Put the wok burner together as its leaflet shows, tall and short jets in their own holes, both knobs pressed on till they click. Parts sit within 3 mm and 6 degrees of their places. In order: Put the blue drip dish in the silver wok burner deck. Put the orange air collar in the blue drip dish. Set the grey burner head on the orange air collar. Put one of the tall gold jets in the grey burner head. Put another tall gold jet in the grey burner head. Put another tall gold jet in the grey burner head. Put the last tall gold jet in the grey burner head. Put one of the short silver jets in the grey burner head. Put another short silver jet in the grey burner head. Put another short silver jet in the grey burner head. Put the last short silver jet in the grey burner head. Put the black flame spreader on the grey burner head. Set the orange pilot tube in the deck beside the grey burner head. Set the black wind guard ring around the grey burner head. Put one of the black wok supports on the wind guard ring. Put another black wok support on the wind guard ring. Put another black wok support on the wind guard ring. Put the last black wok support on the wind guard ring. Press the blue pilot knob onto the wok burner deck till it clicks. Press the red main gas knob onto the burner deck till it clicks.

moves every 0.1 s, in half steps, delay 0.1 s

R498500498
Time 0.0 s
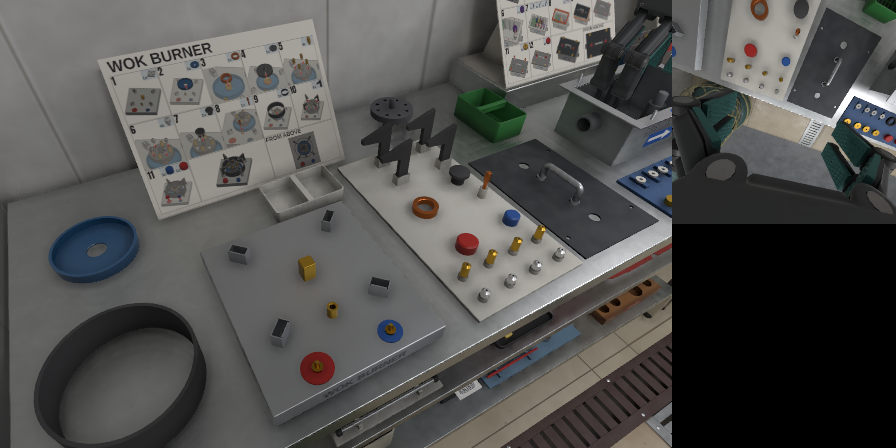C545 R603567388500600500584500555112e578460279

B500500506
B500500521
B499500537
R491498497 B499500542
B500500535
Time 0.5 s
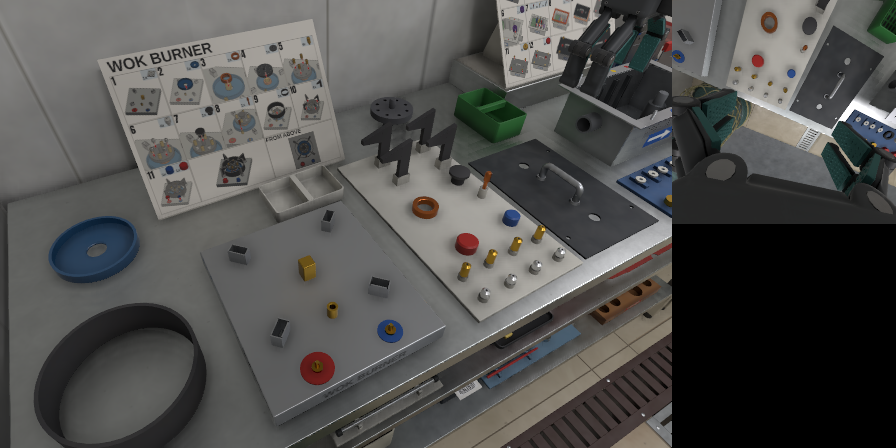C545 R590568392499600500579501561112e574460280

B500500518
R499498494
hold
hold
R499500496
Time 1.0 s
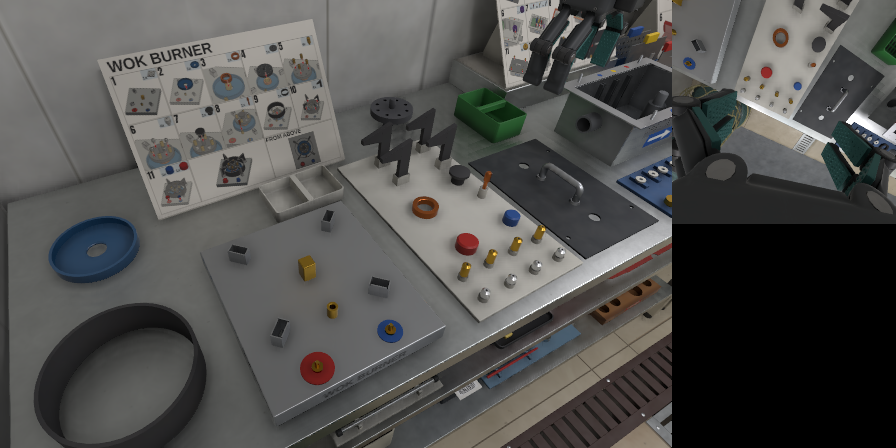C545 R581567393500600500576500565112e569460279

hold
hold
hold
hold
hold
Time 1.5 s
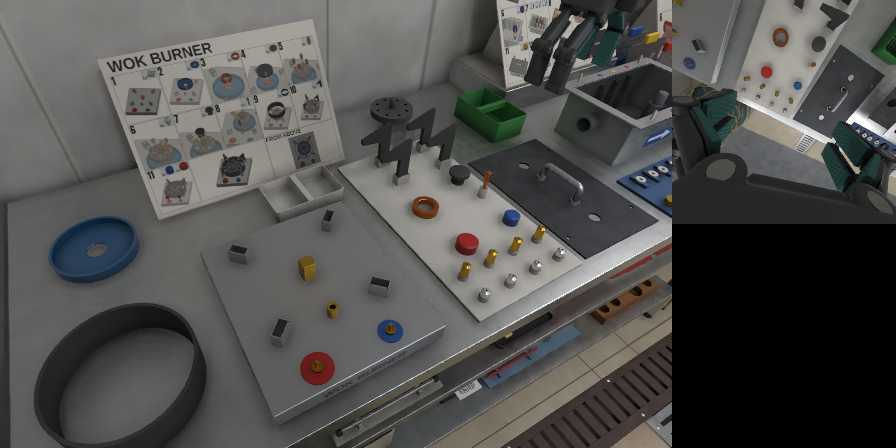C545 R581567392500600500576500565112e569460279

R497500496
R496502499
R490508500498500498500e517502530
R476514502497500496500e516504538
R462520504495500497500e517506542
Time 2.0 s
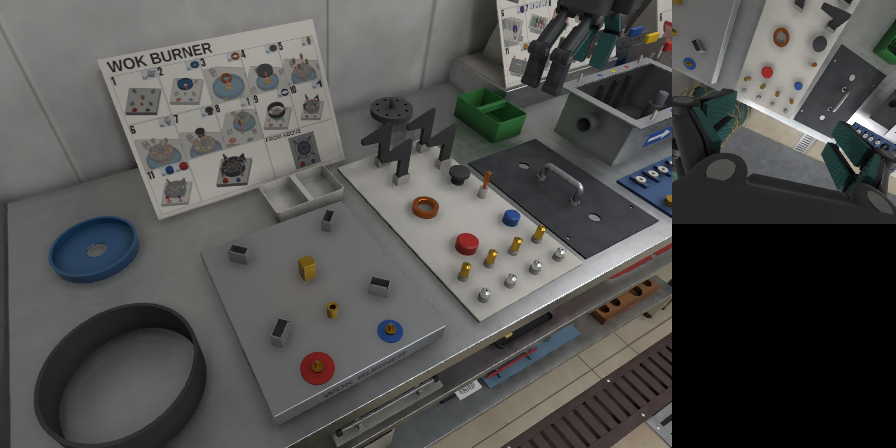C545 R580568393501600499576500564112e569460280

R450528504495502495500e516508550
R438534504495502493500e517508556
R428540503495500493500e517510560
R417544501495500493500e516514566
R407546498495502491500e517516570
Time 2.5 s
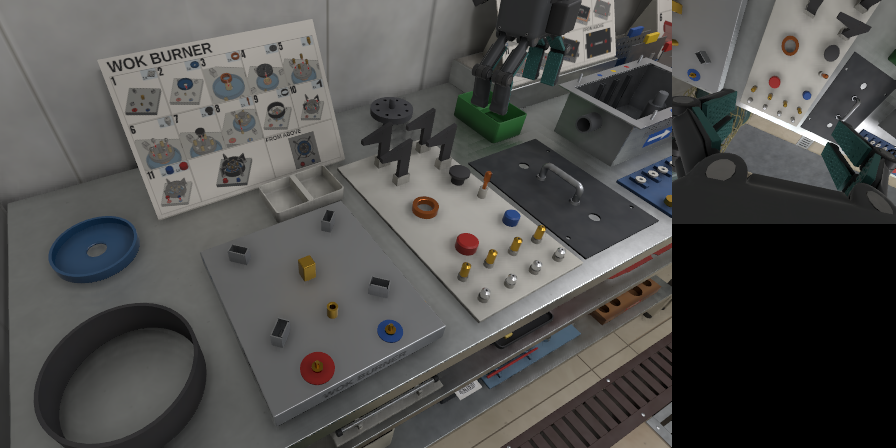C545 R564577394507600494577498564112e568461287

R398548496495502493500e517518572
R391548491497502492500e518520574
R388546485499502494500e520522574
R383542480501502496500e521524572
R381538474e523526571
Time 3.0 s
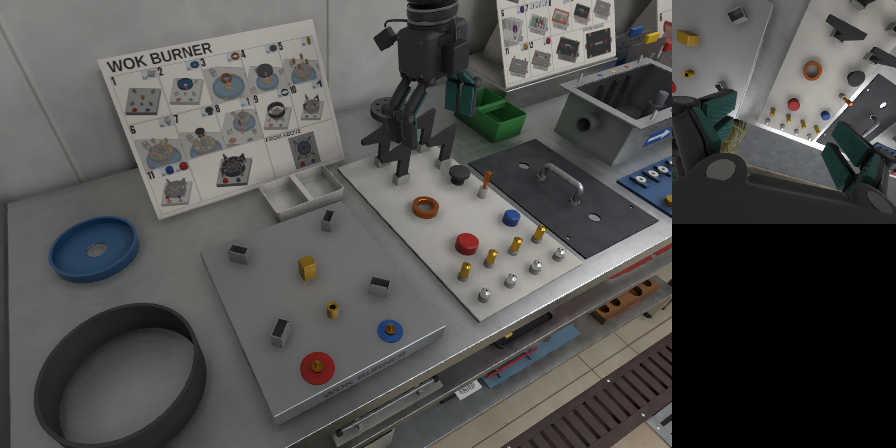C545 R535590392515598491578494562112e567466301

R380532468504502501500e523526571
R381524466507504503500e525526569
R383518462507506505500e525528569
R389512461505506507500e526528565
R397504459505506509500e528528560
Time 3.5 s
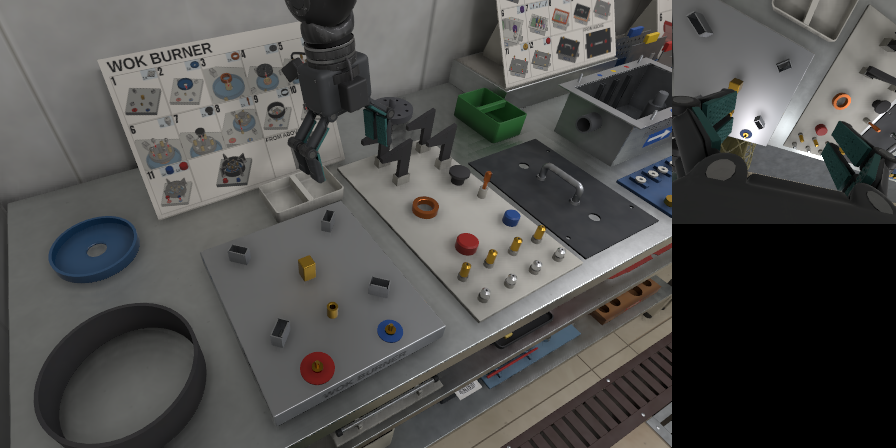C545 R503597383514599495580491559112e567472316

R405496460506506511500e529528556
R413492461506506511500e528526552
R424490465504506512500e528524548
R434488468504506512500e529522542
R447486472502506510500e528520538
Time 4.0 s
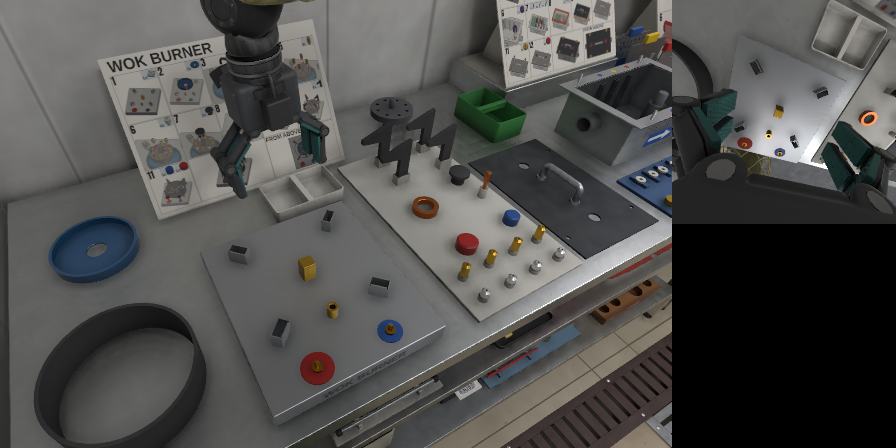C545 R479595373506600499584496554112e568477326

R458486478501504508500e527516532
R469490485501504506500e526512526
R480496489501502506500e525510520
R491498493e525508516
R497500496e522506513
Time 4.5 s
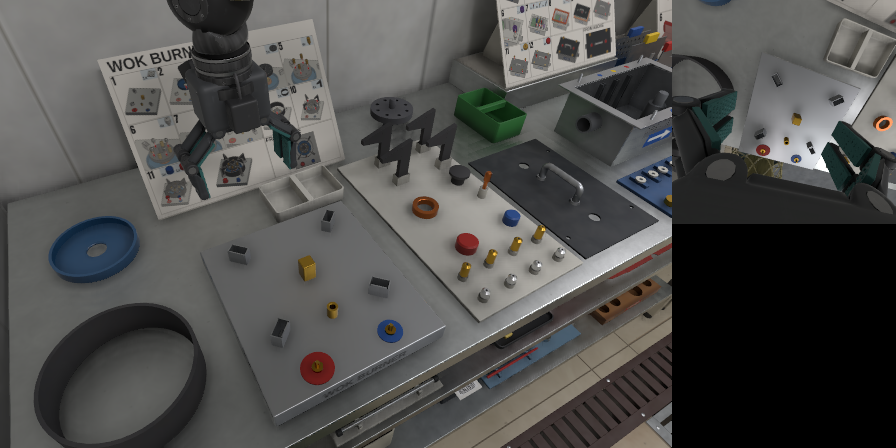C545 R470592369500600500586500551112e569480331

Re520504513
hold
hold
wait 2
R499500496
hold
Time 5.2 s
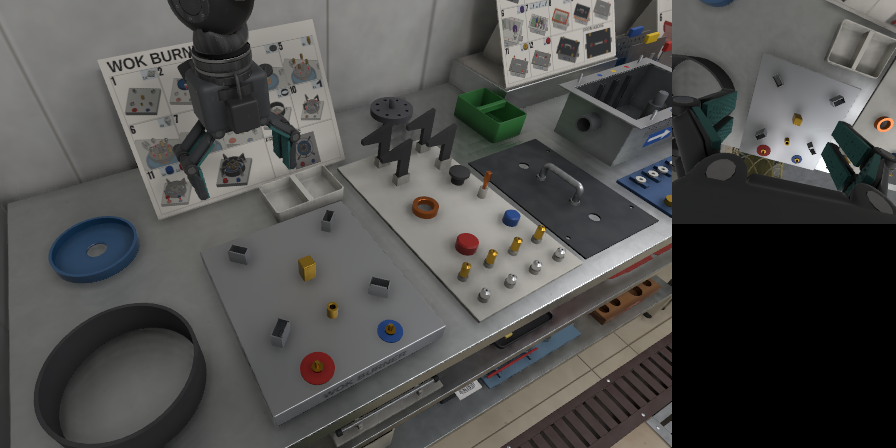C545 R470592368500600500586500551112e570480332

hold
hold
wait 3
R477516506500502500460
R454532515500502500460
R431548525500500498460
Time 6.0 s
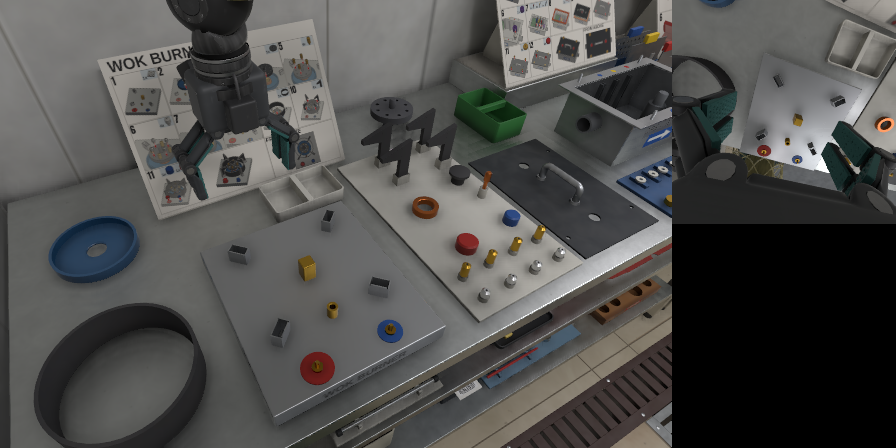C545 R469593369499600500586501551112e568481332

R419556529500500500460e437550540
R416558529502502502460e435556540
R414556532502502502460
R416556531500502502468
R418556531
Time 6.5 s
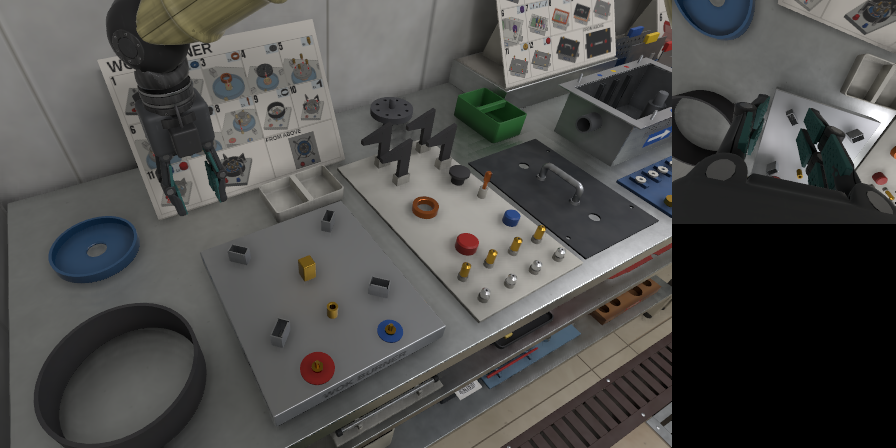C545 R447608377501600500587499550035e546494339

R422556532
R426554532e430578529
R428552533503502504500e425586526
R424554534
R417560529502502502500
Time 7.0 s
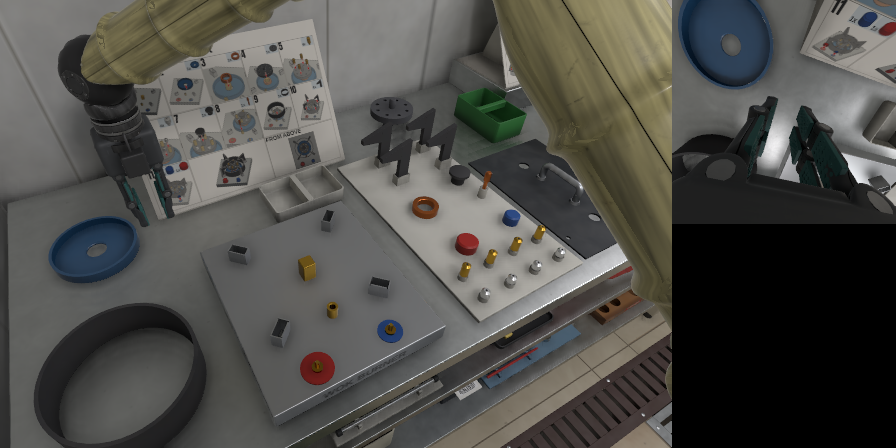C545 R425623386501600499587500549028e526512344

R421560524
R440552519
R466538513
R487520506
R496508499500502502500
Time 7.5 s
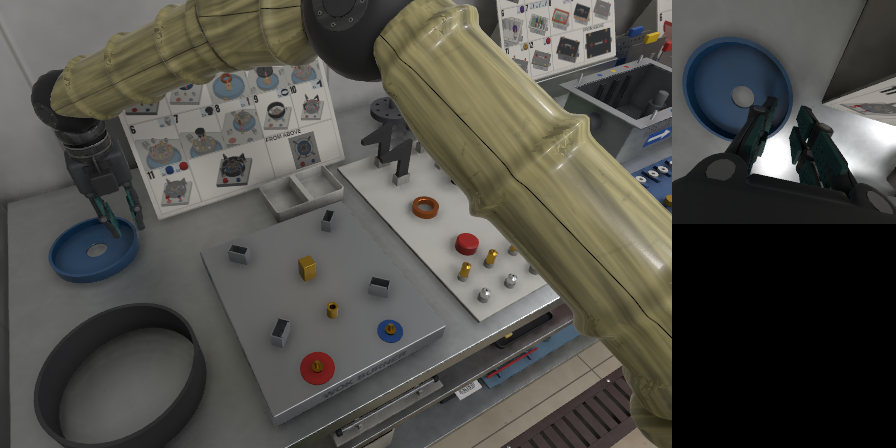C545 R407637392501600500588499548028e509532345

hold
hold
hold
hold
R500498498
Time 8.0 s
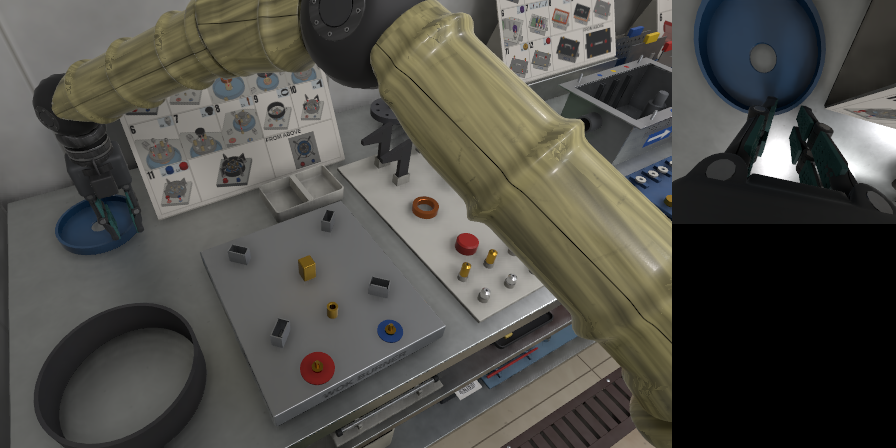C545 R407638392500600500588500548028e509533345

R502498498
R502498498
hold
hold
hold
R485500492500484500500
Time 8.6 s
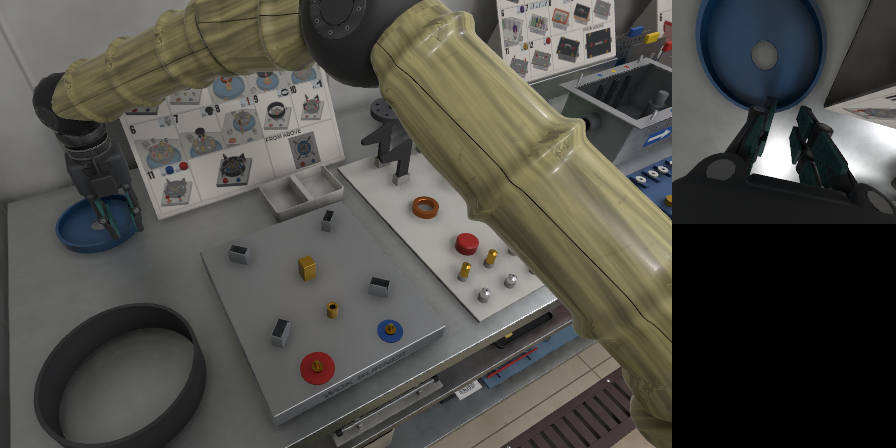C545 R407638393500600500588500547028e509532345

R470502488500468500500
R463504485500462500500
R463504485502462500500e472552502
R463500485502462500500e473552498
R465502485500462502500
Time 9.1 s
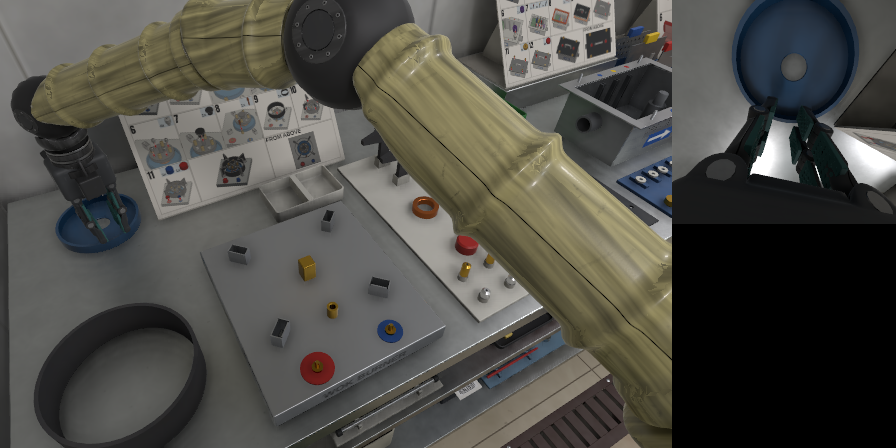C545 R399638390500600500573500569028e505538345

R463502483500462502500
R463502485500462500500
R463502485500462500500
R465504485500464500500
R472510488500472502500
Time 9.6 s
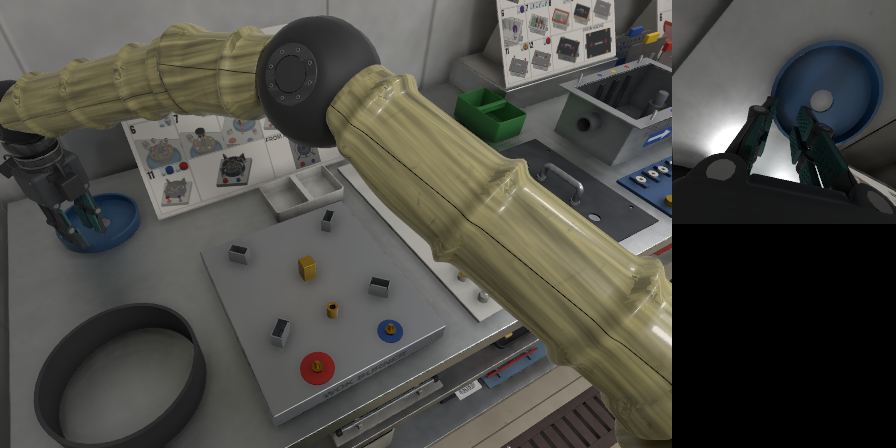C545 R389639387500600500543500590028e498548342

R478518489502480502500
R487526494502490500500
R495530497
R502520498
R504506497500500502500
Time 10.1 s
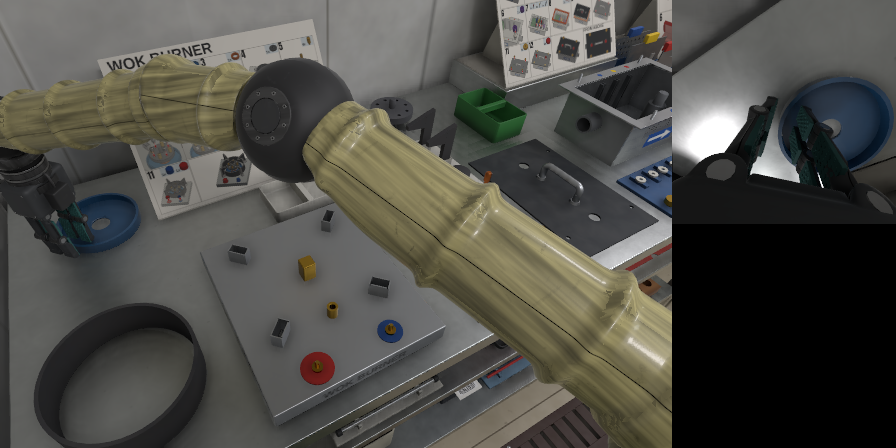C545 R383644385500600500528500596028e493555340

hold
R502500498
hold
hold
R502500498500500500472
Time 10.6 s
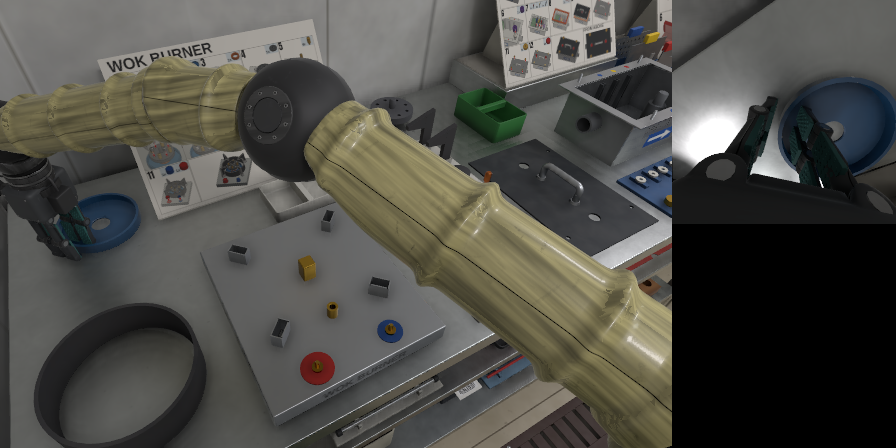C545 R384645385500600500528500596028e493555340

hold
hold
hold
hold
hold
R502494498
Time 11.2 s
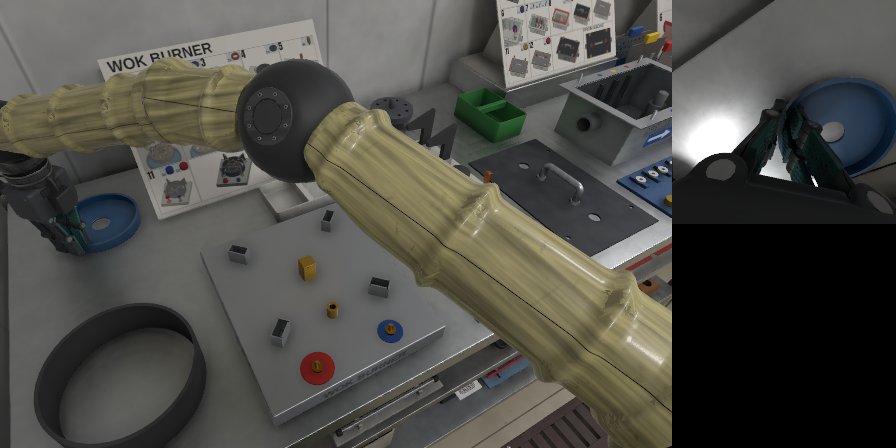C545 R384645385500600500528500596008e493555340

R502488498
R502478498
R502470498
R502472498
hold
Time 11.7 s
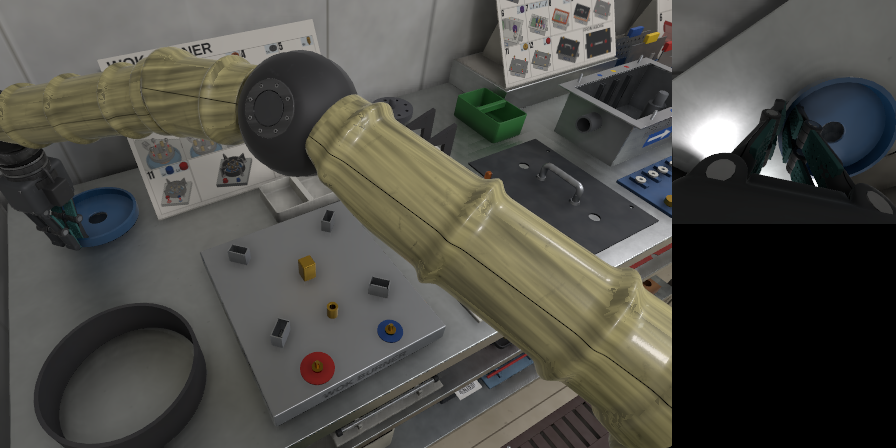C545 R384640385499600500528500596008e494553340

hold
hold
R503498495502500500500
hold
R502498498
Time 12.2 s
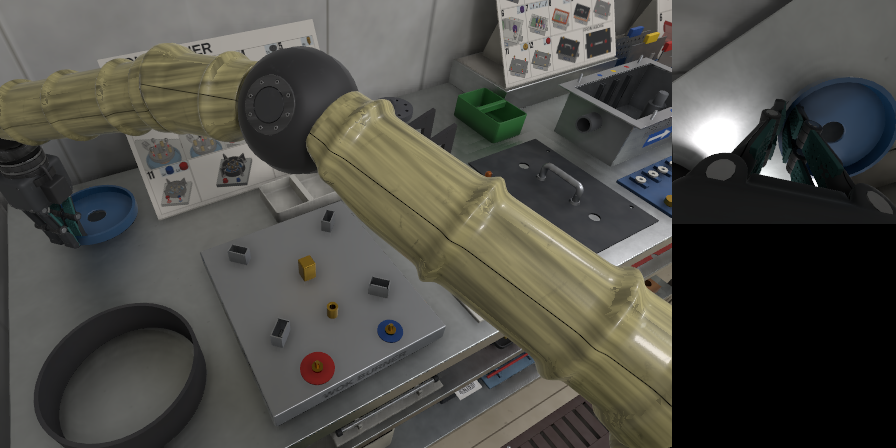C545 R384639385499600500528500596008e494552340

R504490497502502500500
R507472491502506500500
R515456481502510500500
R526456472500510500500
R534466460500512500500e528456508
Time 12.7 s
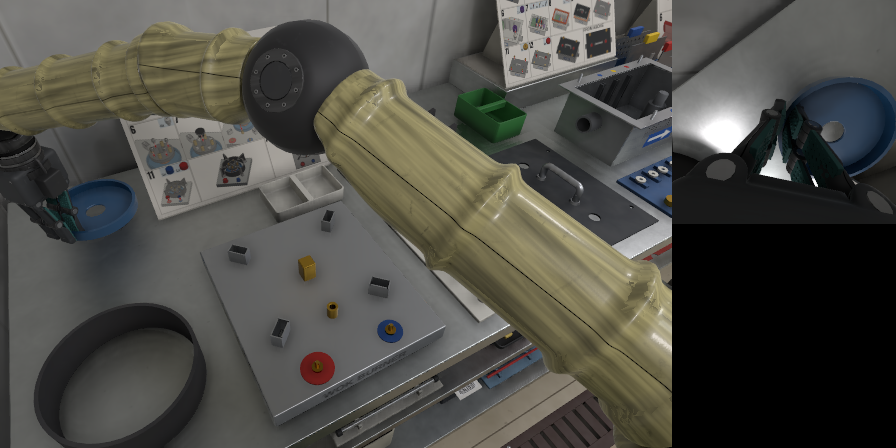C545 R386633383499600501533499594008e496546339

R543472449500514498500
R551478439500516498500
R560480430500518500500
R564486429502518498500
R565490435500518498500
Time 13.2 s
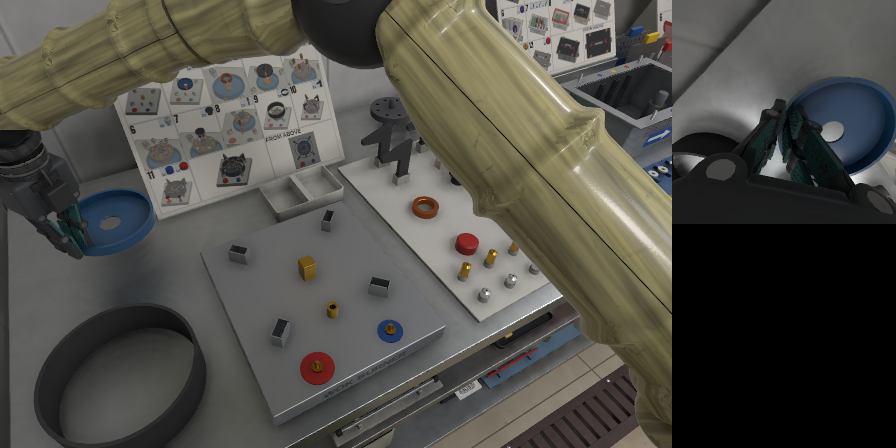C545 R399627368499600501547500588008e508525339

R563494440500516498500e535452492
R564492445500516498500
R570492453500516498500
R570492457500516498500
R571492465500516498500
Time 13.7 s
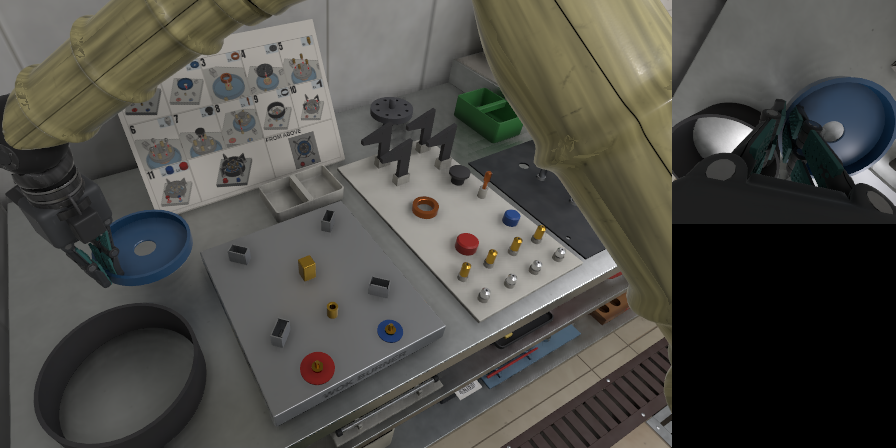C545 R417625354499600501560500580008e520507335

R573492473500516498500
R574492480502516498500e540470498
R575492486502514498500e541474502
R576494494500514498500e540476500
R577494500500516498500
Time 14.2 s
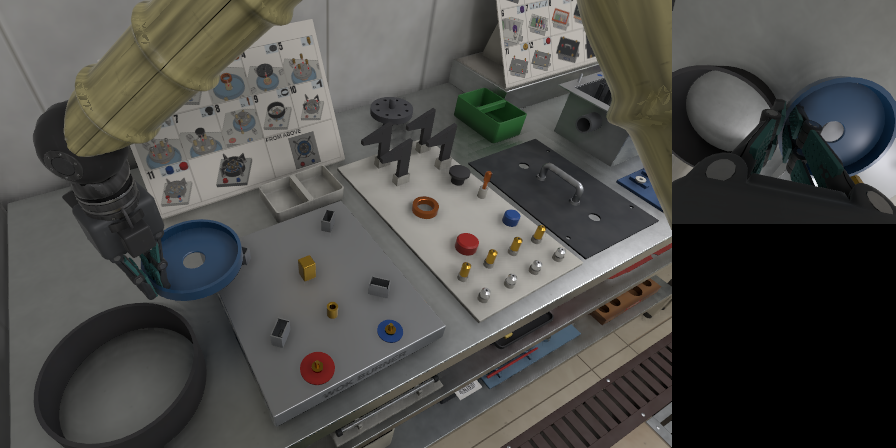C545 R437623348499600501571500570008e533494331

R584492507502518498500
R597490513502520498500
R606492518500520498500e566476508
R606496520500522498500
R592502516500520498500
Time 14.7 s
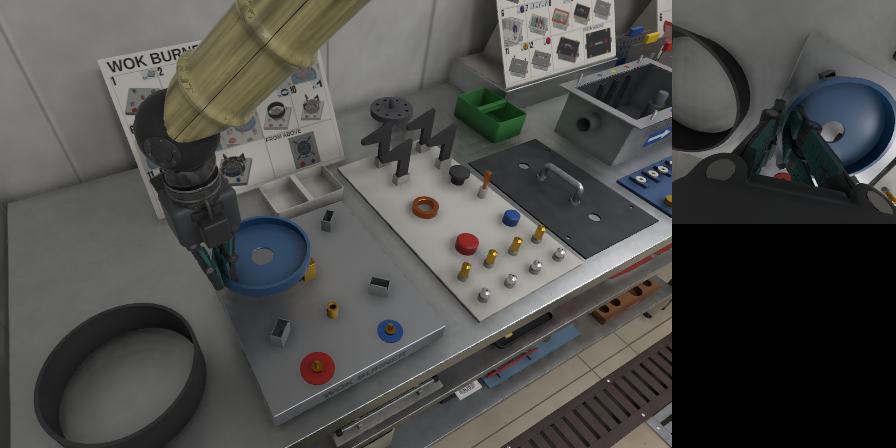C545 R463621352499600500583500556008e550484329

R566508510502514498500
R535510505502508498500
R508508501
hold
hold
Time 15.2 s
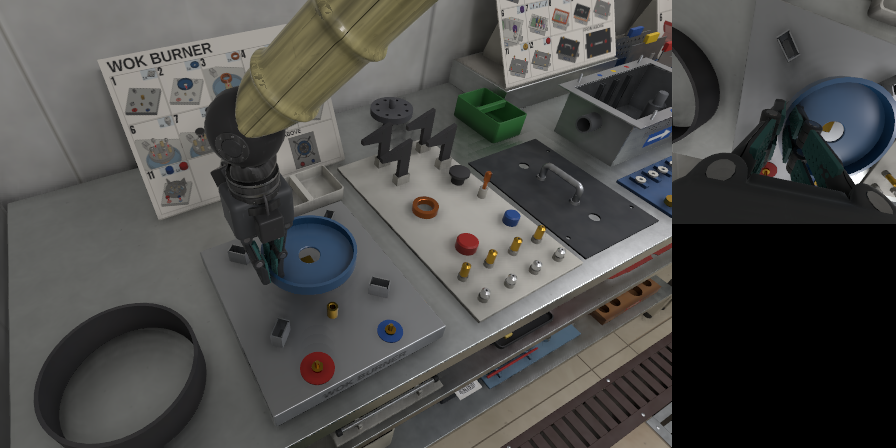C545 R477623355499600500588501548008e558481328

hold
hold
hold
R506498499
hold
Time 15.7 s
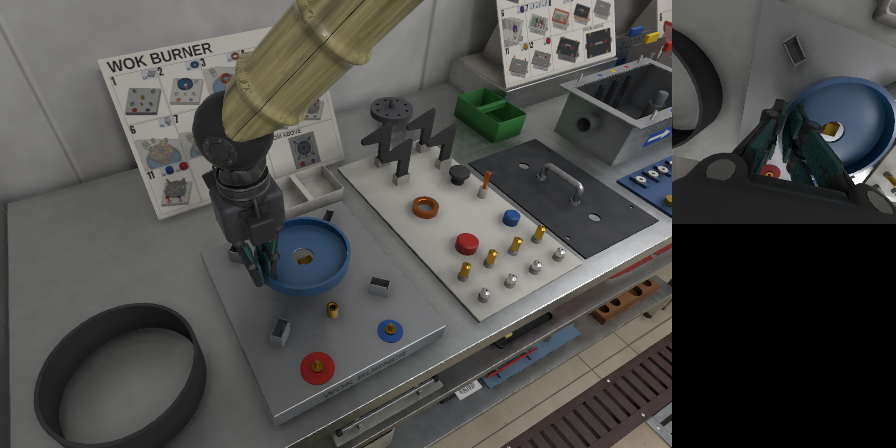C545 R474624354500600500588500548008e556481328

hold
hold
R506498497
hold
hold
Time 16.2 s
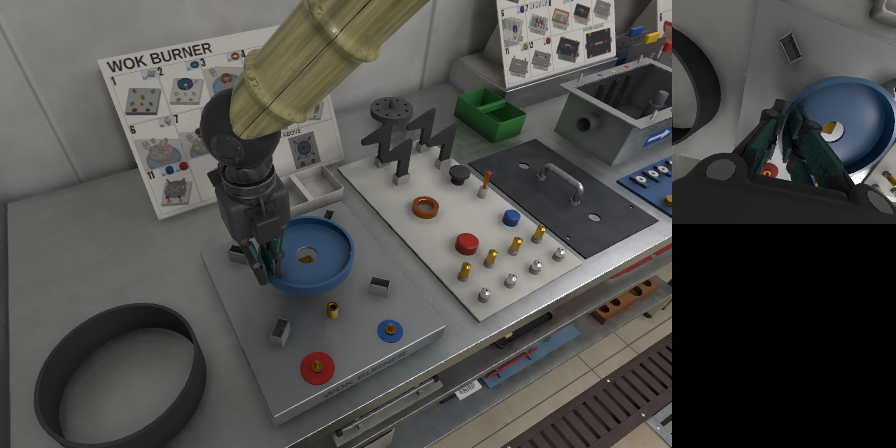C545 R476623355499600500588500548008e559481328

hold
hold
hold
hold
R489502496
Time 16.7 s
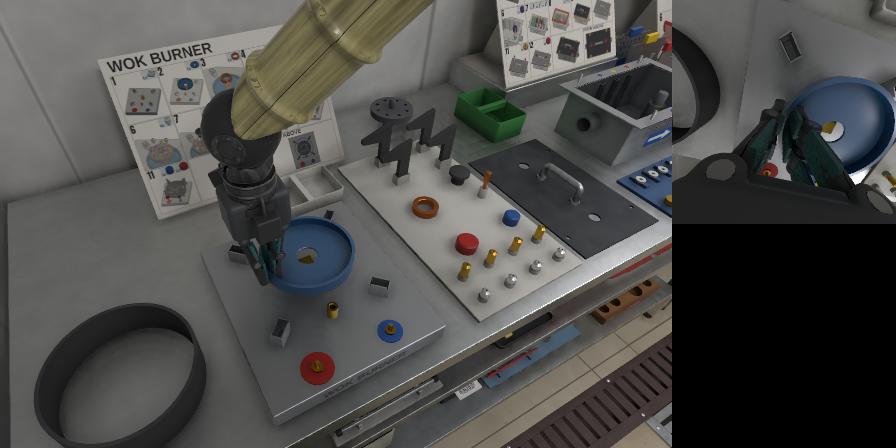C545 R476623355500600500588500548008e556481328

R489502496
hold
hold
hold
hold
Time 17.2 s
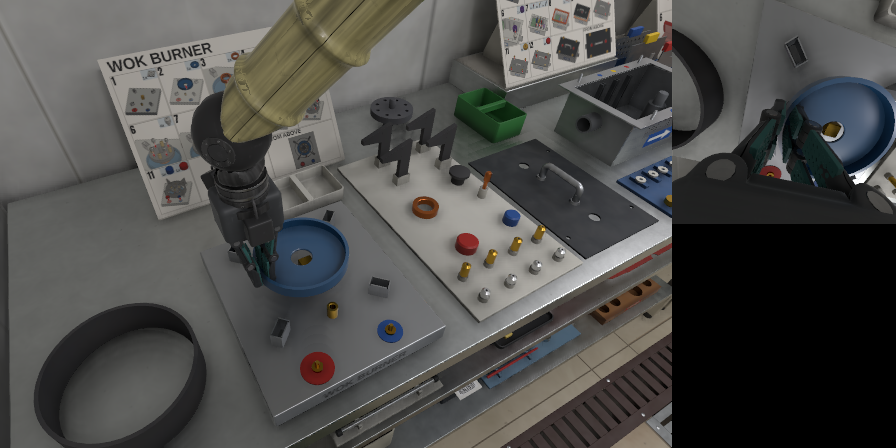C545 R473624354500600500588500548008e555482328

hold
hold
hold
hold
hold
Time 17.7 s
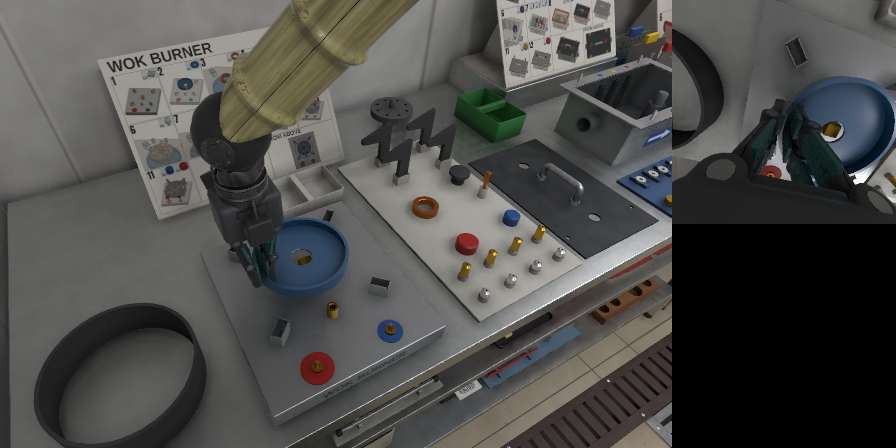C545 R473624354500600500588500548008e557481328

R506498497
R506498497
R506498497
R504498497
hold
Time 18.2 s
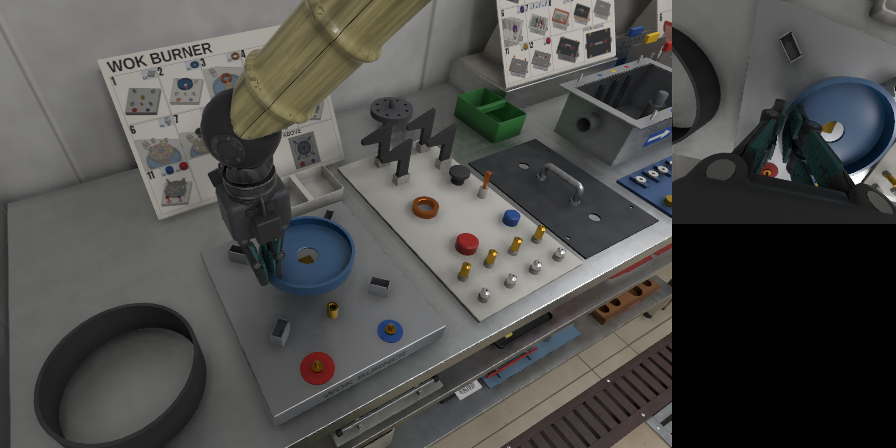C545 R476623354500600500588500548008e558481328

hold
hold
Re514512522
Re531522544
R498500498e545530558
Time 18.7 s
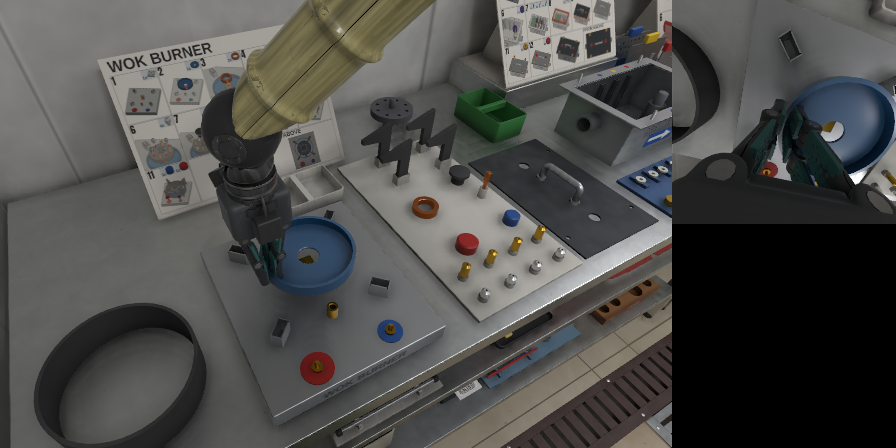C545 R476623354500600500588500548008e558481329

Re551534565
Re551538567
Re551542565
Re551548565
R500498500e550552563
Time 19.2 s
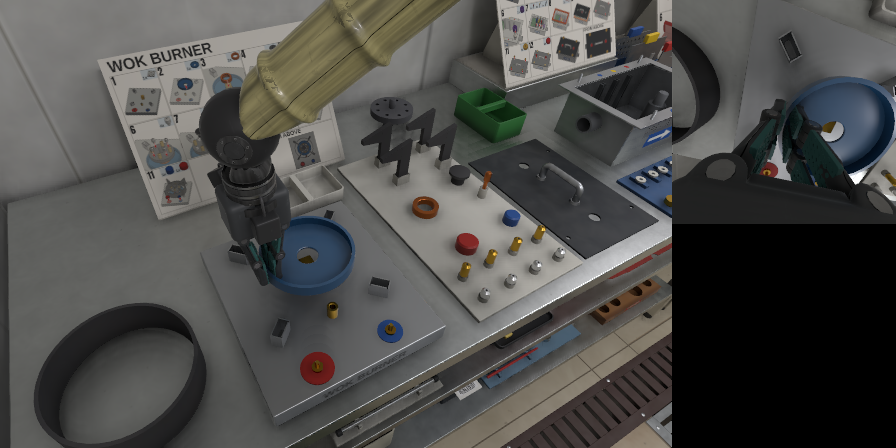C545 R476623354500600500588500548008e568490343

Re548554561
Re546558562
Re543556558
Re536540539
hold
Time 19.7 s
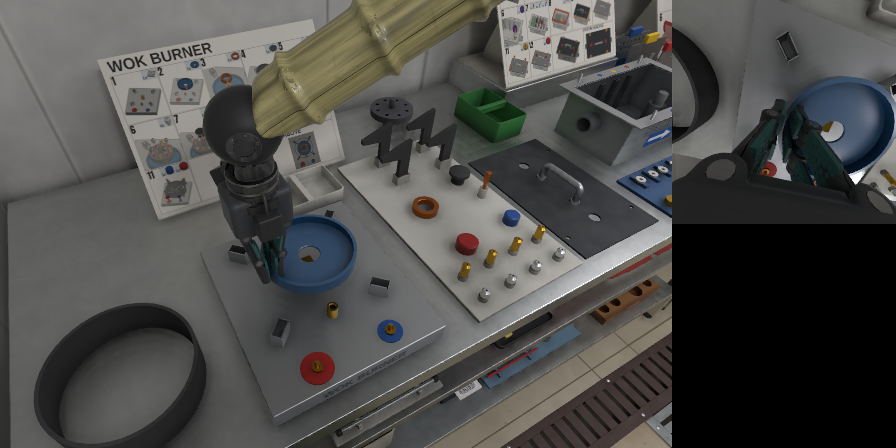C545 R476623355500600500588500548008e576503358

hold
hold
hold
hold
hold
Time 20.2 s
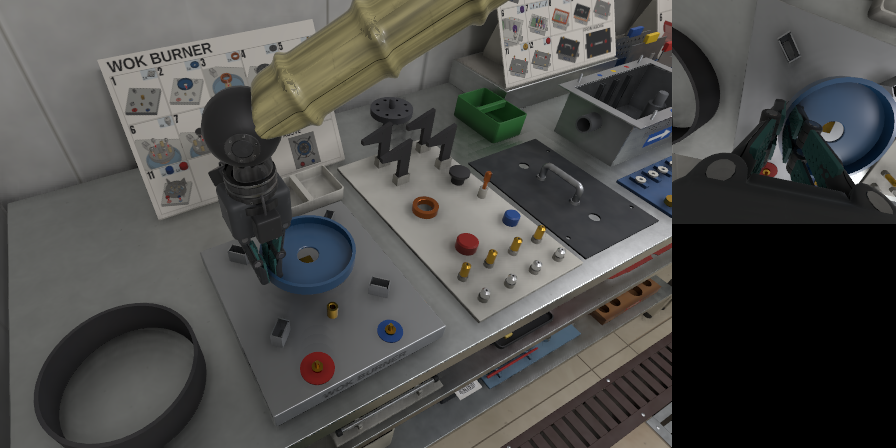C545 R476623354500600500588500548008e577505359

hold
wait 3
R496500499
R491502497
hold
hold
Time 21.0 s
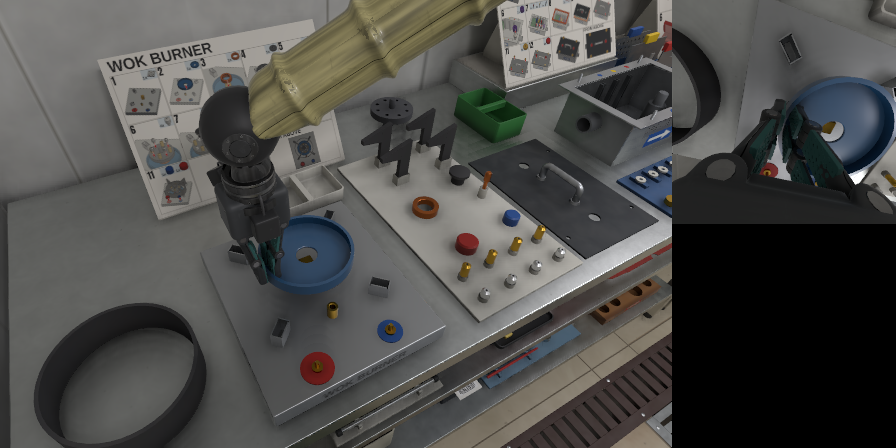C545 R475623354500600500588500548008e576505359

hold
R502506498502500500500
R504514497
R501526496502500498500
R499534496e504518516
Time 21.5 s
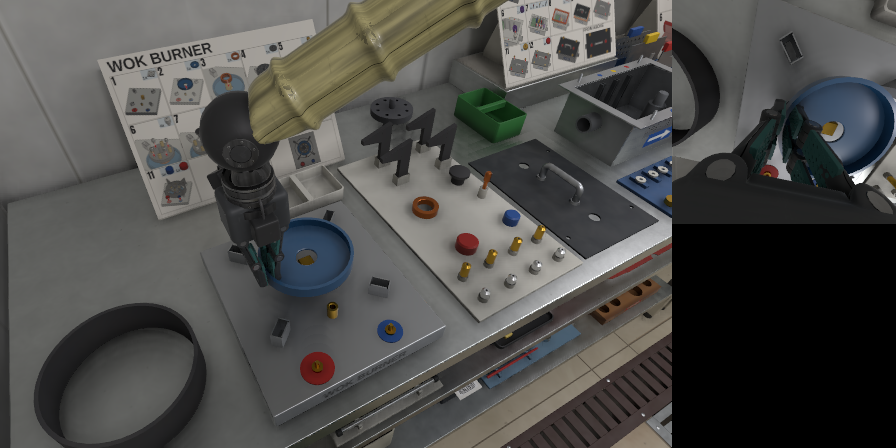C545 R475625354500600500588500548008e575505359

R498540498
R498538500
R500528498
R499516496
hold
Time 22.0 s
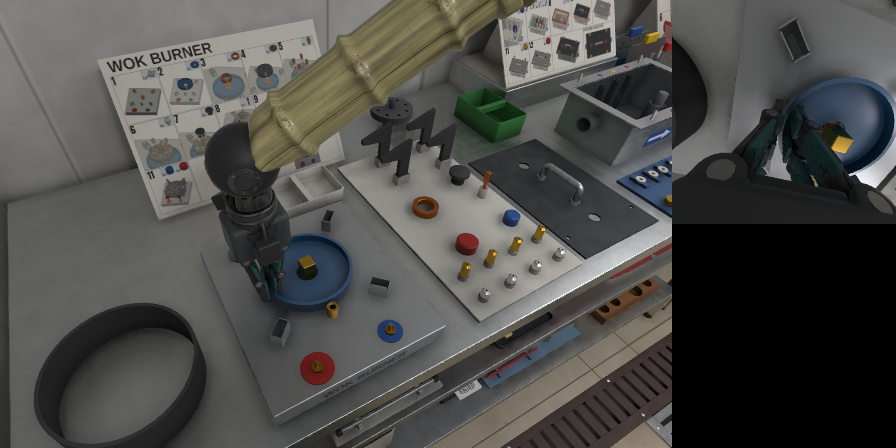C545 R475634354501600500588499548008e571508361

hold
R500502498500500500540
R500502498500500500540
R500502498502500500540
R500502498502500500534
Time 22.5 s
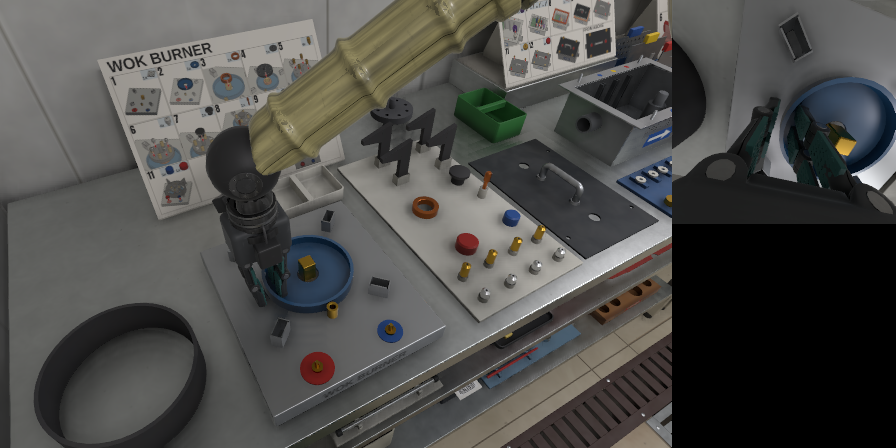C545 R475635354501600500588499548034e571508361

hold
hold
R500498500
R500480498
R500462498e543496503
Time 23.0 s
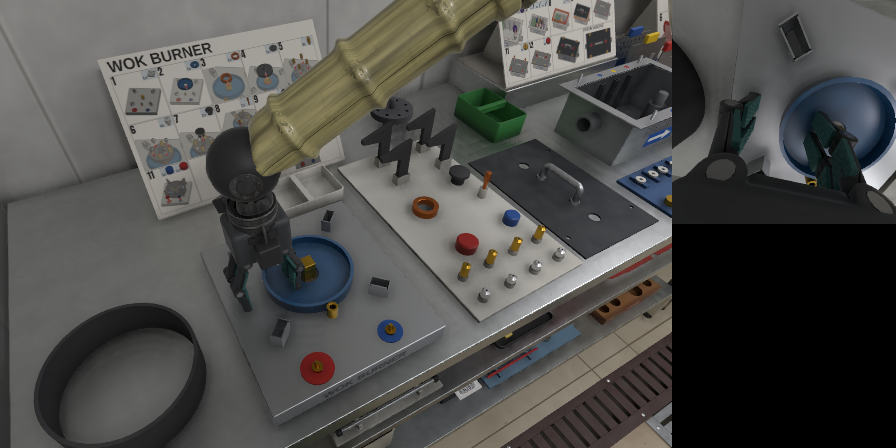C545 R475635354501600501588499548068e570508360

R504452501
R509454507
R516458514
R525466516
R532476525e573510513
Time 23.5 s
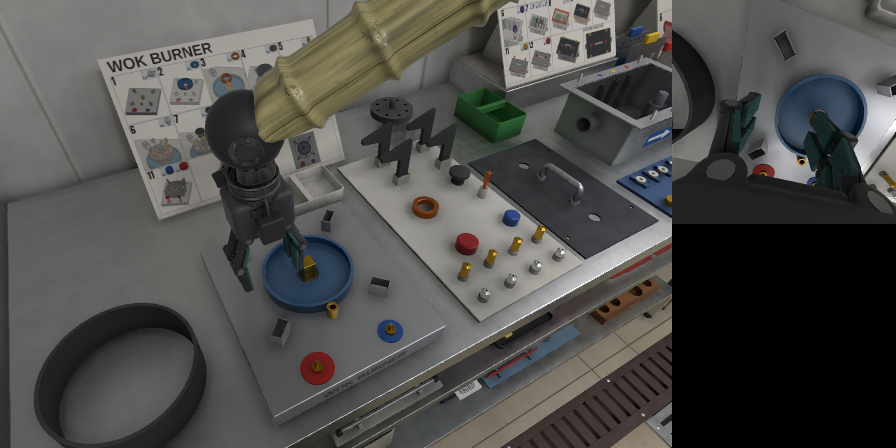C545 R478623356501600501588499548068e578504359

R539486530
R546496537
R555500542e585522515
R566510548500500500500e596532519
R576518559e600536519
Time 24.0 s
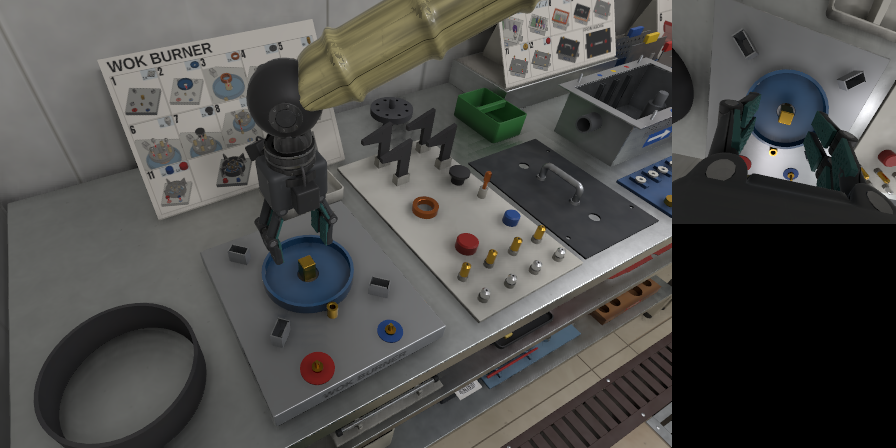C545 R489619365500600501588499548068e593506360

R579520563e601540515
R581520562e603544512
R583522562e601546509
R583522564e598546505
R581522564e594548504
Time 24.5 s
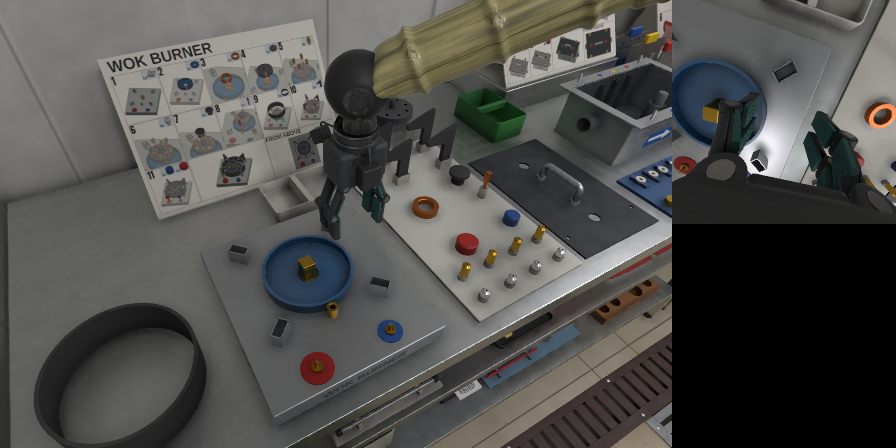C545 R511625382500600500588500548068e616514364

R581522564e591550500
R581522564e591554498
R581522562e587556497
R581524562e580554494
R576526559e572554493
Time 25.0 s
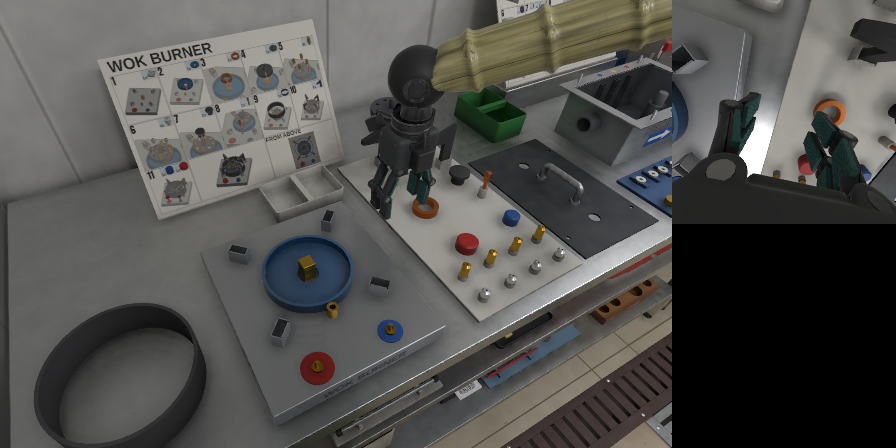C545 R533631400499600500588500548068e637525364

R558528546
R537526529
R516514514
hold
R498500500500500500500
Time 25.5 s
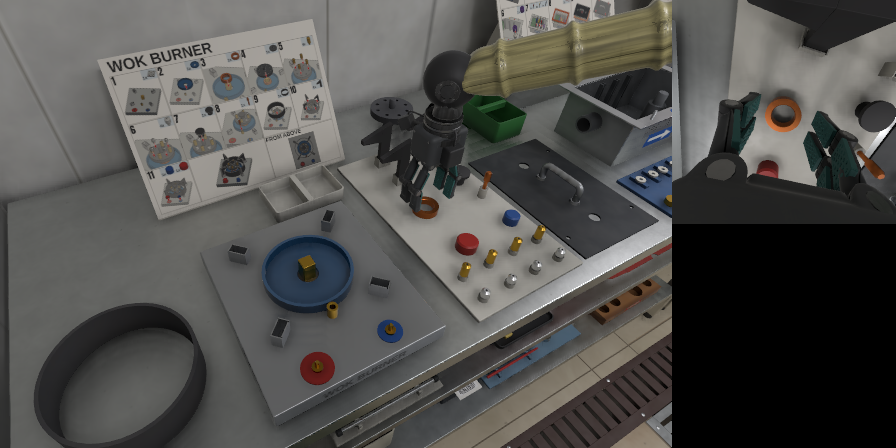C545 R547637410500600500588500548068e646533363

R498500498
hold
hold
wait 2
R498500500
hold
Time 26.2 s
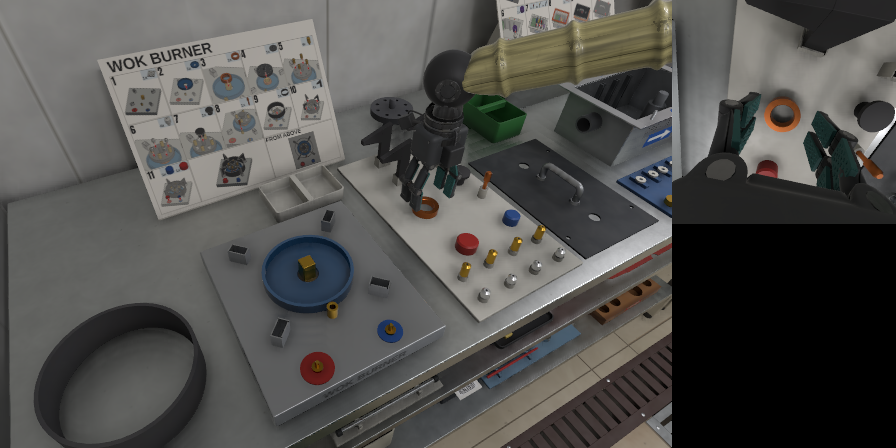C545 R547637411500600500588500548068e646533363

R498500498
R498500498
hold
R499510496
R499526492
R499534492
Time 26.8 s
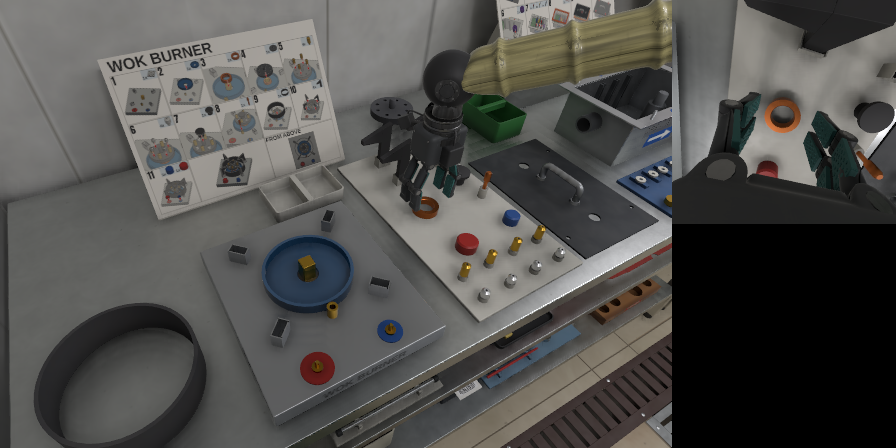C545 R547638411500600500588500548068e646533363

R499532496e513528508
R499522496
R500510498
hold
hold
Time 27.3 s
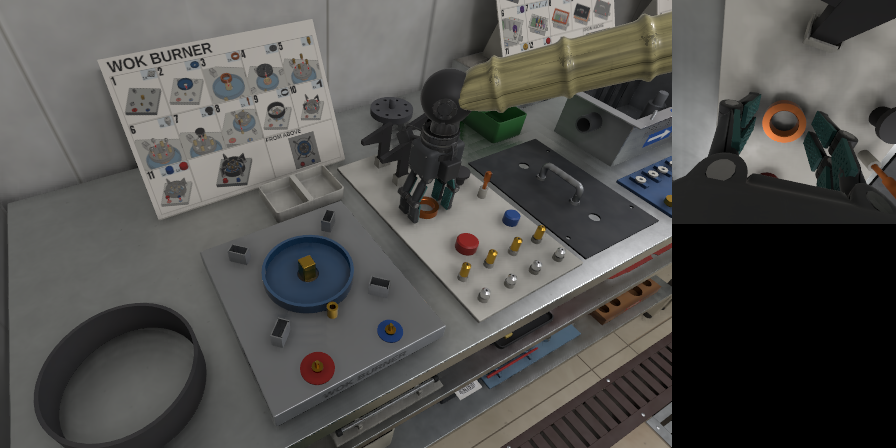C545 R547644410500600500588500548068e645535365

R498500498500500500470
hold
hold
R500502498
R500498498
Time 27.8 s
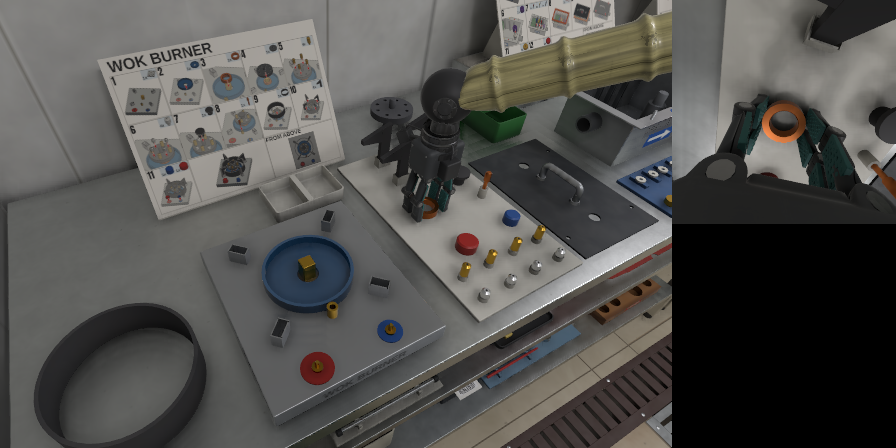C545 R547644410500600500588500548050e645535365

R500490498
R498480498
R498472498
R498474498
R500486498
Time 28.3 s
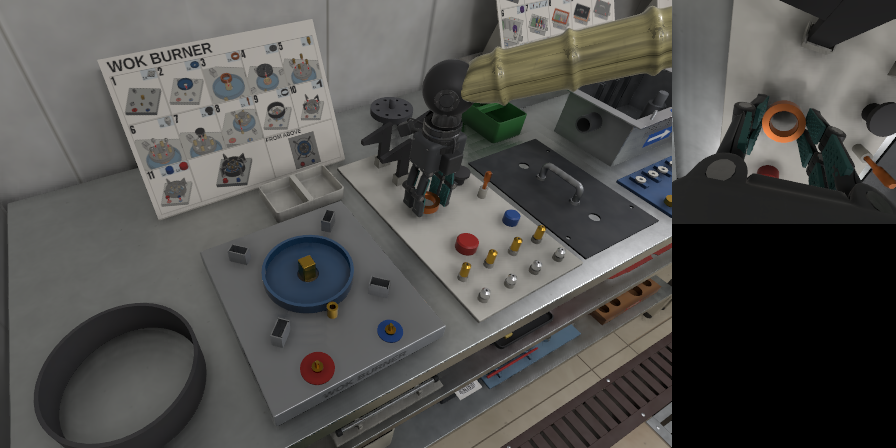C545 R547640410500600500588500548050e646534364

hold
hold
hold
R477492481e504506501
R454484463e486494504
R435476445e468480505
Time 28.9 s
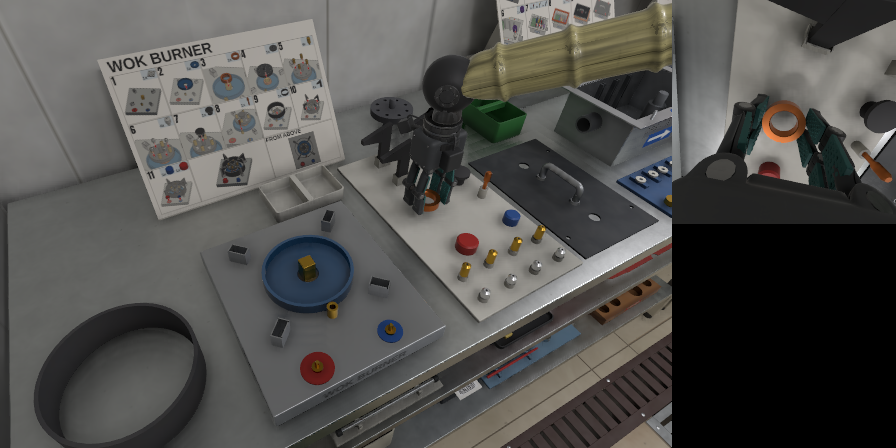C545 R545638408499600500588501548050e645532363

R423470435e460472504
R418470430e454470505
R416470430e452470503
R416470430e450472502
R417470432e449474500
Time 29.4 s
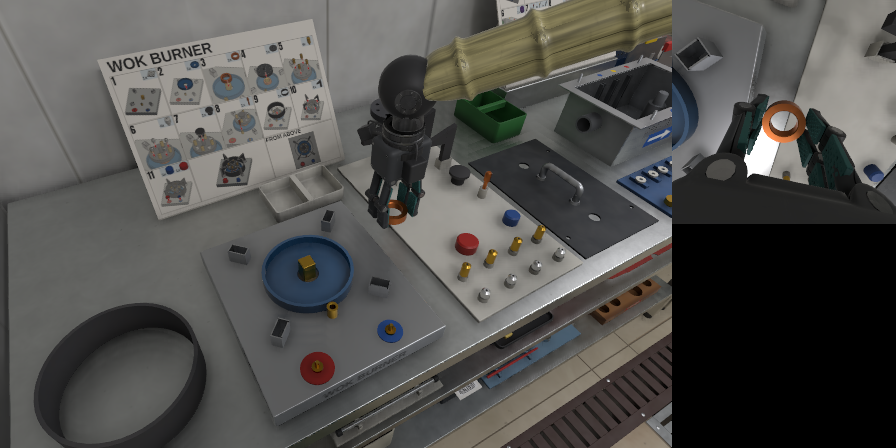C545 R526631392500600500588500548050e629521364

R417470432e447474500
R416470430e447474498
R419472432e447476496
R421478435e449480496
R431488444e455488497
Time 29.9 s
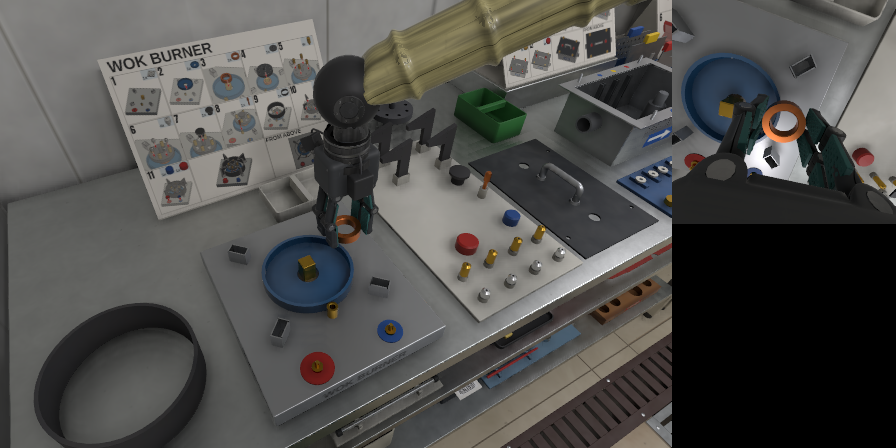C545 R504623373500600500588499548050e607510363

R444500454e466496501
R463510469e483506507
R479518481
R491516491
hold
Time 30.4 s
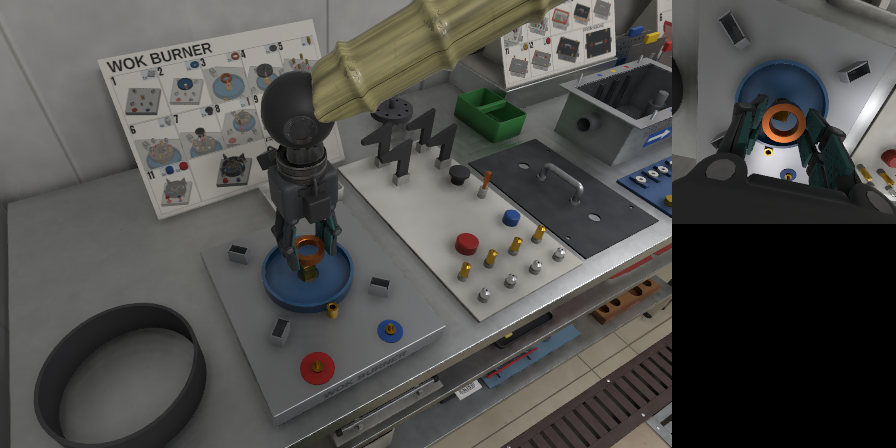C545 R491624363500600500588500548050e593507362

hold
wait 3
R500500498
hold
hold
R500506498
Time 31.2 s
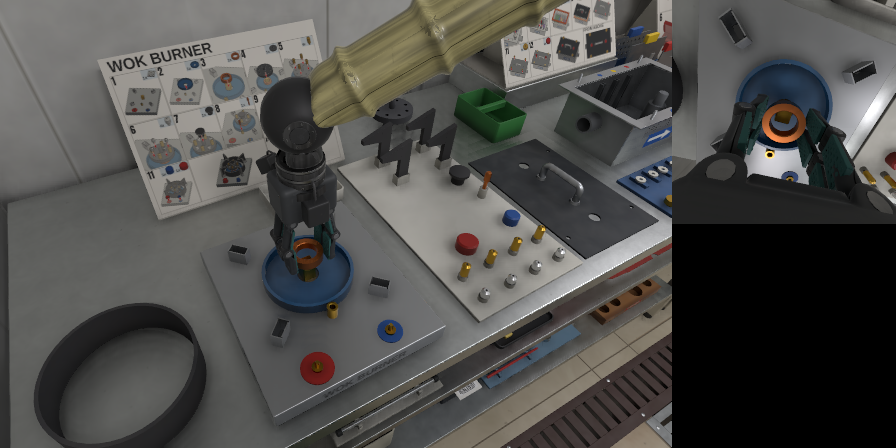C545 R491625362500600500588500548050e593507362

R499514496
R497524496
R498530498
R498534498500500502500
R500534498e515524516
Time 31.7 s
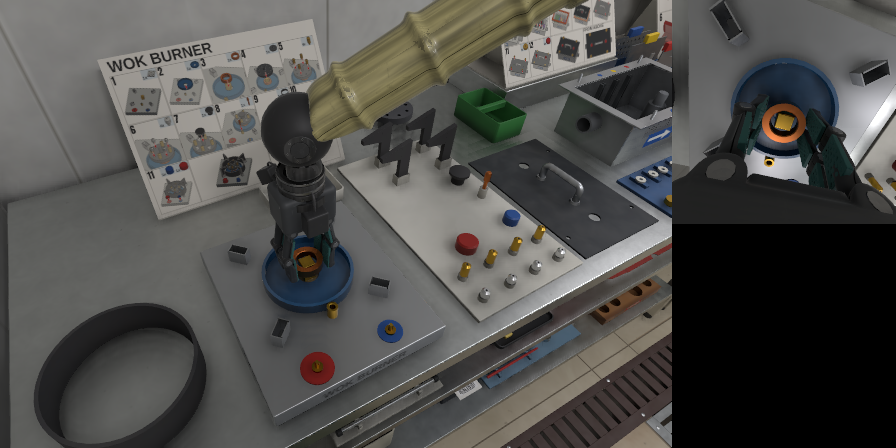C545 R490630362500600500588500548050e590508363

R500526498e517522516
R500516500
R500506498
hold
R500502498
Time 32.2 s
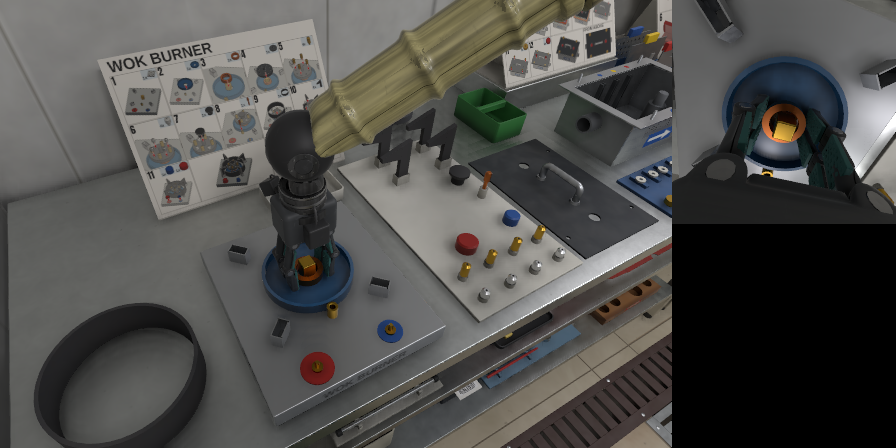C545 R490635362499600500588501548050e589510364

hold
R500502498500500500514
R500502498500500500512
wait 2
R498498498
R498482498
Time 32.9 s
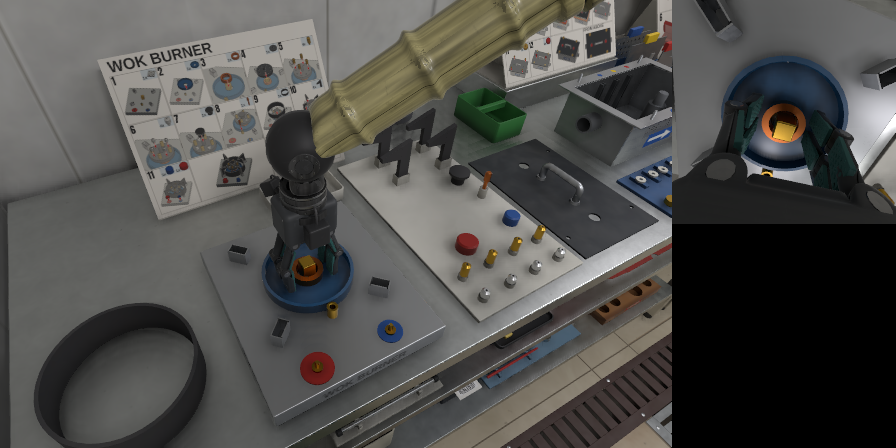C545 R491635362499600500588501548062e589510364

R500462500
R501450504e546496495
R502450510e546500497
R503456520e544502499
R505460530e545506501
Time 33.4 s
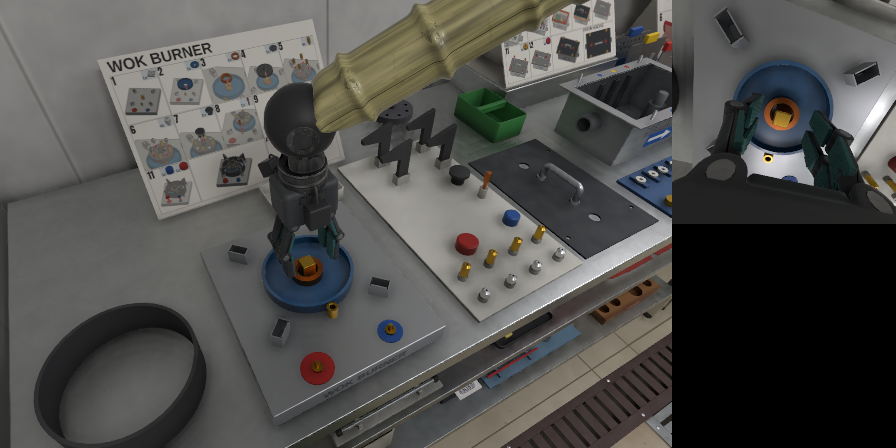C545 R491625364499600500588501548062e593508362

R506468538e543514505
R507476547e542518510
R509482559e538522512
R511488569e537526515
R513494581e535532519
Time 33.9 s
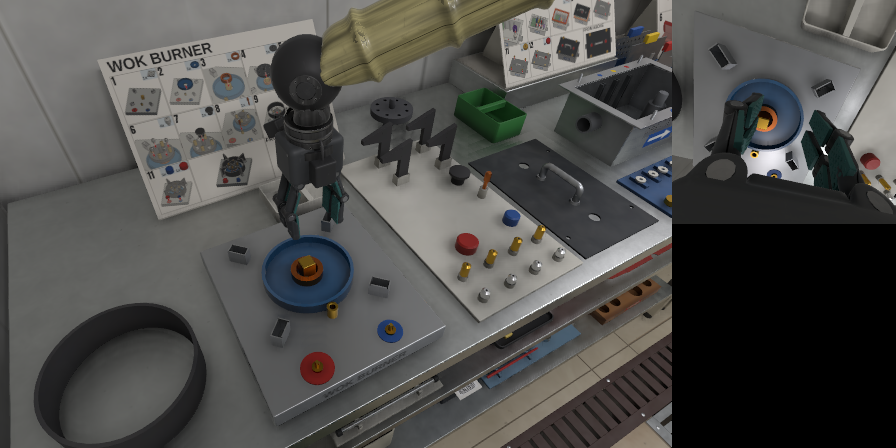C545 R493617376499600500588501548062e599509363

R516498593e532536521
R517502599e528538522
R518502600e523538521
R520502600e519538521
R522500602e519538521
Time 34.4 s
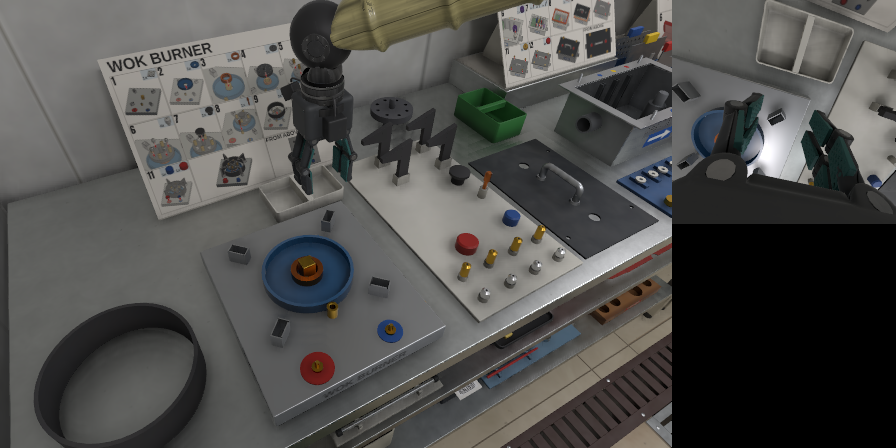C545 R497616401499600499588501548062e603516367

R524500602e516538522
R528502601e513538520
R529502599e511538521
R533500598e509538521
R535500598e505538519
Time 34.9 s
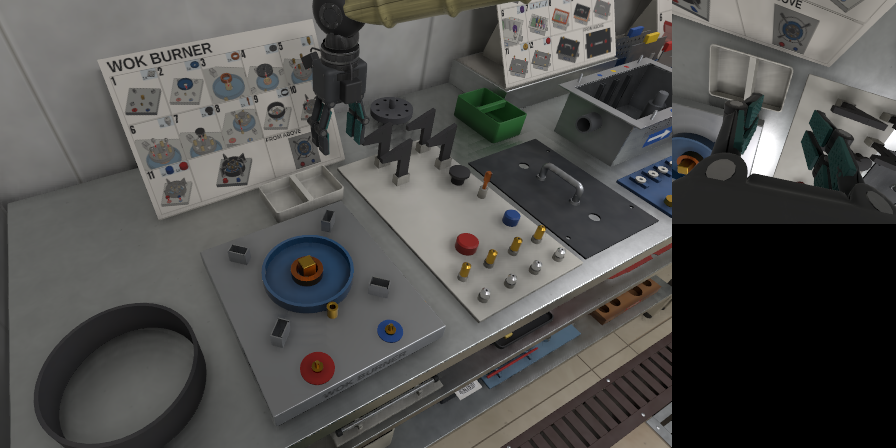C545 R504616429499600499588501548062e603524372

R537502597502500500500e503540520
R541502595e499540520
R543500595e497540521
R546502590e495542521
R549502592e489544522
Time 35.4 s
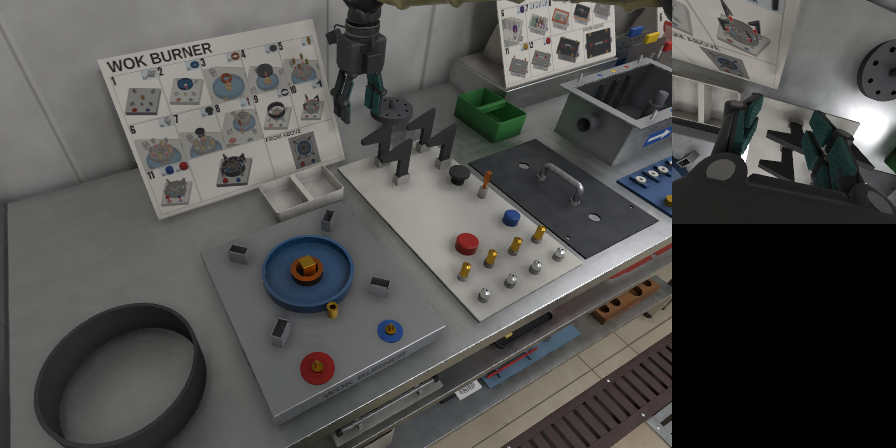C545 R515617456499600499588501548062e601532376

R550502589e485544521
R548500590502500500500e475550522
R545502584e469556525
R543508578
R539514567
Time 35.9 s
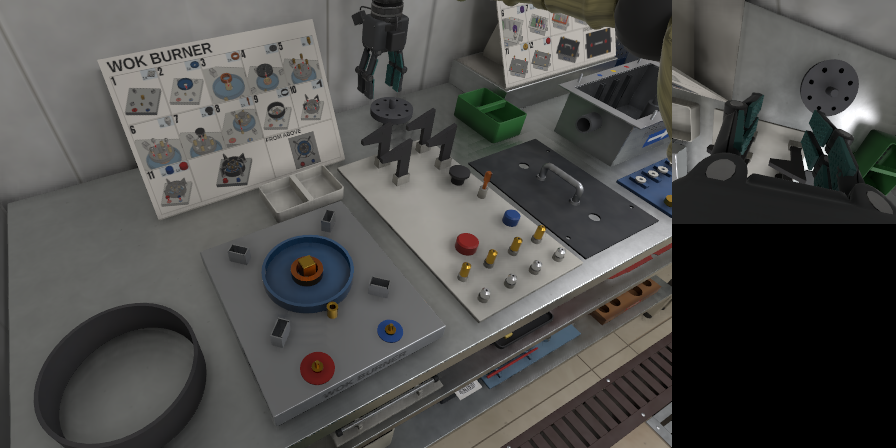C545 R529617481499600499587501548062e594542381

R531520556
R523526545
R518532536
R511536521
R505534507
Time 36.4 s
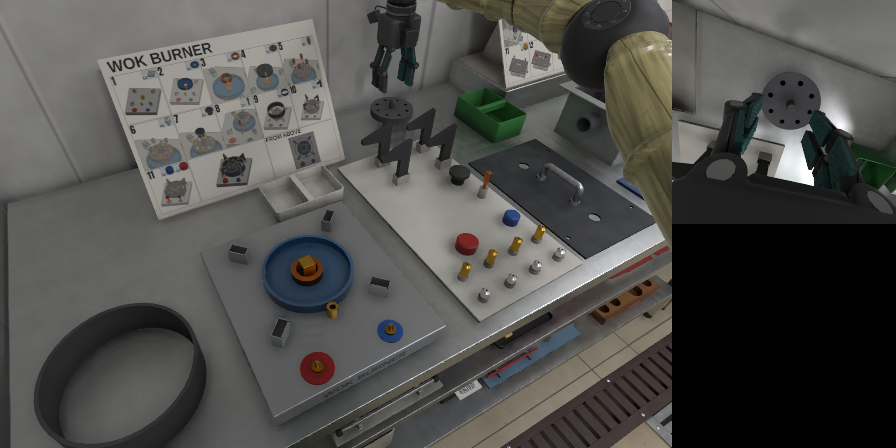C545 R537623497499600500587501548062e584554385

R502520502500500500500
R500508498
hold
hold
R499498496
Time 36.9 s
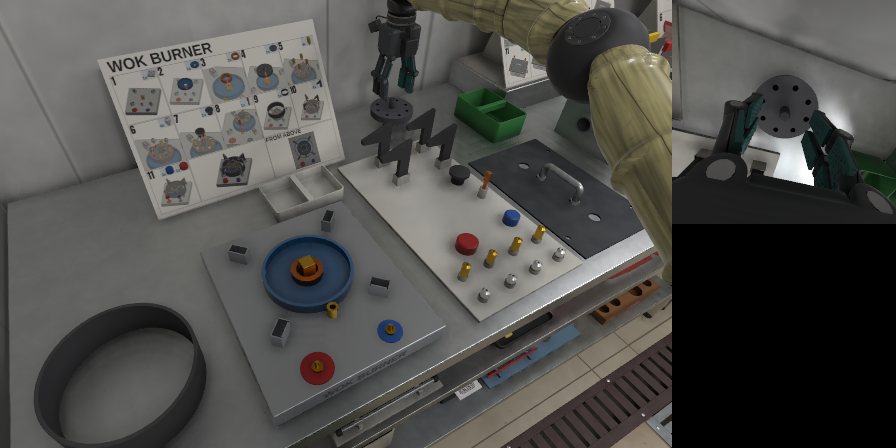C545 R538628498499600500587501548062e582558386

hold
R499512496500500500470
R501534496
R503546495502500500500
R501542496
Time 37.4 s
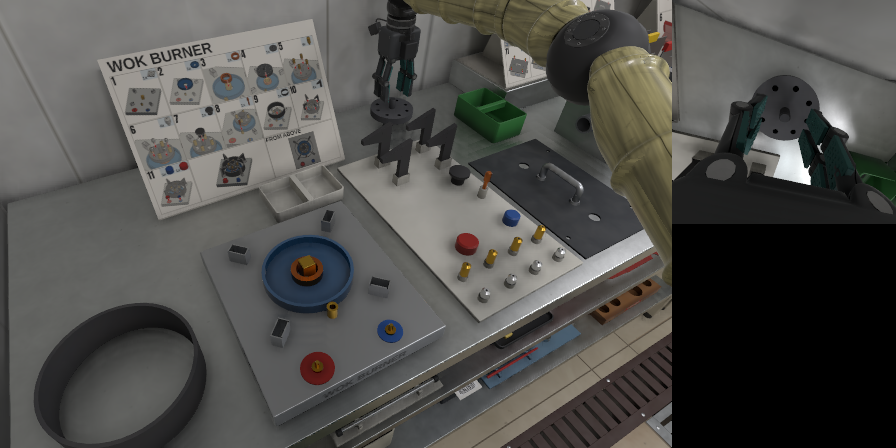C545 R538631498499600500587501548043e583559386

R501524496
hold
R497502496
hold
R499500496
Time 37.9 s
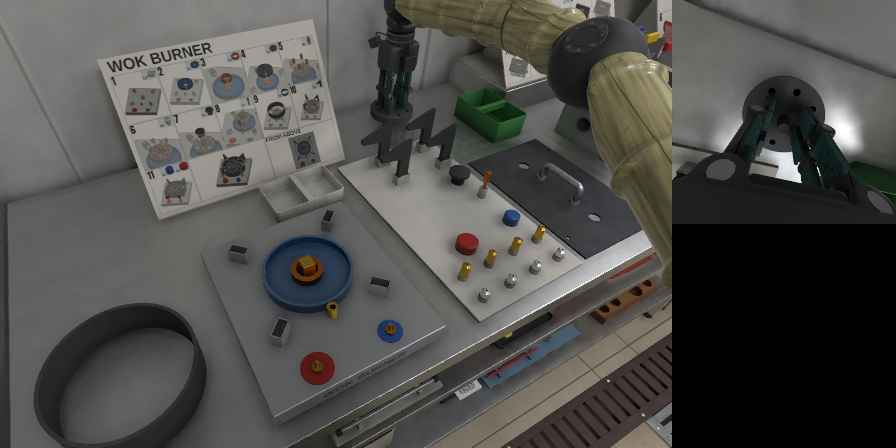C545 R539637498499600500587500548032e584561386

hold
hold
R499498494
hold
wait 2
R499500496500500500468
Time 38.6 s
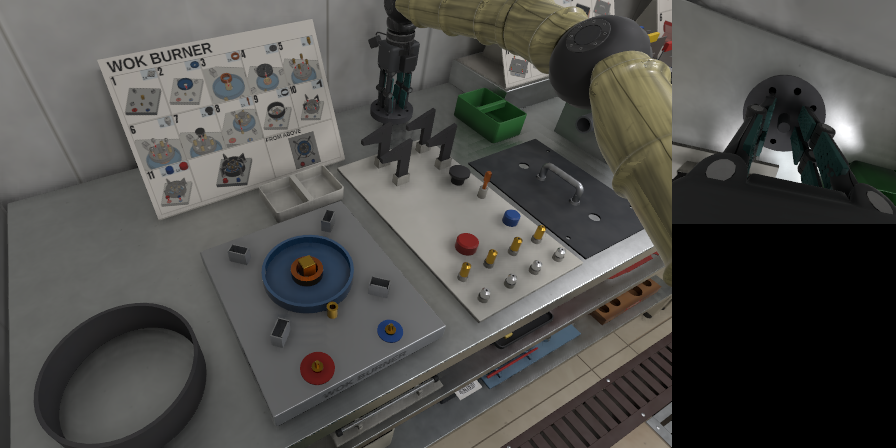C545 R539637498499600500587500548032e584560386

hold
hold
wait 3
R499498496
R499492496
R499484496
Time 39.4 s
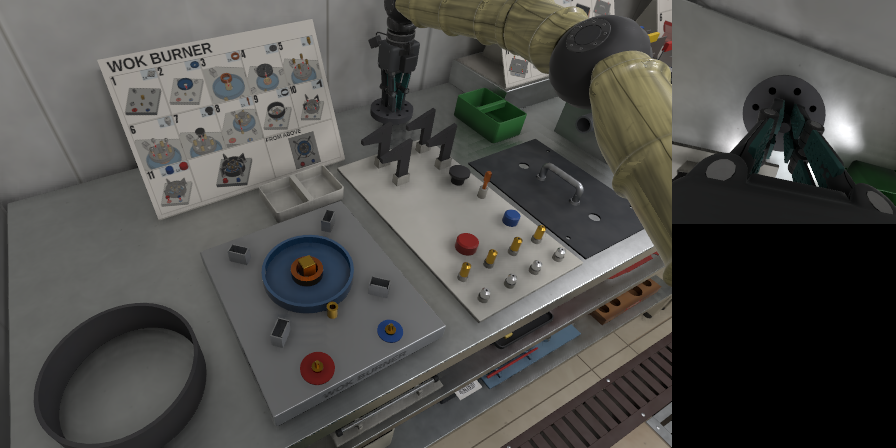C545 R539637498499600500587500548012e584560386

R499470496
R499460496
R499466494
R499474494
Re499522506
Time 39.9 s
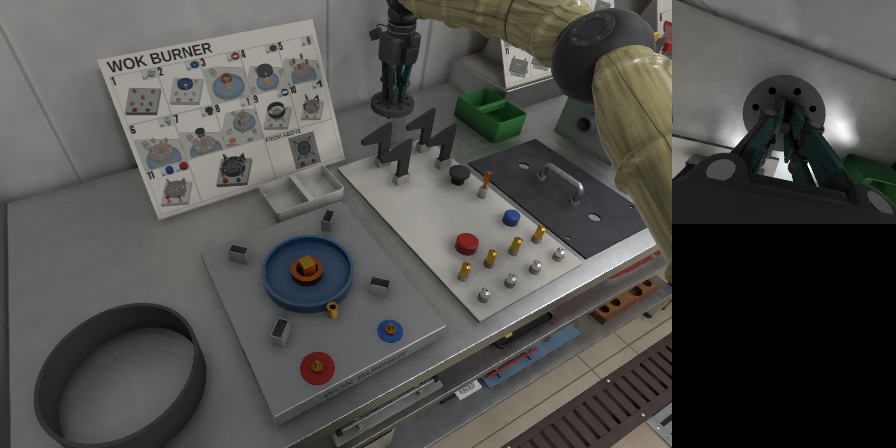C545 R539632498499600500587500549012e584558386

hold
hold
R497464494
R496438490
R494422485
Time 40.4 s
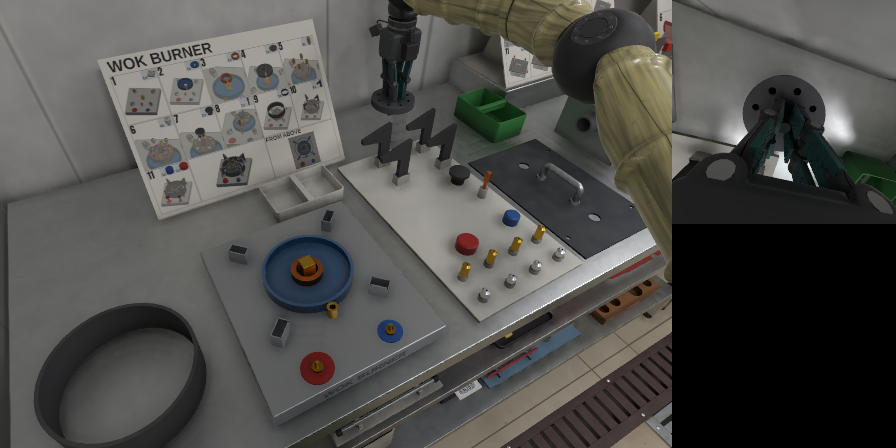C545 R539628498499600500587500548012e585558386

R493424481500498500500
R488430478
R486436472
R482444464
R482450460500498500500
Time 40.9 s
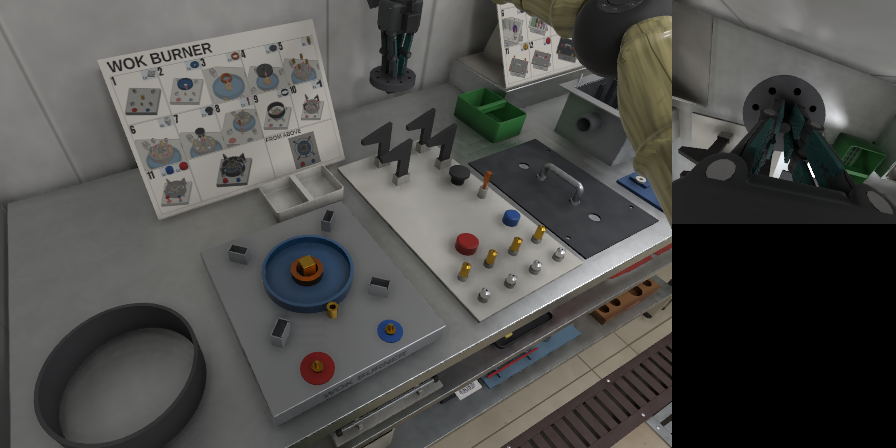C545 R536612493499600500587501549012e586548383

R477462455e531482493
R474470451500498500500
R471478444
R466482436500498500500
R455488422
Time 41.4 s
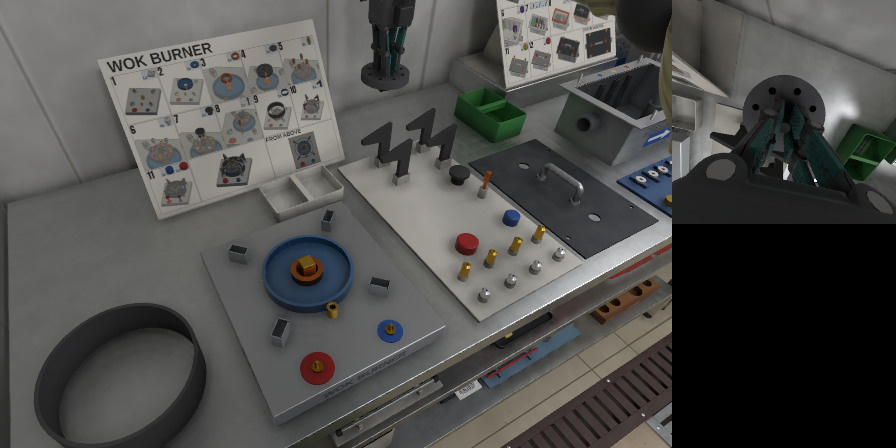C545 R529606481499600500586500550012e594538380

R449494409500498500500
R446496403e537484488
R448496401500496500500
R450498400
R452496398498498500500
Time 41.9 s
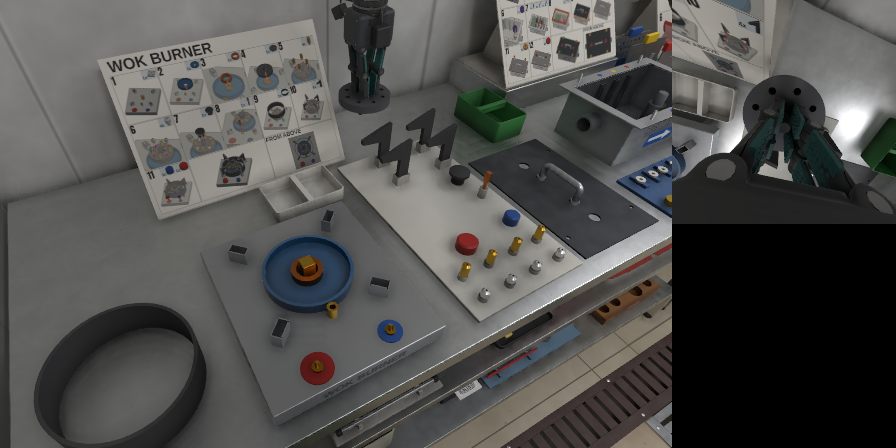C545 R516607456500600501585500553012e602529375

R453494396498498500500e523486490
R457498395e525490492
R462498397500496500500
R463498394
R465496392e519486489
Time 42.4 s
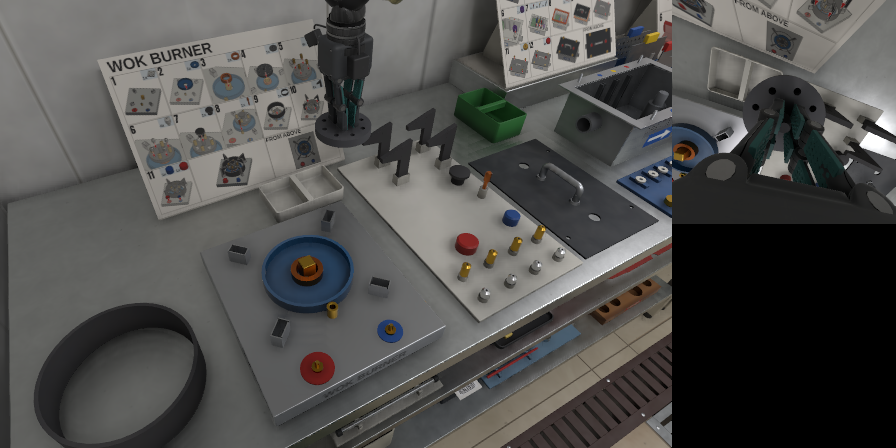C545 R505608429499600501584500554012e605522371

R469498391498498500500
R473500393498496500500
R475498393e515488490
R477496388500498500500
R479498390
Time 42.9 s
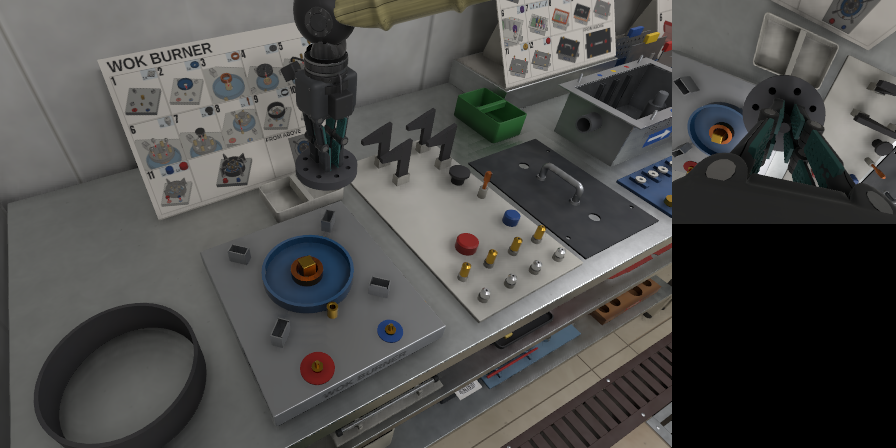C545 R497610400499600500583500556012e605515366

R479500390498496500500e508486489
R479500390e505490491
R479504394500498500500e500488490
R482506400500498500500
R486508421
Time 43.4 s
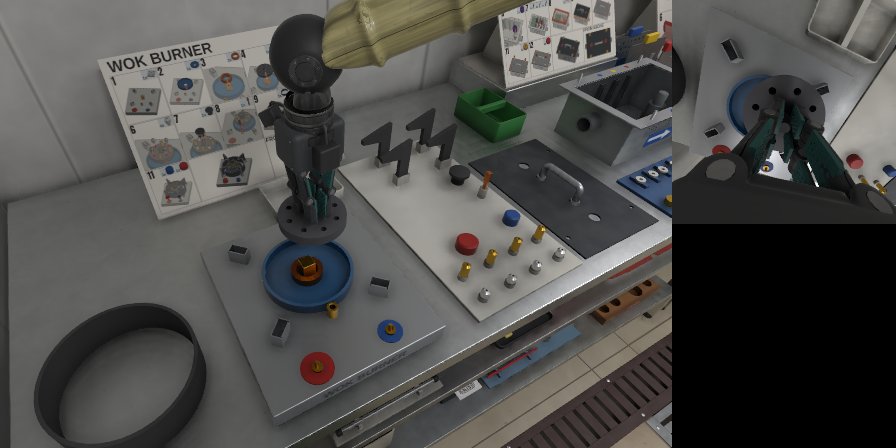C545 R492612371499600500582501558012e601508362

R490510449
R494506475
hold
R500494498
hold
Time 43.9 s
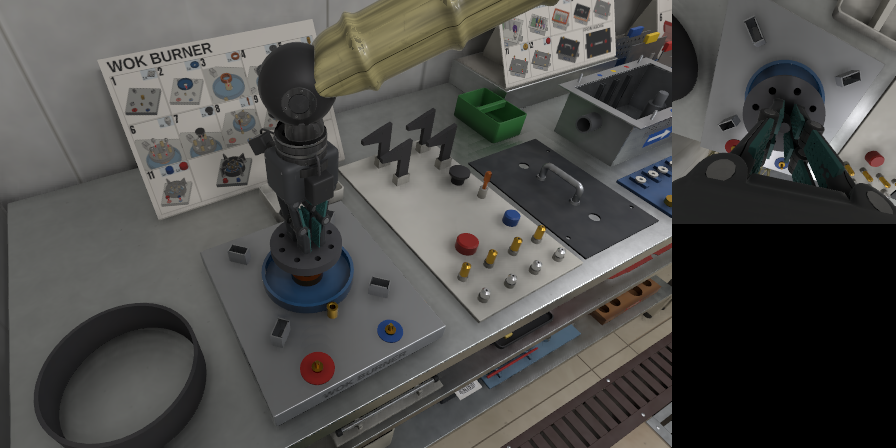C545 R491615362499600499581501558012e597505360

hold
hold
hold
R498494498
hold
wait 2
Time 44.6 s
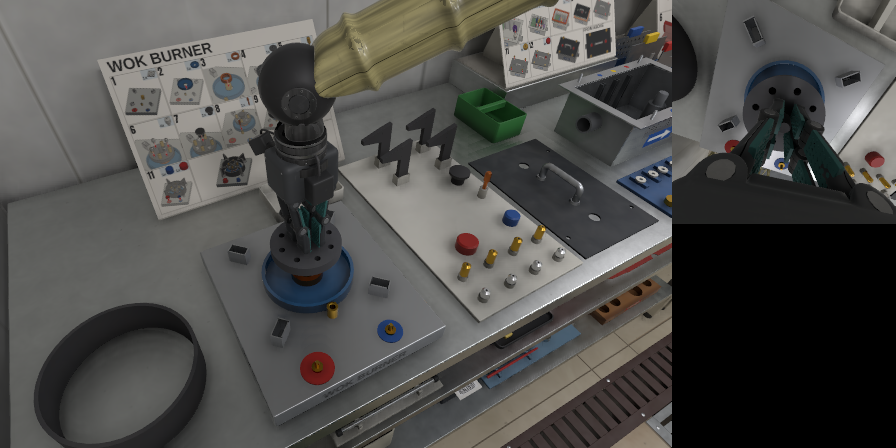C545 R491615362499600499581501558012e597505360

R499498496500498500500
R497508496
R497520496e517522516
R499524496
R500520498
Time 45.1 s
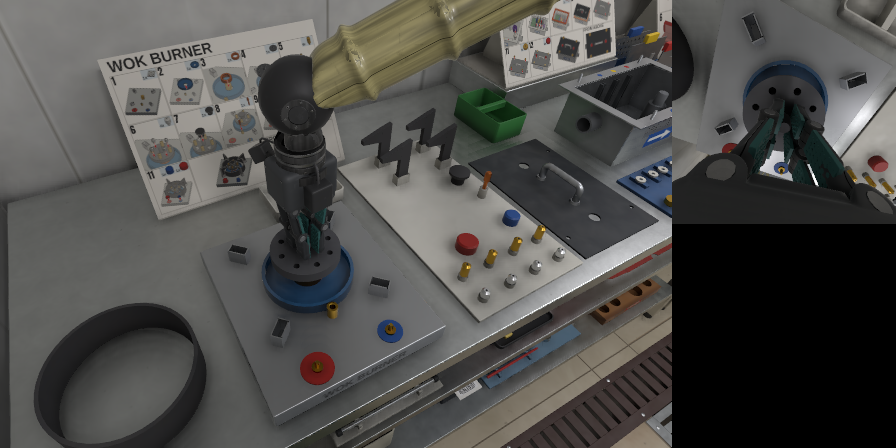C545 R490619362499600499581501559012e596507361

R499510496
hold
R500494498
hold
hold
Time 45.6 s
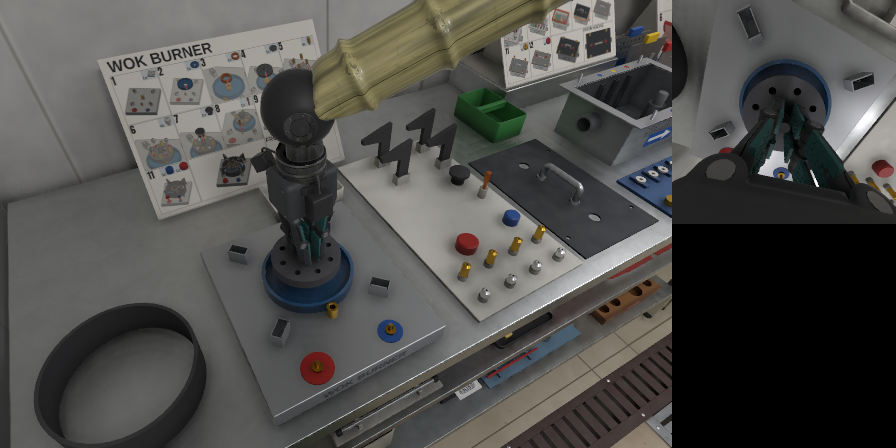C545 R490622362499600499581501559012e595508362

R499502496502500500516
hold
R499502496500500500500
hold
R500490500
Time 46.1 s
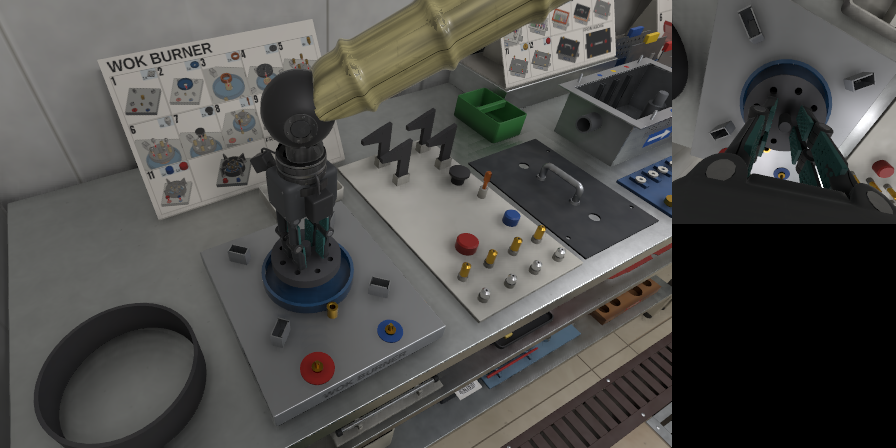C545 R490622362499600499581501559028e595507362

R500468498
R504458497e544500495
R514462498e552504498
R531474501e564506498
R551486504500502500500e581512498
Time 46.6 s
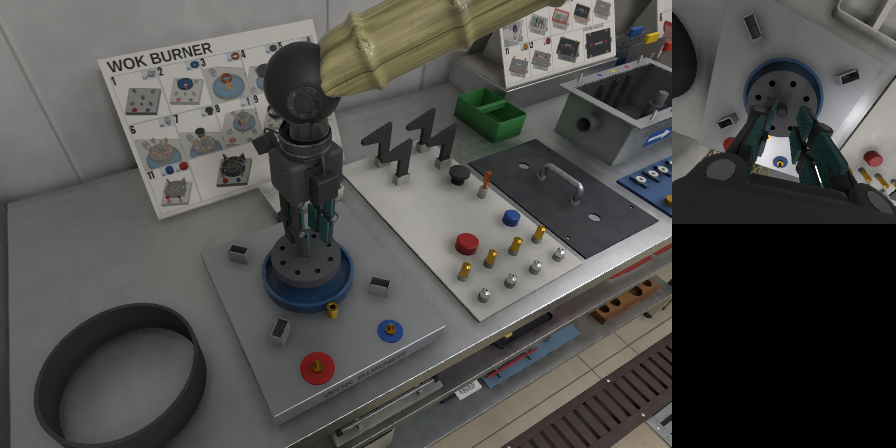C545 R493614362499600499581501559028e599506360

R574498505500506500500e601522498
R594510506502506498500e619532496
R606520506502506498500e631542494
R610524507500506498500e636552491
R608524507500506498500e638558487
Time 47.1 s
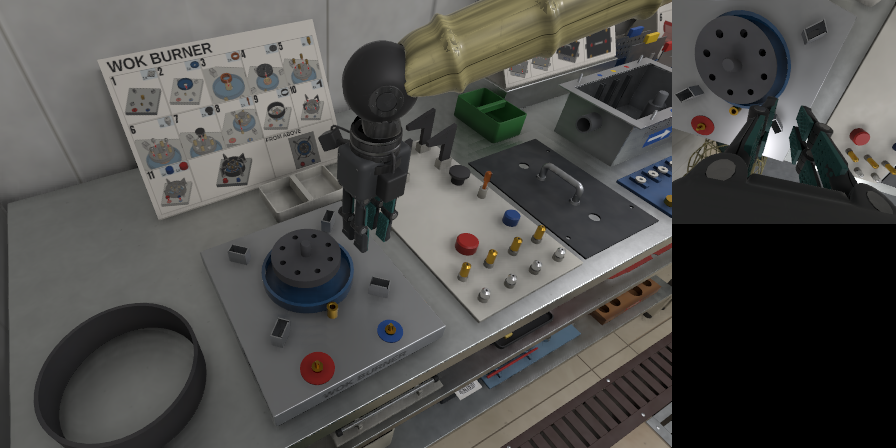C545 R516615364499600500583501555028e622509358

R608526507502506498500e637570483
R608528507502506498500e638582479
R606530506502506498500e638594475
R596532505502506498500e625600472
R580536504e606604477
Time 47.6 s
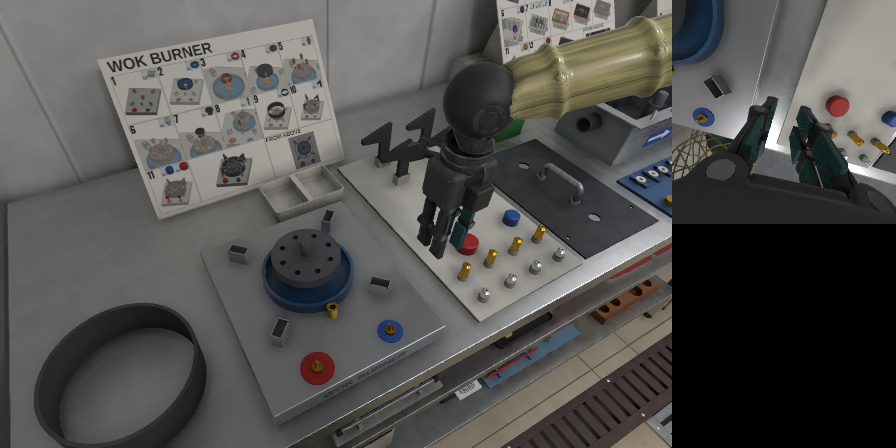C545 R545623366498600500586502551028e655526354

R557538503499504496500e581610489
R535538501e559612501
R516530501e541592504
R504514499502502498500e526556500
R498504498e518536497
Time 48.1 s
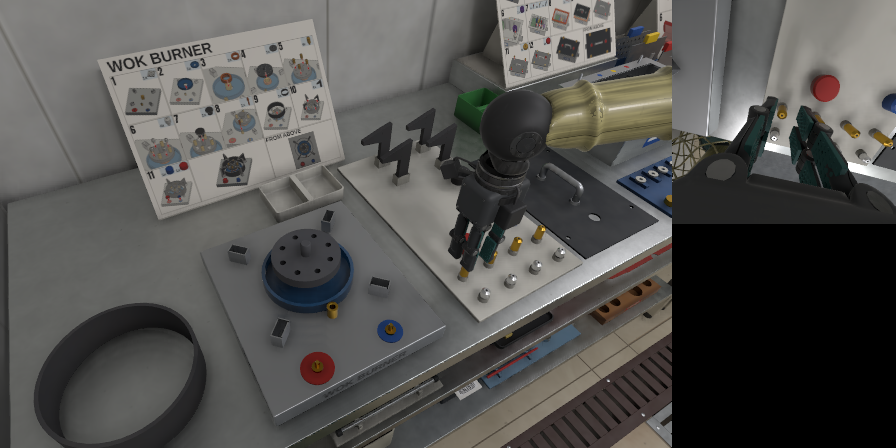C545 R557631367499600500587501549028e672547352

hold
hold
hold
hold
R496500501
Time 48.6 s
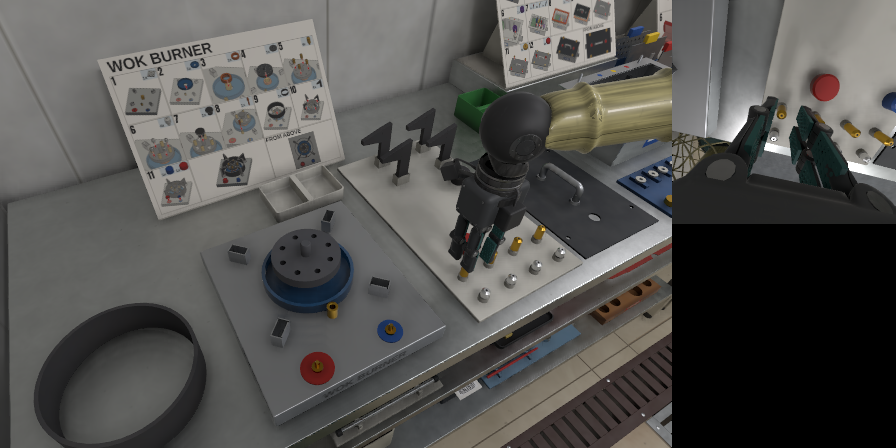C545 R557631367500600500588500548028e671547352

hold
R498500500
hold
hold
R495522497e519556503
R495544493e520576509
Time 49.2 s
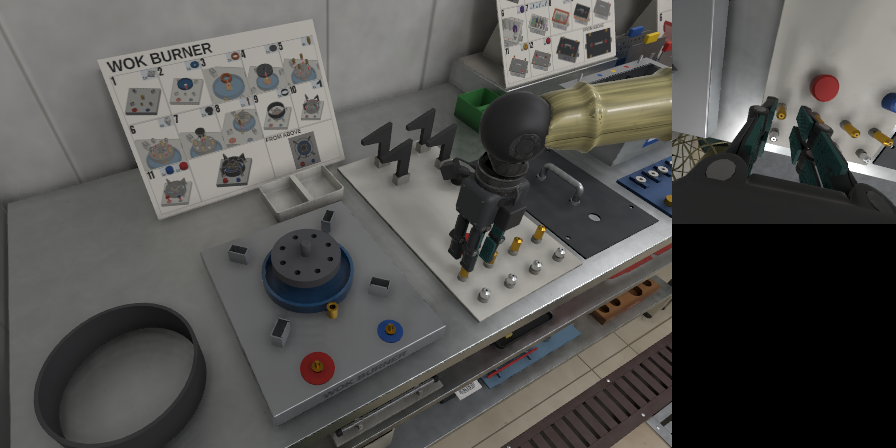C545 R557632368499600501588500548028e671547352

R495548495e520588511
R495536497500500500500e523582507
R498520498e524564498
R498506498500500500500
hold
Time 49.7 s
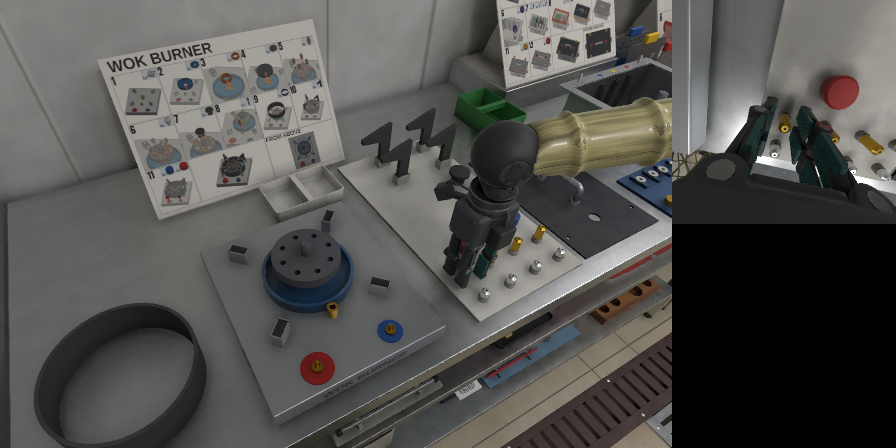C545 R556641366500600500587500548028e671557356

R498500500
R498502500500500500472
hold
R498500498
hold
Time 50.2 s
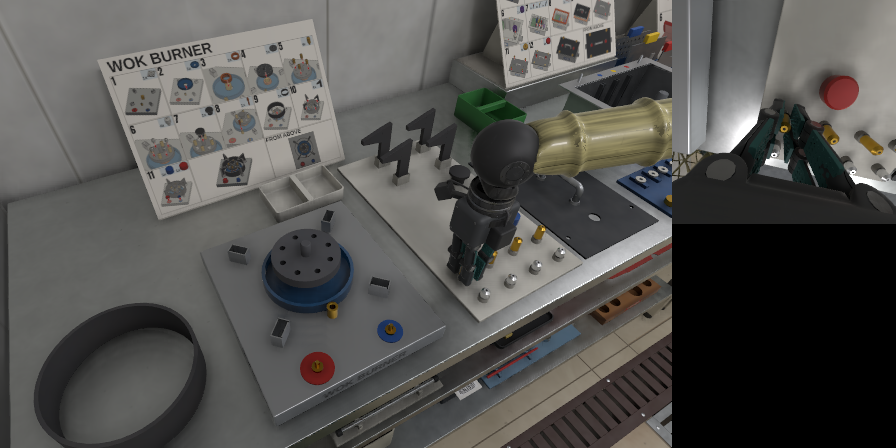C545 R556641367500600500587500548010e671558356

R498498498
R498492498e521544493
R498484498e525550492
R498476500e525558492
R498470500e525562492
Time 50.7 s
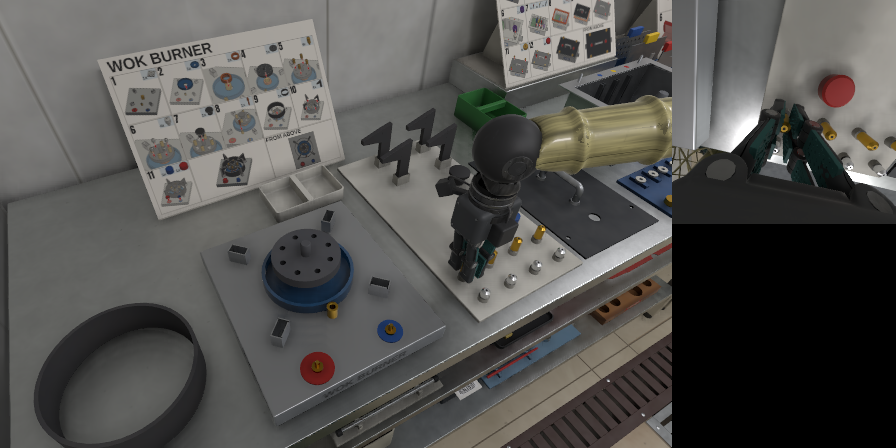C545 R556638366500600500587500549009e672559356

R498480498
hold
hold
hold
hold
hold
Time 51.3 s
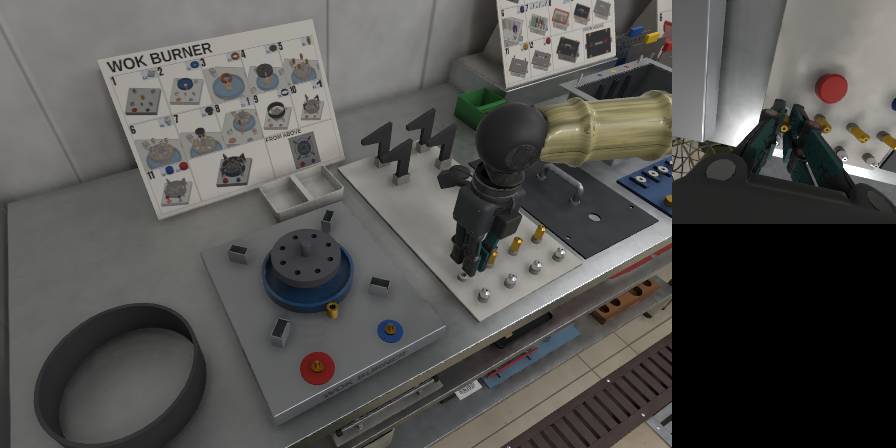C545 R556635366500600500587500549009e673562356

R492480499e513530494
R484460500e506522499
R470454501
R456458501
R438464504
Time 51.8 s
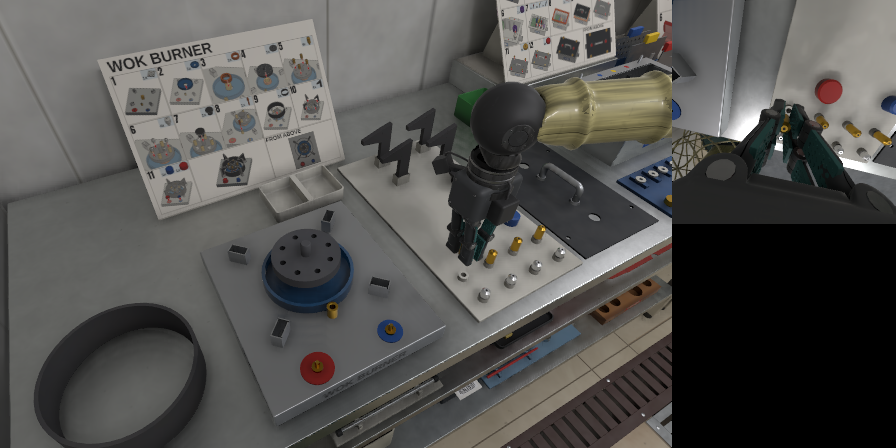C545 R552627367500600500587500549009e670558357

R424468504
R410472504e429438523
R400474505
R392476507
R390478507498500502500
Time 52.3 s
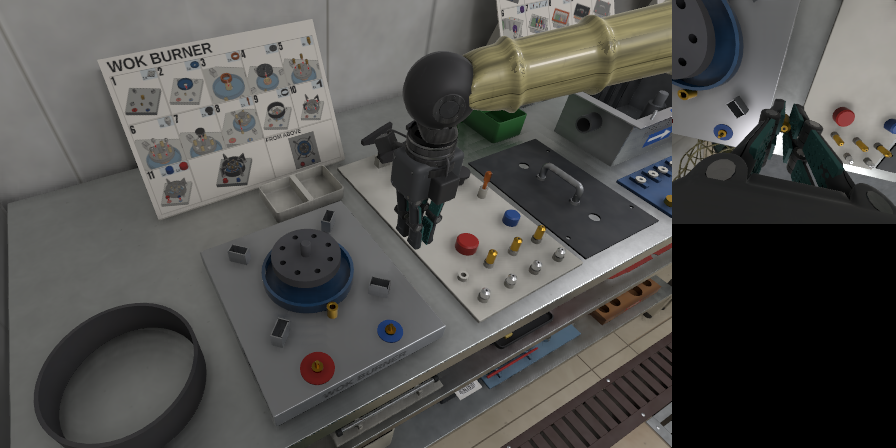C545 R529619368501600500588499548009e646534364

R389478505e414468519
R390480507e416476517
R392484507e417482515
R394486506e419484511
R410496504e429480501
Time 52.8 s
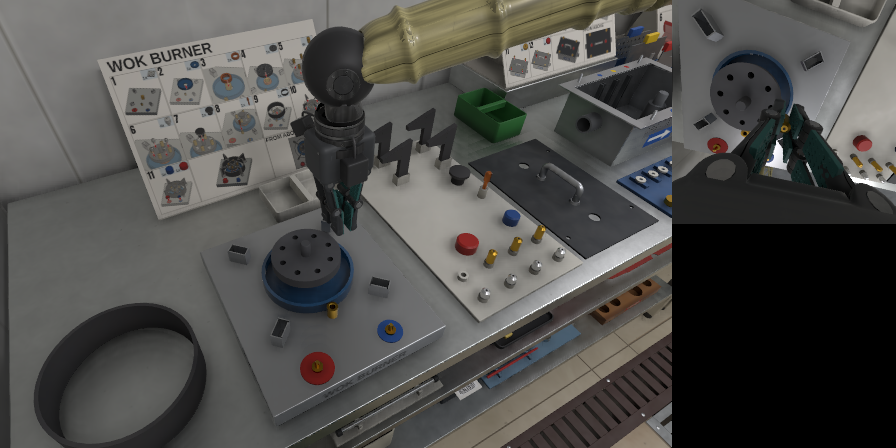C545 R500613370501600499588500548009e615520368

R430506503
R454516503
R472522504
R488516502
R496506499500500502500
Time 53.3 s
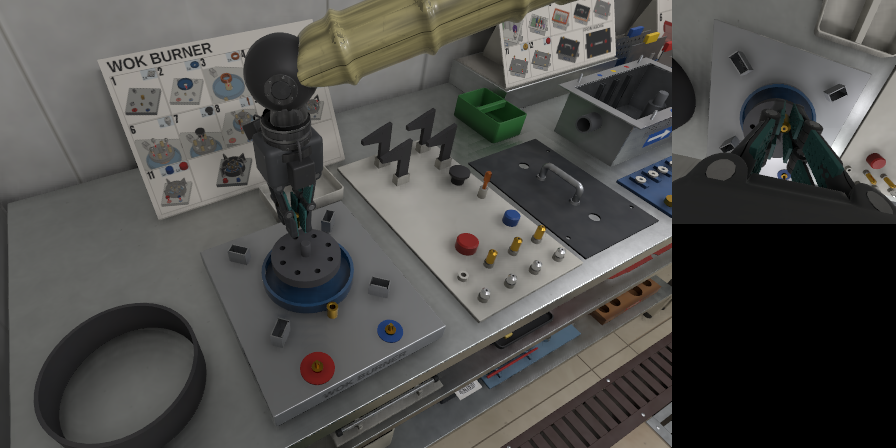C545 R486616371500600499588500548009e596516368

hold
hold
hold
R500500498
R502500498
hold
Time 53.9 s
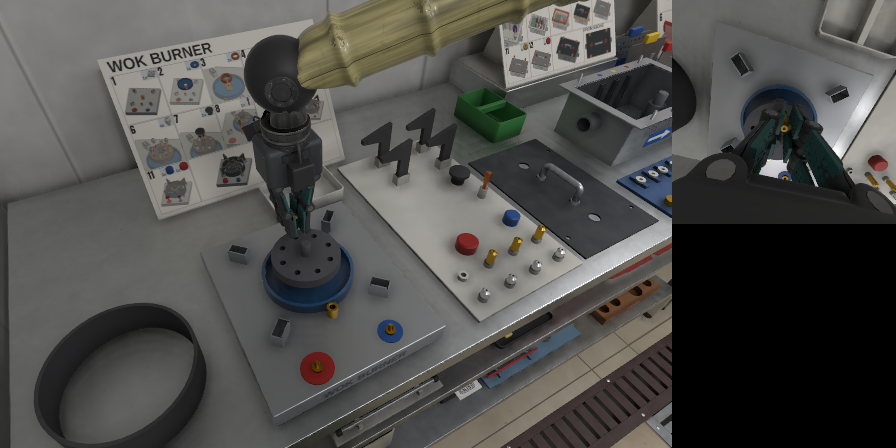C545 R486617371499600499588501548009e596516368

hold
R499500496
hold
hold
R500508498
R497516496
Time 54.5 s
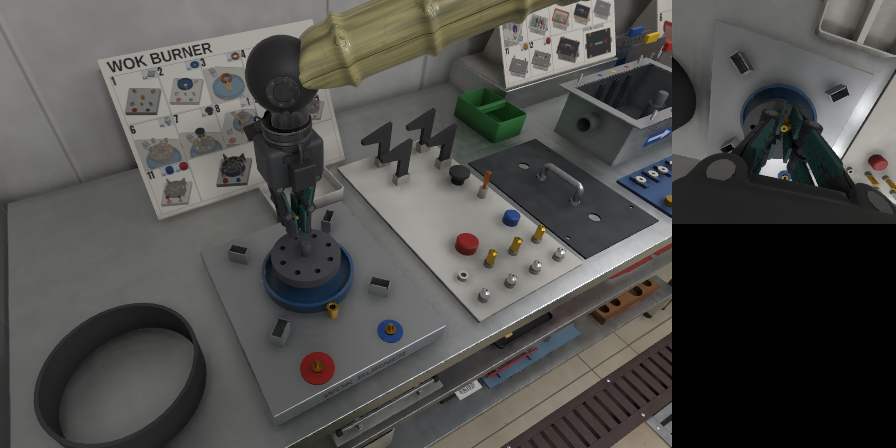C545 R486616371499600499588501548009e596516368

R497522496
R500522498
R500520498
R500514498
R498508498
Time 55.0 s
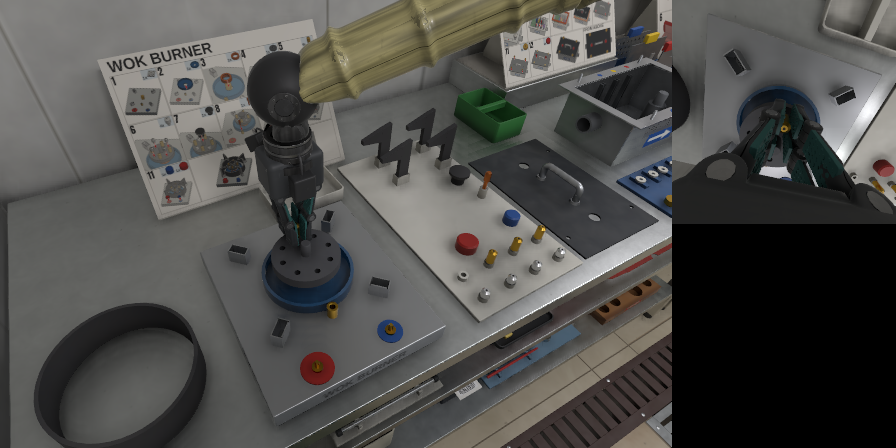C545 R486622371499600499588501548009e595517369

hold
hold
R500502498500500500519
Re524516508
R498502498
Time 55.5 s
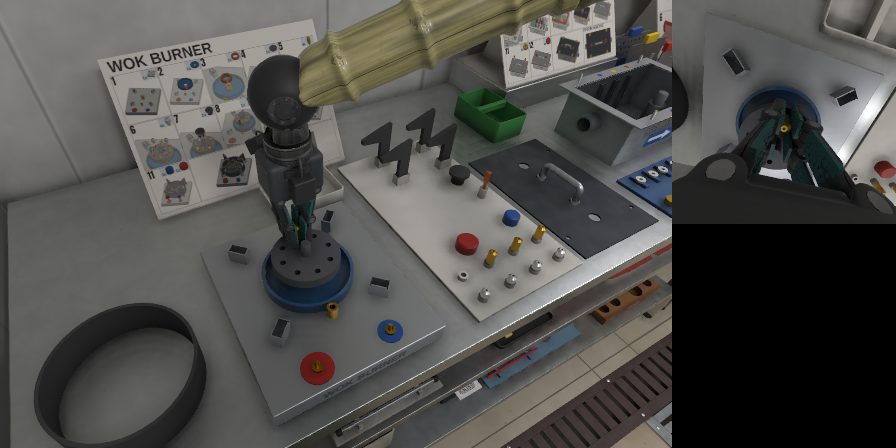C545 R486622371500600499588501548014e594518369

hold
R500498498
R500480498
R500464498
R506458497
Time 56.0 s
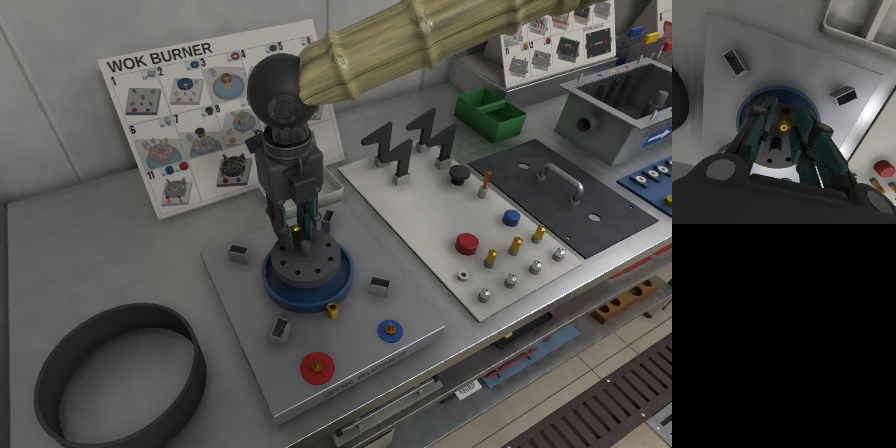C545 R486621371500600499588501548028e595518369

R516464498500498500500e548504499
R534476499500496500500e565514502
R553488502500496500500e581518500
R575498500500494498500e601526498
R591506500502492498500e615536498
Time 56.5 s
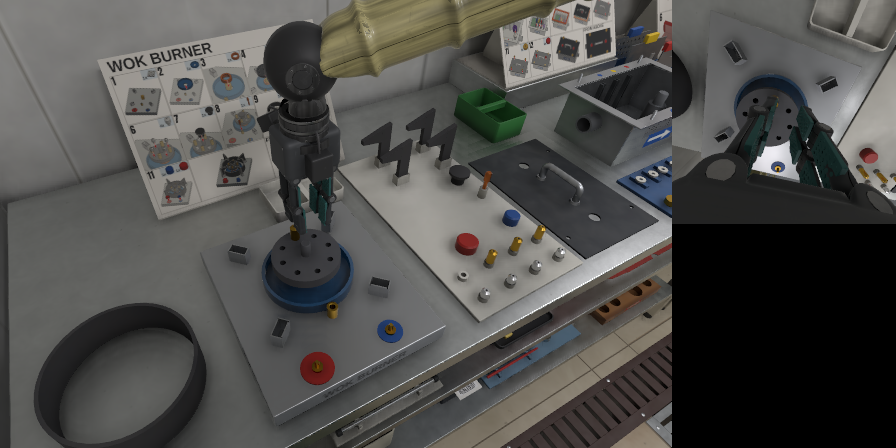C545 R493612371499600499587501550028e605516367

R600514503502492500500
R604518502500490500500
R604520502500490498500e632566488
R604520502500492498500e631576484
R606522502502492498500e632586477
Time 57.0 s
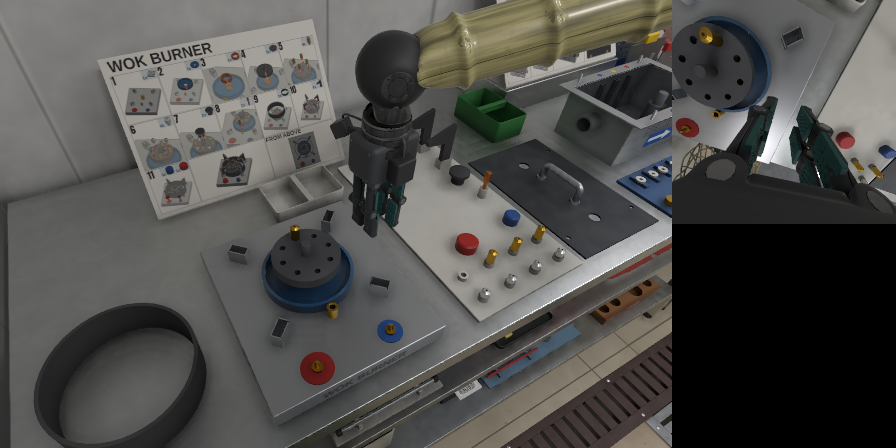C545 R520616372499600500582501557028e634526365

R606522502502490498500e631598472
R604520502500490498500e629616468
R600520503499492496500e624630465
R591522502501492496500
R583524501502492498500
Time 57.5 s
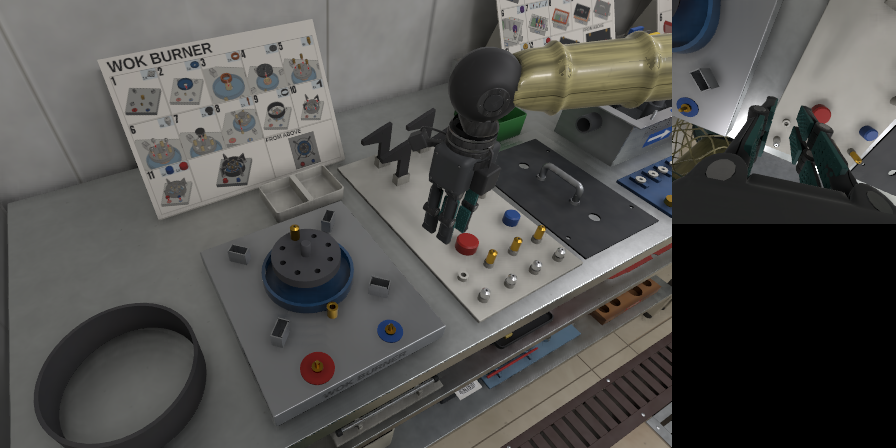C545 R548621373499600500577501564028e665550358

R575526500500494498500
R565530502499494496500
R551534502501496496500e545638467
R531534501502496498500e534600470
R516528500
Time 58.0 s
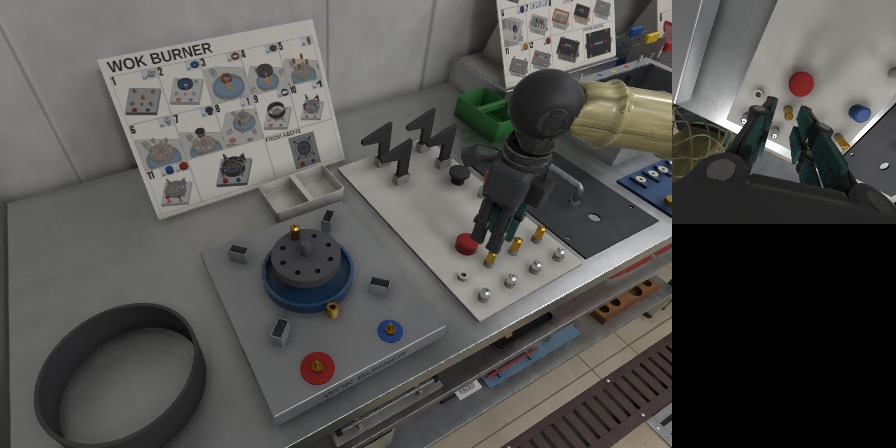C545 R567628374499600500573501569028e683583350

hold
hold
hold
hold
hold
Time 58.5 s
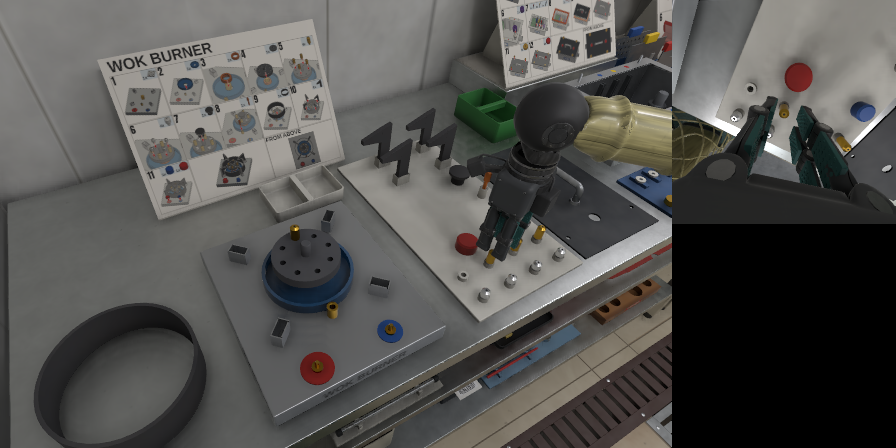C545 R570632374499600500572500569028e684588348

hold
R496502501
hold
hold
R498500498
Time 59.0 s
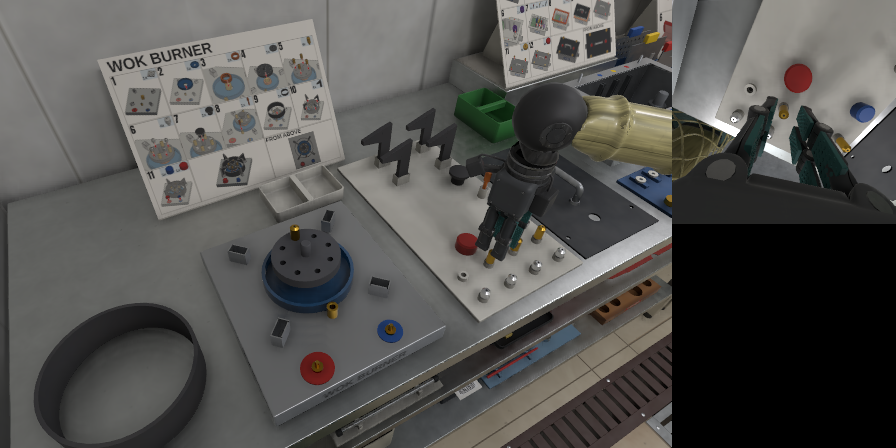C545 R569632374499600500572500569028e684588349

hold
R498504498
R498522498
R496542499
R496544499498500498500
R498534498
R498518498
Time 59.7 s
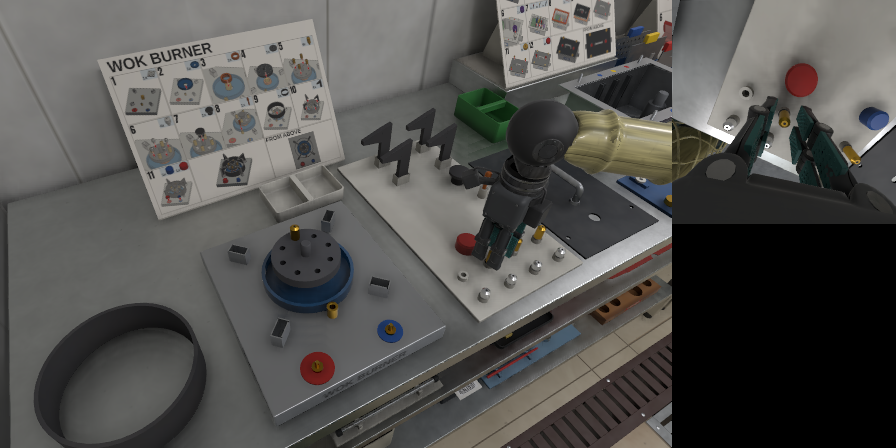C545 R569639374500600499572500569028e684588349

hold
hold
hold
R498500498502500500471
hold
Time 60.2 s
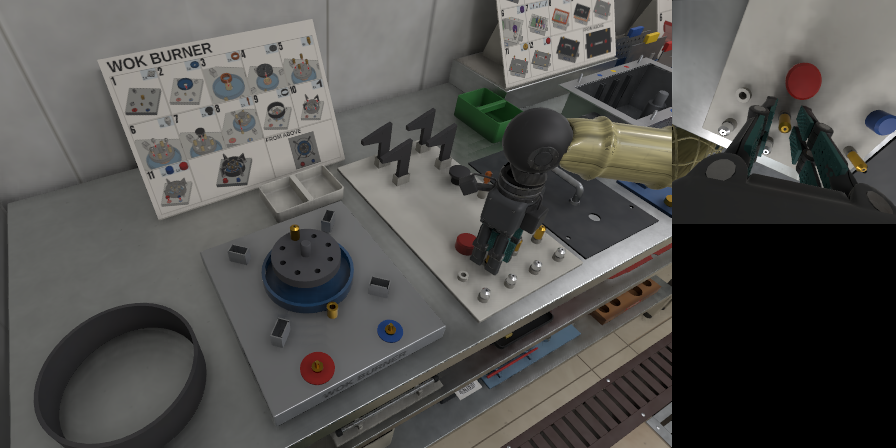C545 R569641374500600499572500569028e684589348

hold
hold
hold
hold
R498496498
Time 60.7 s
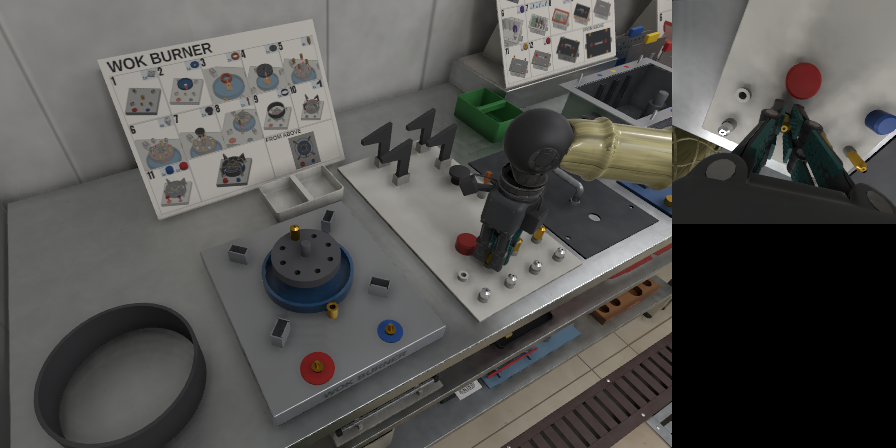C545 R569641374500600500572500569009e684589348

R498488498
R498478498
R498470500
R498474500
R498486498
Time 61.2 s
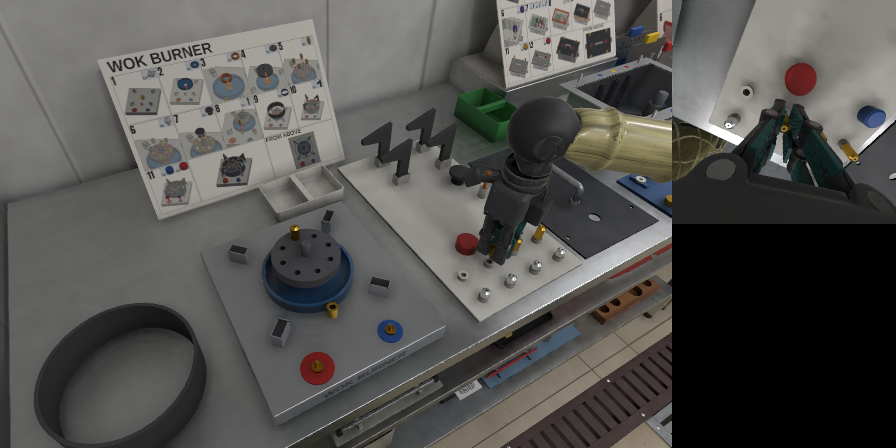C545 R569636374500600500572500569009e684588349

hold
hold
hold
R471492496500502500500
R443482495500506500500
R420474492500508500500e453410538
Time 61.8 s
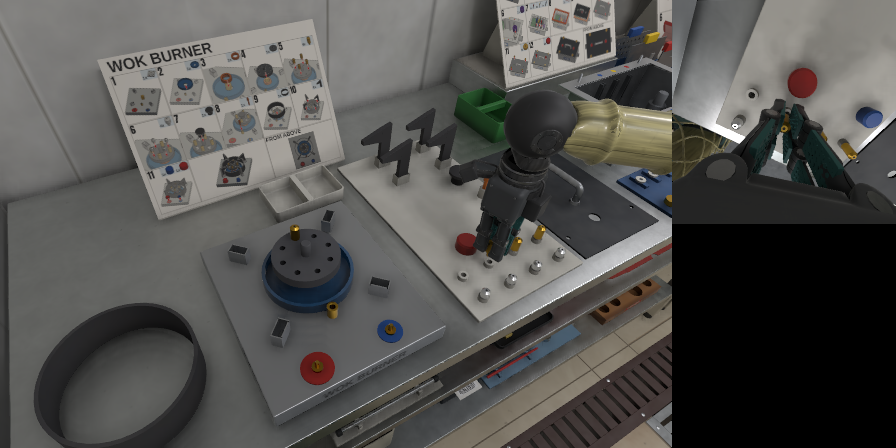C545 R566634374500600500573500569009e682584350

R407468488500508502500e439412540
R401464489498510502500
R398464492498512502500
R395464490498512502500
R395464488500510502500e419436527
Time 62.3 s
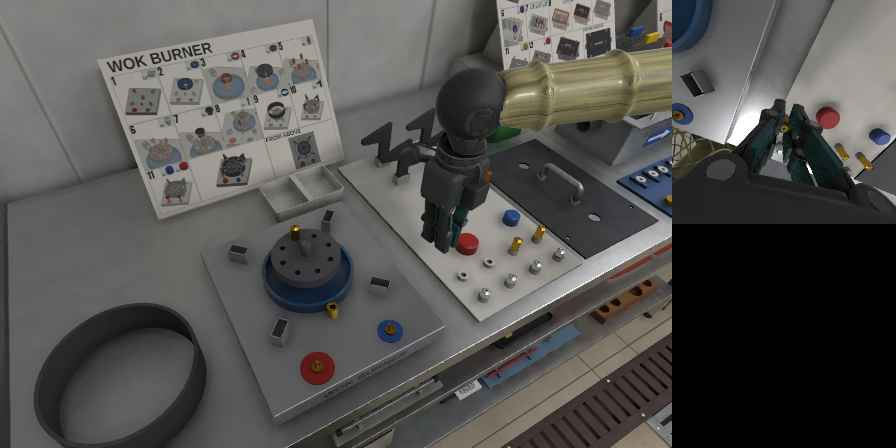C545 R541625371501600499579500561009e659551363

R395462488501510504500
R395466490499510504500
R397466490498512502500
R399470489500512502500e425466512
R411480489500510502500
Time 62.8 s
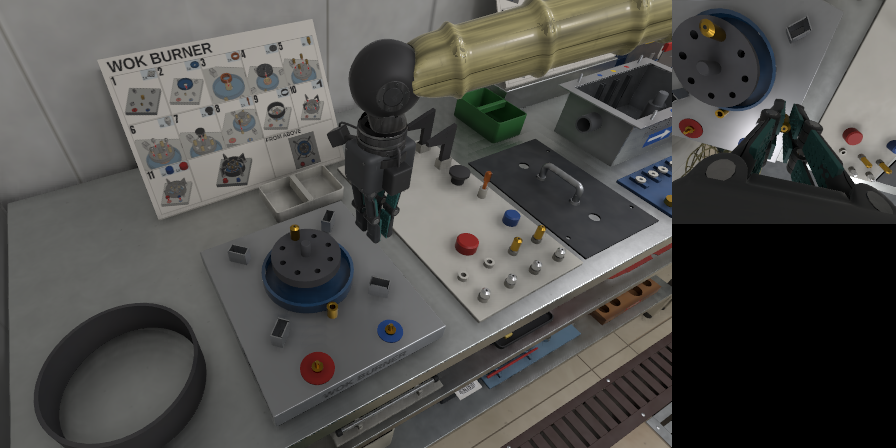C545 R514616368501600499585500553009e630529369

R428494493498506502500
R448506494498506502500
R467518497
R486516498
R496506499
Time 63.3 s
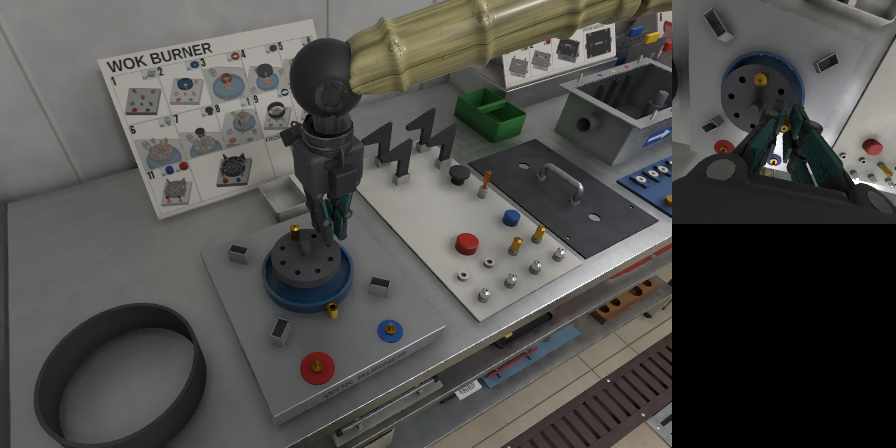C545 R499617367500600498587501549009e611523370

hold
hold
hold
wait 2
R499502496
hold
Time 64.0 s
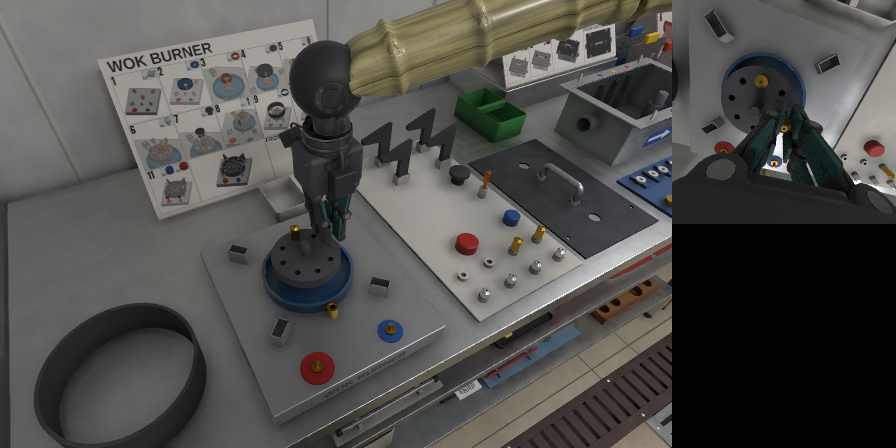C545 R499617367500600498587501549009e611523371

R500500498
hold
hold
R500508498
R498514498500502500500
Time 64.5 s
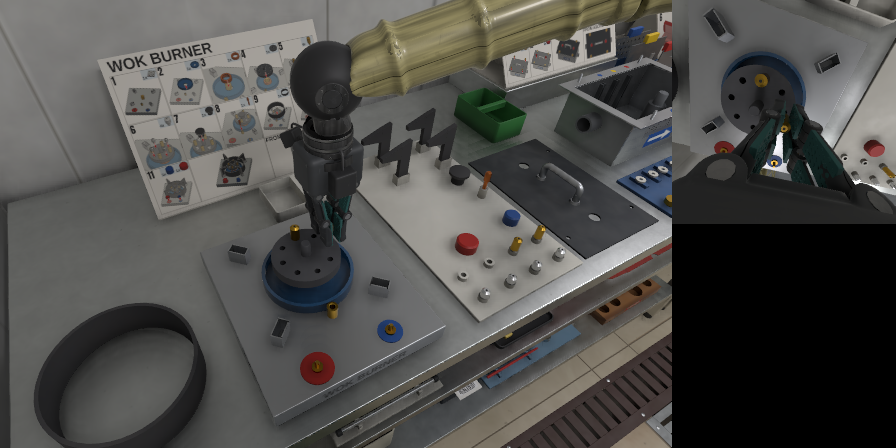C545 R499617367500600498587501549009e611523370

R498520498e520524509
R500522498
R500520498
R500514498
hold
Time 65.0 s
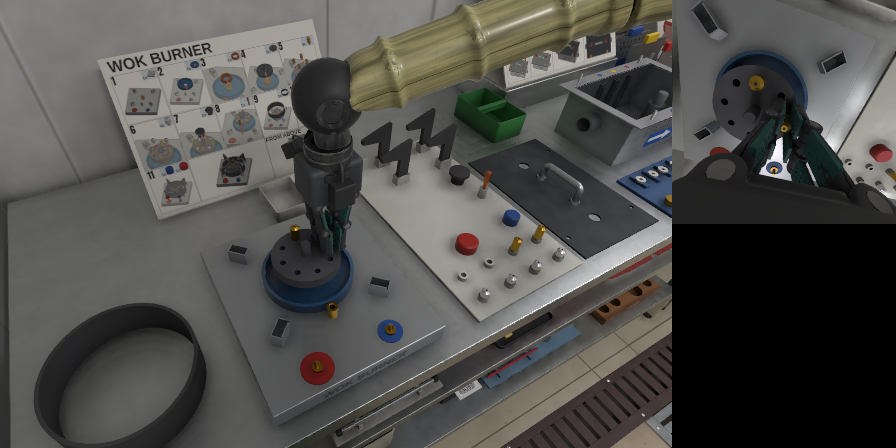C545 R499622367500600498588501548009e610525372

hold
R498502498500500500519
hold
hold
hold
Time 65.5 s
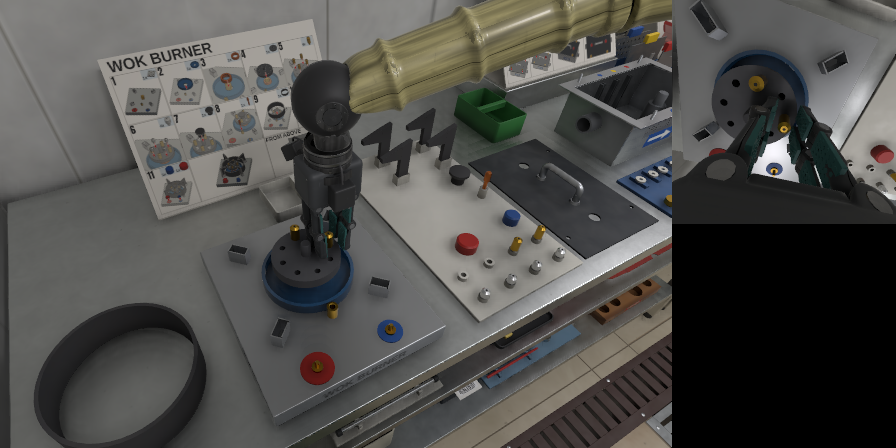C545 R499622367500600498588501548028e610525372

R500498498
R500484498
R500468498
R502462498
R506466499e536506494
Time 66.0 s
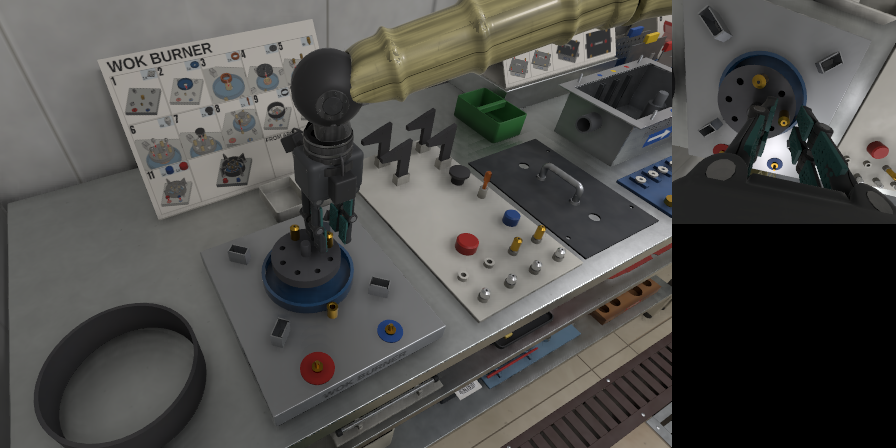C545 R499618367499600498588501548028e611524371

R514476502e546514497
R527486504e556520497
R539492504e568524495
R550498506e578530494
R562506509e590540492
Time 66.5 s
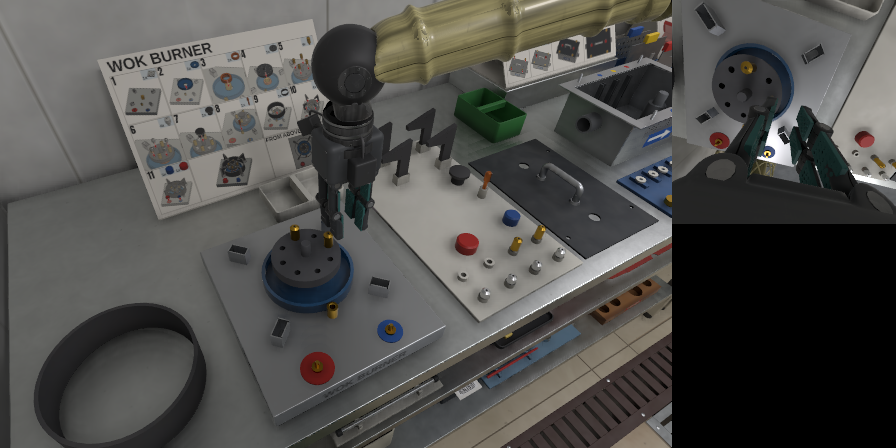C545 R506612368499600498588502548028e619524369

R575512511502500500500e602550490
R587518513e613564486
R594520516e621574481
R599524515e624586475
R601524515e625598468
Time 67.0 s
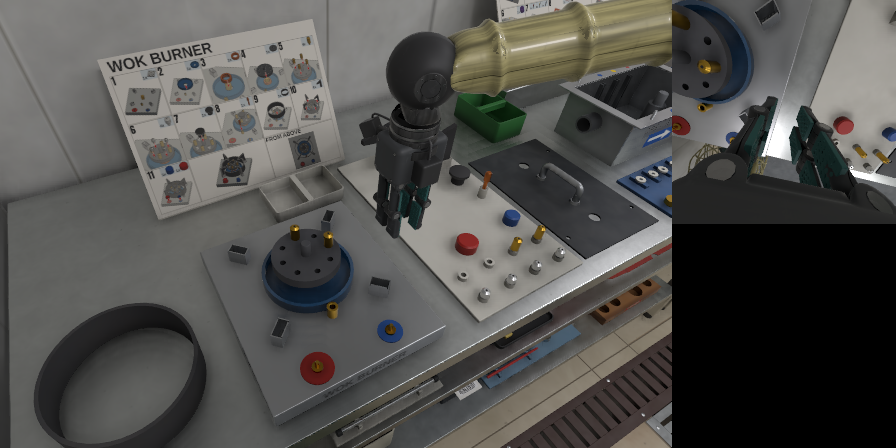C545 R529616372499600499588502548028e642535366

R602526517e624610463
R602526517e617628460
R599524515
R599524515
R597524515
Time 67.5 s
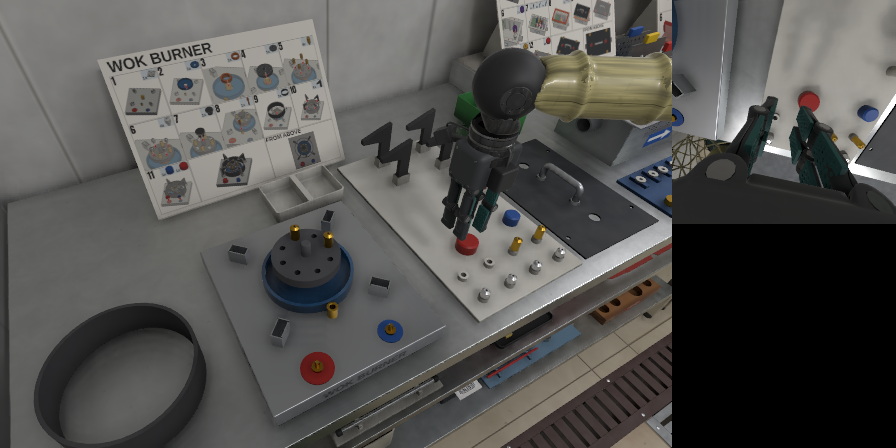C545 R557623377498600498588503548028e671562358

R593526514
R583528511e556644441
R570528509e544608443
R554524508e535576450
R533520507e523552464
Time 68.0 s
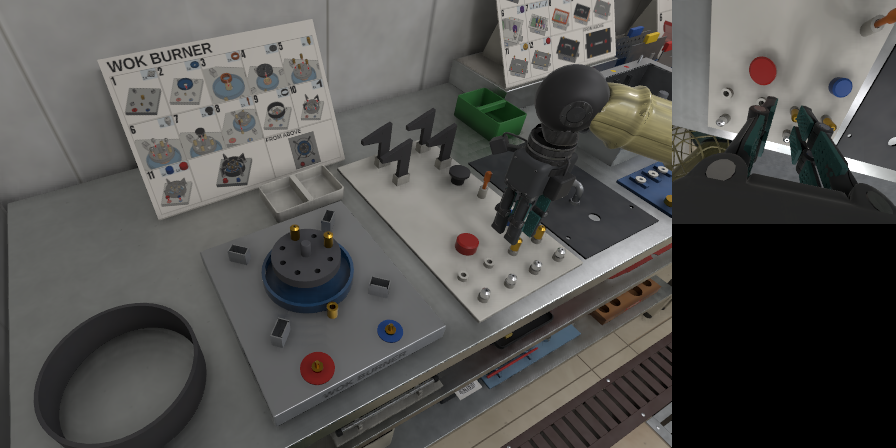C545 R579630380498600498588503548028e688597344

R517514503e514534475
hold
R498500498
hold
hold
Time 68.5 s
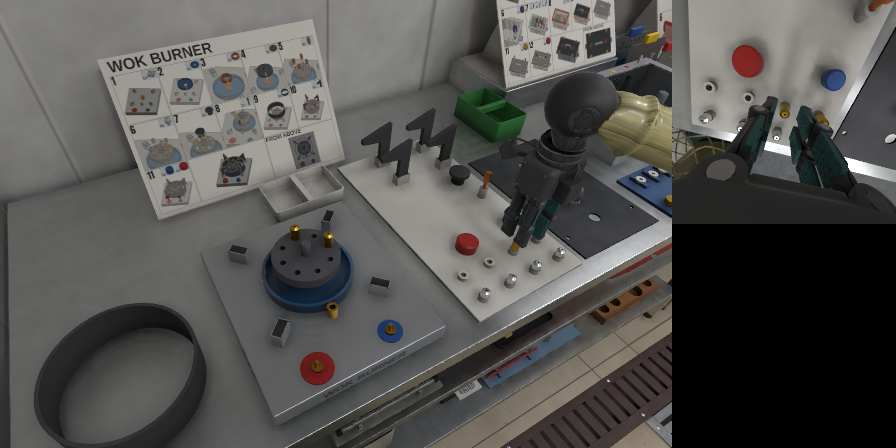C545 R582632381499600499588502548028e690601340

hold
hold
R496500499
hold
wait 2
R498522500502500500500
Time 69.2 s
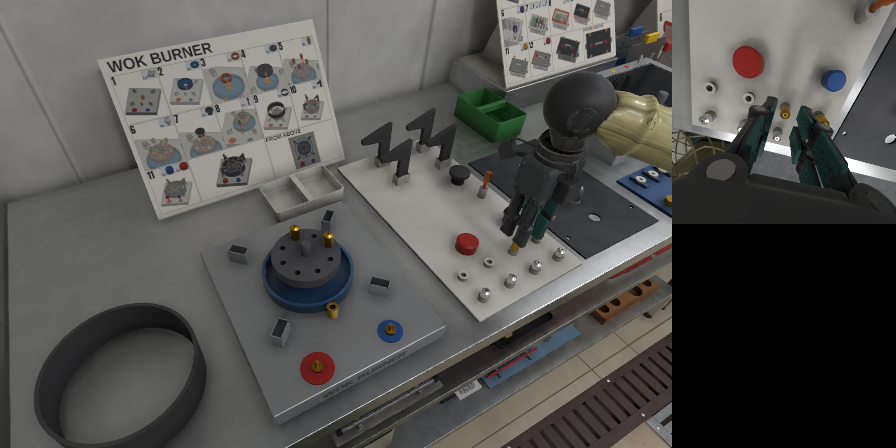C545 R582632381499600499588501548028e690601341

R498542500
R498544500
R498532500
R498518498
hold
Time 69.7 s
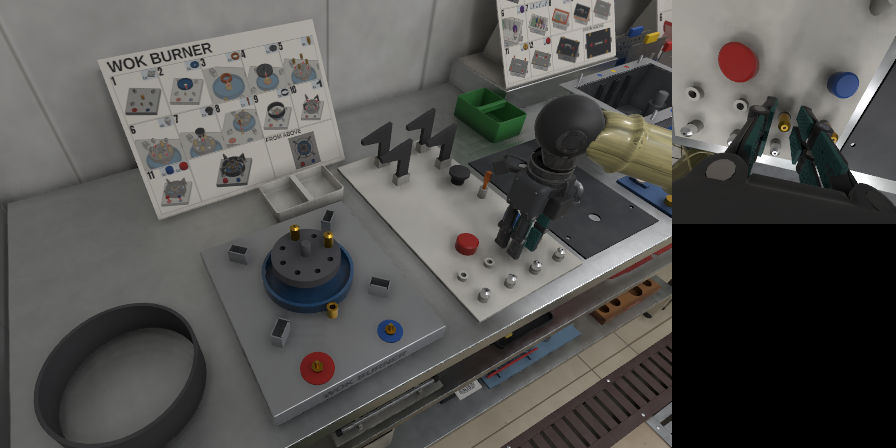C545 R582641382499600499588501548028e691603339

hold
hold
R498500500500500500472
hold
hold
hold
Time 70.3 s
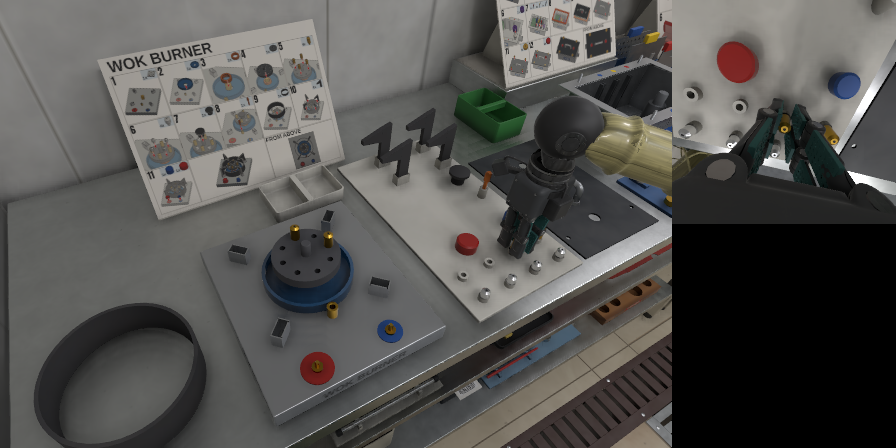C545 R582641382499600499588501548010e691603339

hold
hold
R498496498
R500488498
R500478498
R498470498
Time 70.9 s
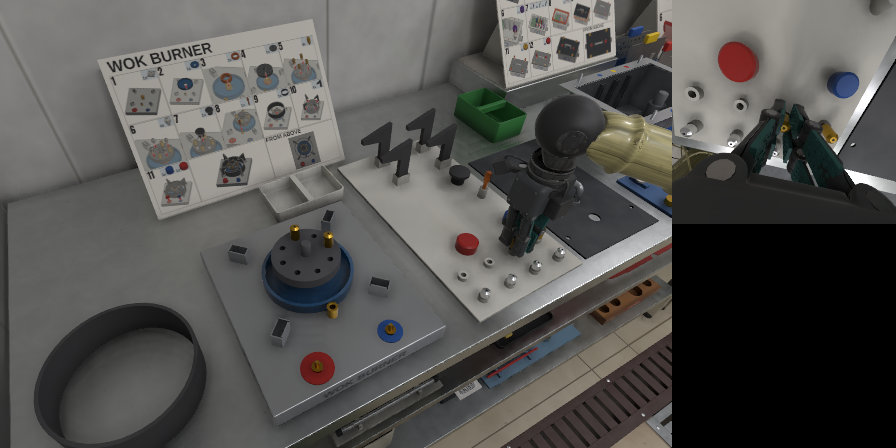C545 R582640382499600499588501548009e691603339

R498474498
R498488498
hold
hold
R470492492
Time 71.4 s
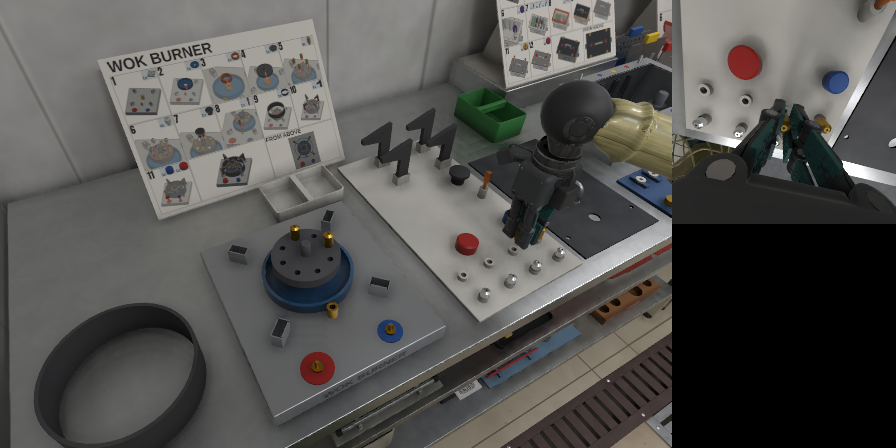C545 R582635381499600499588501548009e690602340

R441480487
R416472481
R401468475
R395464474
R393464476
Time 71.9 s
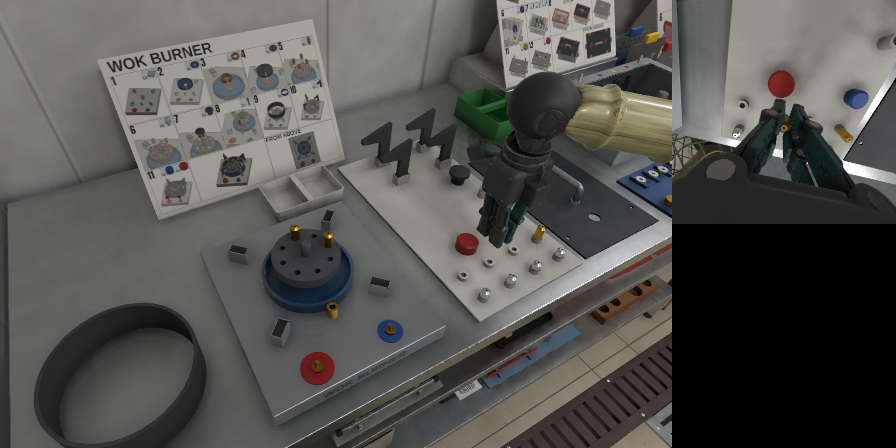C545 R566630378500600500588500548009e681581352

R393464476
R393464474
R395464474
R393464474e419430527
R393464474e419440523
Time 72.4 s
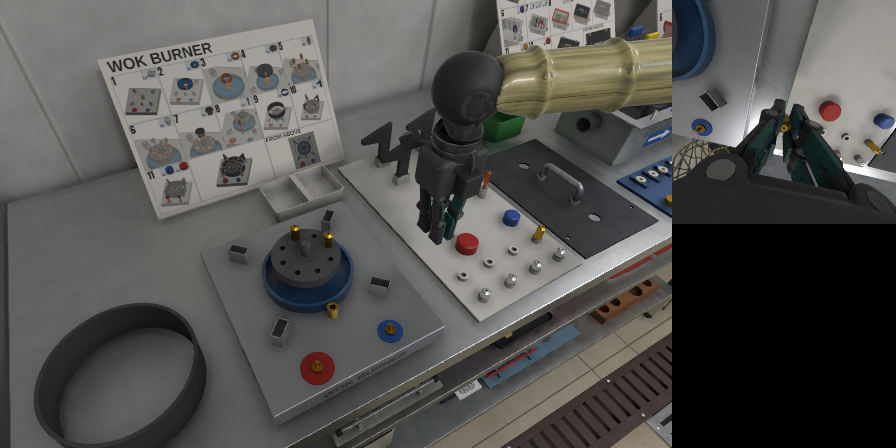C545 R539620371501600500588500548009e655549365

R395466474e418448519
R395464474e417450515
R395464474e419458513
R397466476e420464508
R403470477e426472505
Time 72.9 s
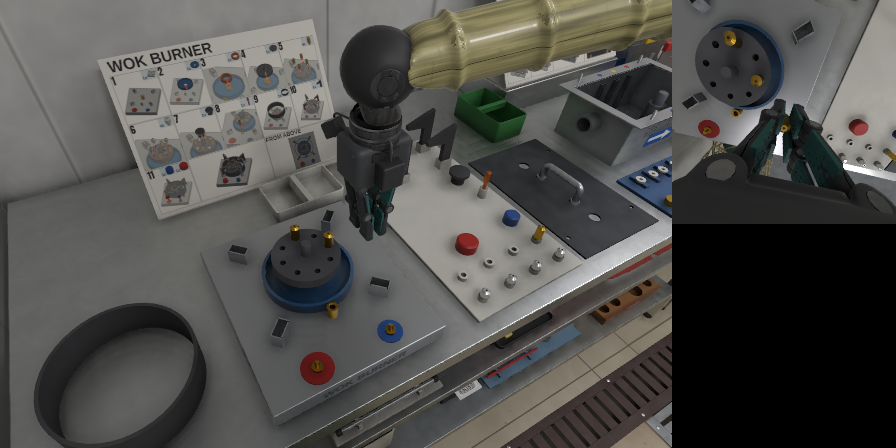C545 R511610364500600499588500548009e625529370

R414480479e440482505
R426490481e450490504
R437502485e462498506
R448512488e471506507
R460526490
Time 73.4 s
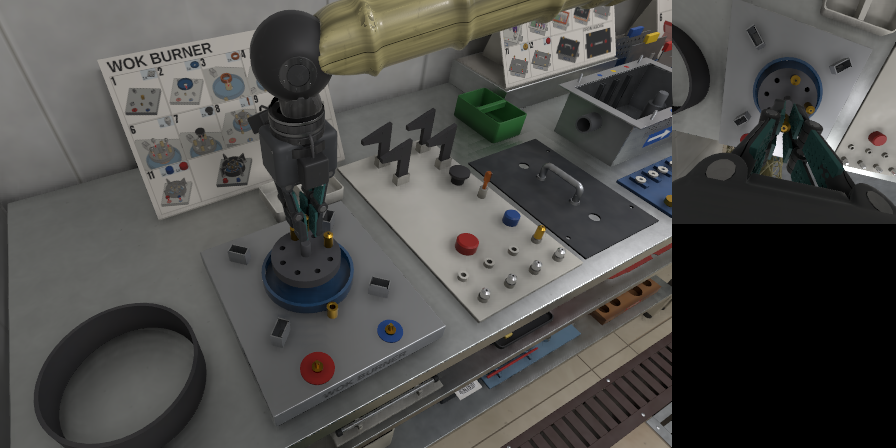C545 R489606359500600499588500548009e602521371

R470536490
R483540495
R489540496
R495524497
hold
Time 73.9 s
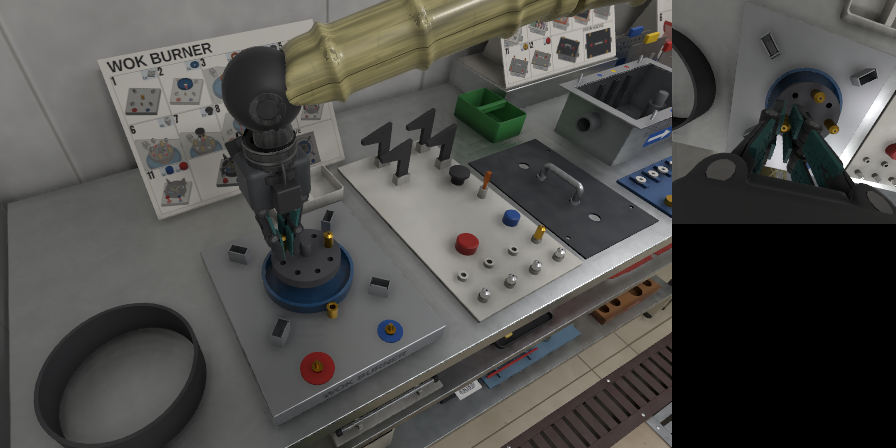C545 R482615358500600499588500548009e593522372

R500500498
hold
hold
hold
hold
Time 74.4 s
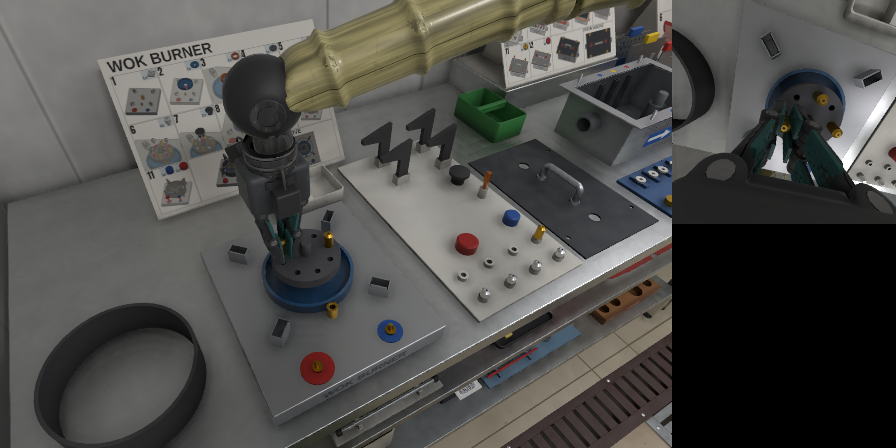C545 R482616358500600499588501548009e593522372

R502502498
hold
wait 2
R497508496e524520510
R497516496498500500500e522524513
R498524498
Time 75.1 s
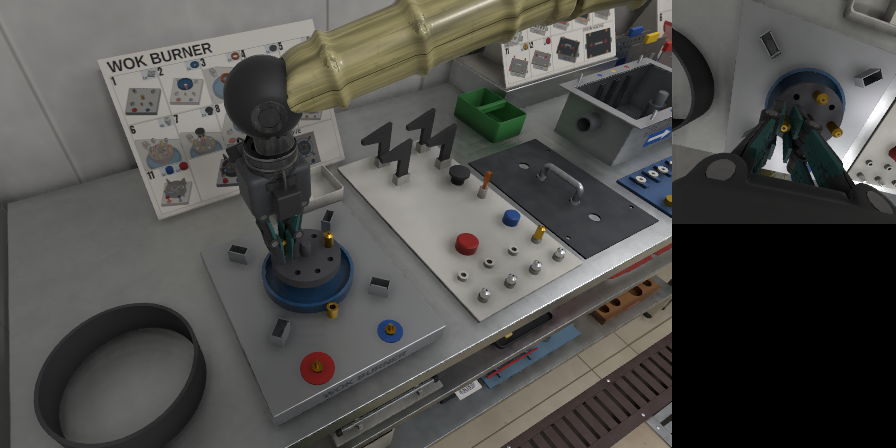C545 R482617357500600499588501548009e593523372

R498524498
R497518496
R499514496
R500508498
hold
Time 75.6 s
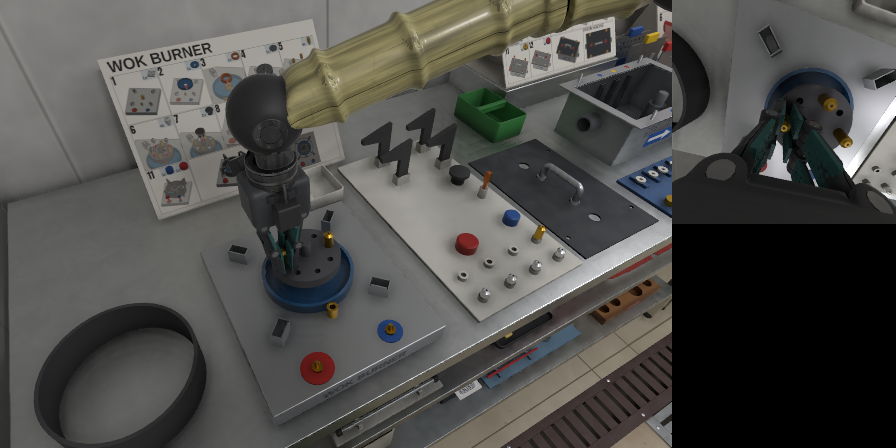C545 R482622357499600499588501548009e592525374

hold
R500504498500500500519
hold
hold
hold
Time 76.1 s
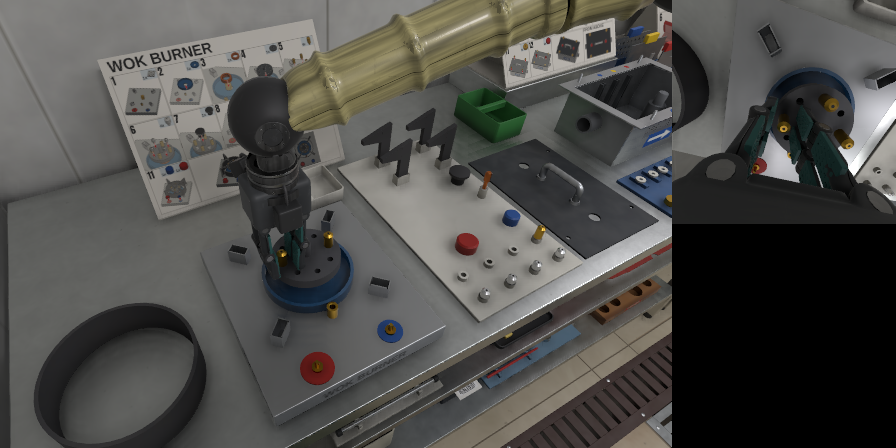C545 R482622357499600498588501548028e592525374

R498490498
R498472498
R502462498e534500499
R506462497e538502498
R512472500e542502498
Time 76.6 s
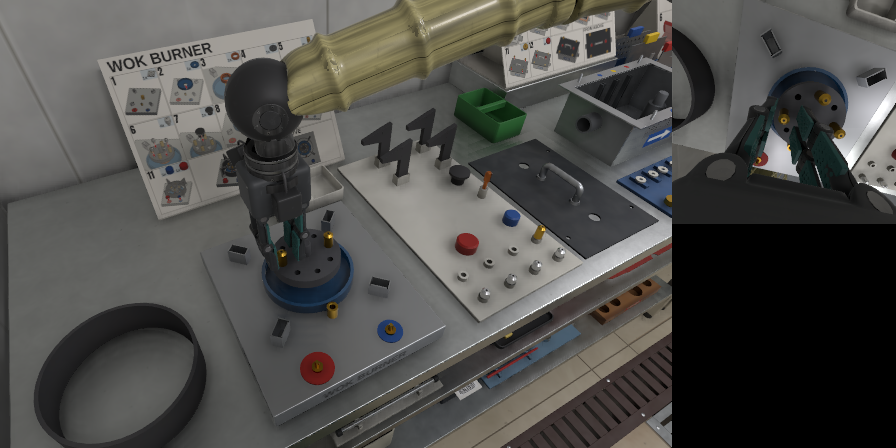C545 R482616357499600499588501548028e593524373

R522480501e552506498
R536486498e565512500
R551494500e577518500
R561500503e587524501
R571506503e599530499
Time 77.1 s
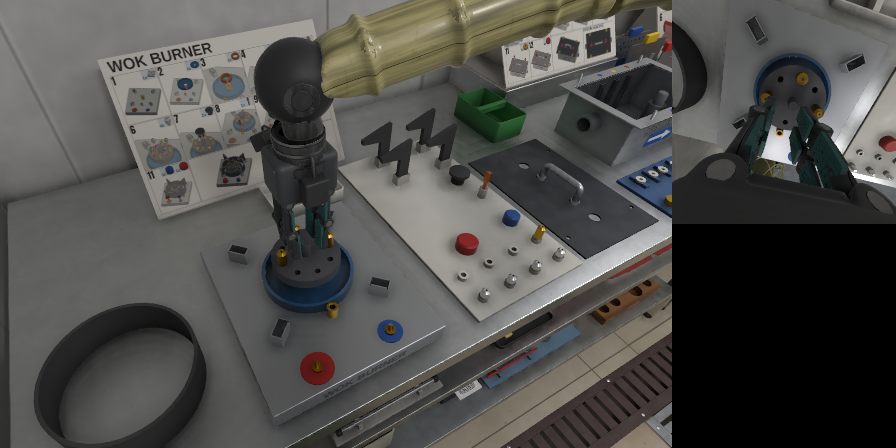C545 R492612358499600499588502548028e603523372

R582510504e609538495
R590514504e618548492
R594514506e624556489
R594516508e623562485
R591516510502500498500e621568481
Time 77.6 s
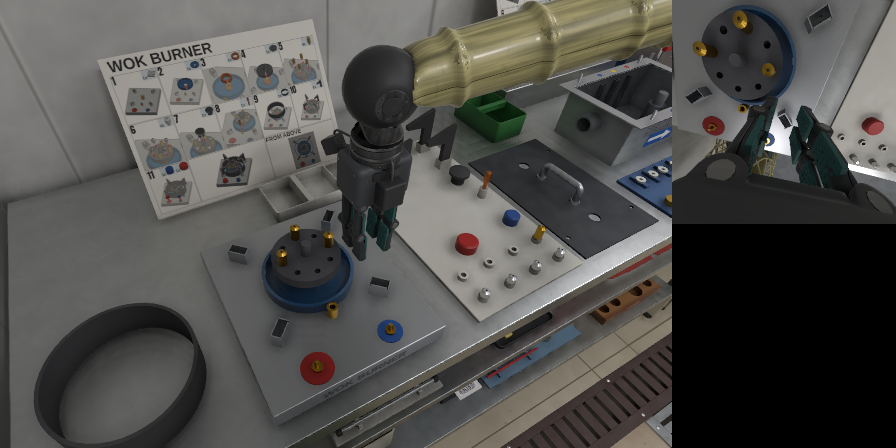C545 R515615360498600498588502548028e628531370

R589516512e620574475
R587516515e617584472
R586516517
R584516519
R582514522
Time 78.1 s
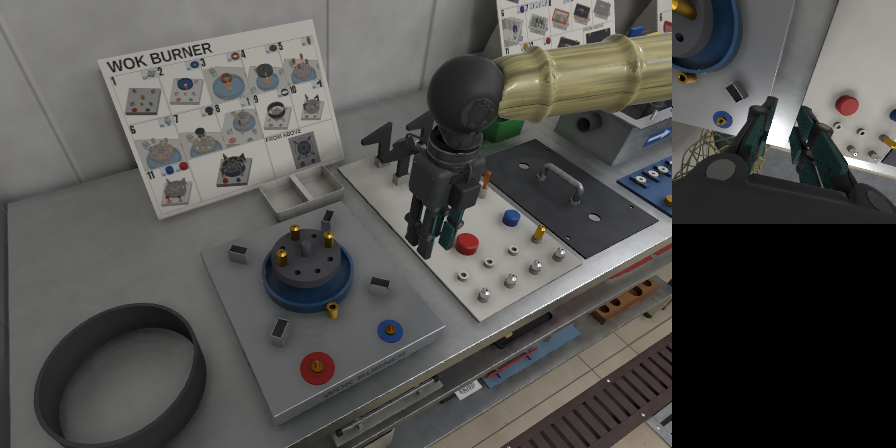C545 R540619364498600499588502548028e655548365

R578514522
R577516525
R575514529
R574514531
R574514535
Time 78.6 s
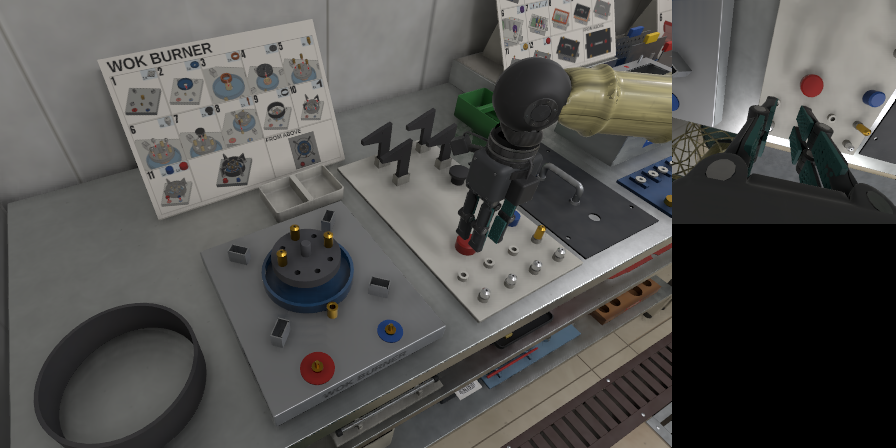C545 R561623371498600499588502548028e676572355

R581516540
R588518543
R592520546e543618437
R588520545e537592438
R575522537499500496500e534562444
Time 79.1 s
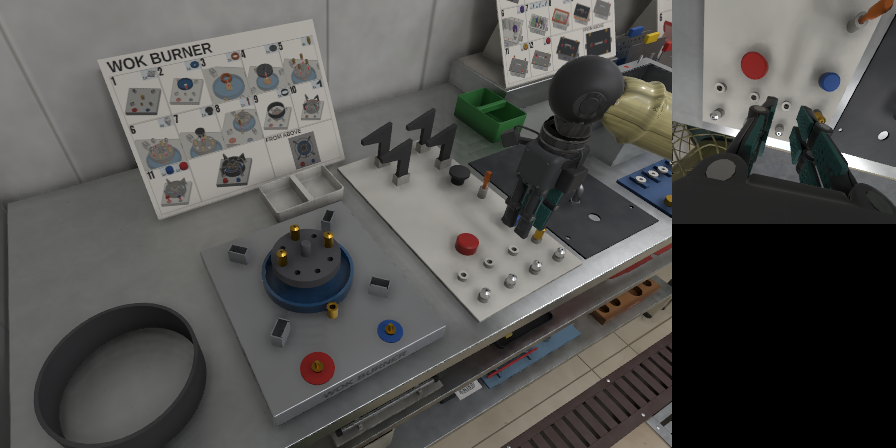C545 R584627383498600499587503548028e689600342

R557520528e525540456
R537520518e523520464
R520516511e514512475
R507508505e510508484
hold
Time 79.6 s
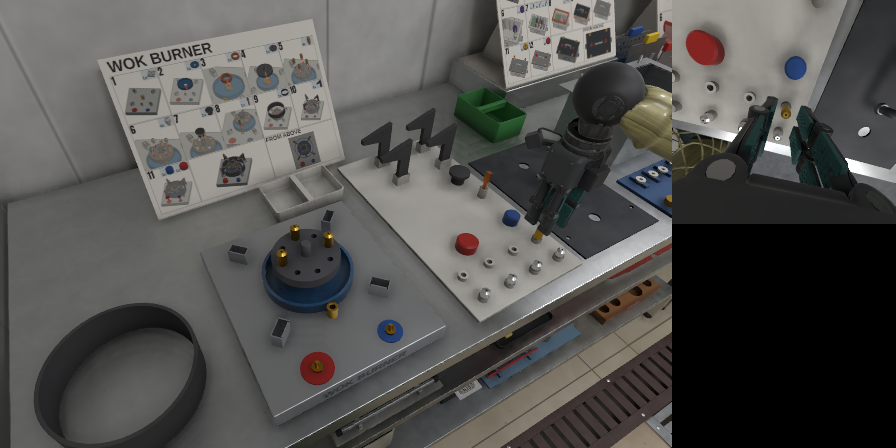C545 R595632389499600498587502548028e694608333

hold
hold
R498522498502500500500
R496542501
R498544500
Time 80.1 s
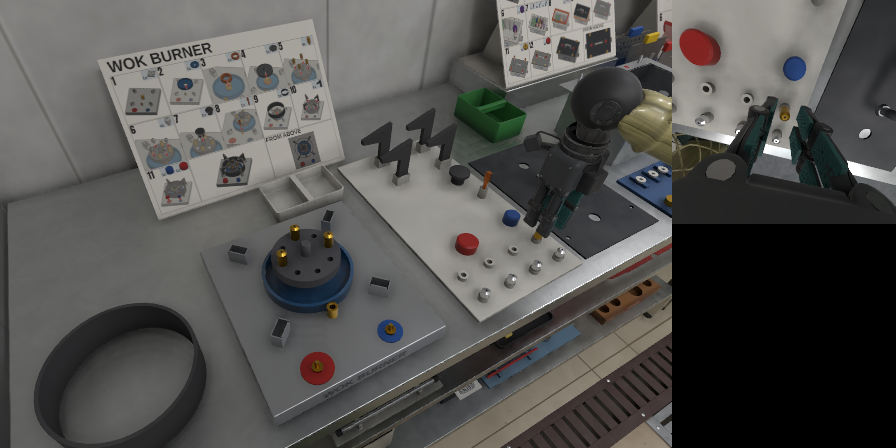C545 R595635389499600499587501548028e695608333

R498532500
R498518498
hold
hold
hold
R498500498500500500472
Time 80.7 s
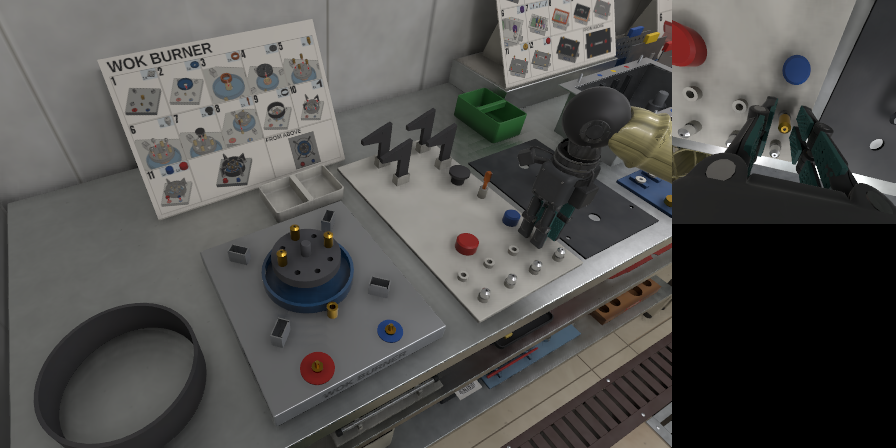C545 R595641389499600499587501548028e696609331

hold
hold
hold
hold
hold
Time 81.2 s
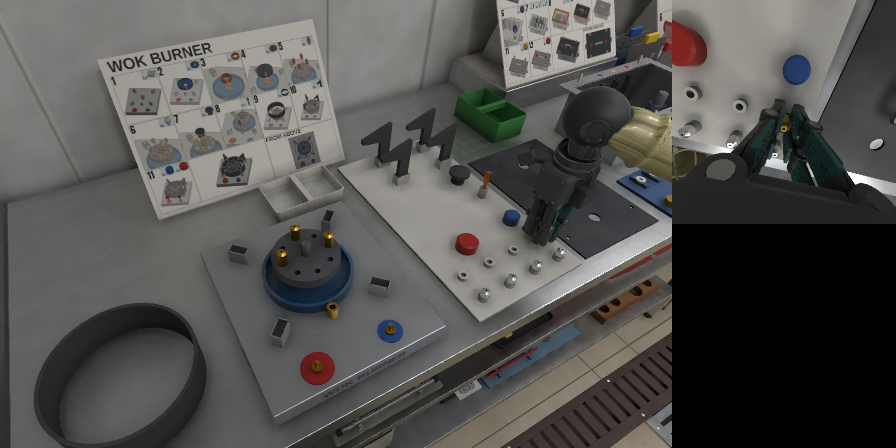C545 R595641389499600499587501548010e696609331

R498496498
R498488498
R498478498
R498470498
R498474498
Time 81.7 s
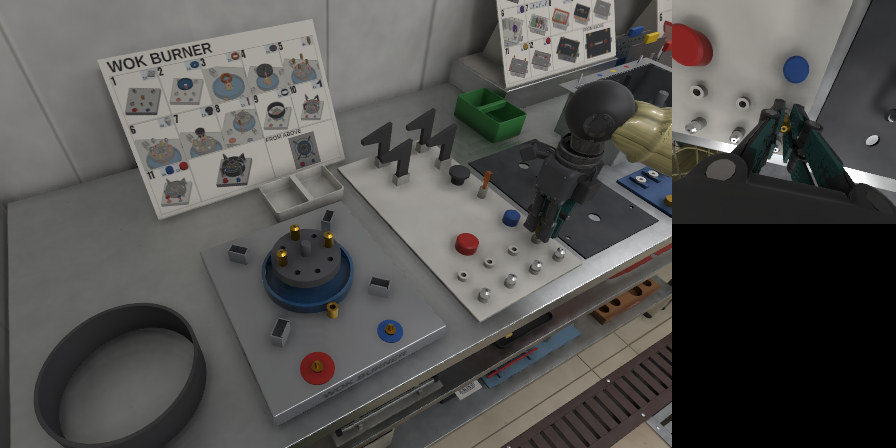C545 R595638389499600499587501548010e695608332

hold
R500498500
hold
R498500498
hold
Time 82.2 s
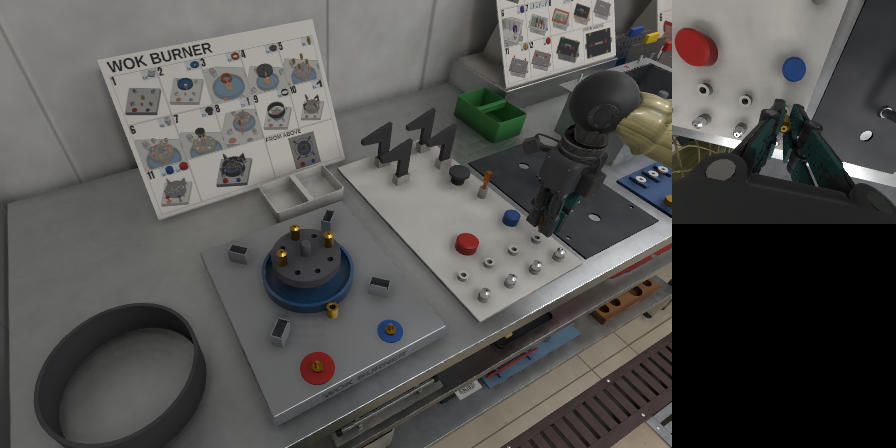C545 R595635389499600499587501548010e695608333

hold
R498500498
R496500499
hold
R498500498
hold
R495500497
R474494490
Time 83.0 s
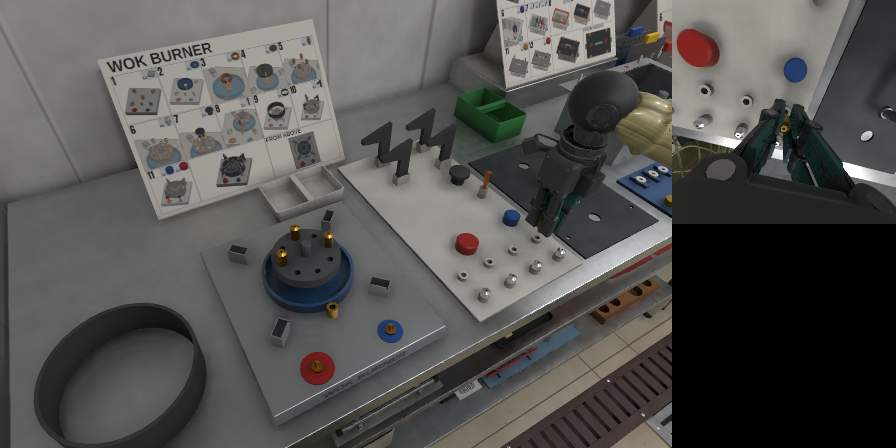C545 R595635389499600499587501548010e695607333

R447488482
R421480474
R406476468
R399476465
R399476465
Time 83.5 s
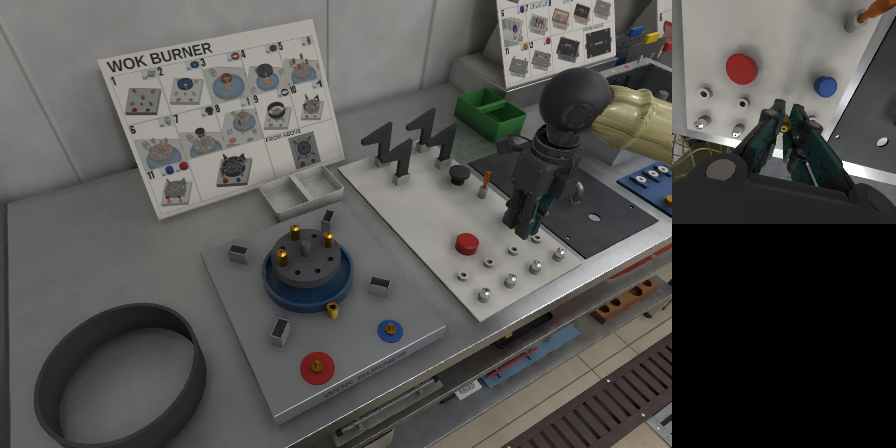C545 R580631384500600499587500548009e689594343

R399474465
R397474463
R397476463
R397476465
R397474465
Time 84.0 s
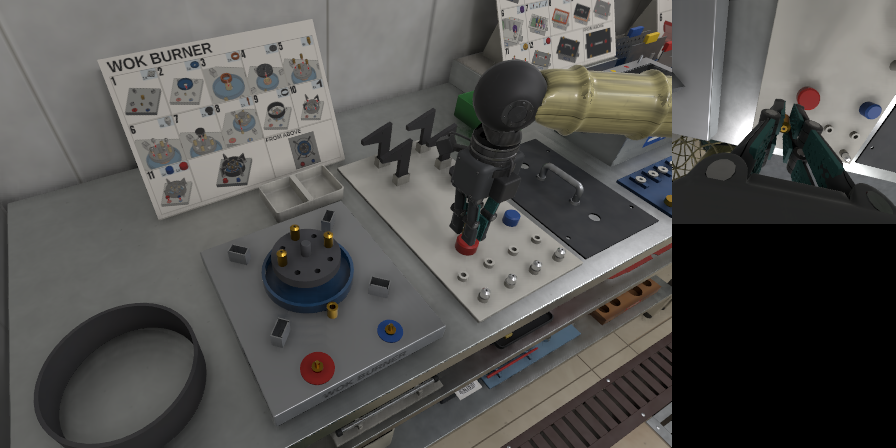C545 R553625374501600499588500548009e670568360

R397474463
R397474463
R399476465e421446524
R399476465e422456522
R397476463e420458519
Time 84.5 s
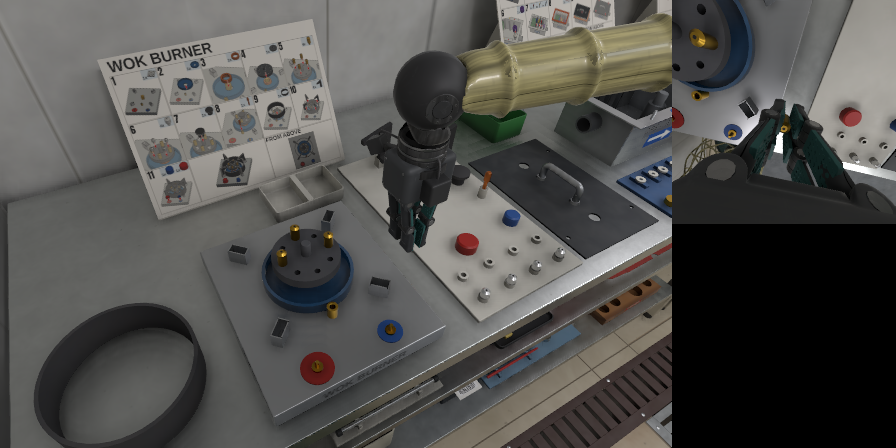C545 R526618365501600499588500548009e642544370

R399478465e422466516
R404484466
R416494470
R434504476
R457514484
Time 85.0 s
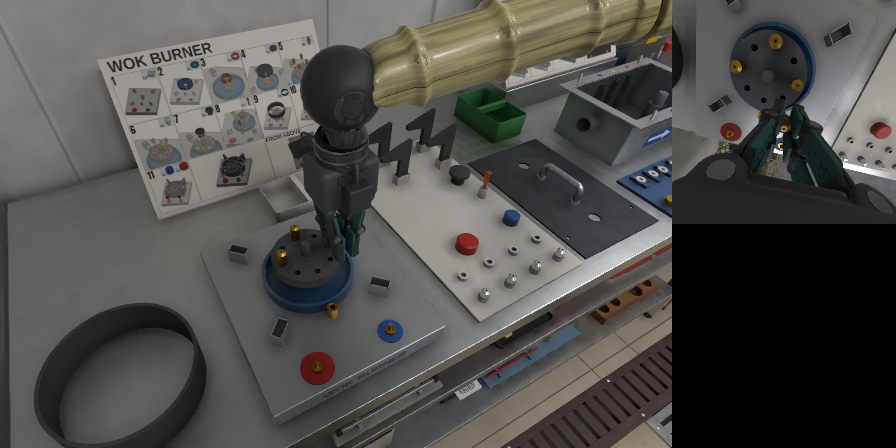C545 R501613356501600499588500548009e614531374

R474520492
R489516496
R496506499e525522506
hold
hold
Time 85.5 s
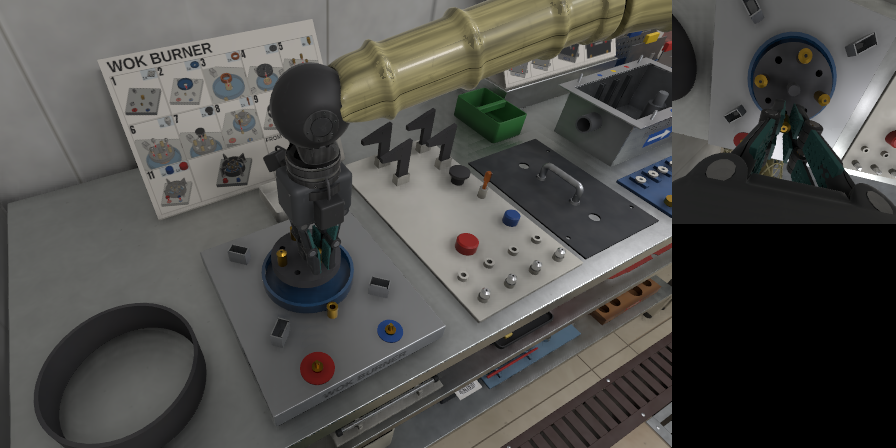C545 R495617353500600499588501548009e607530375

hold
hold
hold
R500500498
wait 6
R499508496
R499516496500498502500
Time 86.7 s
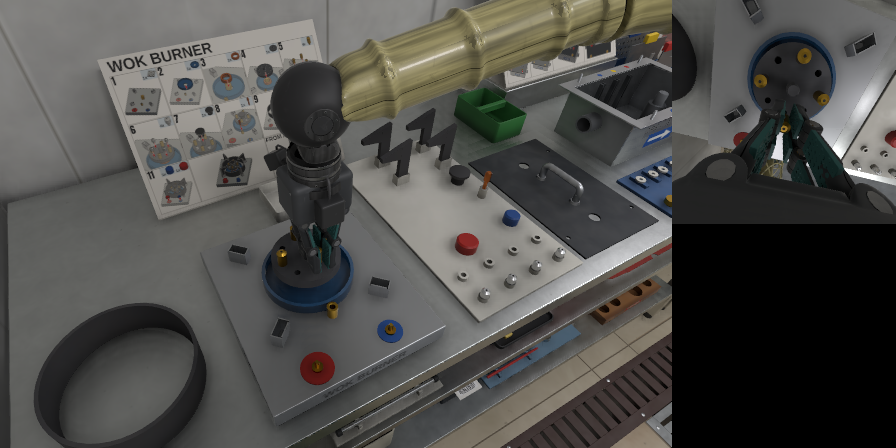C545 R495616354500600499588501548009e607530375

R500522498
R500524498500500500500
R500522498
R499516496
R500508498
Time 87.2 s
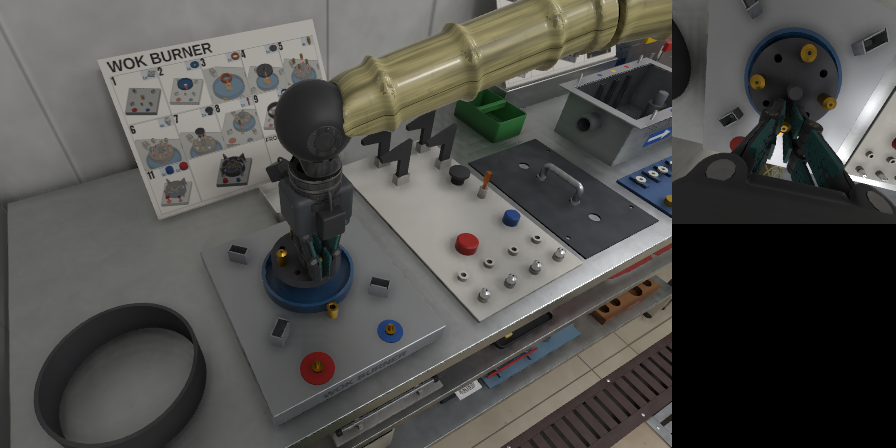C545 R495621353499600499587501548009e606532376

hold
hold
R498504498500500500518
hold
hold
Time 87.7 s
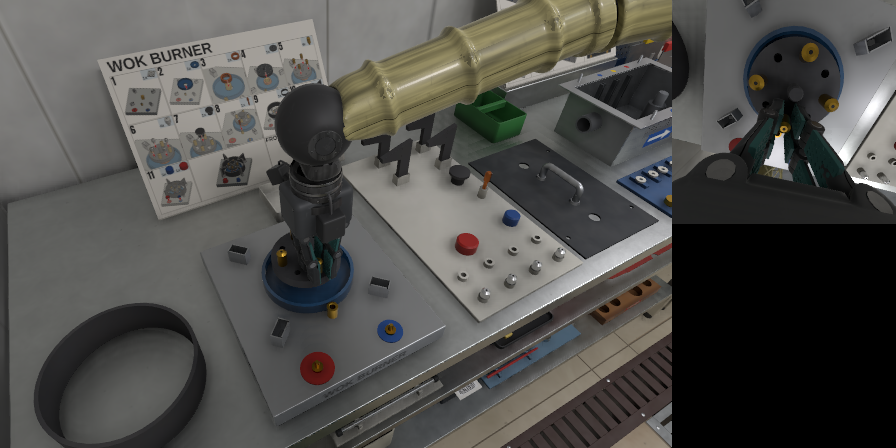C545 R495622353499600499587501548021e606532376

R500500498
R500490498
R500472498e532506497
R502458498e538504496
R506454497
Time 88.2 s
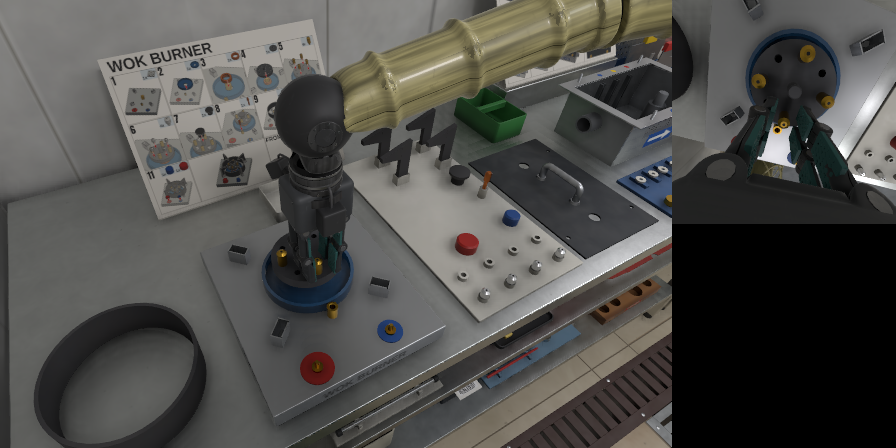C545 R495618353499600499587502548028e607531375

R514460500
R524472500
R539486502
R551498504
R563510504e594546495
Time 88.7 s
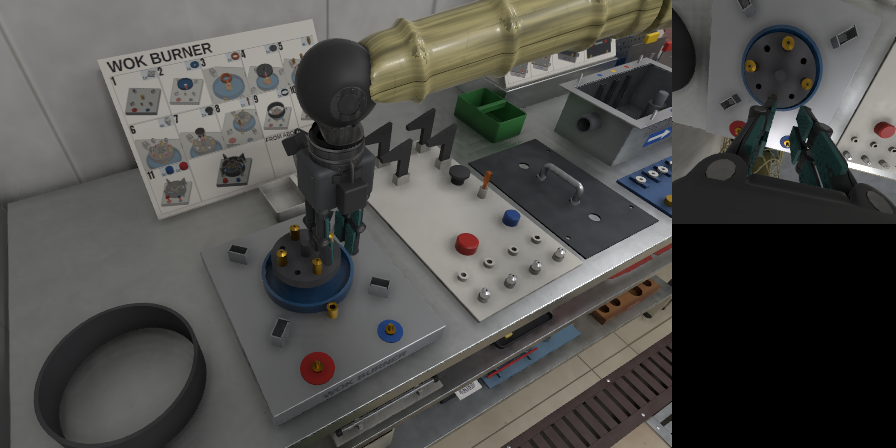C545 R502611354499600499587502549028e615530373

R574520505e604558494
R582530507e612564489
R590536508e621574481
R594538508
R594538508
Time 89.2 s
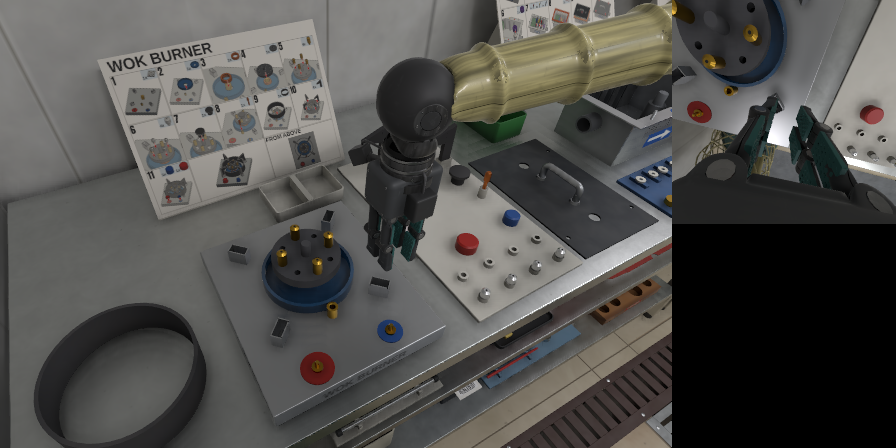C545 R524617356498600499587502549028e638541371

R592538508
R592540506
R592542508
R590542508
R576540506
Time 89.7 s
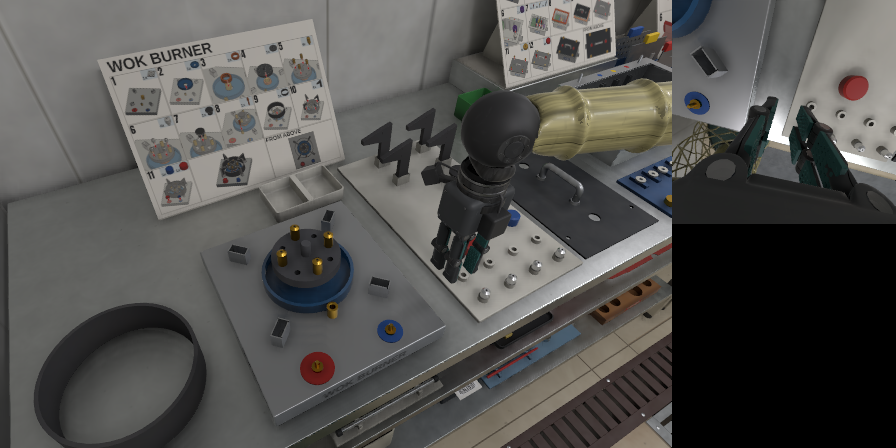C545 R550628359498600499587503549028e666563362

R551538502
R527528502
R508512501
hold
hold
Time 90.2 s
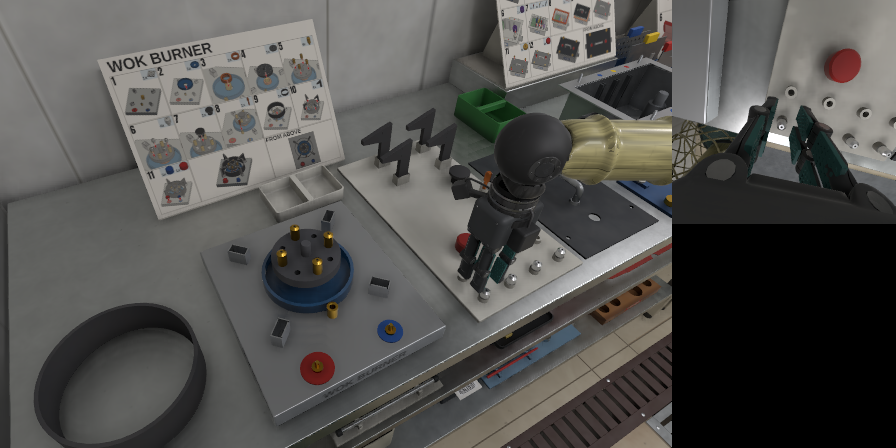C545 R560635360498600499587502549028e678579354

R500518500
R500534502502502498500
R500534500
R498524498
R498514498
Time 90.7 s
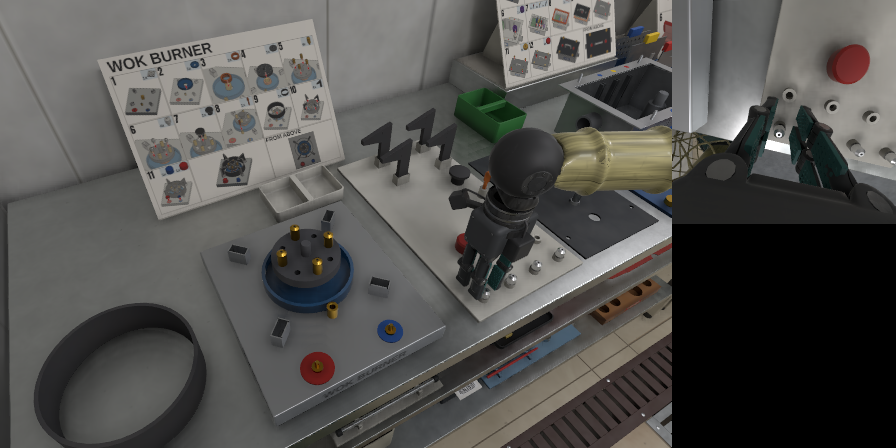C545 R560640360500600499588501548028e678579354

hold
hold
hold
R498500498500500500472
hold
hold
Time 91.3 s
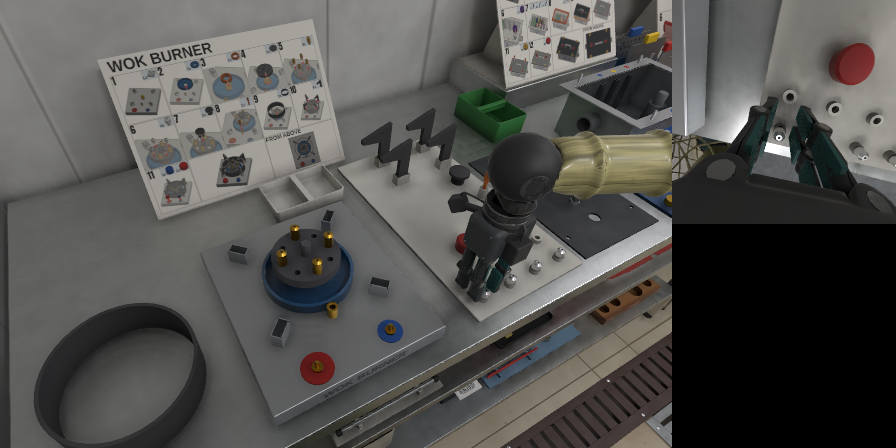C545 R560641360499600499588501548021e678580354

hold
R498496498
R498488498
R498480498
R498472498
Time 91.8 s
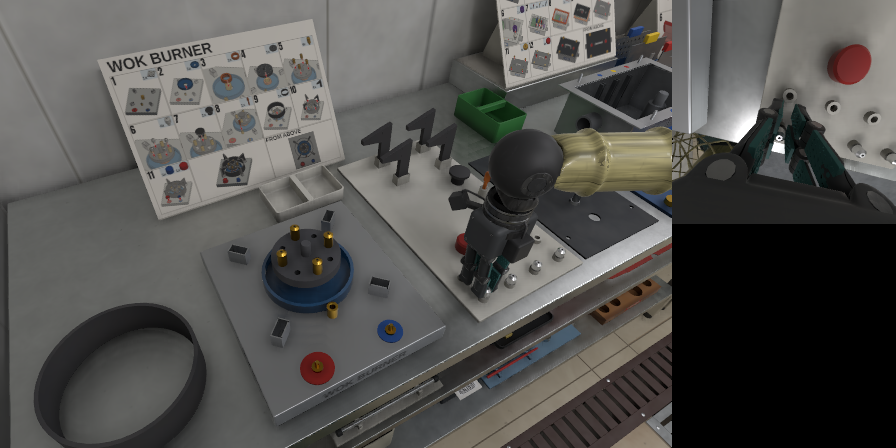C545 R560640360499600499588501548014e678579354

R498474498
R498486498
hold
hold
hold
hold
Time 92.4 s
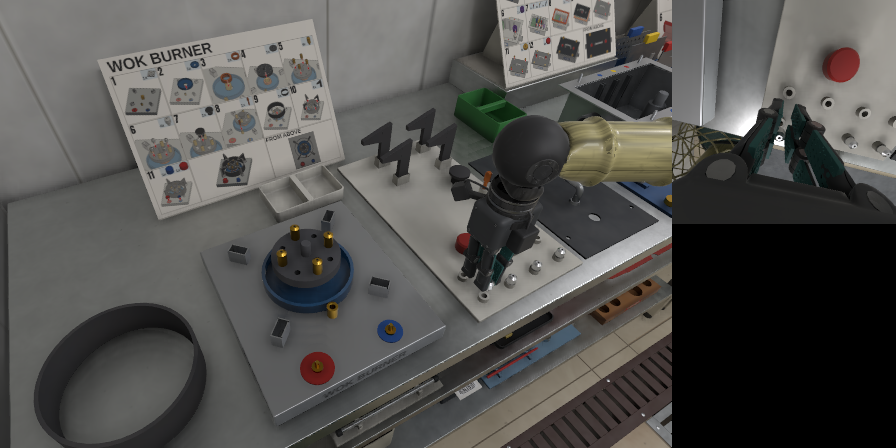C545 R560635360499600499588501548014e678579354

R490484504500504500500
R481468509500510500500
R467464519500516498500
R454468529500520500500
R437472540500524500500e460456527
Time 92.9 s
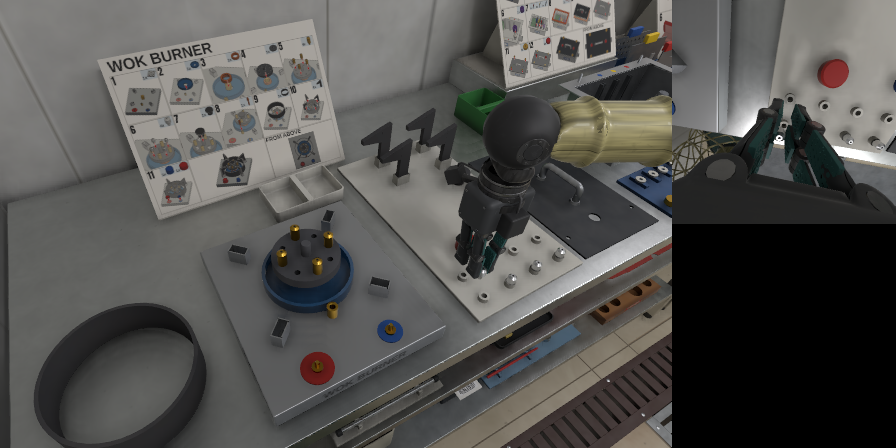C545 R555629363500600499592500540014e674572357

R426474546500526500500e446454533
R422478545502526500500
R423482538502526502500
R424484530502526502500
R423484526500526502500
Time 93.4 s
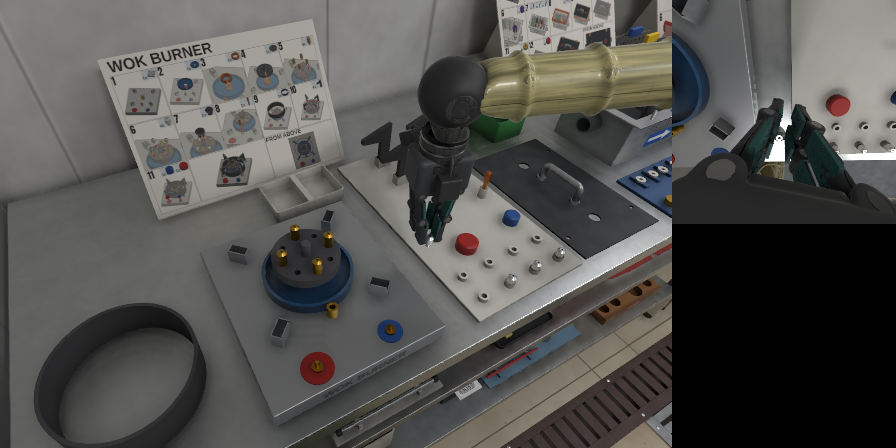C545 R536623375501600499599499517014e655554367

R418484519500524502500e443470521
R416482509502524502500e440474519
R411482500502526502500
R406482494500528502500
R403484491500530502500e423470512
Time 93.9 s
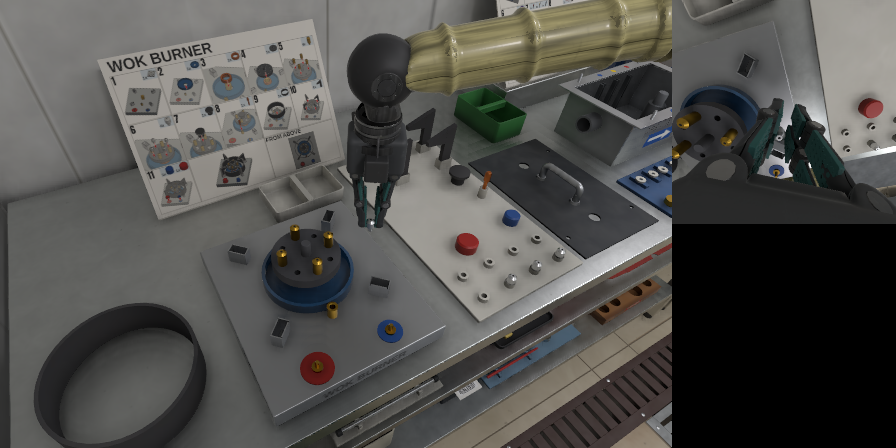C545 R513618378500600500600500492014e631540373

R407490488500528502500e429478511
R427500489500522502500e449490508
R454508493500514502500e475502506
R479508497500508502500e501510504
hold
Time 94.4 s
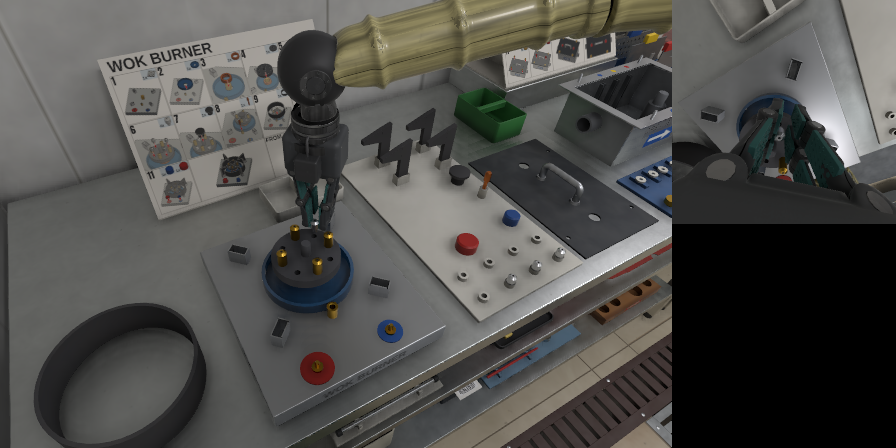C545 R495617376500600499596500473014e609532375

hold
R499500496
R497502496
R500508498502500500500
R500514498
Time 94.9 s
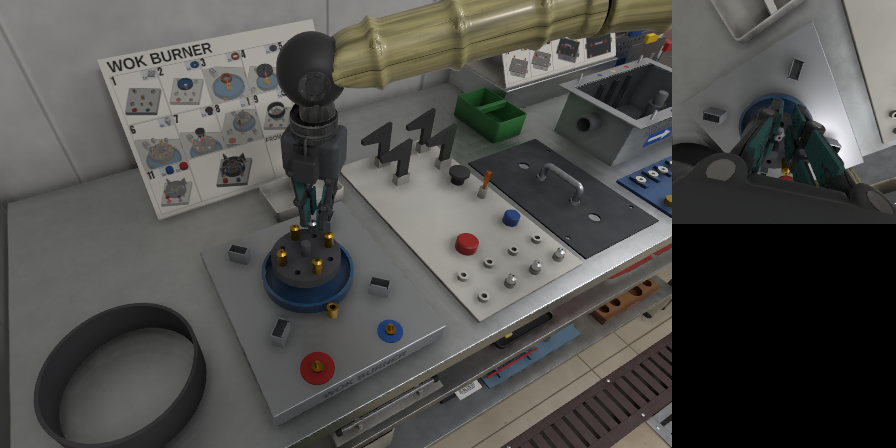C545 R494618376500600500596500472014e609532375

R500518498502500502500
R500522498
R500520498
R498514498
R498508498
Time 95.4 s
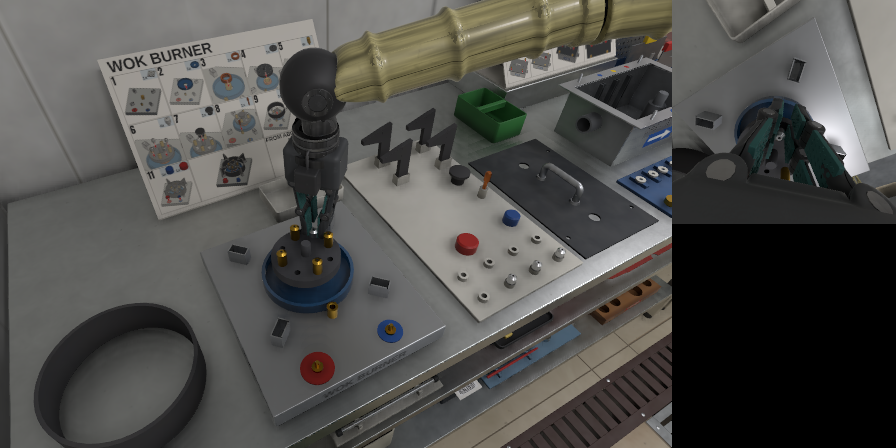C545 R495622376499600501596501472014e608533376

hold
hold
R500502498500500500514
R500502498500500500506
hold
hold
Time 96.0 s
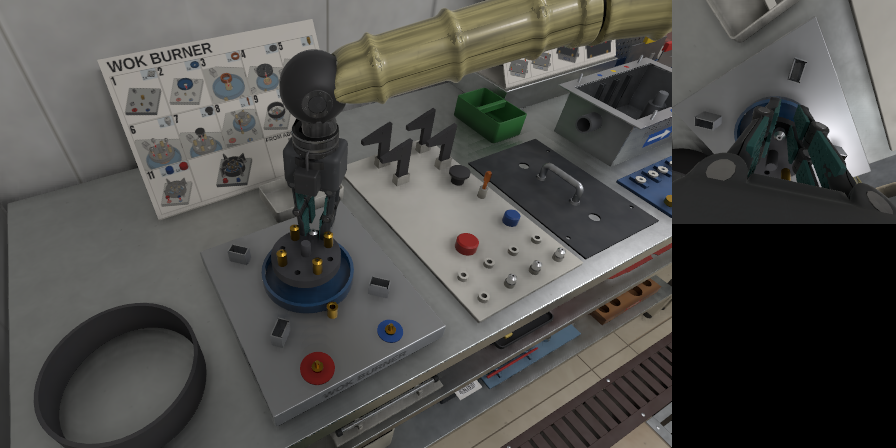C545 R494623376499600500596501472022e608533376

R498494498
R498480498e524506498
R512472500502496500500e538510496
R533480503502490500500e560518495
R558496509500480500500e584532495
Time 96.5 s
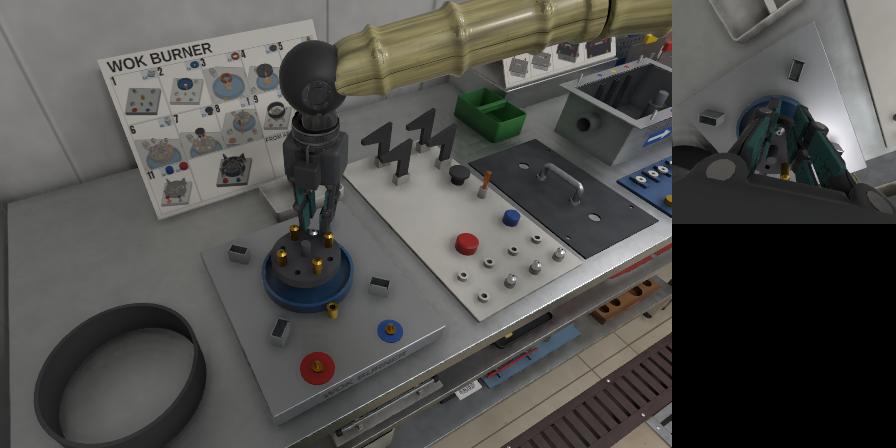C545 R495619376499600501596501473020e610533375

R581506516500470500500e606546492
R594514516500466498500e618556488
R593516514500466498500e617564484
R591518510500466498500e614564478
R590520504500464498500
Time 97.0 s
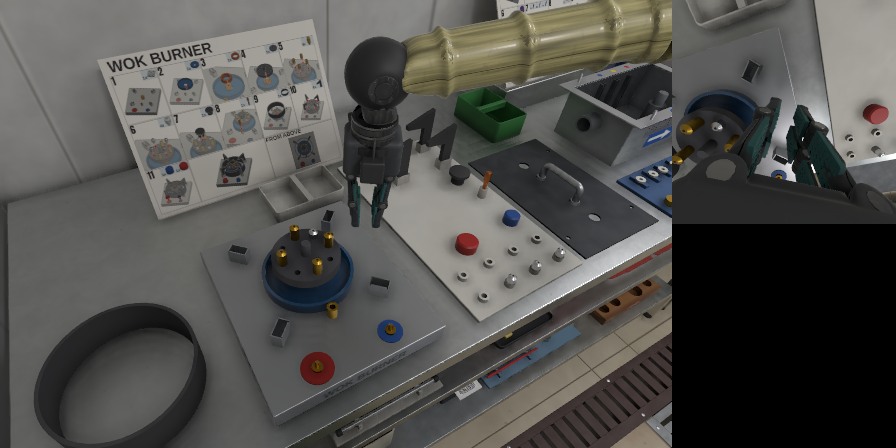C545 R517620380499600501600501499020e633542373

R589520498500466498500
R588518490500466498500
R586518483500466498500
R585518477500466498500
R584520471500466498500
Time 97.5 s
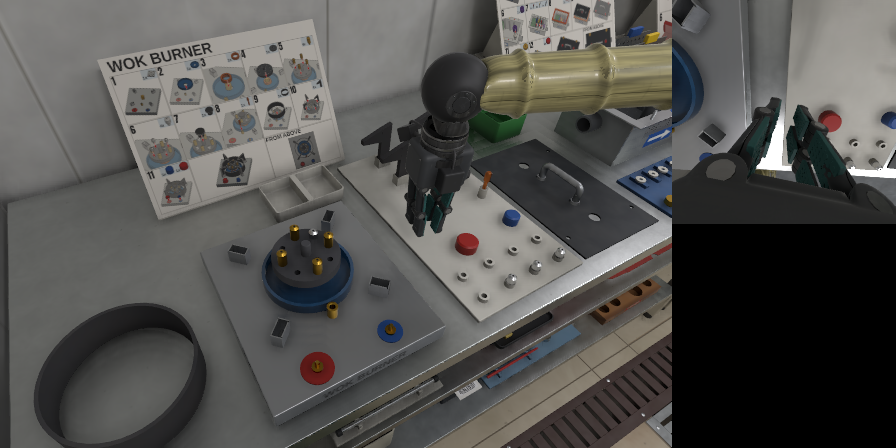C545 R541625379498600500595502531020e659558365

R586520464500466498500
R587522460499466496500
R585524459499466496500
R571528465500468498500
R553528474500474498500
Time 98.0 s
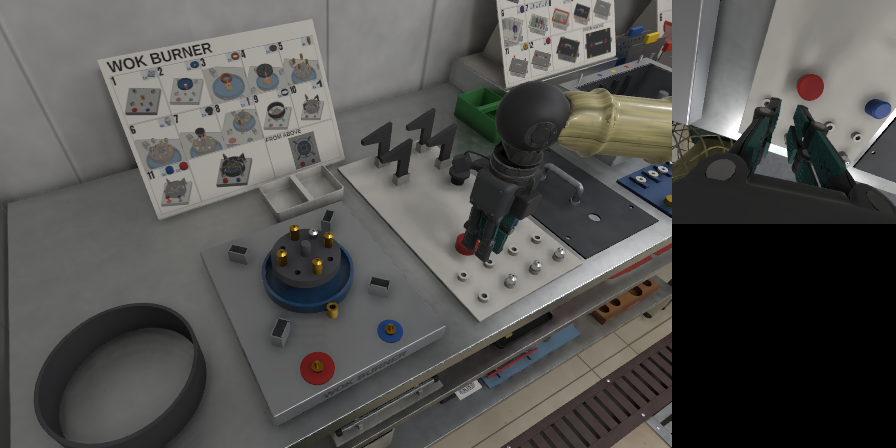C545 R564631370498600499580502560020e681582352

R528522484499484496500
R509510493
hold
hold
hold
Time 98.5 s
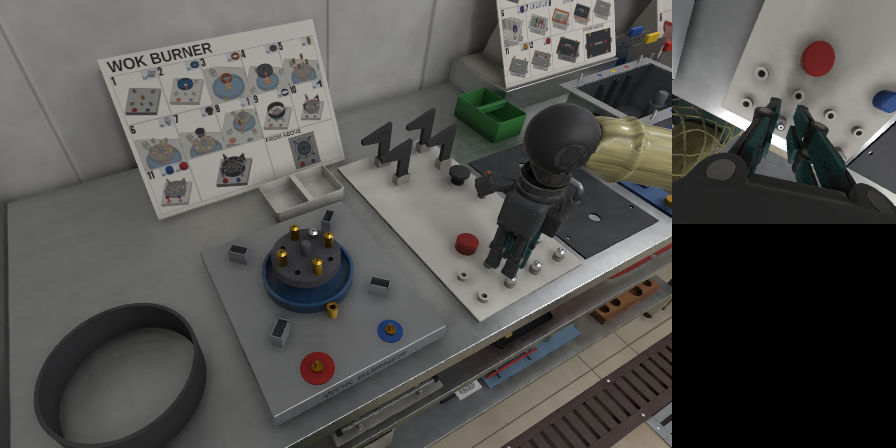C545 R572635366499600499572501570020e687593345

hold
hold
R496502501
hold
hold
hold
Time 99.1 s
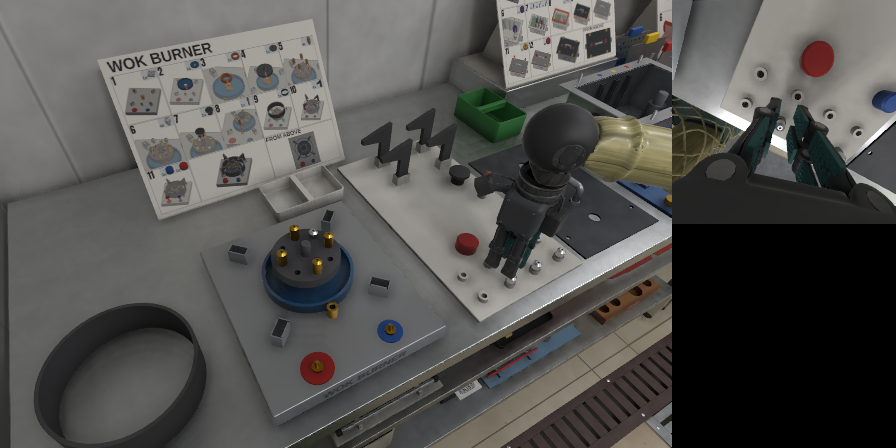C545 R572635367500600499572501570020e687592345

R498500498500500500508
hold
hold
hold
R500502498
R498516498
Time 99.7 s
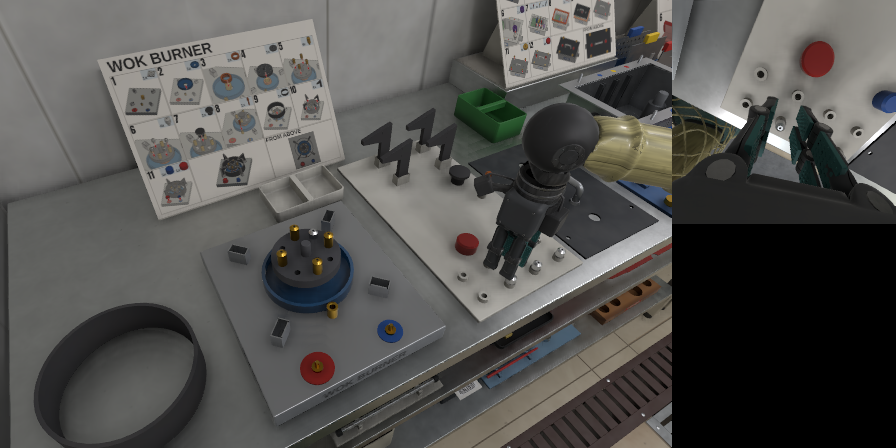C545 R572635367500600499572501570028e687592345

R498528498
R498530498
R498524498
R498514498
hold
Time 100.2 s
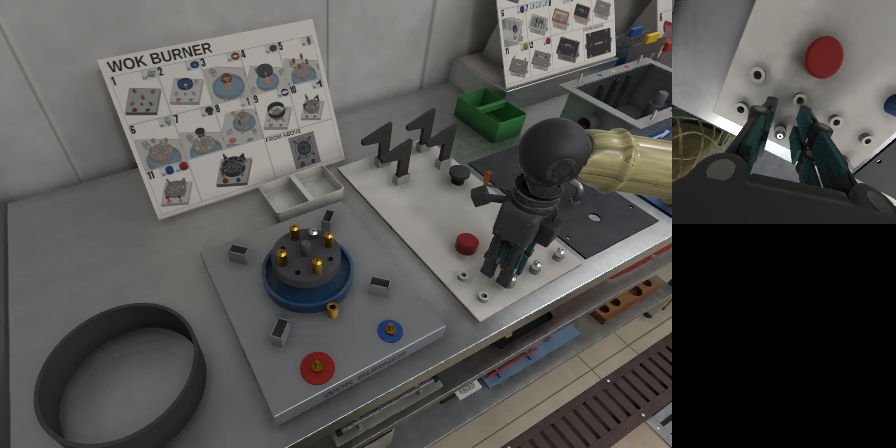C545 R572641367500600499572501570028e687594345

hold
hold
R498500498500500500472
hold
hold
hold
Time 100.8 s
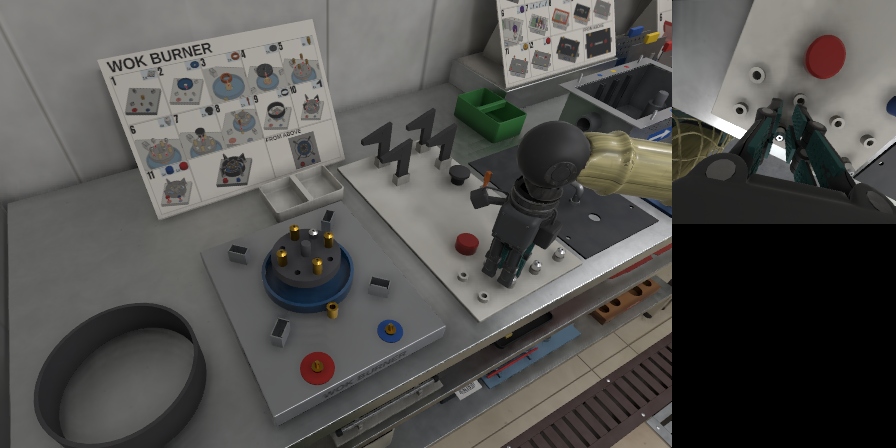C545 R572641367500600499572501570014e687594345

R498496498
R498488498
R498478498
R498472500
R498476500
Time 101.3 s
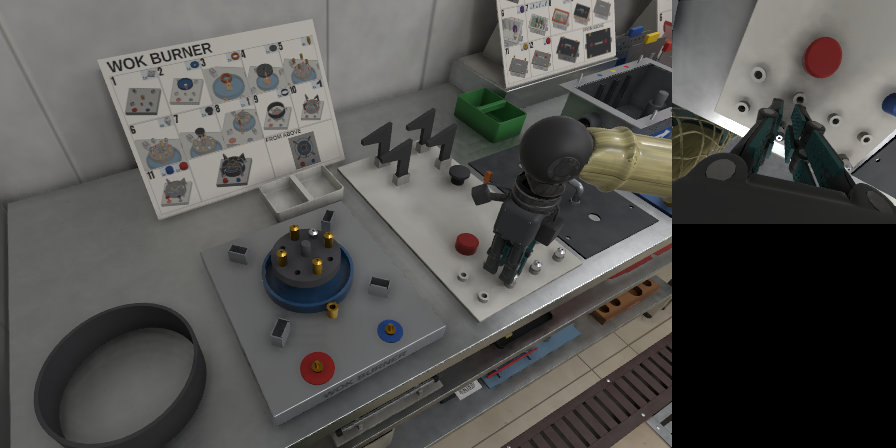C545 R572639367500600499572501570014e687593345

R498488498
hold
R498500498
hold
R486496498500498500500
R461488498500494500500
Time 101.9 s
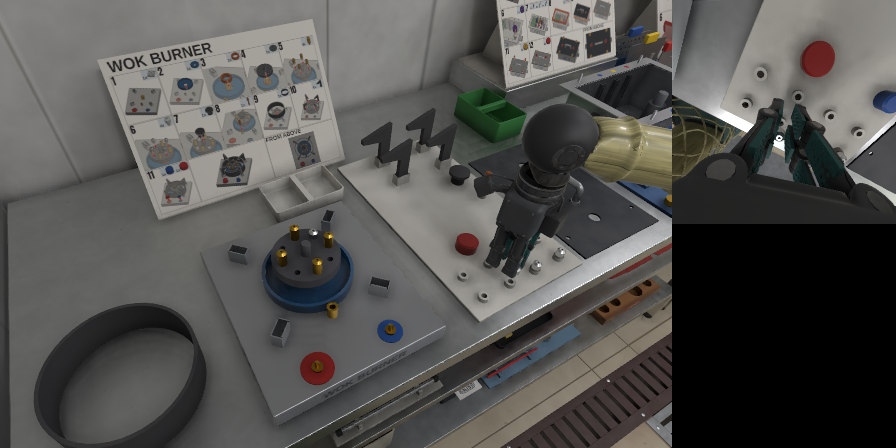C545 R572635367500600499572501570014e687592345

R433478498500490500500
R411470500500488500500
R399464500500486502500e431410553
R396464498500486502500e428416548
R397464500500486502500e424426542
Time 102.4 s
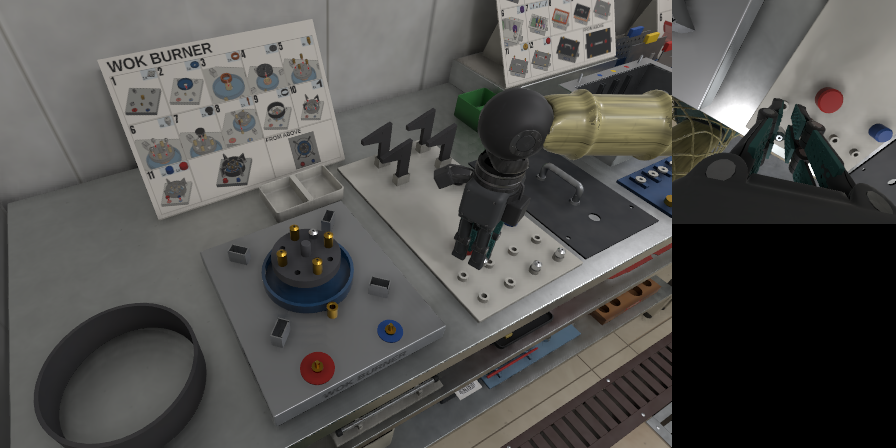C545 R554629367500600499565501576014e671569359

R397464500501484504500
R395464500501484504500
R397464500500484502500
R398464498500486502500e422454522
R398464498500486502500e424464520
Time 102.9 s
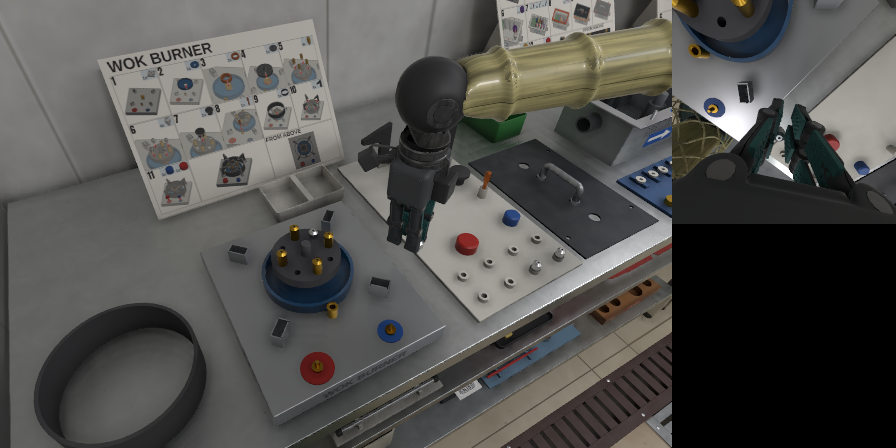C545 R527619367500600499554501584014e643545370

R399464500500484502500e424468516
R399466500500484502500e425472514
R401468499500486502500e431478511
R409470498500488502500e438484508
R419478498500488502500
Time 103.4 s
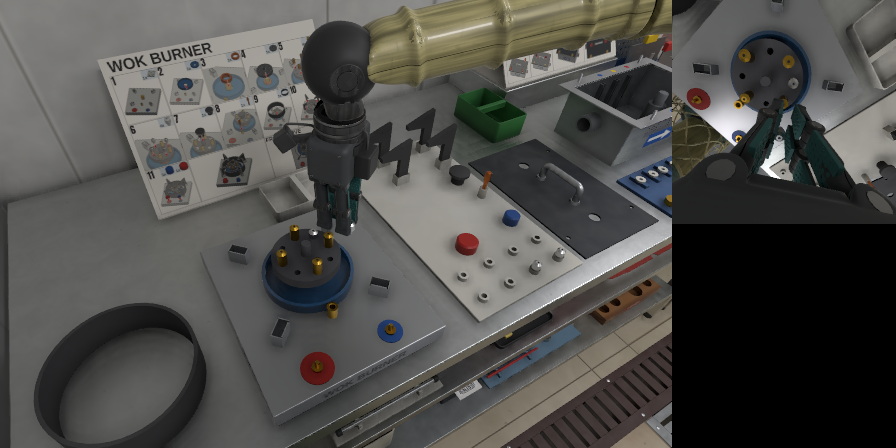C545 R500610366500600499542501591014e615532374

R429486499500490502500
R437498500500492502500
R447508500500492502500
R459520498500492502500
R469530499500494502500e492526513
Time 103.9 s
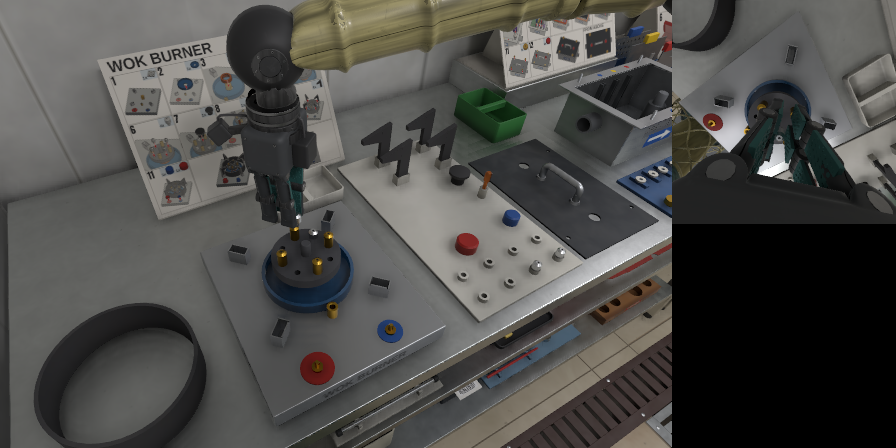C545 R481608366499600499533501594014e597528375

R477538497500494500500
R486542498500494500500
R494532499
R498516498500498502500
hold
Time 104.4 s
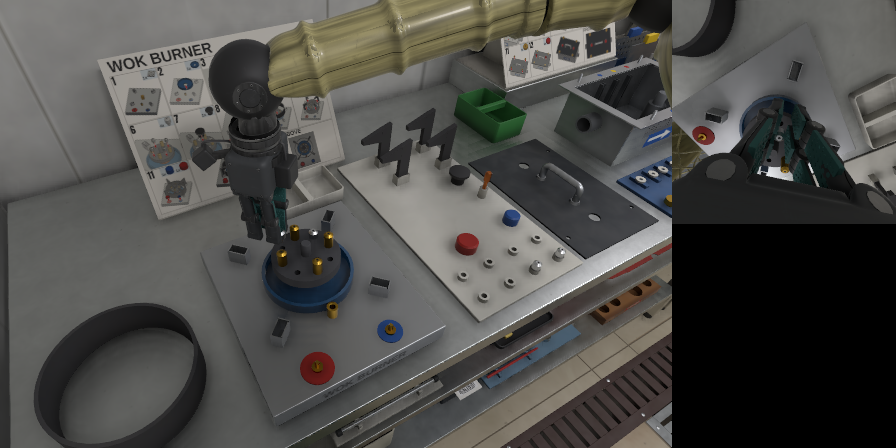C545 R476617366499600499528501596014e590531377

hold
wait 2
R500500498
R502500498
hold
hold
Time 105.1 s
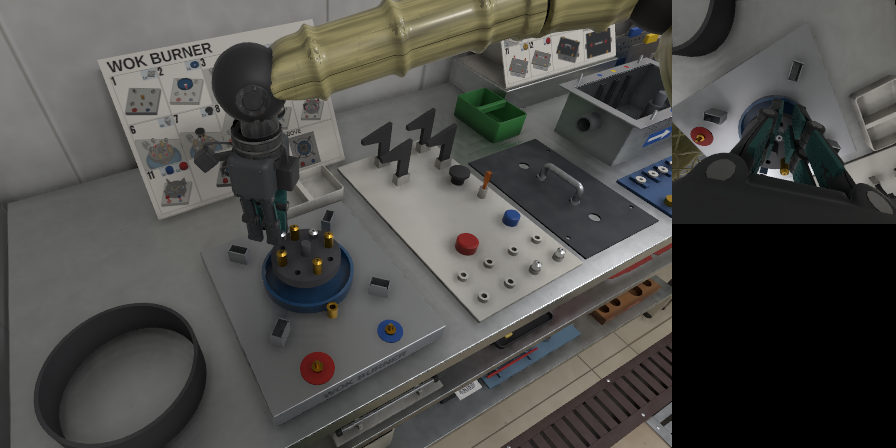C545 R476617366498600499528502596014e591532377

hold
R498508498
R498516498500500498500
R498522498
R500524498e520522509
R499520496
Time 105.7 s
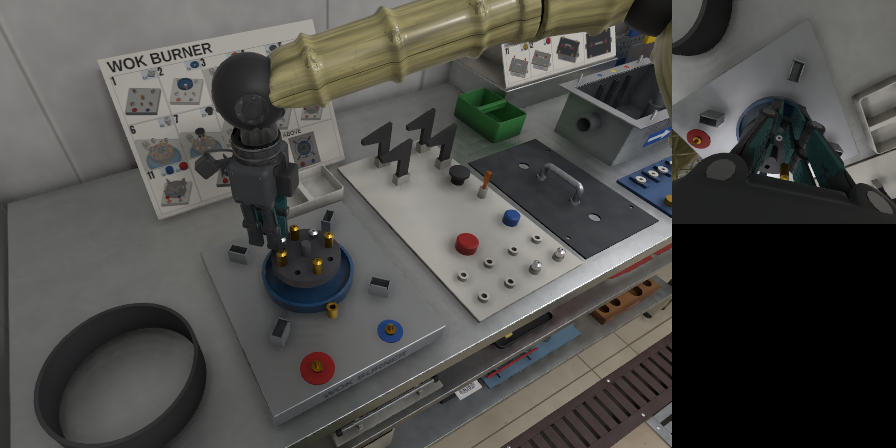C545 R476620366499600498528502596014e590532377

R500514498
R498508498
hold
hold
R500502498500500500515
R500502498500500500506
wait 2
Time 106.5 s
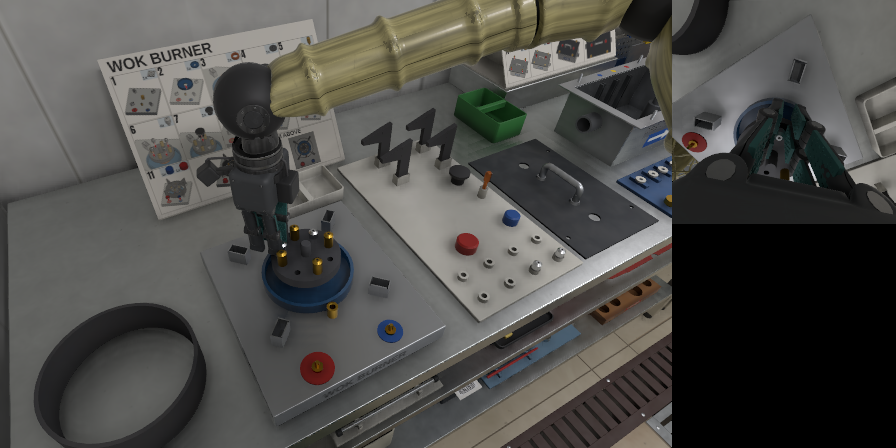C545 R476623366499600498528502596014e589534378

hold
hold
R500500498
R500486498
R500468498
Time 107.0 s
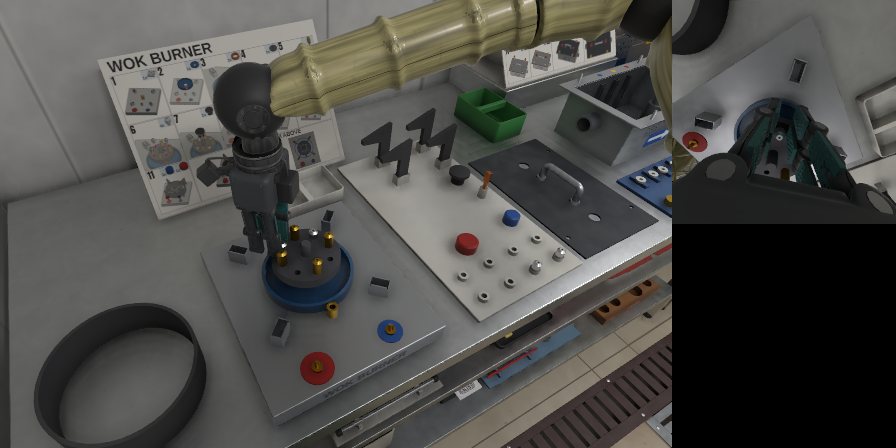C545 R476623366499600498528502596020e590534378

R504462497
R510466498e540502500
R518472499500502500500
R526478500
R536482498500502500500
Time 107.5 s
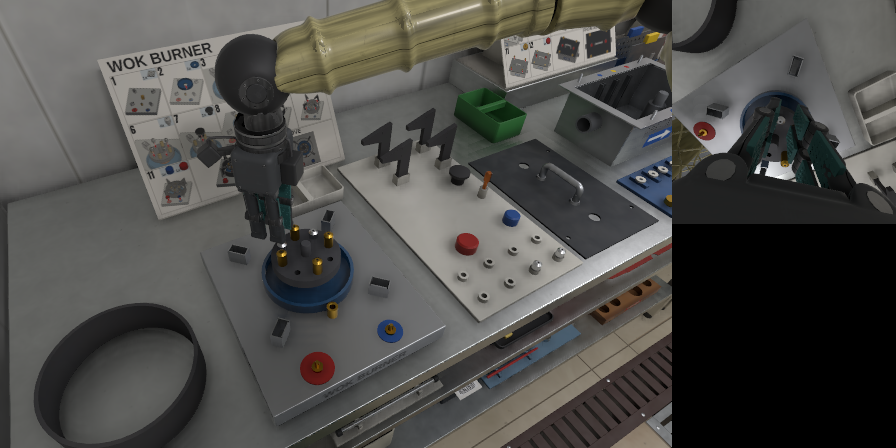C545 R479614366499600498529502596020e594531376

R544488497500504500500
R553494500
R561498501500504500500e585526499
R571504499500504498500e595532497
R579510500500504498500e604536494
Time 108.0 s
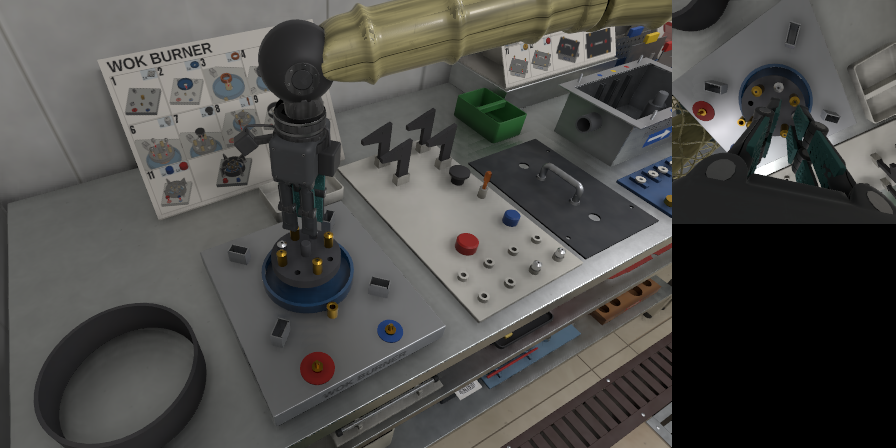C545 R492611367498600498531502595020e608532375

R591512500500506498500e618542488
R603514500500506498500e629550482
R609516499502506498500e632558475
R609516499502508498500e635572471
R609516499500508498500
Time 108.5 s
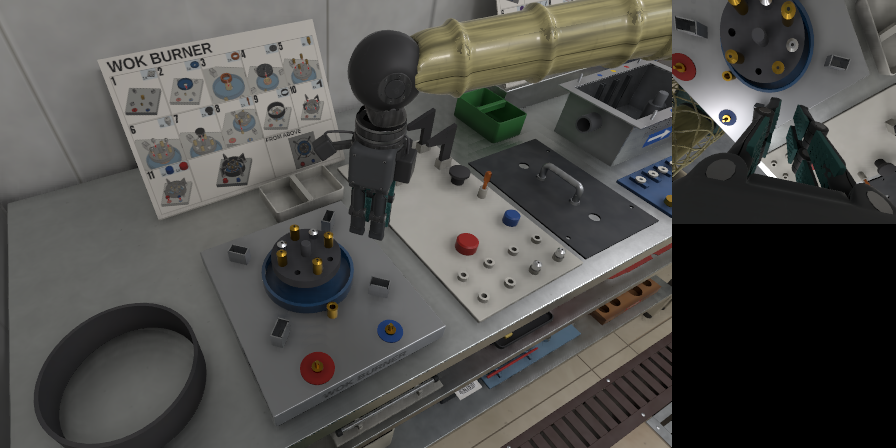C545 R518614367499600499536502593020e635541372

R609516501500506498500
R609516501500506498500
R609516499500506498500
R609516499499506496500
R609516499499508496500
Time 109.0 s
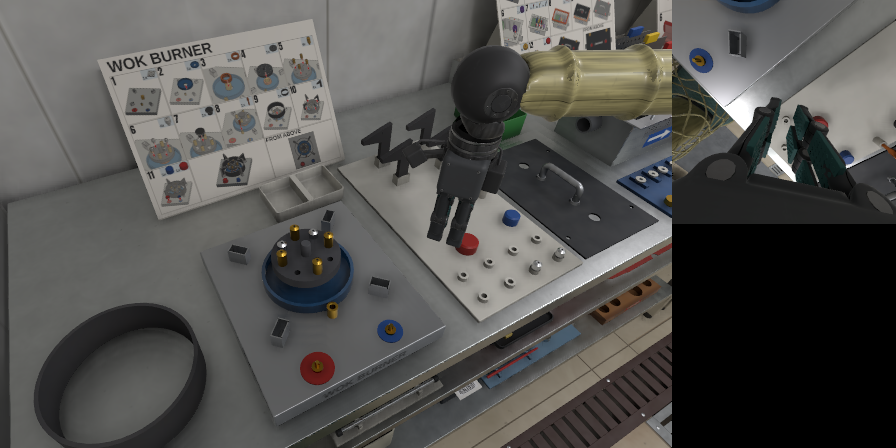C545 R548618368498600499542502591020e666562361

R604516502
R599516501502506498500
R585516501499506496500
R573516499499506496500
R563516500
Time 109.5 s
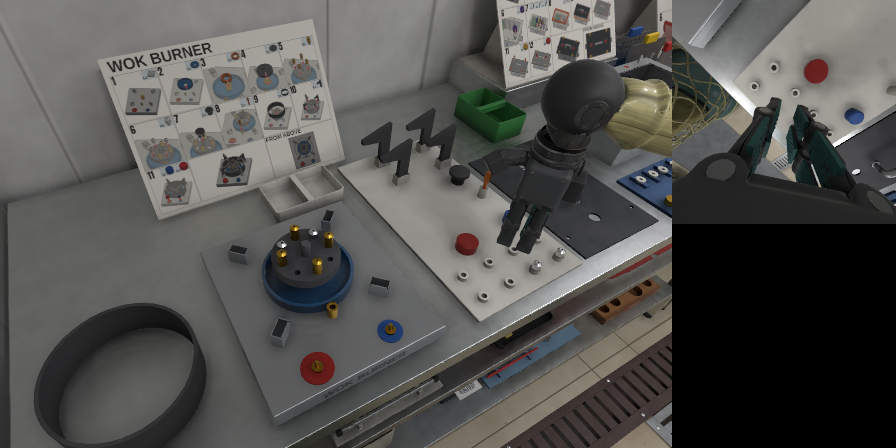C545 R575622368498600499547502588020e687593345

R557520499502504498500
R549524501499504496500e528564445
R540526500e528544447
R530528499500502498500e527528449
R522530501e525518454
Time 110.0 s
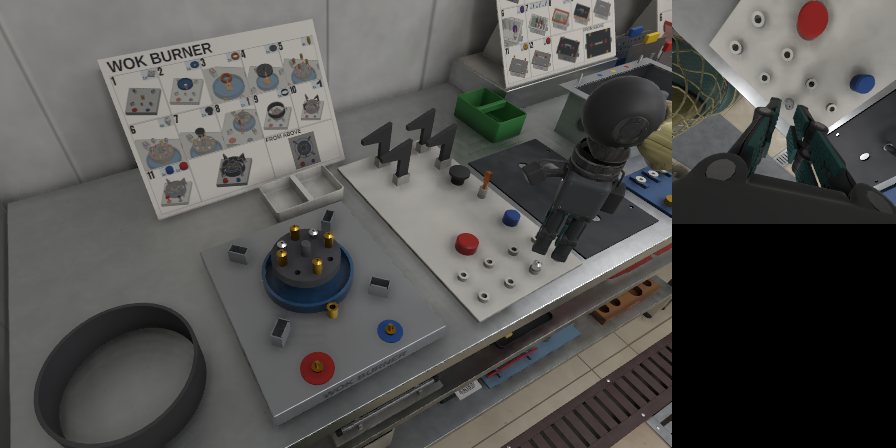C545 R590628368499600498550502587020e695609332

R514530500502502498500e526508460
R508528499e515510469
R502518498500502500500e510512476
hold
hold
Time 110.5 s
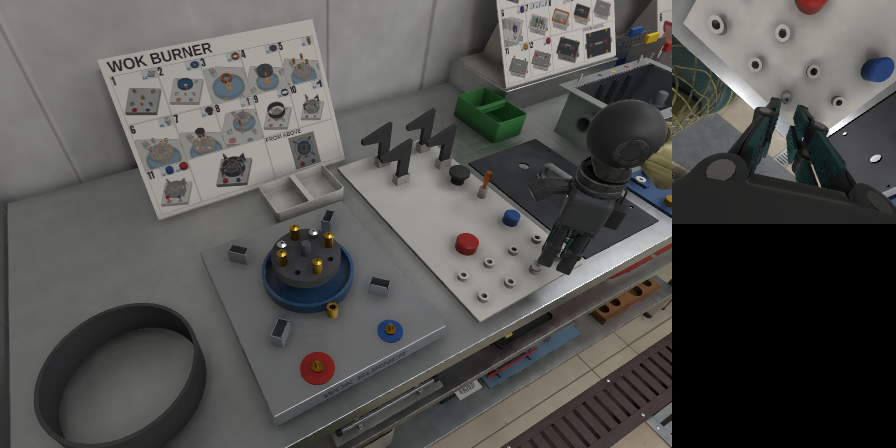C545 R594635368500600499551501586020e699610326

hold
hold
hold
R496502501
hold
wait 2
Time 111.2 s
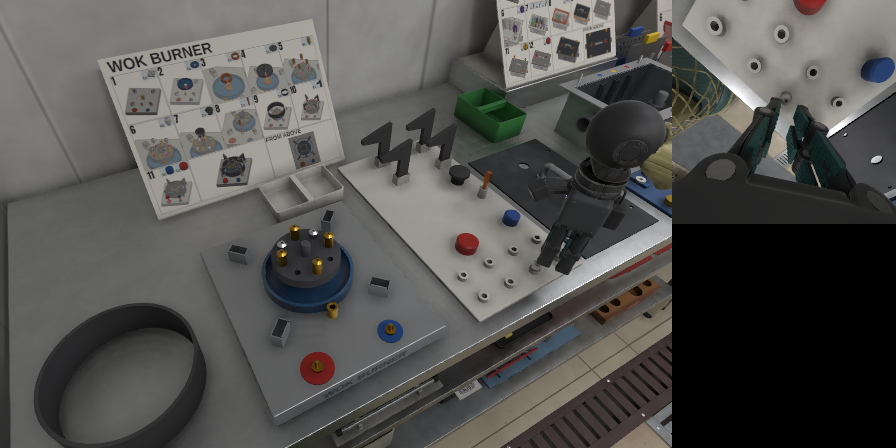C545 R593635369500600499552501586020e699609326

R498500498500500500508
hold
hold
hold
R497508496
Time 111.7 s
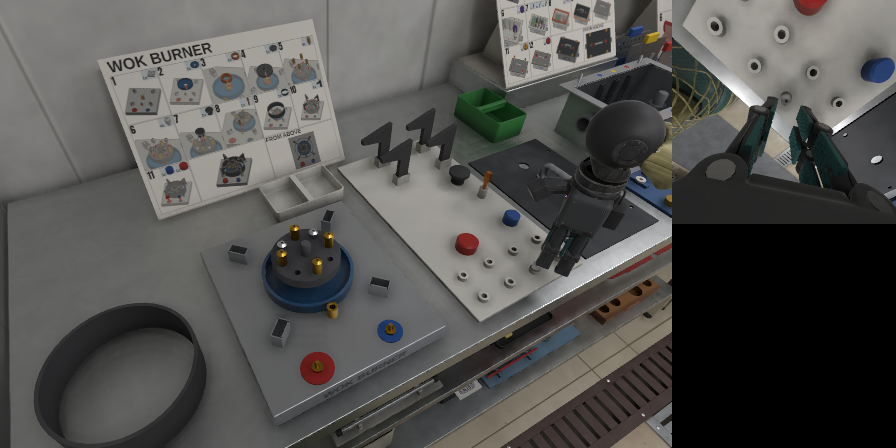C545 R593635369500600498552502586028e699609326

R495522495502500500500
R493530493
R495528495
R498518498
R498508500
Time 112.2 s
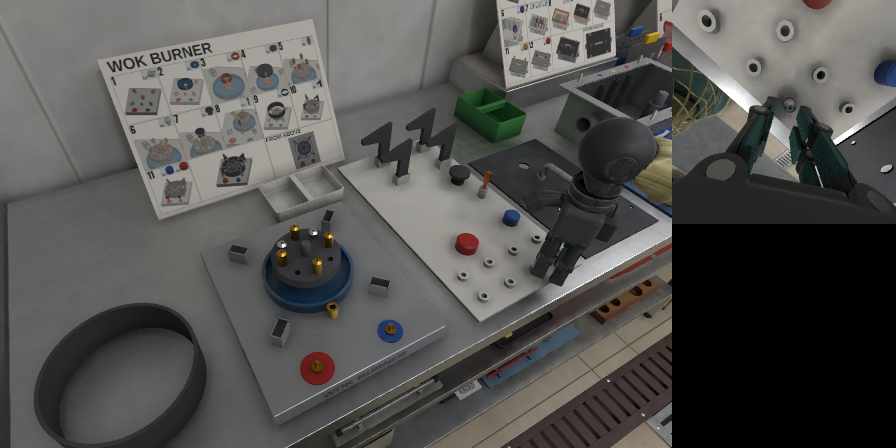C545 R593641368500600499552501586028e700610325

R498502498
hold
hold
R498500498500500500472
hold
hold
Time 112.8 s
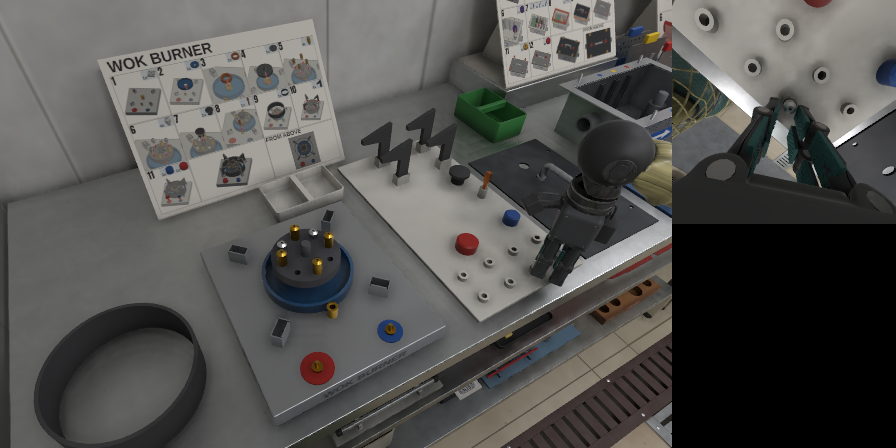C545 R593641368500600499552501586014e700610325

hold
R498496500
R498488500
R498480498
R498472498
R500474498
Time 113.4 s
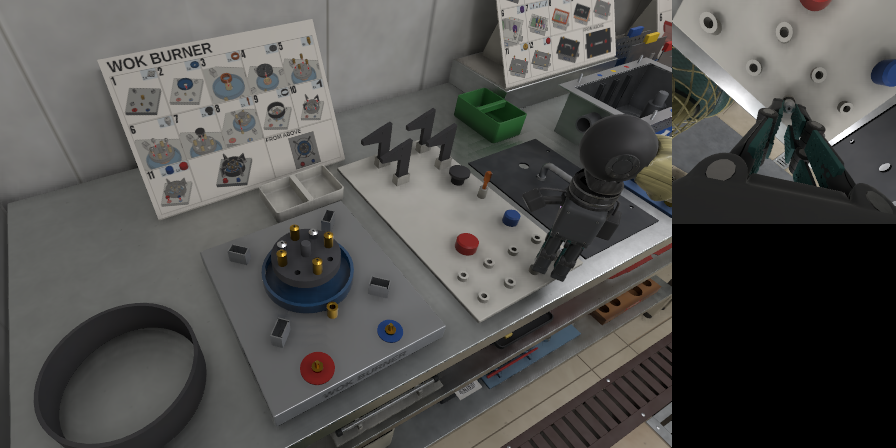C545 R593639368499600499552501586014e699610325

hold
R498498498
hold
hold
R471494496500498500500
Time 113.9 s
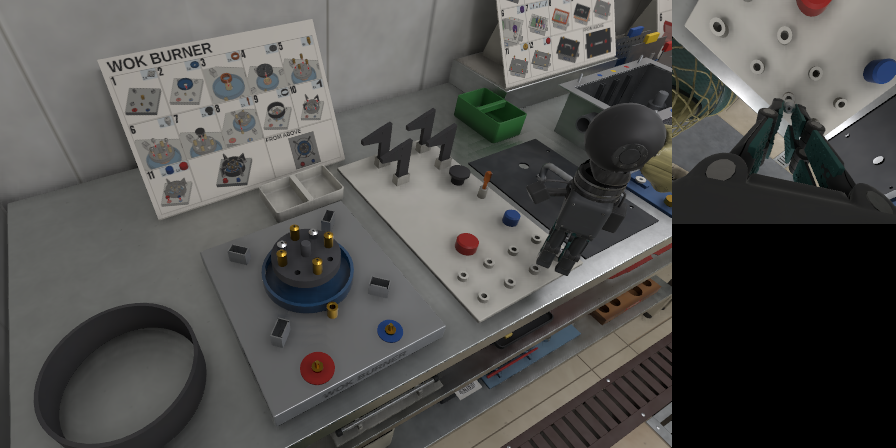C545 R593635368500600499552501586014e699609326

R443488495500496500500
R418480493500492500500
R403476489500492500500
R397476488500492502500
R393476490498490502500
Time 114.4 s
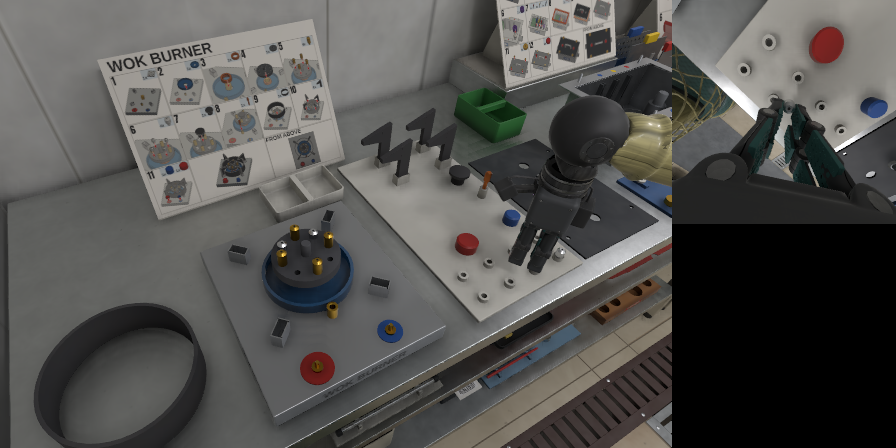C545 R577632366501600499548500588014e690594342

R393474488498490502500
R395474488500492502500
R395474488500492502500
R395476488498490502500
R393476488499490504500
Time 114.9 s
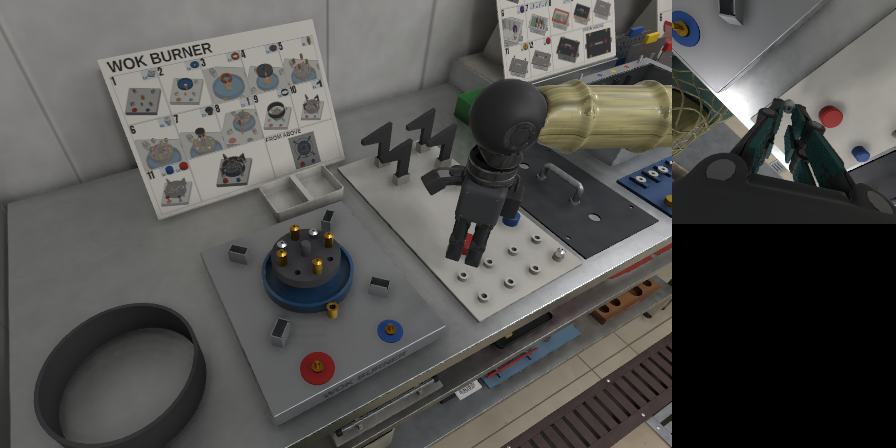C545 R550625363501600499540501591014e666568362

R393474488499492504500
R395474488500492502500
R397476488500492502500e417460527
R397480488498492502500e421470524
R403486489498492502500e426476520
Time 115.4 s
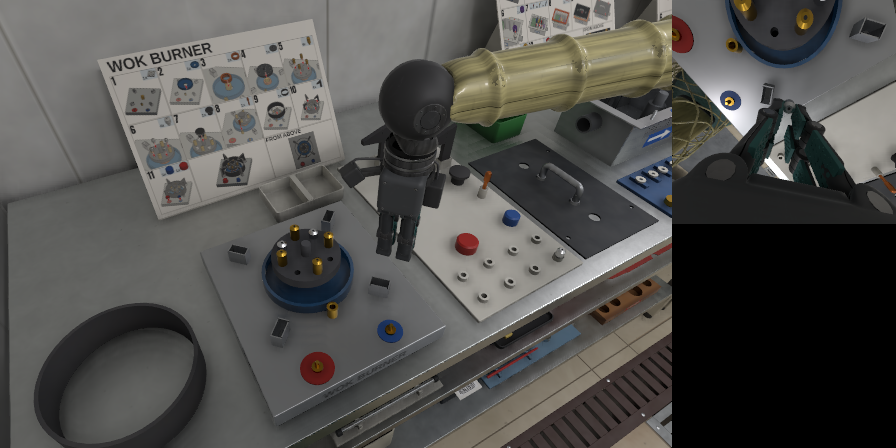C545 R522618360500600498533501594014e637547374

R426496491500492502500
R451504496
R477504497
R492502499
hold
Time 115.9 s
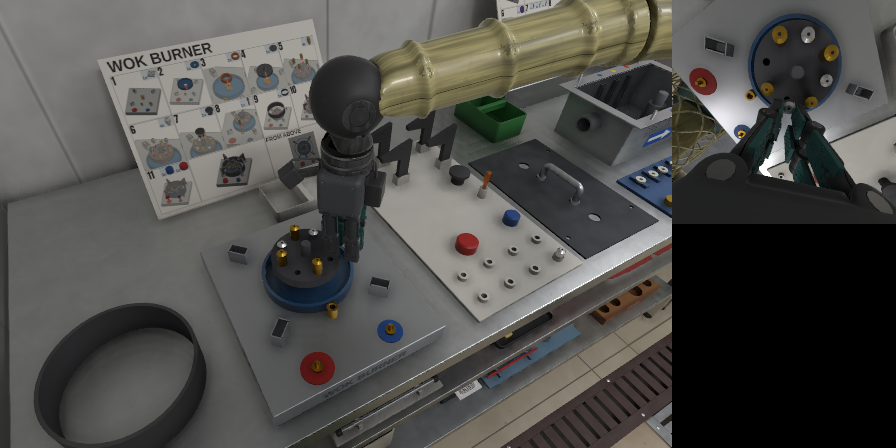C545 R505617358500600498528502596014e619541377

hold
R499508496498498500500
R499514494
R499520496
R500522498
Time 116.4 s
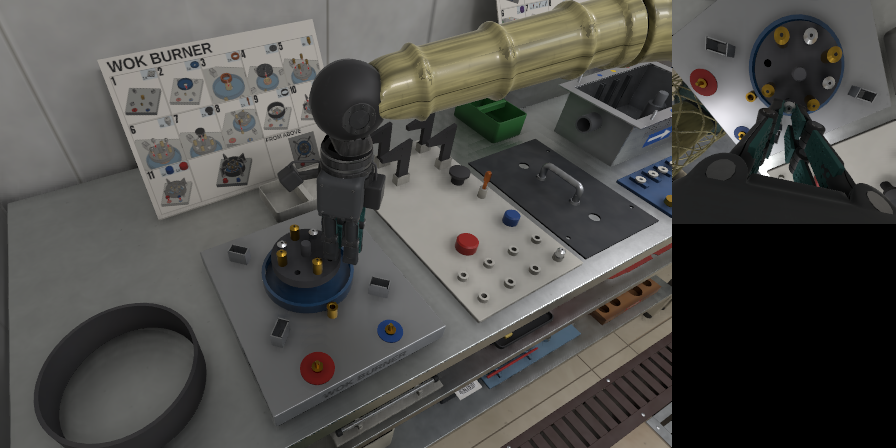C545 R504619358499600497527503596014e619541377

R500520498
R500516498
hold
hold
hold
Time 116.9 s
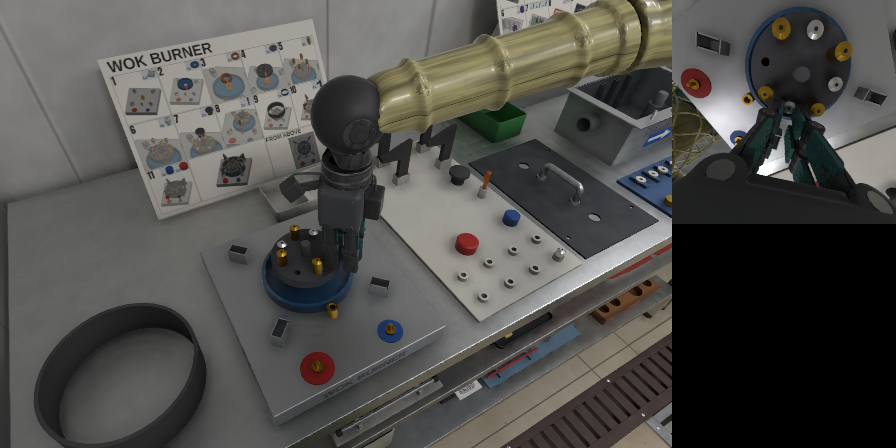C545 R505623358499600497527503596014e619543378

R498502498500500500514
R498502498500500500506
hold
hold
hold
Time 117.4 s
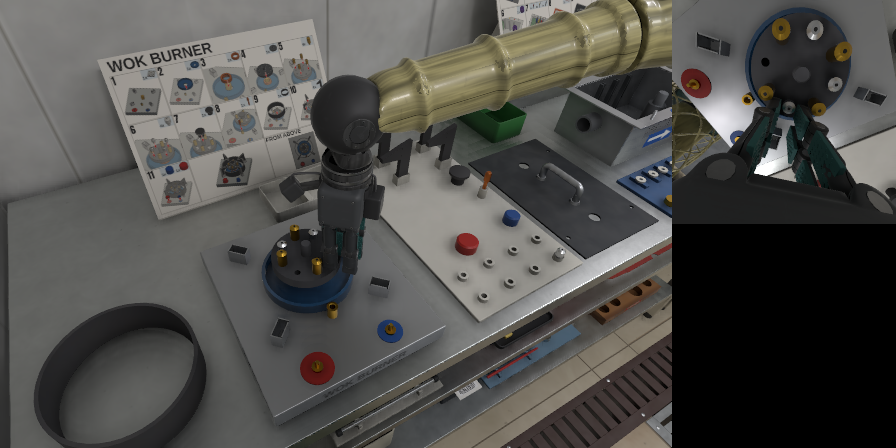C545 R505623358499600497527503596020e619543378

hold
R500494498
R500480498e526510496
R506474499500502500500e536512494
R516480500500506500500e547516493
R537490502500512500500
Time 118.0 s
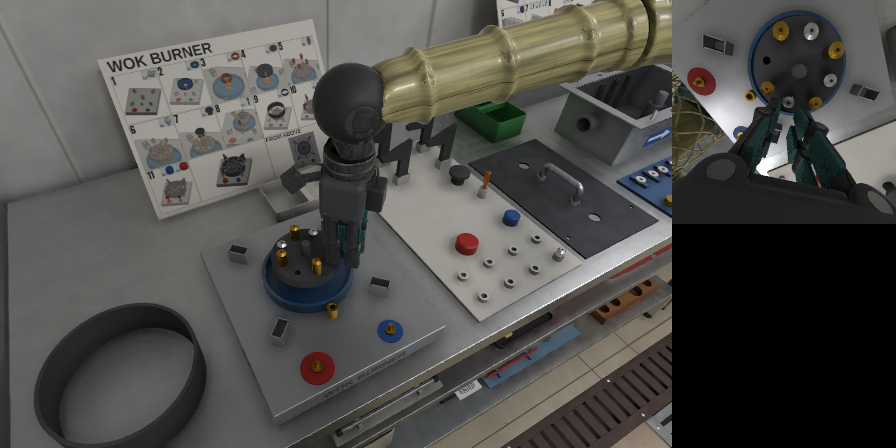C545 R506619358499600497529503596020e620542377

R558498507502520498500
R577506510502530498500
R589512512500536500500
R597514513500536500500e628572464
R601516513500538498500e627582458
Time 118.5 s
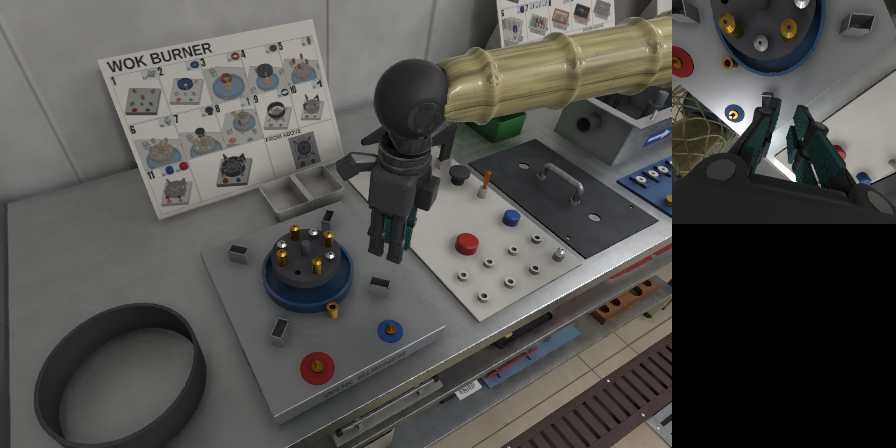C545 R525619361498600498551503586020e639547373

R597518513502538498500e622586453
R597518513502538498500
R599516513500538498500
R599518513500538498500
R597518513501538496500
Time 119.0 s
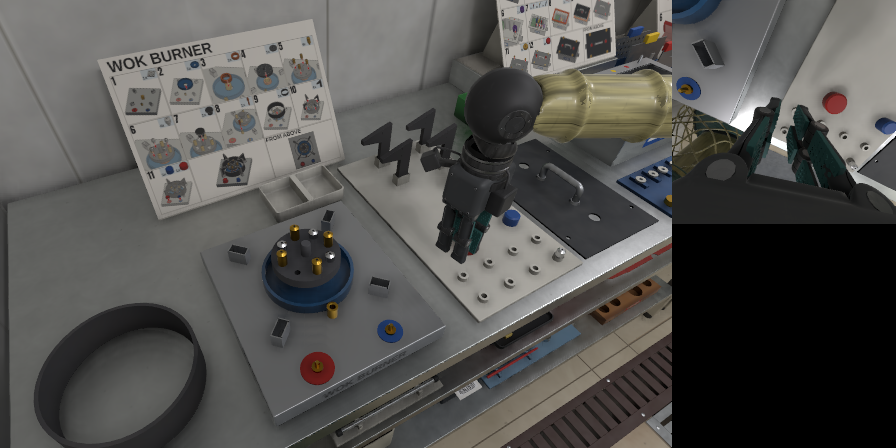C545 R552624365498600498578503563020e668567361

R597518513501540496500
R597518513500540498500
R601518513500538498500
R601518513499538496500
R597518513499538496500
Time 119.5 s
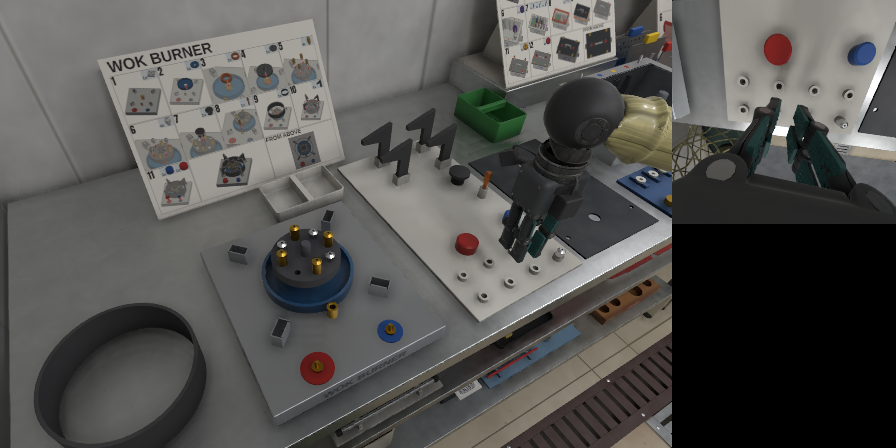C545 R579628369498600498595502531020e689594342

R591520512499536496500e551582409
R583522511501532496500e545550414
R564520508501526496500e539522427
R541518506502520498500e532502442
R521516503500512498500e522496462
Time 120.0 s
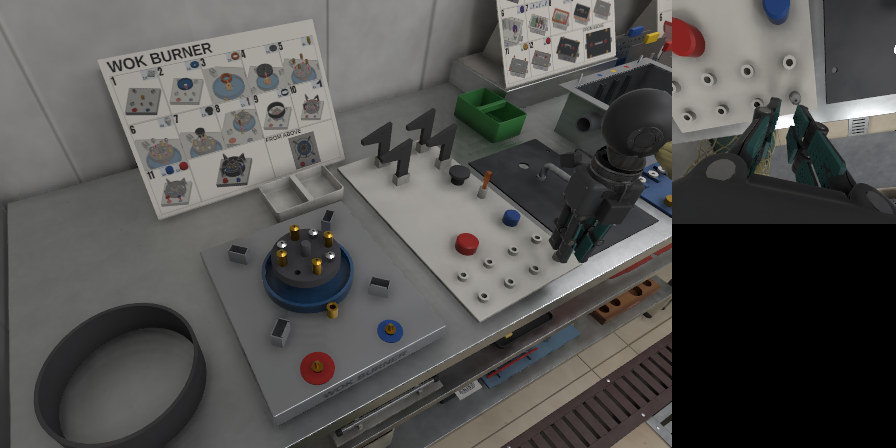C545 R600634372499600498600501502020e701610323

R508508501e511496480
Re506506487
hold
R498500500
hold
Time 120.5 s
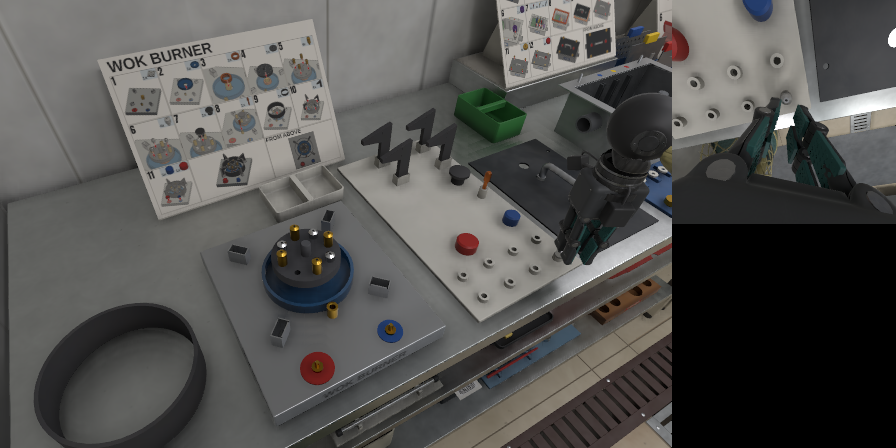C545 R602635373499600498600501499020e703609319

hold
R498500498500500500508
hold
hold
hold
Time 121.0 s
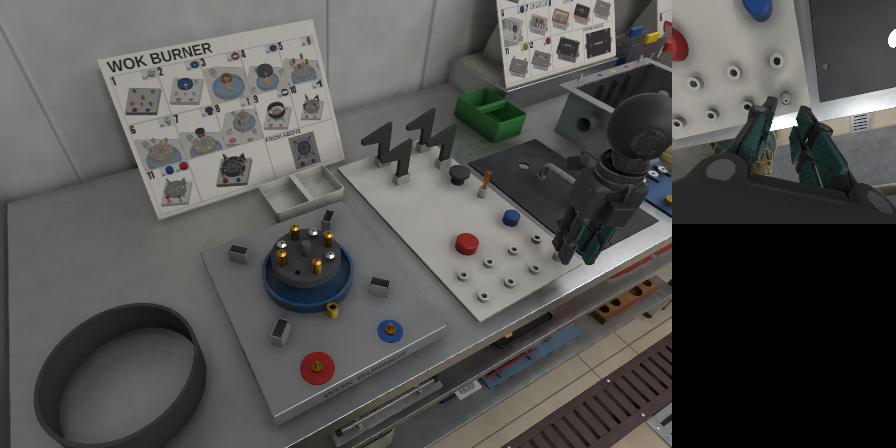C545 R602635373499600498600501499028e703609319

R498504498
R494516499502500500500
R490528500
R492530499
R498524498
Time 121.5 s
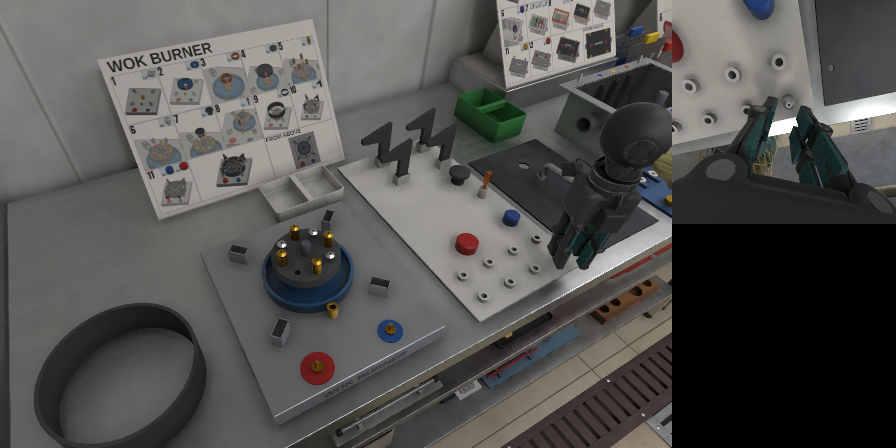C545 R601639373500600499600500499028e703609319

R498514498
R498504498
hold
hold
R498500498500500500472
hold
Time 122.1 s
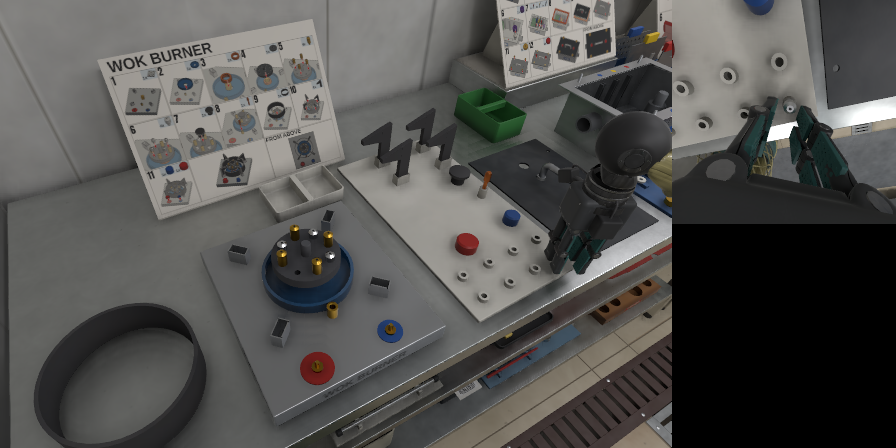C545 R601641373499600499600501499028e703609318

hold
hold
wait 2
R498496498
R498488498
R498478498
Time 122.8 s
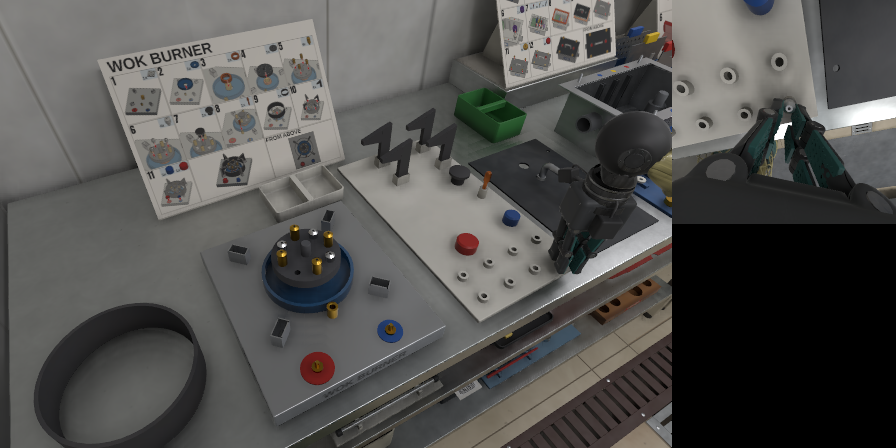C545 R601641373499600499600501499014e703609319

R498470500
R498474500
hold
hold
hold
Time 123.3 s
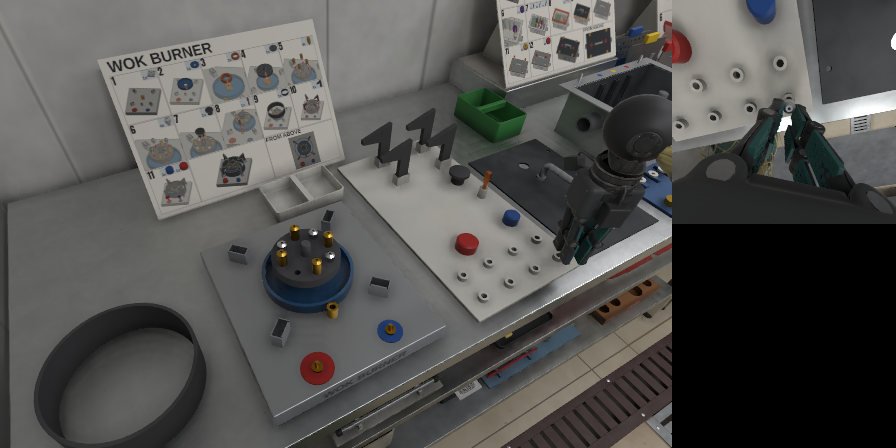C545 R601635373499600499600501499014e703608320

R475494494500502500500
R445486486500504500500
R418480482502504500500
R404478479500506500500
R397476477500506500500
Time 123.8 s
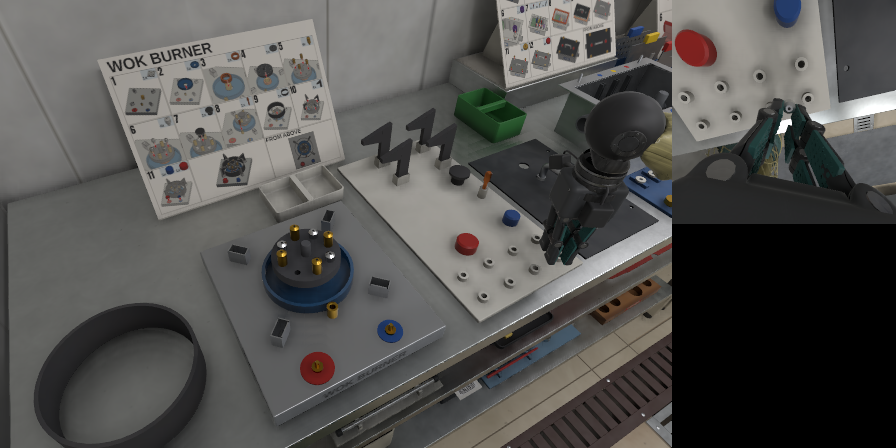C545 R591633371500600499600500496014e698602329

R398476479500506502500
R397474477500506502500
R397474477500506502500
R397476477500506502500
R397476477498506502500
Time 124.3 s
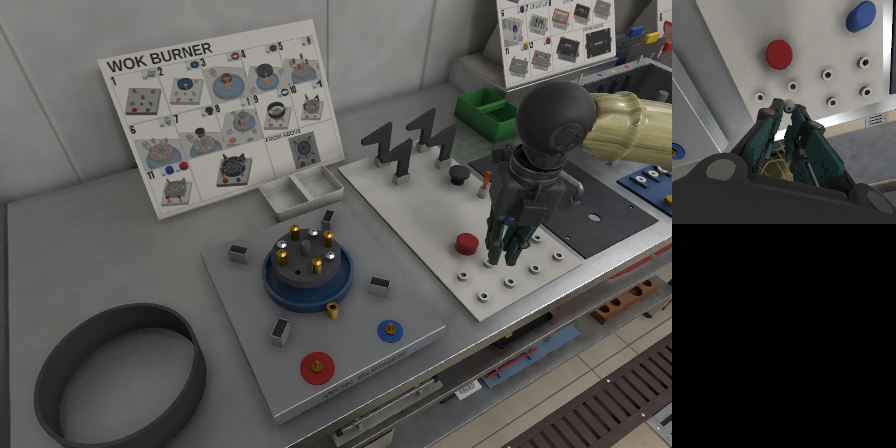C545 R564626365501600500600499490014e680582353

R395476478498506502500
R395474478500508502500
R397474477500508502500e422454543
R397474477500506502500
R397476477500506502500
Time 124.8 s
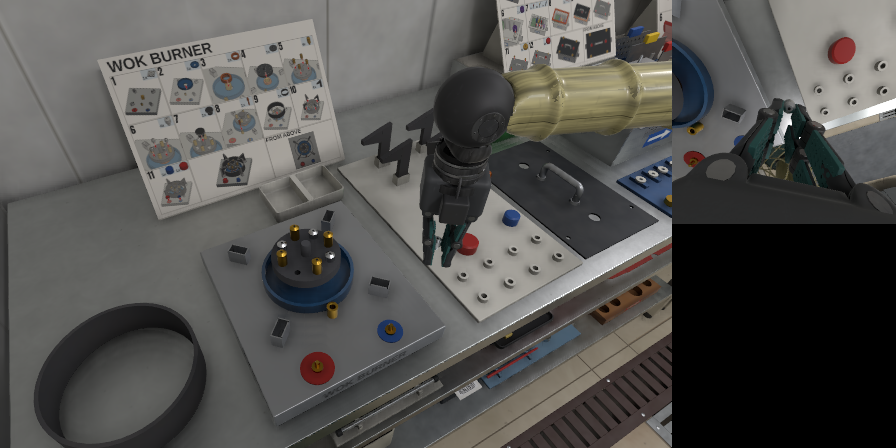C545 R537619359501600500599499484014e653561370

R397476477500506502500
R397474477500506502500e421464522
R397476477498506502500e418470519
R402480479498506502500e425474514
R410484480500506502500e433480510
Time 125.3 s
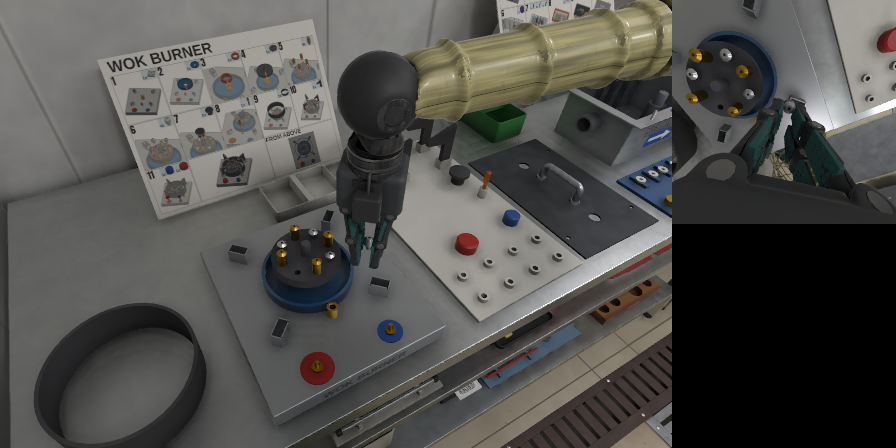C545 R510613353501600499598499478014e623546378

R422492482e447488508
R433500486500504502500e454494505
R446512488500504502500e470502505
R458522490500504502500e485510506
R473530494e497518507
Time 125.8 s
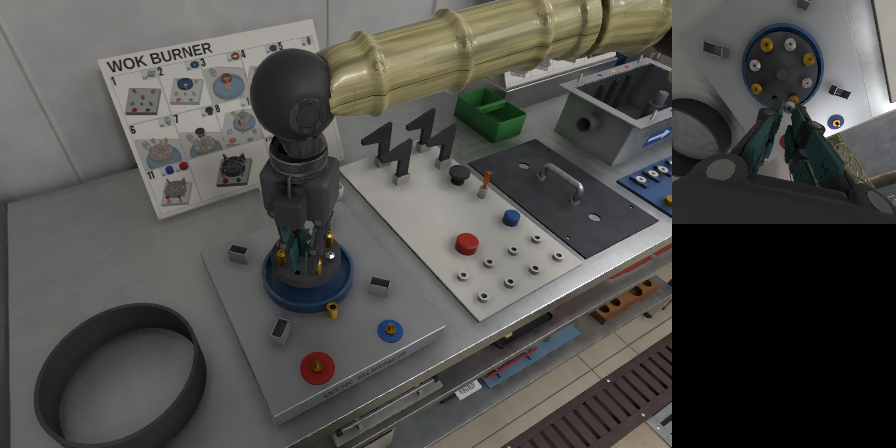C545 R490611348501600500597499474014e602540380

R485530496500502502500e511520506
R493520497
hold
hold
hold
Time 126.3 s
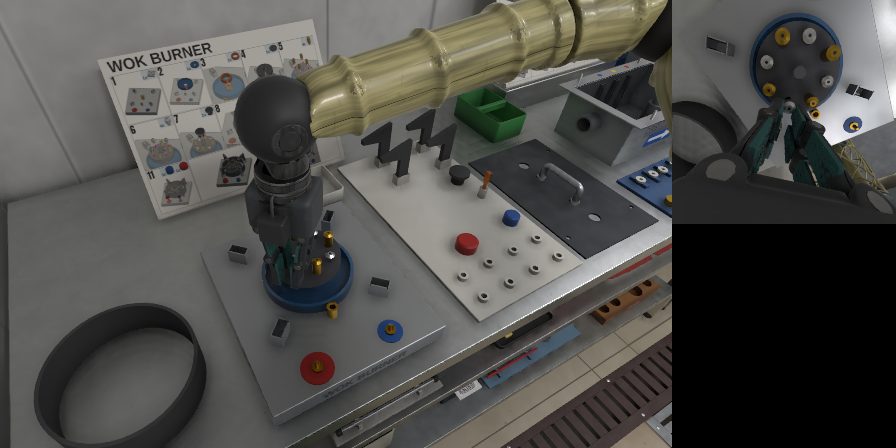C545 R486617348499600500596500472014e597541381

R500510498
R498518498
R498524500
R500522500
R500518498
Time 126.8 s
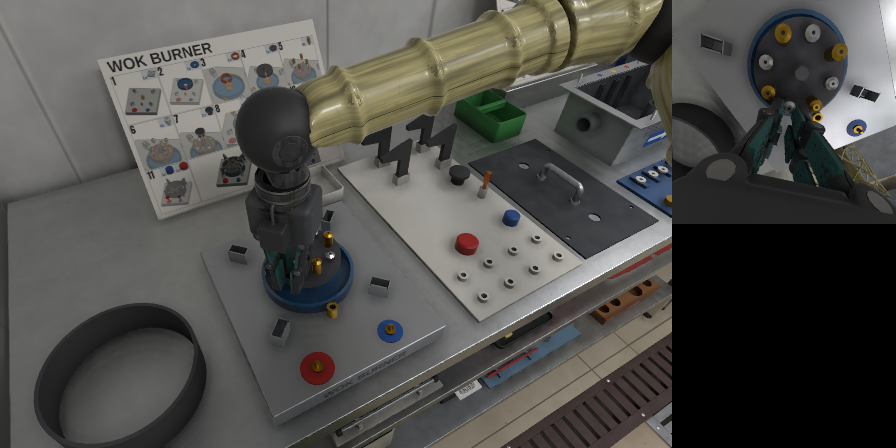C545 R486621348500600499596500472014e597542381

R500514498
hold
R498504498
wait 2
R498504498500500500514
R498504498500500500506
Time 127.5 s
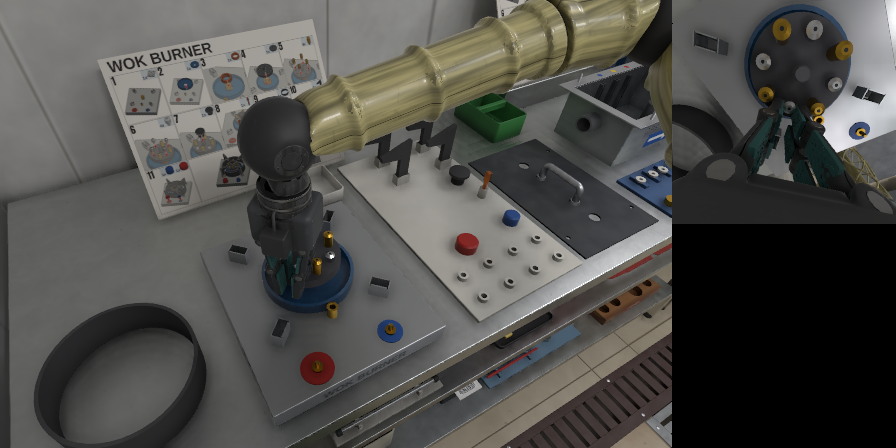C545 R486623348500600500596500472014e596543381

hold
hold
hold
hold
hold
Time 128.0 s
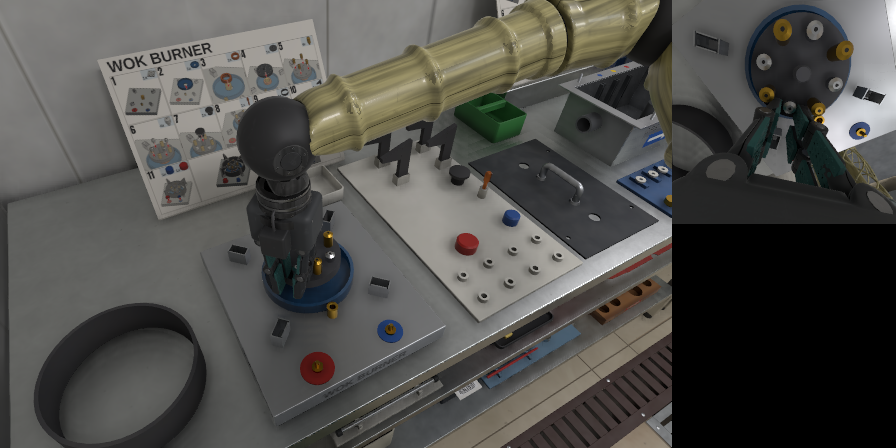C545 R486623348500600500596500472019e596543381

Re523478490
Re519450479
Re516444475
R499504496e514446474
Re512444472
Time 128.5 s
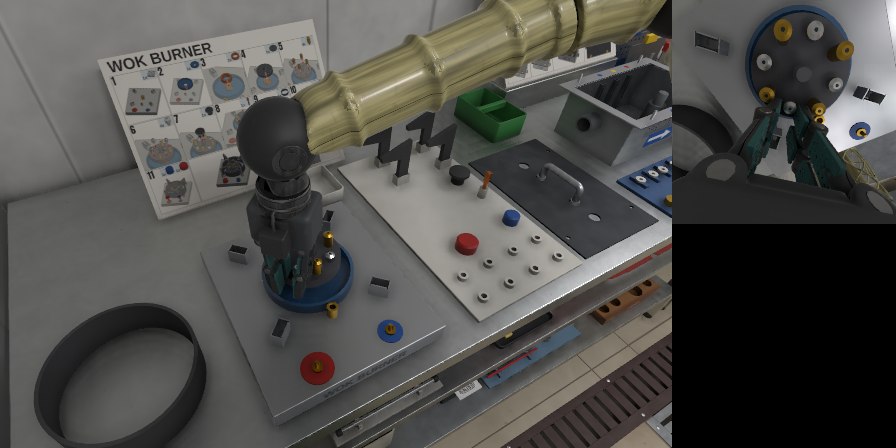C545 R486623348500600500596500472019e595533377

Re510444470
Re507446469
R499506496e505446467
Re501446465
R499506496500498498500e501448465
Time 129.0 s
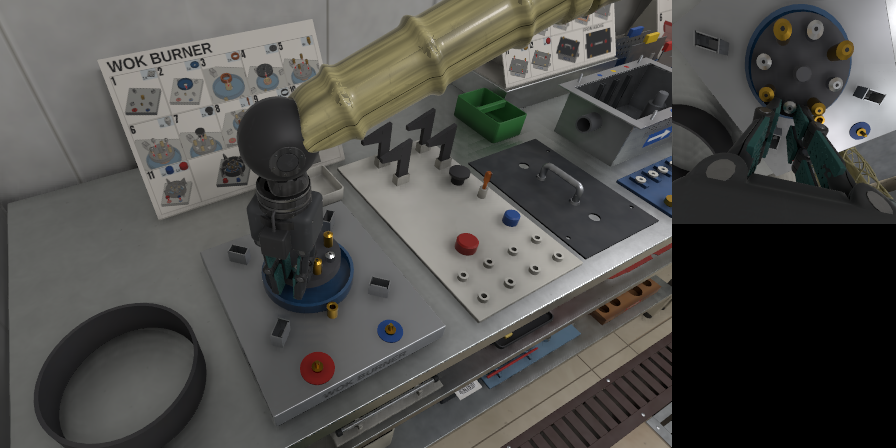C545 R486623348499600500596501472019e591515368

Re498450462
Re496450460
Re494452460
Re492454459
R499506496498500500500e489456457
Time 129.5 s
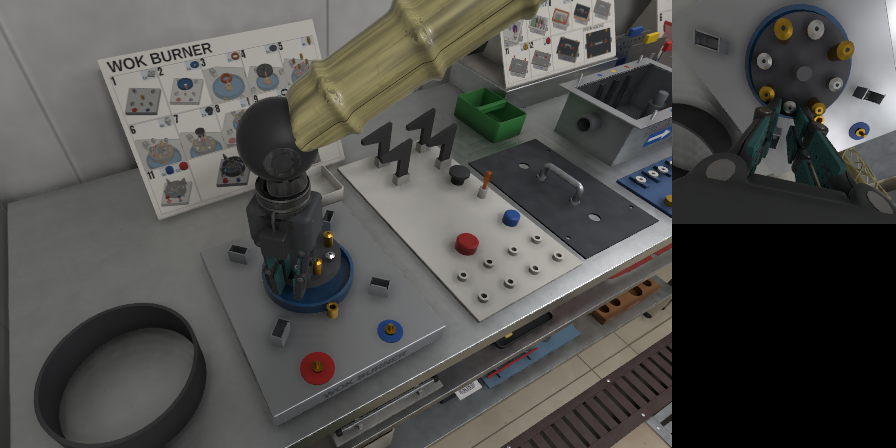C545 R486623348500600500596500473019e584500355

Re493466467
hold
hold
hold
R500490498
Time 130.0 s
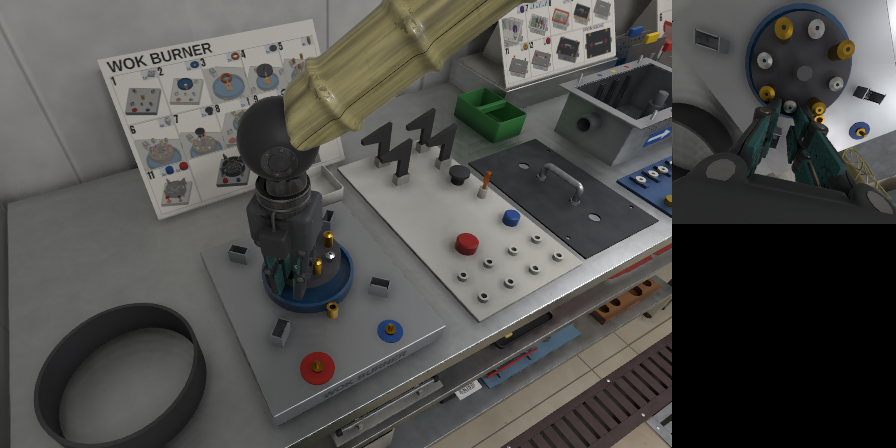C545 R486622348499600500596501473020e579491347

R500472498
R502464500
R507466505500498500500
R512472512500496500500e556508509
R517478520500496498500e559514515
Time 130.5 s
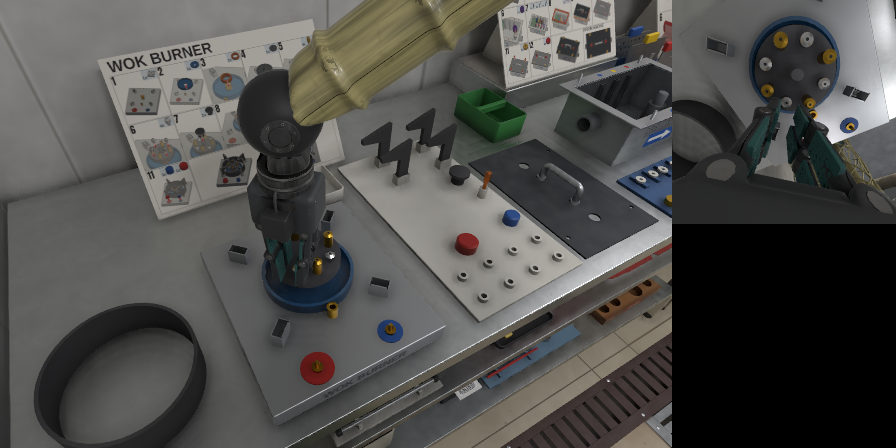C545 R487615349499600499597501474020e584489345

R524482525500494498500e563516516
R529486530500494500500e565516516
R534492537502494500500e570520518
R541498542502494500500e572526521
R546504550500492500500e578532522
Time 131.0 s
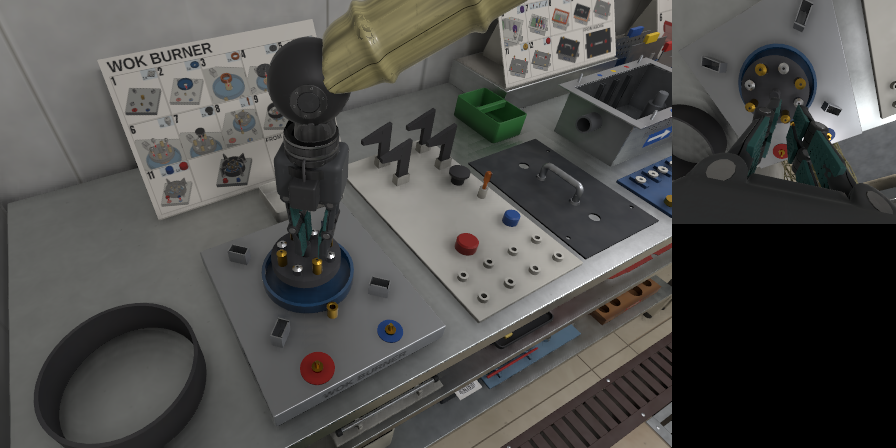C545 R495611358499600500598500479020e595492348

R553508556500490500500e583536524
R563512567500488500500e589544525
R571512576502488500500e597548523
R575514579502488498500e596554521
R575514577500488498500e594556520
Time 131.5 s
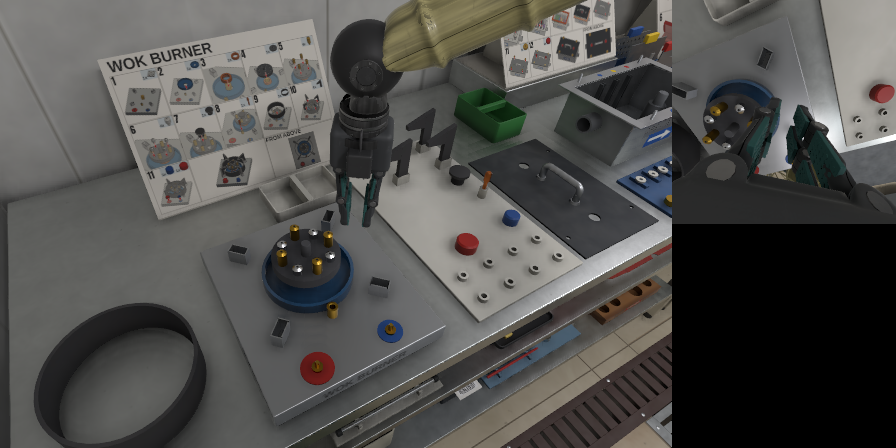C545 R512613376499600499599501489020e613500353

R573514578500488500500e592556516
R575512579502486500500e587556511
R575514579502486498500e580558510
R575514579502488498500e576560508
R575512579502488498500e572558507
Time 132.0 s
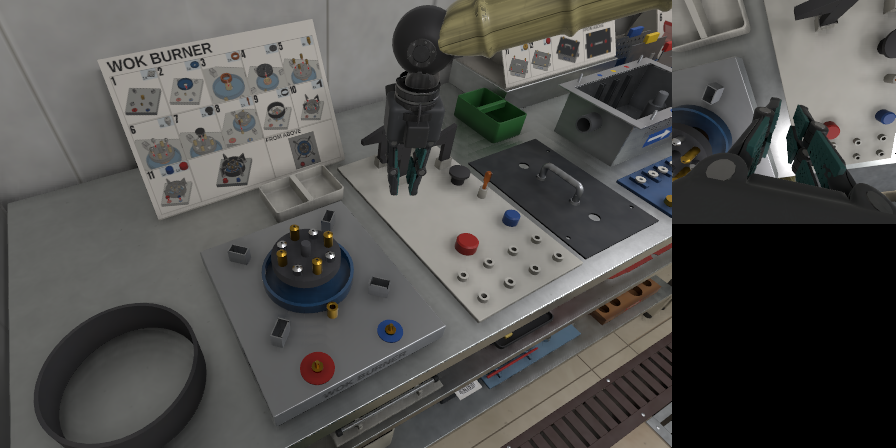C545 R533617398499600498600501502020e633512356

R575512579502486500500e566558506
R571512576502488500500e559556505
R568514572502488498500e549554504
R558512564502490498500e539546504
R551512555502492498500e533542505
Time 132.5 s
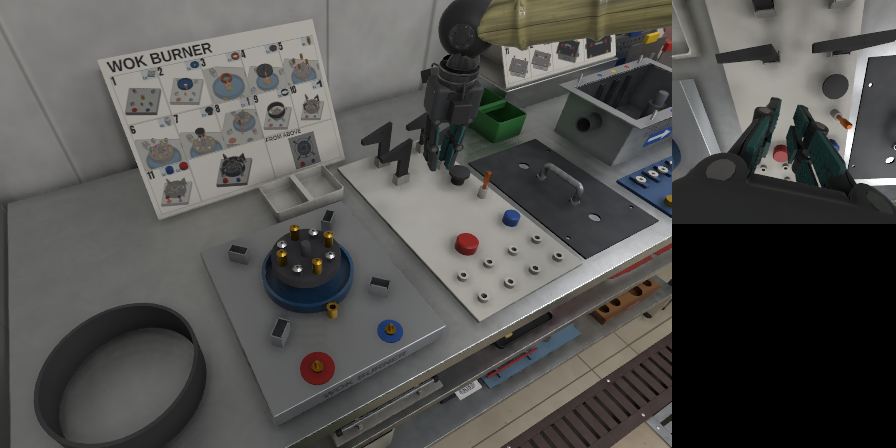C545 R552621419499600498599502514020e647524358

R544514546502492500500
R537520541502492500500
R532522536502494498500
R527524528500496498500
R519526521500496500500e516536510
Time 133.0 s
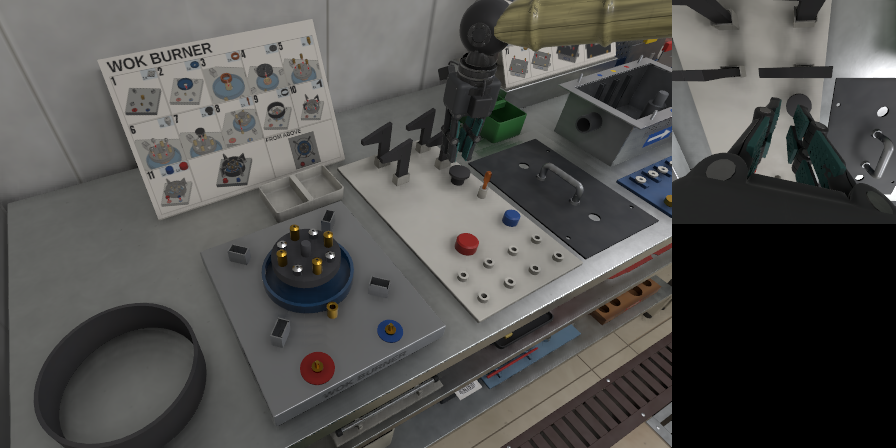C545 R563626431499600499598501520020e652531359

R515530518502494500500e517536507
R510532511
R505530503500496500500
R500516500
hold
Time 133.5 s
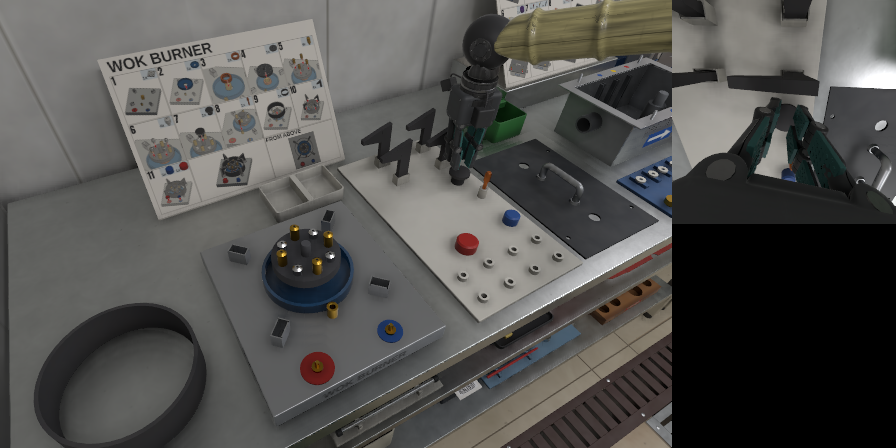C545 R566633434499600498597501524020e653536361

R498500498
hold
R498500498500500500540
hold
hold
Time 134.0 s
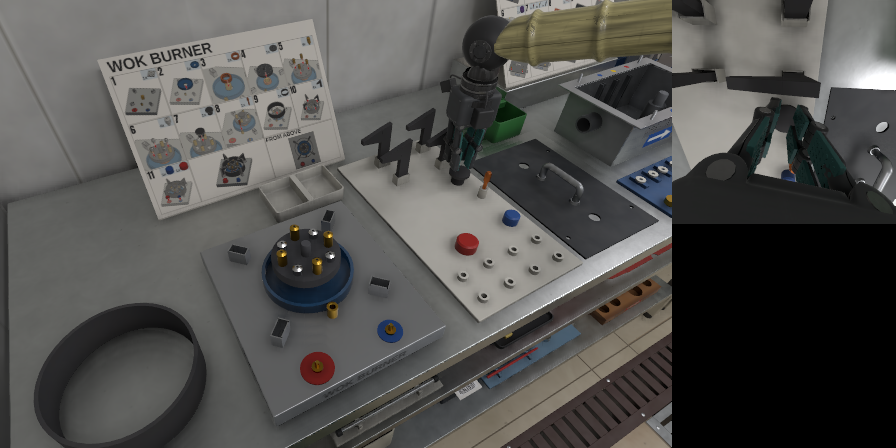C545 R566633434499600498597501524023e653536361

hold
hold
hold
R500502498
R505514491502500500500
R508526487502500498500
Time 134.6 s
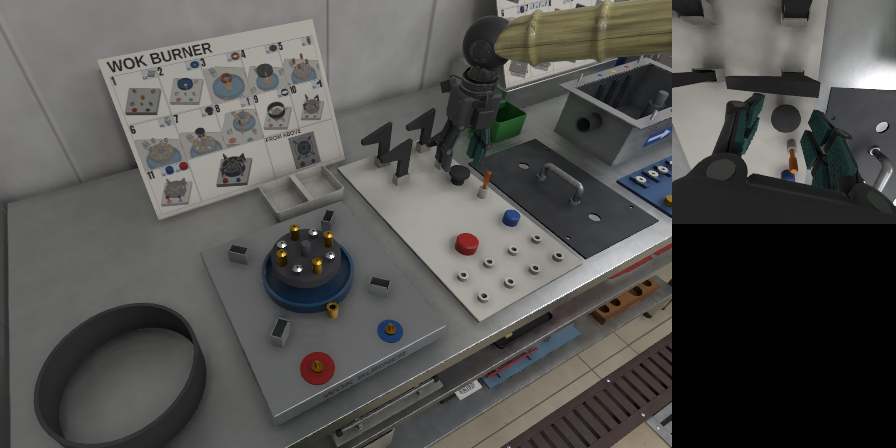C545 R566634434499600499597501524060e653536361

R506528489
R501522496e513526504
R500512498e511524504
hold
hold
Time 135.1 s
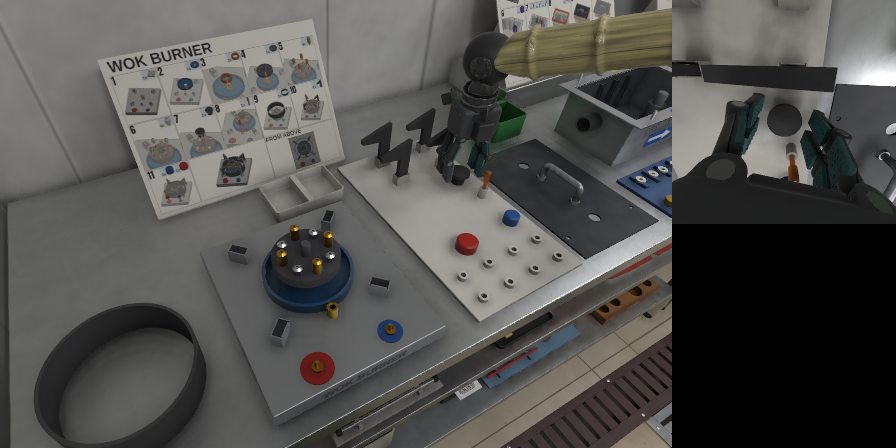C545 R568639433500600499597500524060e654538361

R498502498
R498502498500500500471
hold
hold
hold
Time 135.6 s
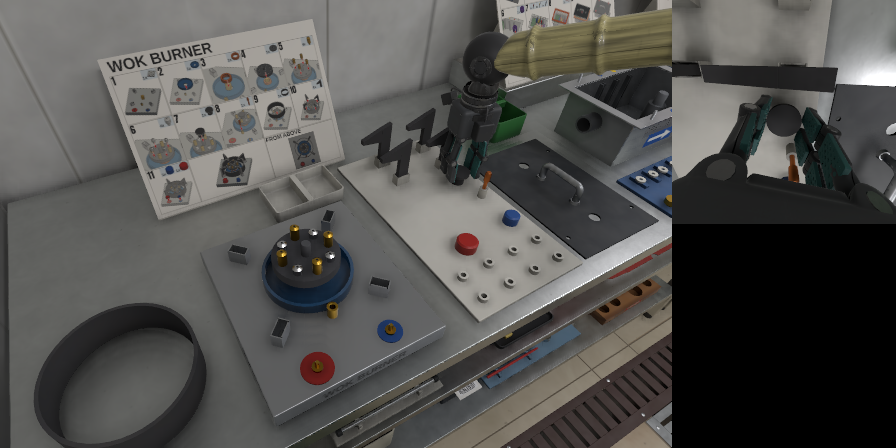C545 R568639432500600499597500524042e654538361

hold
R500492498
R500484498
R498474498
R498470498
R498480498
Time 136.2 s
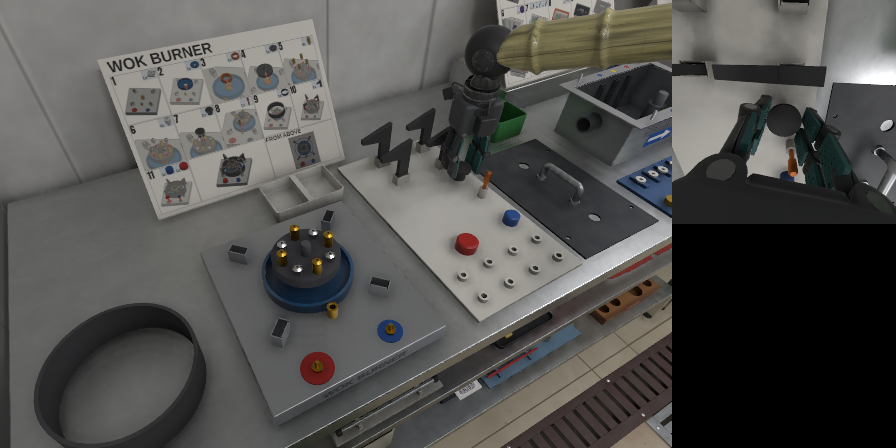C545 R568635433500600499597501524042e654537360

R500494498
hold
hold
R479490481e504510501
R458482462500496500500e498502502
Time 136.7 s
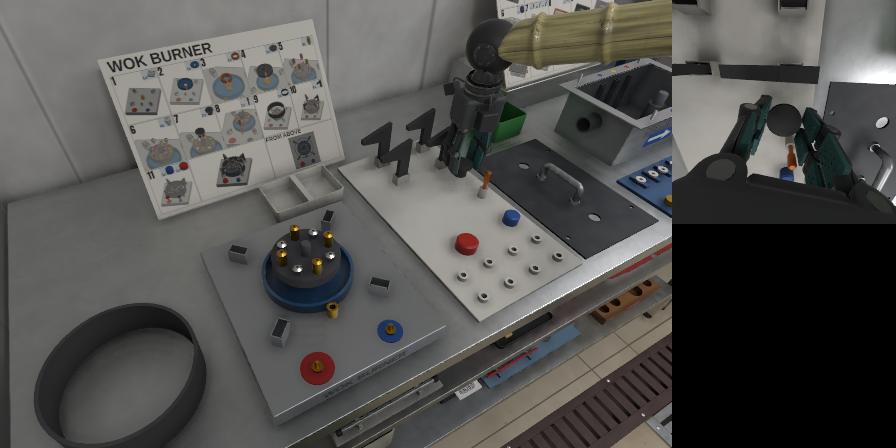C545 R568634432500600499597501524042e654536360

R439474445502494500500e488488502
R427470434500494500500e480478501
R422470431500492500500e474476502
R422470431498492500500e474476502
R422470429498492500500e472476502
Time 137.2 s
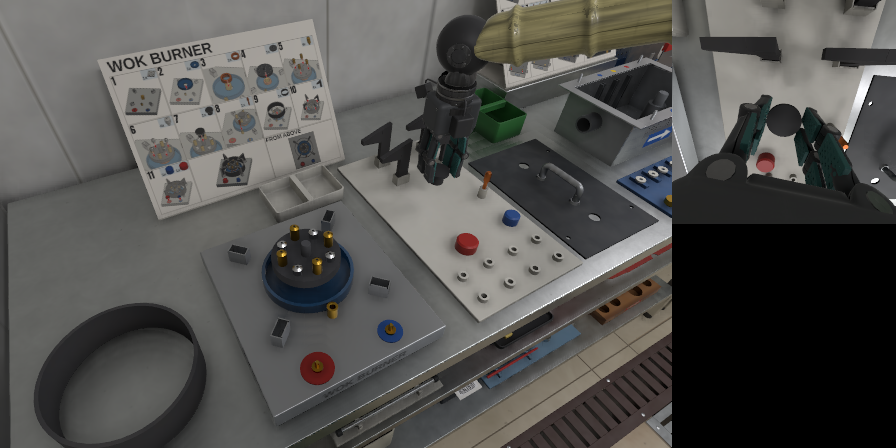C545 R550627416500600500595500530042e648528360

R422468429498492500500e470476503
R422468429500492500500e468476501
R420468429500494502500e465476499
R420468429498494502500e464476500
R422468429498492500500e462476500
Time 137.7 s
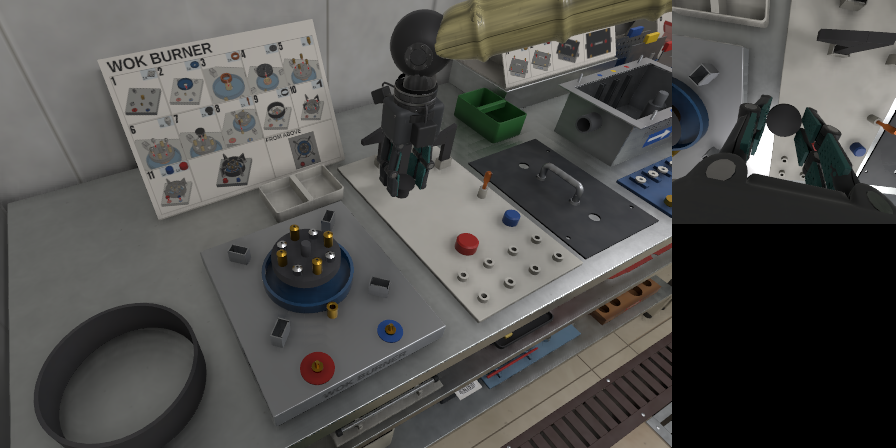C545 R529618397500600500593500536042e634517359

R422468429498492500500e460476500
R422468429500492502500e459478498
R422470431500492502500e459478496
R422470431498492500500e455480495
R422472431498494500500e455482495
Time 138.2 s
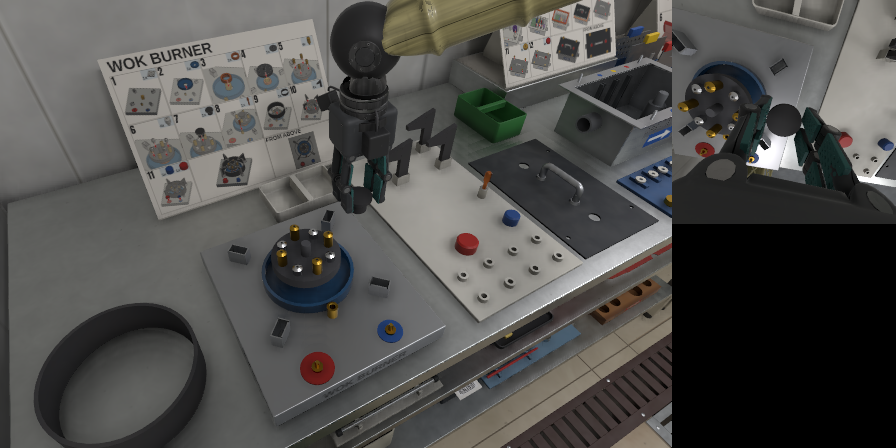C545 R509610379500600499590500543042e617506358

R425476433498494502500e457484497
R434488441500494502500e464490500
R448498453500494500500
R465512469
R479518481498498502500
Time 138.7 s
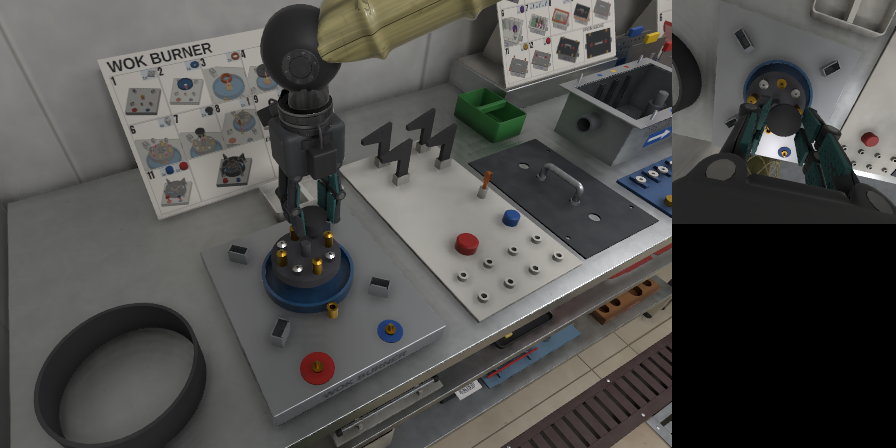C545 R492606364501600499588500548042e600499355

R491514491
hold
R500500498
hold
hold
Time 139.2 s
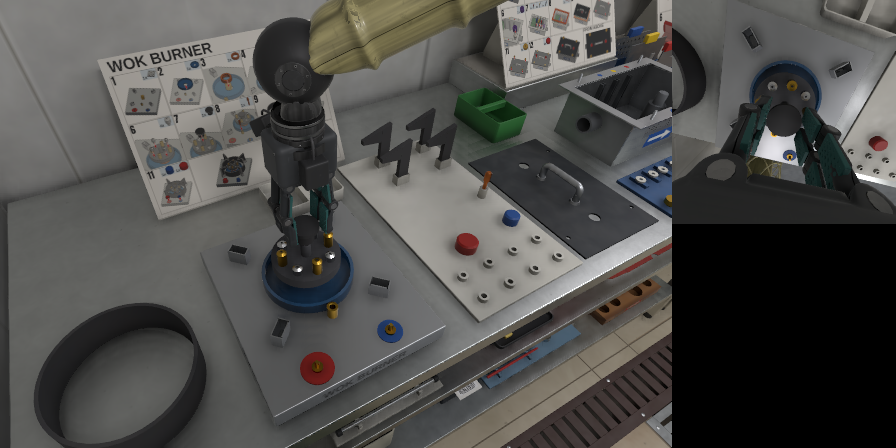C545 R490609362500600498588501548042e596500355

hold
R498506500
R498512500
R498518500
R500520498
R500520498e519520515
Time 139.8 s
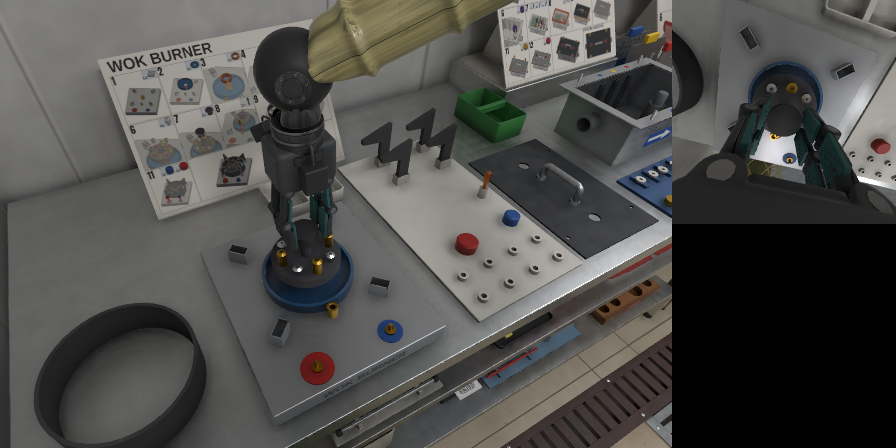C545 R490612362500600498588501548042e595500356

R500520498
R498520498
R498514498
hold
hold
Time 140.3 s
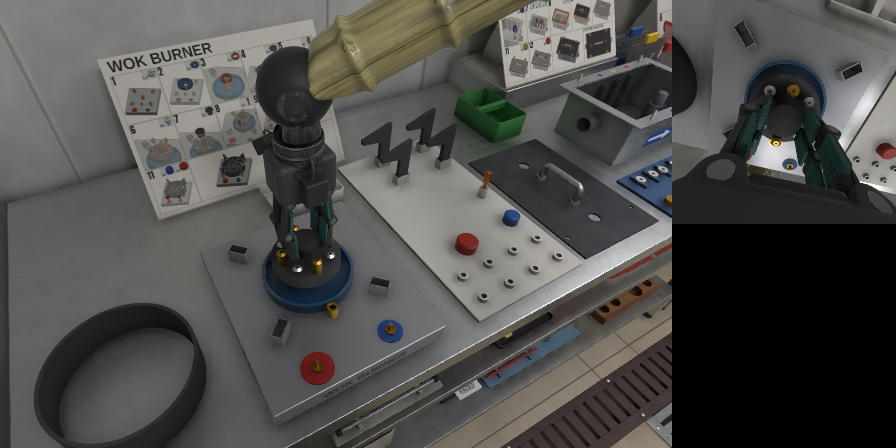C545 R490616362500600498588501548042e594502357

R500500498
hold
hold
hold
R498502498500500500514
R498502498500500500510
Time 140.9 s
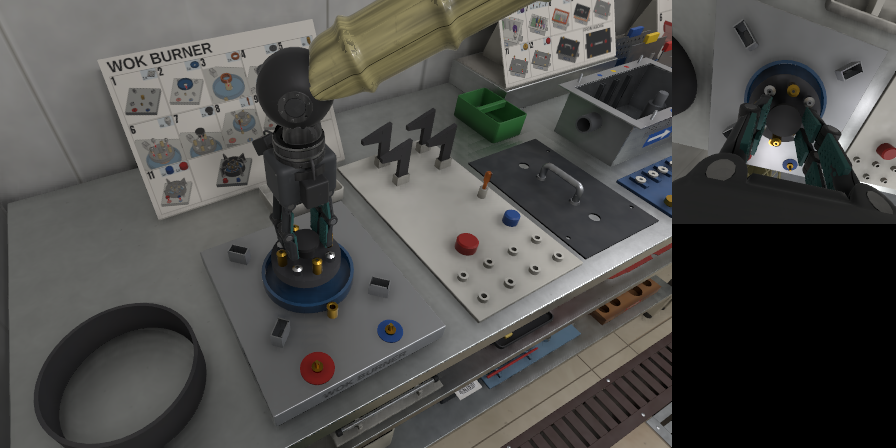C545 R490616362500600498588501548043e594502357

hold
R500500498
hold
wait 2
Re518500499
Re506482485
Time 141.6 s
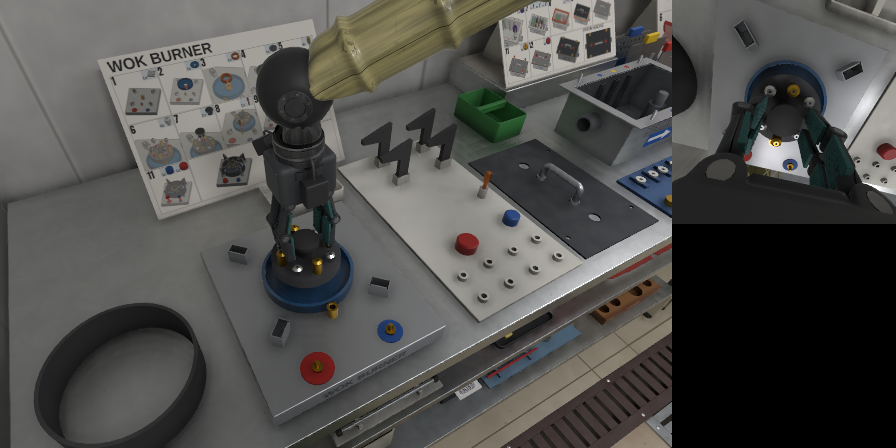C545 R490616362500600498588501548052e594502357

Re498470474
Re493466469
Re493470469
hold
hold
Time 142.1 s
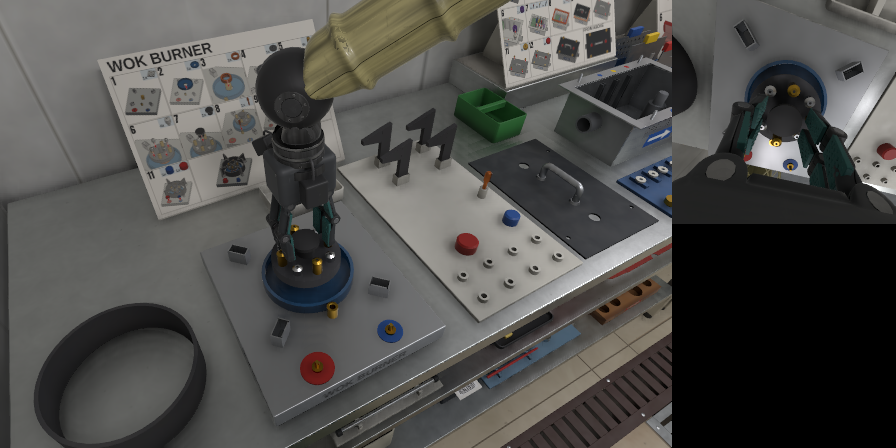C545 R490616362500600498588501548052e588493349

hold
R500488498
R500472498
R507470503
R515478508
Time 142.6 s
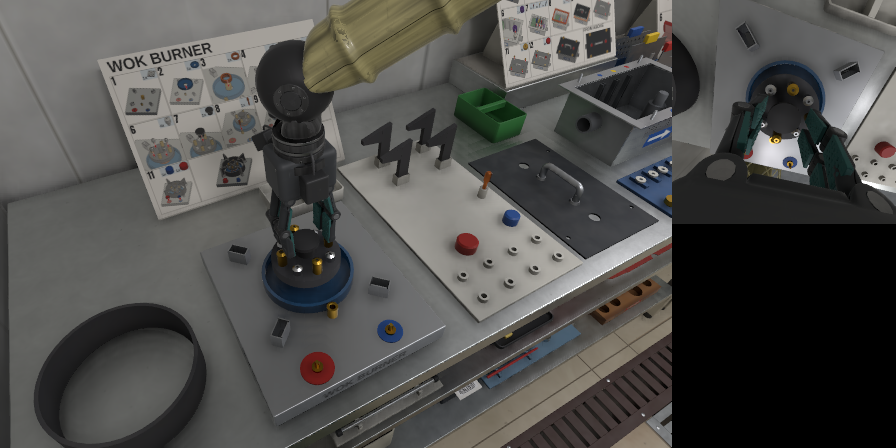C545 R490613362500600499588501548052e589491347

R525486516
R534490521
R545494527
R554500534e579522514
R565506542e588530517
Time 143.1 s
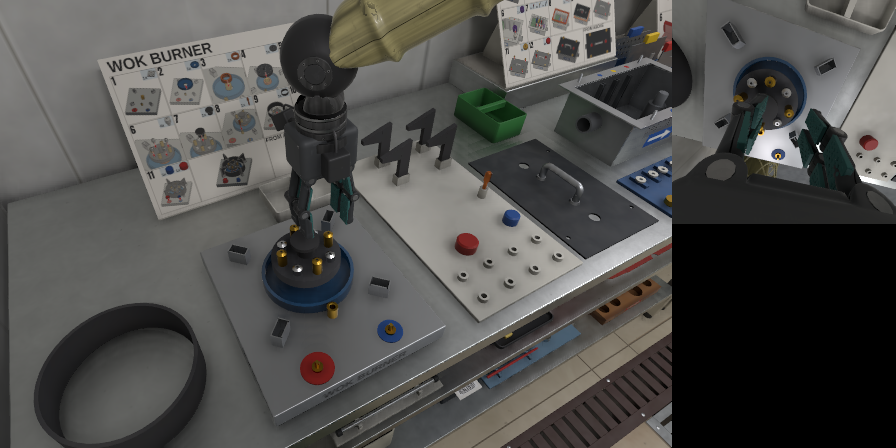C545 R498609368499600498588501548052e598491347

R574512549e591534514
R581514552e595536512
R585516554e599540511
R590516557e598542507
R590516557e596544505
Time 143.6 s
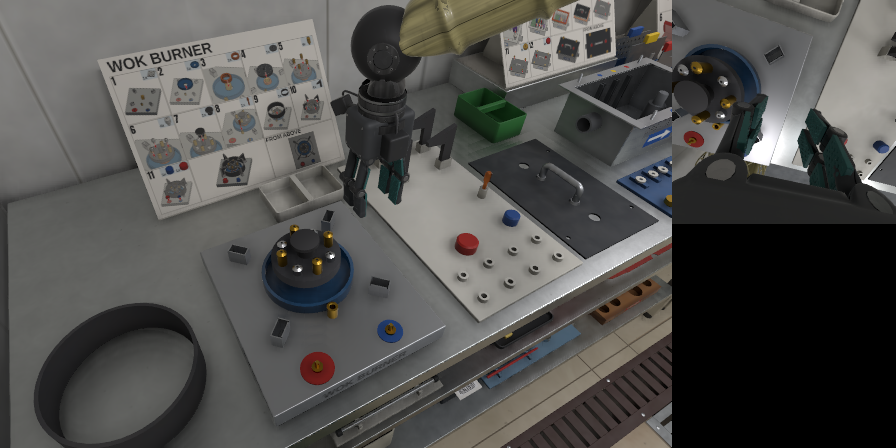C545 R519612381499600498588502548052e619498349

R588516557e593546502
R588516557e589548500
R588516559e587550497
R588516559e583552497
R590516557e580552494
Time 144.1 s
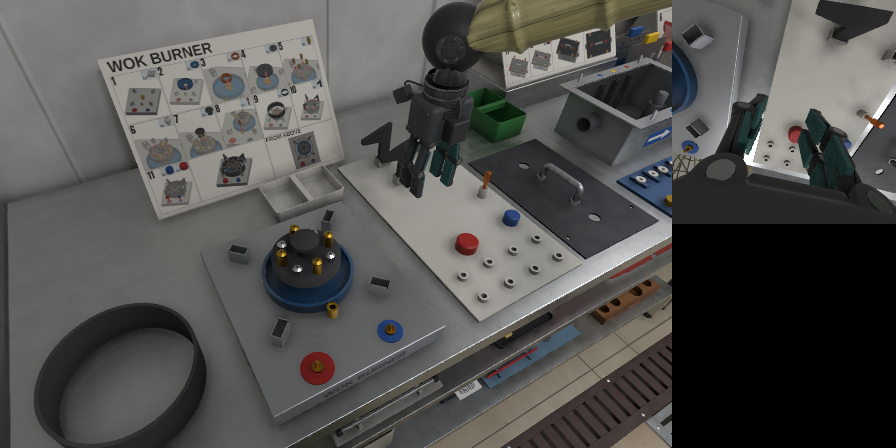C545 R543616398499600498587502548052e640508349

R590516559e574550493
R588516557e568550494
R584518556e562550494
R572518547e550544494
R559518539e525516492
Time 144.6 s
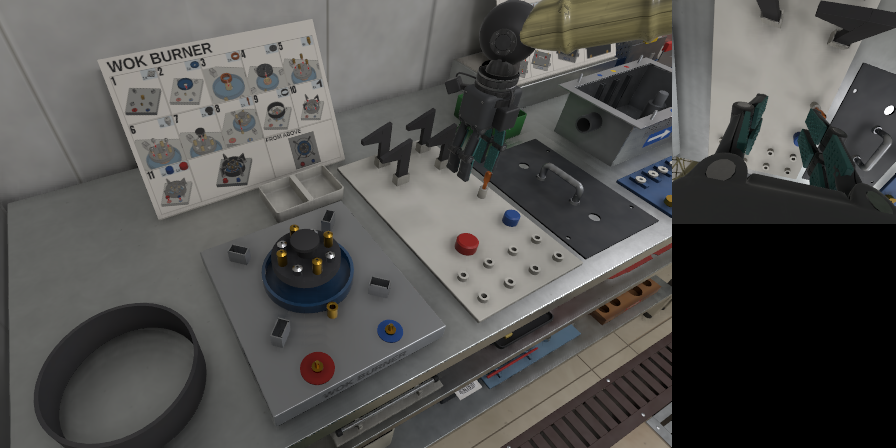C545 R567621414499600498587502549052e657519347

R540518526e512504496
R523516517504500497500
R511512506
hold
hold
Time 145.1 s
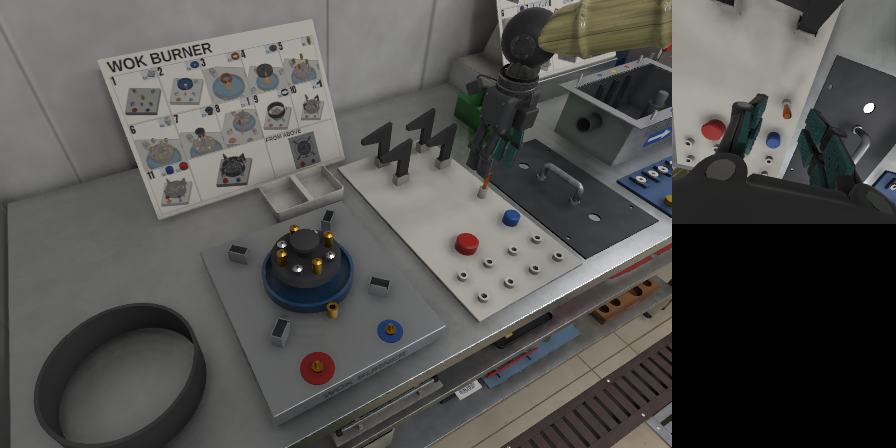C545 R577626420499600499587501549052e660520346

hold
hold
hold
R500522502500502500476
R502542502
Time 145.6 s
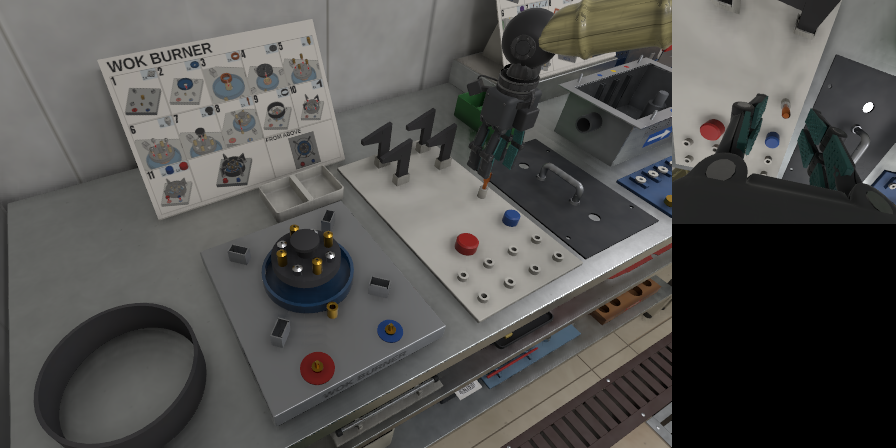C545 R577625420500600499587501549052e660520346

R502544502e511536517
R500532500
R498518498
hold
R498500498
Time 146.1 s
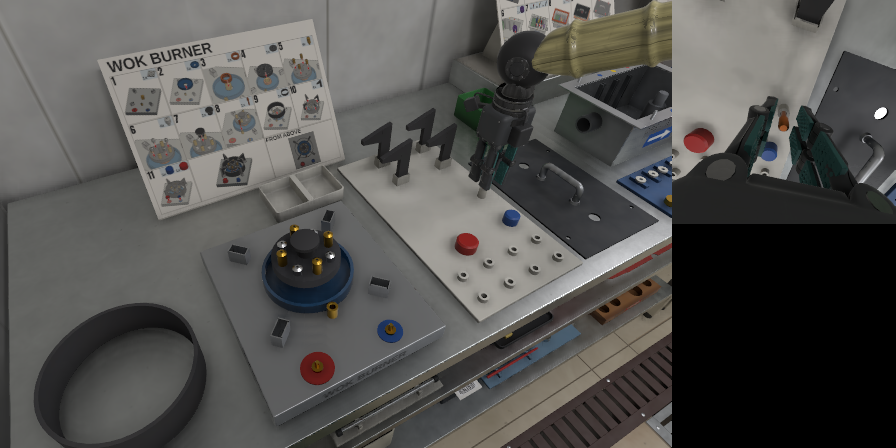C545 R578634421500600499588501548028e659523349

hold
hold
hold
R498500498500500500472
hold
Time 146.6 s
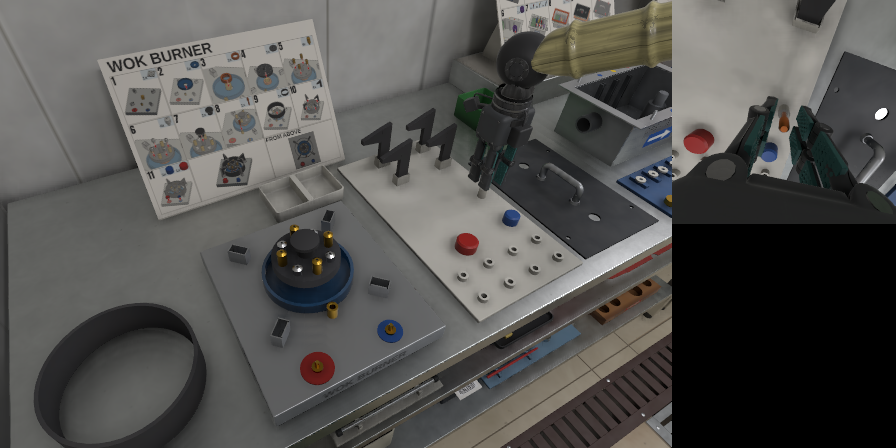C545 R578634421500600499588501548028e659523349

hold
hold
hold
hold
R500494498
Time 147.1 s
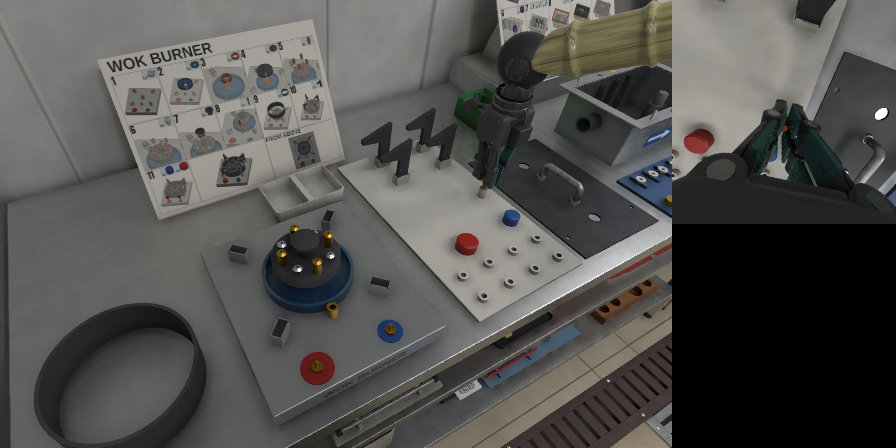C545 R578634421499600499588501548006e659523349

R500482498
R498468498
R498456498e515504492
R500462498
R500480498
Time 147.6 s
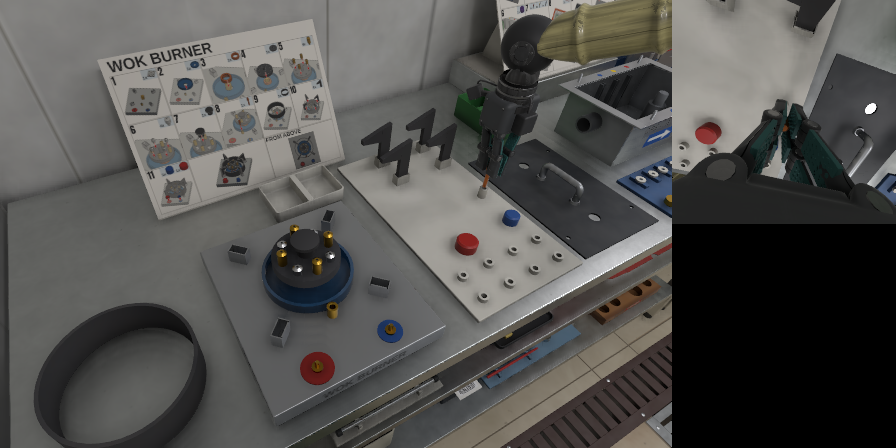C545 R578627421499600500588501548006e659521347

hold
hold
hold
R485490484
R467480469e491486495
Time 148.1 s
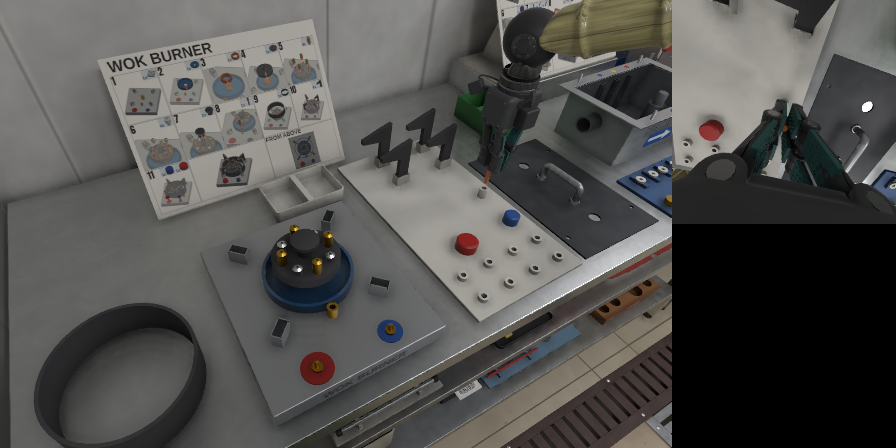C545 R578625421499600499588501548006e660520346

R445478448
R428480430
R421484423e476480502
R421488423e478486503
R421492423e474486504
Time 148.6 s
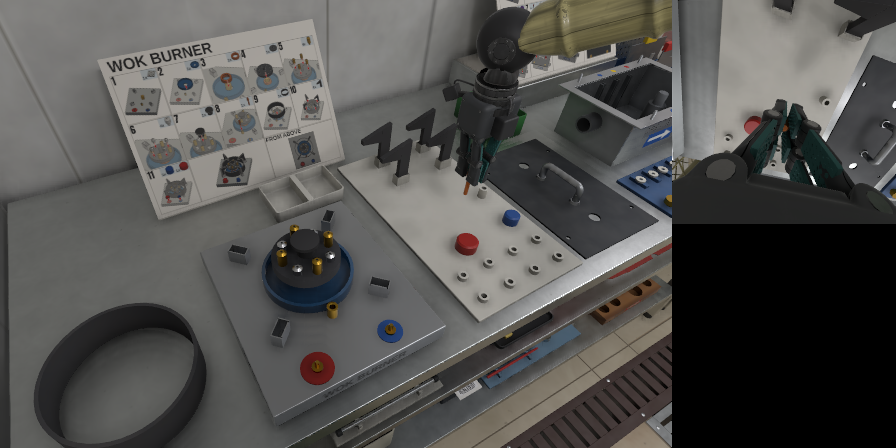C545 R561620404500600500588500548006e651509344

R419490420e468482505
R417488420e466480503
R419490422e462480504
R421490421e460482502
R421488421e458480501
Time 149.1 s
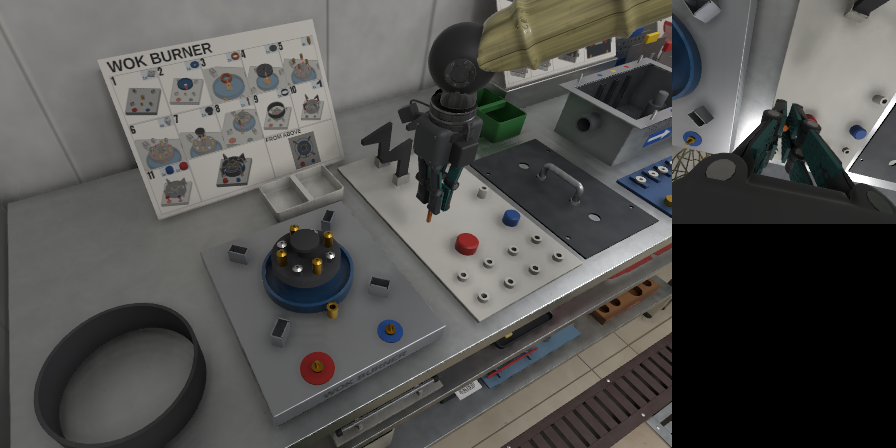C545 R540617383500600500588500548006e636499343

R419488422e456480501
R419490422e451480499
R419490422e449482498
R419490422e449482498
R421492423e449484498
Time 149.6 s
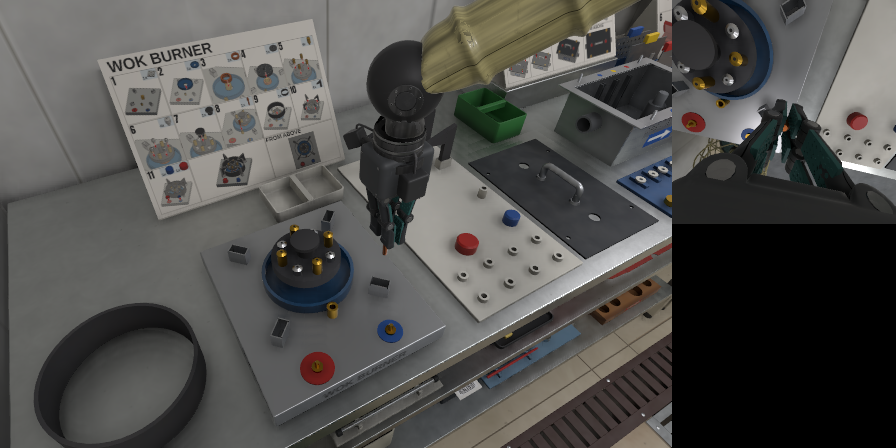C545 R519614362500600500588500548006e616489341

R424496427e449486496
R436504437e455492499
R448512449
R465520467
R479524481
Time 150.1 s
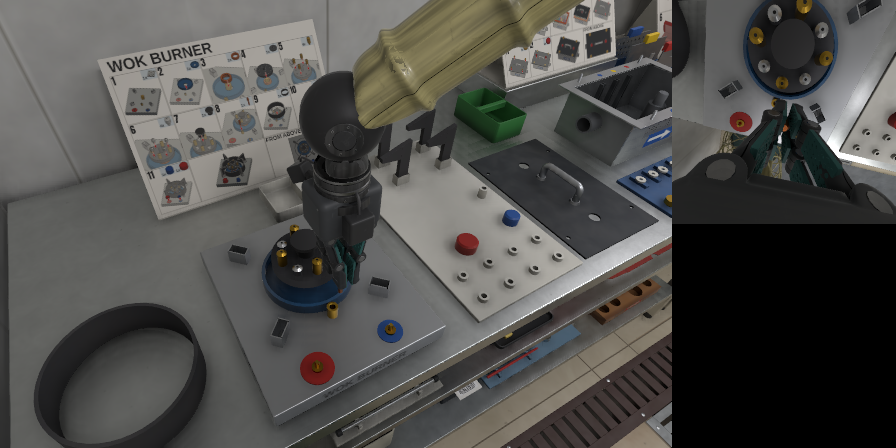C545 R502615345500600500588500548006e595483337

R491518491
hold
hold
hold
R500506498
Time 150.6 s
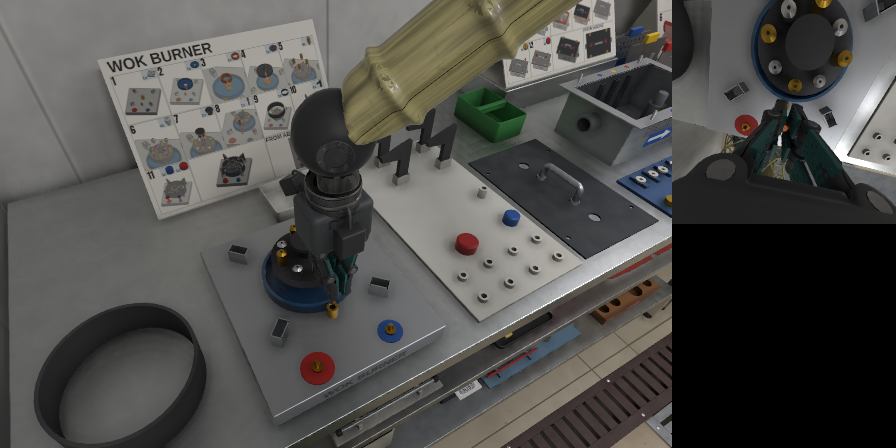C545 R501618344499600499588501547006e591483338

R500512498
R498518498
R498522498
R498524498e513516518
R500522498e515516520
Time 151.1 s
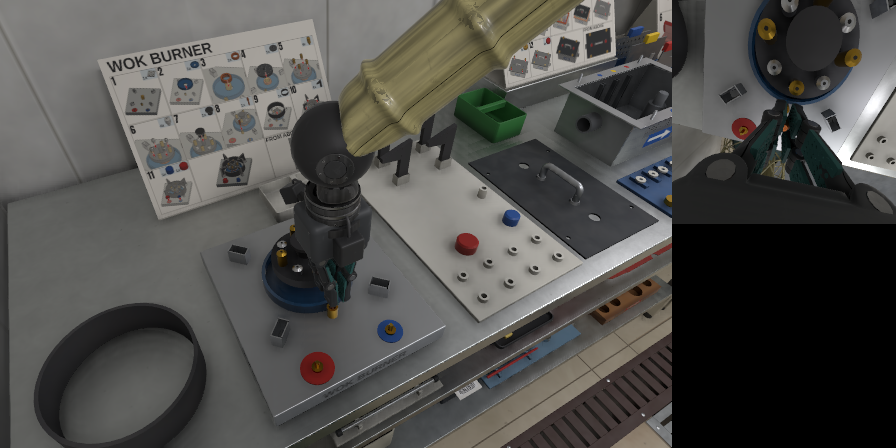C545 R500622344500600499588501548006e588484338

R500518498500498502500
R498514498
hold
hold
hold
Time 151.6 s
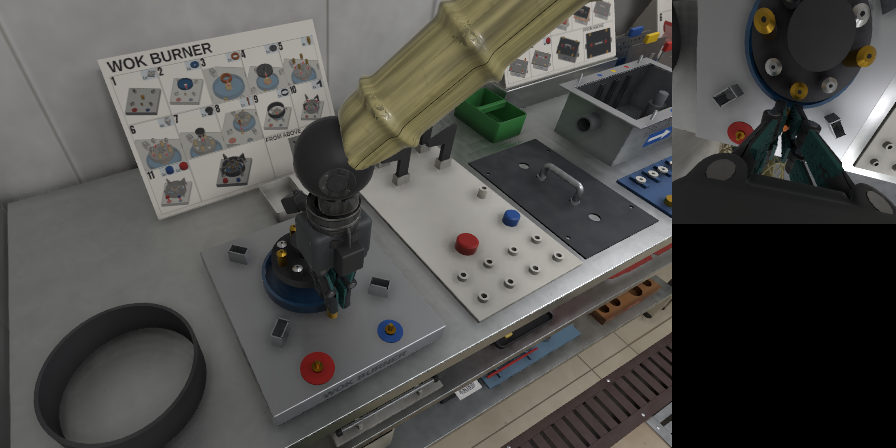C545 R501626344499600499588501548006e586485340

R498502498500500500522
hold
hold
R500500498
hold
hold
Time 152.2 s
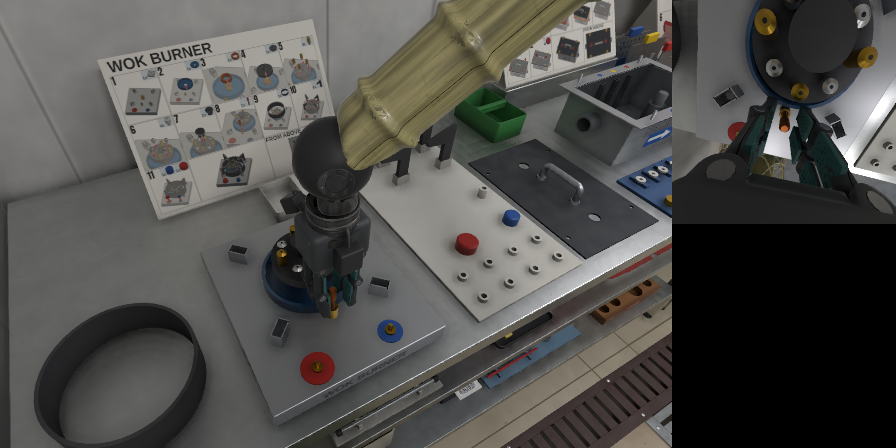C545 R500626344499600499588501548028e586485340

R500492498
R500472498
R496458499
R491454497
R483462493e533500501
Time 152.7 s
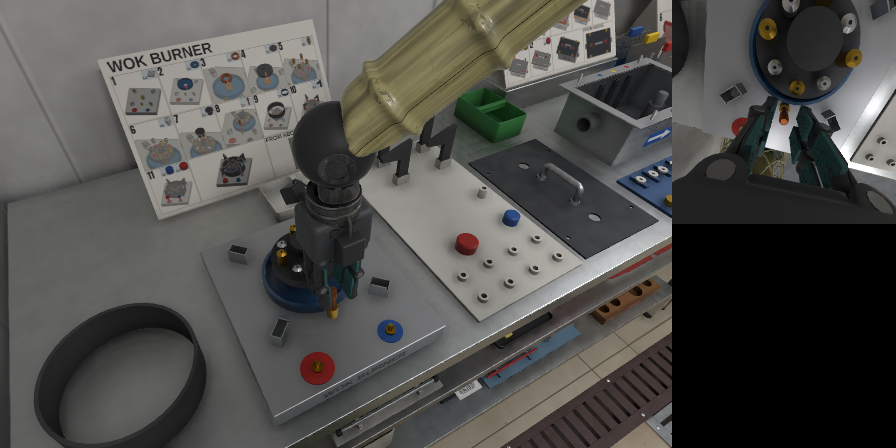C545 R500620344499600499588502548028e589484338

R470470490e515504504
R458482490e495504505
R448490488e477506506
R435500484e461508508
R422508480e445512509
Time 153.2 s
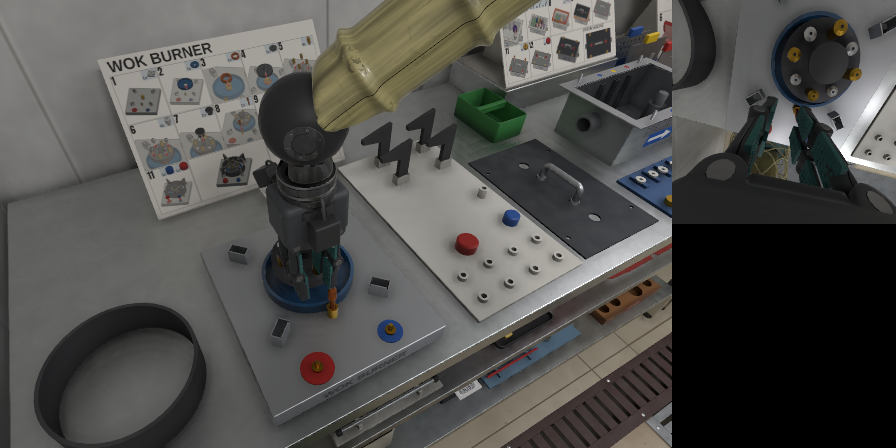C545 R492613342499600499588501548028e585482336

R412516479e433516510
R405522476e427520509
R403526477e424522508
R409528478502500500500e428526507
R420530480
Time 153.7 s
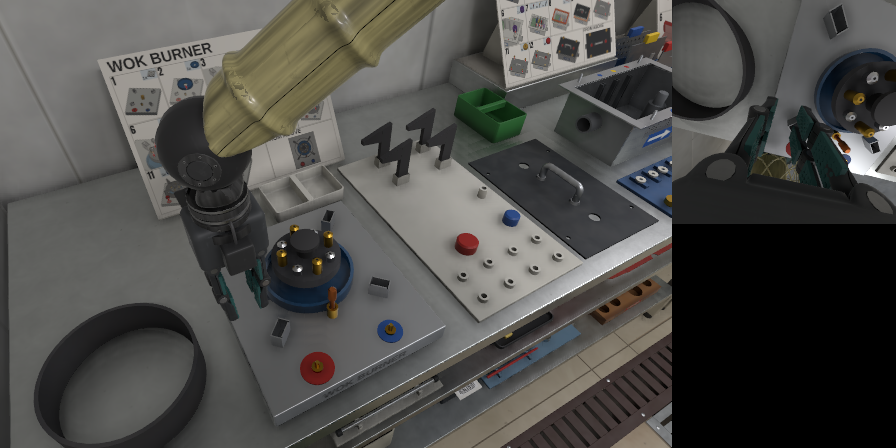C545 R468617336500600499588501548028e561485335

R435534484
R453534487
R476532492
R495520497
R510506498
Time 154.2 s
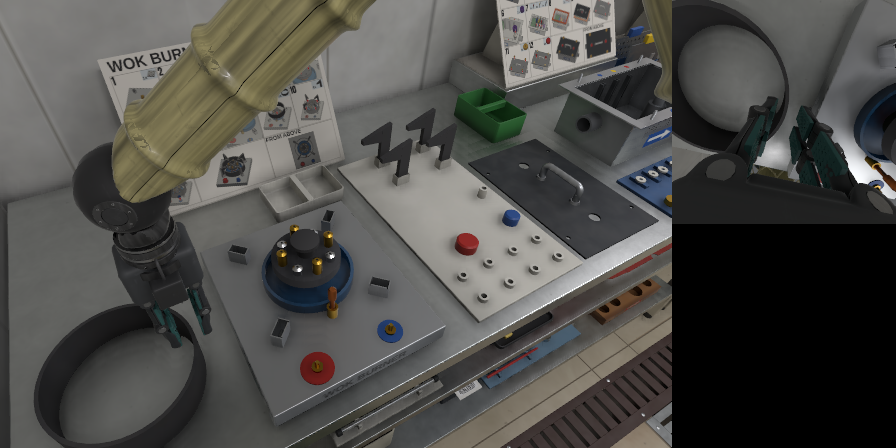C545 R450627332501600500588499548028e544491334

hold
hold
hold
hold
hold
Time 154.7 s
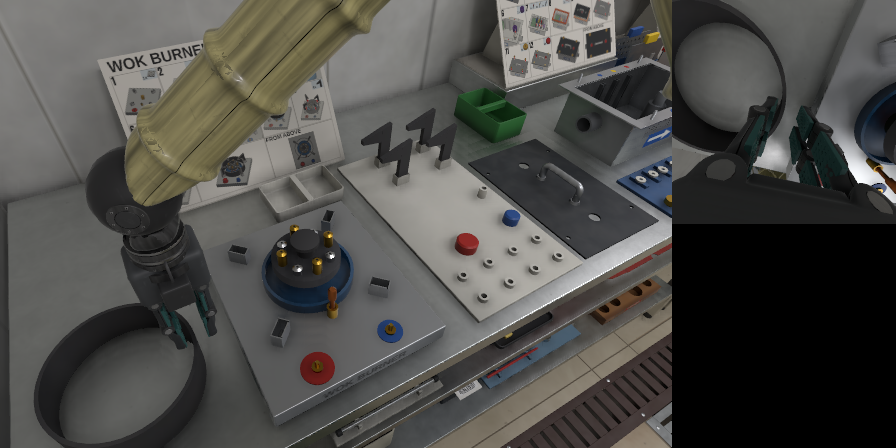C545 R453627332499600500588500548028e544491334

R491504497
R493504497
R499502496
hold
hold
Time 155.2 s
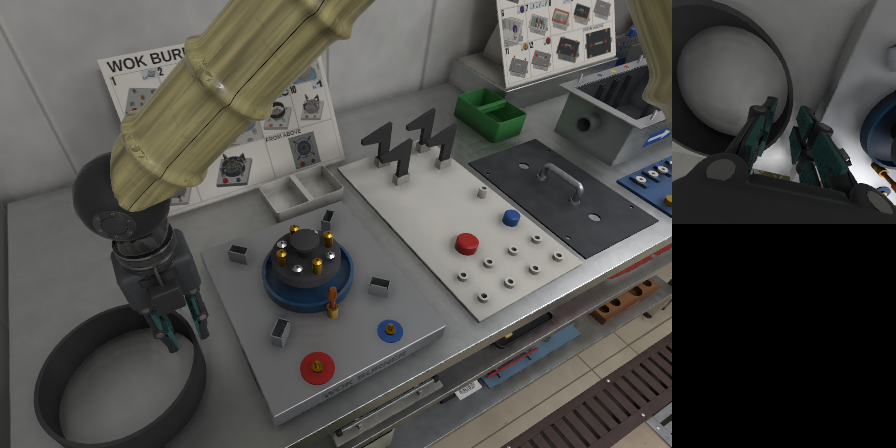C545 R450628332500600500588500548028e543491334

hold
R497524496e485522519
R495550495500500500500
R495570495
R493572497
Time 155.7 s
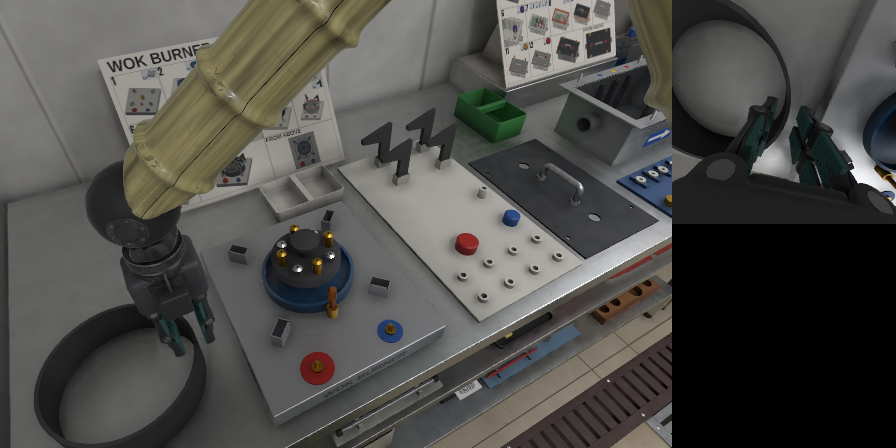C545 R451632332500600500588500548028e541494335

R497556496498500500500
R502536498498500502500
R506516499
hold
hold
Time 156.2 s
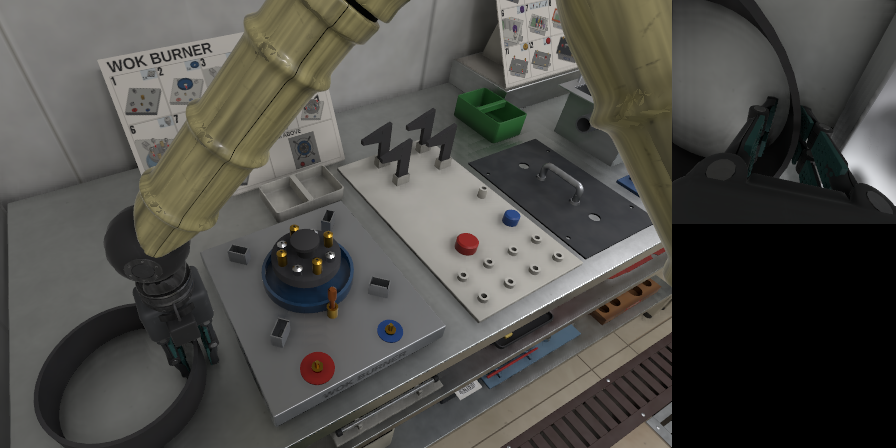C545 R451645332499600499588501548028e534498337

hold
hold
hold
R504498497
R508496499
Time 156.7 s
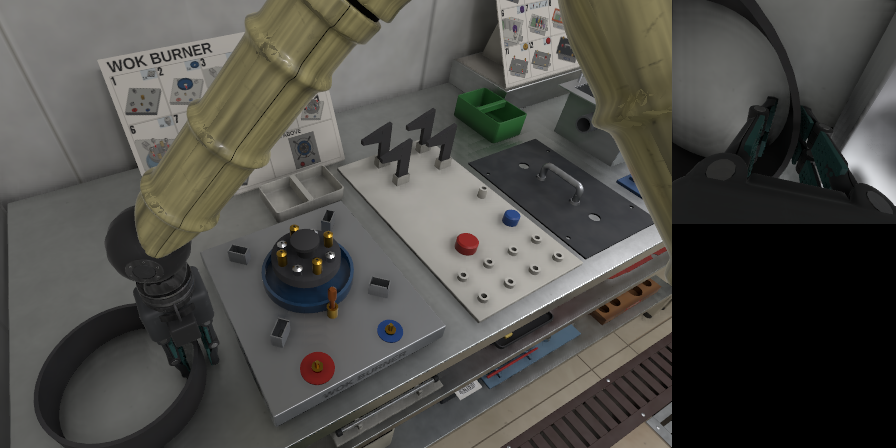C545 R450645332499600499588501548028e534498337

hold
R504498497
R502500498
hold
hold
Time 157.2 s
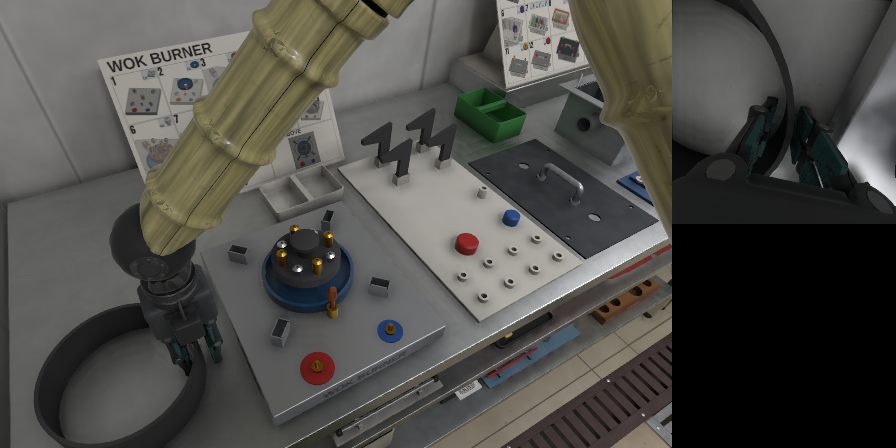C545 R452644332499600499588502548028e535498336

R500502498500500500472
Re496514515
hold
hold
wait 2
R502498498
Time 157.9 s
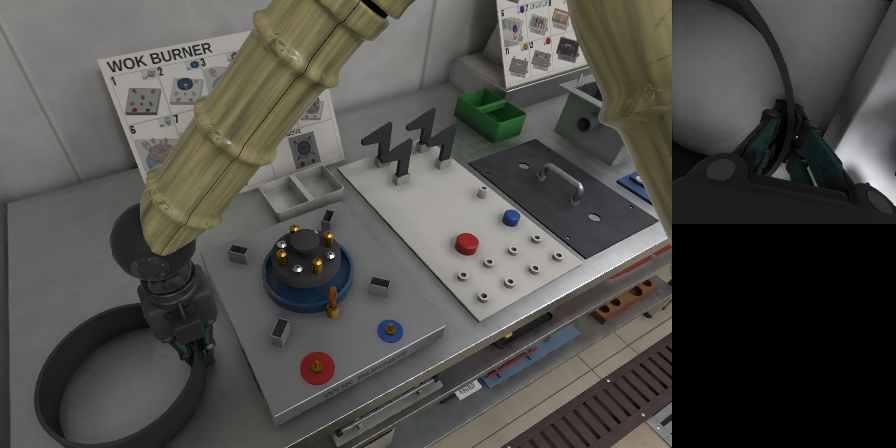C545 R452645332499600499588502548007e535498337

R502492498
R502482498
R499468496500498502500
R497456496499498504500
R497448496495500509500e544496524
R500444498494502511500e549500529
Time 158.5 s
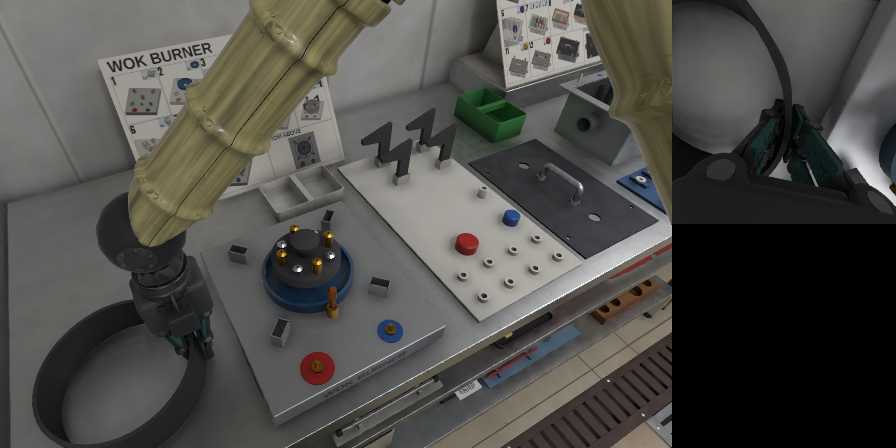C545 R452639332501600500587499549010e536495335

R502460498e537504527
Re522510525
hold
hold
hold
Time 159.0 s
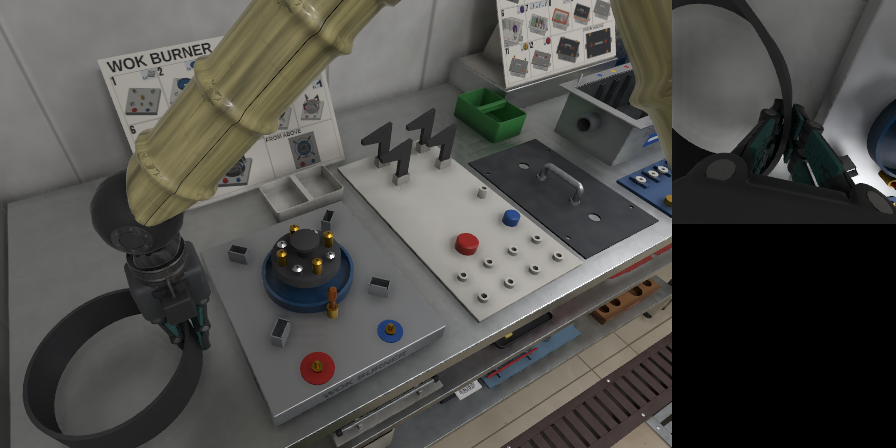C545 R452634332500600499588500548010e542493336

R501472496496500513500
R502452498494500513500
R506440501492500513500
R511442504
R515448508
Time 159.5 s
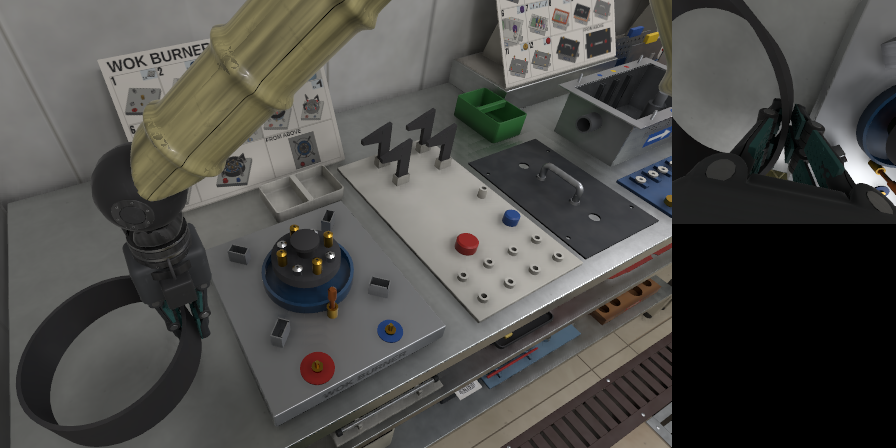C545 R453625333497600498587504548013e548491336

R518450509e541502518
R522454513495500509500e544504520
R529458516e548508525
R533464519e553512530
R538468520496500511500e555514530
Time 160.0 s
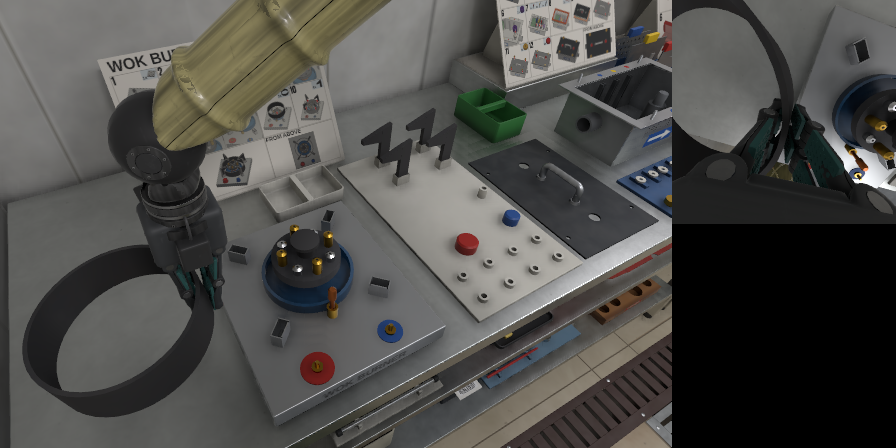C545 R459615337496600497587505549013e559487337

R540472524e555514530
R544476525e556518532
R552480532e562520533
R561482539496502511500e572524535
R570482544e583528538
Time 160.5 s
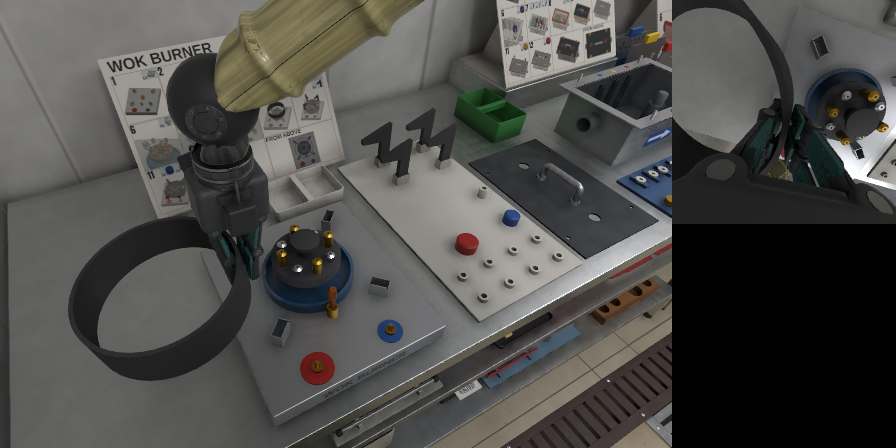C545 R471610346495600497587506549013e574486340

R576482547e589532537
R578484549495500509500e594534534
R576484549496500511500e592538532
R572484547e589540529
R566486544495500509500e583542526
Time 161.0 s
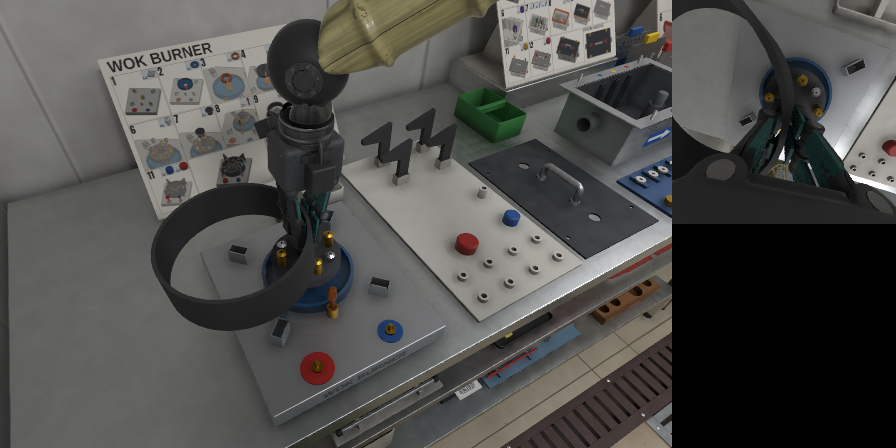C545 R492608360492600495587509548013e598489345

R553492538e579542524
R539498532e576542523
R532504525497500507500e572542521
R534506523e570544521
R533512519e564546522
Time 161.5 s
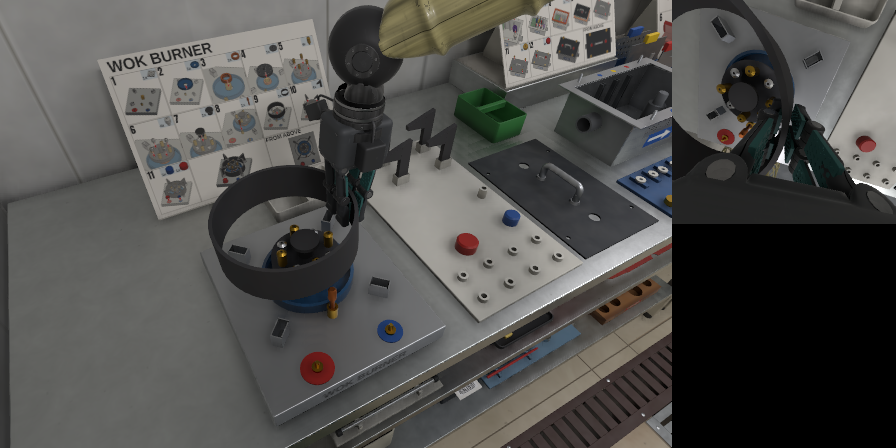C545 R506609371492600495587510549013e612494348

R528518514495502509500e556546522
R515520506e544542522
R504518501495500509500e538540522
R502508500e537536518
Re539532518
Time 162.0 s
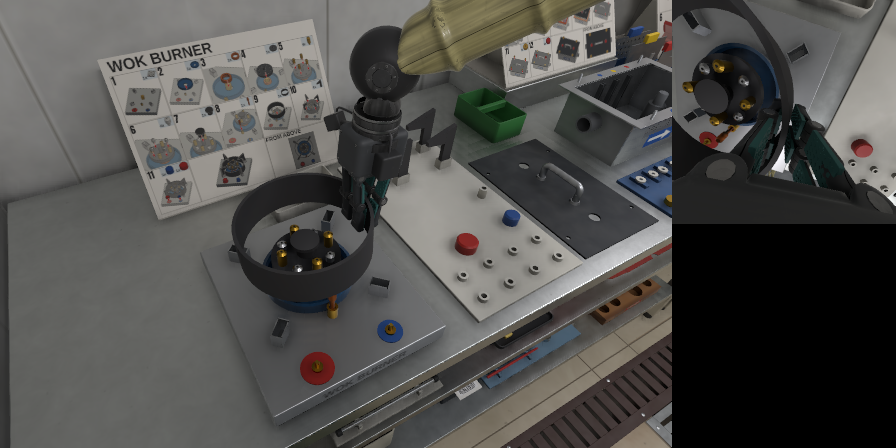C545 R511616374491599494587511548013e616498350

R499490496e541532514
Re541530514
Re539530514
R500492498495500509500e540534512
R502492498e538534512
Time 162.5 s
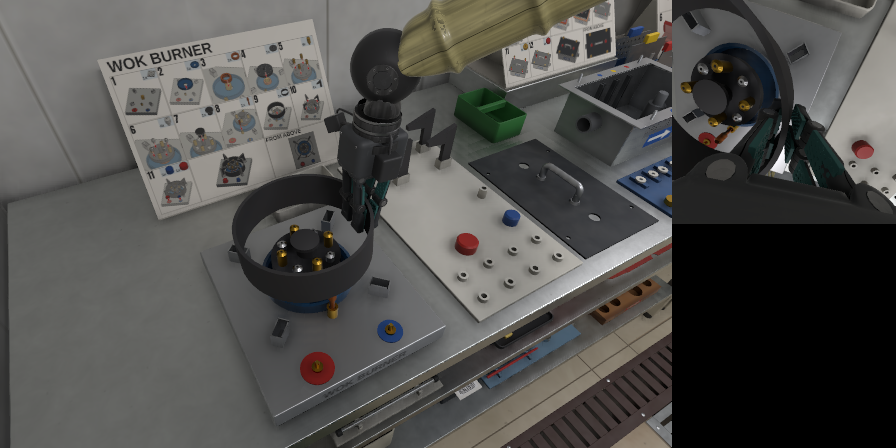C545 R511616374491599494587511548013e615498351

R500502498497500509500e531530515
R497512496499500506500e519528517
R497522496e518534522
R499526496e522540525
R502528498e524542525
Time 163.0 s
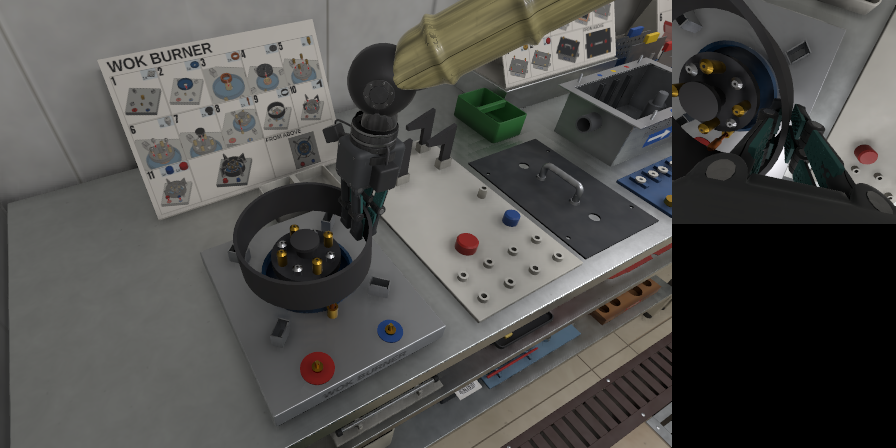C545 R511622374492599495587510548013e612498351

R501528496e524542525
R499526496e526542526
R499522496e526542524
R499516496e530540524
R501512496e532540521
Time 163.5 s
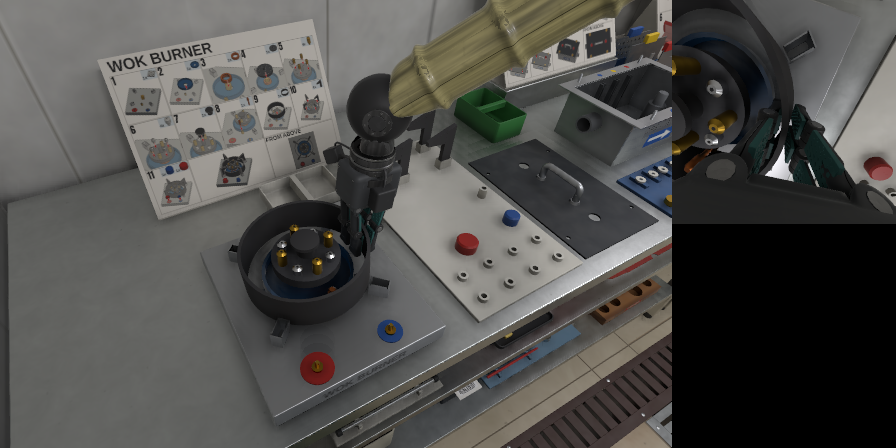C545 R511631374492600495587510548013e608500354

R500506498e535538519
R500506498e535538517
R500502498e535534517
R501498496e535532515
R501494496e537530517
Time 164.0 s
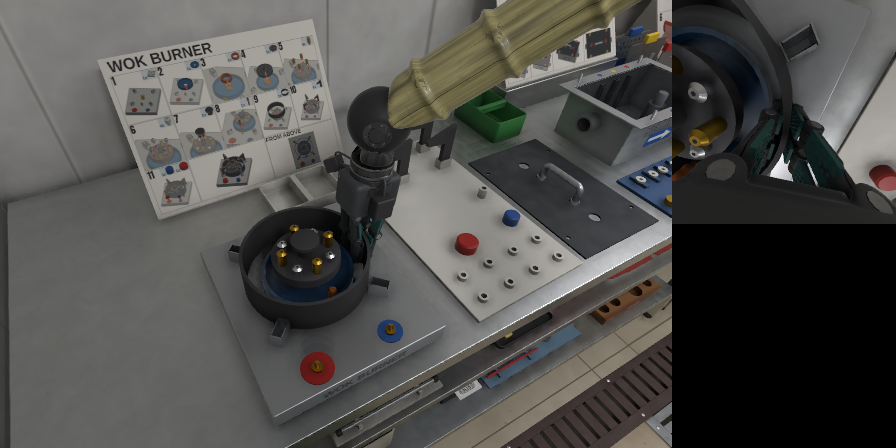C545 R511635374491599494587511548010e606502356

Re537530515
R500494498e539532514
Re537532517
Re537530515
Re537530515
R499502496500500500514e537530515
R499502496500500500505e537530515
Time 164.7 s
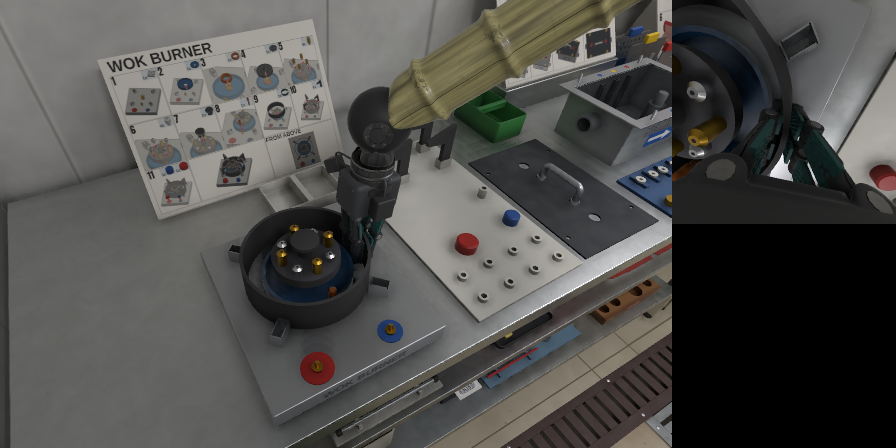C545 R511635374492599495587510548011e606502356

R500502498e540526512
Re534520509
R500498498
R500480498
R500458498
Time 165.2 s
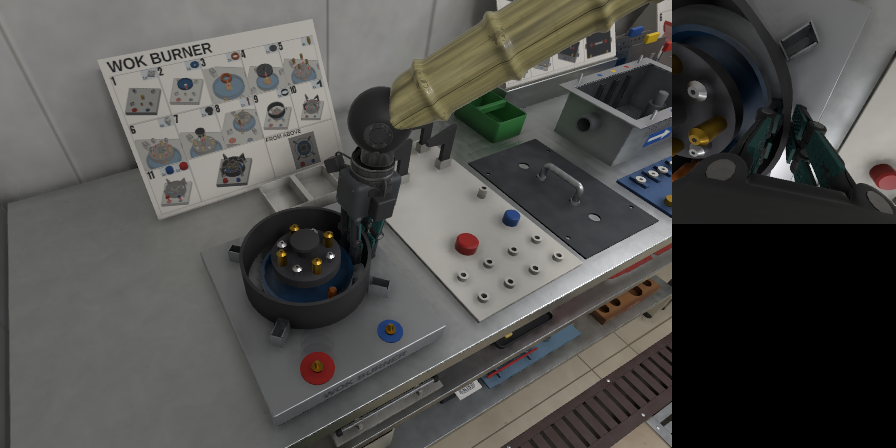C545 R512634374491599494587510548016e608504357

R500438498e550496486
R500430500500502500500e554498485
R506446511500506500500e549502488
R512468526502512498500e540506494
R522482547502524498500
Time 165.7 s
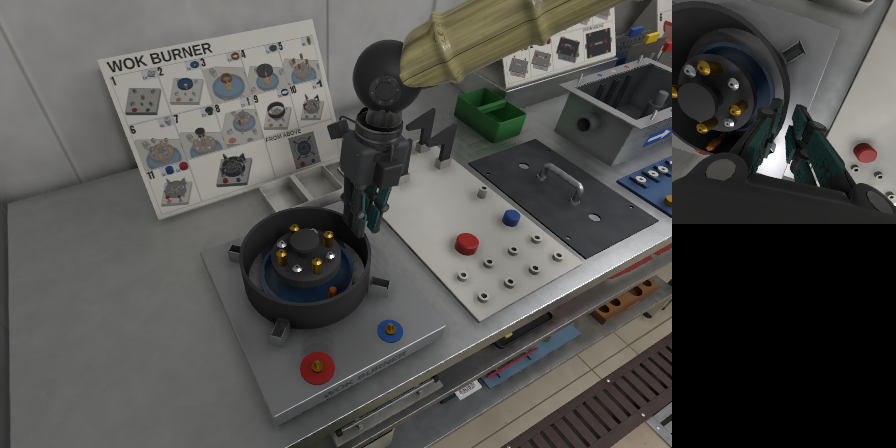C545 R513619376490599495588511546016e616500353

R528488562500534498500
R533490568500536498500
R533492570502536498500e526508500
R531494570502538498500e523510503
R533496570501538496500e517510503
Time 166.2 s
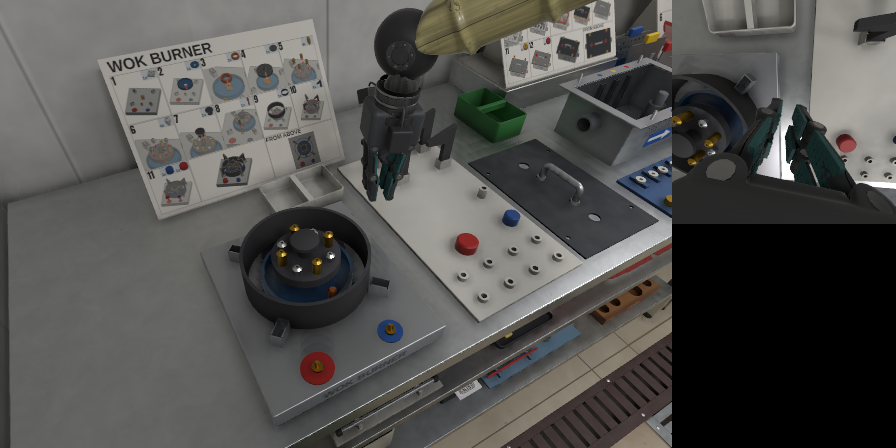C545 R521616394491600498598509516016e619499350

R533498570501538496500e513510504
R533496568502536498500e511510506
R533496568502536498500e507510507
R533496568501538496500e504512510
R531496568499538496500
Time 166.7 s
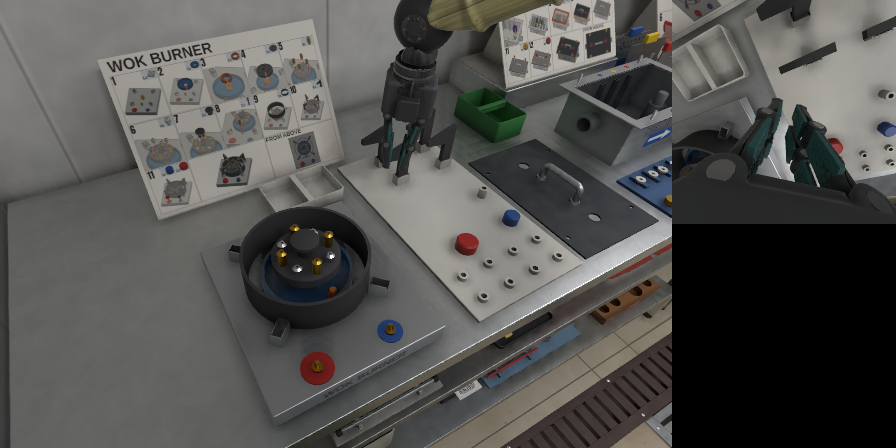C545 R530615413493600500598507481016e619499351

R531496570500536498500
R533494570502536498500
R535496567502538498500e499520518
R533496568500538498500e499524522
R533496570500538498500e494526525
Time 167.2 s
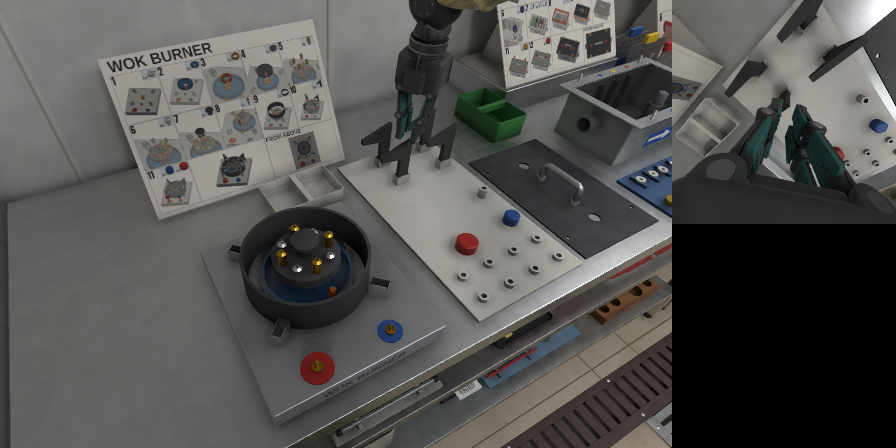C545 R539614432496600501585504448016e615500353

R531496568500536498500e492526526
R531498568500536498500e490530528
R533500568500538498500e486532528
R532504566500536498500e487534530
R525508555500530498500e488534530
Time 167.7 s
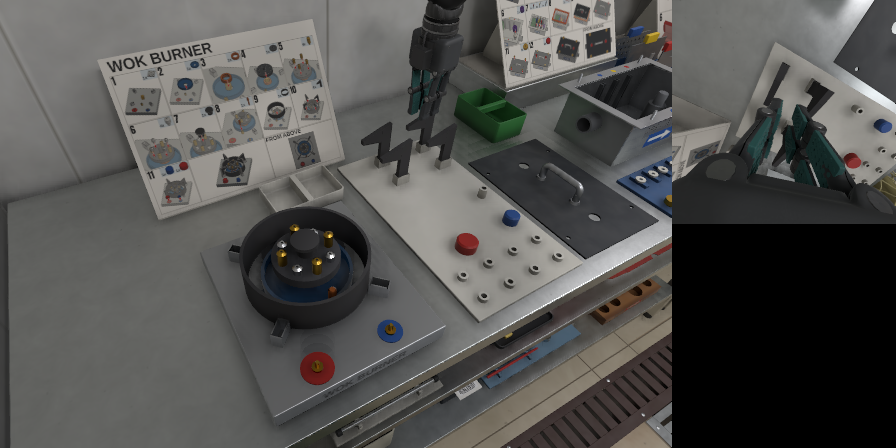C545 R548613452498600500562502422016e610504358

R518512540500524498500e494532527
R509510519502514500500
R501502504502504500500
hold
R498500498
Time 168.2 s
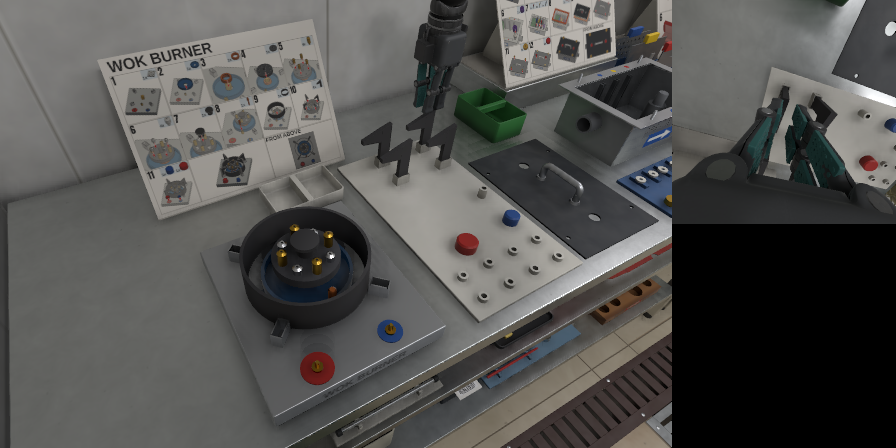C545 R552615459499600500550501413016e606508361

R500502498500500500514
hold
hold
hold
R498504498
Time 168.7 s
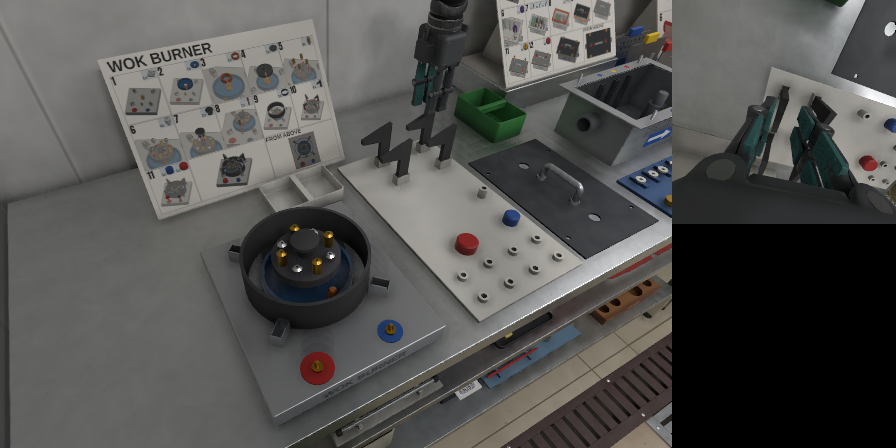C545 R552615459499600500550501413030e606508361

R499516504
R501532508500502500500
R501546506
R500552502
R498542498e509534521
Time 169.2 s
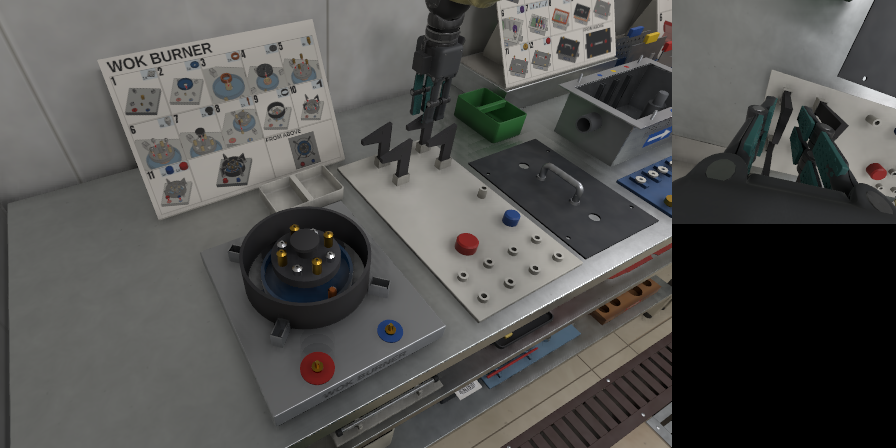C545 R552623461499600500549501413030e605511364

R497528496e513530518
R499514496
hold
hold
R498500498
hold
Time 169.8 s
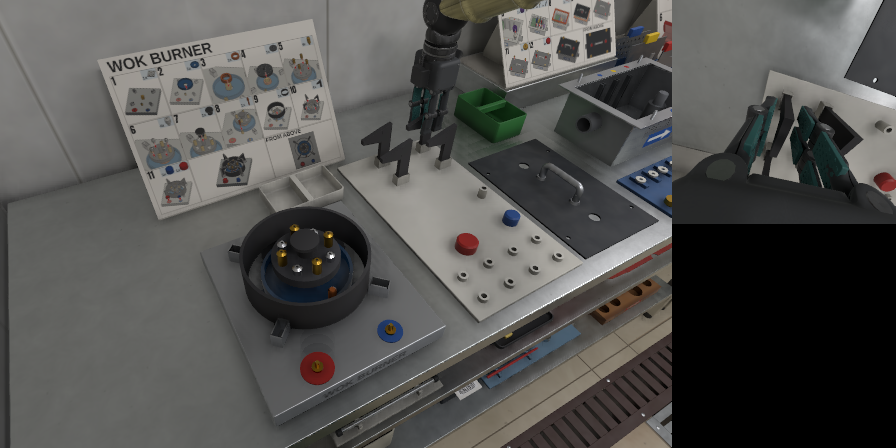C545 R552628461499600500549501413030e605513365

hold
hold
R498500498
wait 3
R498500498500500500470
hold
hold
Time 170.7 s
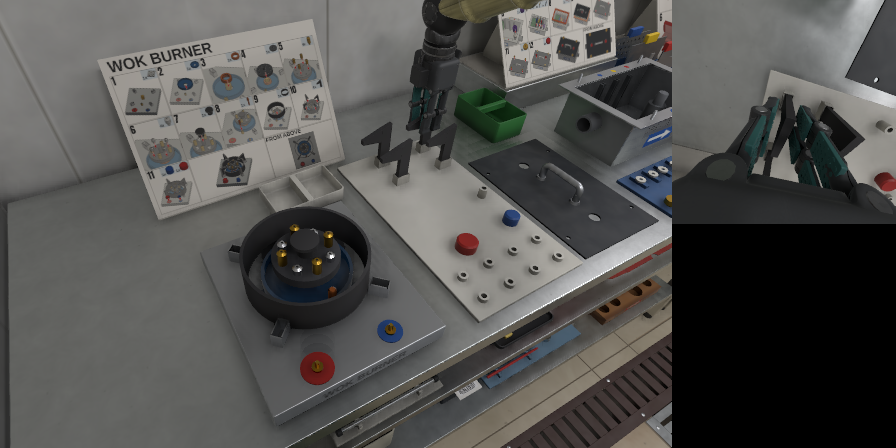C545 R552628461499600500549501413016e604514366

R500500498
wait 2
R500492498
R500480498
R498464498
R498450498
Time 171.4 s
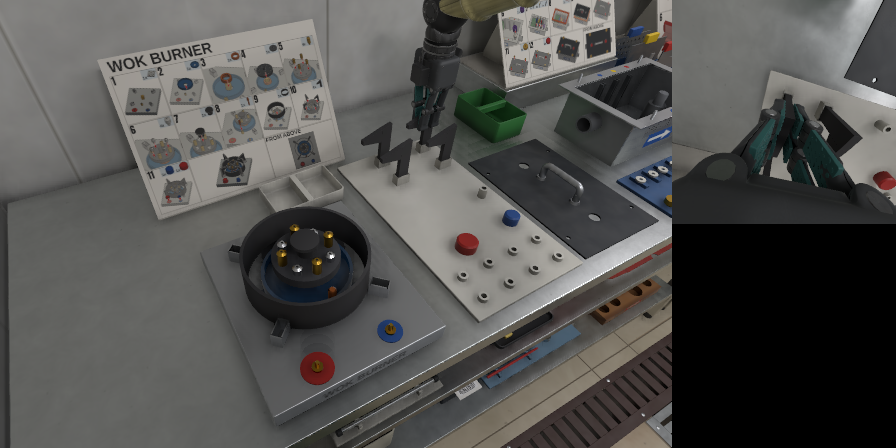C545 R552627461498600500549501413010e604513365

R497454496
R499474496
R500494498
hold
hold
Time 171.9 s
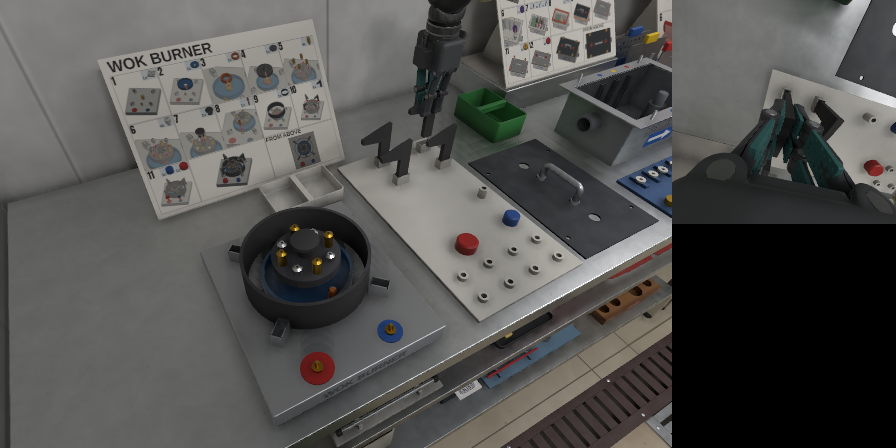C545 R552619461499600500549501413010e605510363

R497474494502494500500e519510505
R495450493502490500500e522502499
R492438487500488500500e519496493
R487440482500488500500e517494491
R482448474500488500500
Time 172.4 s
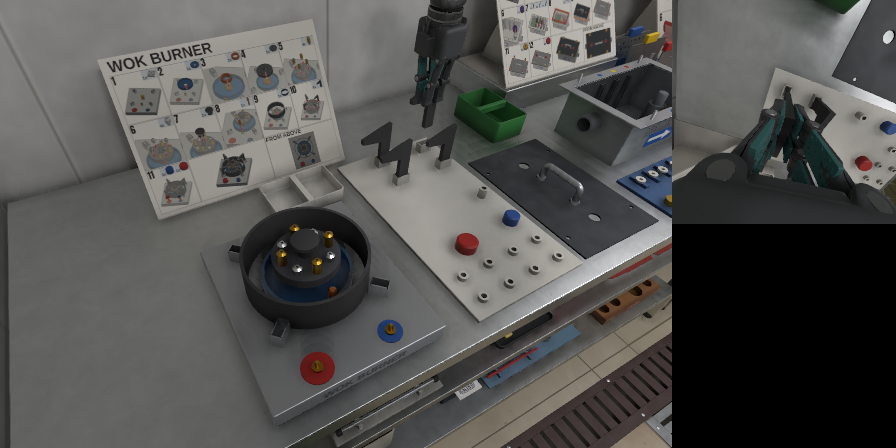C545 R551610460498600501555502416010e607507360

R477456469500488500500
R472466464500488500500
R469474458500488498500
R464480451500488500500e513492492
R459486444500486500500e515494492
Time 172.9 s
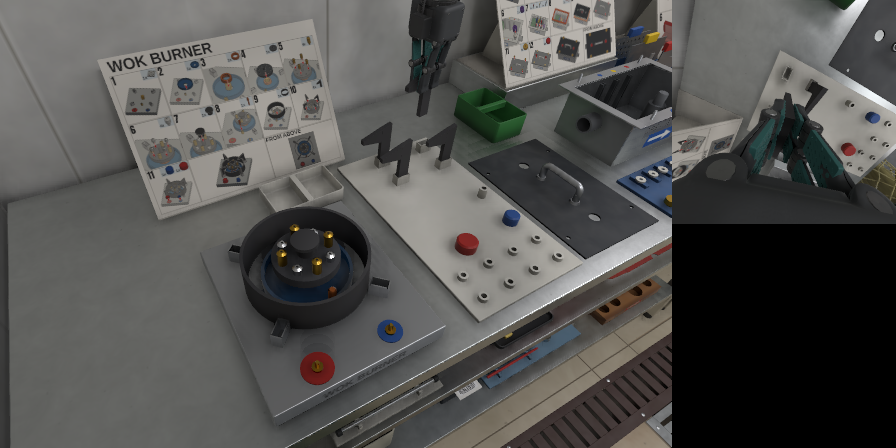C545 R545600452499600501564502423010e607500354

R451494435500484500500e511492490
R442500424500480500500e506488489
R436502415500478500500e502488488
R434502411500478500500e500488488
R434500411500478500500e500490490
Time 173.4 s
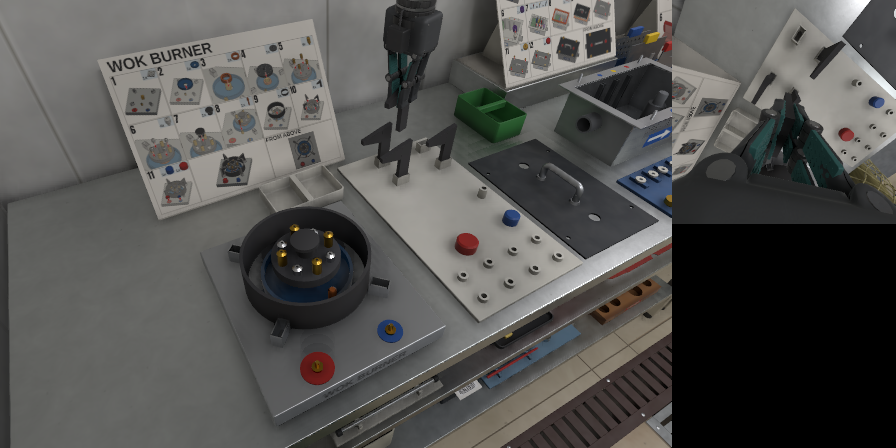C545 R531599433499600501576502435010e606494349

R434502413500478500500e499490492
R434504411498478502500e497492492
R434502411498478502500e495494493
R438502414500478500500e493496495
R441506422500480500500e491498497
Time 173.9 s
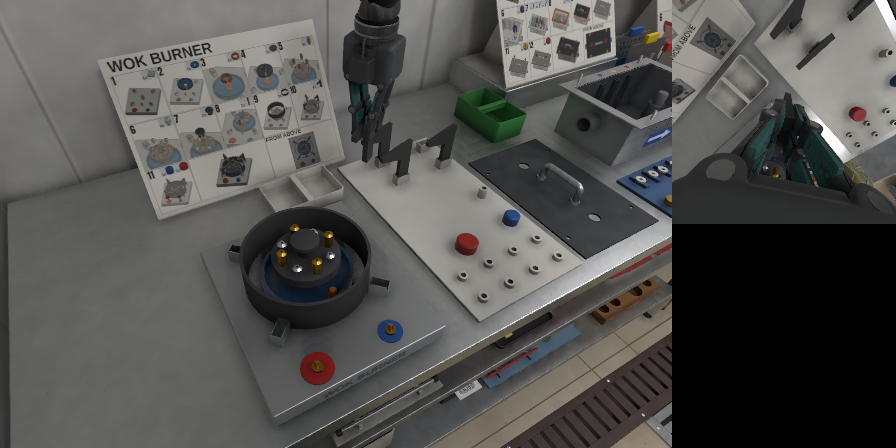C545 R514600409498600501588502452010e600488343

R447514431498482500500e490502504
R454520440498484502500e493506507
R464526451500486502500e496508511
R474530464500490500500e499512516
R482536476500490500500
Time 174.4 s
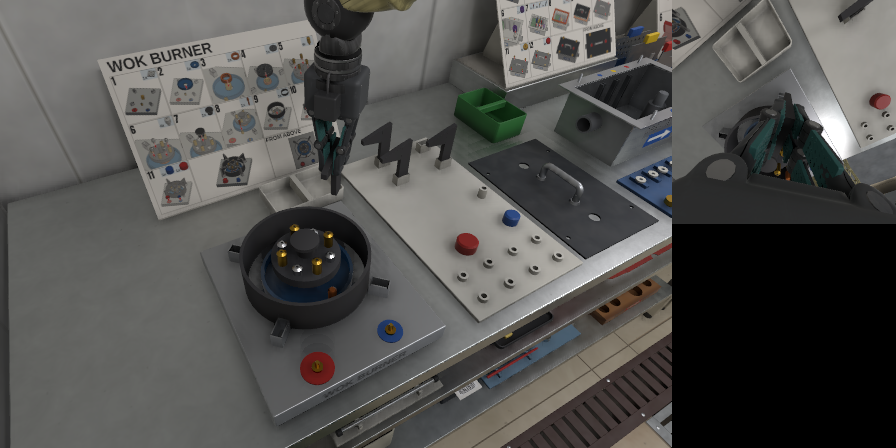C545 R501604392498600501594503467010e592486341

R490536487500492500500
R497522492
R499504496500498502500
hold
R500498498500500500500
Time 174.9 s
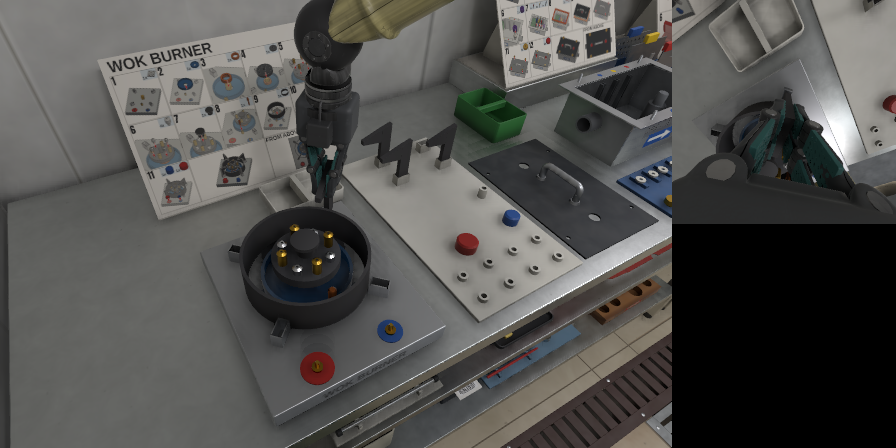C545 R498611389497600501596503472010e589487343

R498502498
R496506499
R498512498500500498500
R498520498
R498524498
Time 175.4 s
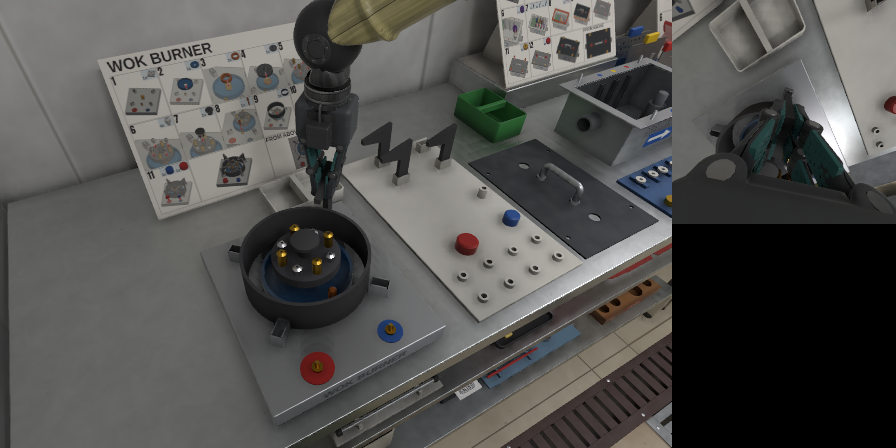C545 R498612389498600500596502472010e588488344

R497526496
R497528494e513520520
R497522494e515518520
R497514496e517514516
Re520512513
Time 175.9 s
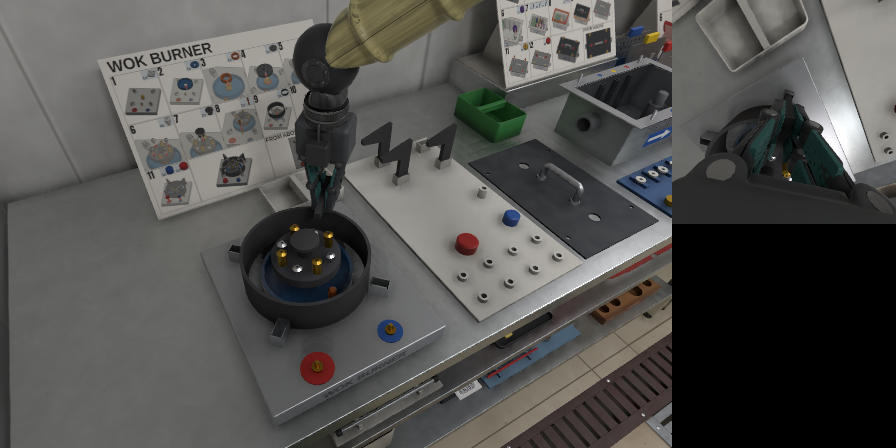C545 R498620388499600501596502472010e585490346

hold
hold
hold
R497502496498500502520
hold
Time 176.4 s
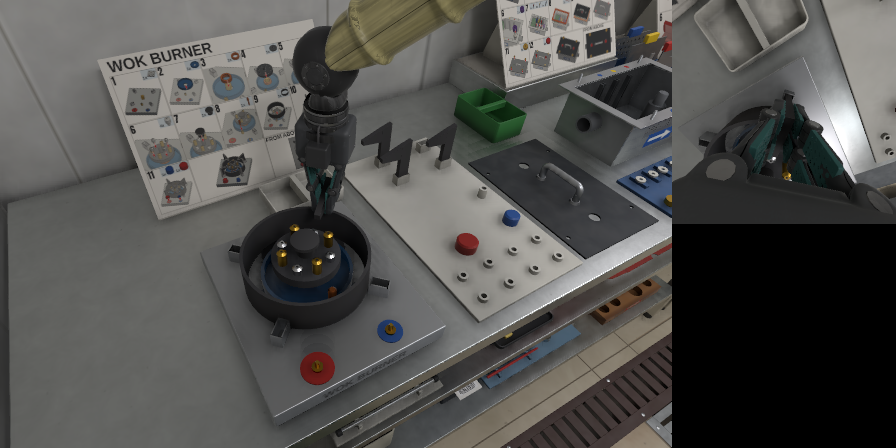C545 R498620388499600501596502472010e585490346

hold
hold
R500490498
R500470498
R500452500
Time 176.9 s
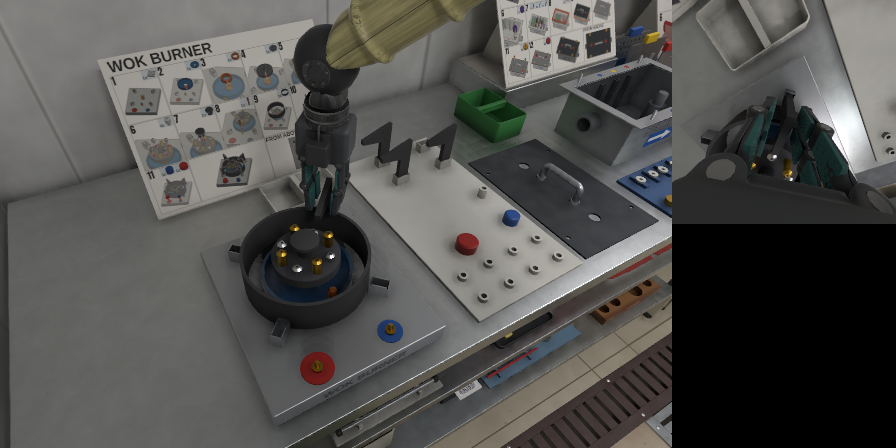C545 R498619388498600500596502472030e586490346

R500442500
R507450505500502498500
R518464513500508498500e543500501
R533478527500514500500e550508508
R547488541500516500500e552510510
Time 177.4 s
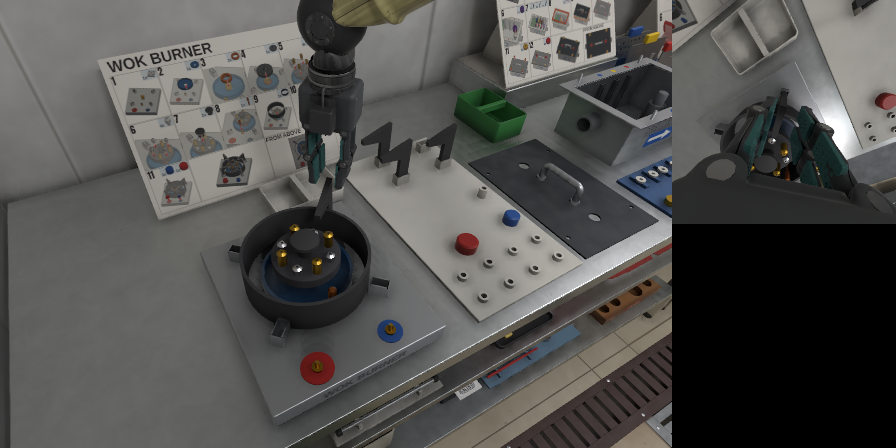C545 R501606391498600500595502468030e591486342

R559496554500520500500e552514512
R568502562500524498500e555518514
R575508565500526498500e553522516
R578510569500526498500e551522518
R577510567500526498500e547524519
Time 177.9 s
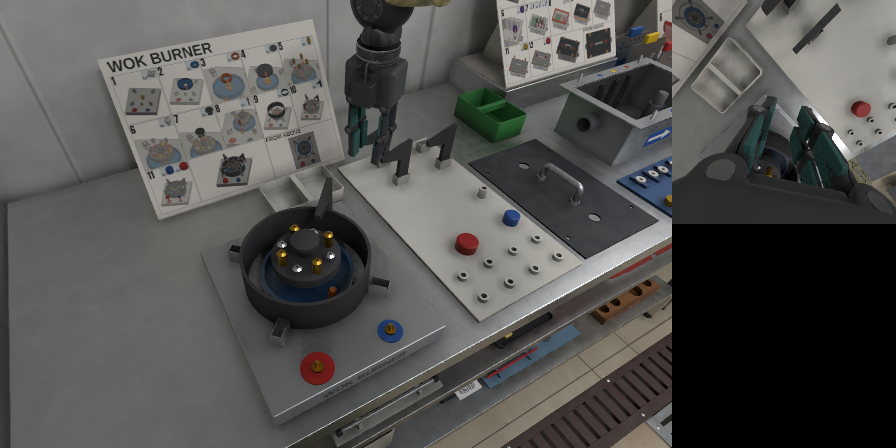C545 R518606407498600500586501449030e601488343

R576510569500528498500e545526519
R576512569500528498500e544528520
R576512569502526498500e540528522
R577512567502526500500
R577512567500526500500
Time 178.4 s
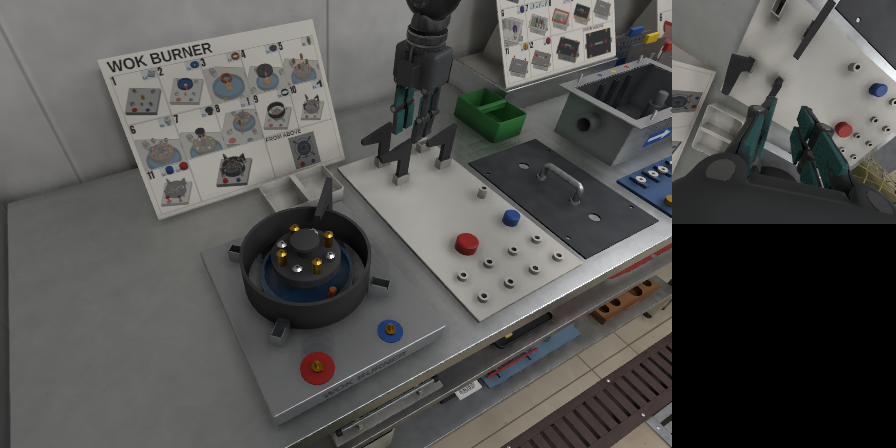C545 R540609427499600499571500429030e610493347

R575514567500526498500e531536528
R573516568500526498500e529540530
R562518557502522498500e525538529
R544520538502518498500
R523516521502510500500
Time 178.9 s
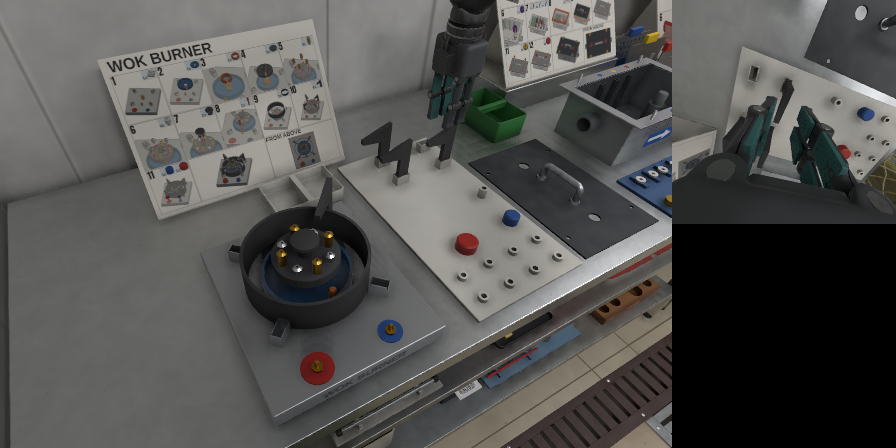C545 R559613444499600499553499415030e616499352

R507510507502504500500
hold
hold
hold
R498518498
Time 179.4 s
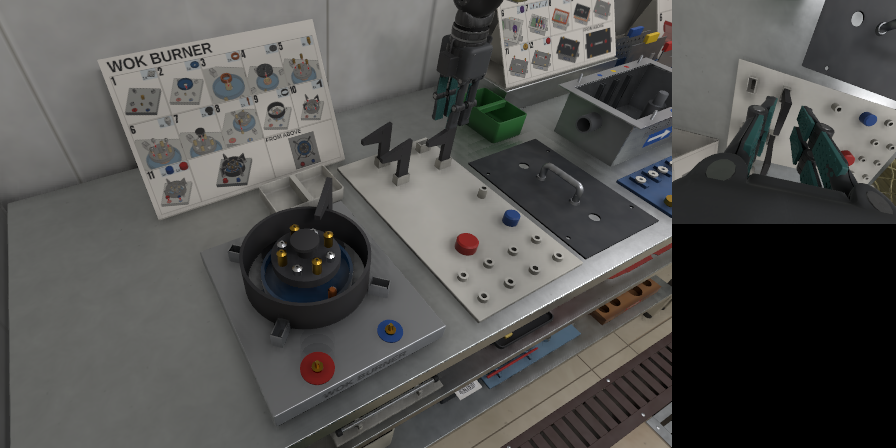C545 R561615446499600499550500413030e616501353

R500538498
R500550498
R499552496e506536527
R497542496500502500500e510534525
R498528498
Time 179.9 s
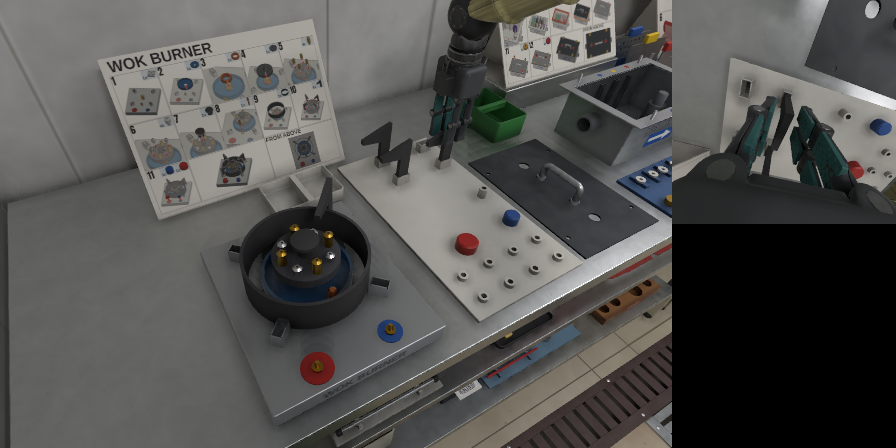C545 R561626446499600499550500413030e614504356

R498512498
R499504496
hold
hold
R498500498500500500470
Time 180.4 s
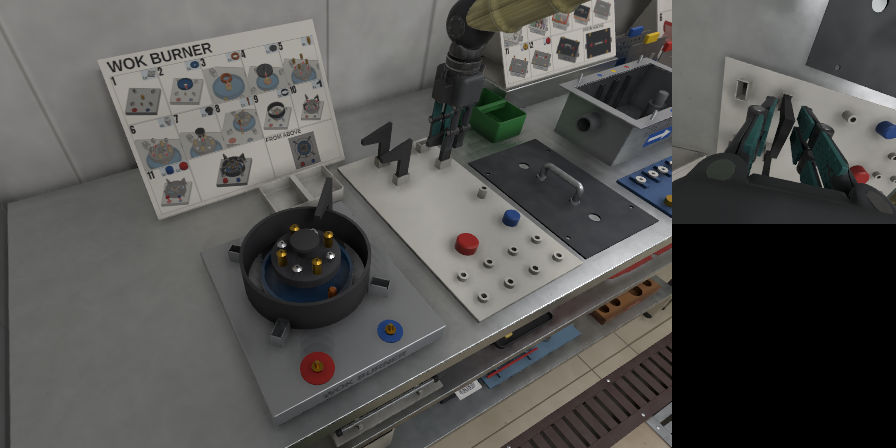C545 R561628445499600499549500413030e614505357

hold
hold
hold
R500498498
R500486498
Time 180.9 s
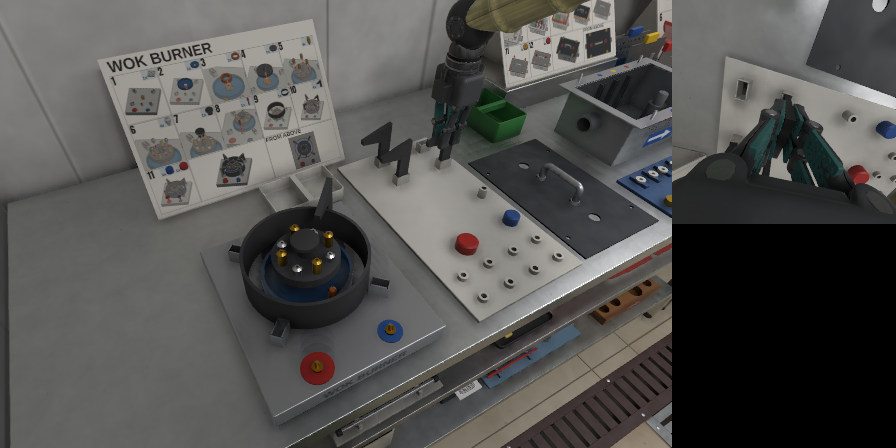C545 R561628445499600499549500413010e614505357

R500472498
R498456498
R498450498e519500495
R500464498
R500486498
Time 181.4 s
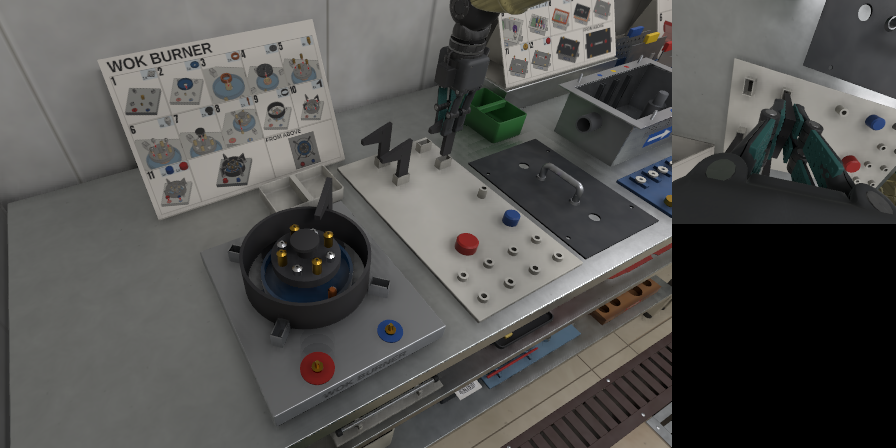C545 R561619446499600499549500413010e615502355

hold
hold
R497480494500492500500
R495462493500484500500
R492454489500480500500
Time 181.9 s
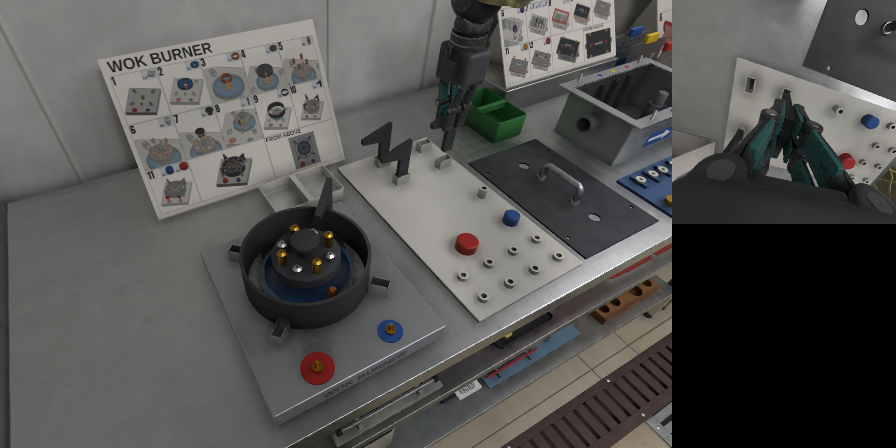C545 R561616445499600499553500415010e616501354

R488456486500478498500e526504496
R482460478500478498500
R478464473500478500500
R473466468500478500500
R468470464502478500500
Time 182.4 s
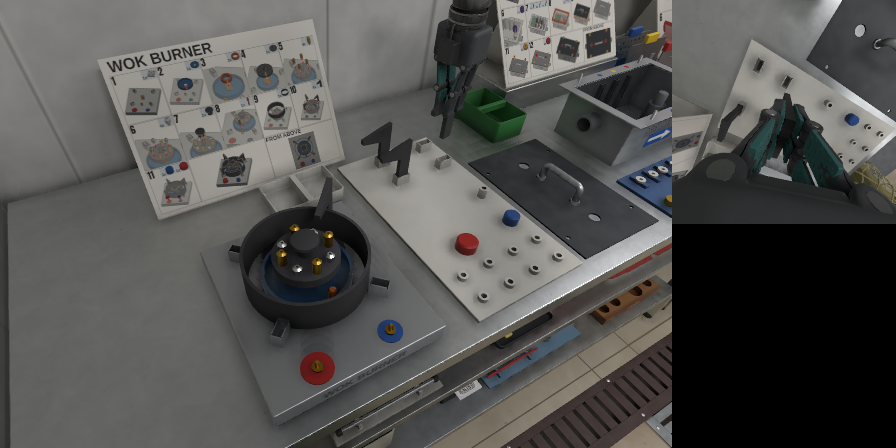C545 R557606440500600499569500428010e619498350

R466474461500476500500e519502495
R463478455500472500500e520506499
R458482450500470500500e518504497
R451484443500468500500e514502498
R446484438500466500500e512502498
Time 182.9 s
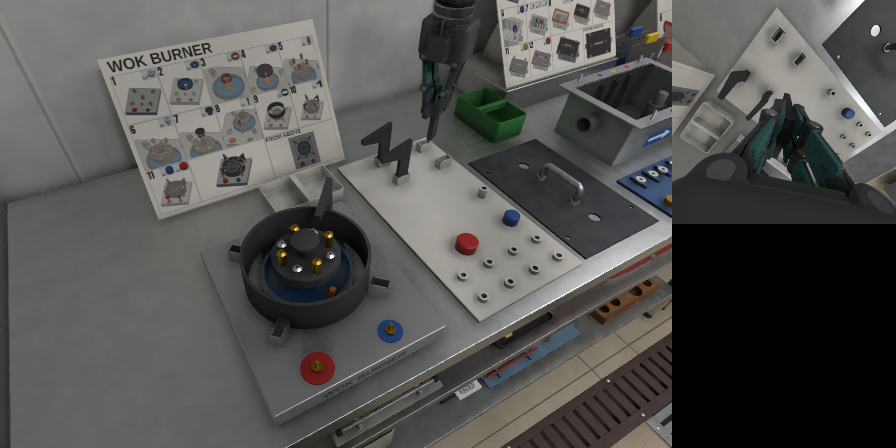C545 R547600429500600500585500447010e620494346

R444486438500464500500e510504500
R444486440500464500500e509506503
R442486442500464500500
R440486442498464500500
R438486443498464502500e503508508
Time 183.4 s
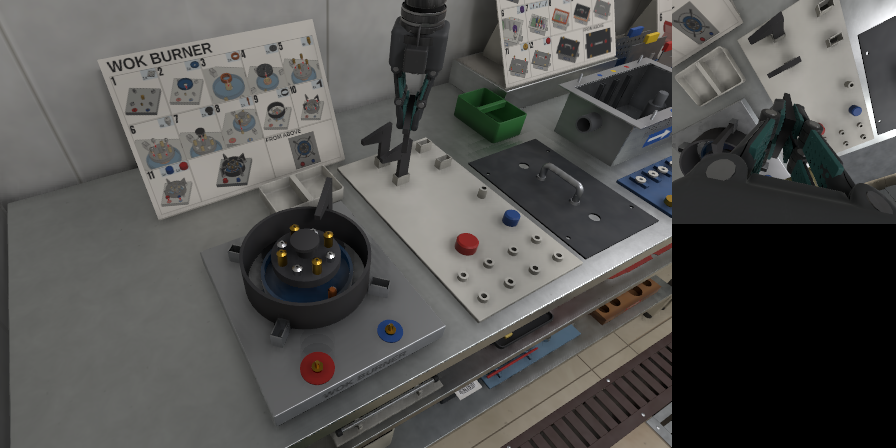C545 R531596413500600500598500479010e618491343

R438486443500464502500e504510510
R439486445500464500500e498510512
R435486447500464500500
R433486450500464500500
R432486452500462500500e488512516
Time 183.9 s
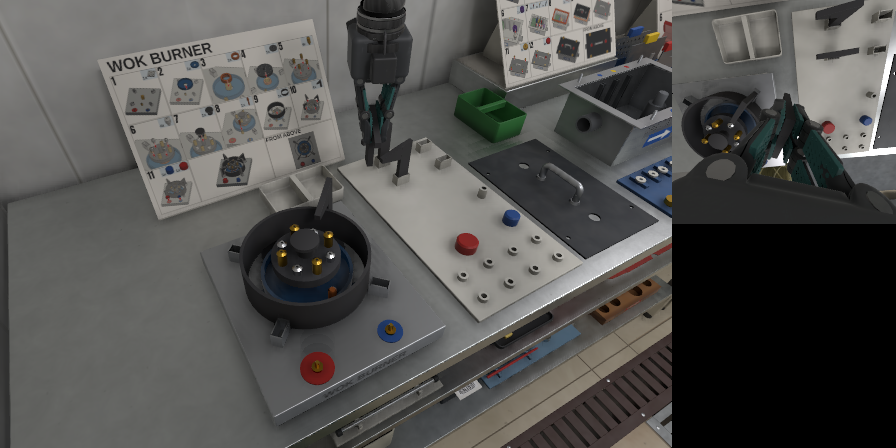C545 R515593398500600501599500513010e612490343

R432486452498462502500
R430486456498464502500
R429486458500464502500
R425486459500464500500e474512518
R427486461500464500500e475516522
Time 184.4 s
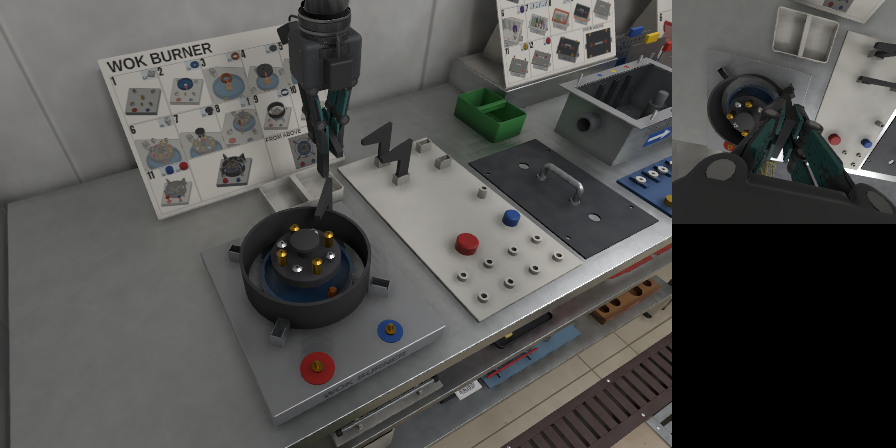C545 R496589386499600500589500546010e601489345

R432488464500466502500e476516518
R436490467500468502500e478514516
R443494470500472502500e480514515
R449500473500476500500e484514517
R456506478500480500500
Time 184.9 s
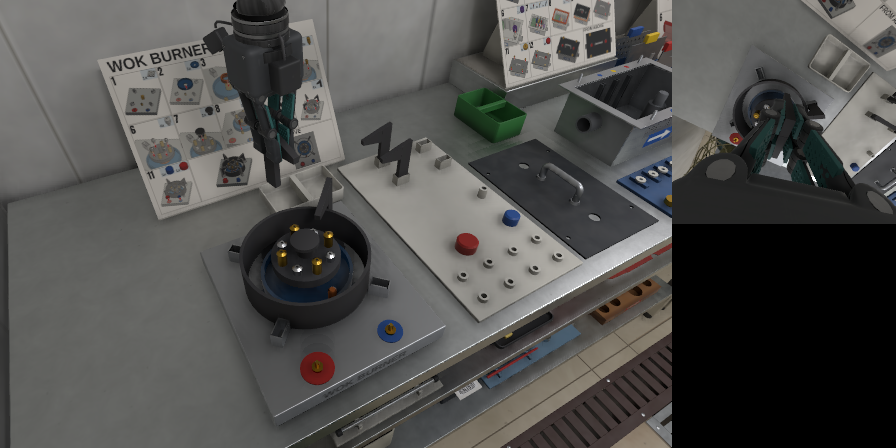C545 R479586378499600500571500570010e588491347

R462512480500480500500
R466516479500480502500
R469522483500482502500
R472528486500482500500
R474536488500480500500
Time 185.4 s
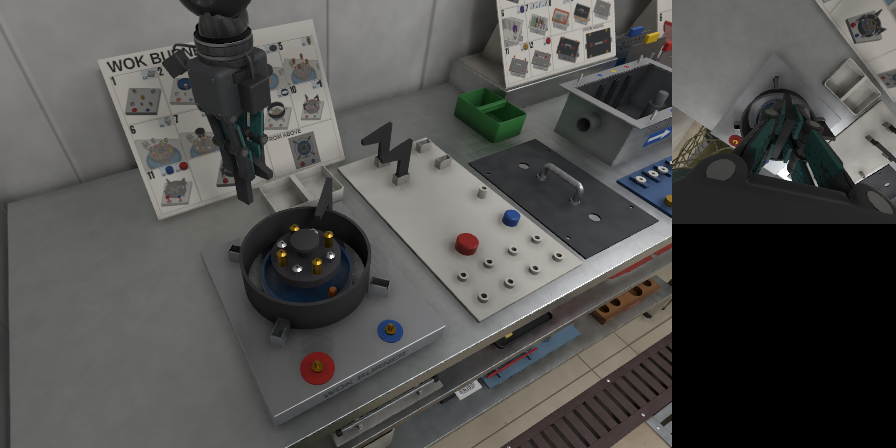C545 R469591373499600500557501582010e579493349

R478542487500478500500e503532530
R484546488500478500500
R489552494498476502500
R491552493498474502500
R495548495500478500500
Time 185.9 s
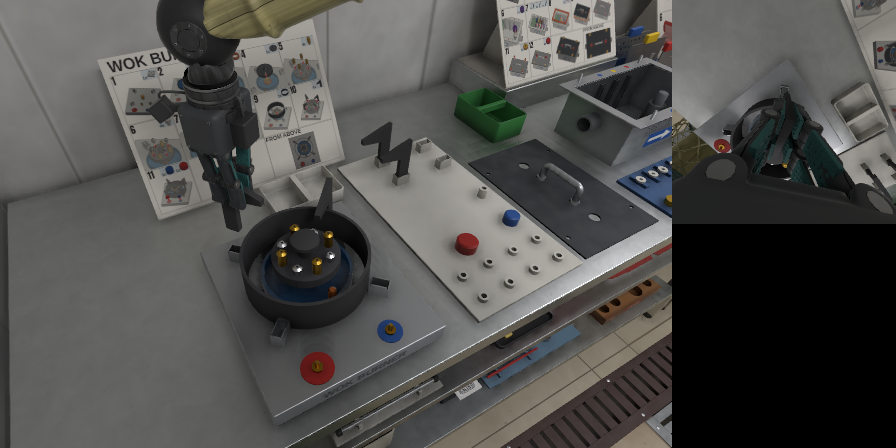C545 R464604371499600499538501593010e573500354

R497540496502482500500
R497520496
hold
hold
hold
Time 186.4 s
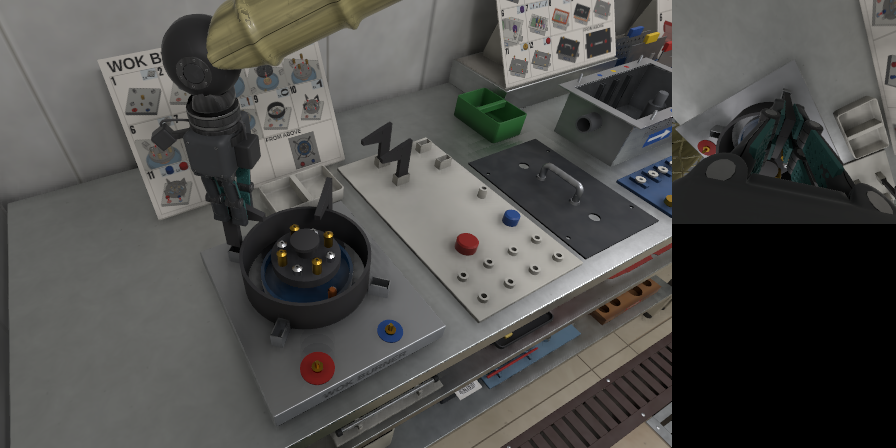C545 R464611370499600500528501596010e571503357

hold
hold
R499508496
R499518496500498500500e519518517
R500526498
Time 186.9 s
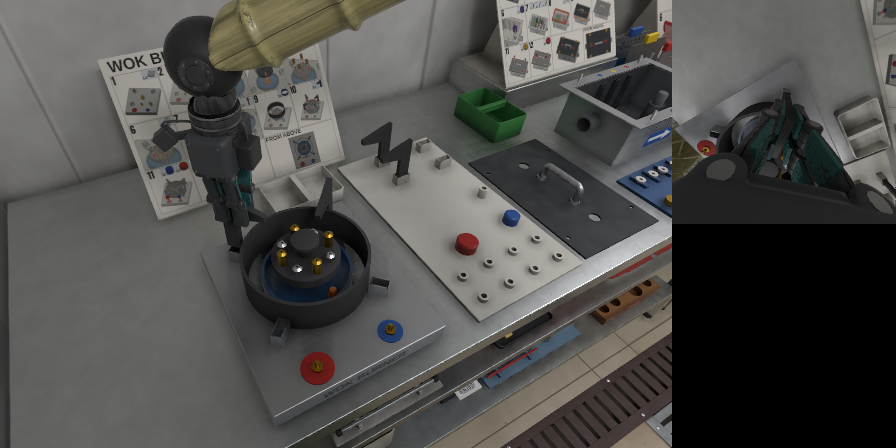C545 R464612370499600500528501596010e571503357

R502528498
R503526495
R501526496
R499522496
R500514498
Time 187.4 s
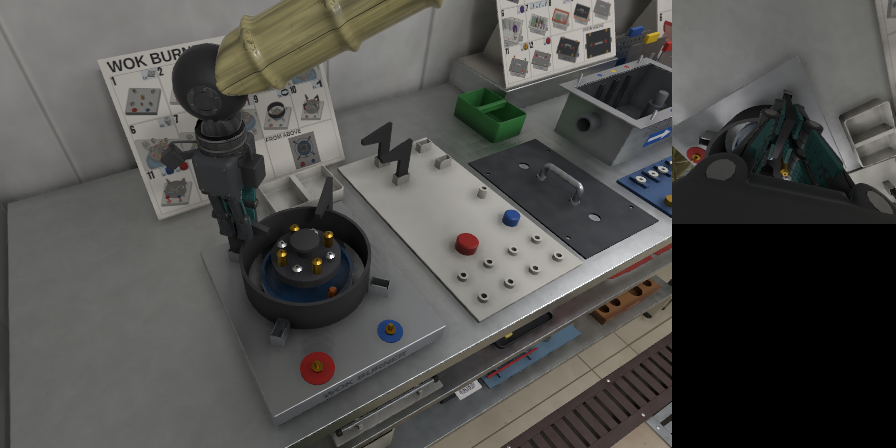C545 R465619370499600500527500596010e570506359

R500506498
hold
hold
R499502496500500498520
hold
R500502498
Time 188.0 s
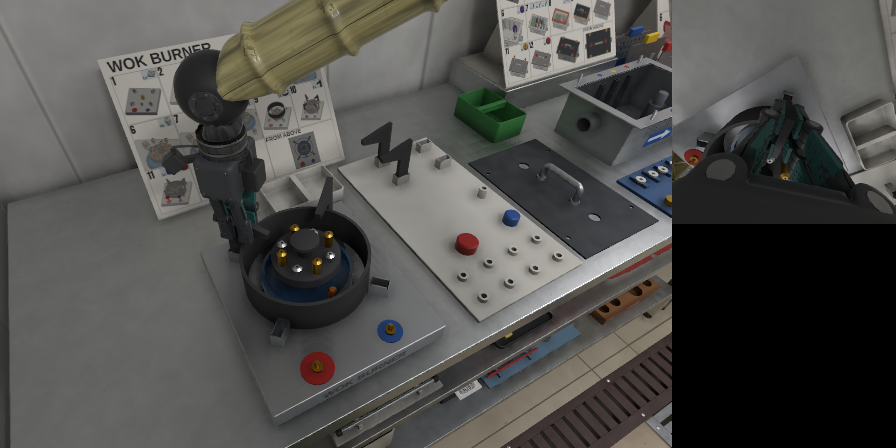C545 R465620370499600500527501596010e569506359

hold
R500490498
R500470498e535498507
R500452498
R502444500
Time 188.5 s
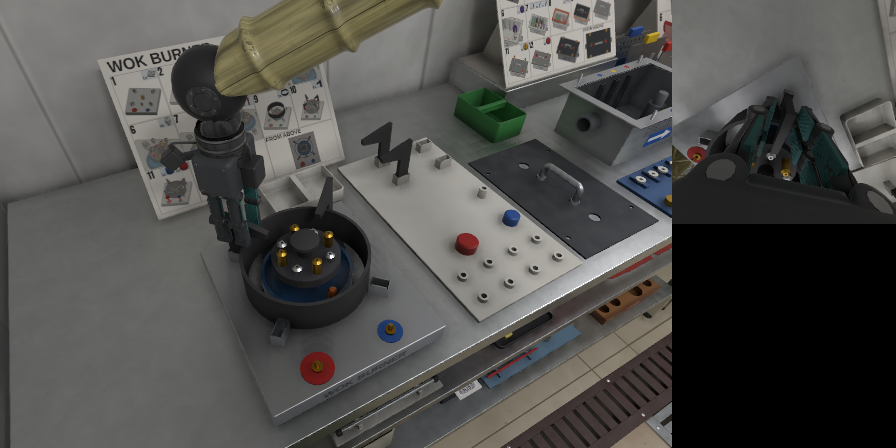C545 R465617370499600500527501596030e570506359

R509448505500498500500
R521460515500492500500
R537476531500486500500e570516520
R554486546500482500500e585526527
R567492556500480500500e593530528
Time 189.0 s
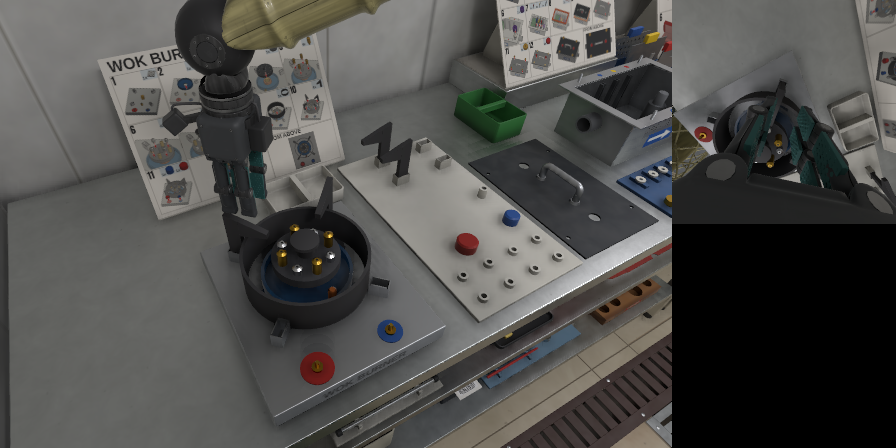C545 R469606374499600500522501598030e578503358

R577498563500478500500e597534527
R583502566500476498500e599538527
R581506568502474498500e599542523
R579506567502474500500e594544520
R581506568502474500500e594546516
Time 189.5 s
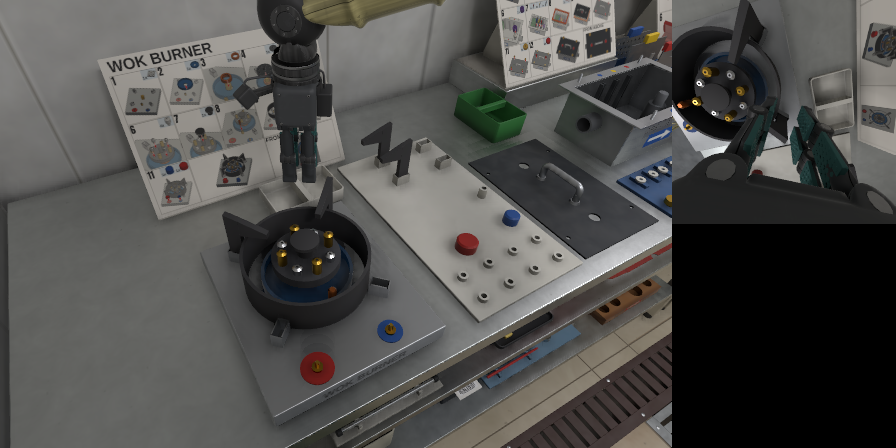C545 R490605392499600499500501600030e600511364

R581504568500474498500e589546512
R581506568500474498500e585548511
R581506568502476498500e582548509
R581506568502476500500e578548506
R579508569502476500500e572550505
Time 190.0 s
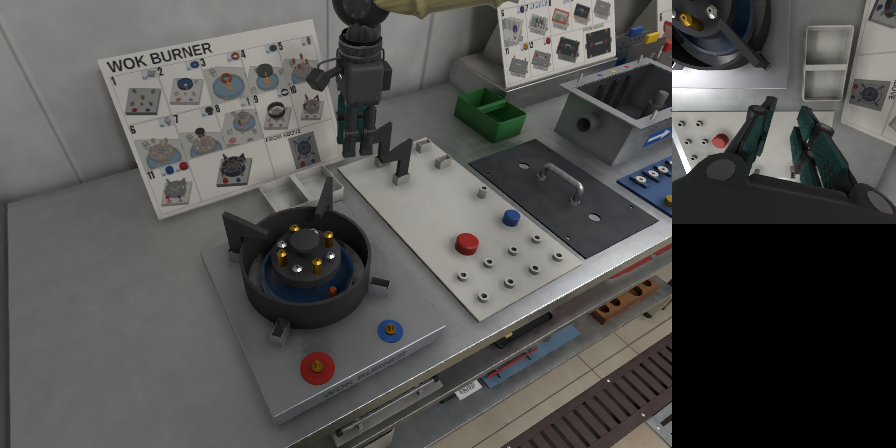C545 R512607411499600499476501597030e620521367

R577510565502476500500e565550504
R570516558502476498500e557546503
R558520550500480498500e545542503
R544526538500484498500e535538505
R526530522502488500500
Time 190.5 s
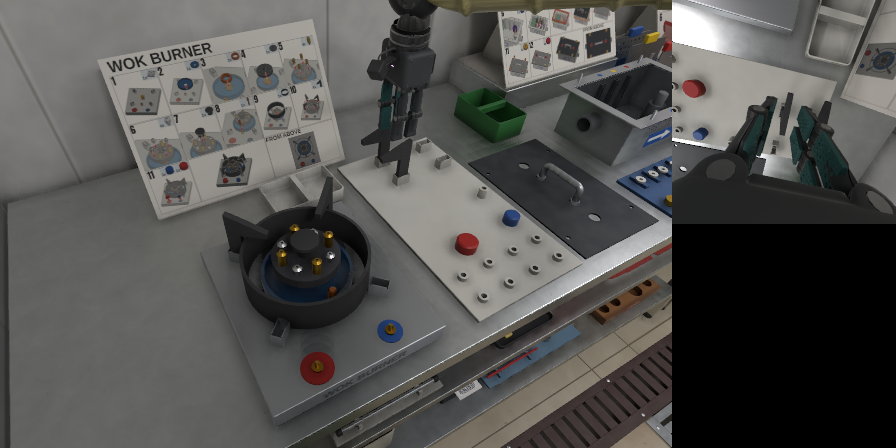C545 R532610428499600499455500589030e633531368

R512524510502492500500
hold
R498502498
hold
hold
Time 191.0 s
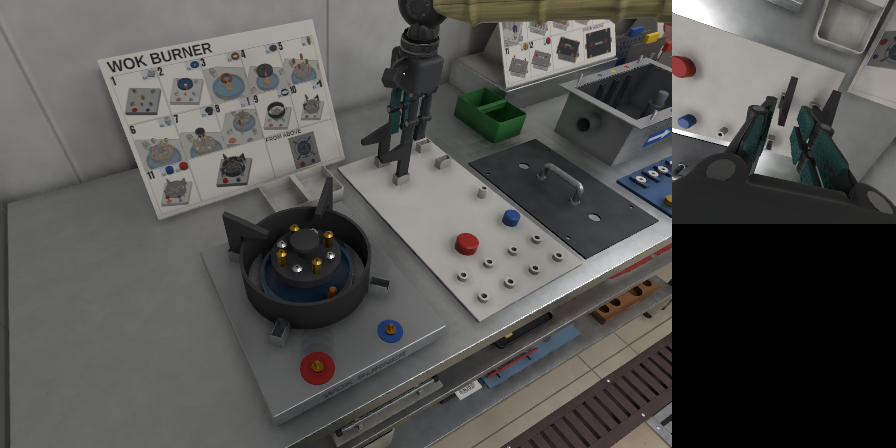C545 R536615431499600499450500586030e635534369

R495518497
R493538495500502498500
R493552497
R498556498
R500546498e511530508
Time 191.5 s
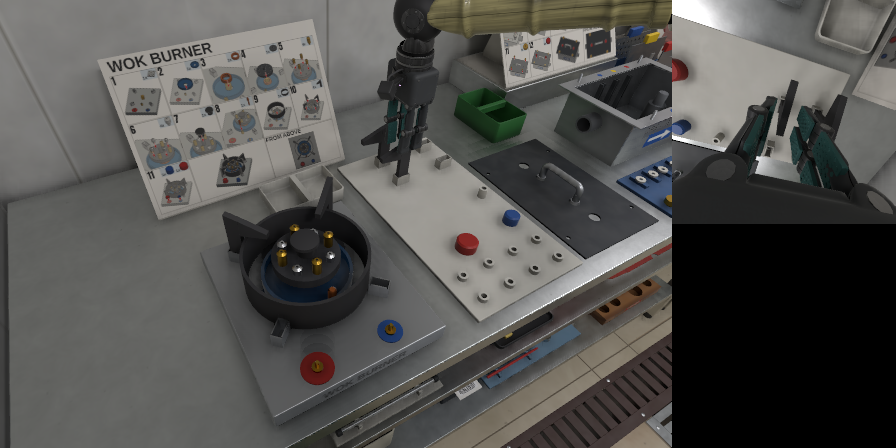C545 R535622431500600499451501587030e634535370

R500528498e515528506
R498514498
hold
hold
R500500498
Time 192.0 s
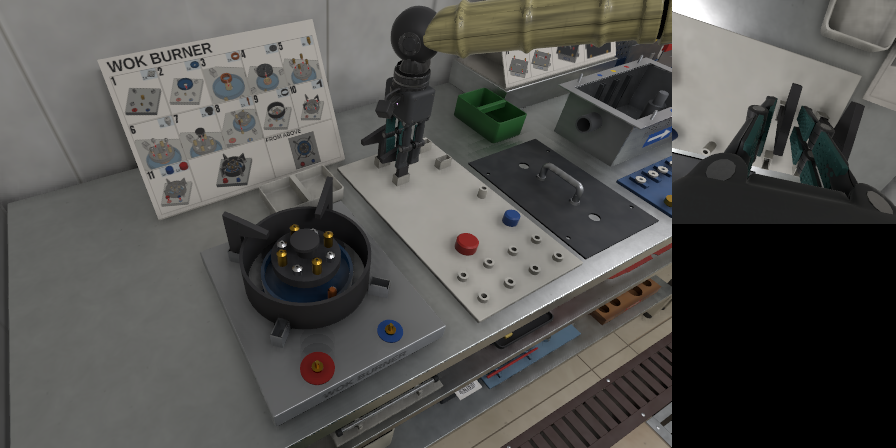C545 R535629431500600499451501587030e633538371

hold
hold
R500500498500500500470
hold
hold
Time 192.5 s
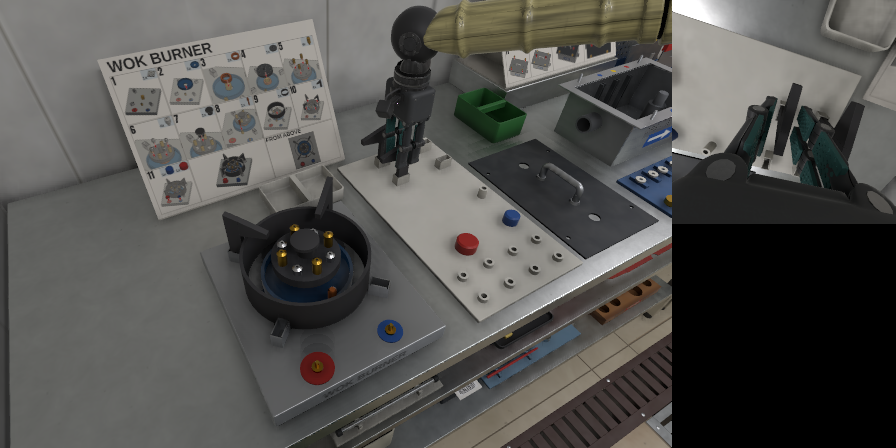C545 R535629431500600499451501587029e633538371

R498500498
hold
hold
R498492498
R500480498
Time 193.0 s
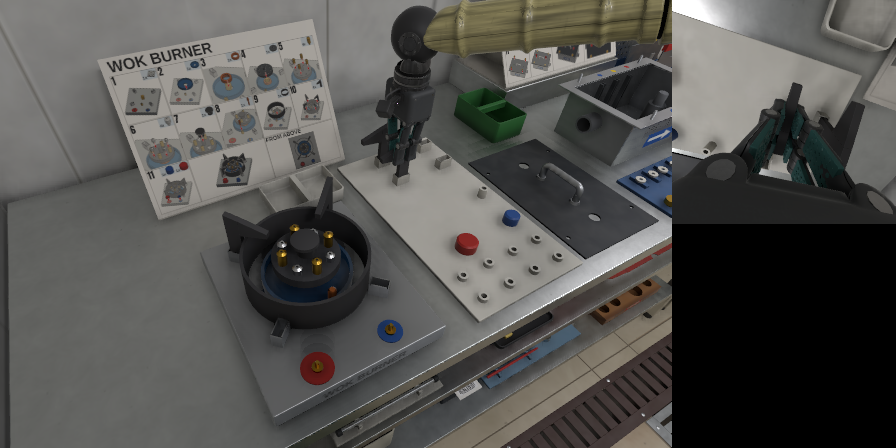C545 R535629431500600499451501587010e633538371

R500464498
R499450496
R499456496
R498478498
hold
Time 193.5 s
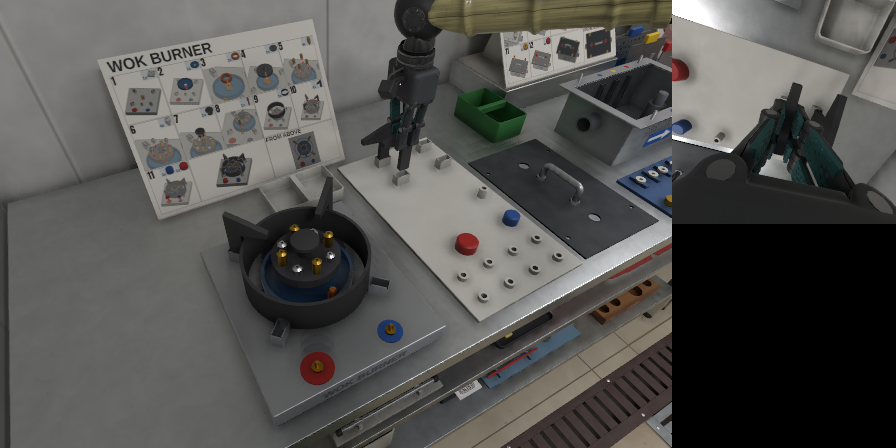C545 R535619431499600499451500587010e634534369

hold
hold
R502494471500506500500
R502490445500514500500e543512487
R504486420502522500500
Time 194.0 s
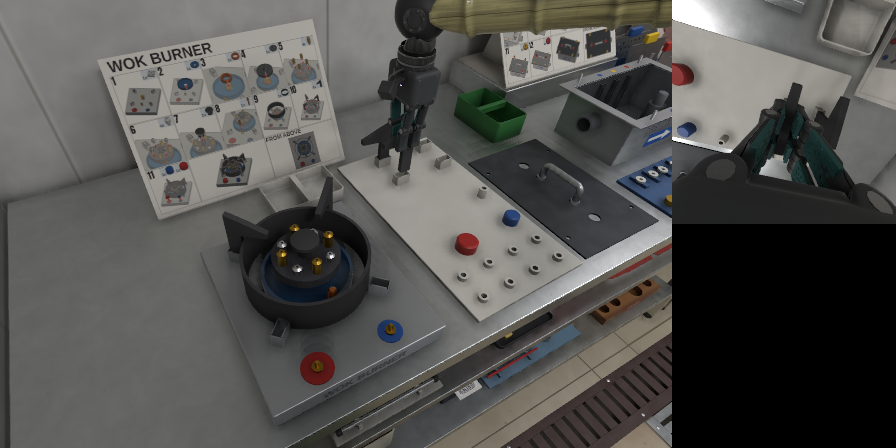C545 R536619427500600499453501589010e635534369

R502486407500526500500
R498486399500528500500
R494484398498530500500e543504479
R491484400498528500500e536506482
R487486405498526498500e526500486
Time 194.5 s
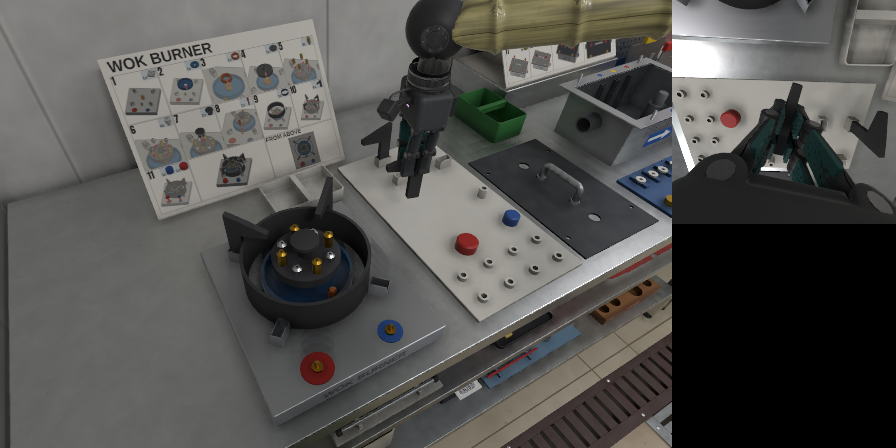C545 R536615402499600500477500597010e645531363

R482488410498526498500
R479488414498524500500
R474488421500524500500
R470488424500524500500e497486492
R460486423498524500500e489482494
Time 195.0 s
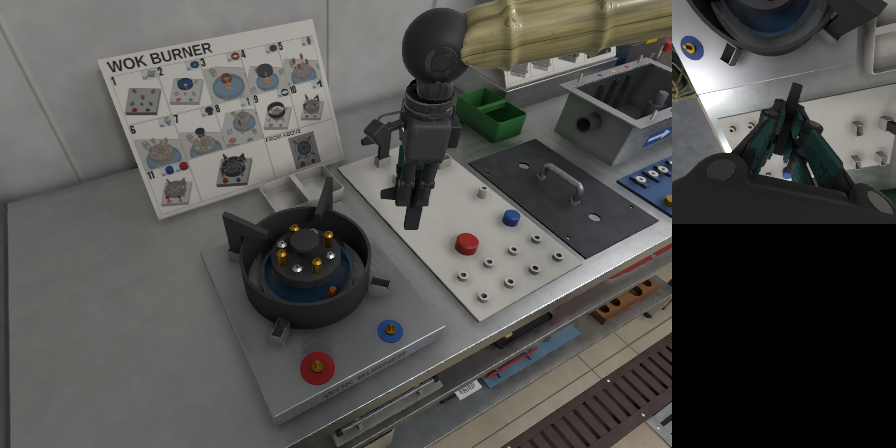C545 R531612379500600500500500600010e644525360

R453488420498524500500e479472493
R449490421500524500500e469468495
R449494421500526500500
R460502437498520502500
R473508460498514502500
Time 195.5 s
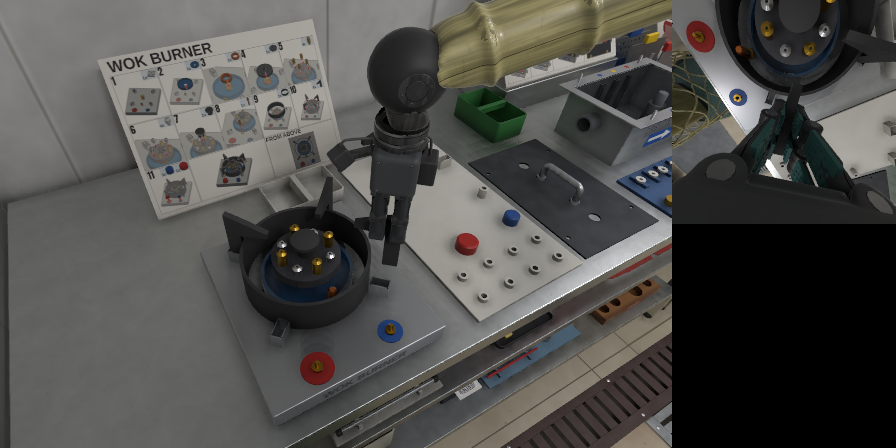C545 R519610358500600500523500597010e631512357

R487506482
R495502495
hold
hold
R497506494
R497514492500502500500
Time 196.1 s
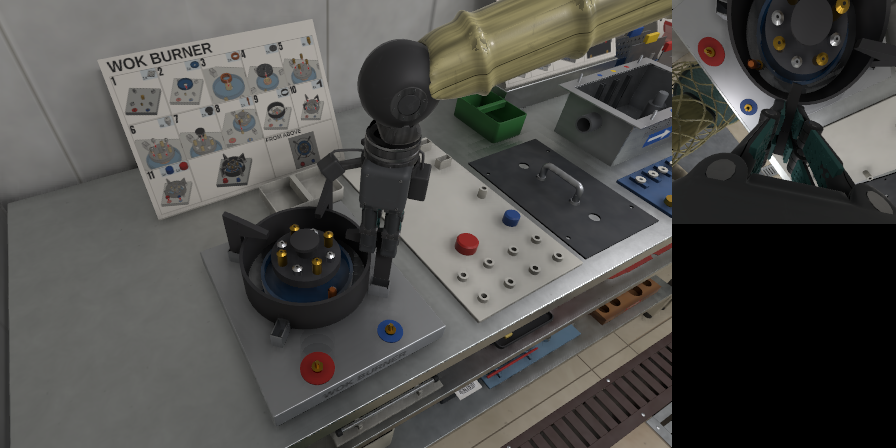C545 R517611355499600499527501596010e627509357

R495522495
R496526499e516526514
R496528501e515528516
R496526499e514524512
R496520499e515520508
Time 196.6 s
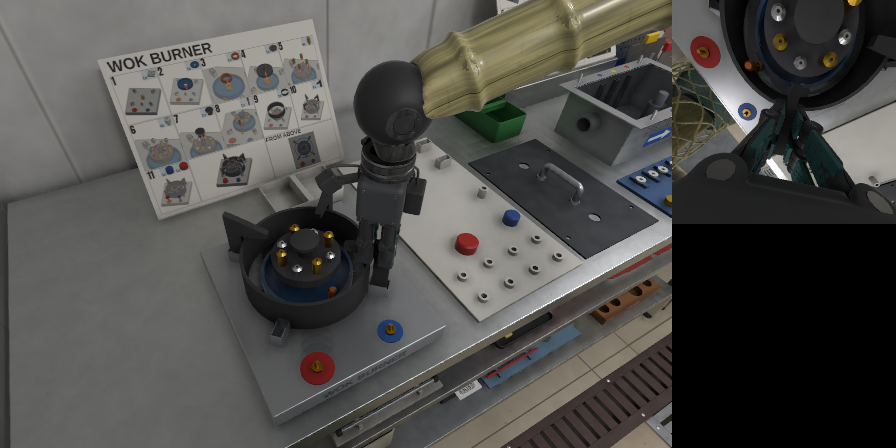C545 R517617354500600499528501596010e624510359

R496514499e521520507
hold
hold
hold
R496502499500500502520
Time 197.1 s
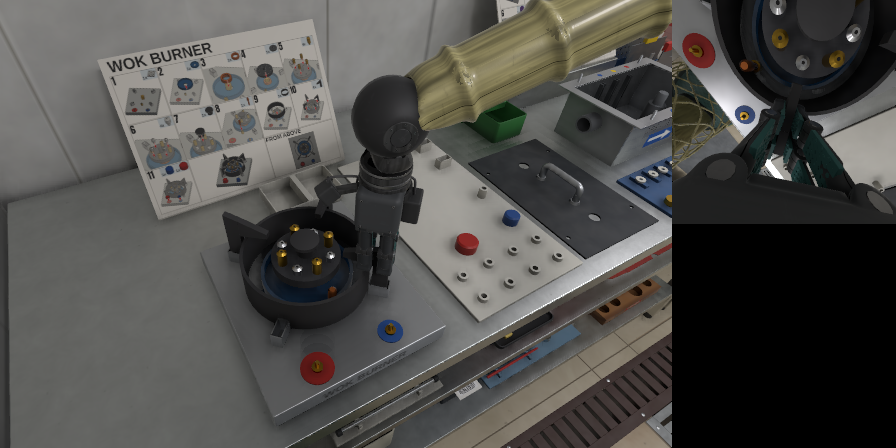C545 R516620354500600499528501596010e622511360

hold
hold
R500502500
R500490500
R500470498
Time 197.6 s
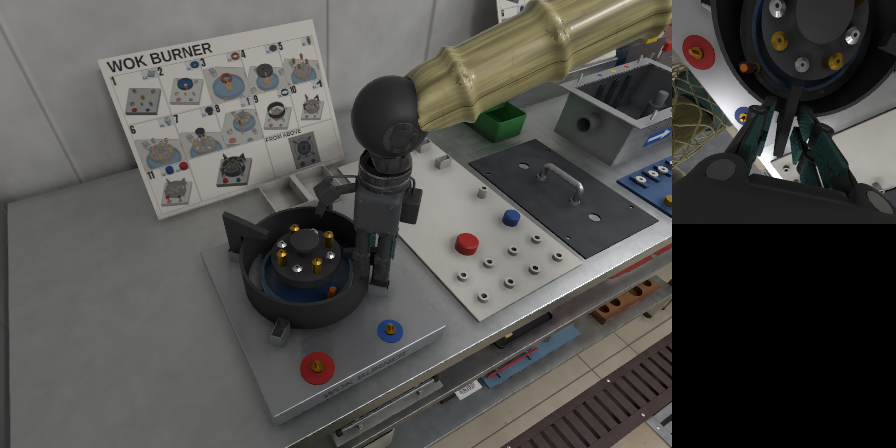C545 R516620354499600499528502596030e622511360

R500450498
R500438498500498500500e546504485
R499440506500496500500e545510489
R501454518500492498500e542516496
R503468532500488498500e539524502
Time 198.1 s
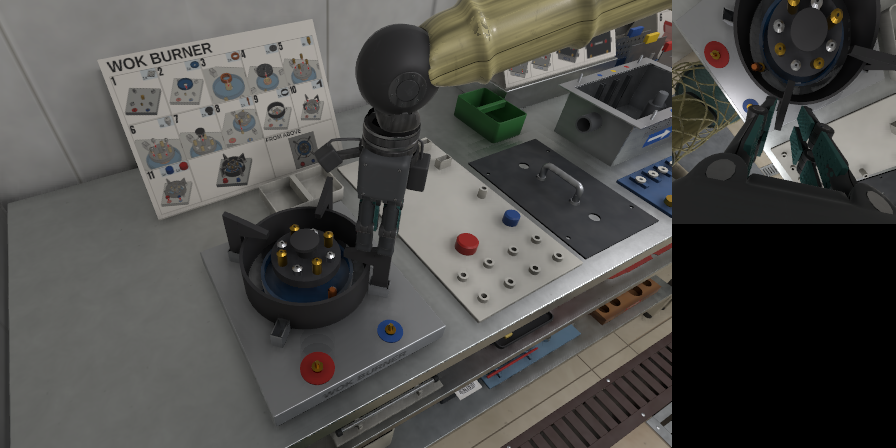C545 R516606356499600499526502597030e627508356

R503478546502488500500e538532508
R505488560502486500500
R507496572500482500500
R509504584500480500500
R510510593500476498500
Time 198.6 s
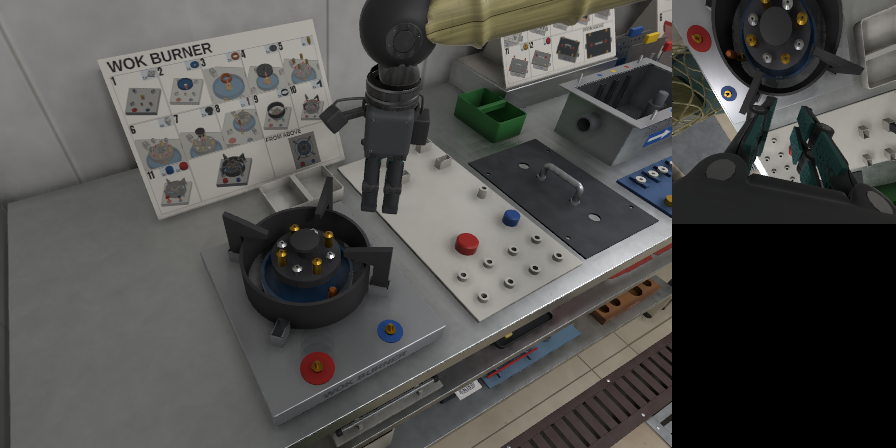C545 R518602372499600498511502599030e631513358

R511514599502476498500e522550525
R510516604502476500500e520552525
R512516605502474500500e516548524
R512516605502474500500
R510516604502474500500
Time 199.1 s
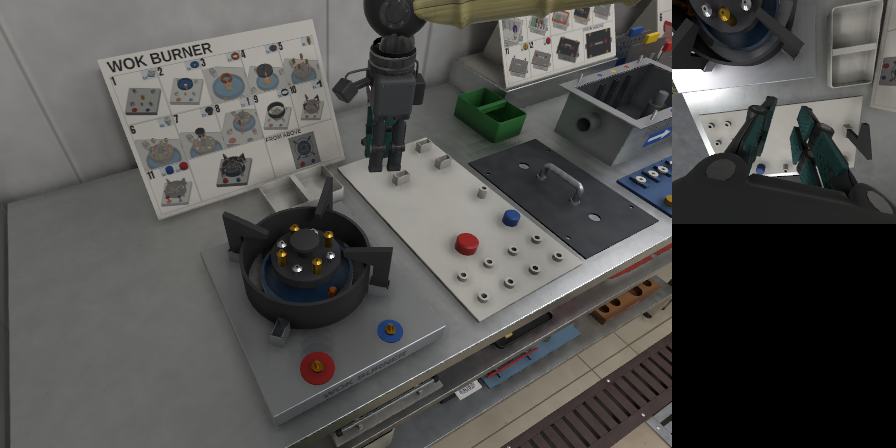C545 R521606400500600498488502599030e631522364

R510516604502474500500
R510516604502474500500e495540523
R510516604502474502500e492542526
R510518604502476502500e486538525
R510520602504476499500e479534523
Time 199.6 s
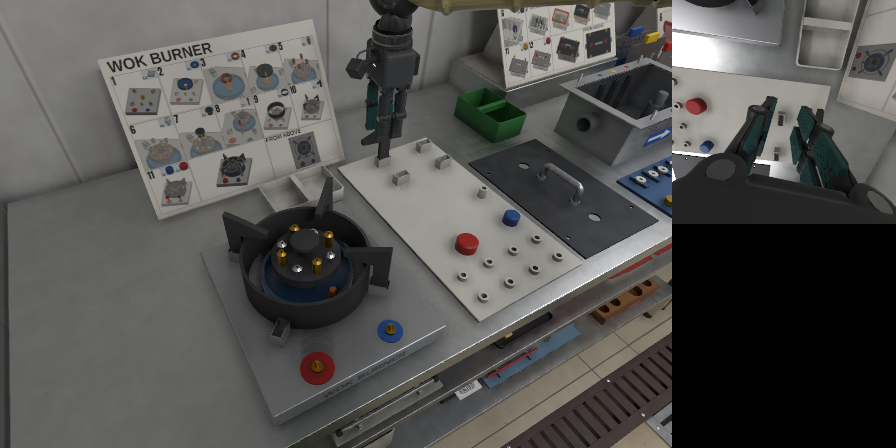C545 R525610429500600498464502593030e626529370

R507522584504478499500
R505524560502482500500
R503518534502490502500
R500508512
hold
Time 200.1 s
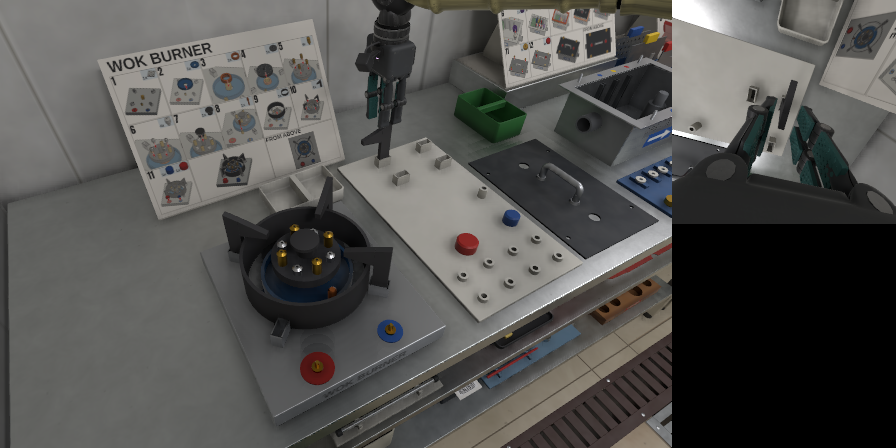C545 R527615446500600498451501587030e619535374

hold
hold
R500520500
R500540500
R500552498
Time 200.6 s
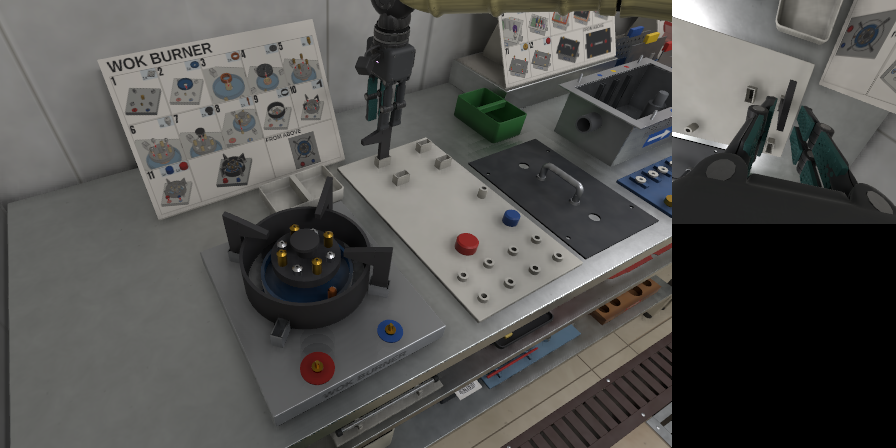C545 R527618446500600499451501587030e619535375

R498552498e510532511
R498540498e510532511
R498528498
R500512498
R499504496
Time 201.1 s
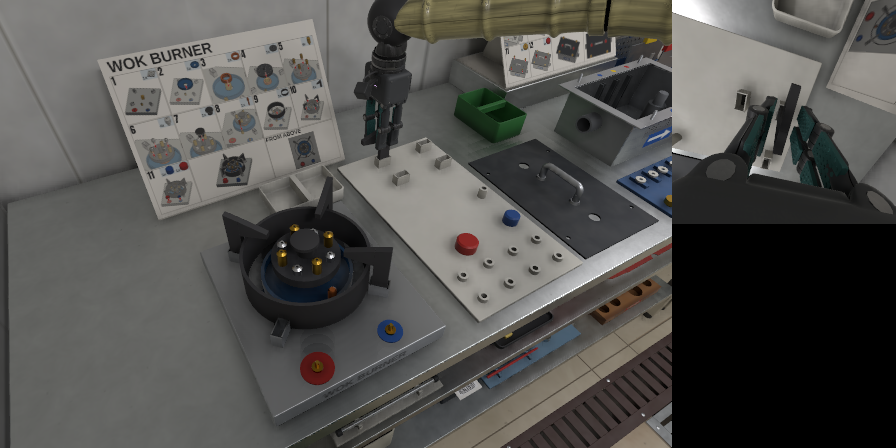C545 R527629446500600499451501587030e619540377

hold
hold
R498500498500500500470
hold
hold
hold
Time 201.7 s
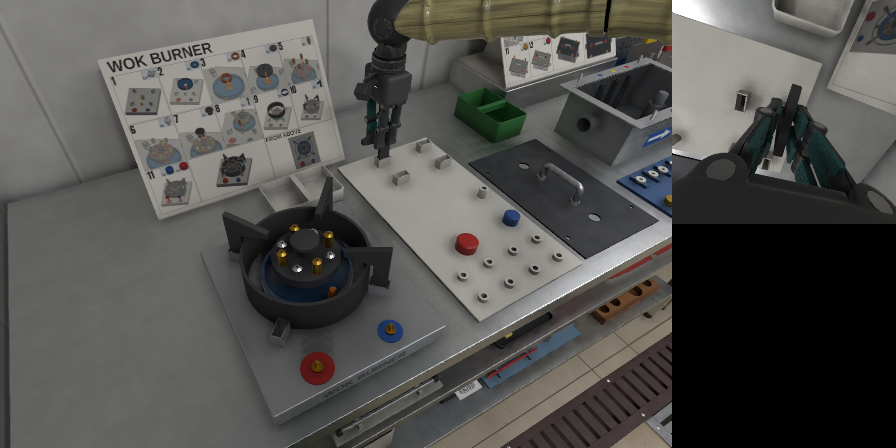C545 R526629446500600499451501587009e619540377

R500498498
R500488498
R500474498
R500454498
R500446498
R498464498
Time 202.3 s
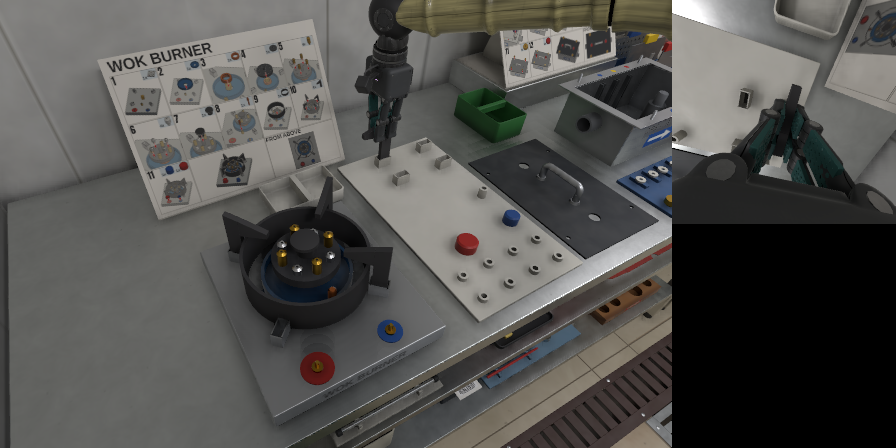C545 R527624446500600499451501587010e619538376

hold
R500500498
hold
hold
hold
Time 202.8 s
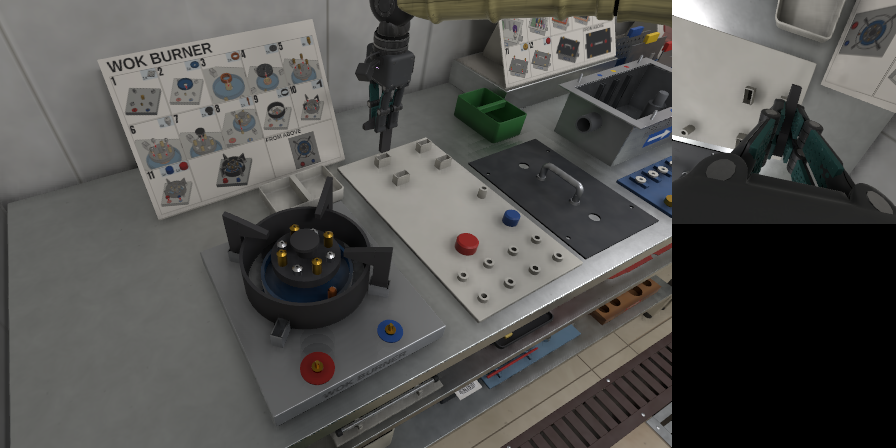C545 R527619446500600499451501587010e619536375

R495482491500508500500
R491466479500518500500
R484456460502526500500e519488489
R477458445502532500500e518484487
R474464435500536500500e516480485
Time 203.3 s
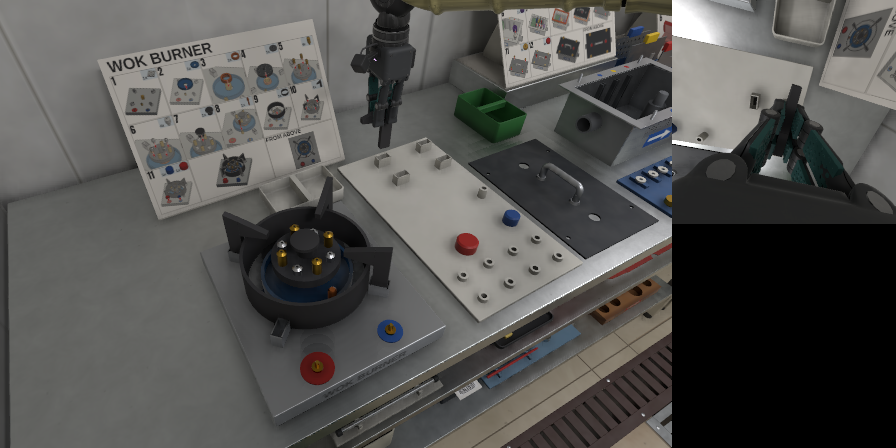C545 R525613442499600500461500592010e620533373

R471468430498536498500e514480486
R470472426498536498500
R470474426500536500500
R470474426500538500500
R470474424500538500500
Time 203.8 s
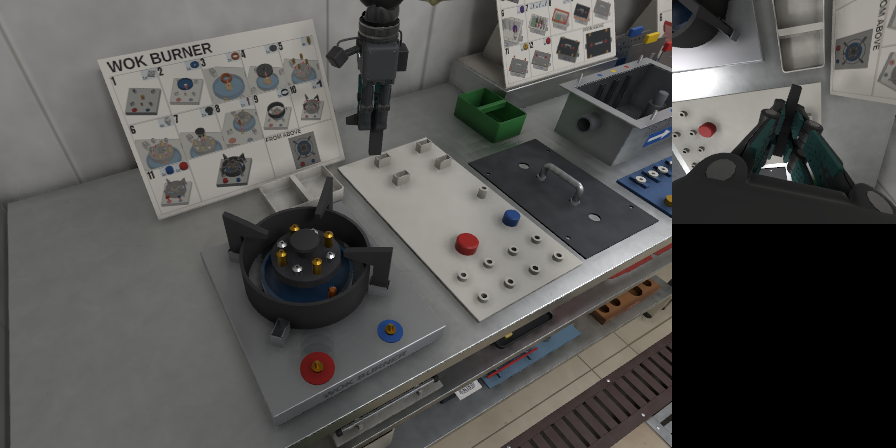C545 R518605424500600500494500600010e621523368

R468474426500538498500e506478485
R468474426498538500500
R470476426498536500500
R470476426500536500500
R468474426500536500500e499472480
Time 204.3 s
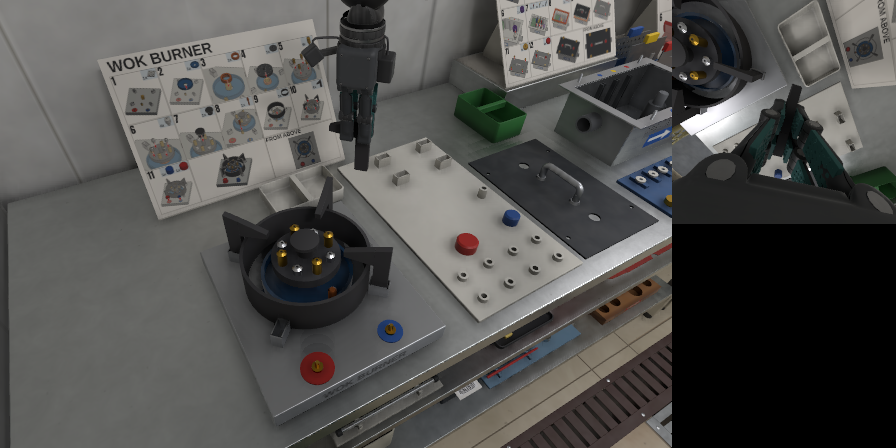C545 R510599404500600500530500595010e618513363

R468474426500538500500e499474480
R470476426498538500500e497472478
R470474426498536500500e496470474
R470474426500536500500e494468473
R468474426500538500500e493468471
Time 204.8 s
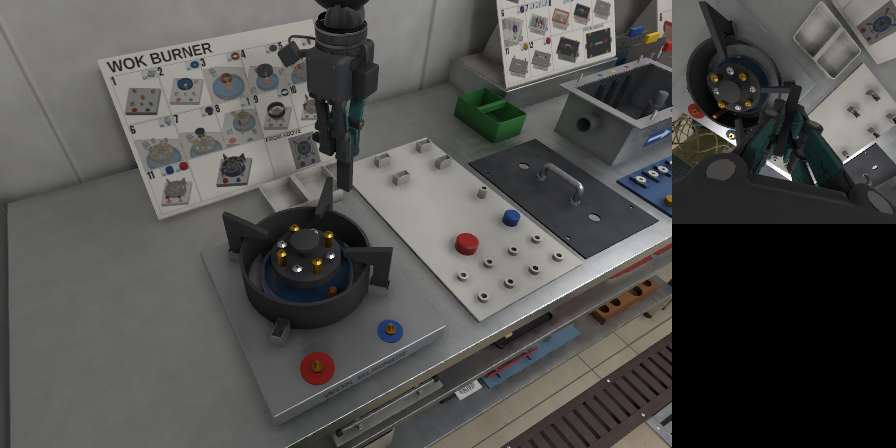C545 R502592384500600500561500579010e612501355

R468474426500538500500e491466469
R470476426500536500500e491466467
R470474426500536500500e493466467
R470474426498536500500
R471478430498534500500
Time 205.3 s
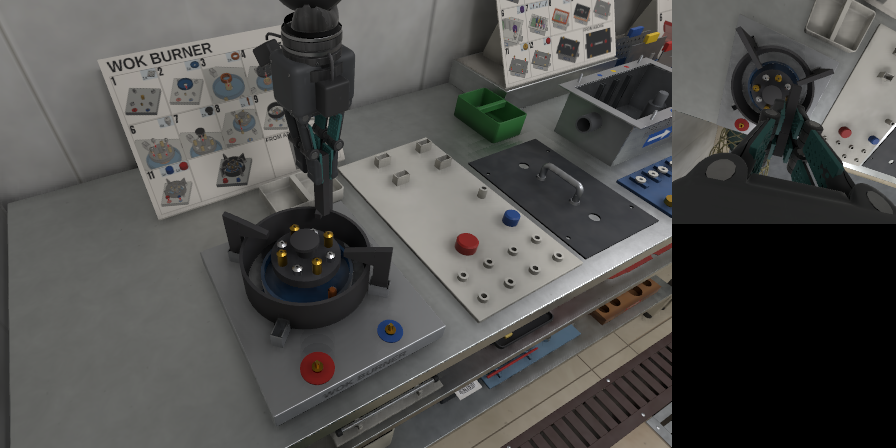C545 R494585364500600500585500553010e604489344

R472482436500532500500
R475490441500530500500e495478470
R479500445500526500500e499486478
R480512452498524500500
R483522458498524500500
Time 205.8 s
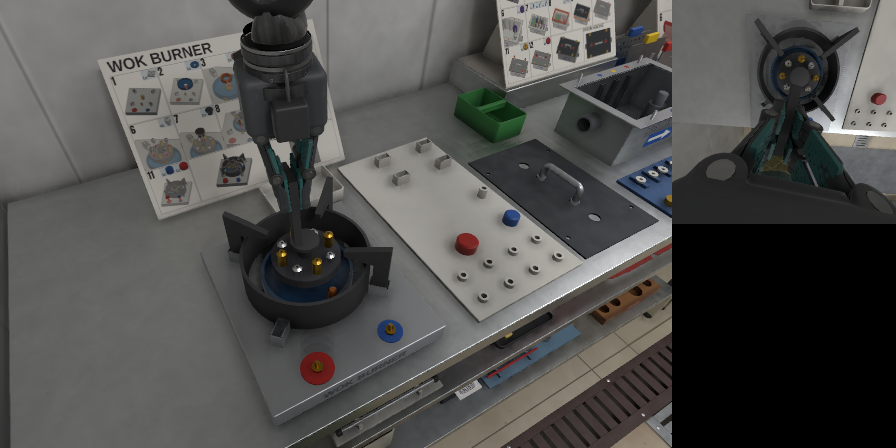C545 R488582347500600500597500526010e595479332

R484532464500524500500
R487542468500524500500
R490552473500526500500e485498496
R493562479500530500500e482500499
R494568485500534502500e475500498
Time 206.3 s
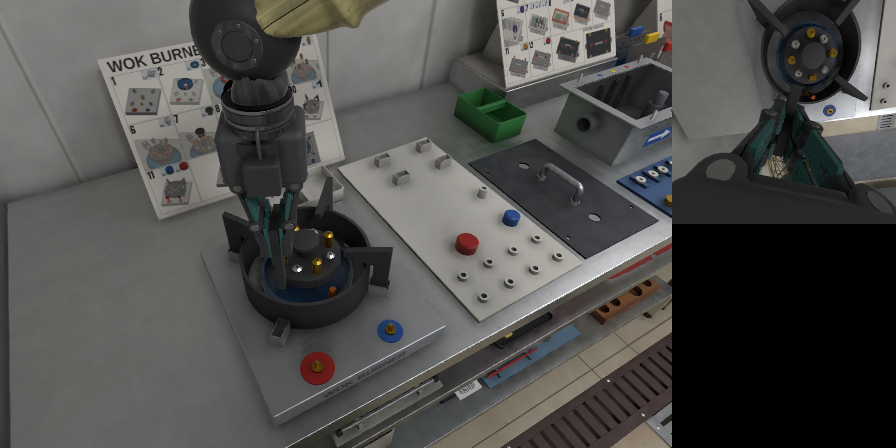C545 R484592338501600499600499503010e585475326

R494572487500534502500e469500499
R497566492500530500500e472502500
R499552496500524500500e482504503
R500528498500514500500e501504506
Re516504510
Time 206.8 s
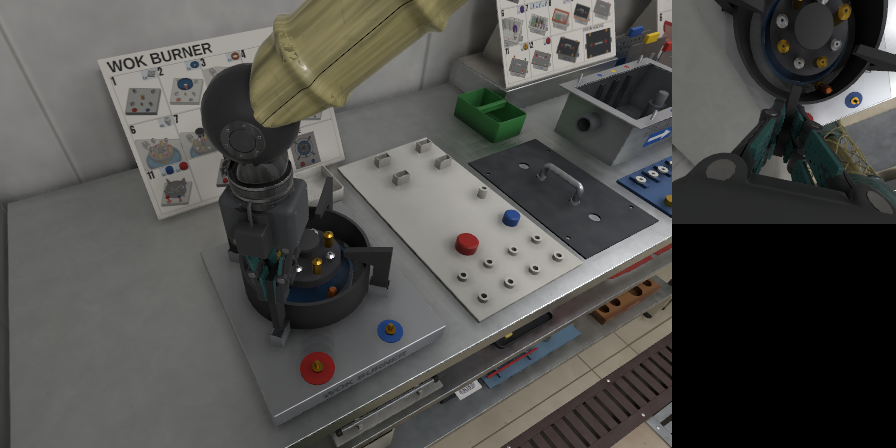C545 R483610336500600499597500474010e572475323

hold
R502498498
hold
hold
hold
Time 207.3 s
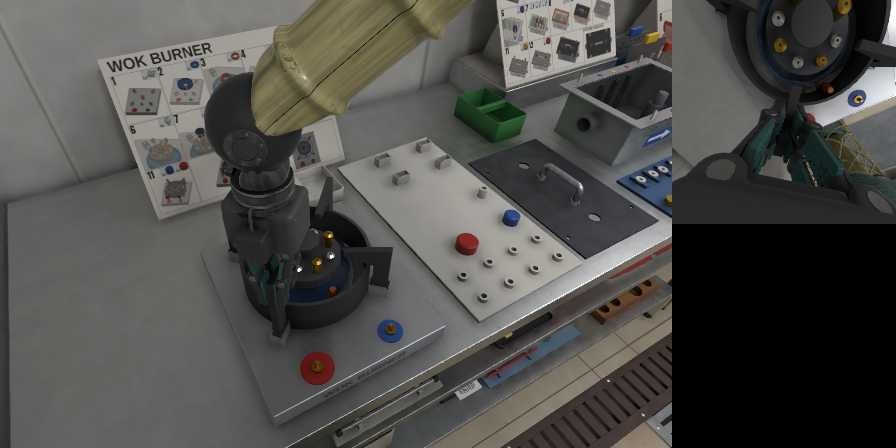C545 R483611336500600499596500472010e572475323

hold
hold
hold
hold
hold
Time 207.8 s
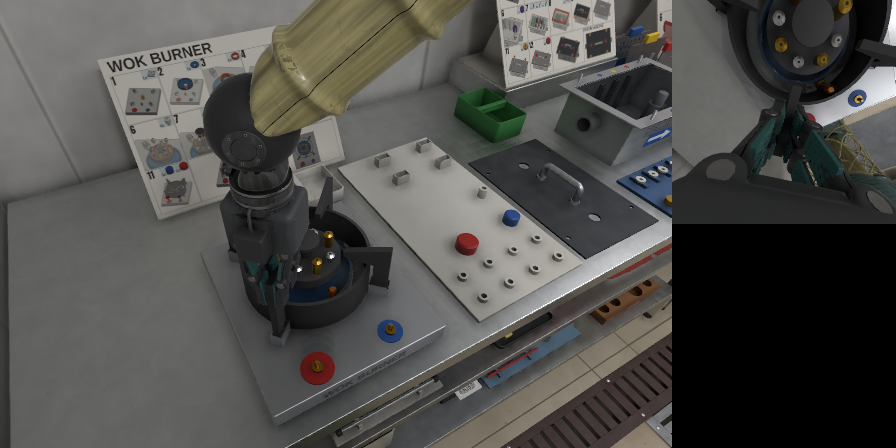C545 R483611336500600499596500472010e571475323

hold
hold
hold
hold
R498508500
R498518502502502502500
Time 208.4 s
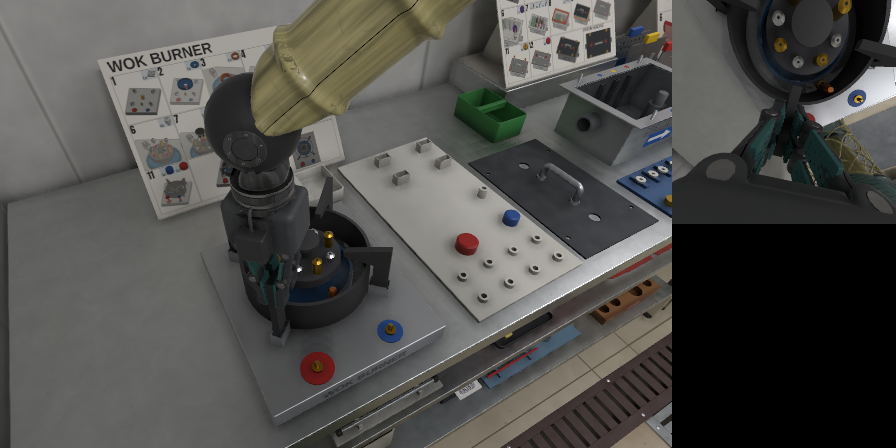C545 R483610336500600499596500472010e571475323

R498524502
R498524500500500500500
R500526500
R500528502e506512523
R500522500e509512521
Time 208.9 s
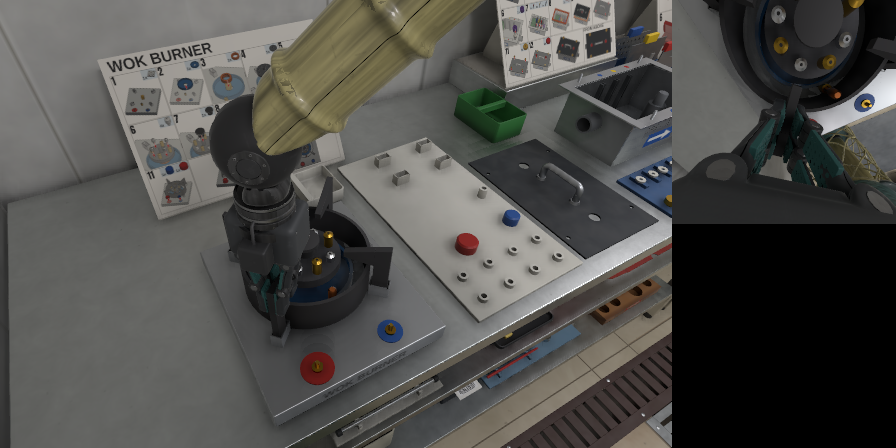C545 R483617337500600499596500472010e567476324

R500514500e510508515
R500506498e514504510
Re515502508
hold
hold
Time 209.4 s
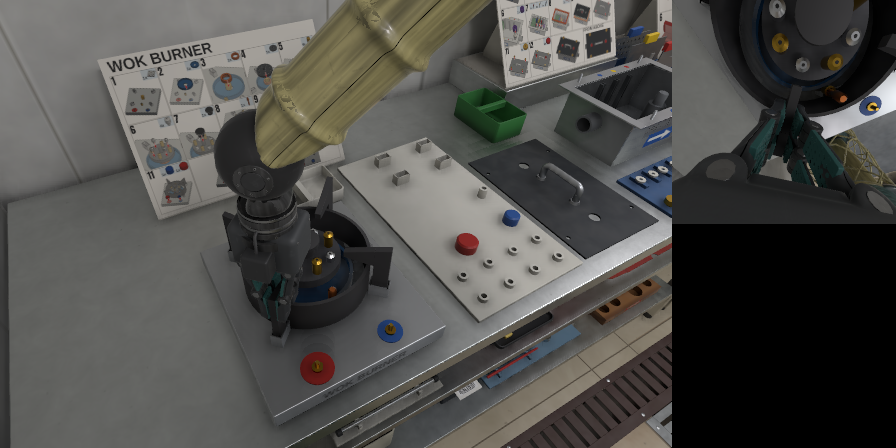C545 R483620337499600499596500472010e565477325

R500504500502500500538
hold
hold
hold
hold
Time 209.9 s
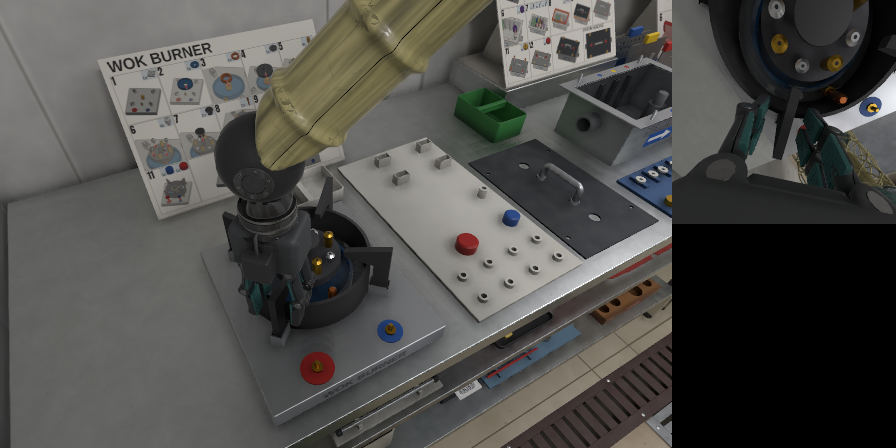C545 R483620337499600499596500472048e565477325

hold
R498490498
R500470498
R502452498e556494506
R502444498
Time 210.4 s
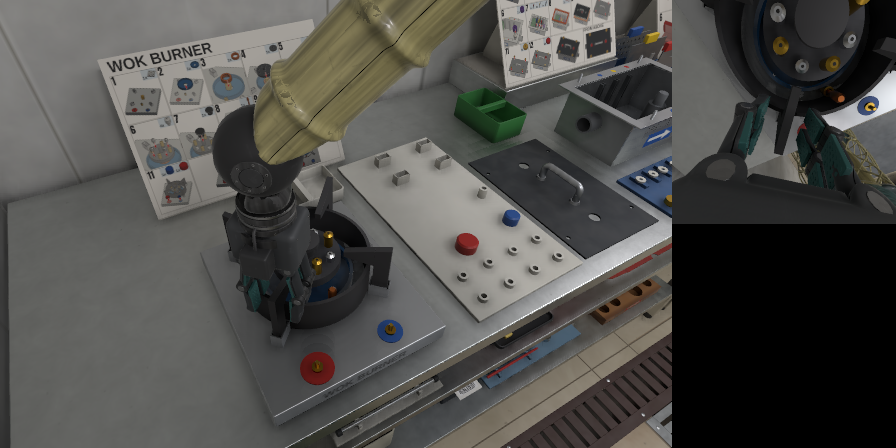C545 R483617337499600500596501472048e567476324

R511450504
R522462511500498500500
R538476522500496500500
R556488534500496498500e587510527
R572498544500496498500e600516533
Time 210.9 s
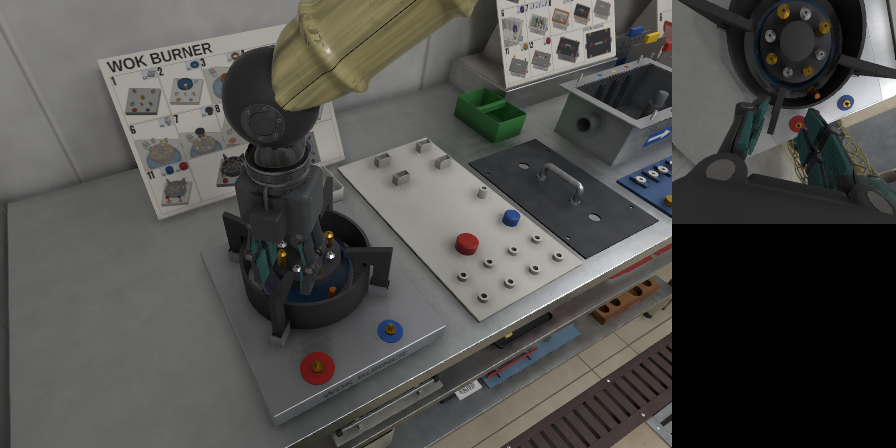C545 R488605340499600500596501473048e579474323

R585504550500494500500e606520530
R589506553500494500500e607522526
R589508553500494498500e607526524
R589510555502494498500e607530522
R592512557502496498500e608532520
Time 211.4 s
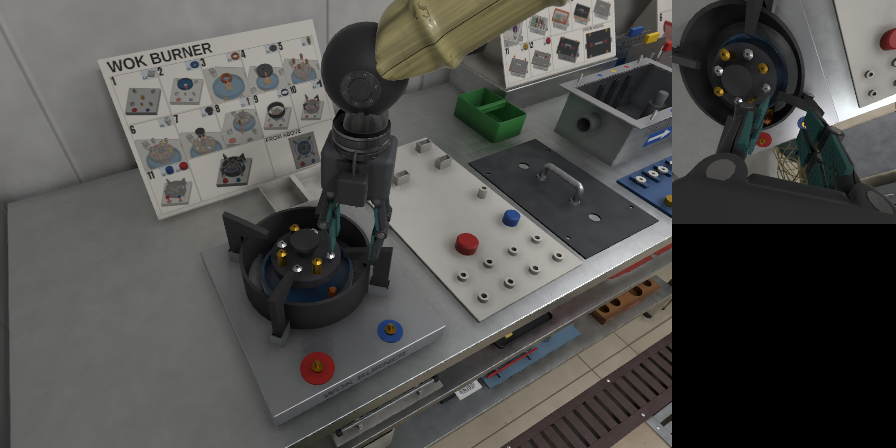C545 R510606354499600499598501478048e603478329

R591512555502496498500e606536516
R589510553502494498500e603538510
R574508545
R547506529500498498500
R527504516502498498500
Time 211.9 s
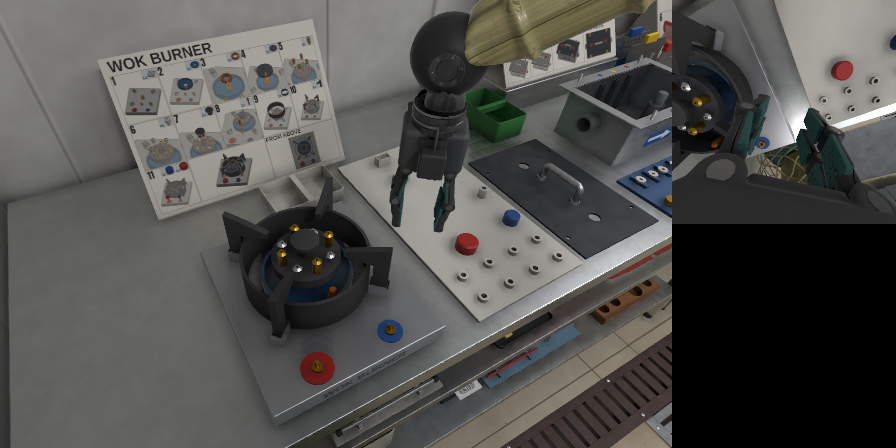C545 R534609369499600499599501483048e626485331

R520502513502498498500
R522502513e553534516
R525502514e572556531
R525506514500498500500e590584545
R523504515e606612556
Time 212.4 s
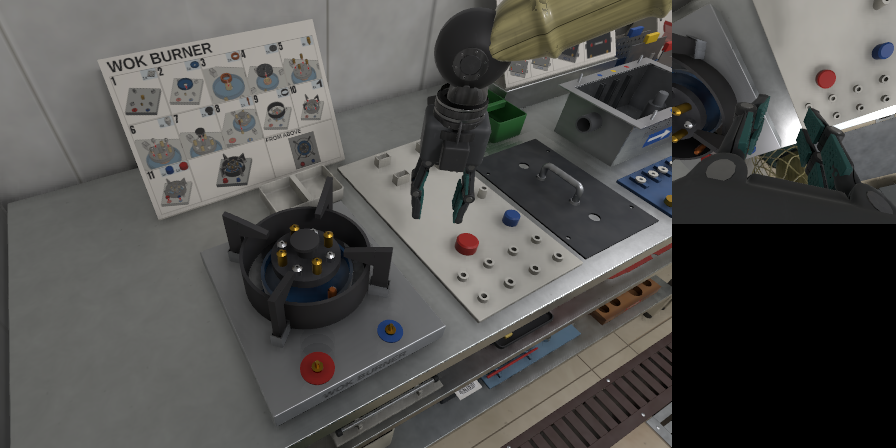C545 R541609373500600499599500484048e636490334

R527504518502498500500e610628556
R534504521e607638548
R538506522500498498500e598644542
R538506522500496498500e590640531
R540506524e581642524
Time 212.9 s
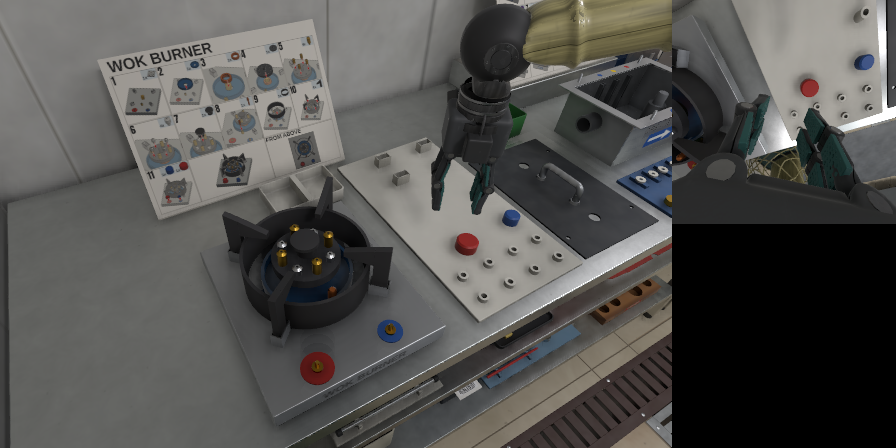C545 R550610379499600499599501487048e659520347

R547506527e578654518
R552506532500498498500e571662513
R556508534500496498500e562664507
R560510537502496498500e555668500
R565510539502496498500e547670493
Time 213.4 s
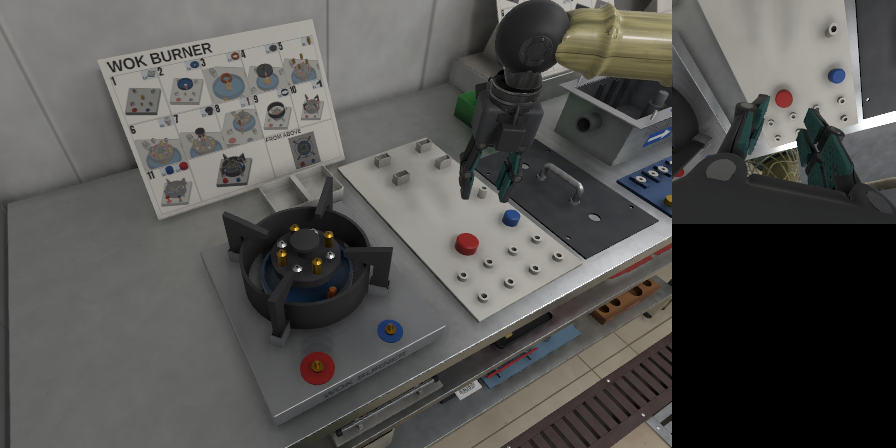C545 R563612387499600498599500489048e676556351

R563514539500496498500e535652491
R556520536500496498500e528622484
R549524529500496498500e525594480
R540528524502496498500e519572479
R536540521502496498500e522560474
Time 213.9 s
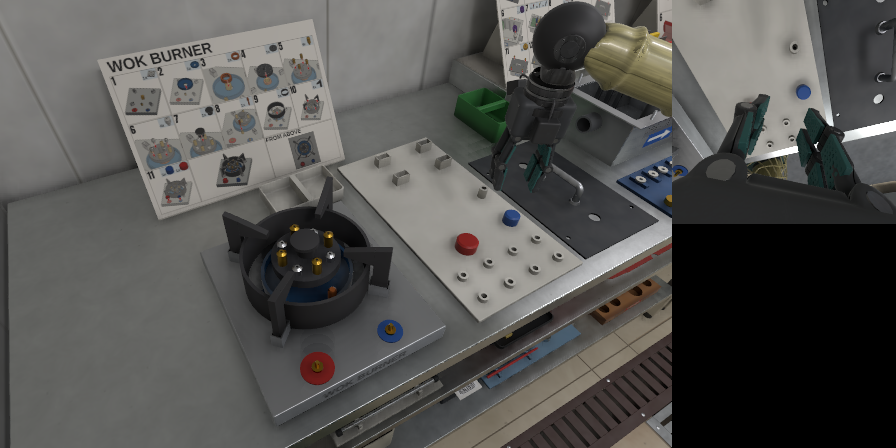C545 R579616397499600498600501493048e684586349

R529544520e520544475
R523552515500496498500e522532474
R516554510e519530477
R509556505502496500500e513534480
R502550502502496500500e513528482
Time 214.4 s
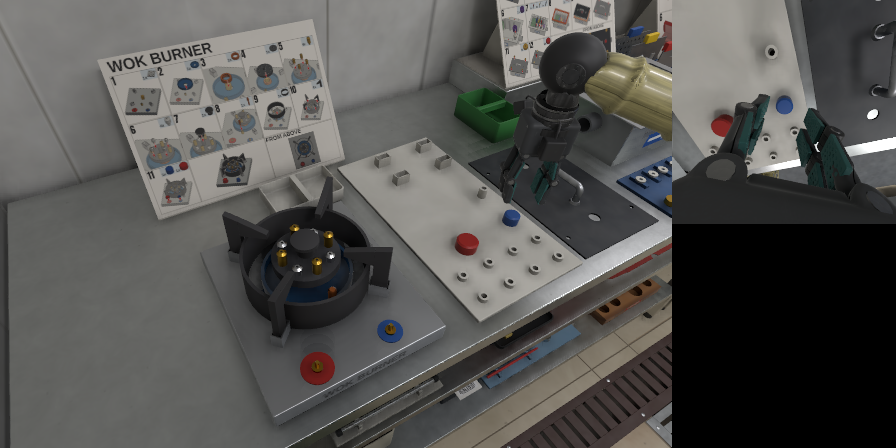C545 R587629402500600498600500496048e688594344

R500530500e506518489
Re505518491
hold
hold
R493520497500500502500
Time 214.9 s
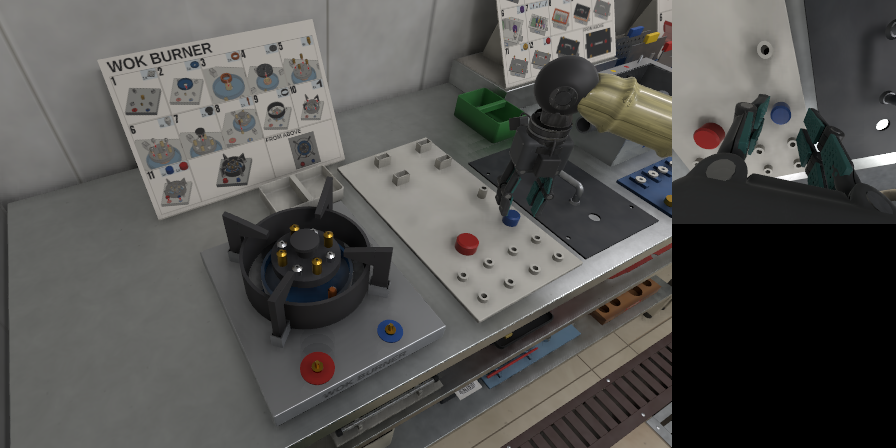C545 R588636402500600499600500498048e688597343

R491538493
R493540495
R497530496
R498516498
hold
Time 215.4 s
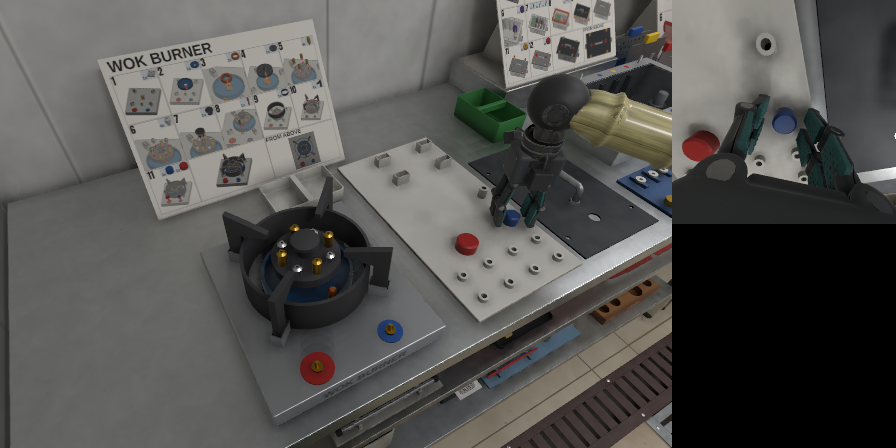C545 R587643402499600499600501498048e689598342

hold
R500500498
R500500498500500500460
R498500498500500500460
R498500498500500500460
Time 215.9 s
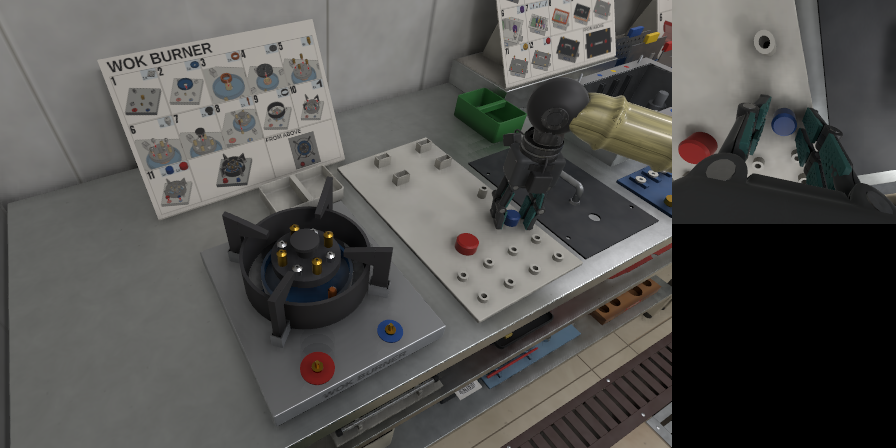C545 R587644402499600499600501498036e689598342

R498500498500500500473
hold
R498494500
R500484498
R500476498
R498472498
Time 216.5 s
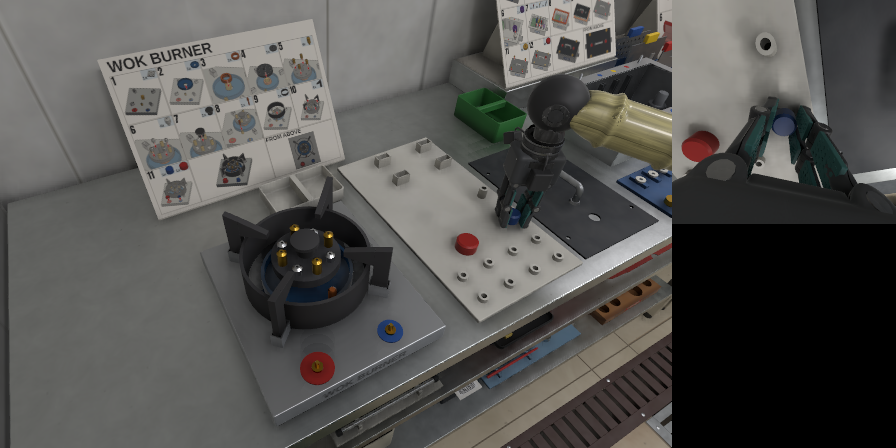C545 R587642402499600499600501498026e689598342

R498482498
R498494498
hold
hold
R489490483
R478482465
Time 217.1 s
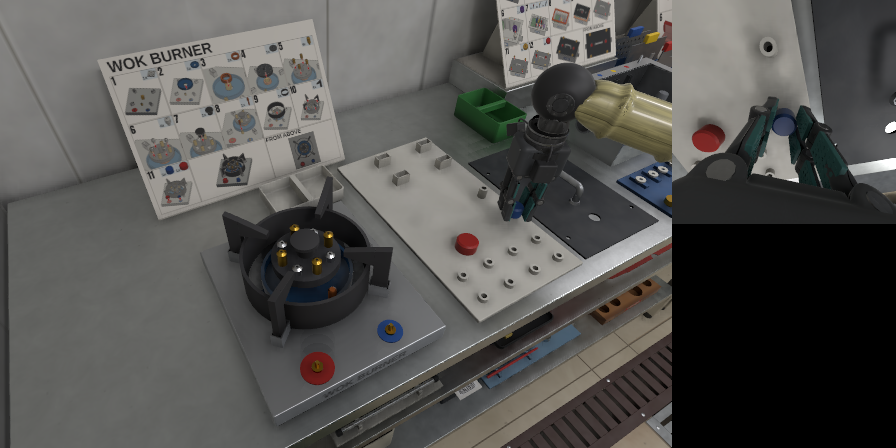C545 R587638402499600499600501498026e689597343

R464478441
R454482422
R448486413
R444488412
R442490414
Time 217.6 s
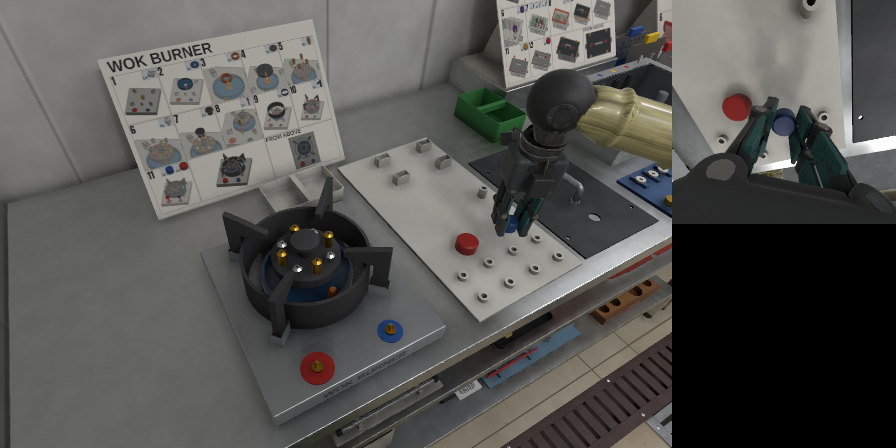C545 R578634385500600500600500498026e687594345

R441490418
R435490421
R432490426
R429490432500498502500
R425490435
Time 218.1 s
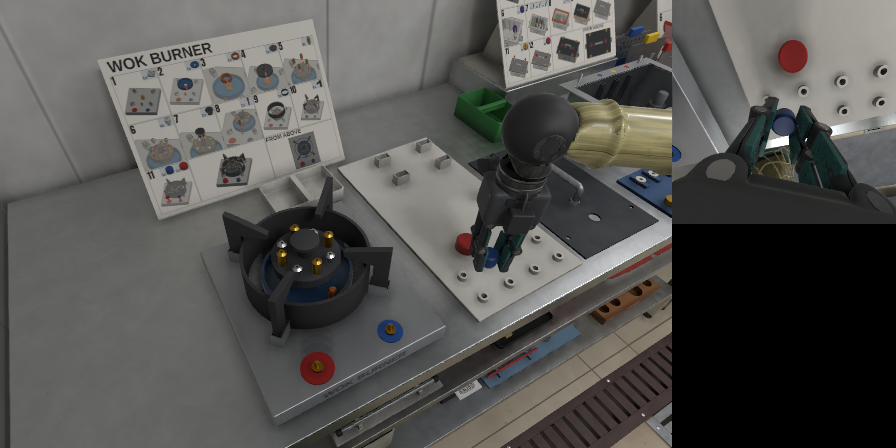C545 R562631364500600499600500498026e679578353

R422492439
R416492444
R411490447
R409490447
R409494447e411440528
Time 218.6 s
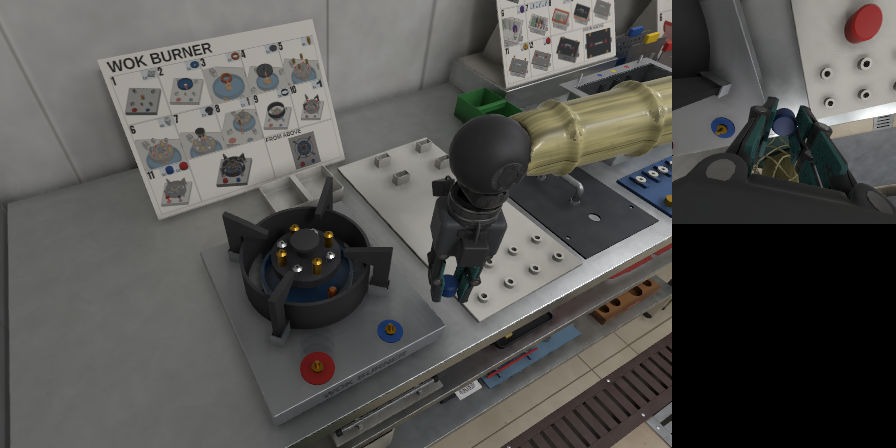C545 R541628348500600500600500498026e655550365

R413498451e415456523
R434506464e442476515
R456512476e473498510
R478508489
hold
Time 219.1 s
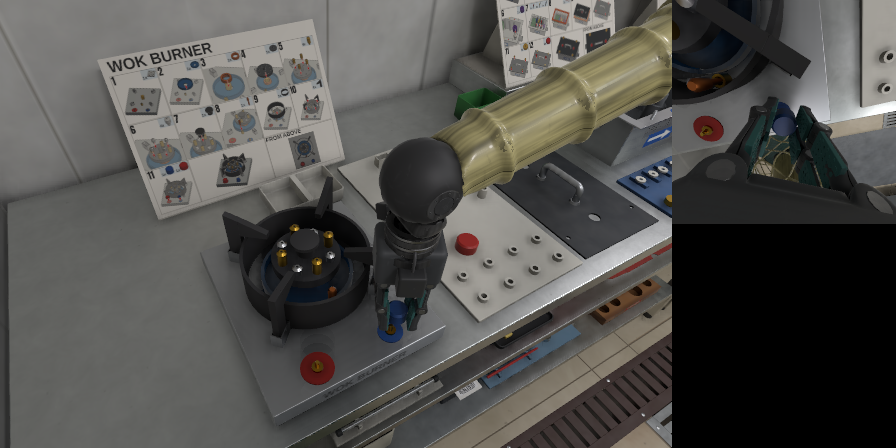C545 R523628337500600500600500498026e629534371

hold
hold
R497508494
R499514492
R499522492
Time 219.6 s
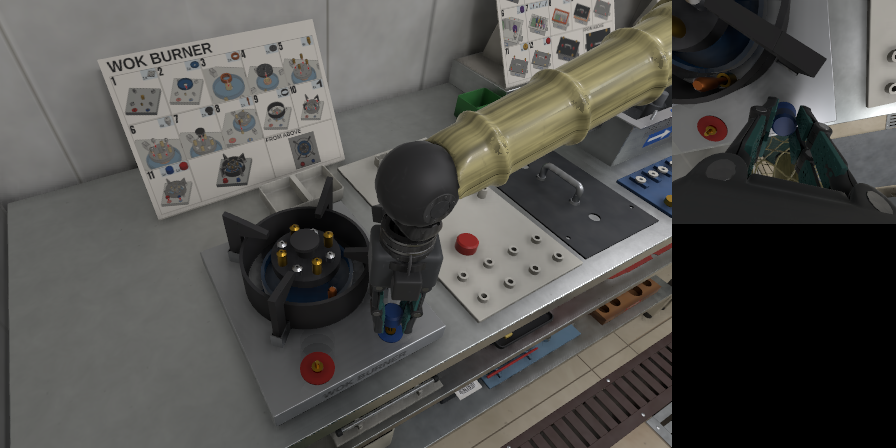C545 R522629336499600499600501498026e628534372

R499528496
R498526498
R498518498
R498510498
R498508498500500500500
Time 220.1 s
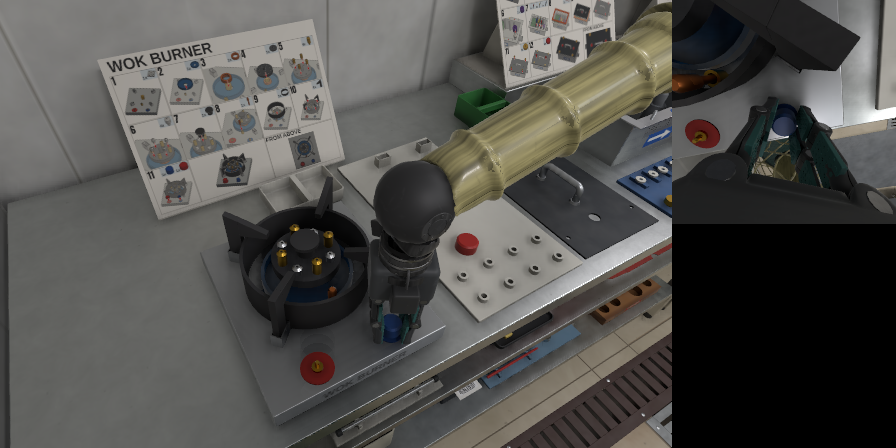C545 R522634336499600499600501498026e626535373

hold
hold
R498504498
R498498498
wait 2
R498498498500500500531
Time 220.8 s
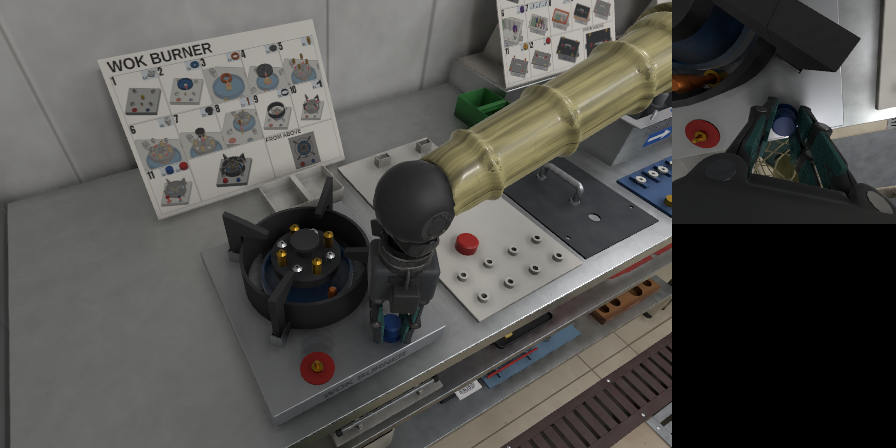C545 R522634336500600499600500498026e626535373

hold
hold
hold
R498498498
R498482498e538516494
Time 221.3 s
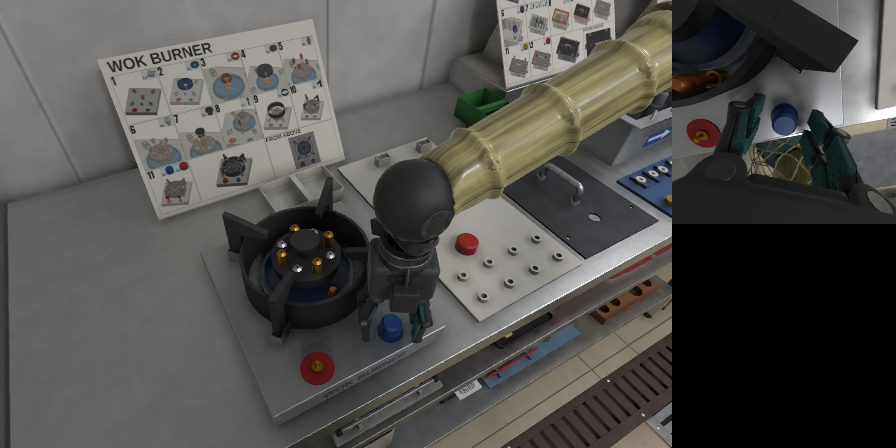C545 R522634336500600499600500498057e626535373

R500462498e543510489
R502444500500498500500e550502482
R504434499500496500500e555502479
R510438502500494500500e560512481
R515448508500494498500e564518484
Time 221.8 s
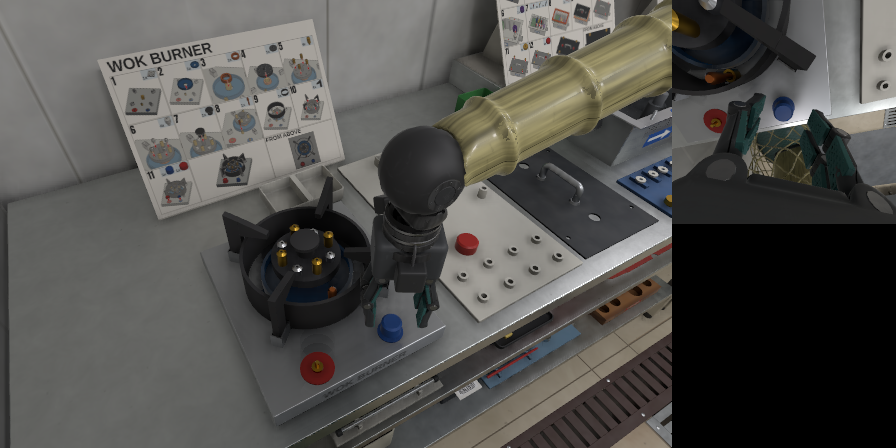C545 R522622336499600499600501500057e630532370

R522460513500496498500
R528470514500496500500
R535480517500496500500
R542490522500496498500
R547502527502496498500
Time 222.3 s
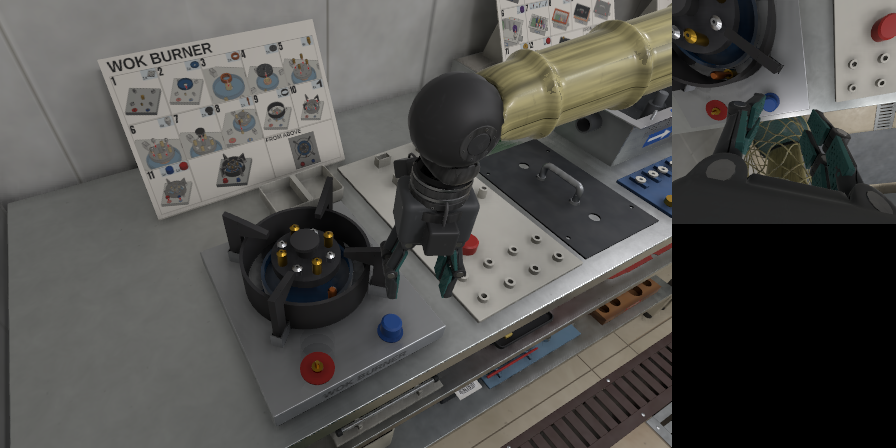C545 R529611340499600499600501504057e643535366

R553512530502494500500e592588482
R558518537500494500500e598600477
R562524547500494498500e595606473
R557524552502492498500
R549524557502492498500
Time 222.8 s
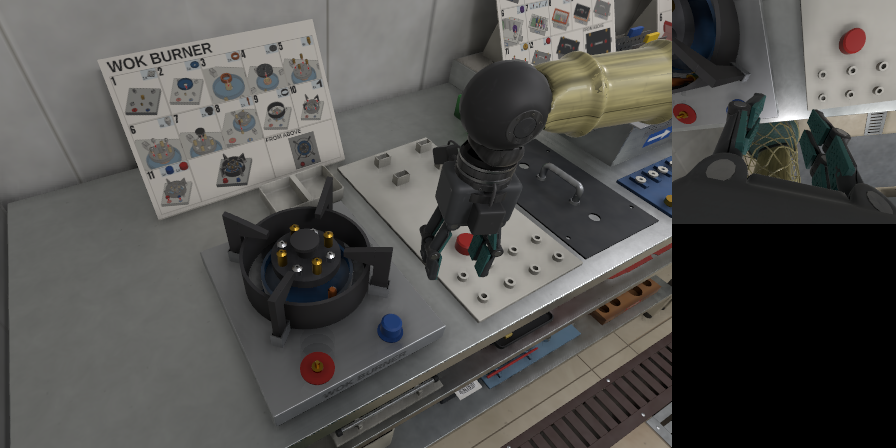C545 R544614350499600498600501510057e661552362

R542524562502494498500
R537524567502494500500
R532524574502492500500
R526526575500492498500
R521532570500494498500
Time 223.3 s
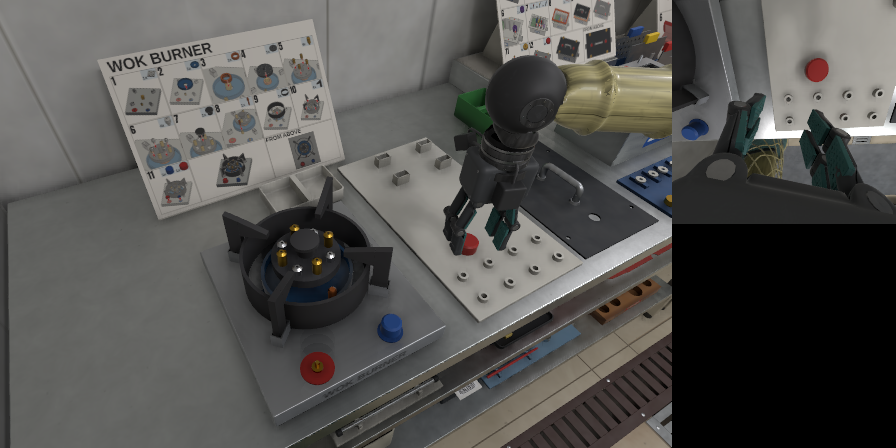C545 R556620368498600498599502517057e673568357

R517534560502494500500
R515540546502494500500
R509544535502494500500
R503544522
R502538512502496500500
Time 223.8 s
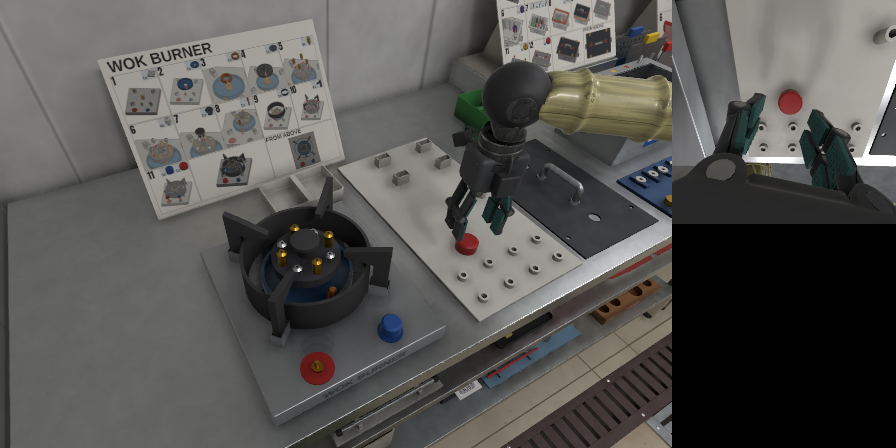C545 R561630383499600498597502523057e676574356

R501524504
R498508500502500500500
hold
R498500498
R498504500
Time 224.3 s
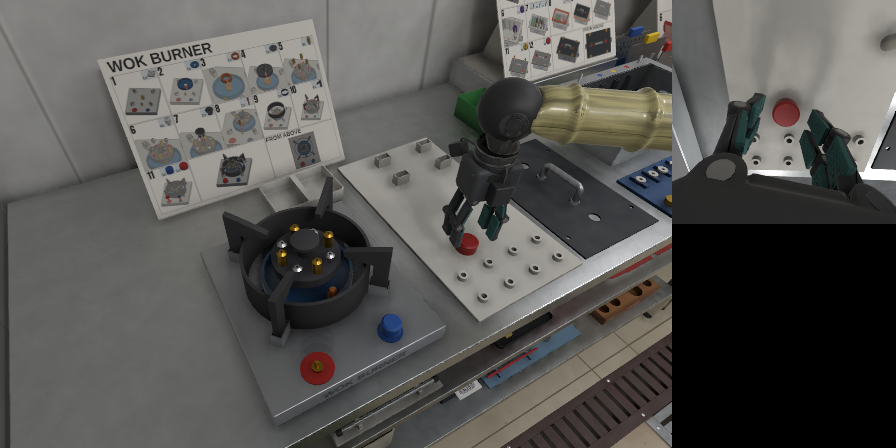C545 R561636384499600498597501524057e676575356

R500520500
R502536498502500500500
R502540498
R500532498
R498516498
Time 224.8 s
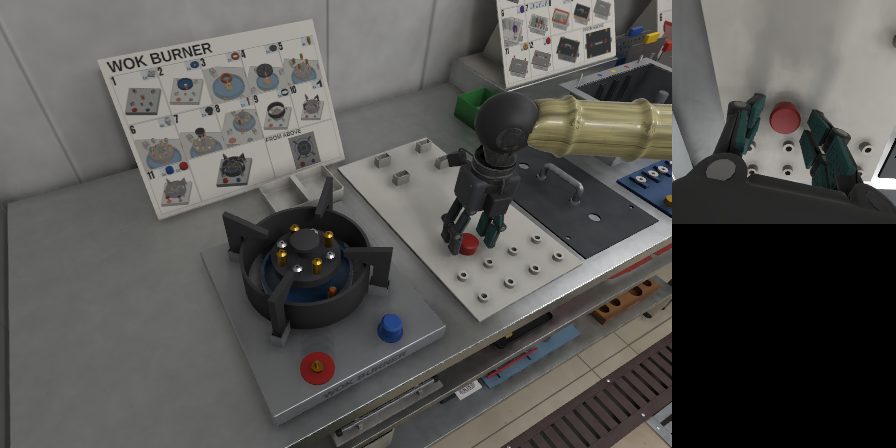C545 R562642384499600499597501524057e676577356

hold
hold
R498500498500500500460
R498500500500500500460
R498500500500500500460
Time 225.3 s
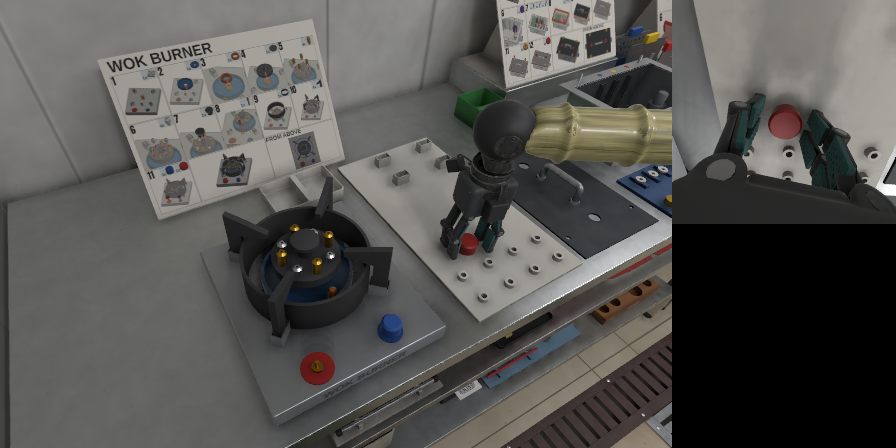C545 R561644384499600499597501524051e676577356

R500502498500500500460
R500500498
R498494498
R498486498
R498476498
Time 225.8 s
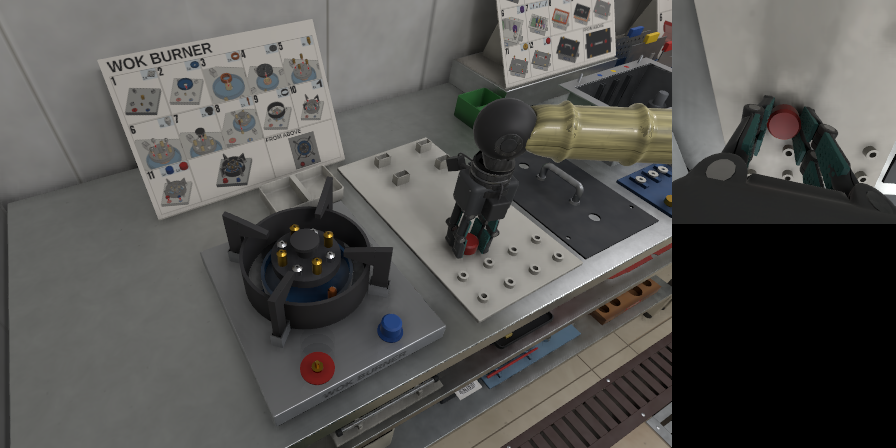C545 R562643384499600499597501524036e676577356

R498472498
R498482500
hold
R500500498
hold
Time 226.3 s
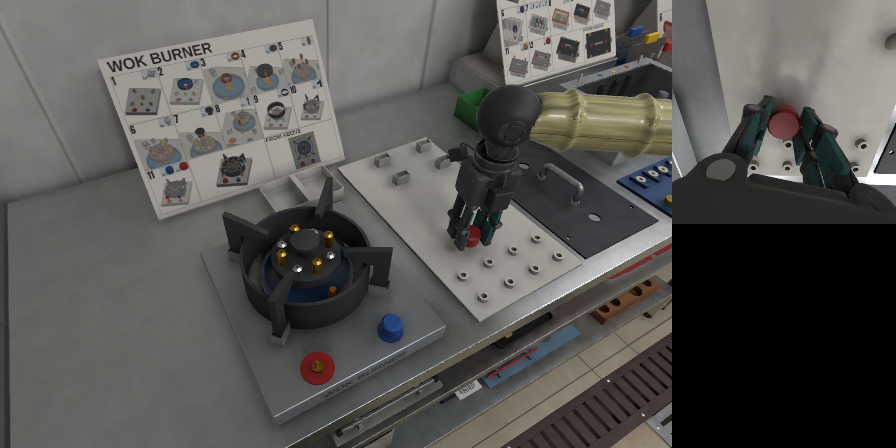C545 R561638384499600499597501524036e676576355

R497498494
R487490484500496500500
R476478465500492500500
R462472439500490500500
R449474419500486500500
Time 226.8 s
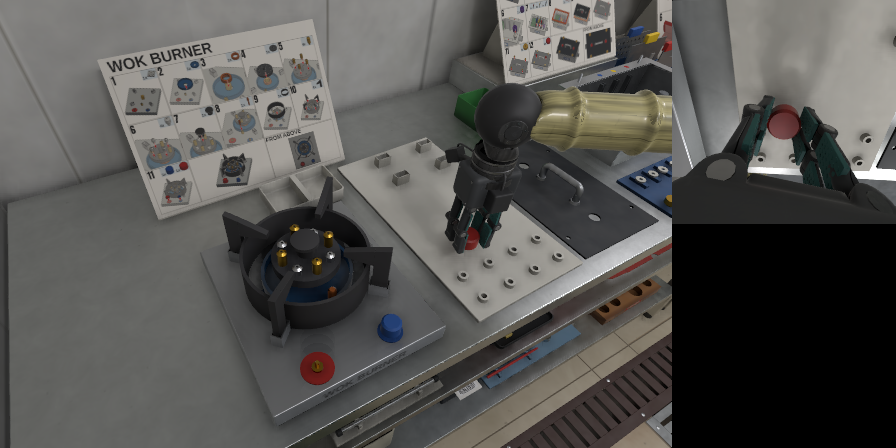C545 R559635379499600499596501528036e675574356

R442476412500484500500e471472519
R441478410500484500500e467466519
R440482414498484500500e461458520
R436482417498484500500
R431482422498484500500
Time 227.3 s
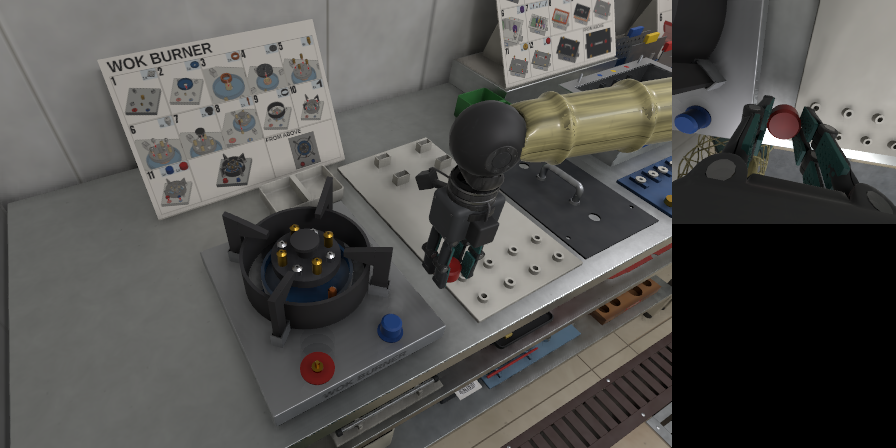C545 R544629356500600500591500541036e662558363

R428482426498484502500
R427482432498484502500e434452518
R423482437500484502500e426456518
R416482442498484502500e419456515
R412482445498484500500e417458513
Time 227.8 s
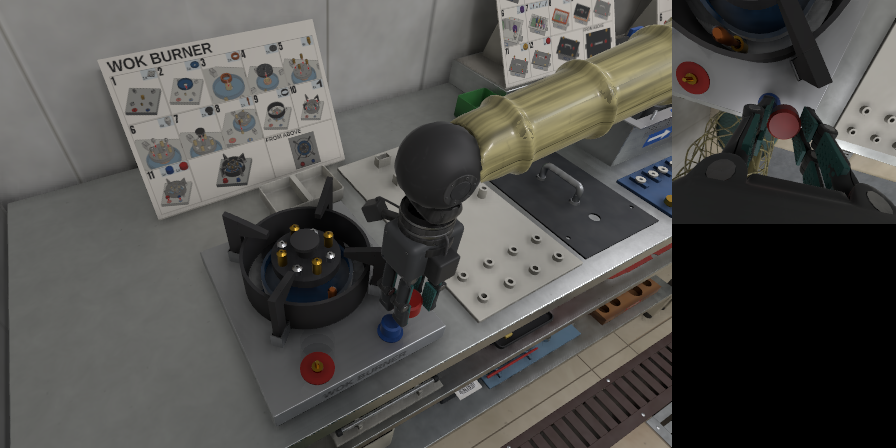C545 R525624337500600500584500554036e636537370

R413484449498486500500e416466509
R416488452498486502500e422474506
R423494461500488502500e434484506
R434504466500490502500
R447516474498490502500
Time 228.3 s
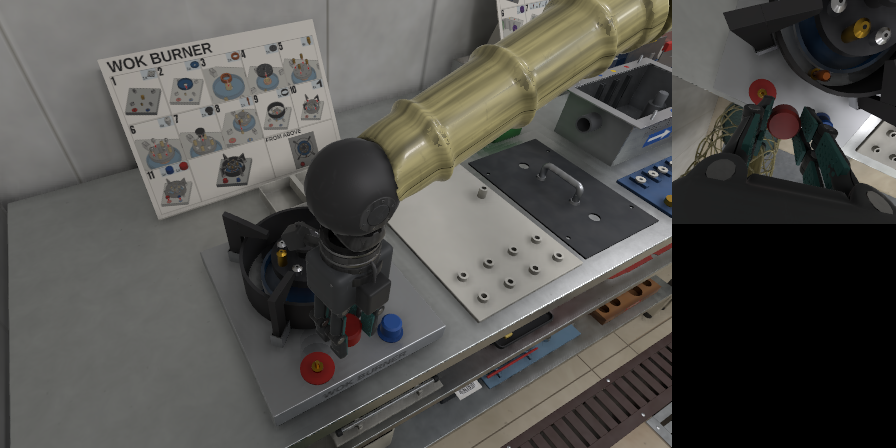C545 R503621325500600500577500564036e605524372

R460524480498492502500
R474532488500494502500
R485532492500494502500e502524512
R493522495e516524512
Re528516508
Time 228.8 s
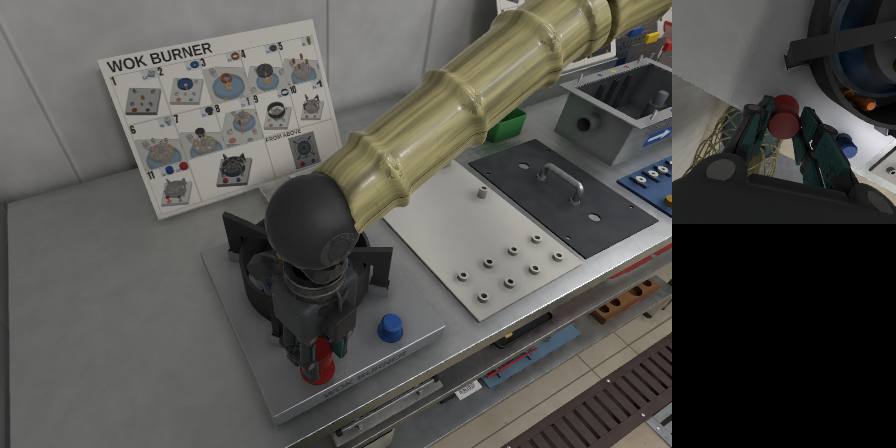C545 R496627321499600500572501569036e591523373

hold
hold
R498508498
R500518498
R500526498
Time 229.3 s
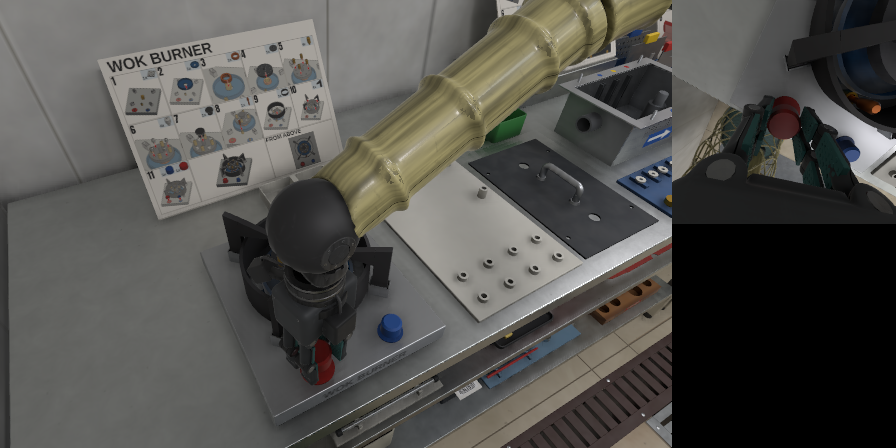C545 R496629321499600499572501569036e591524373

R500530500e516524510
R500526500e518524509
R498518498e520520509
Re523514507
hold
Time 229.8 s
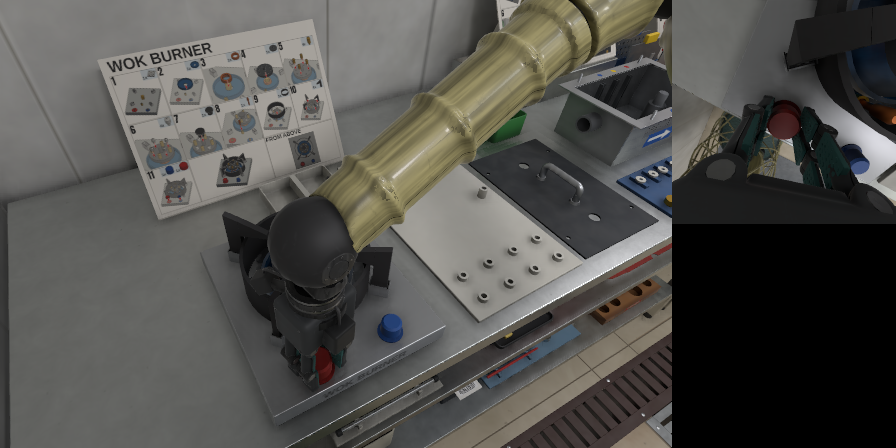C545 R496634321499600500572501569036e588527374

hold
R499502496
R499498496
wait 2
R497496496500498500540
R497496496500498500540
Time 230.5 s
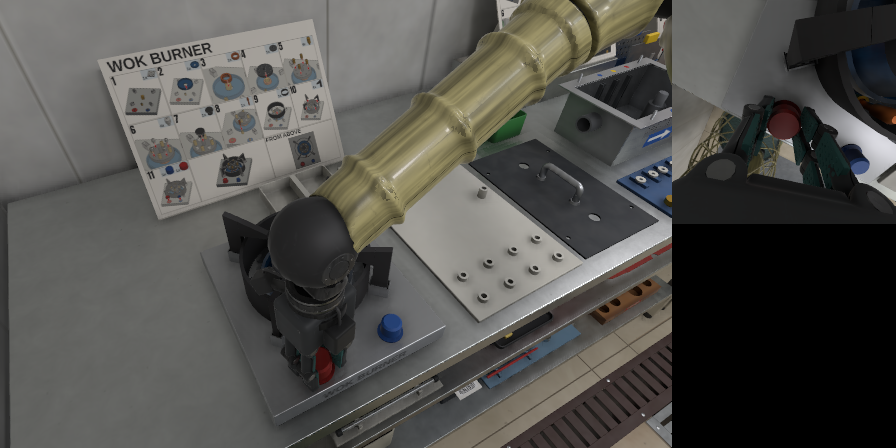C545 R496634321499600500572501569036e588527374

R499496496500500500540
R499496496500500500540
R499496496500500500540
R499498496500500500540
R498502498500500500540
R498502500500500500525
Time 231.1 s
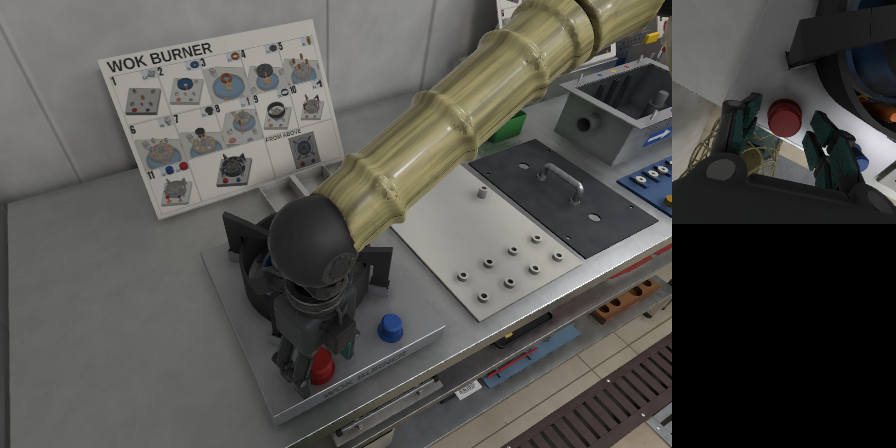C545 R496633321499600500572501570075e588526374

hold
hold
R498492498
R498476498
R499456496e548494495
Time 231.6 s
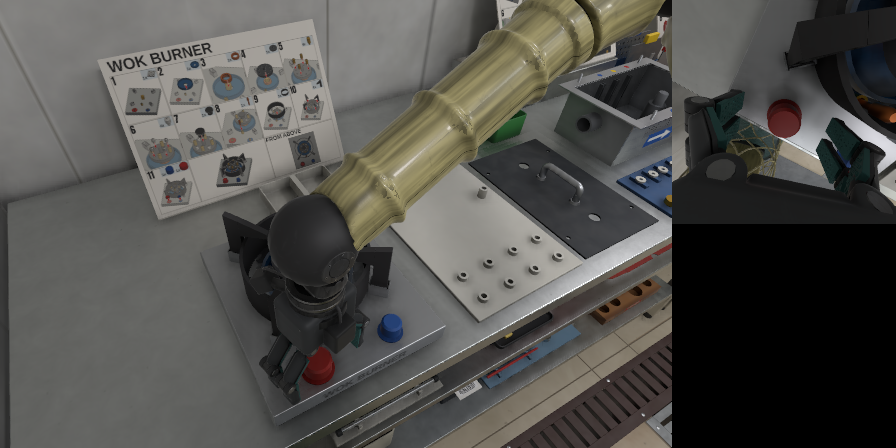C545 R496633321499600499572501570100e589526374

R503438493e555490491
R506428489e557484487
R509426480e554480483
R513428470e554480483
R518430463e554480482
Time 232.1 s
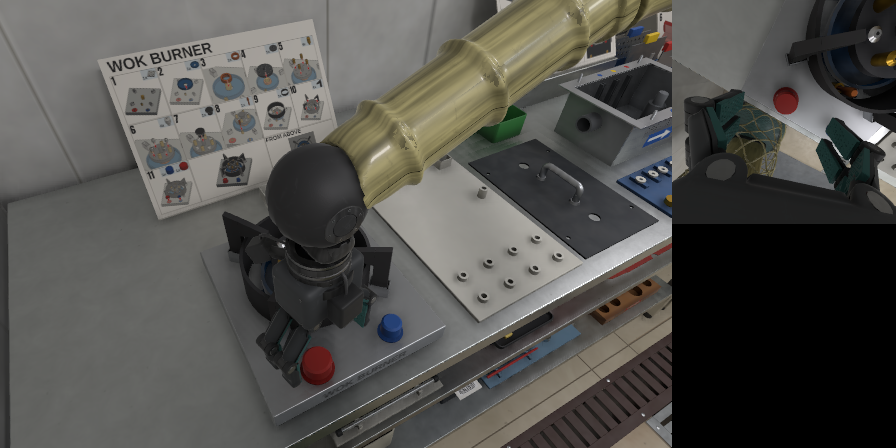C545 R497616319499600500572501570100e595519370

R517438463e550484484
R513454470e545492489
R507474481500500498500e538502496
R503490491
hold
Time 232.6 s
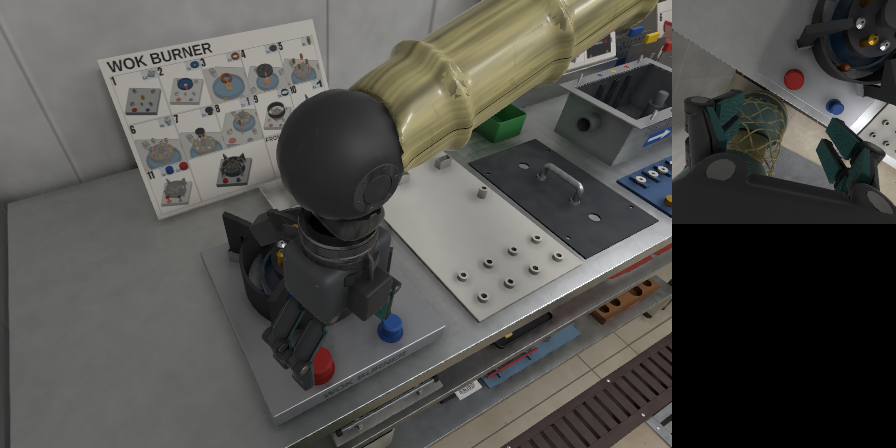C545 R501601311499600500572501570100e600512365

hold
hold
hold
hold
hold
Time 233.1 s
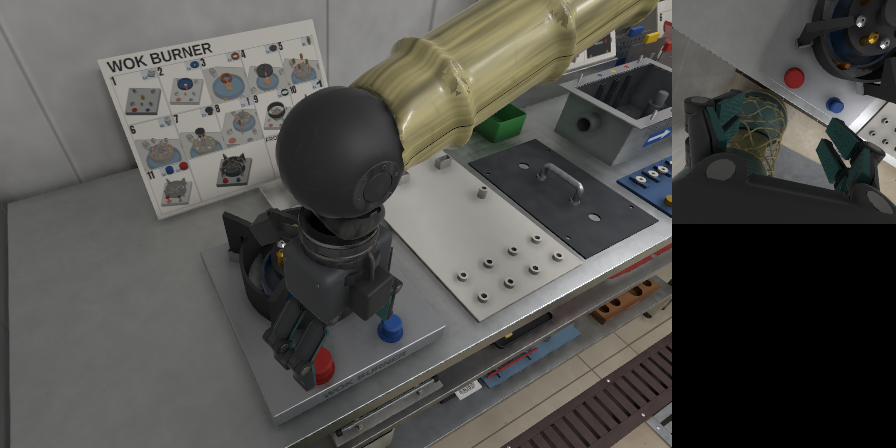C545 R501601311499600500572501570100e600512365

hold
hold
hold
hold
hold
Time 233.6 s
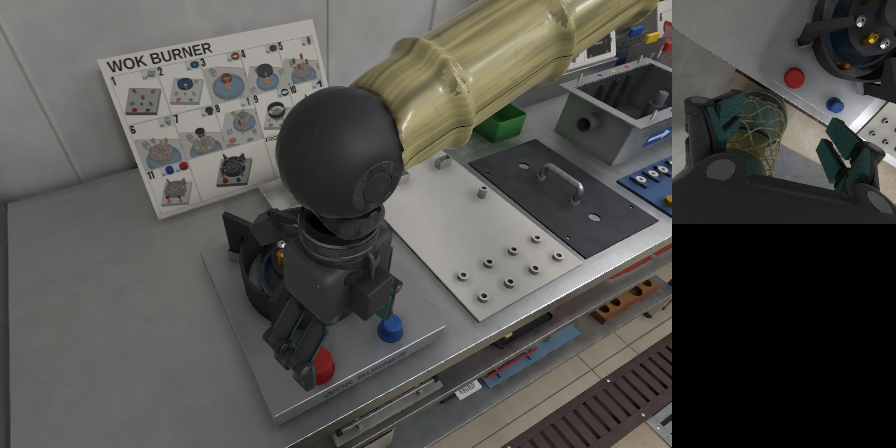C545 R501601311499600500572501570100e600512365

done
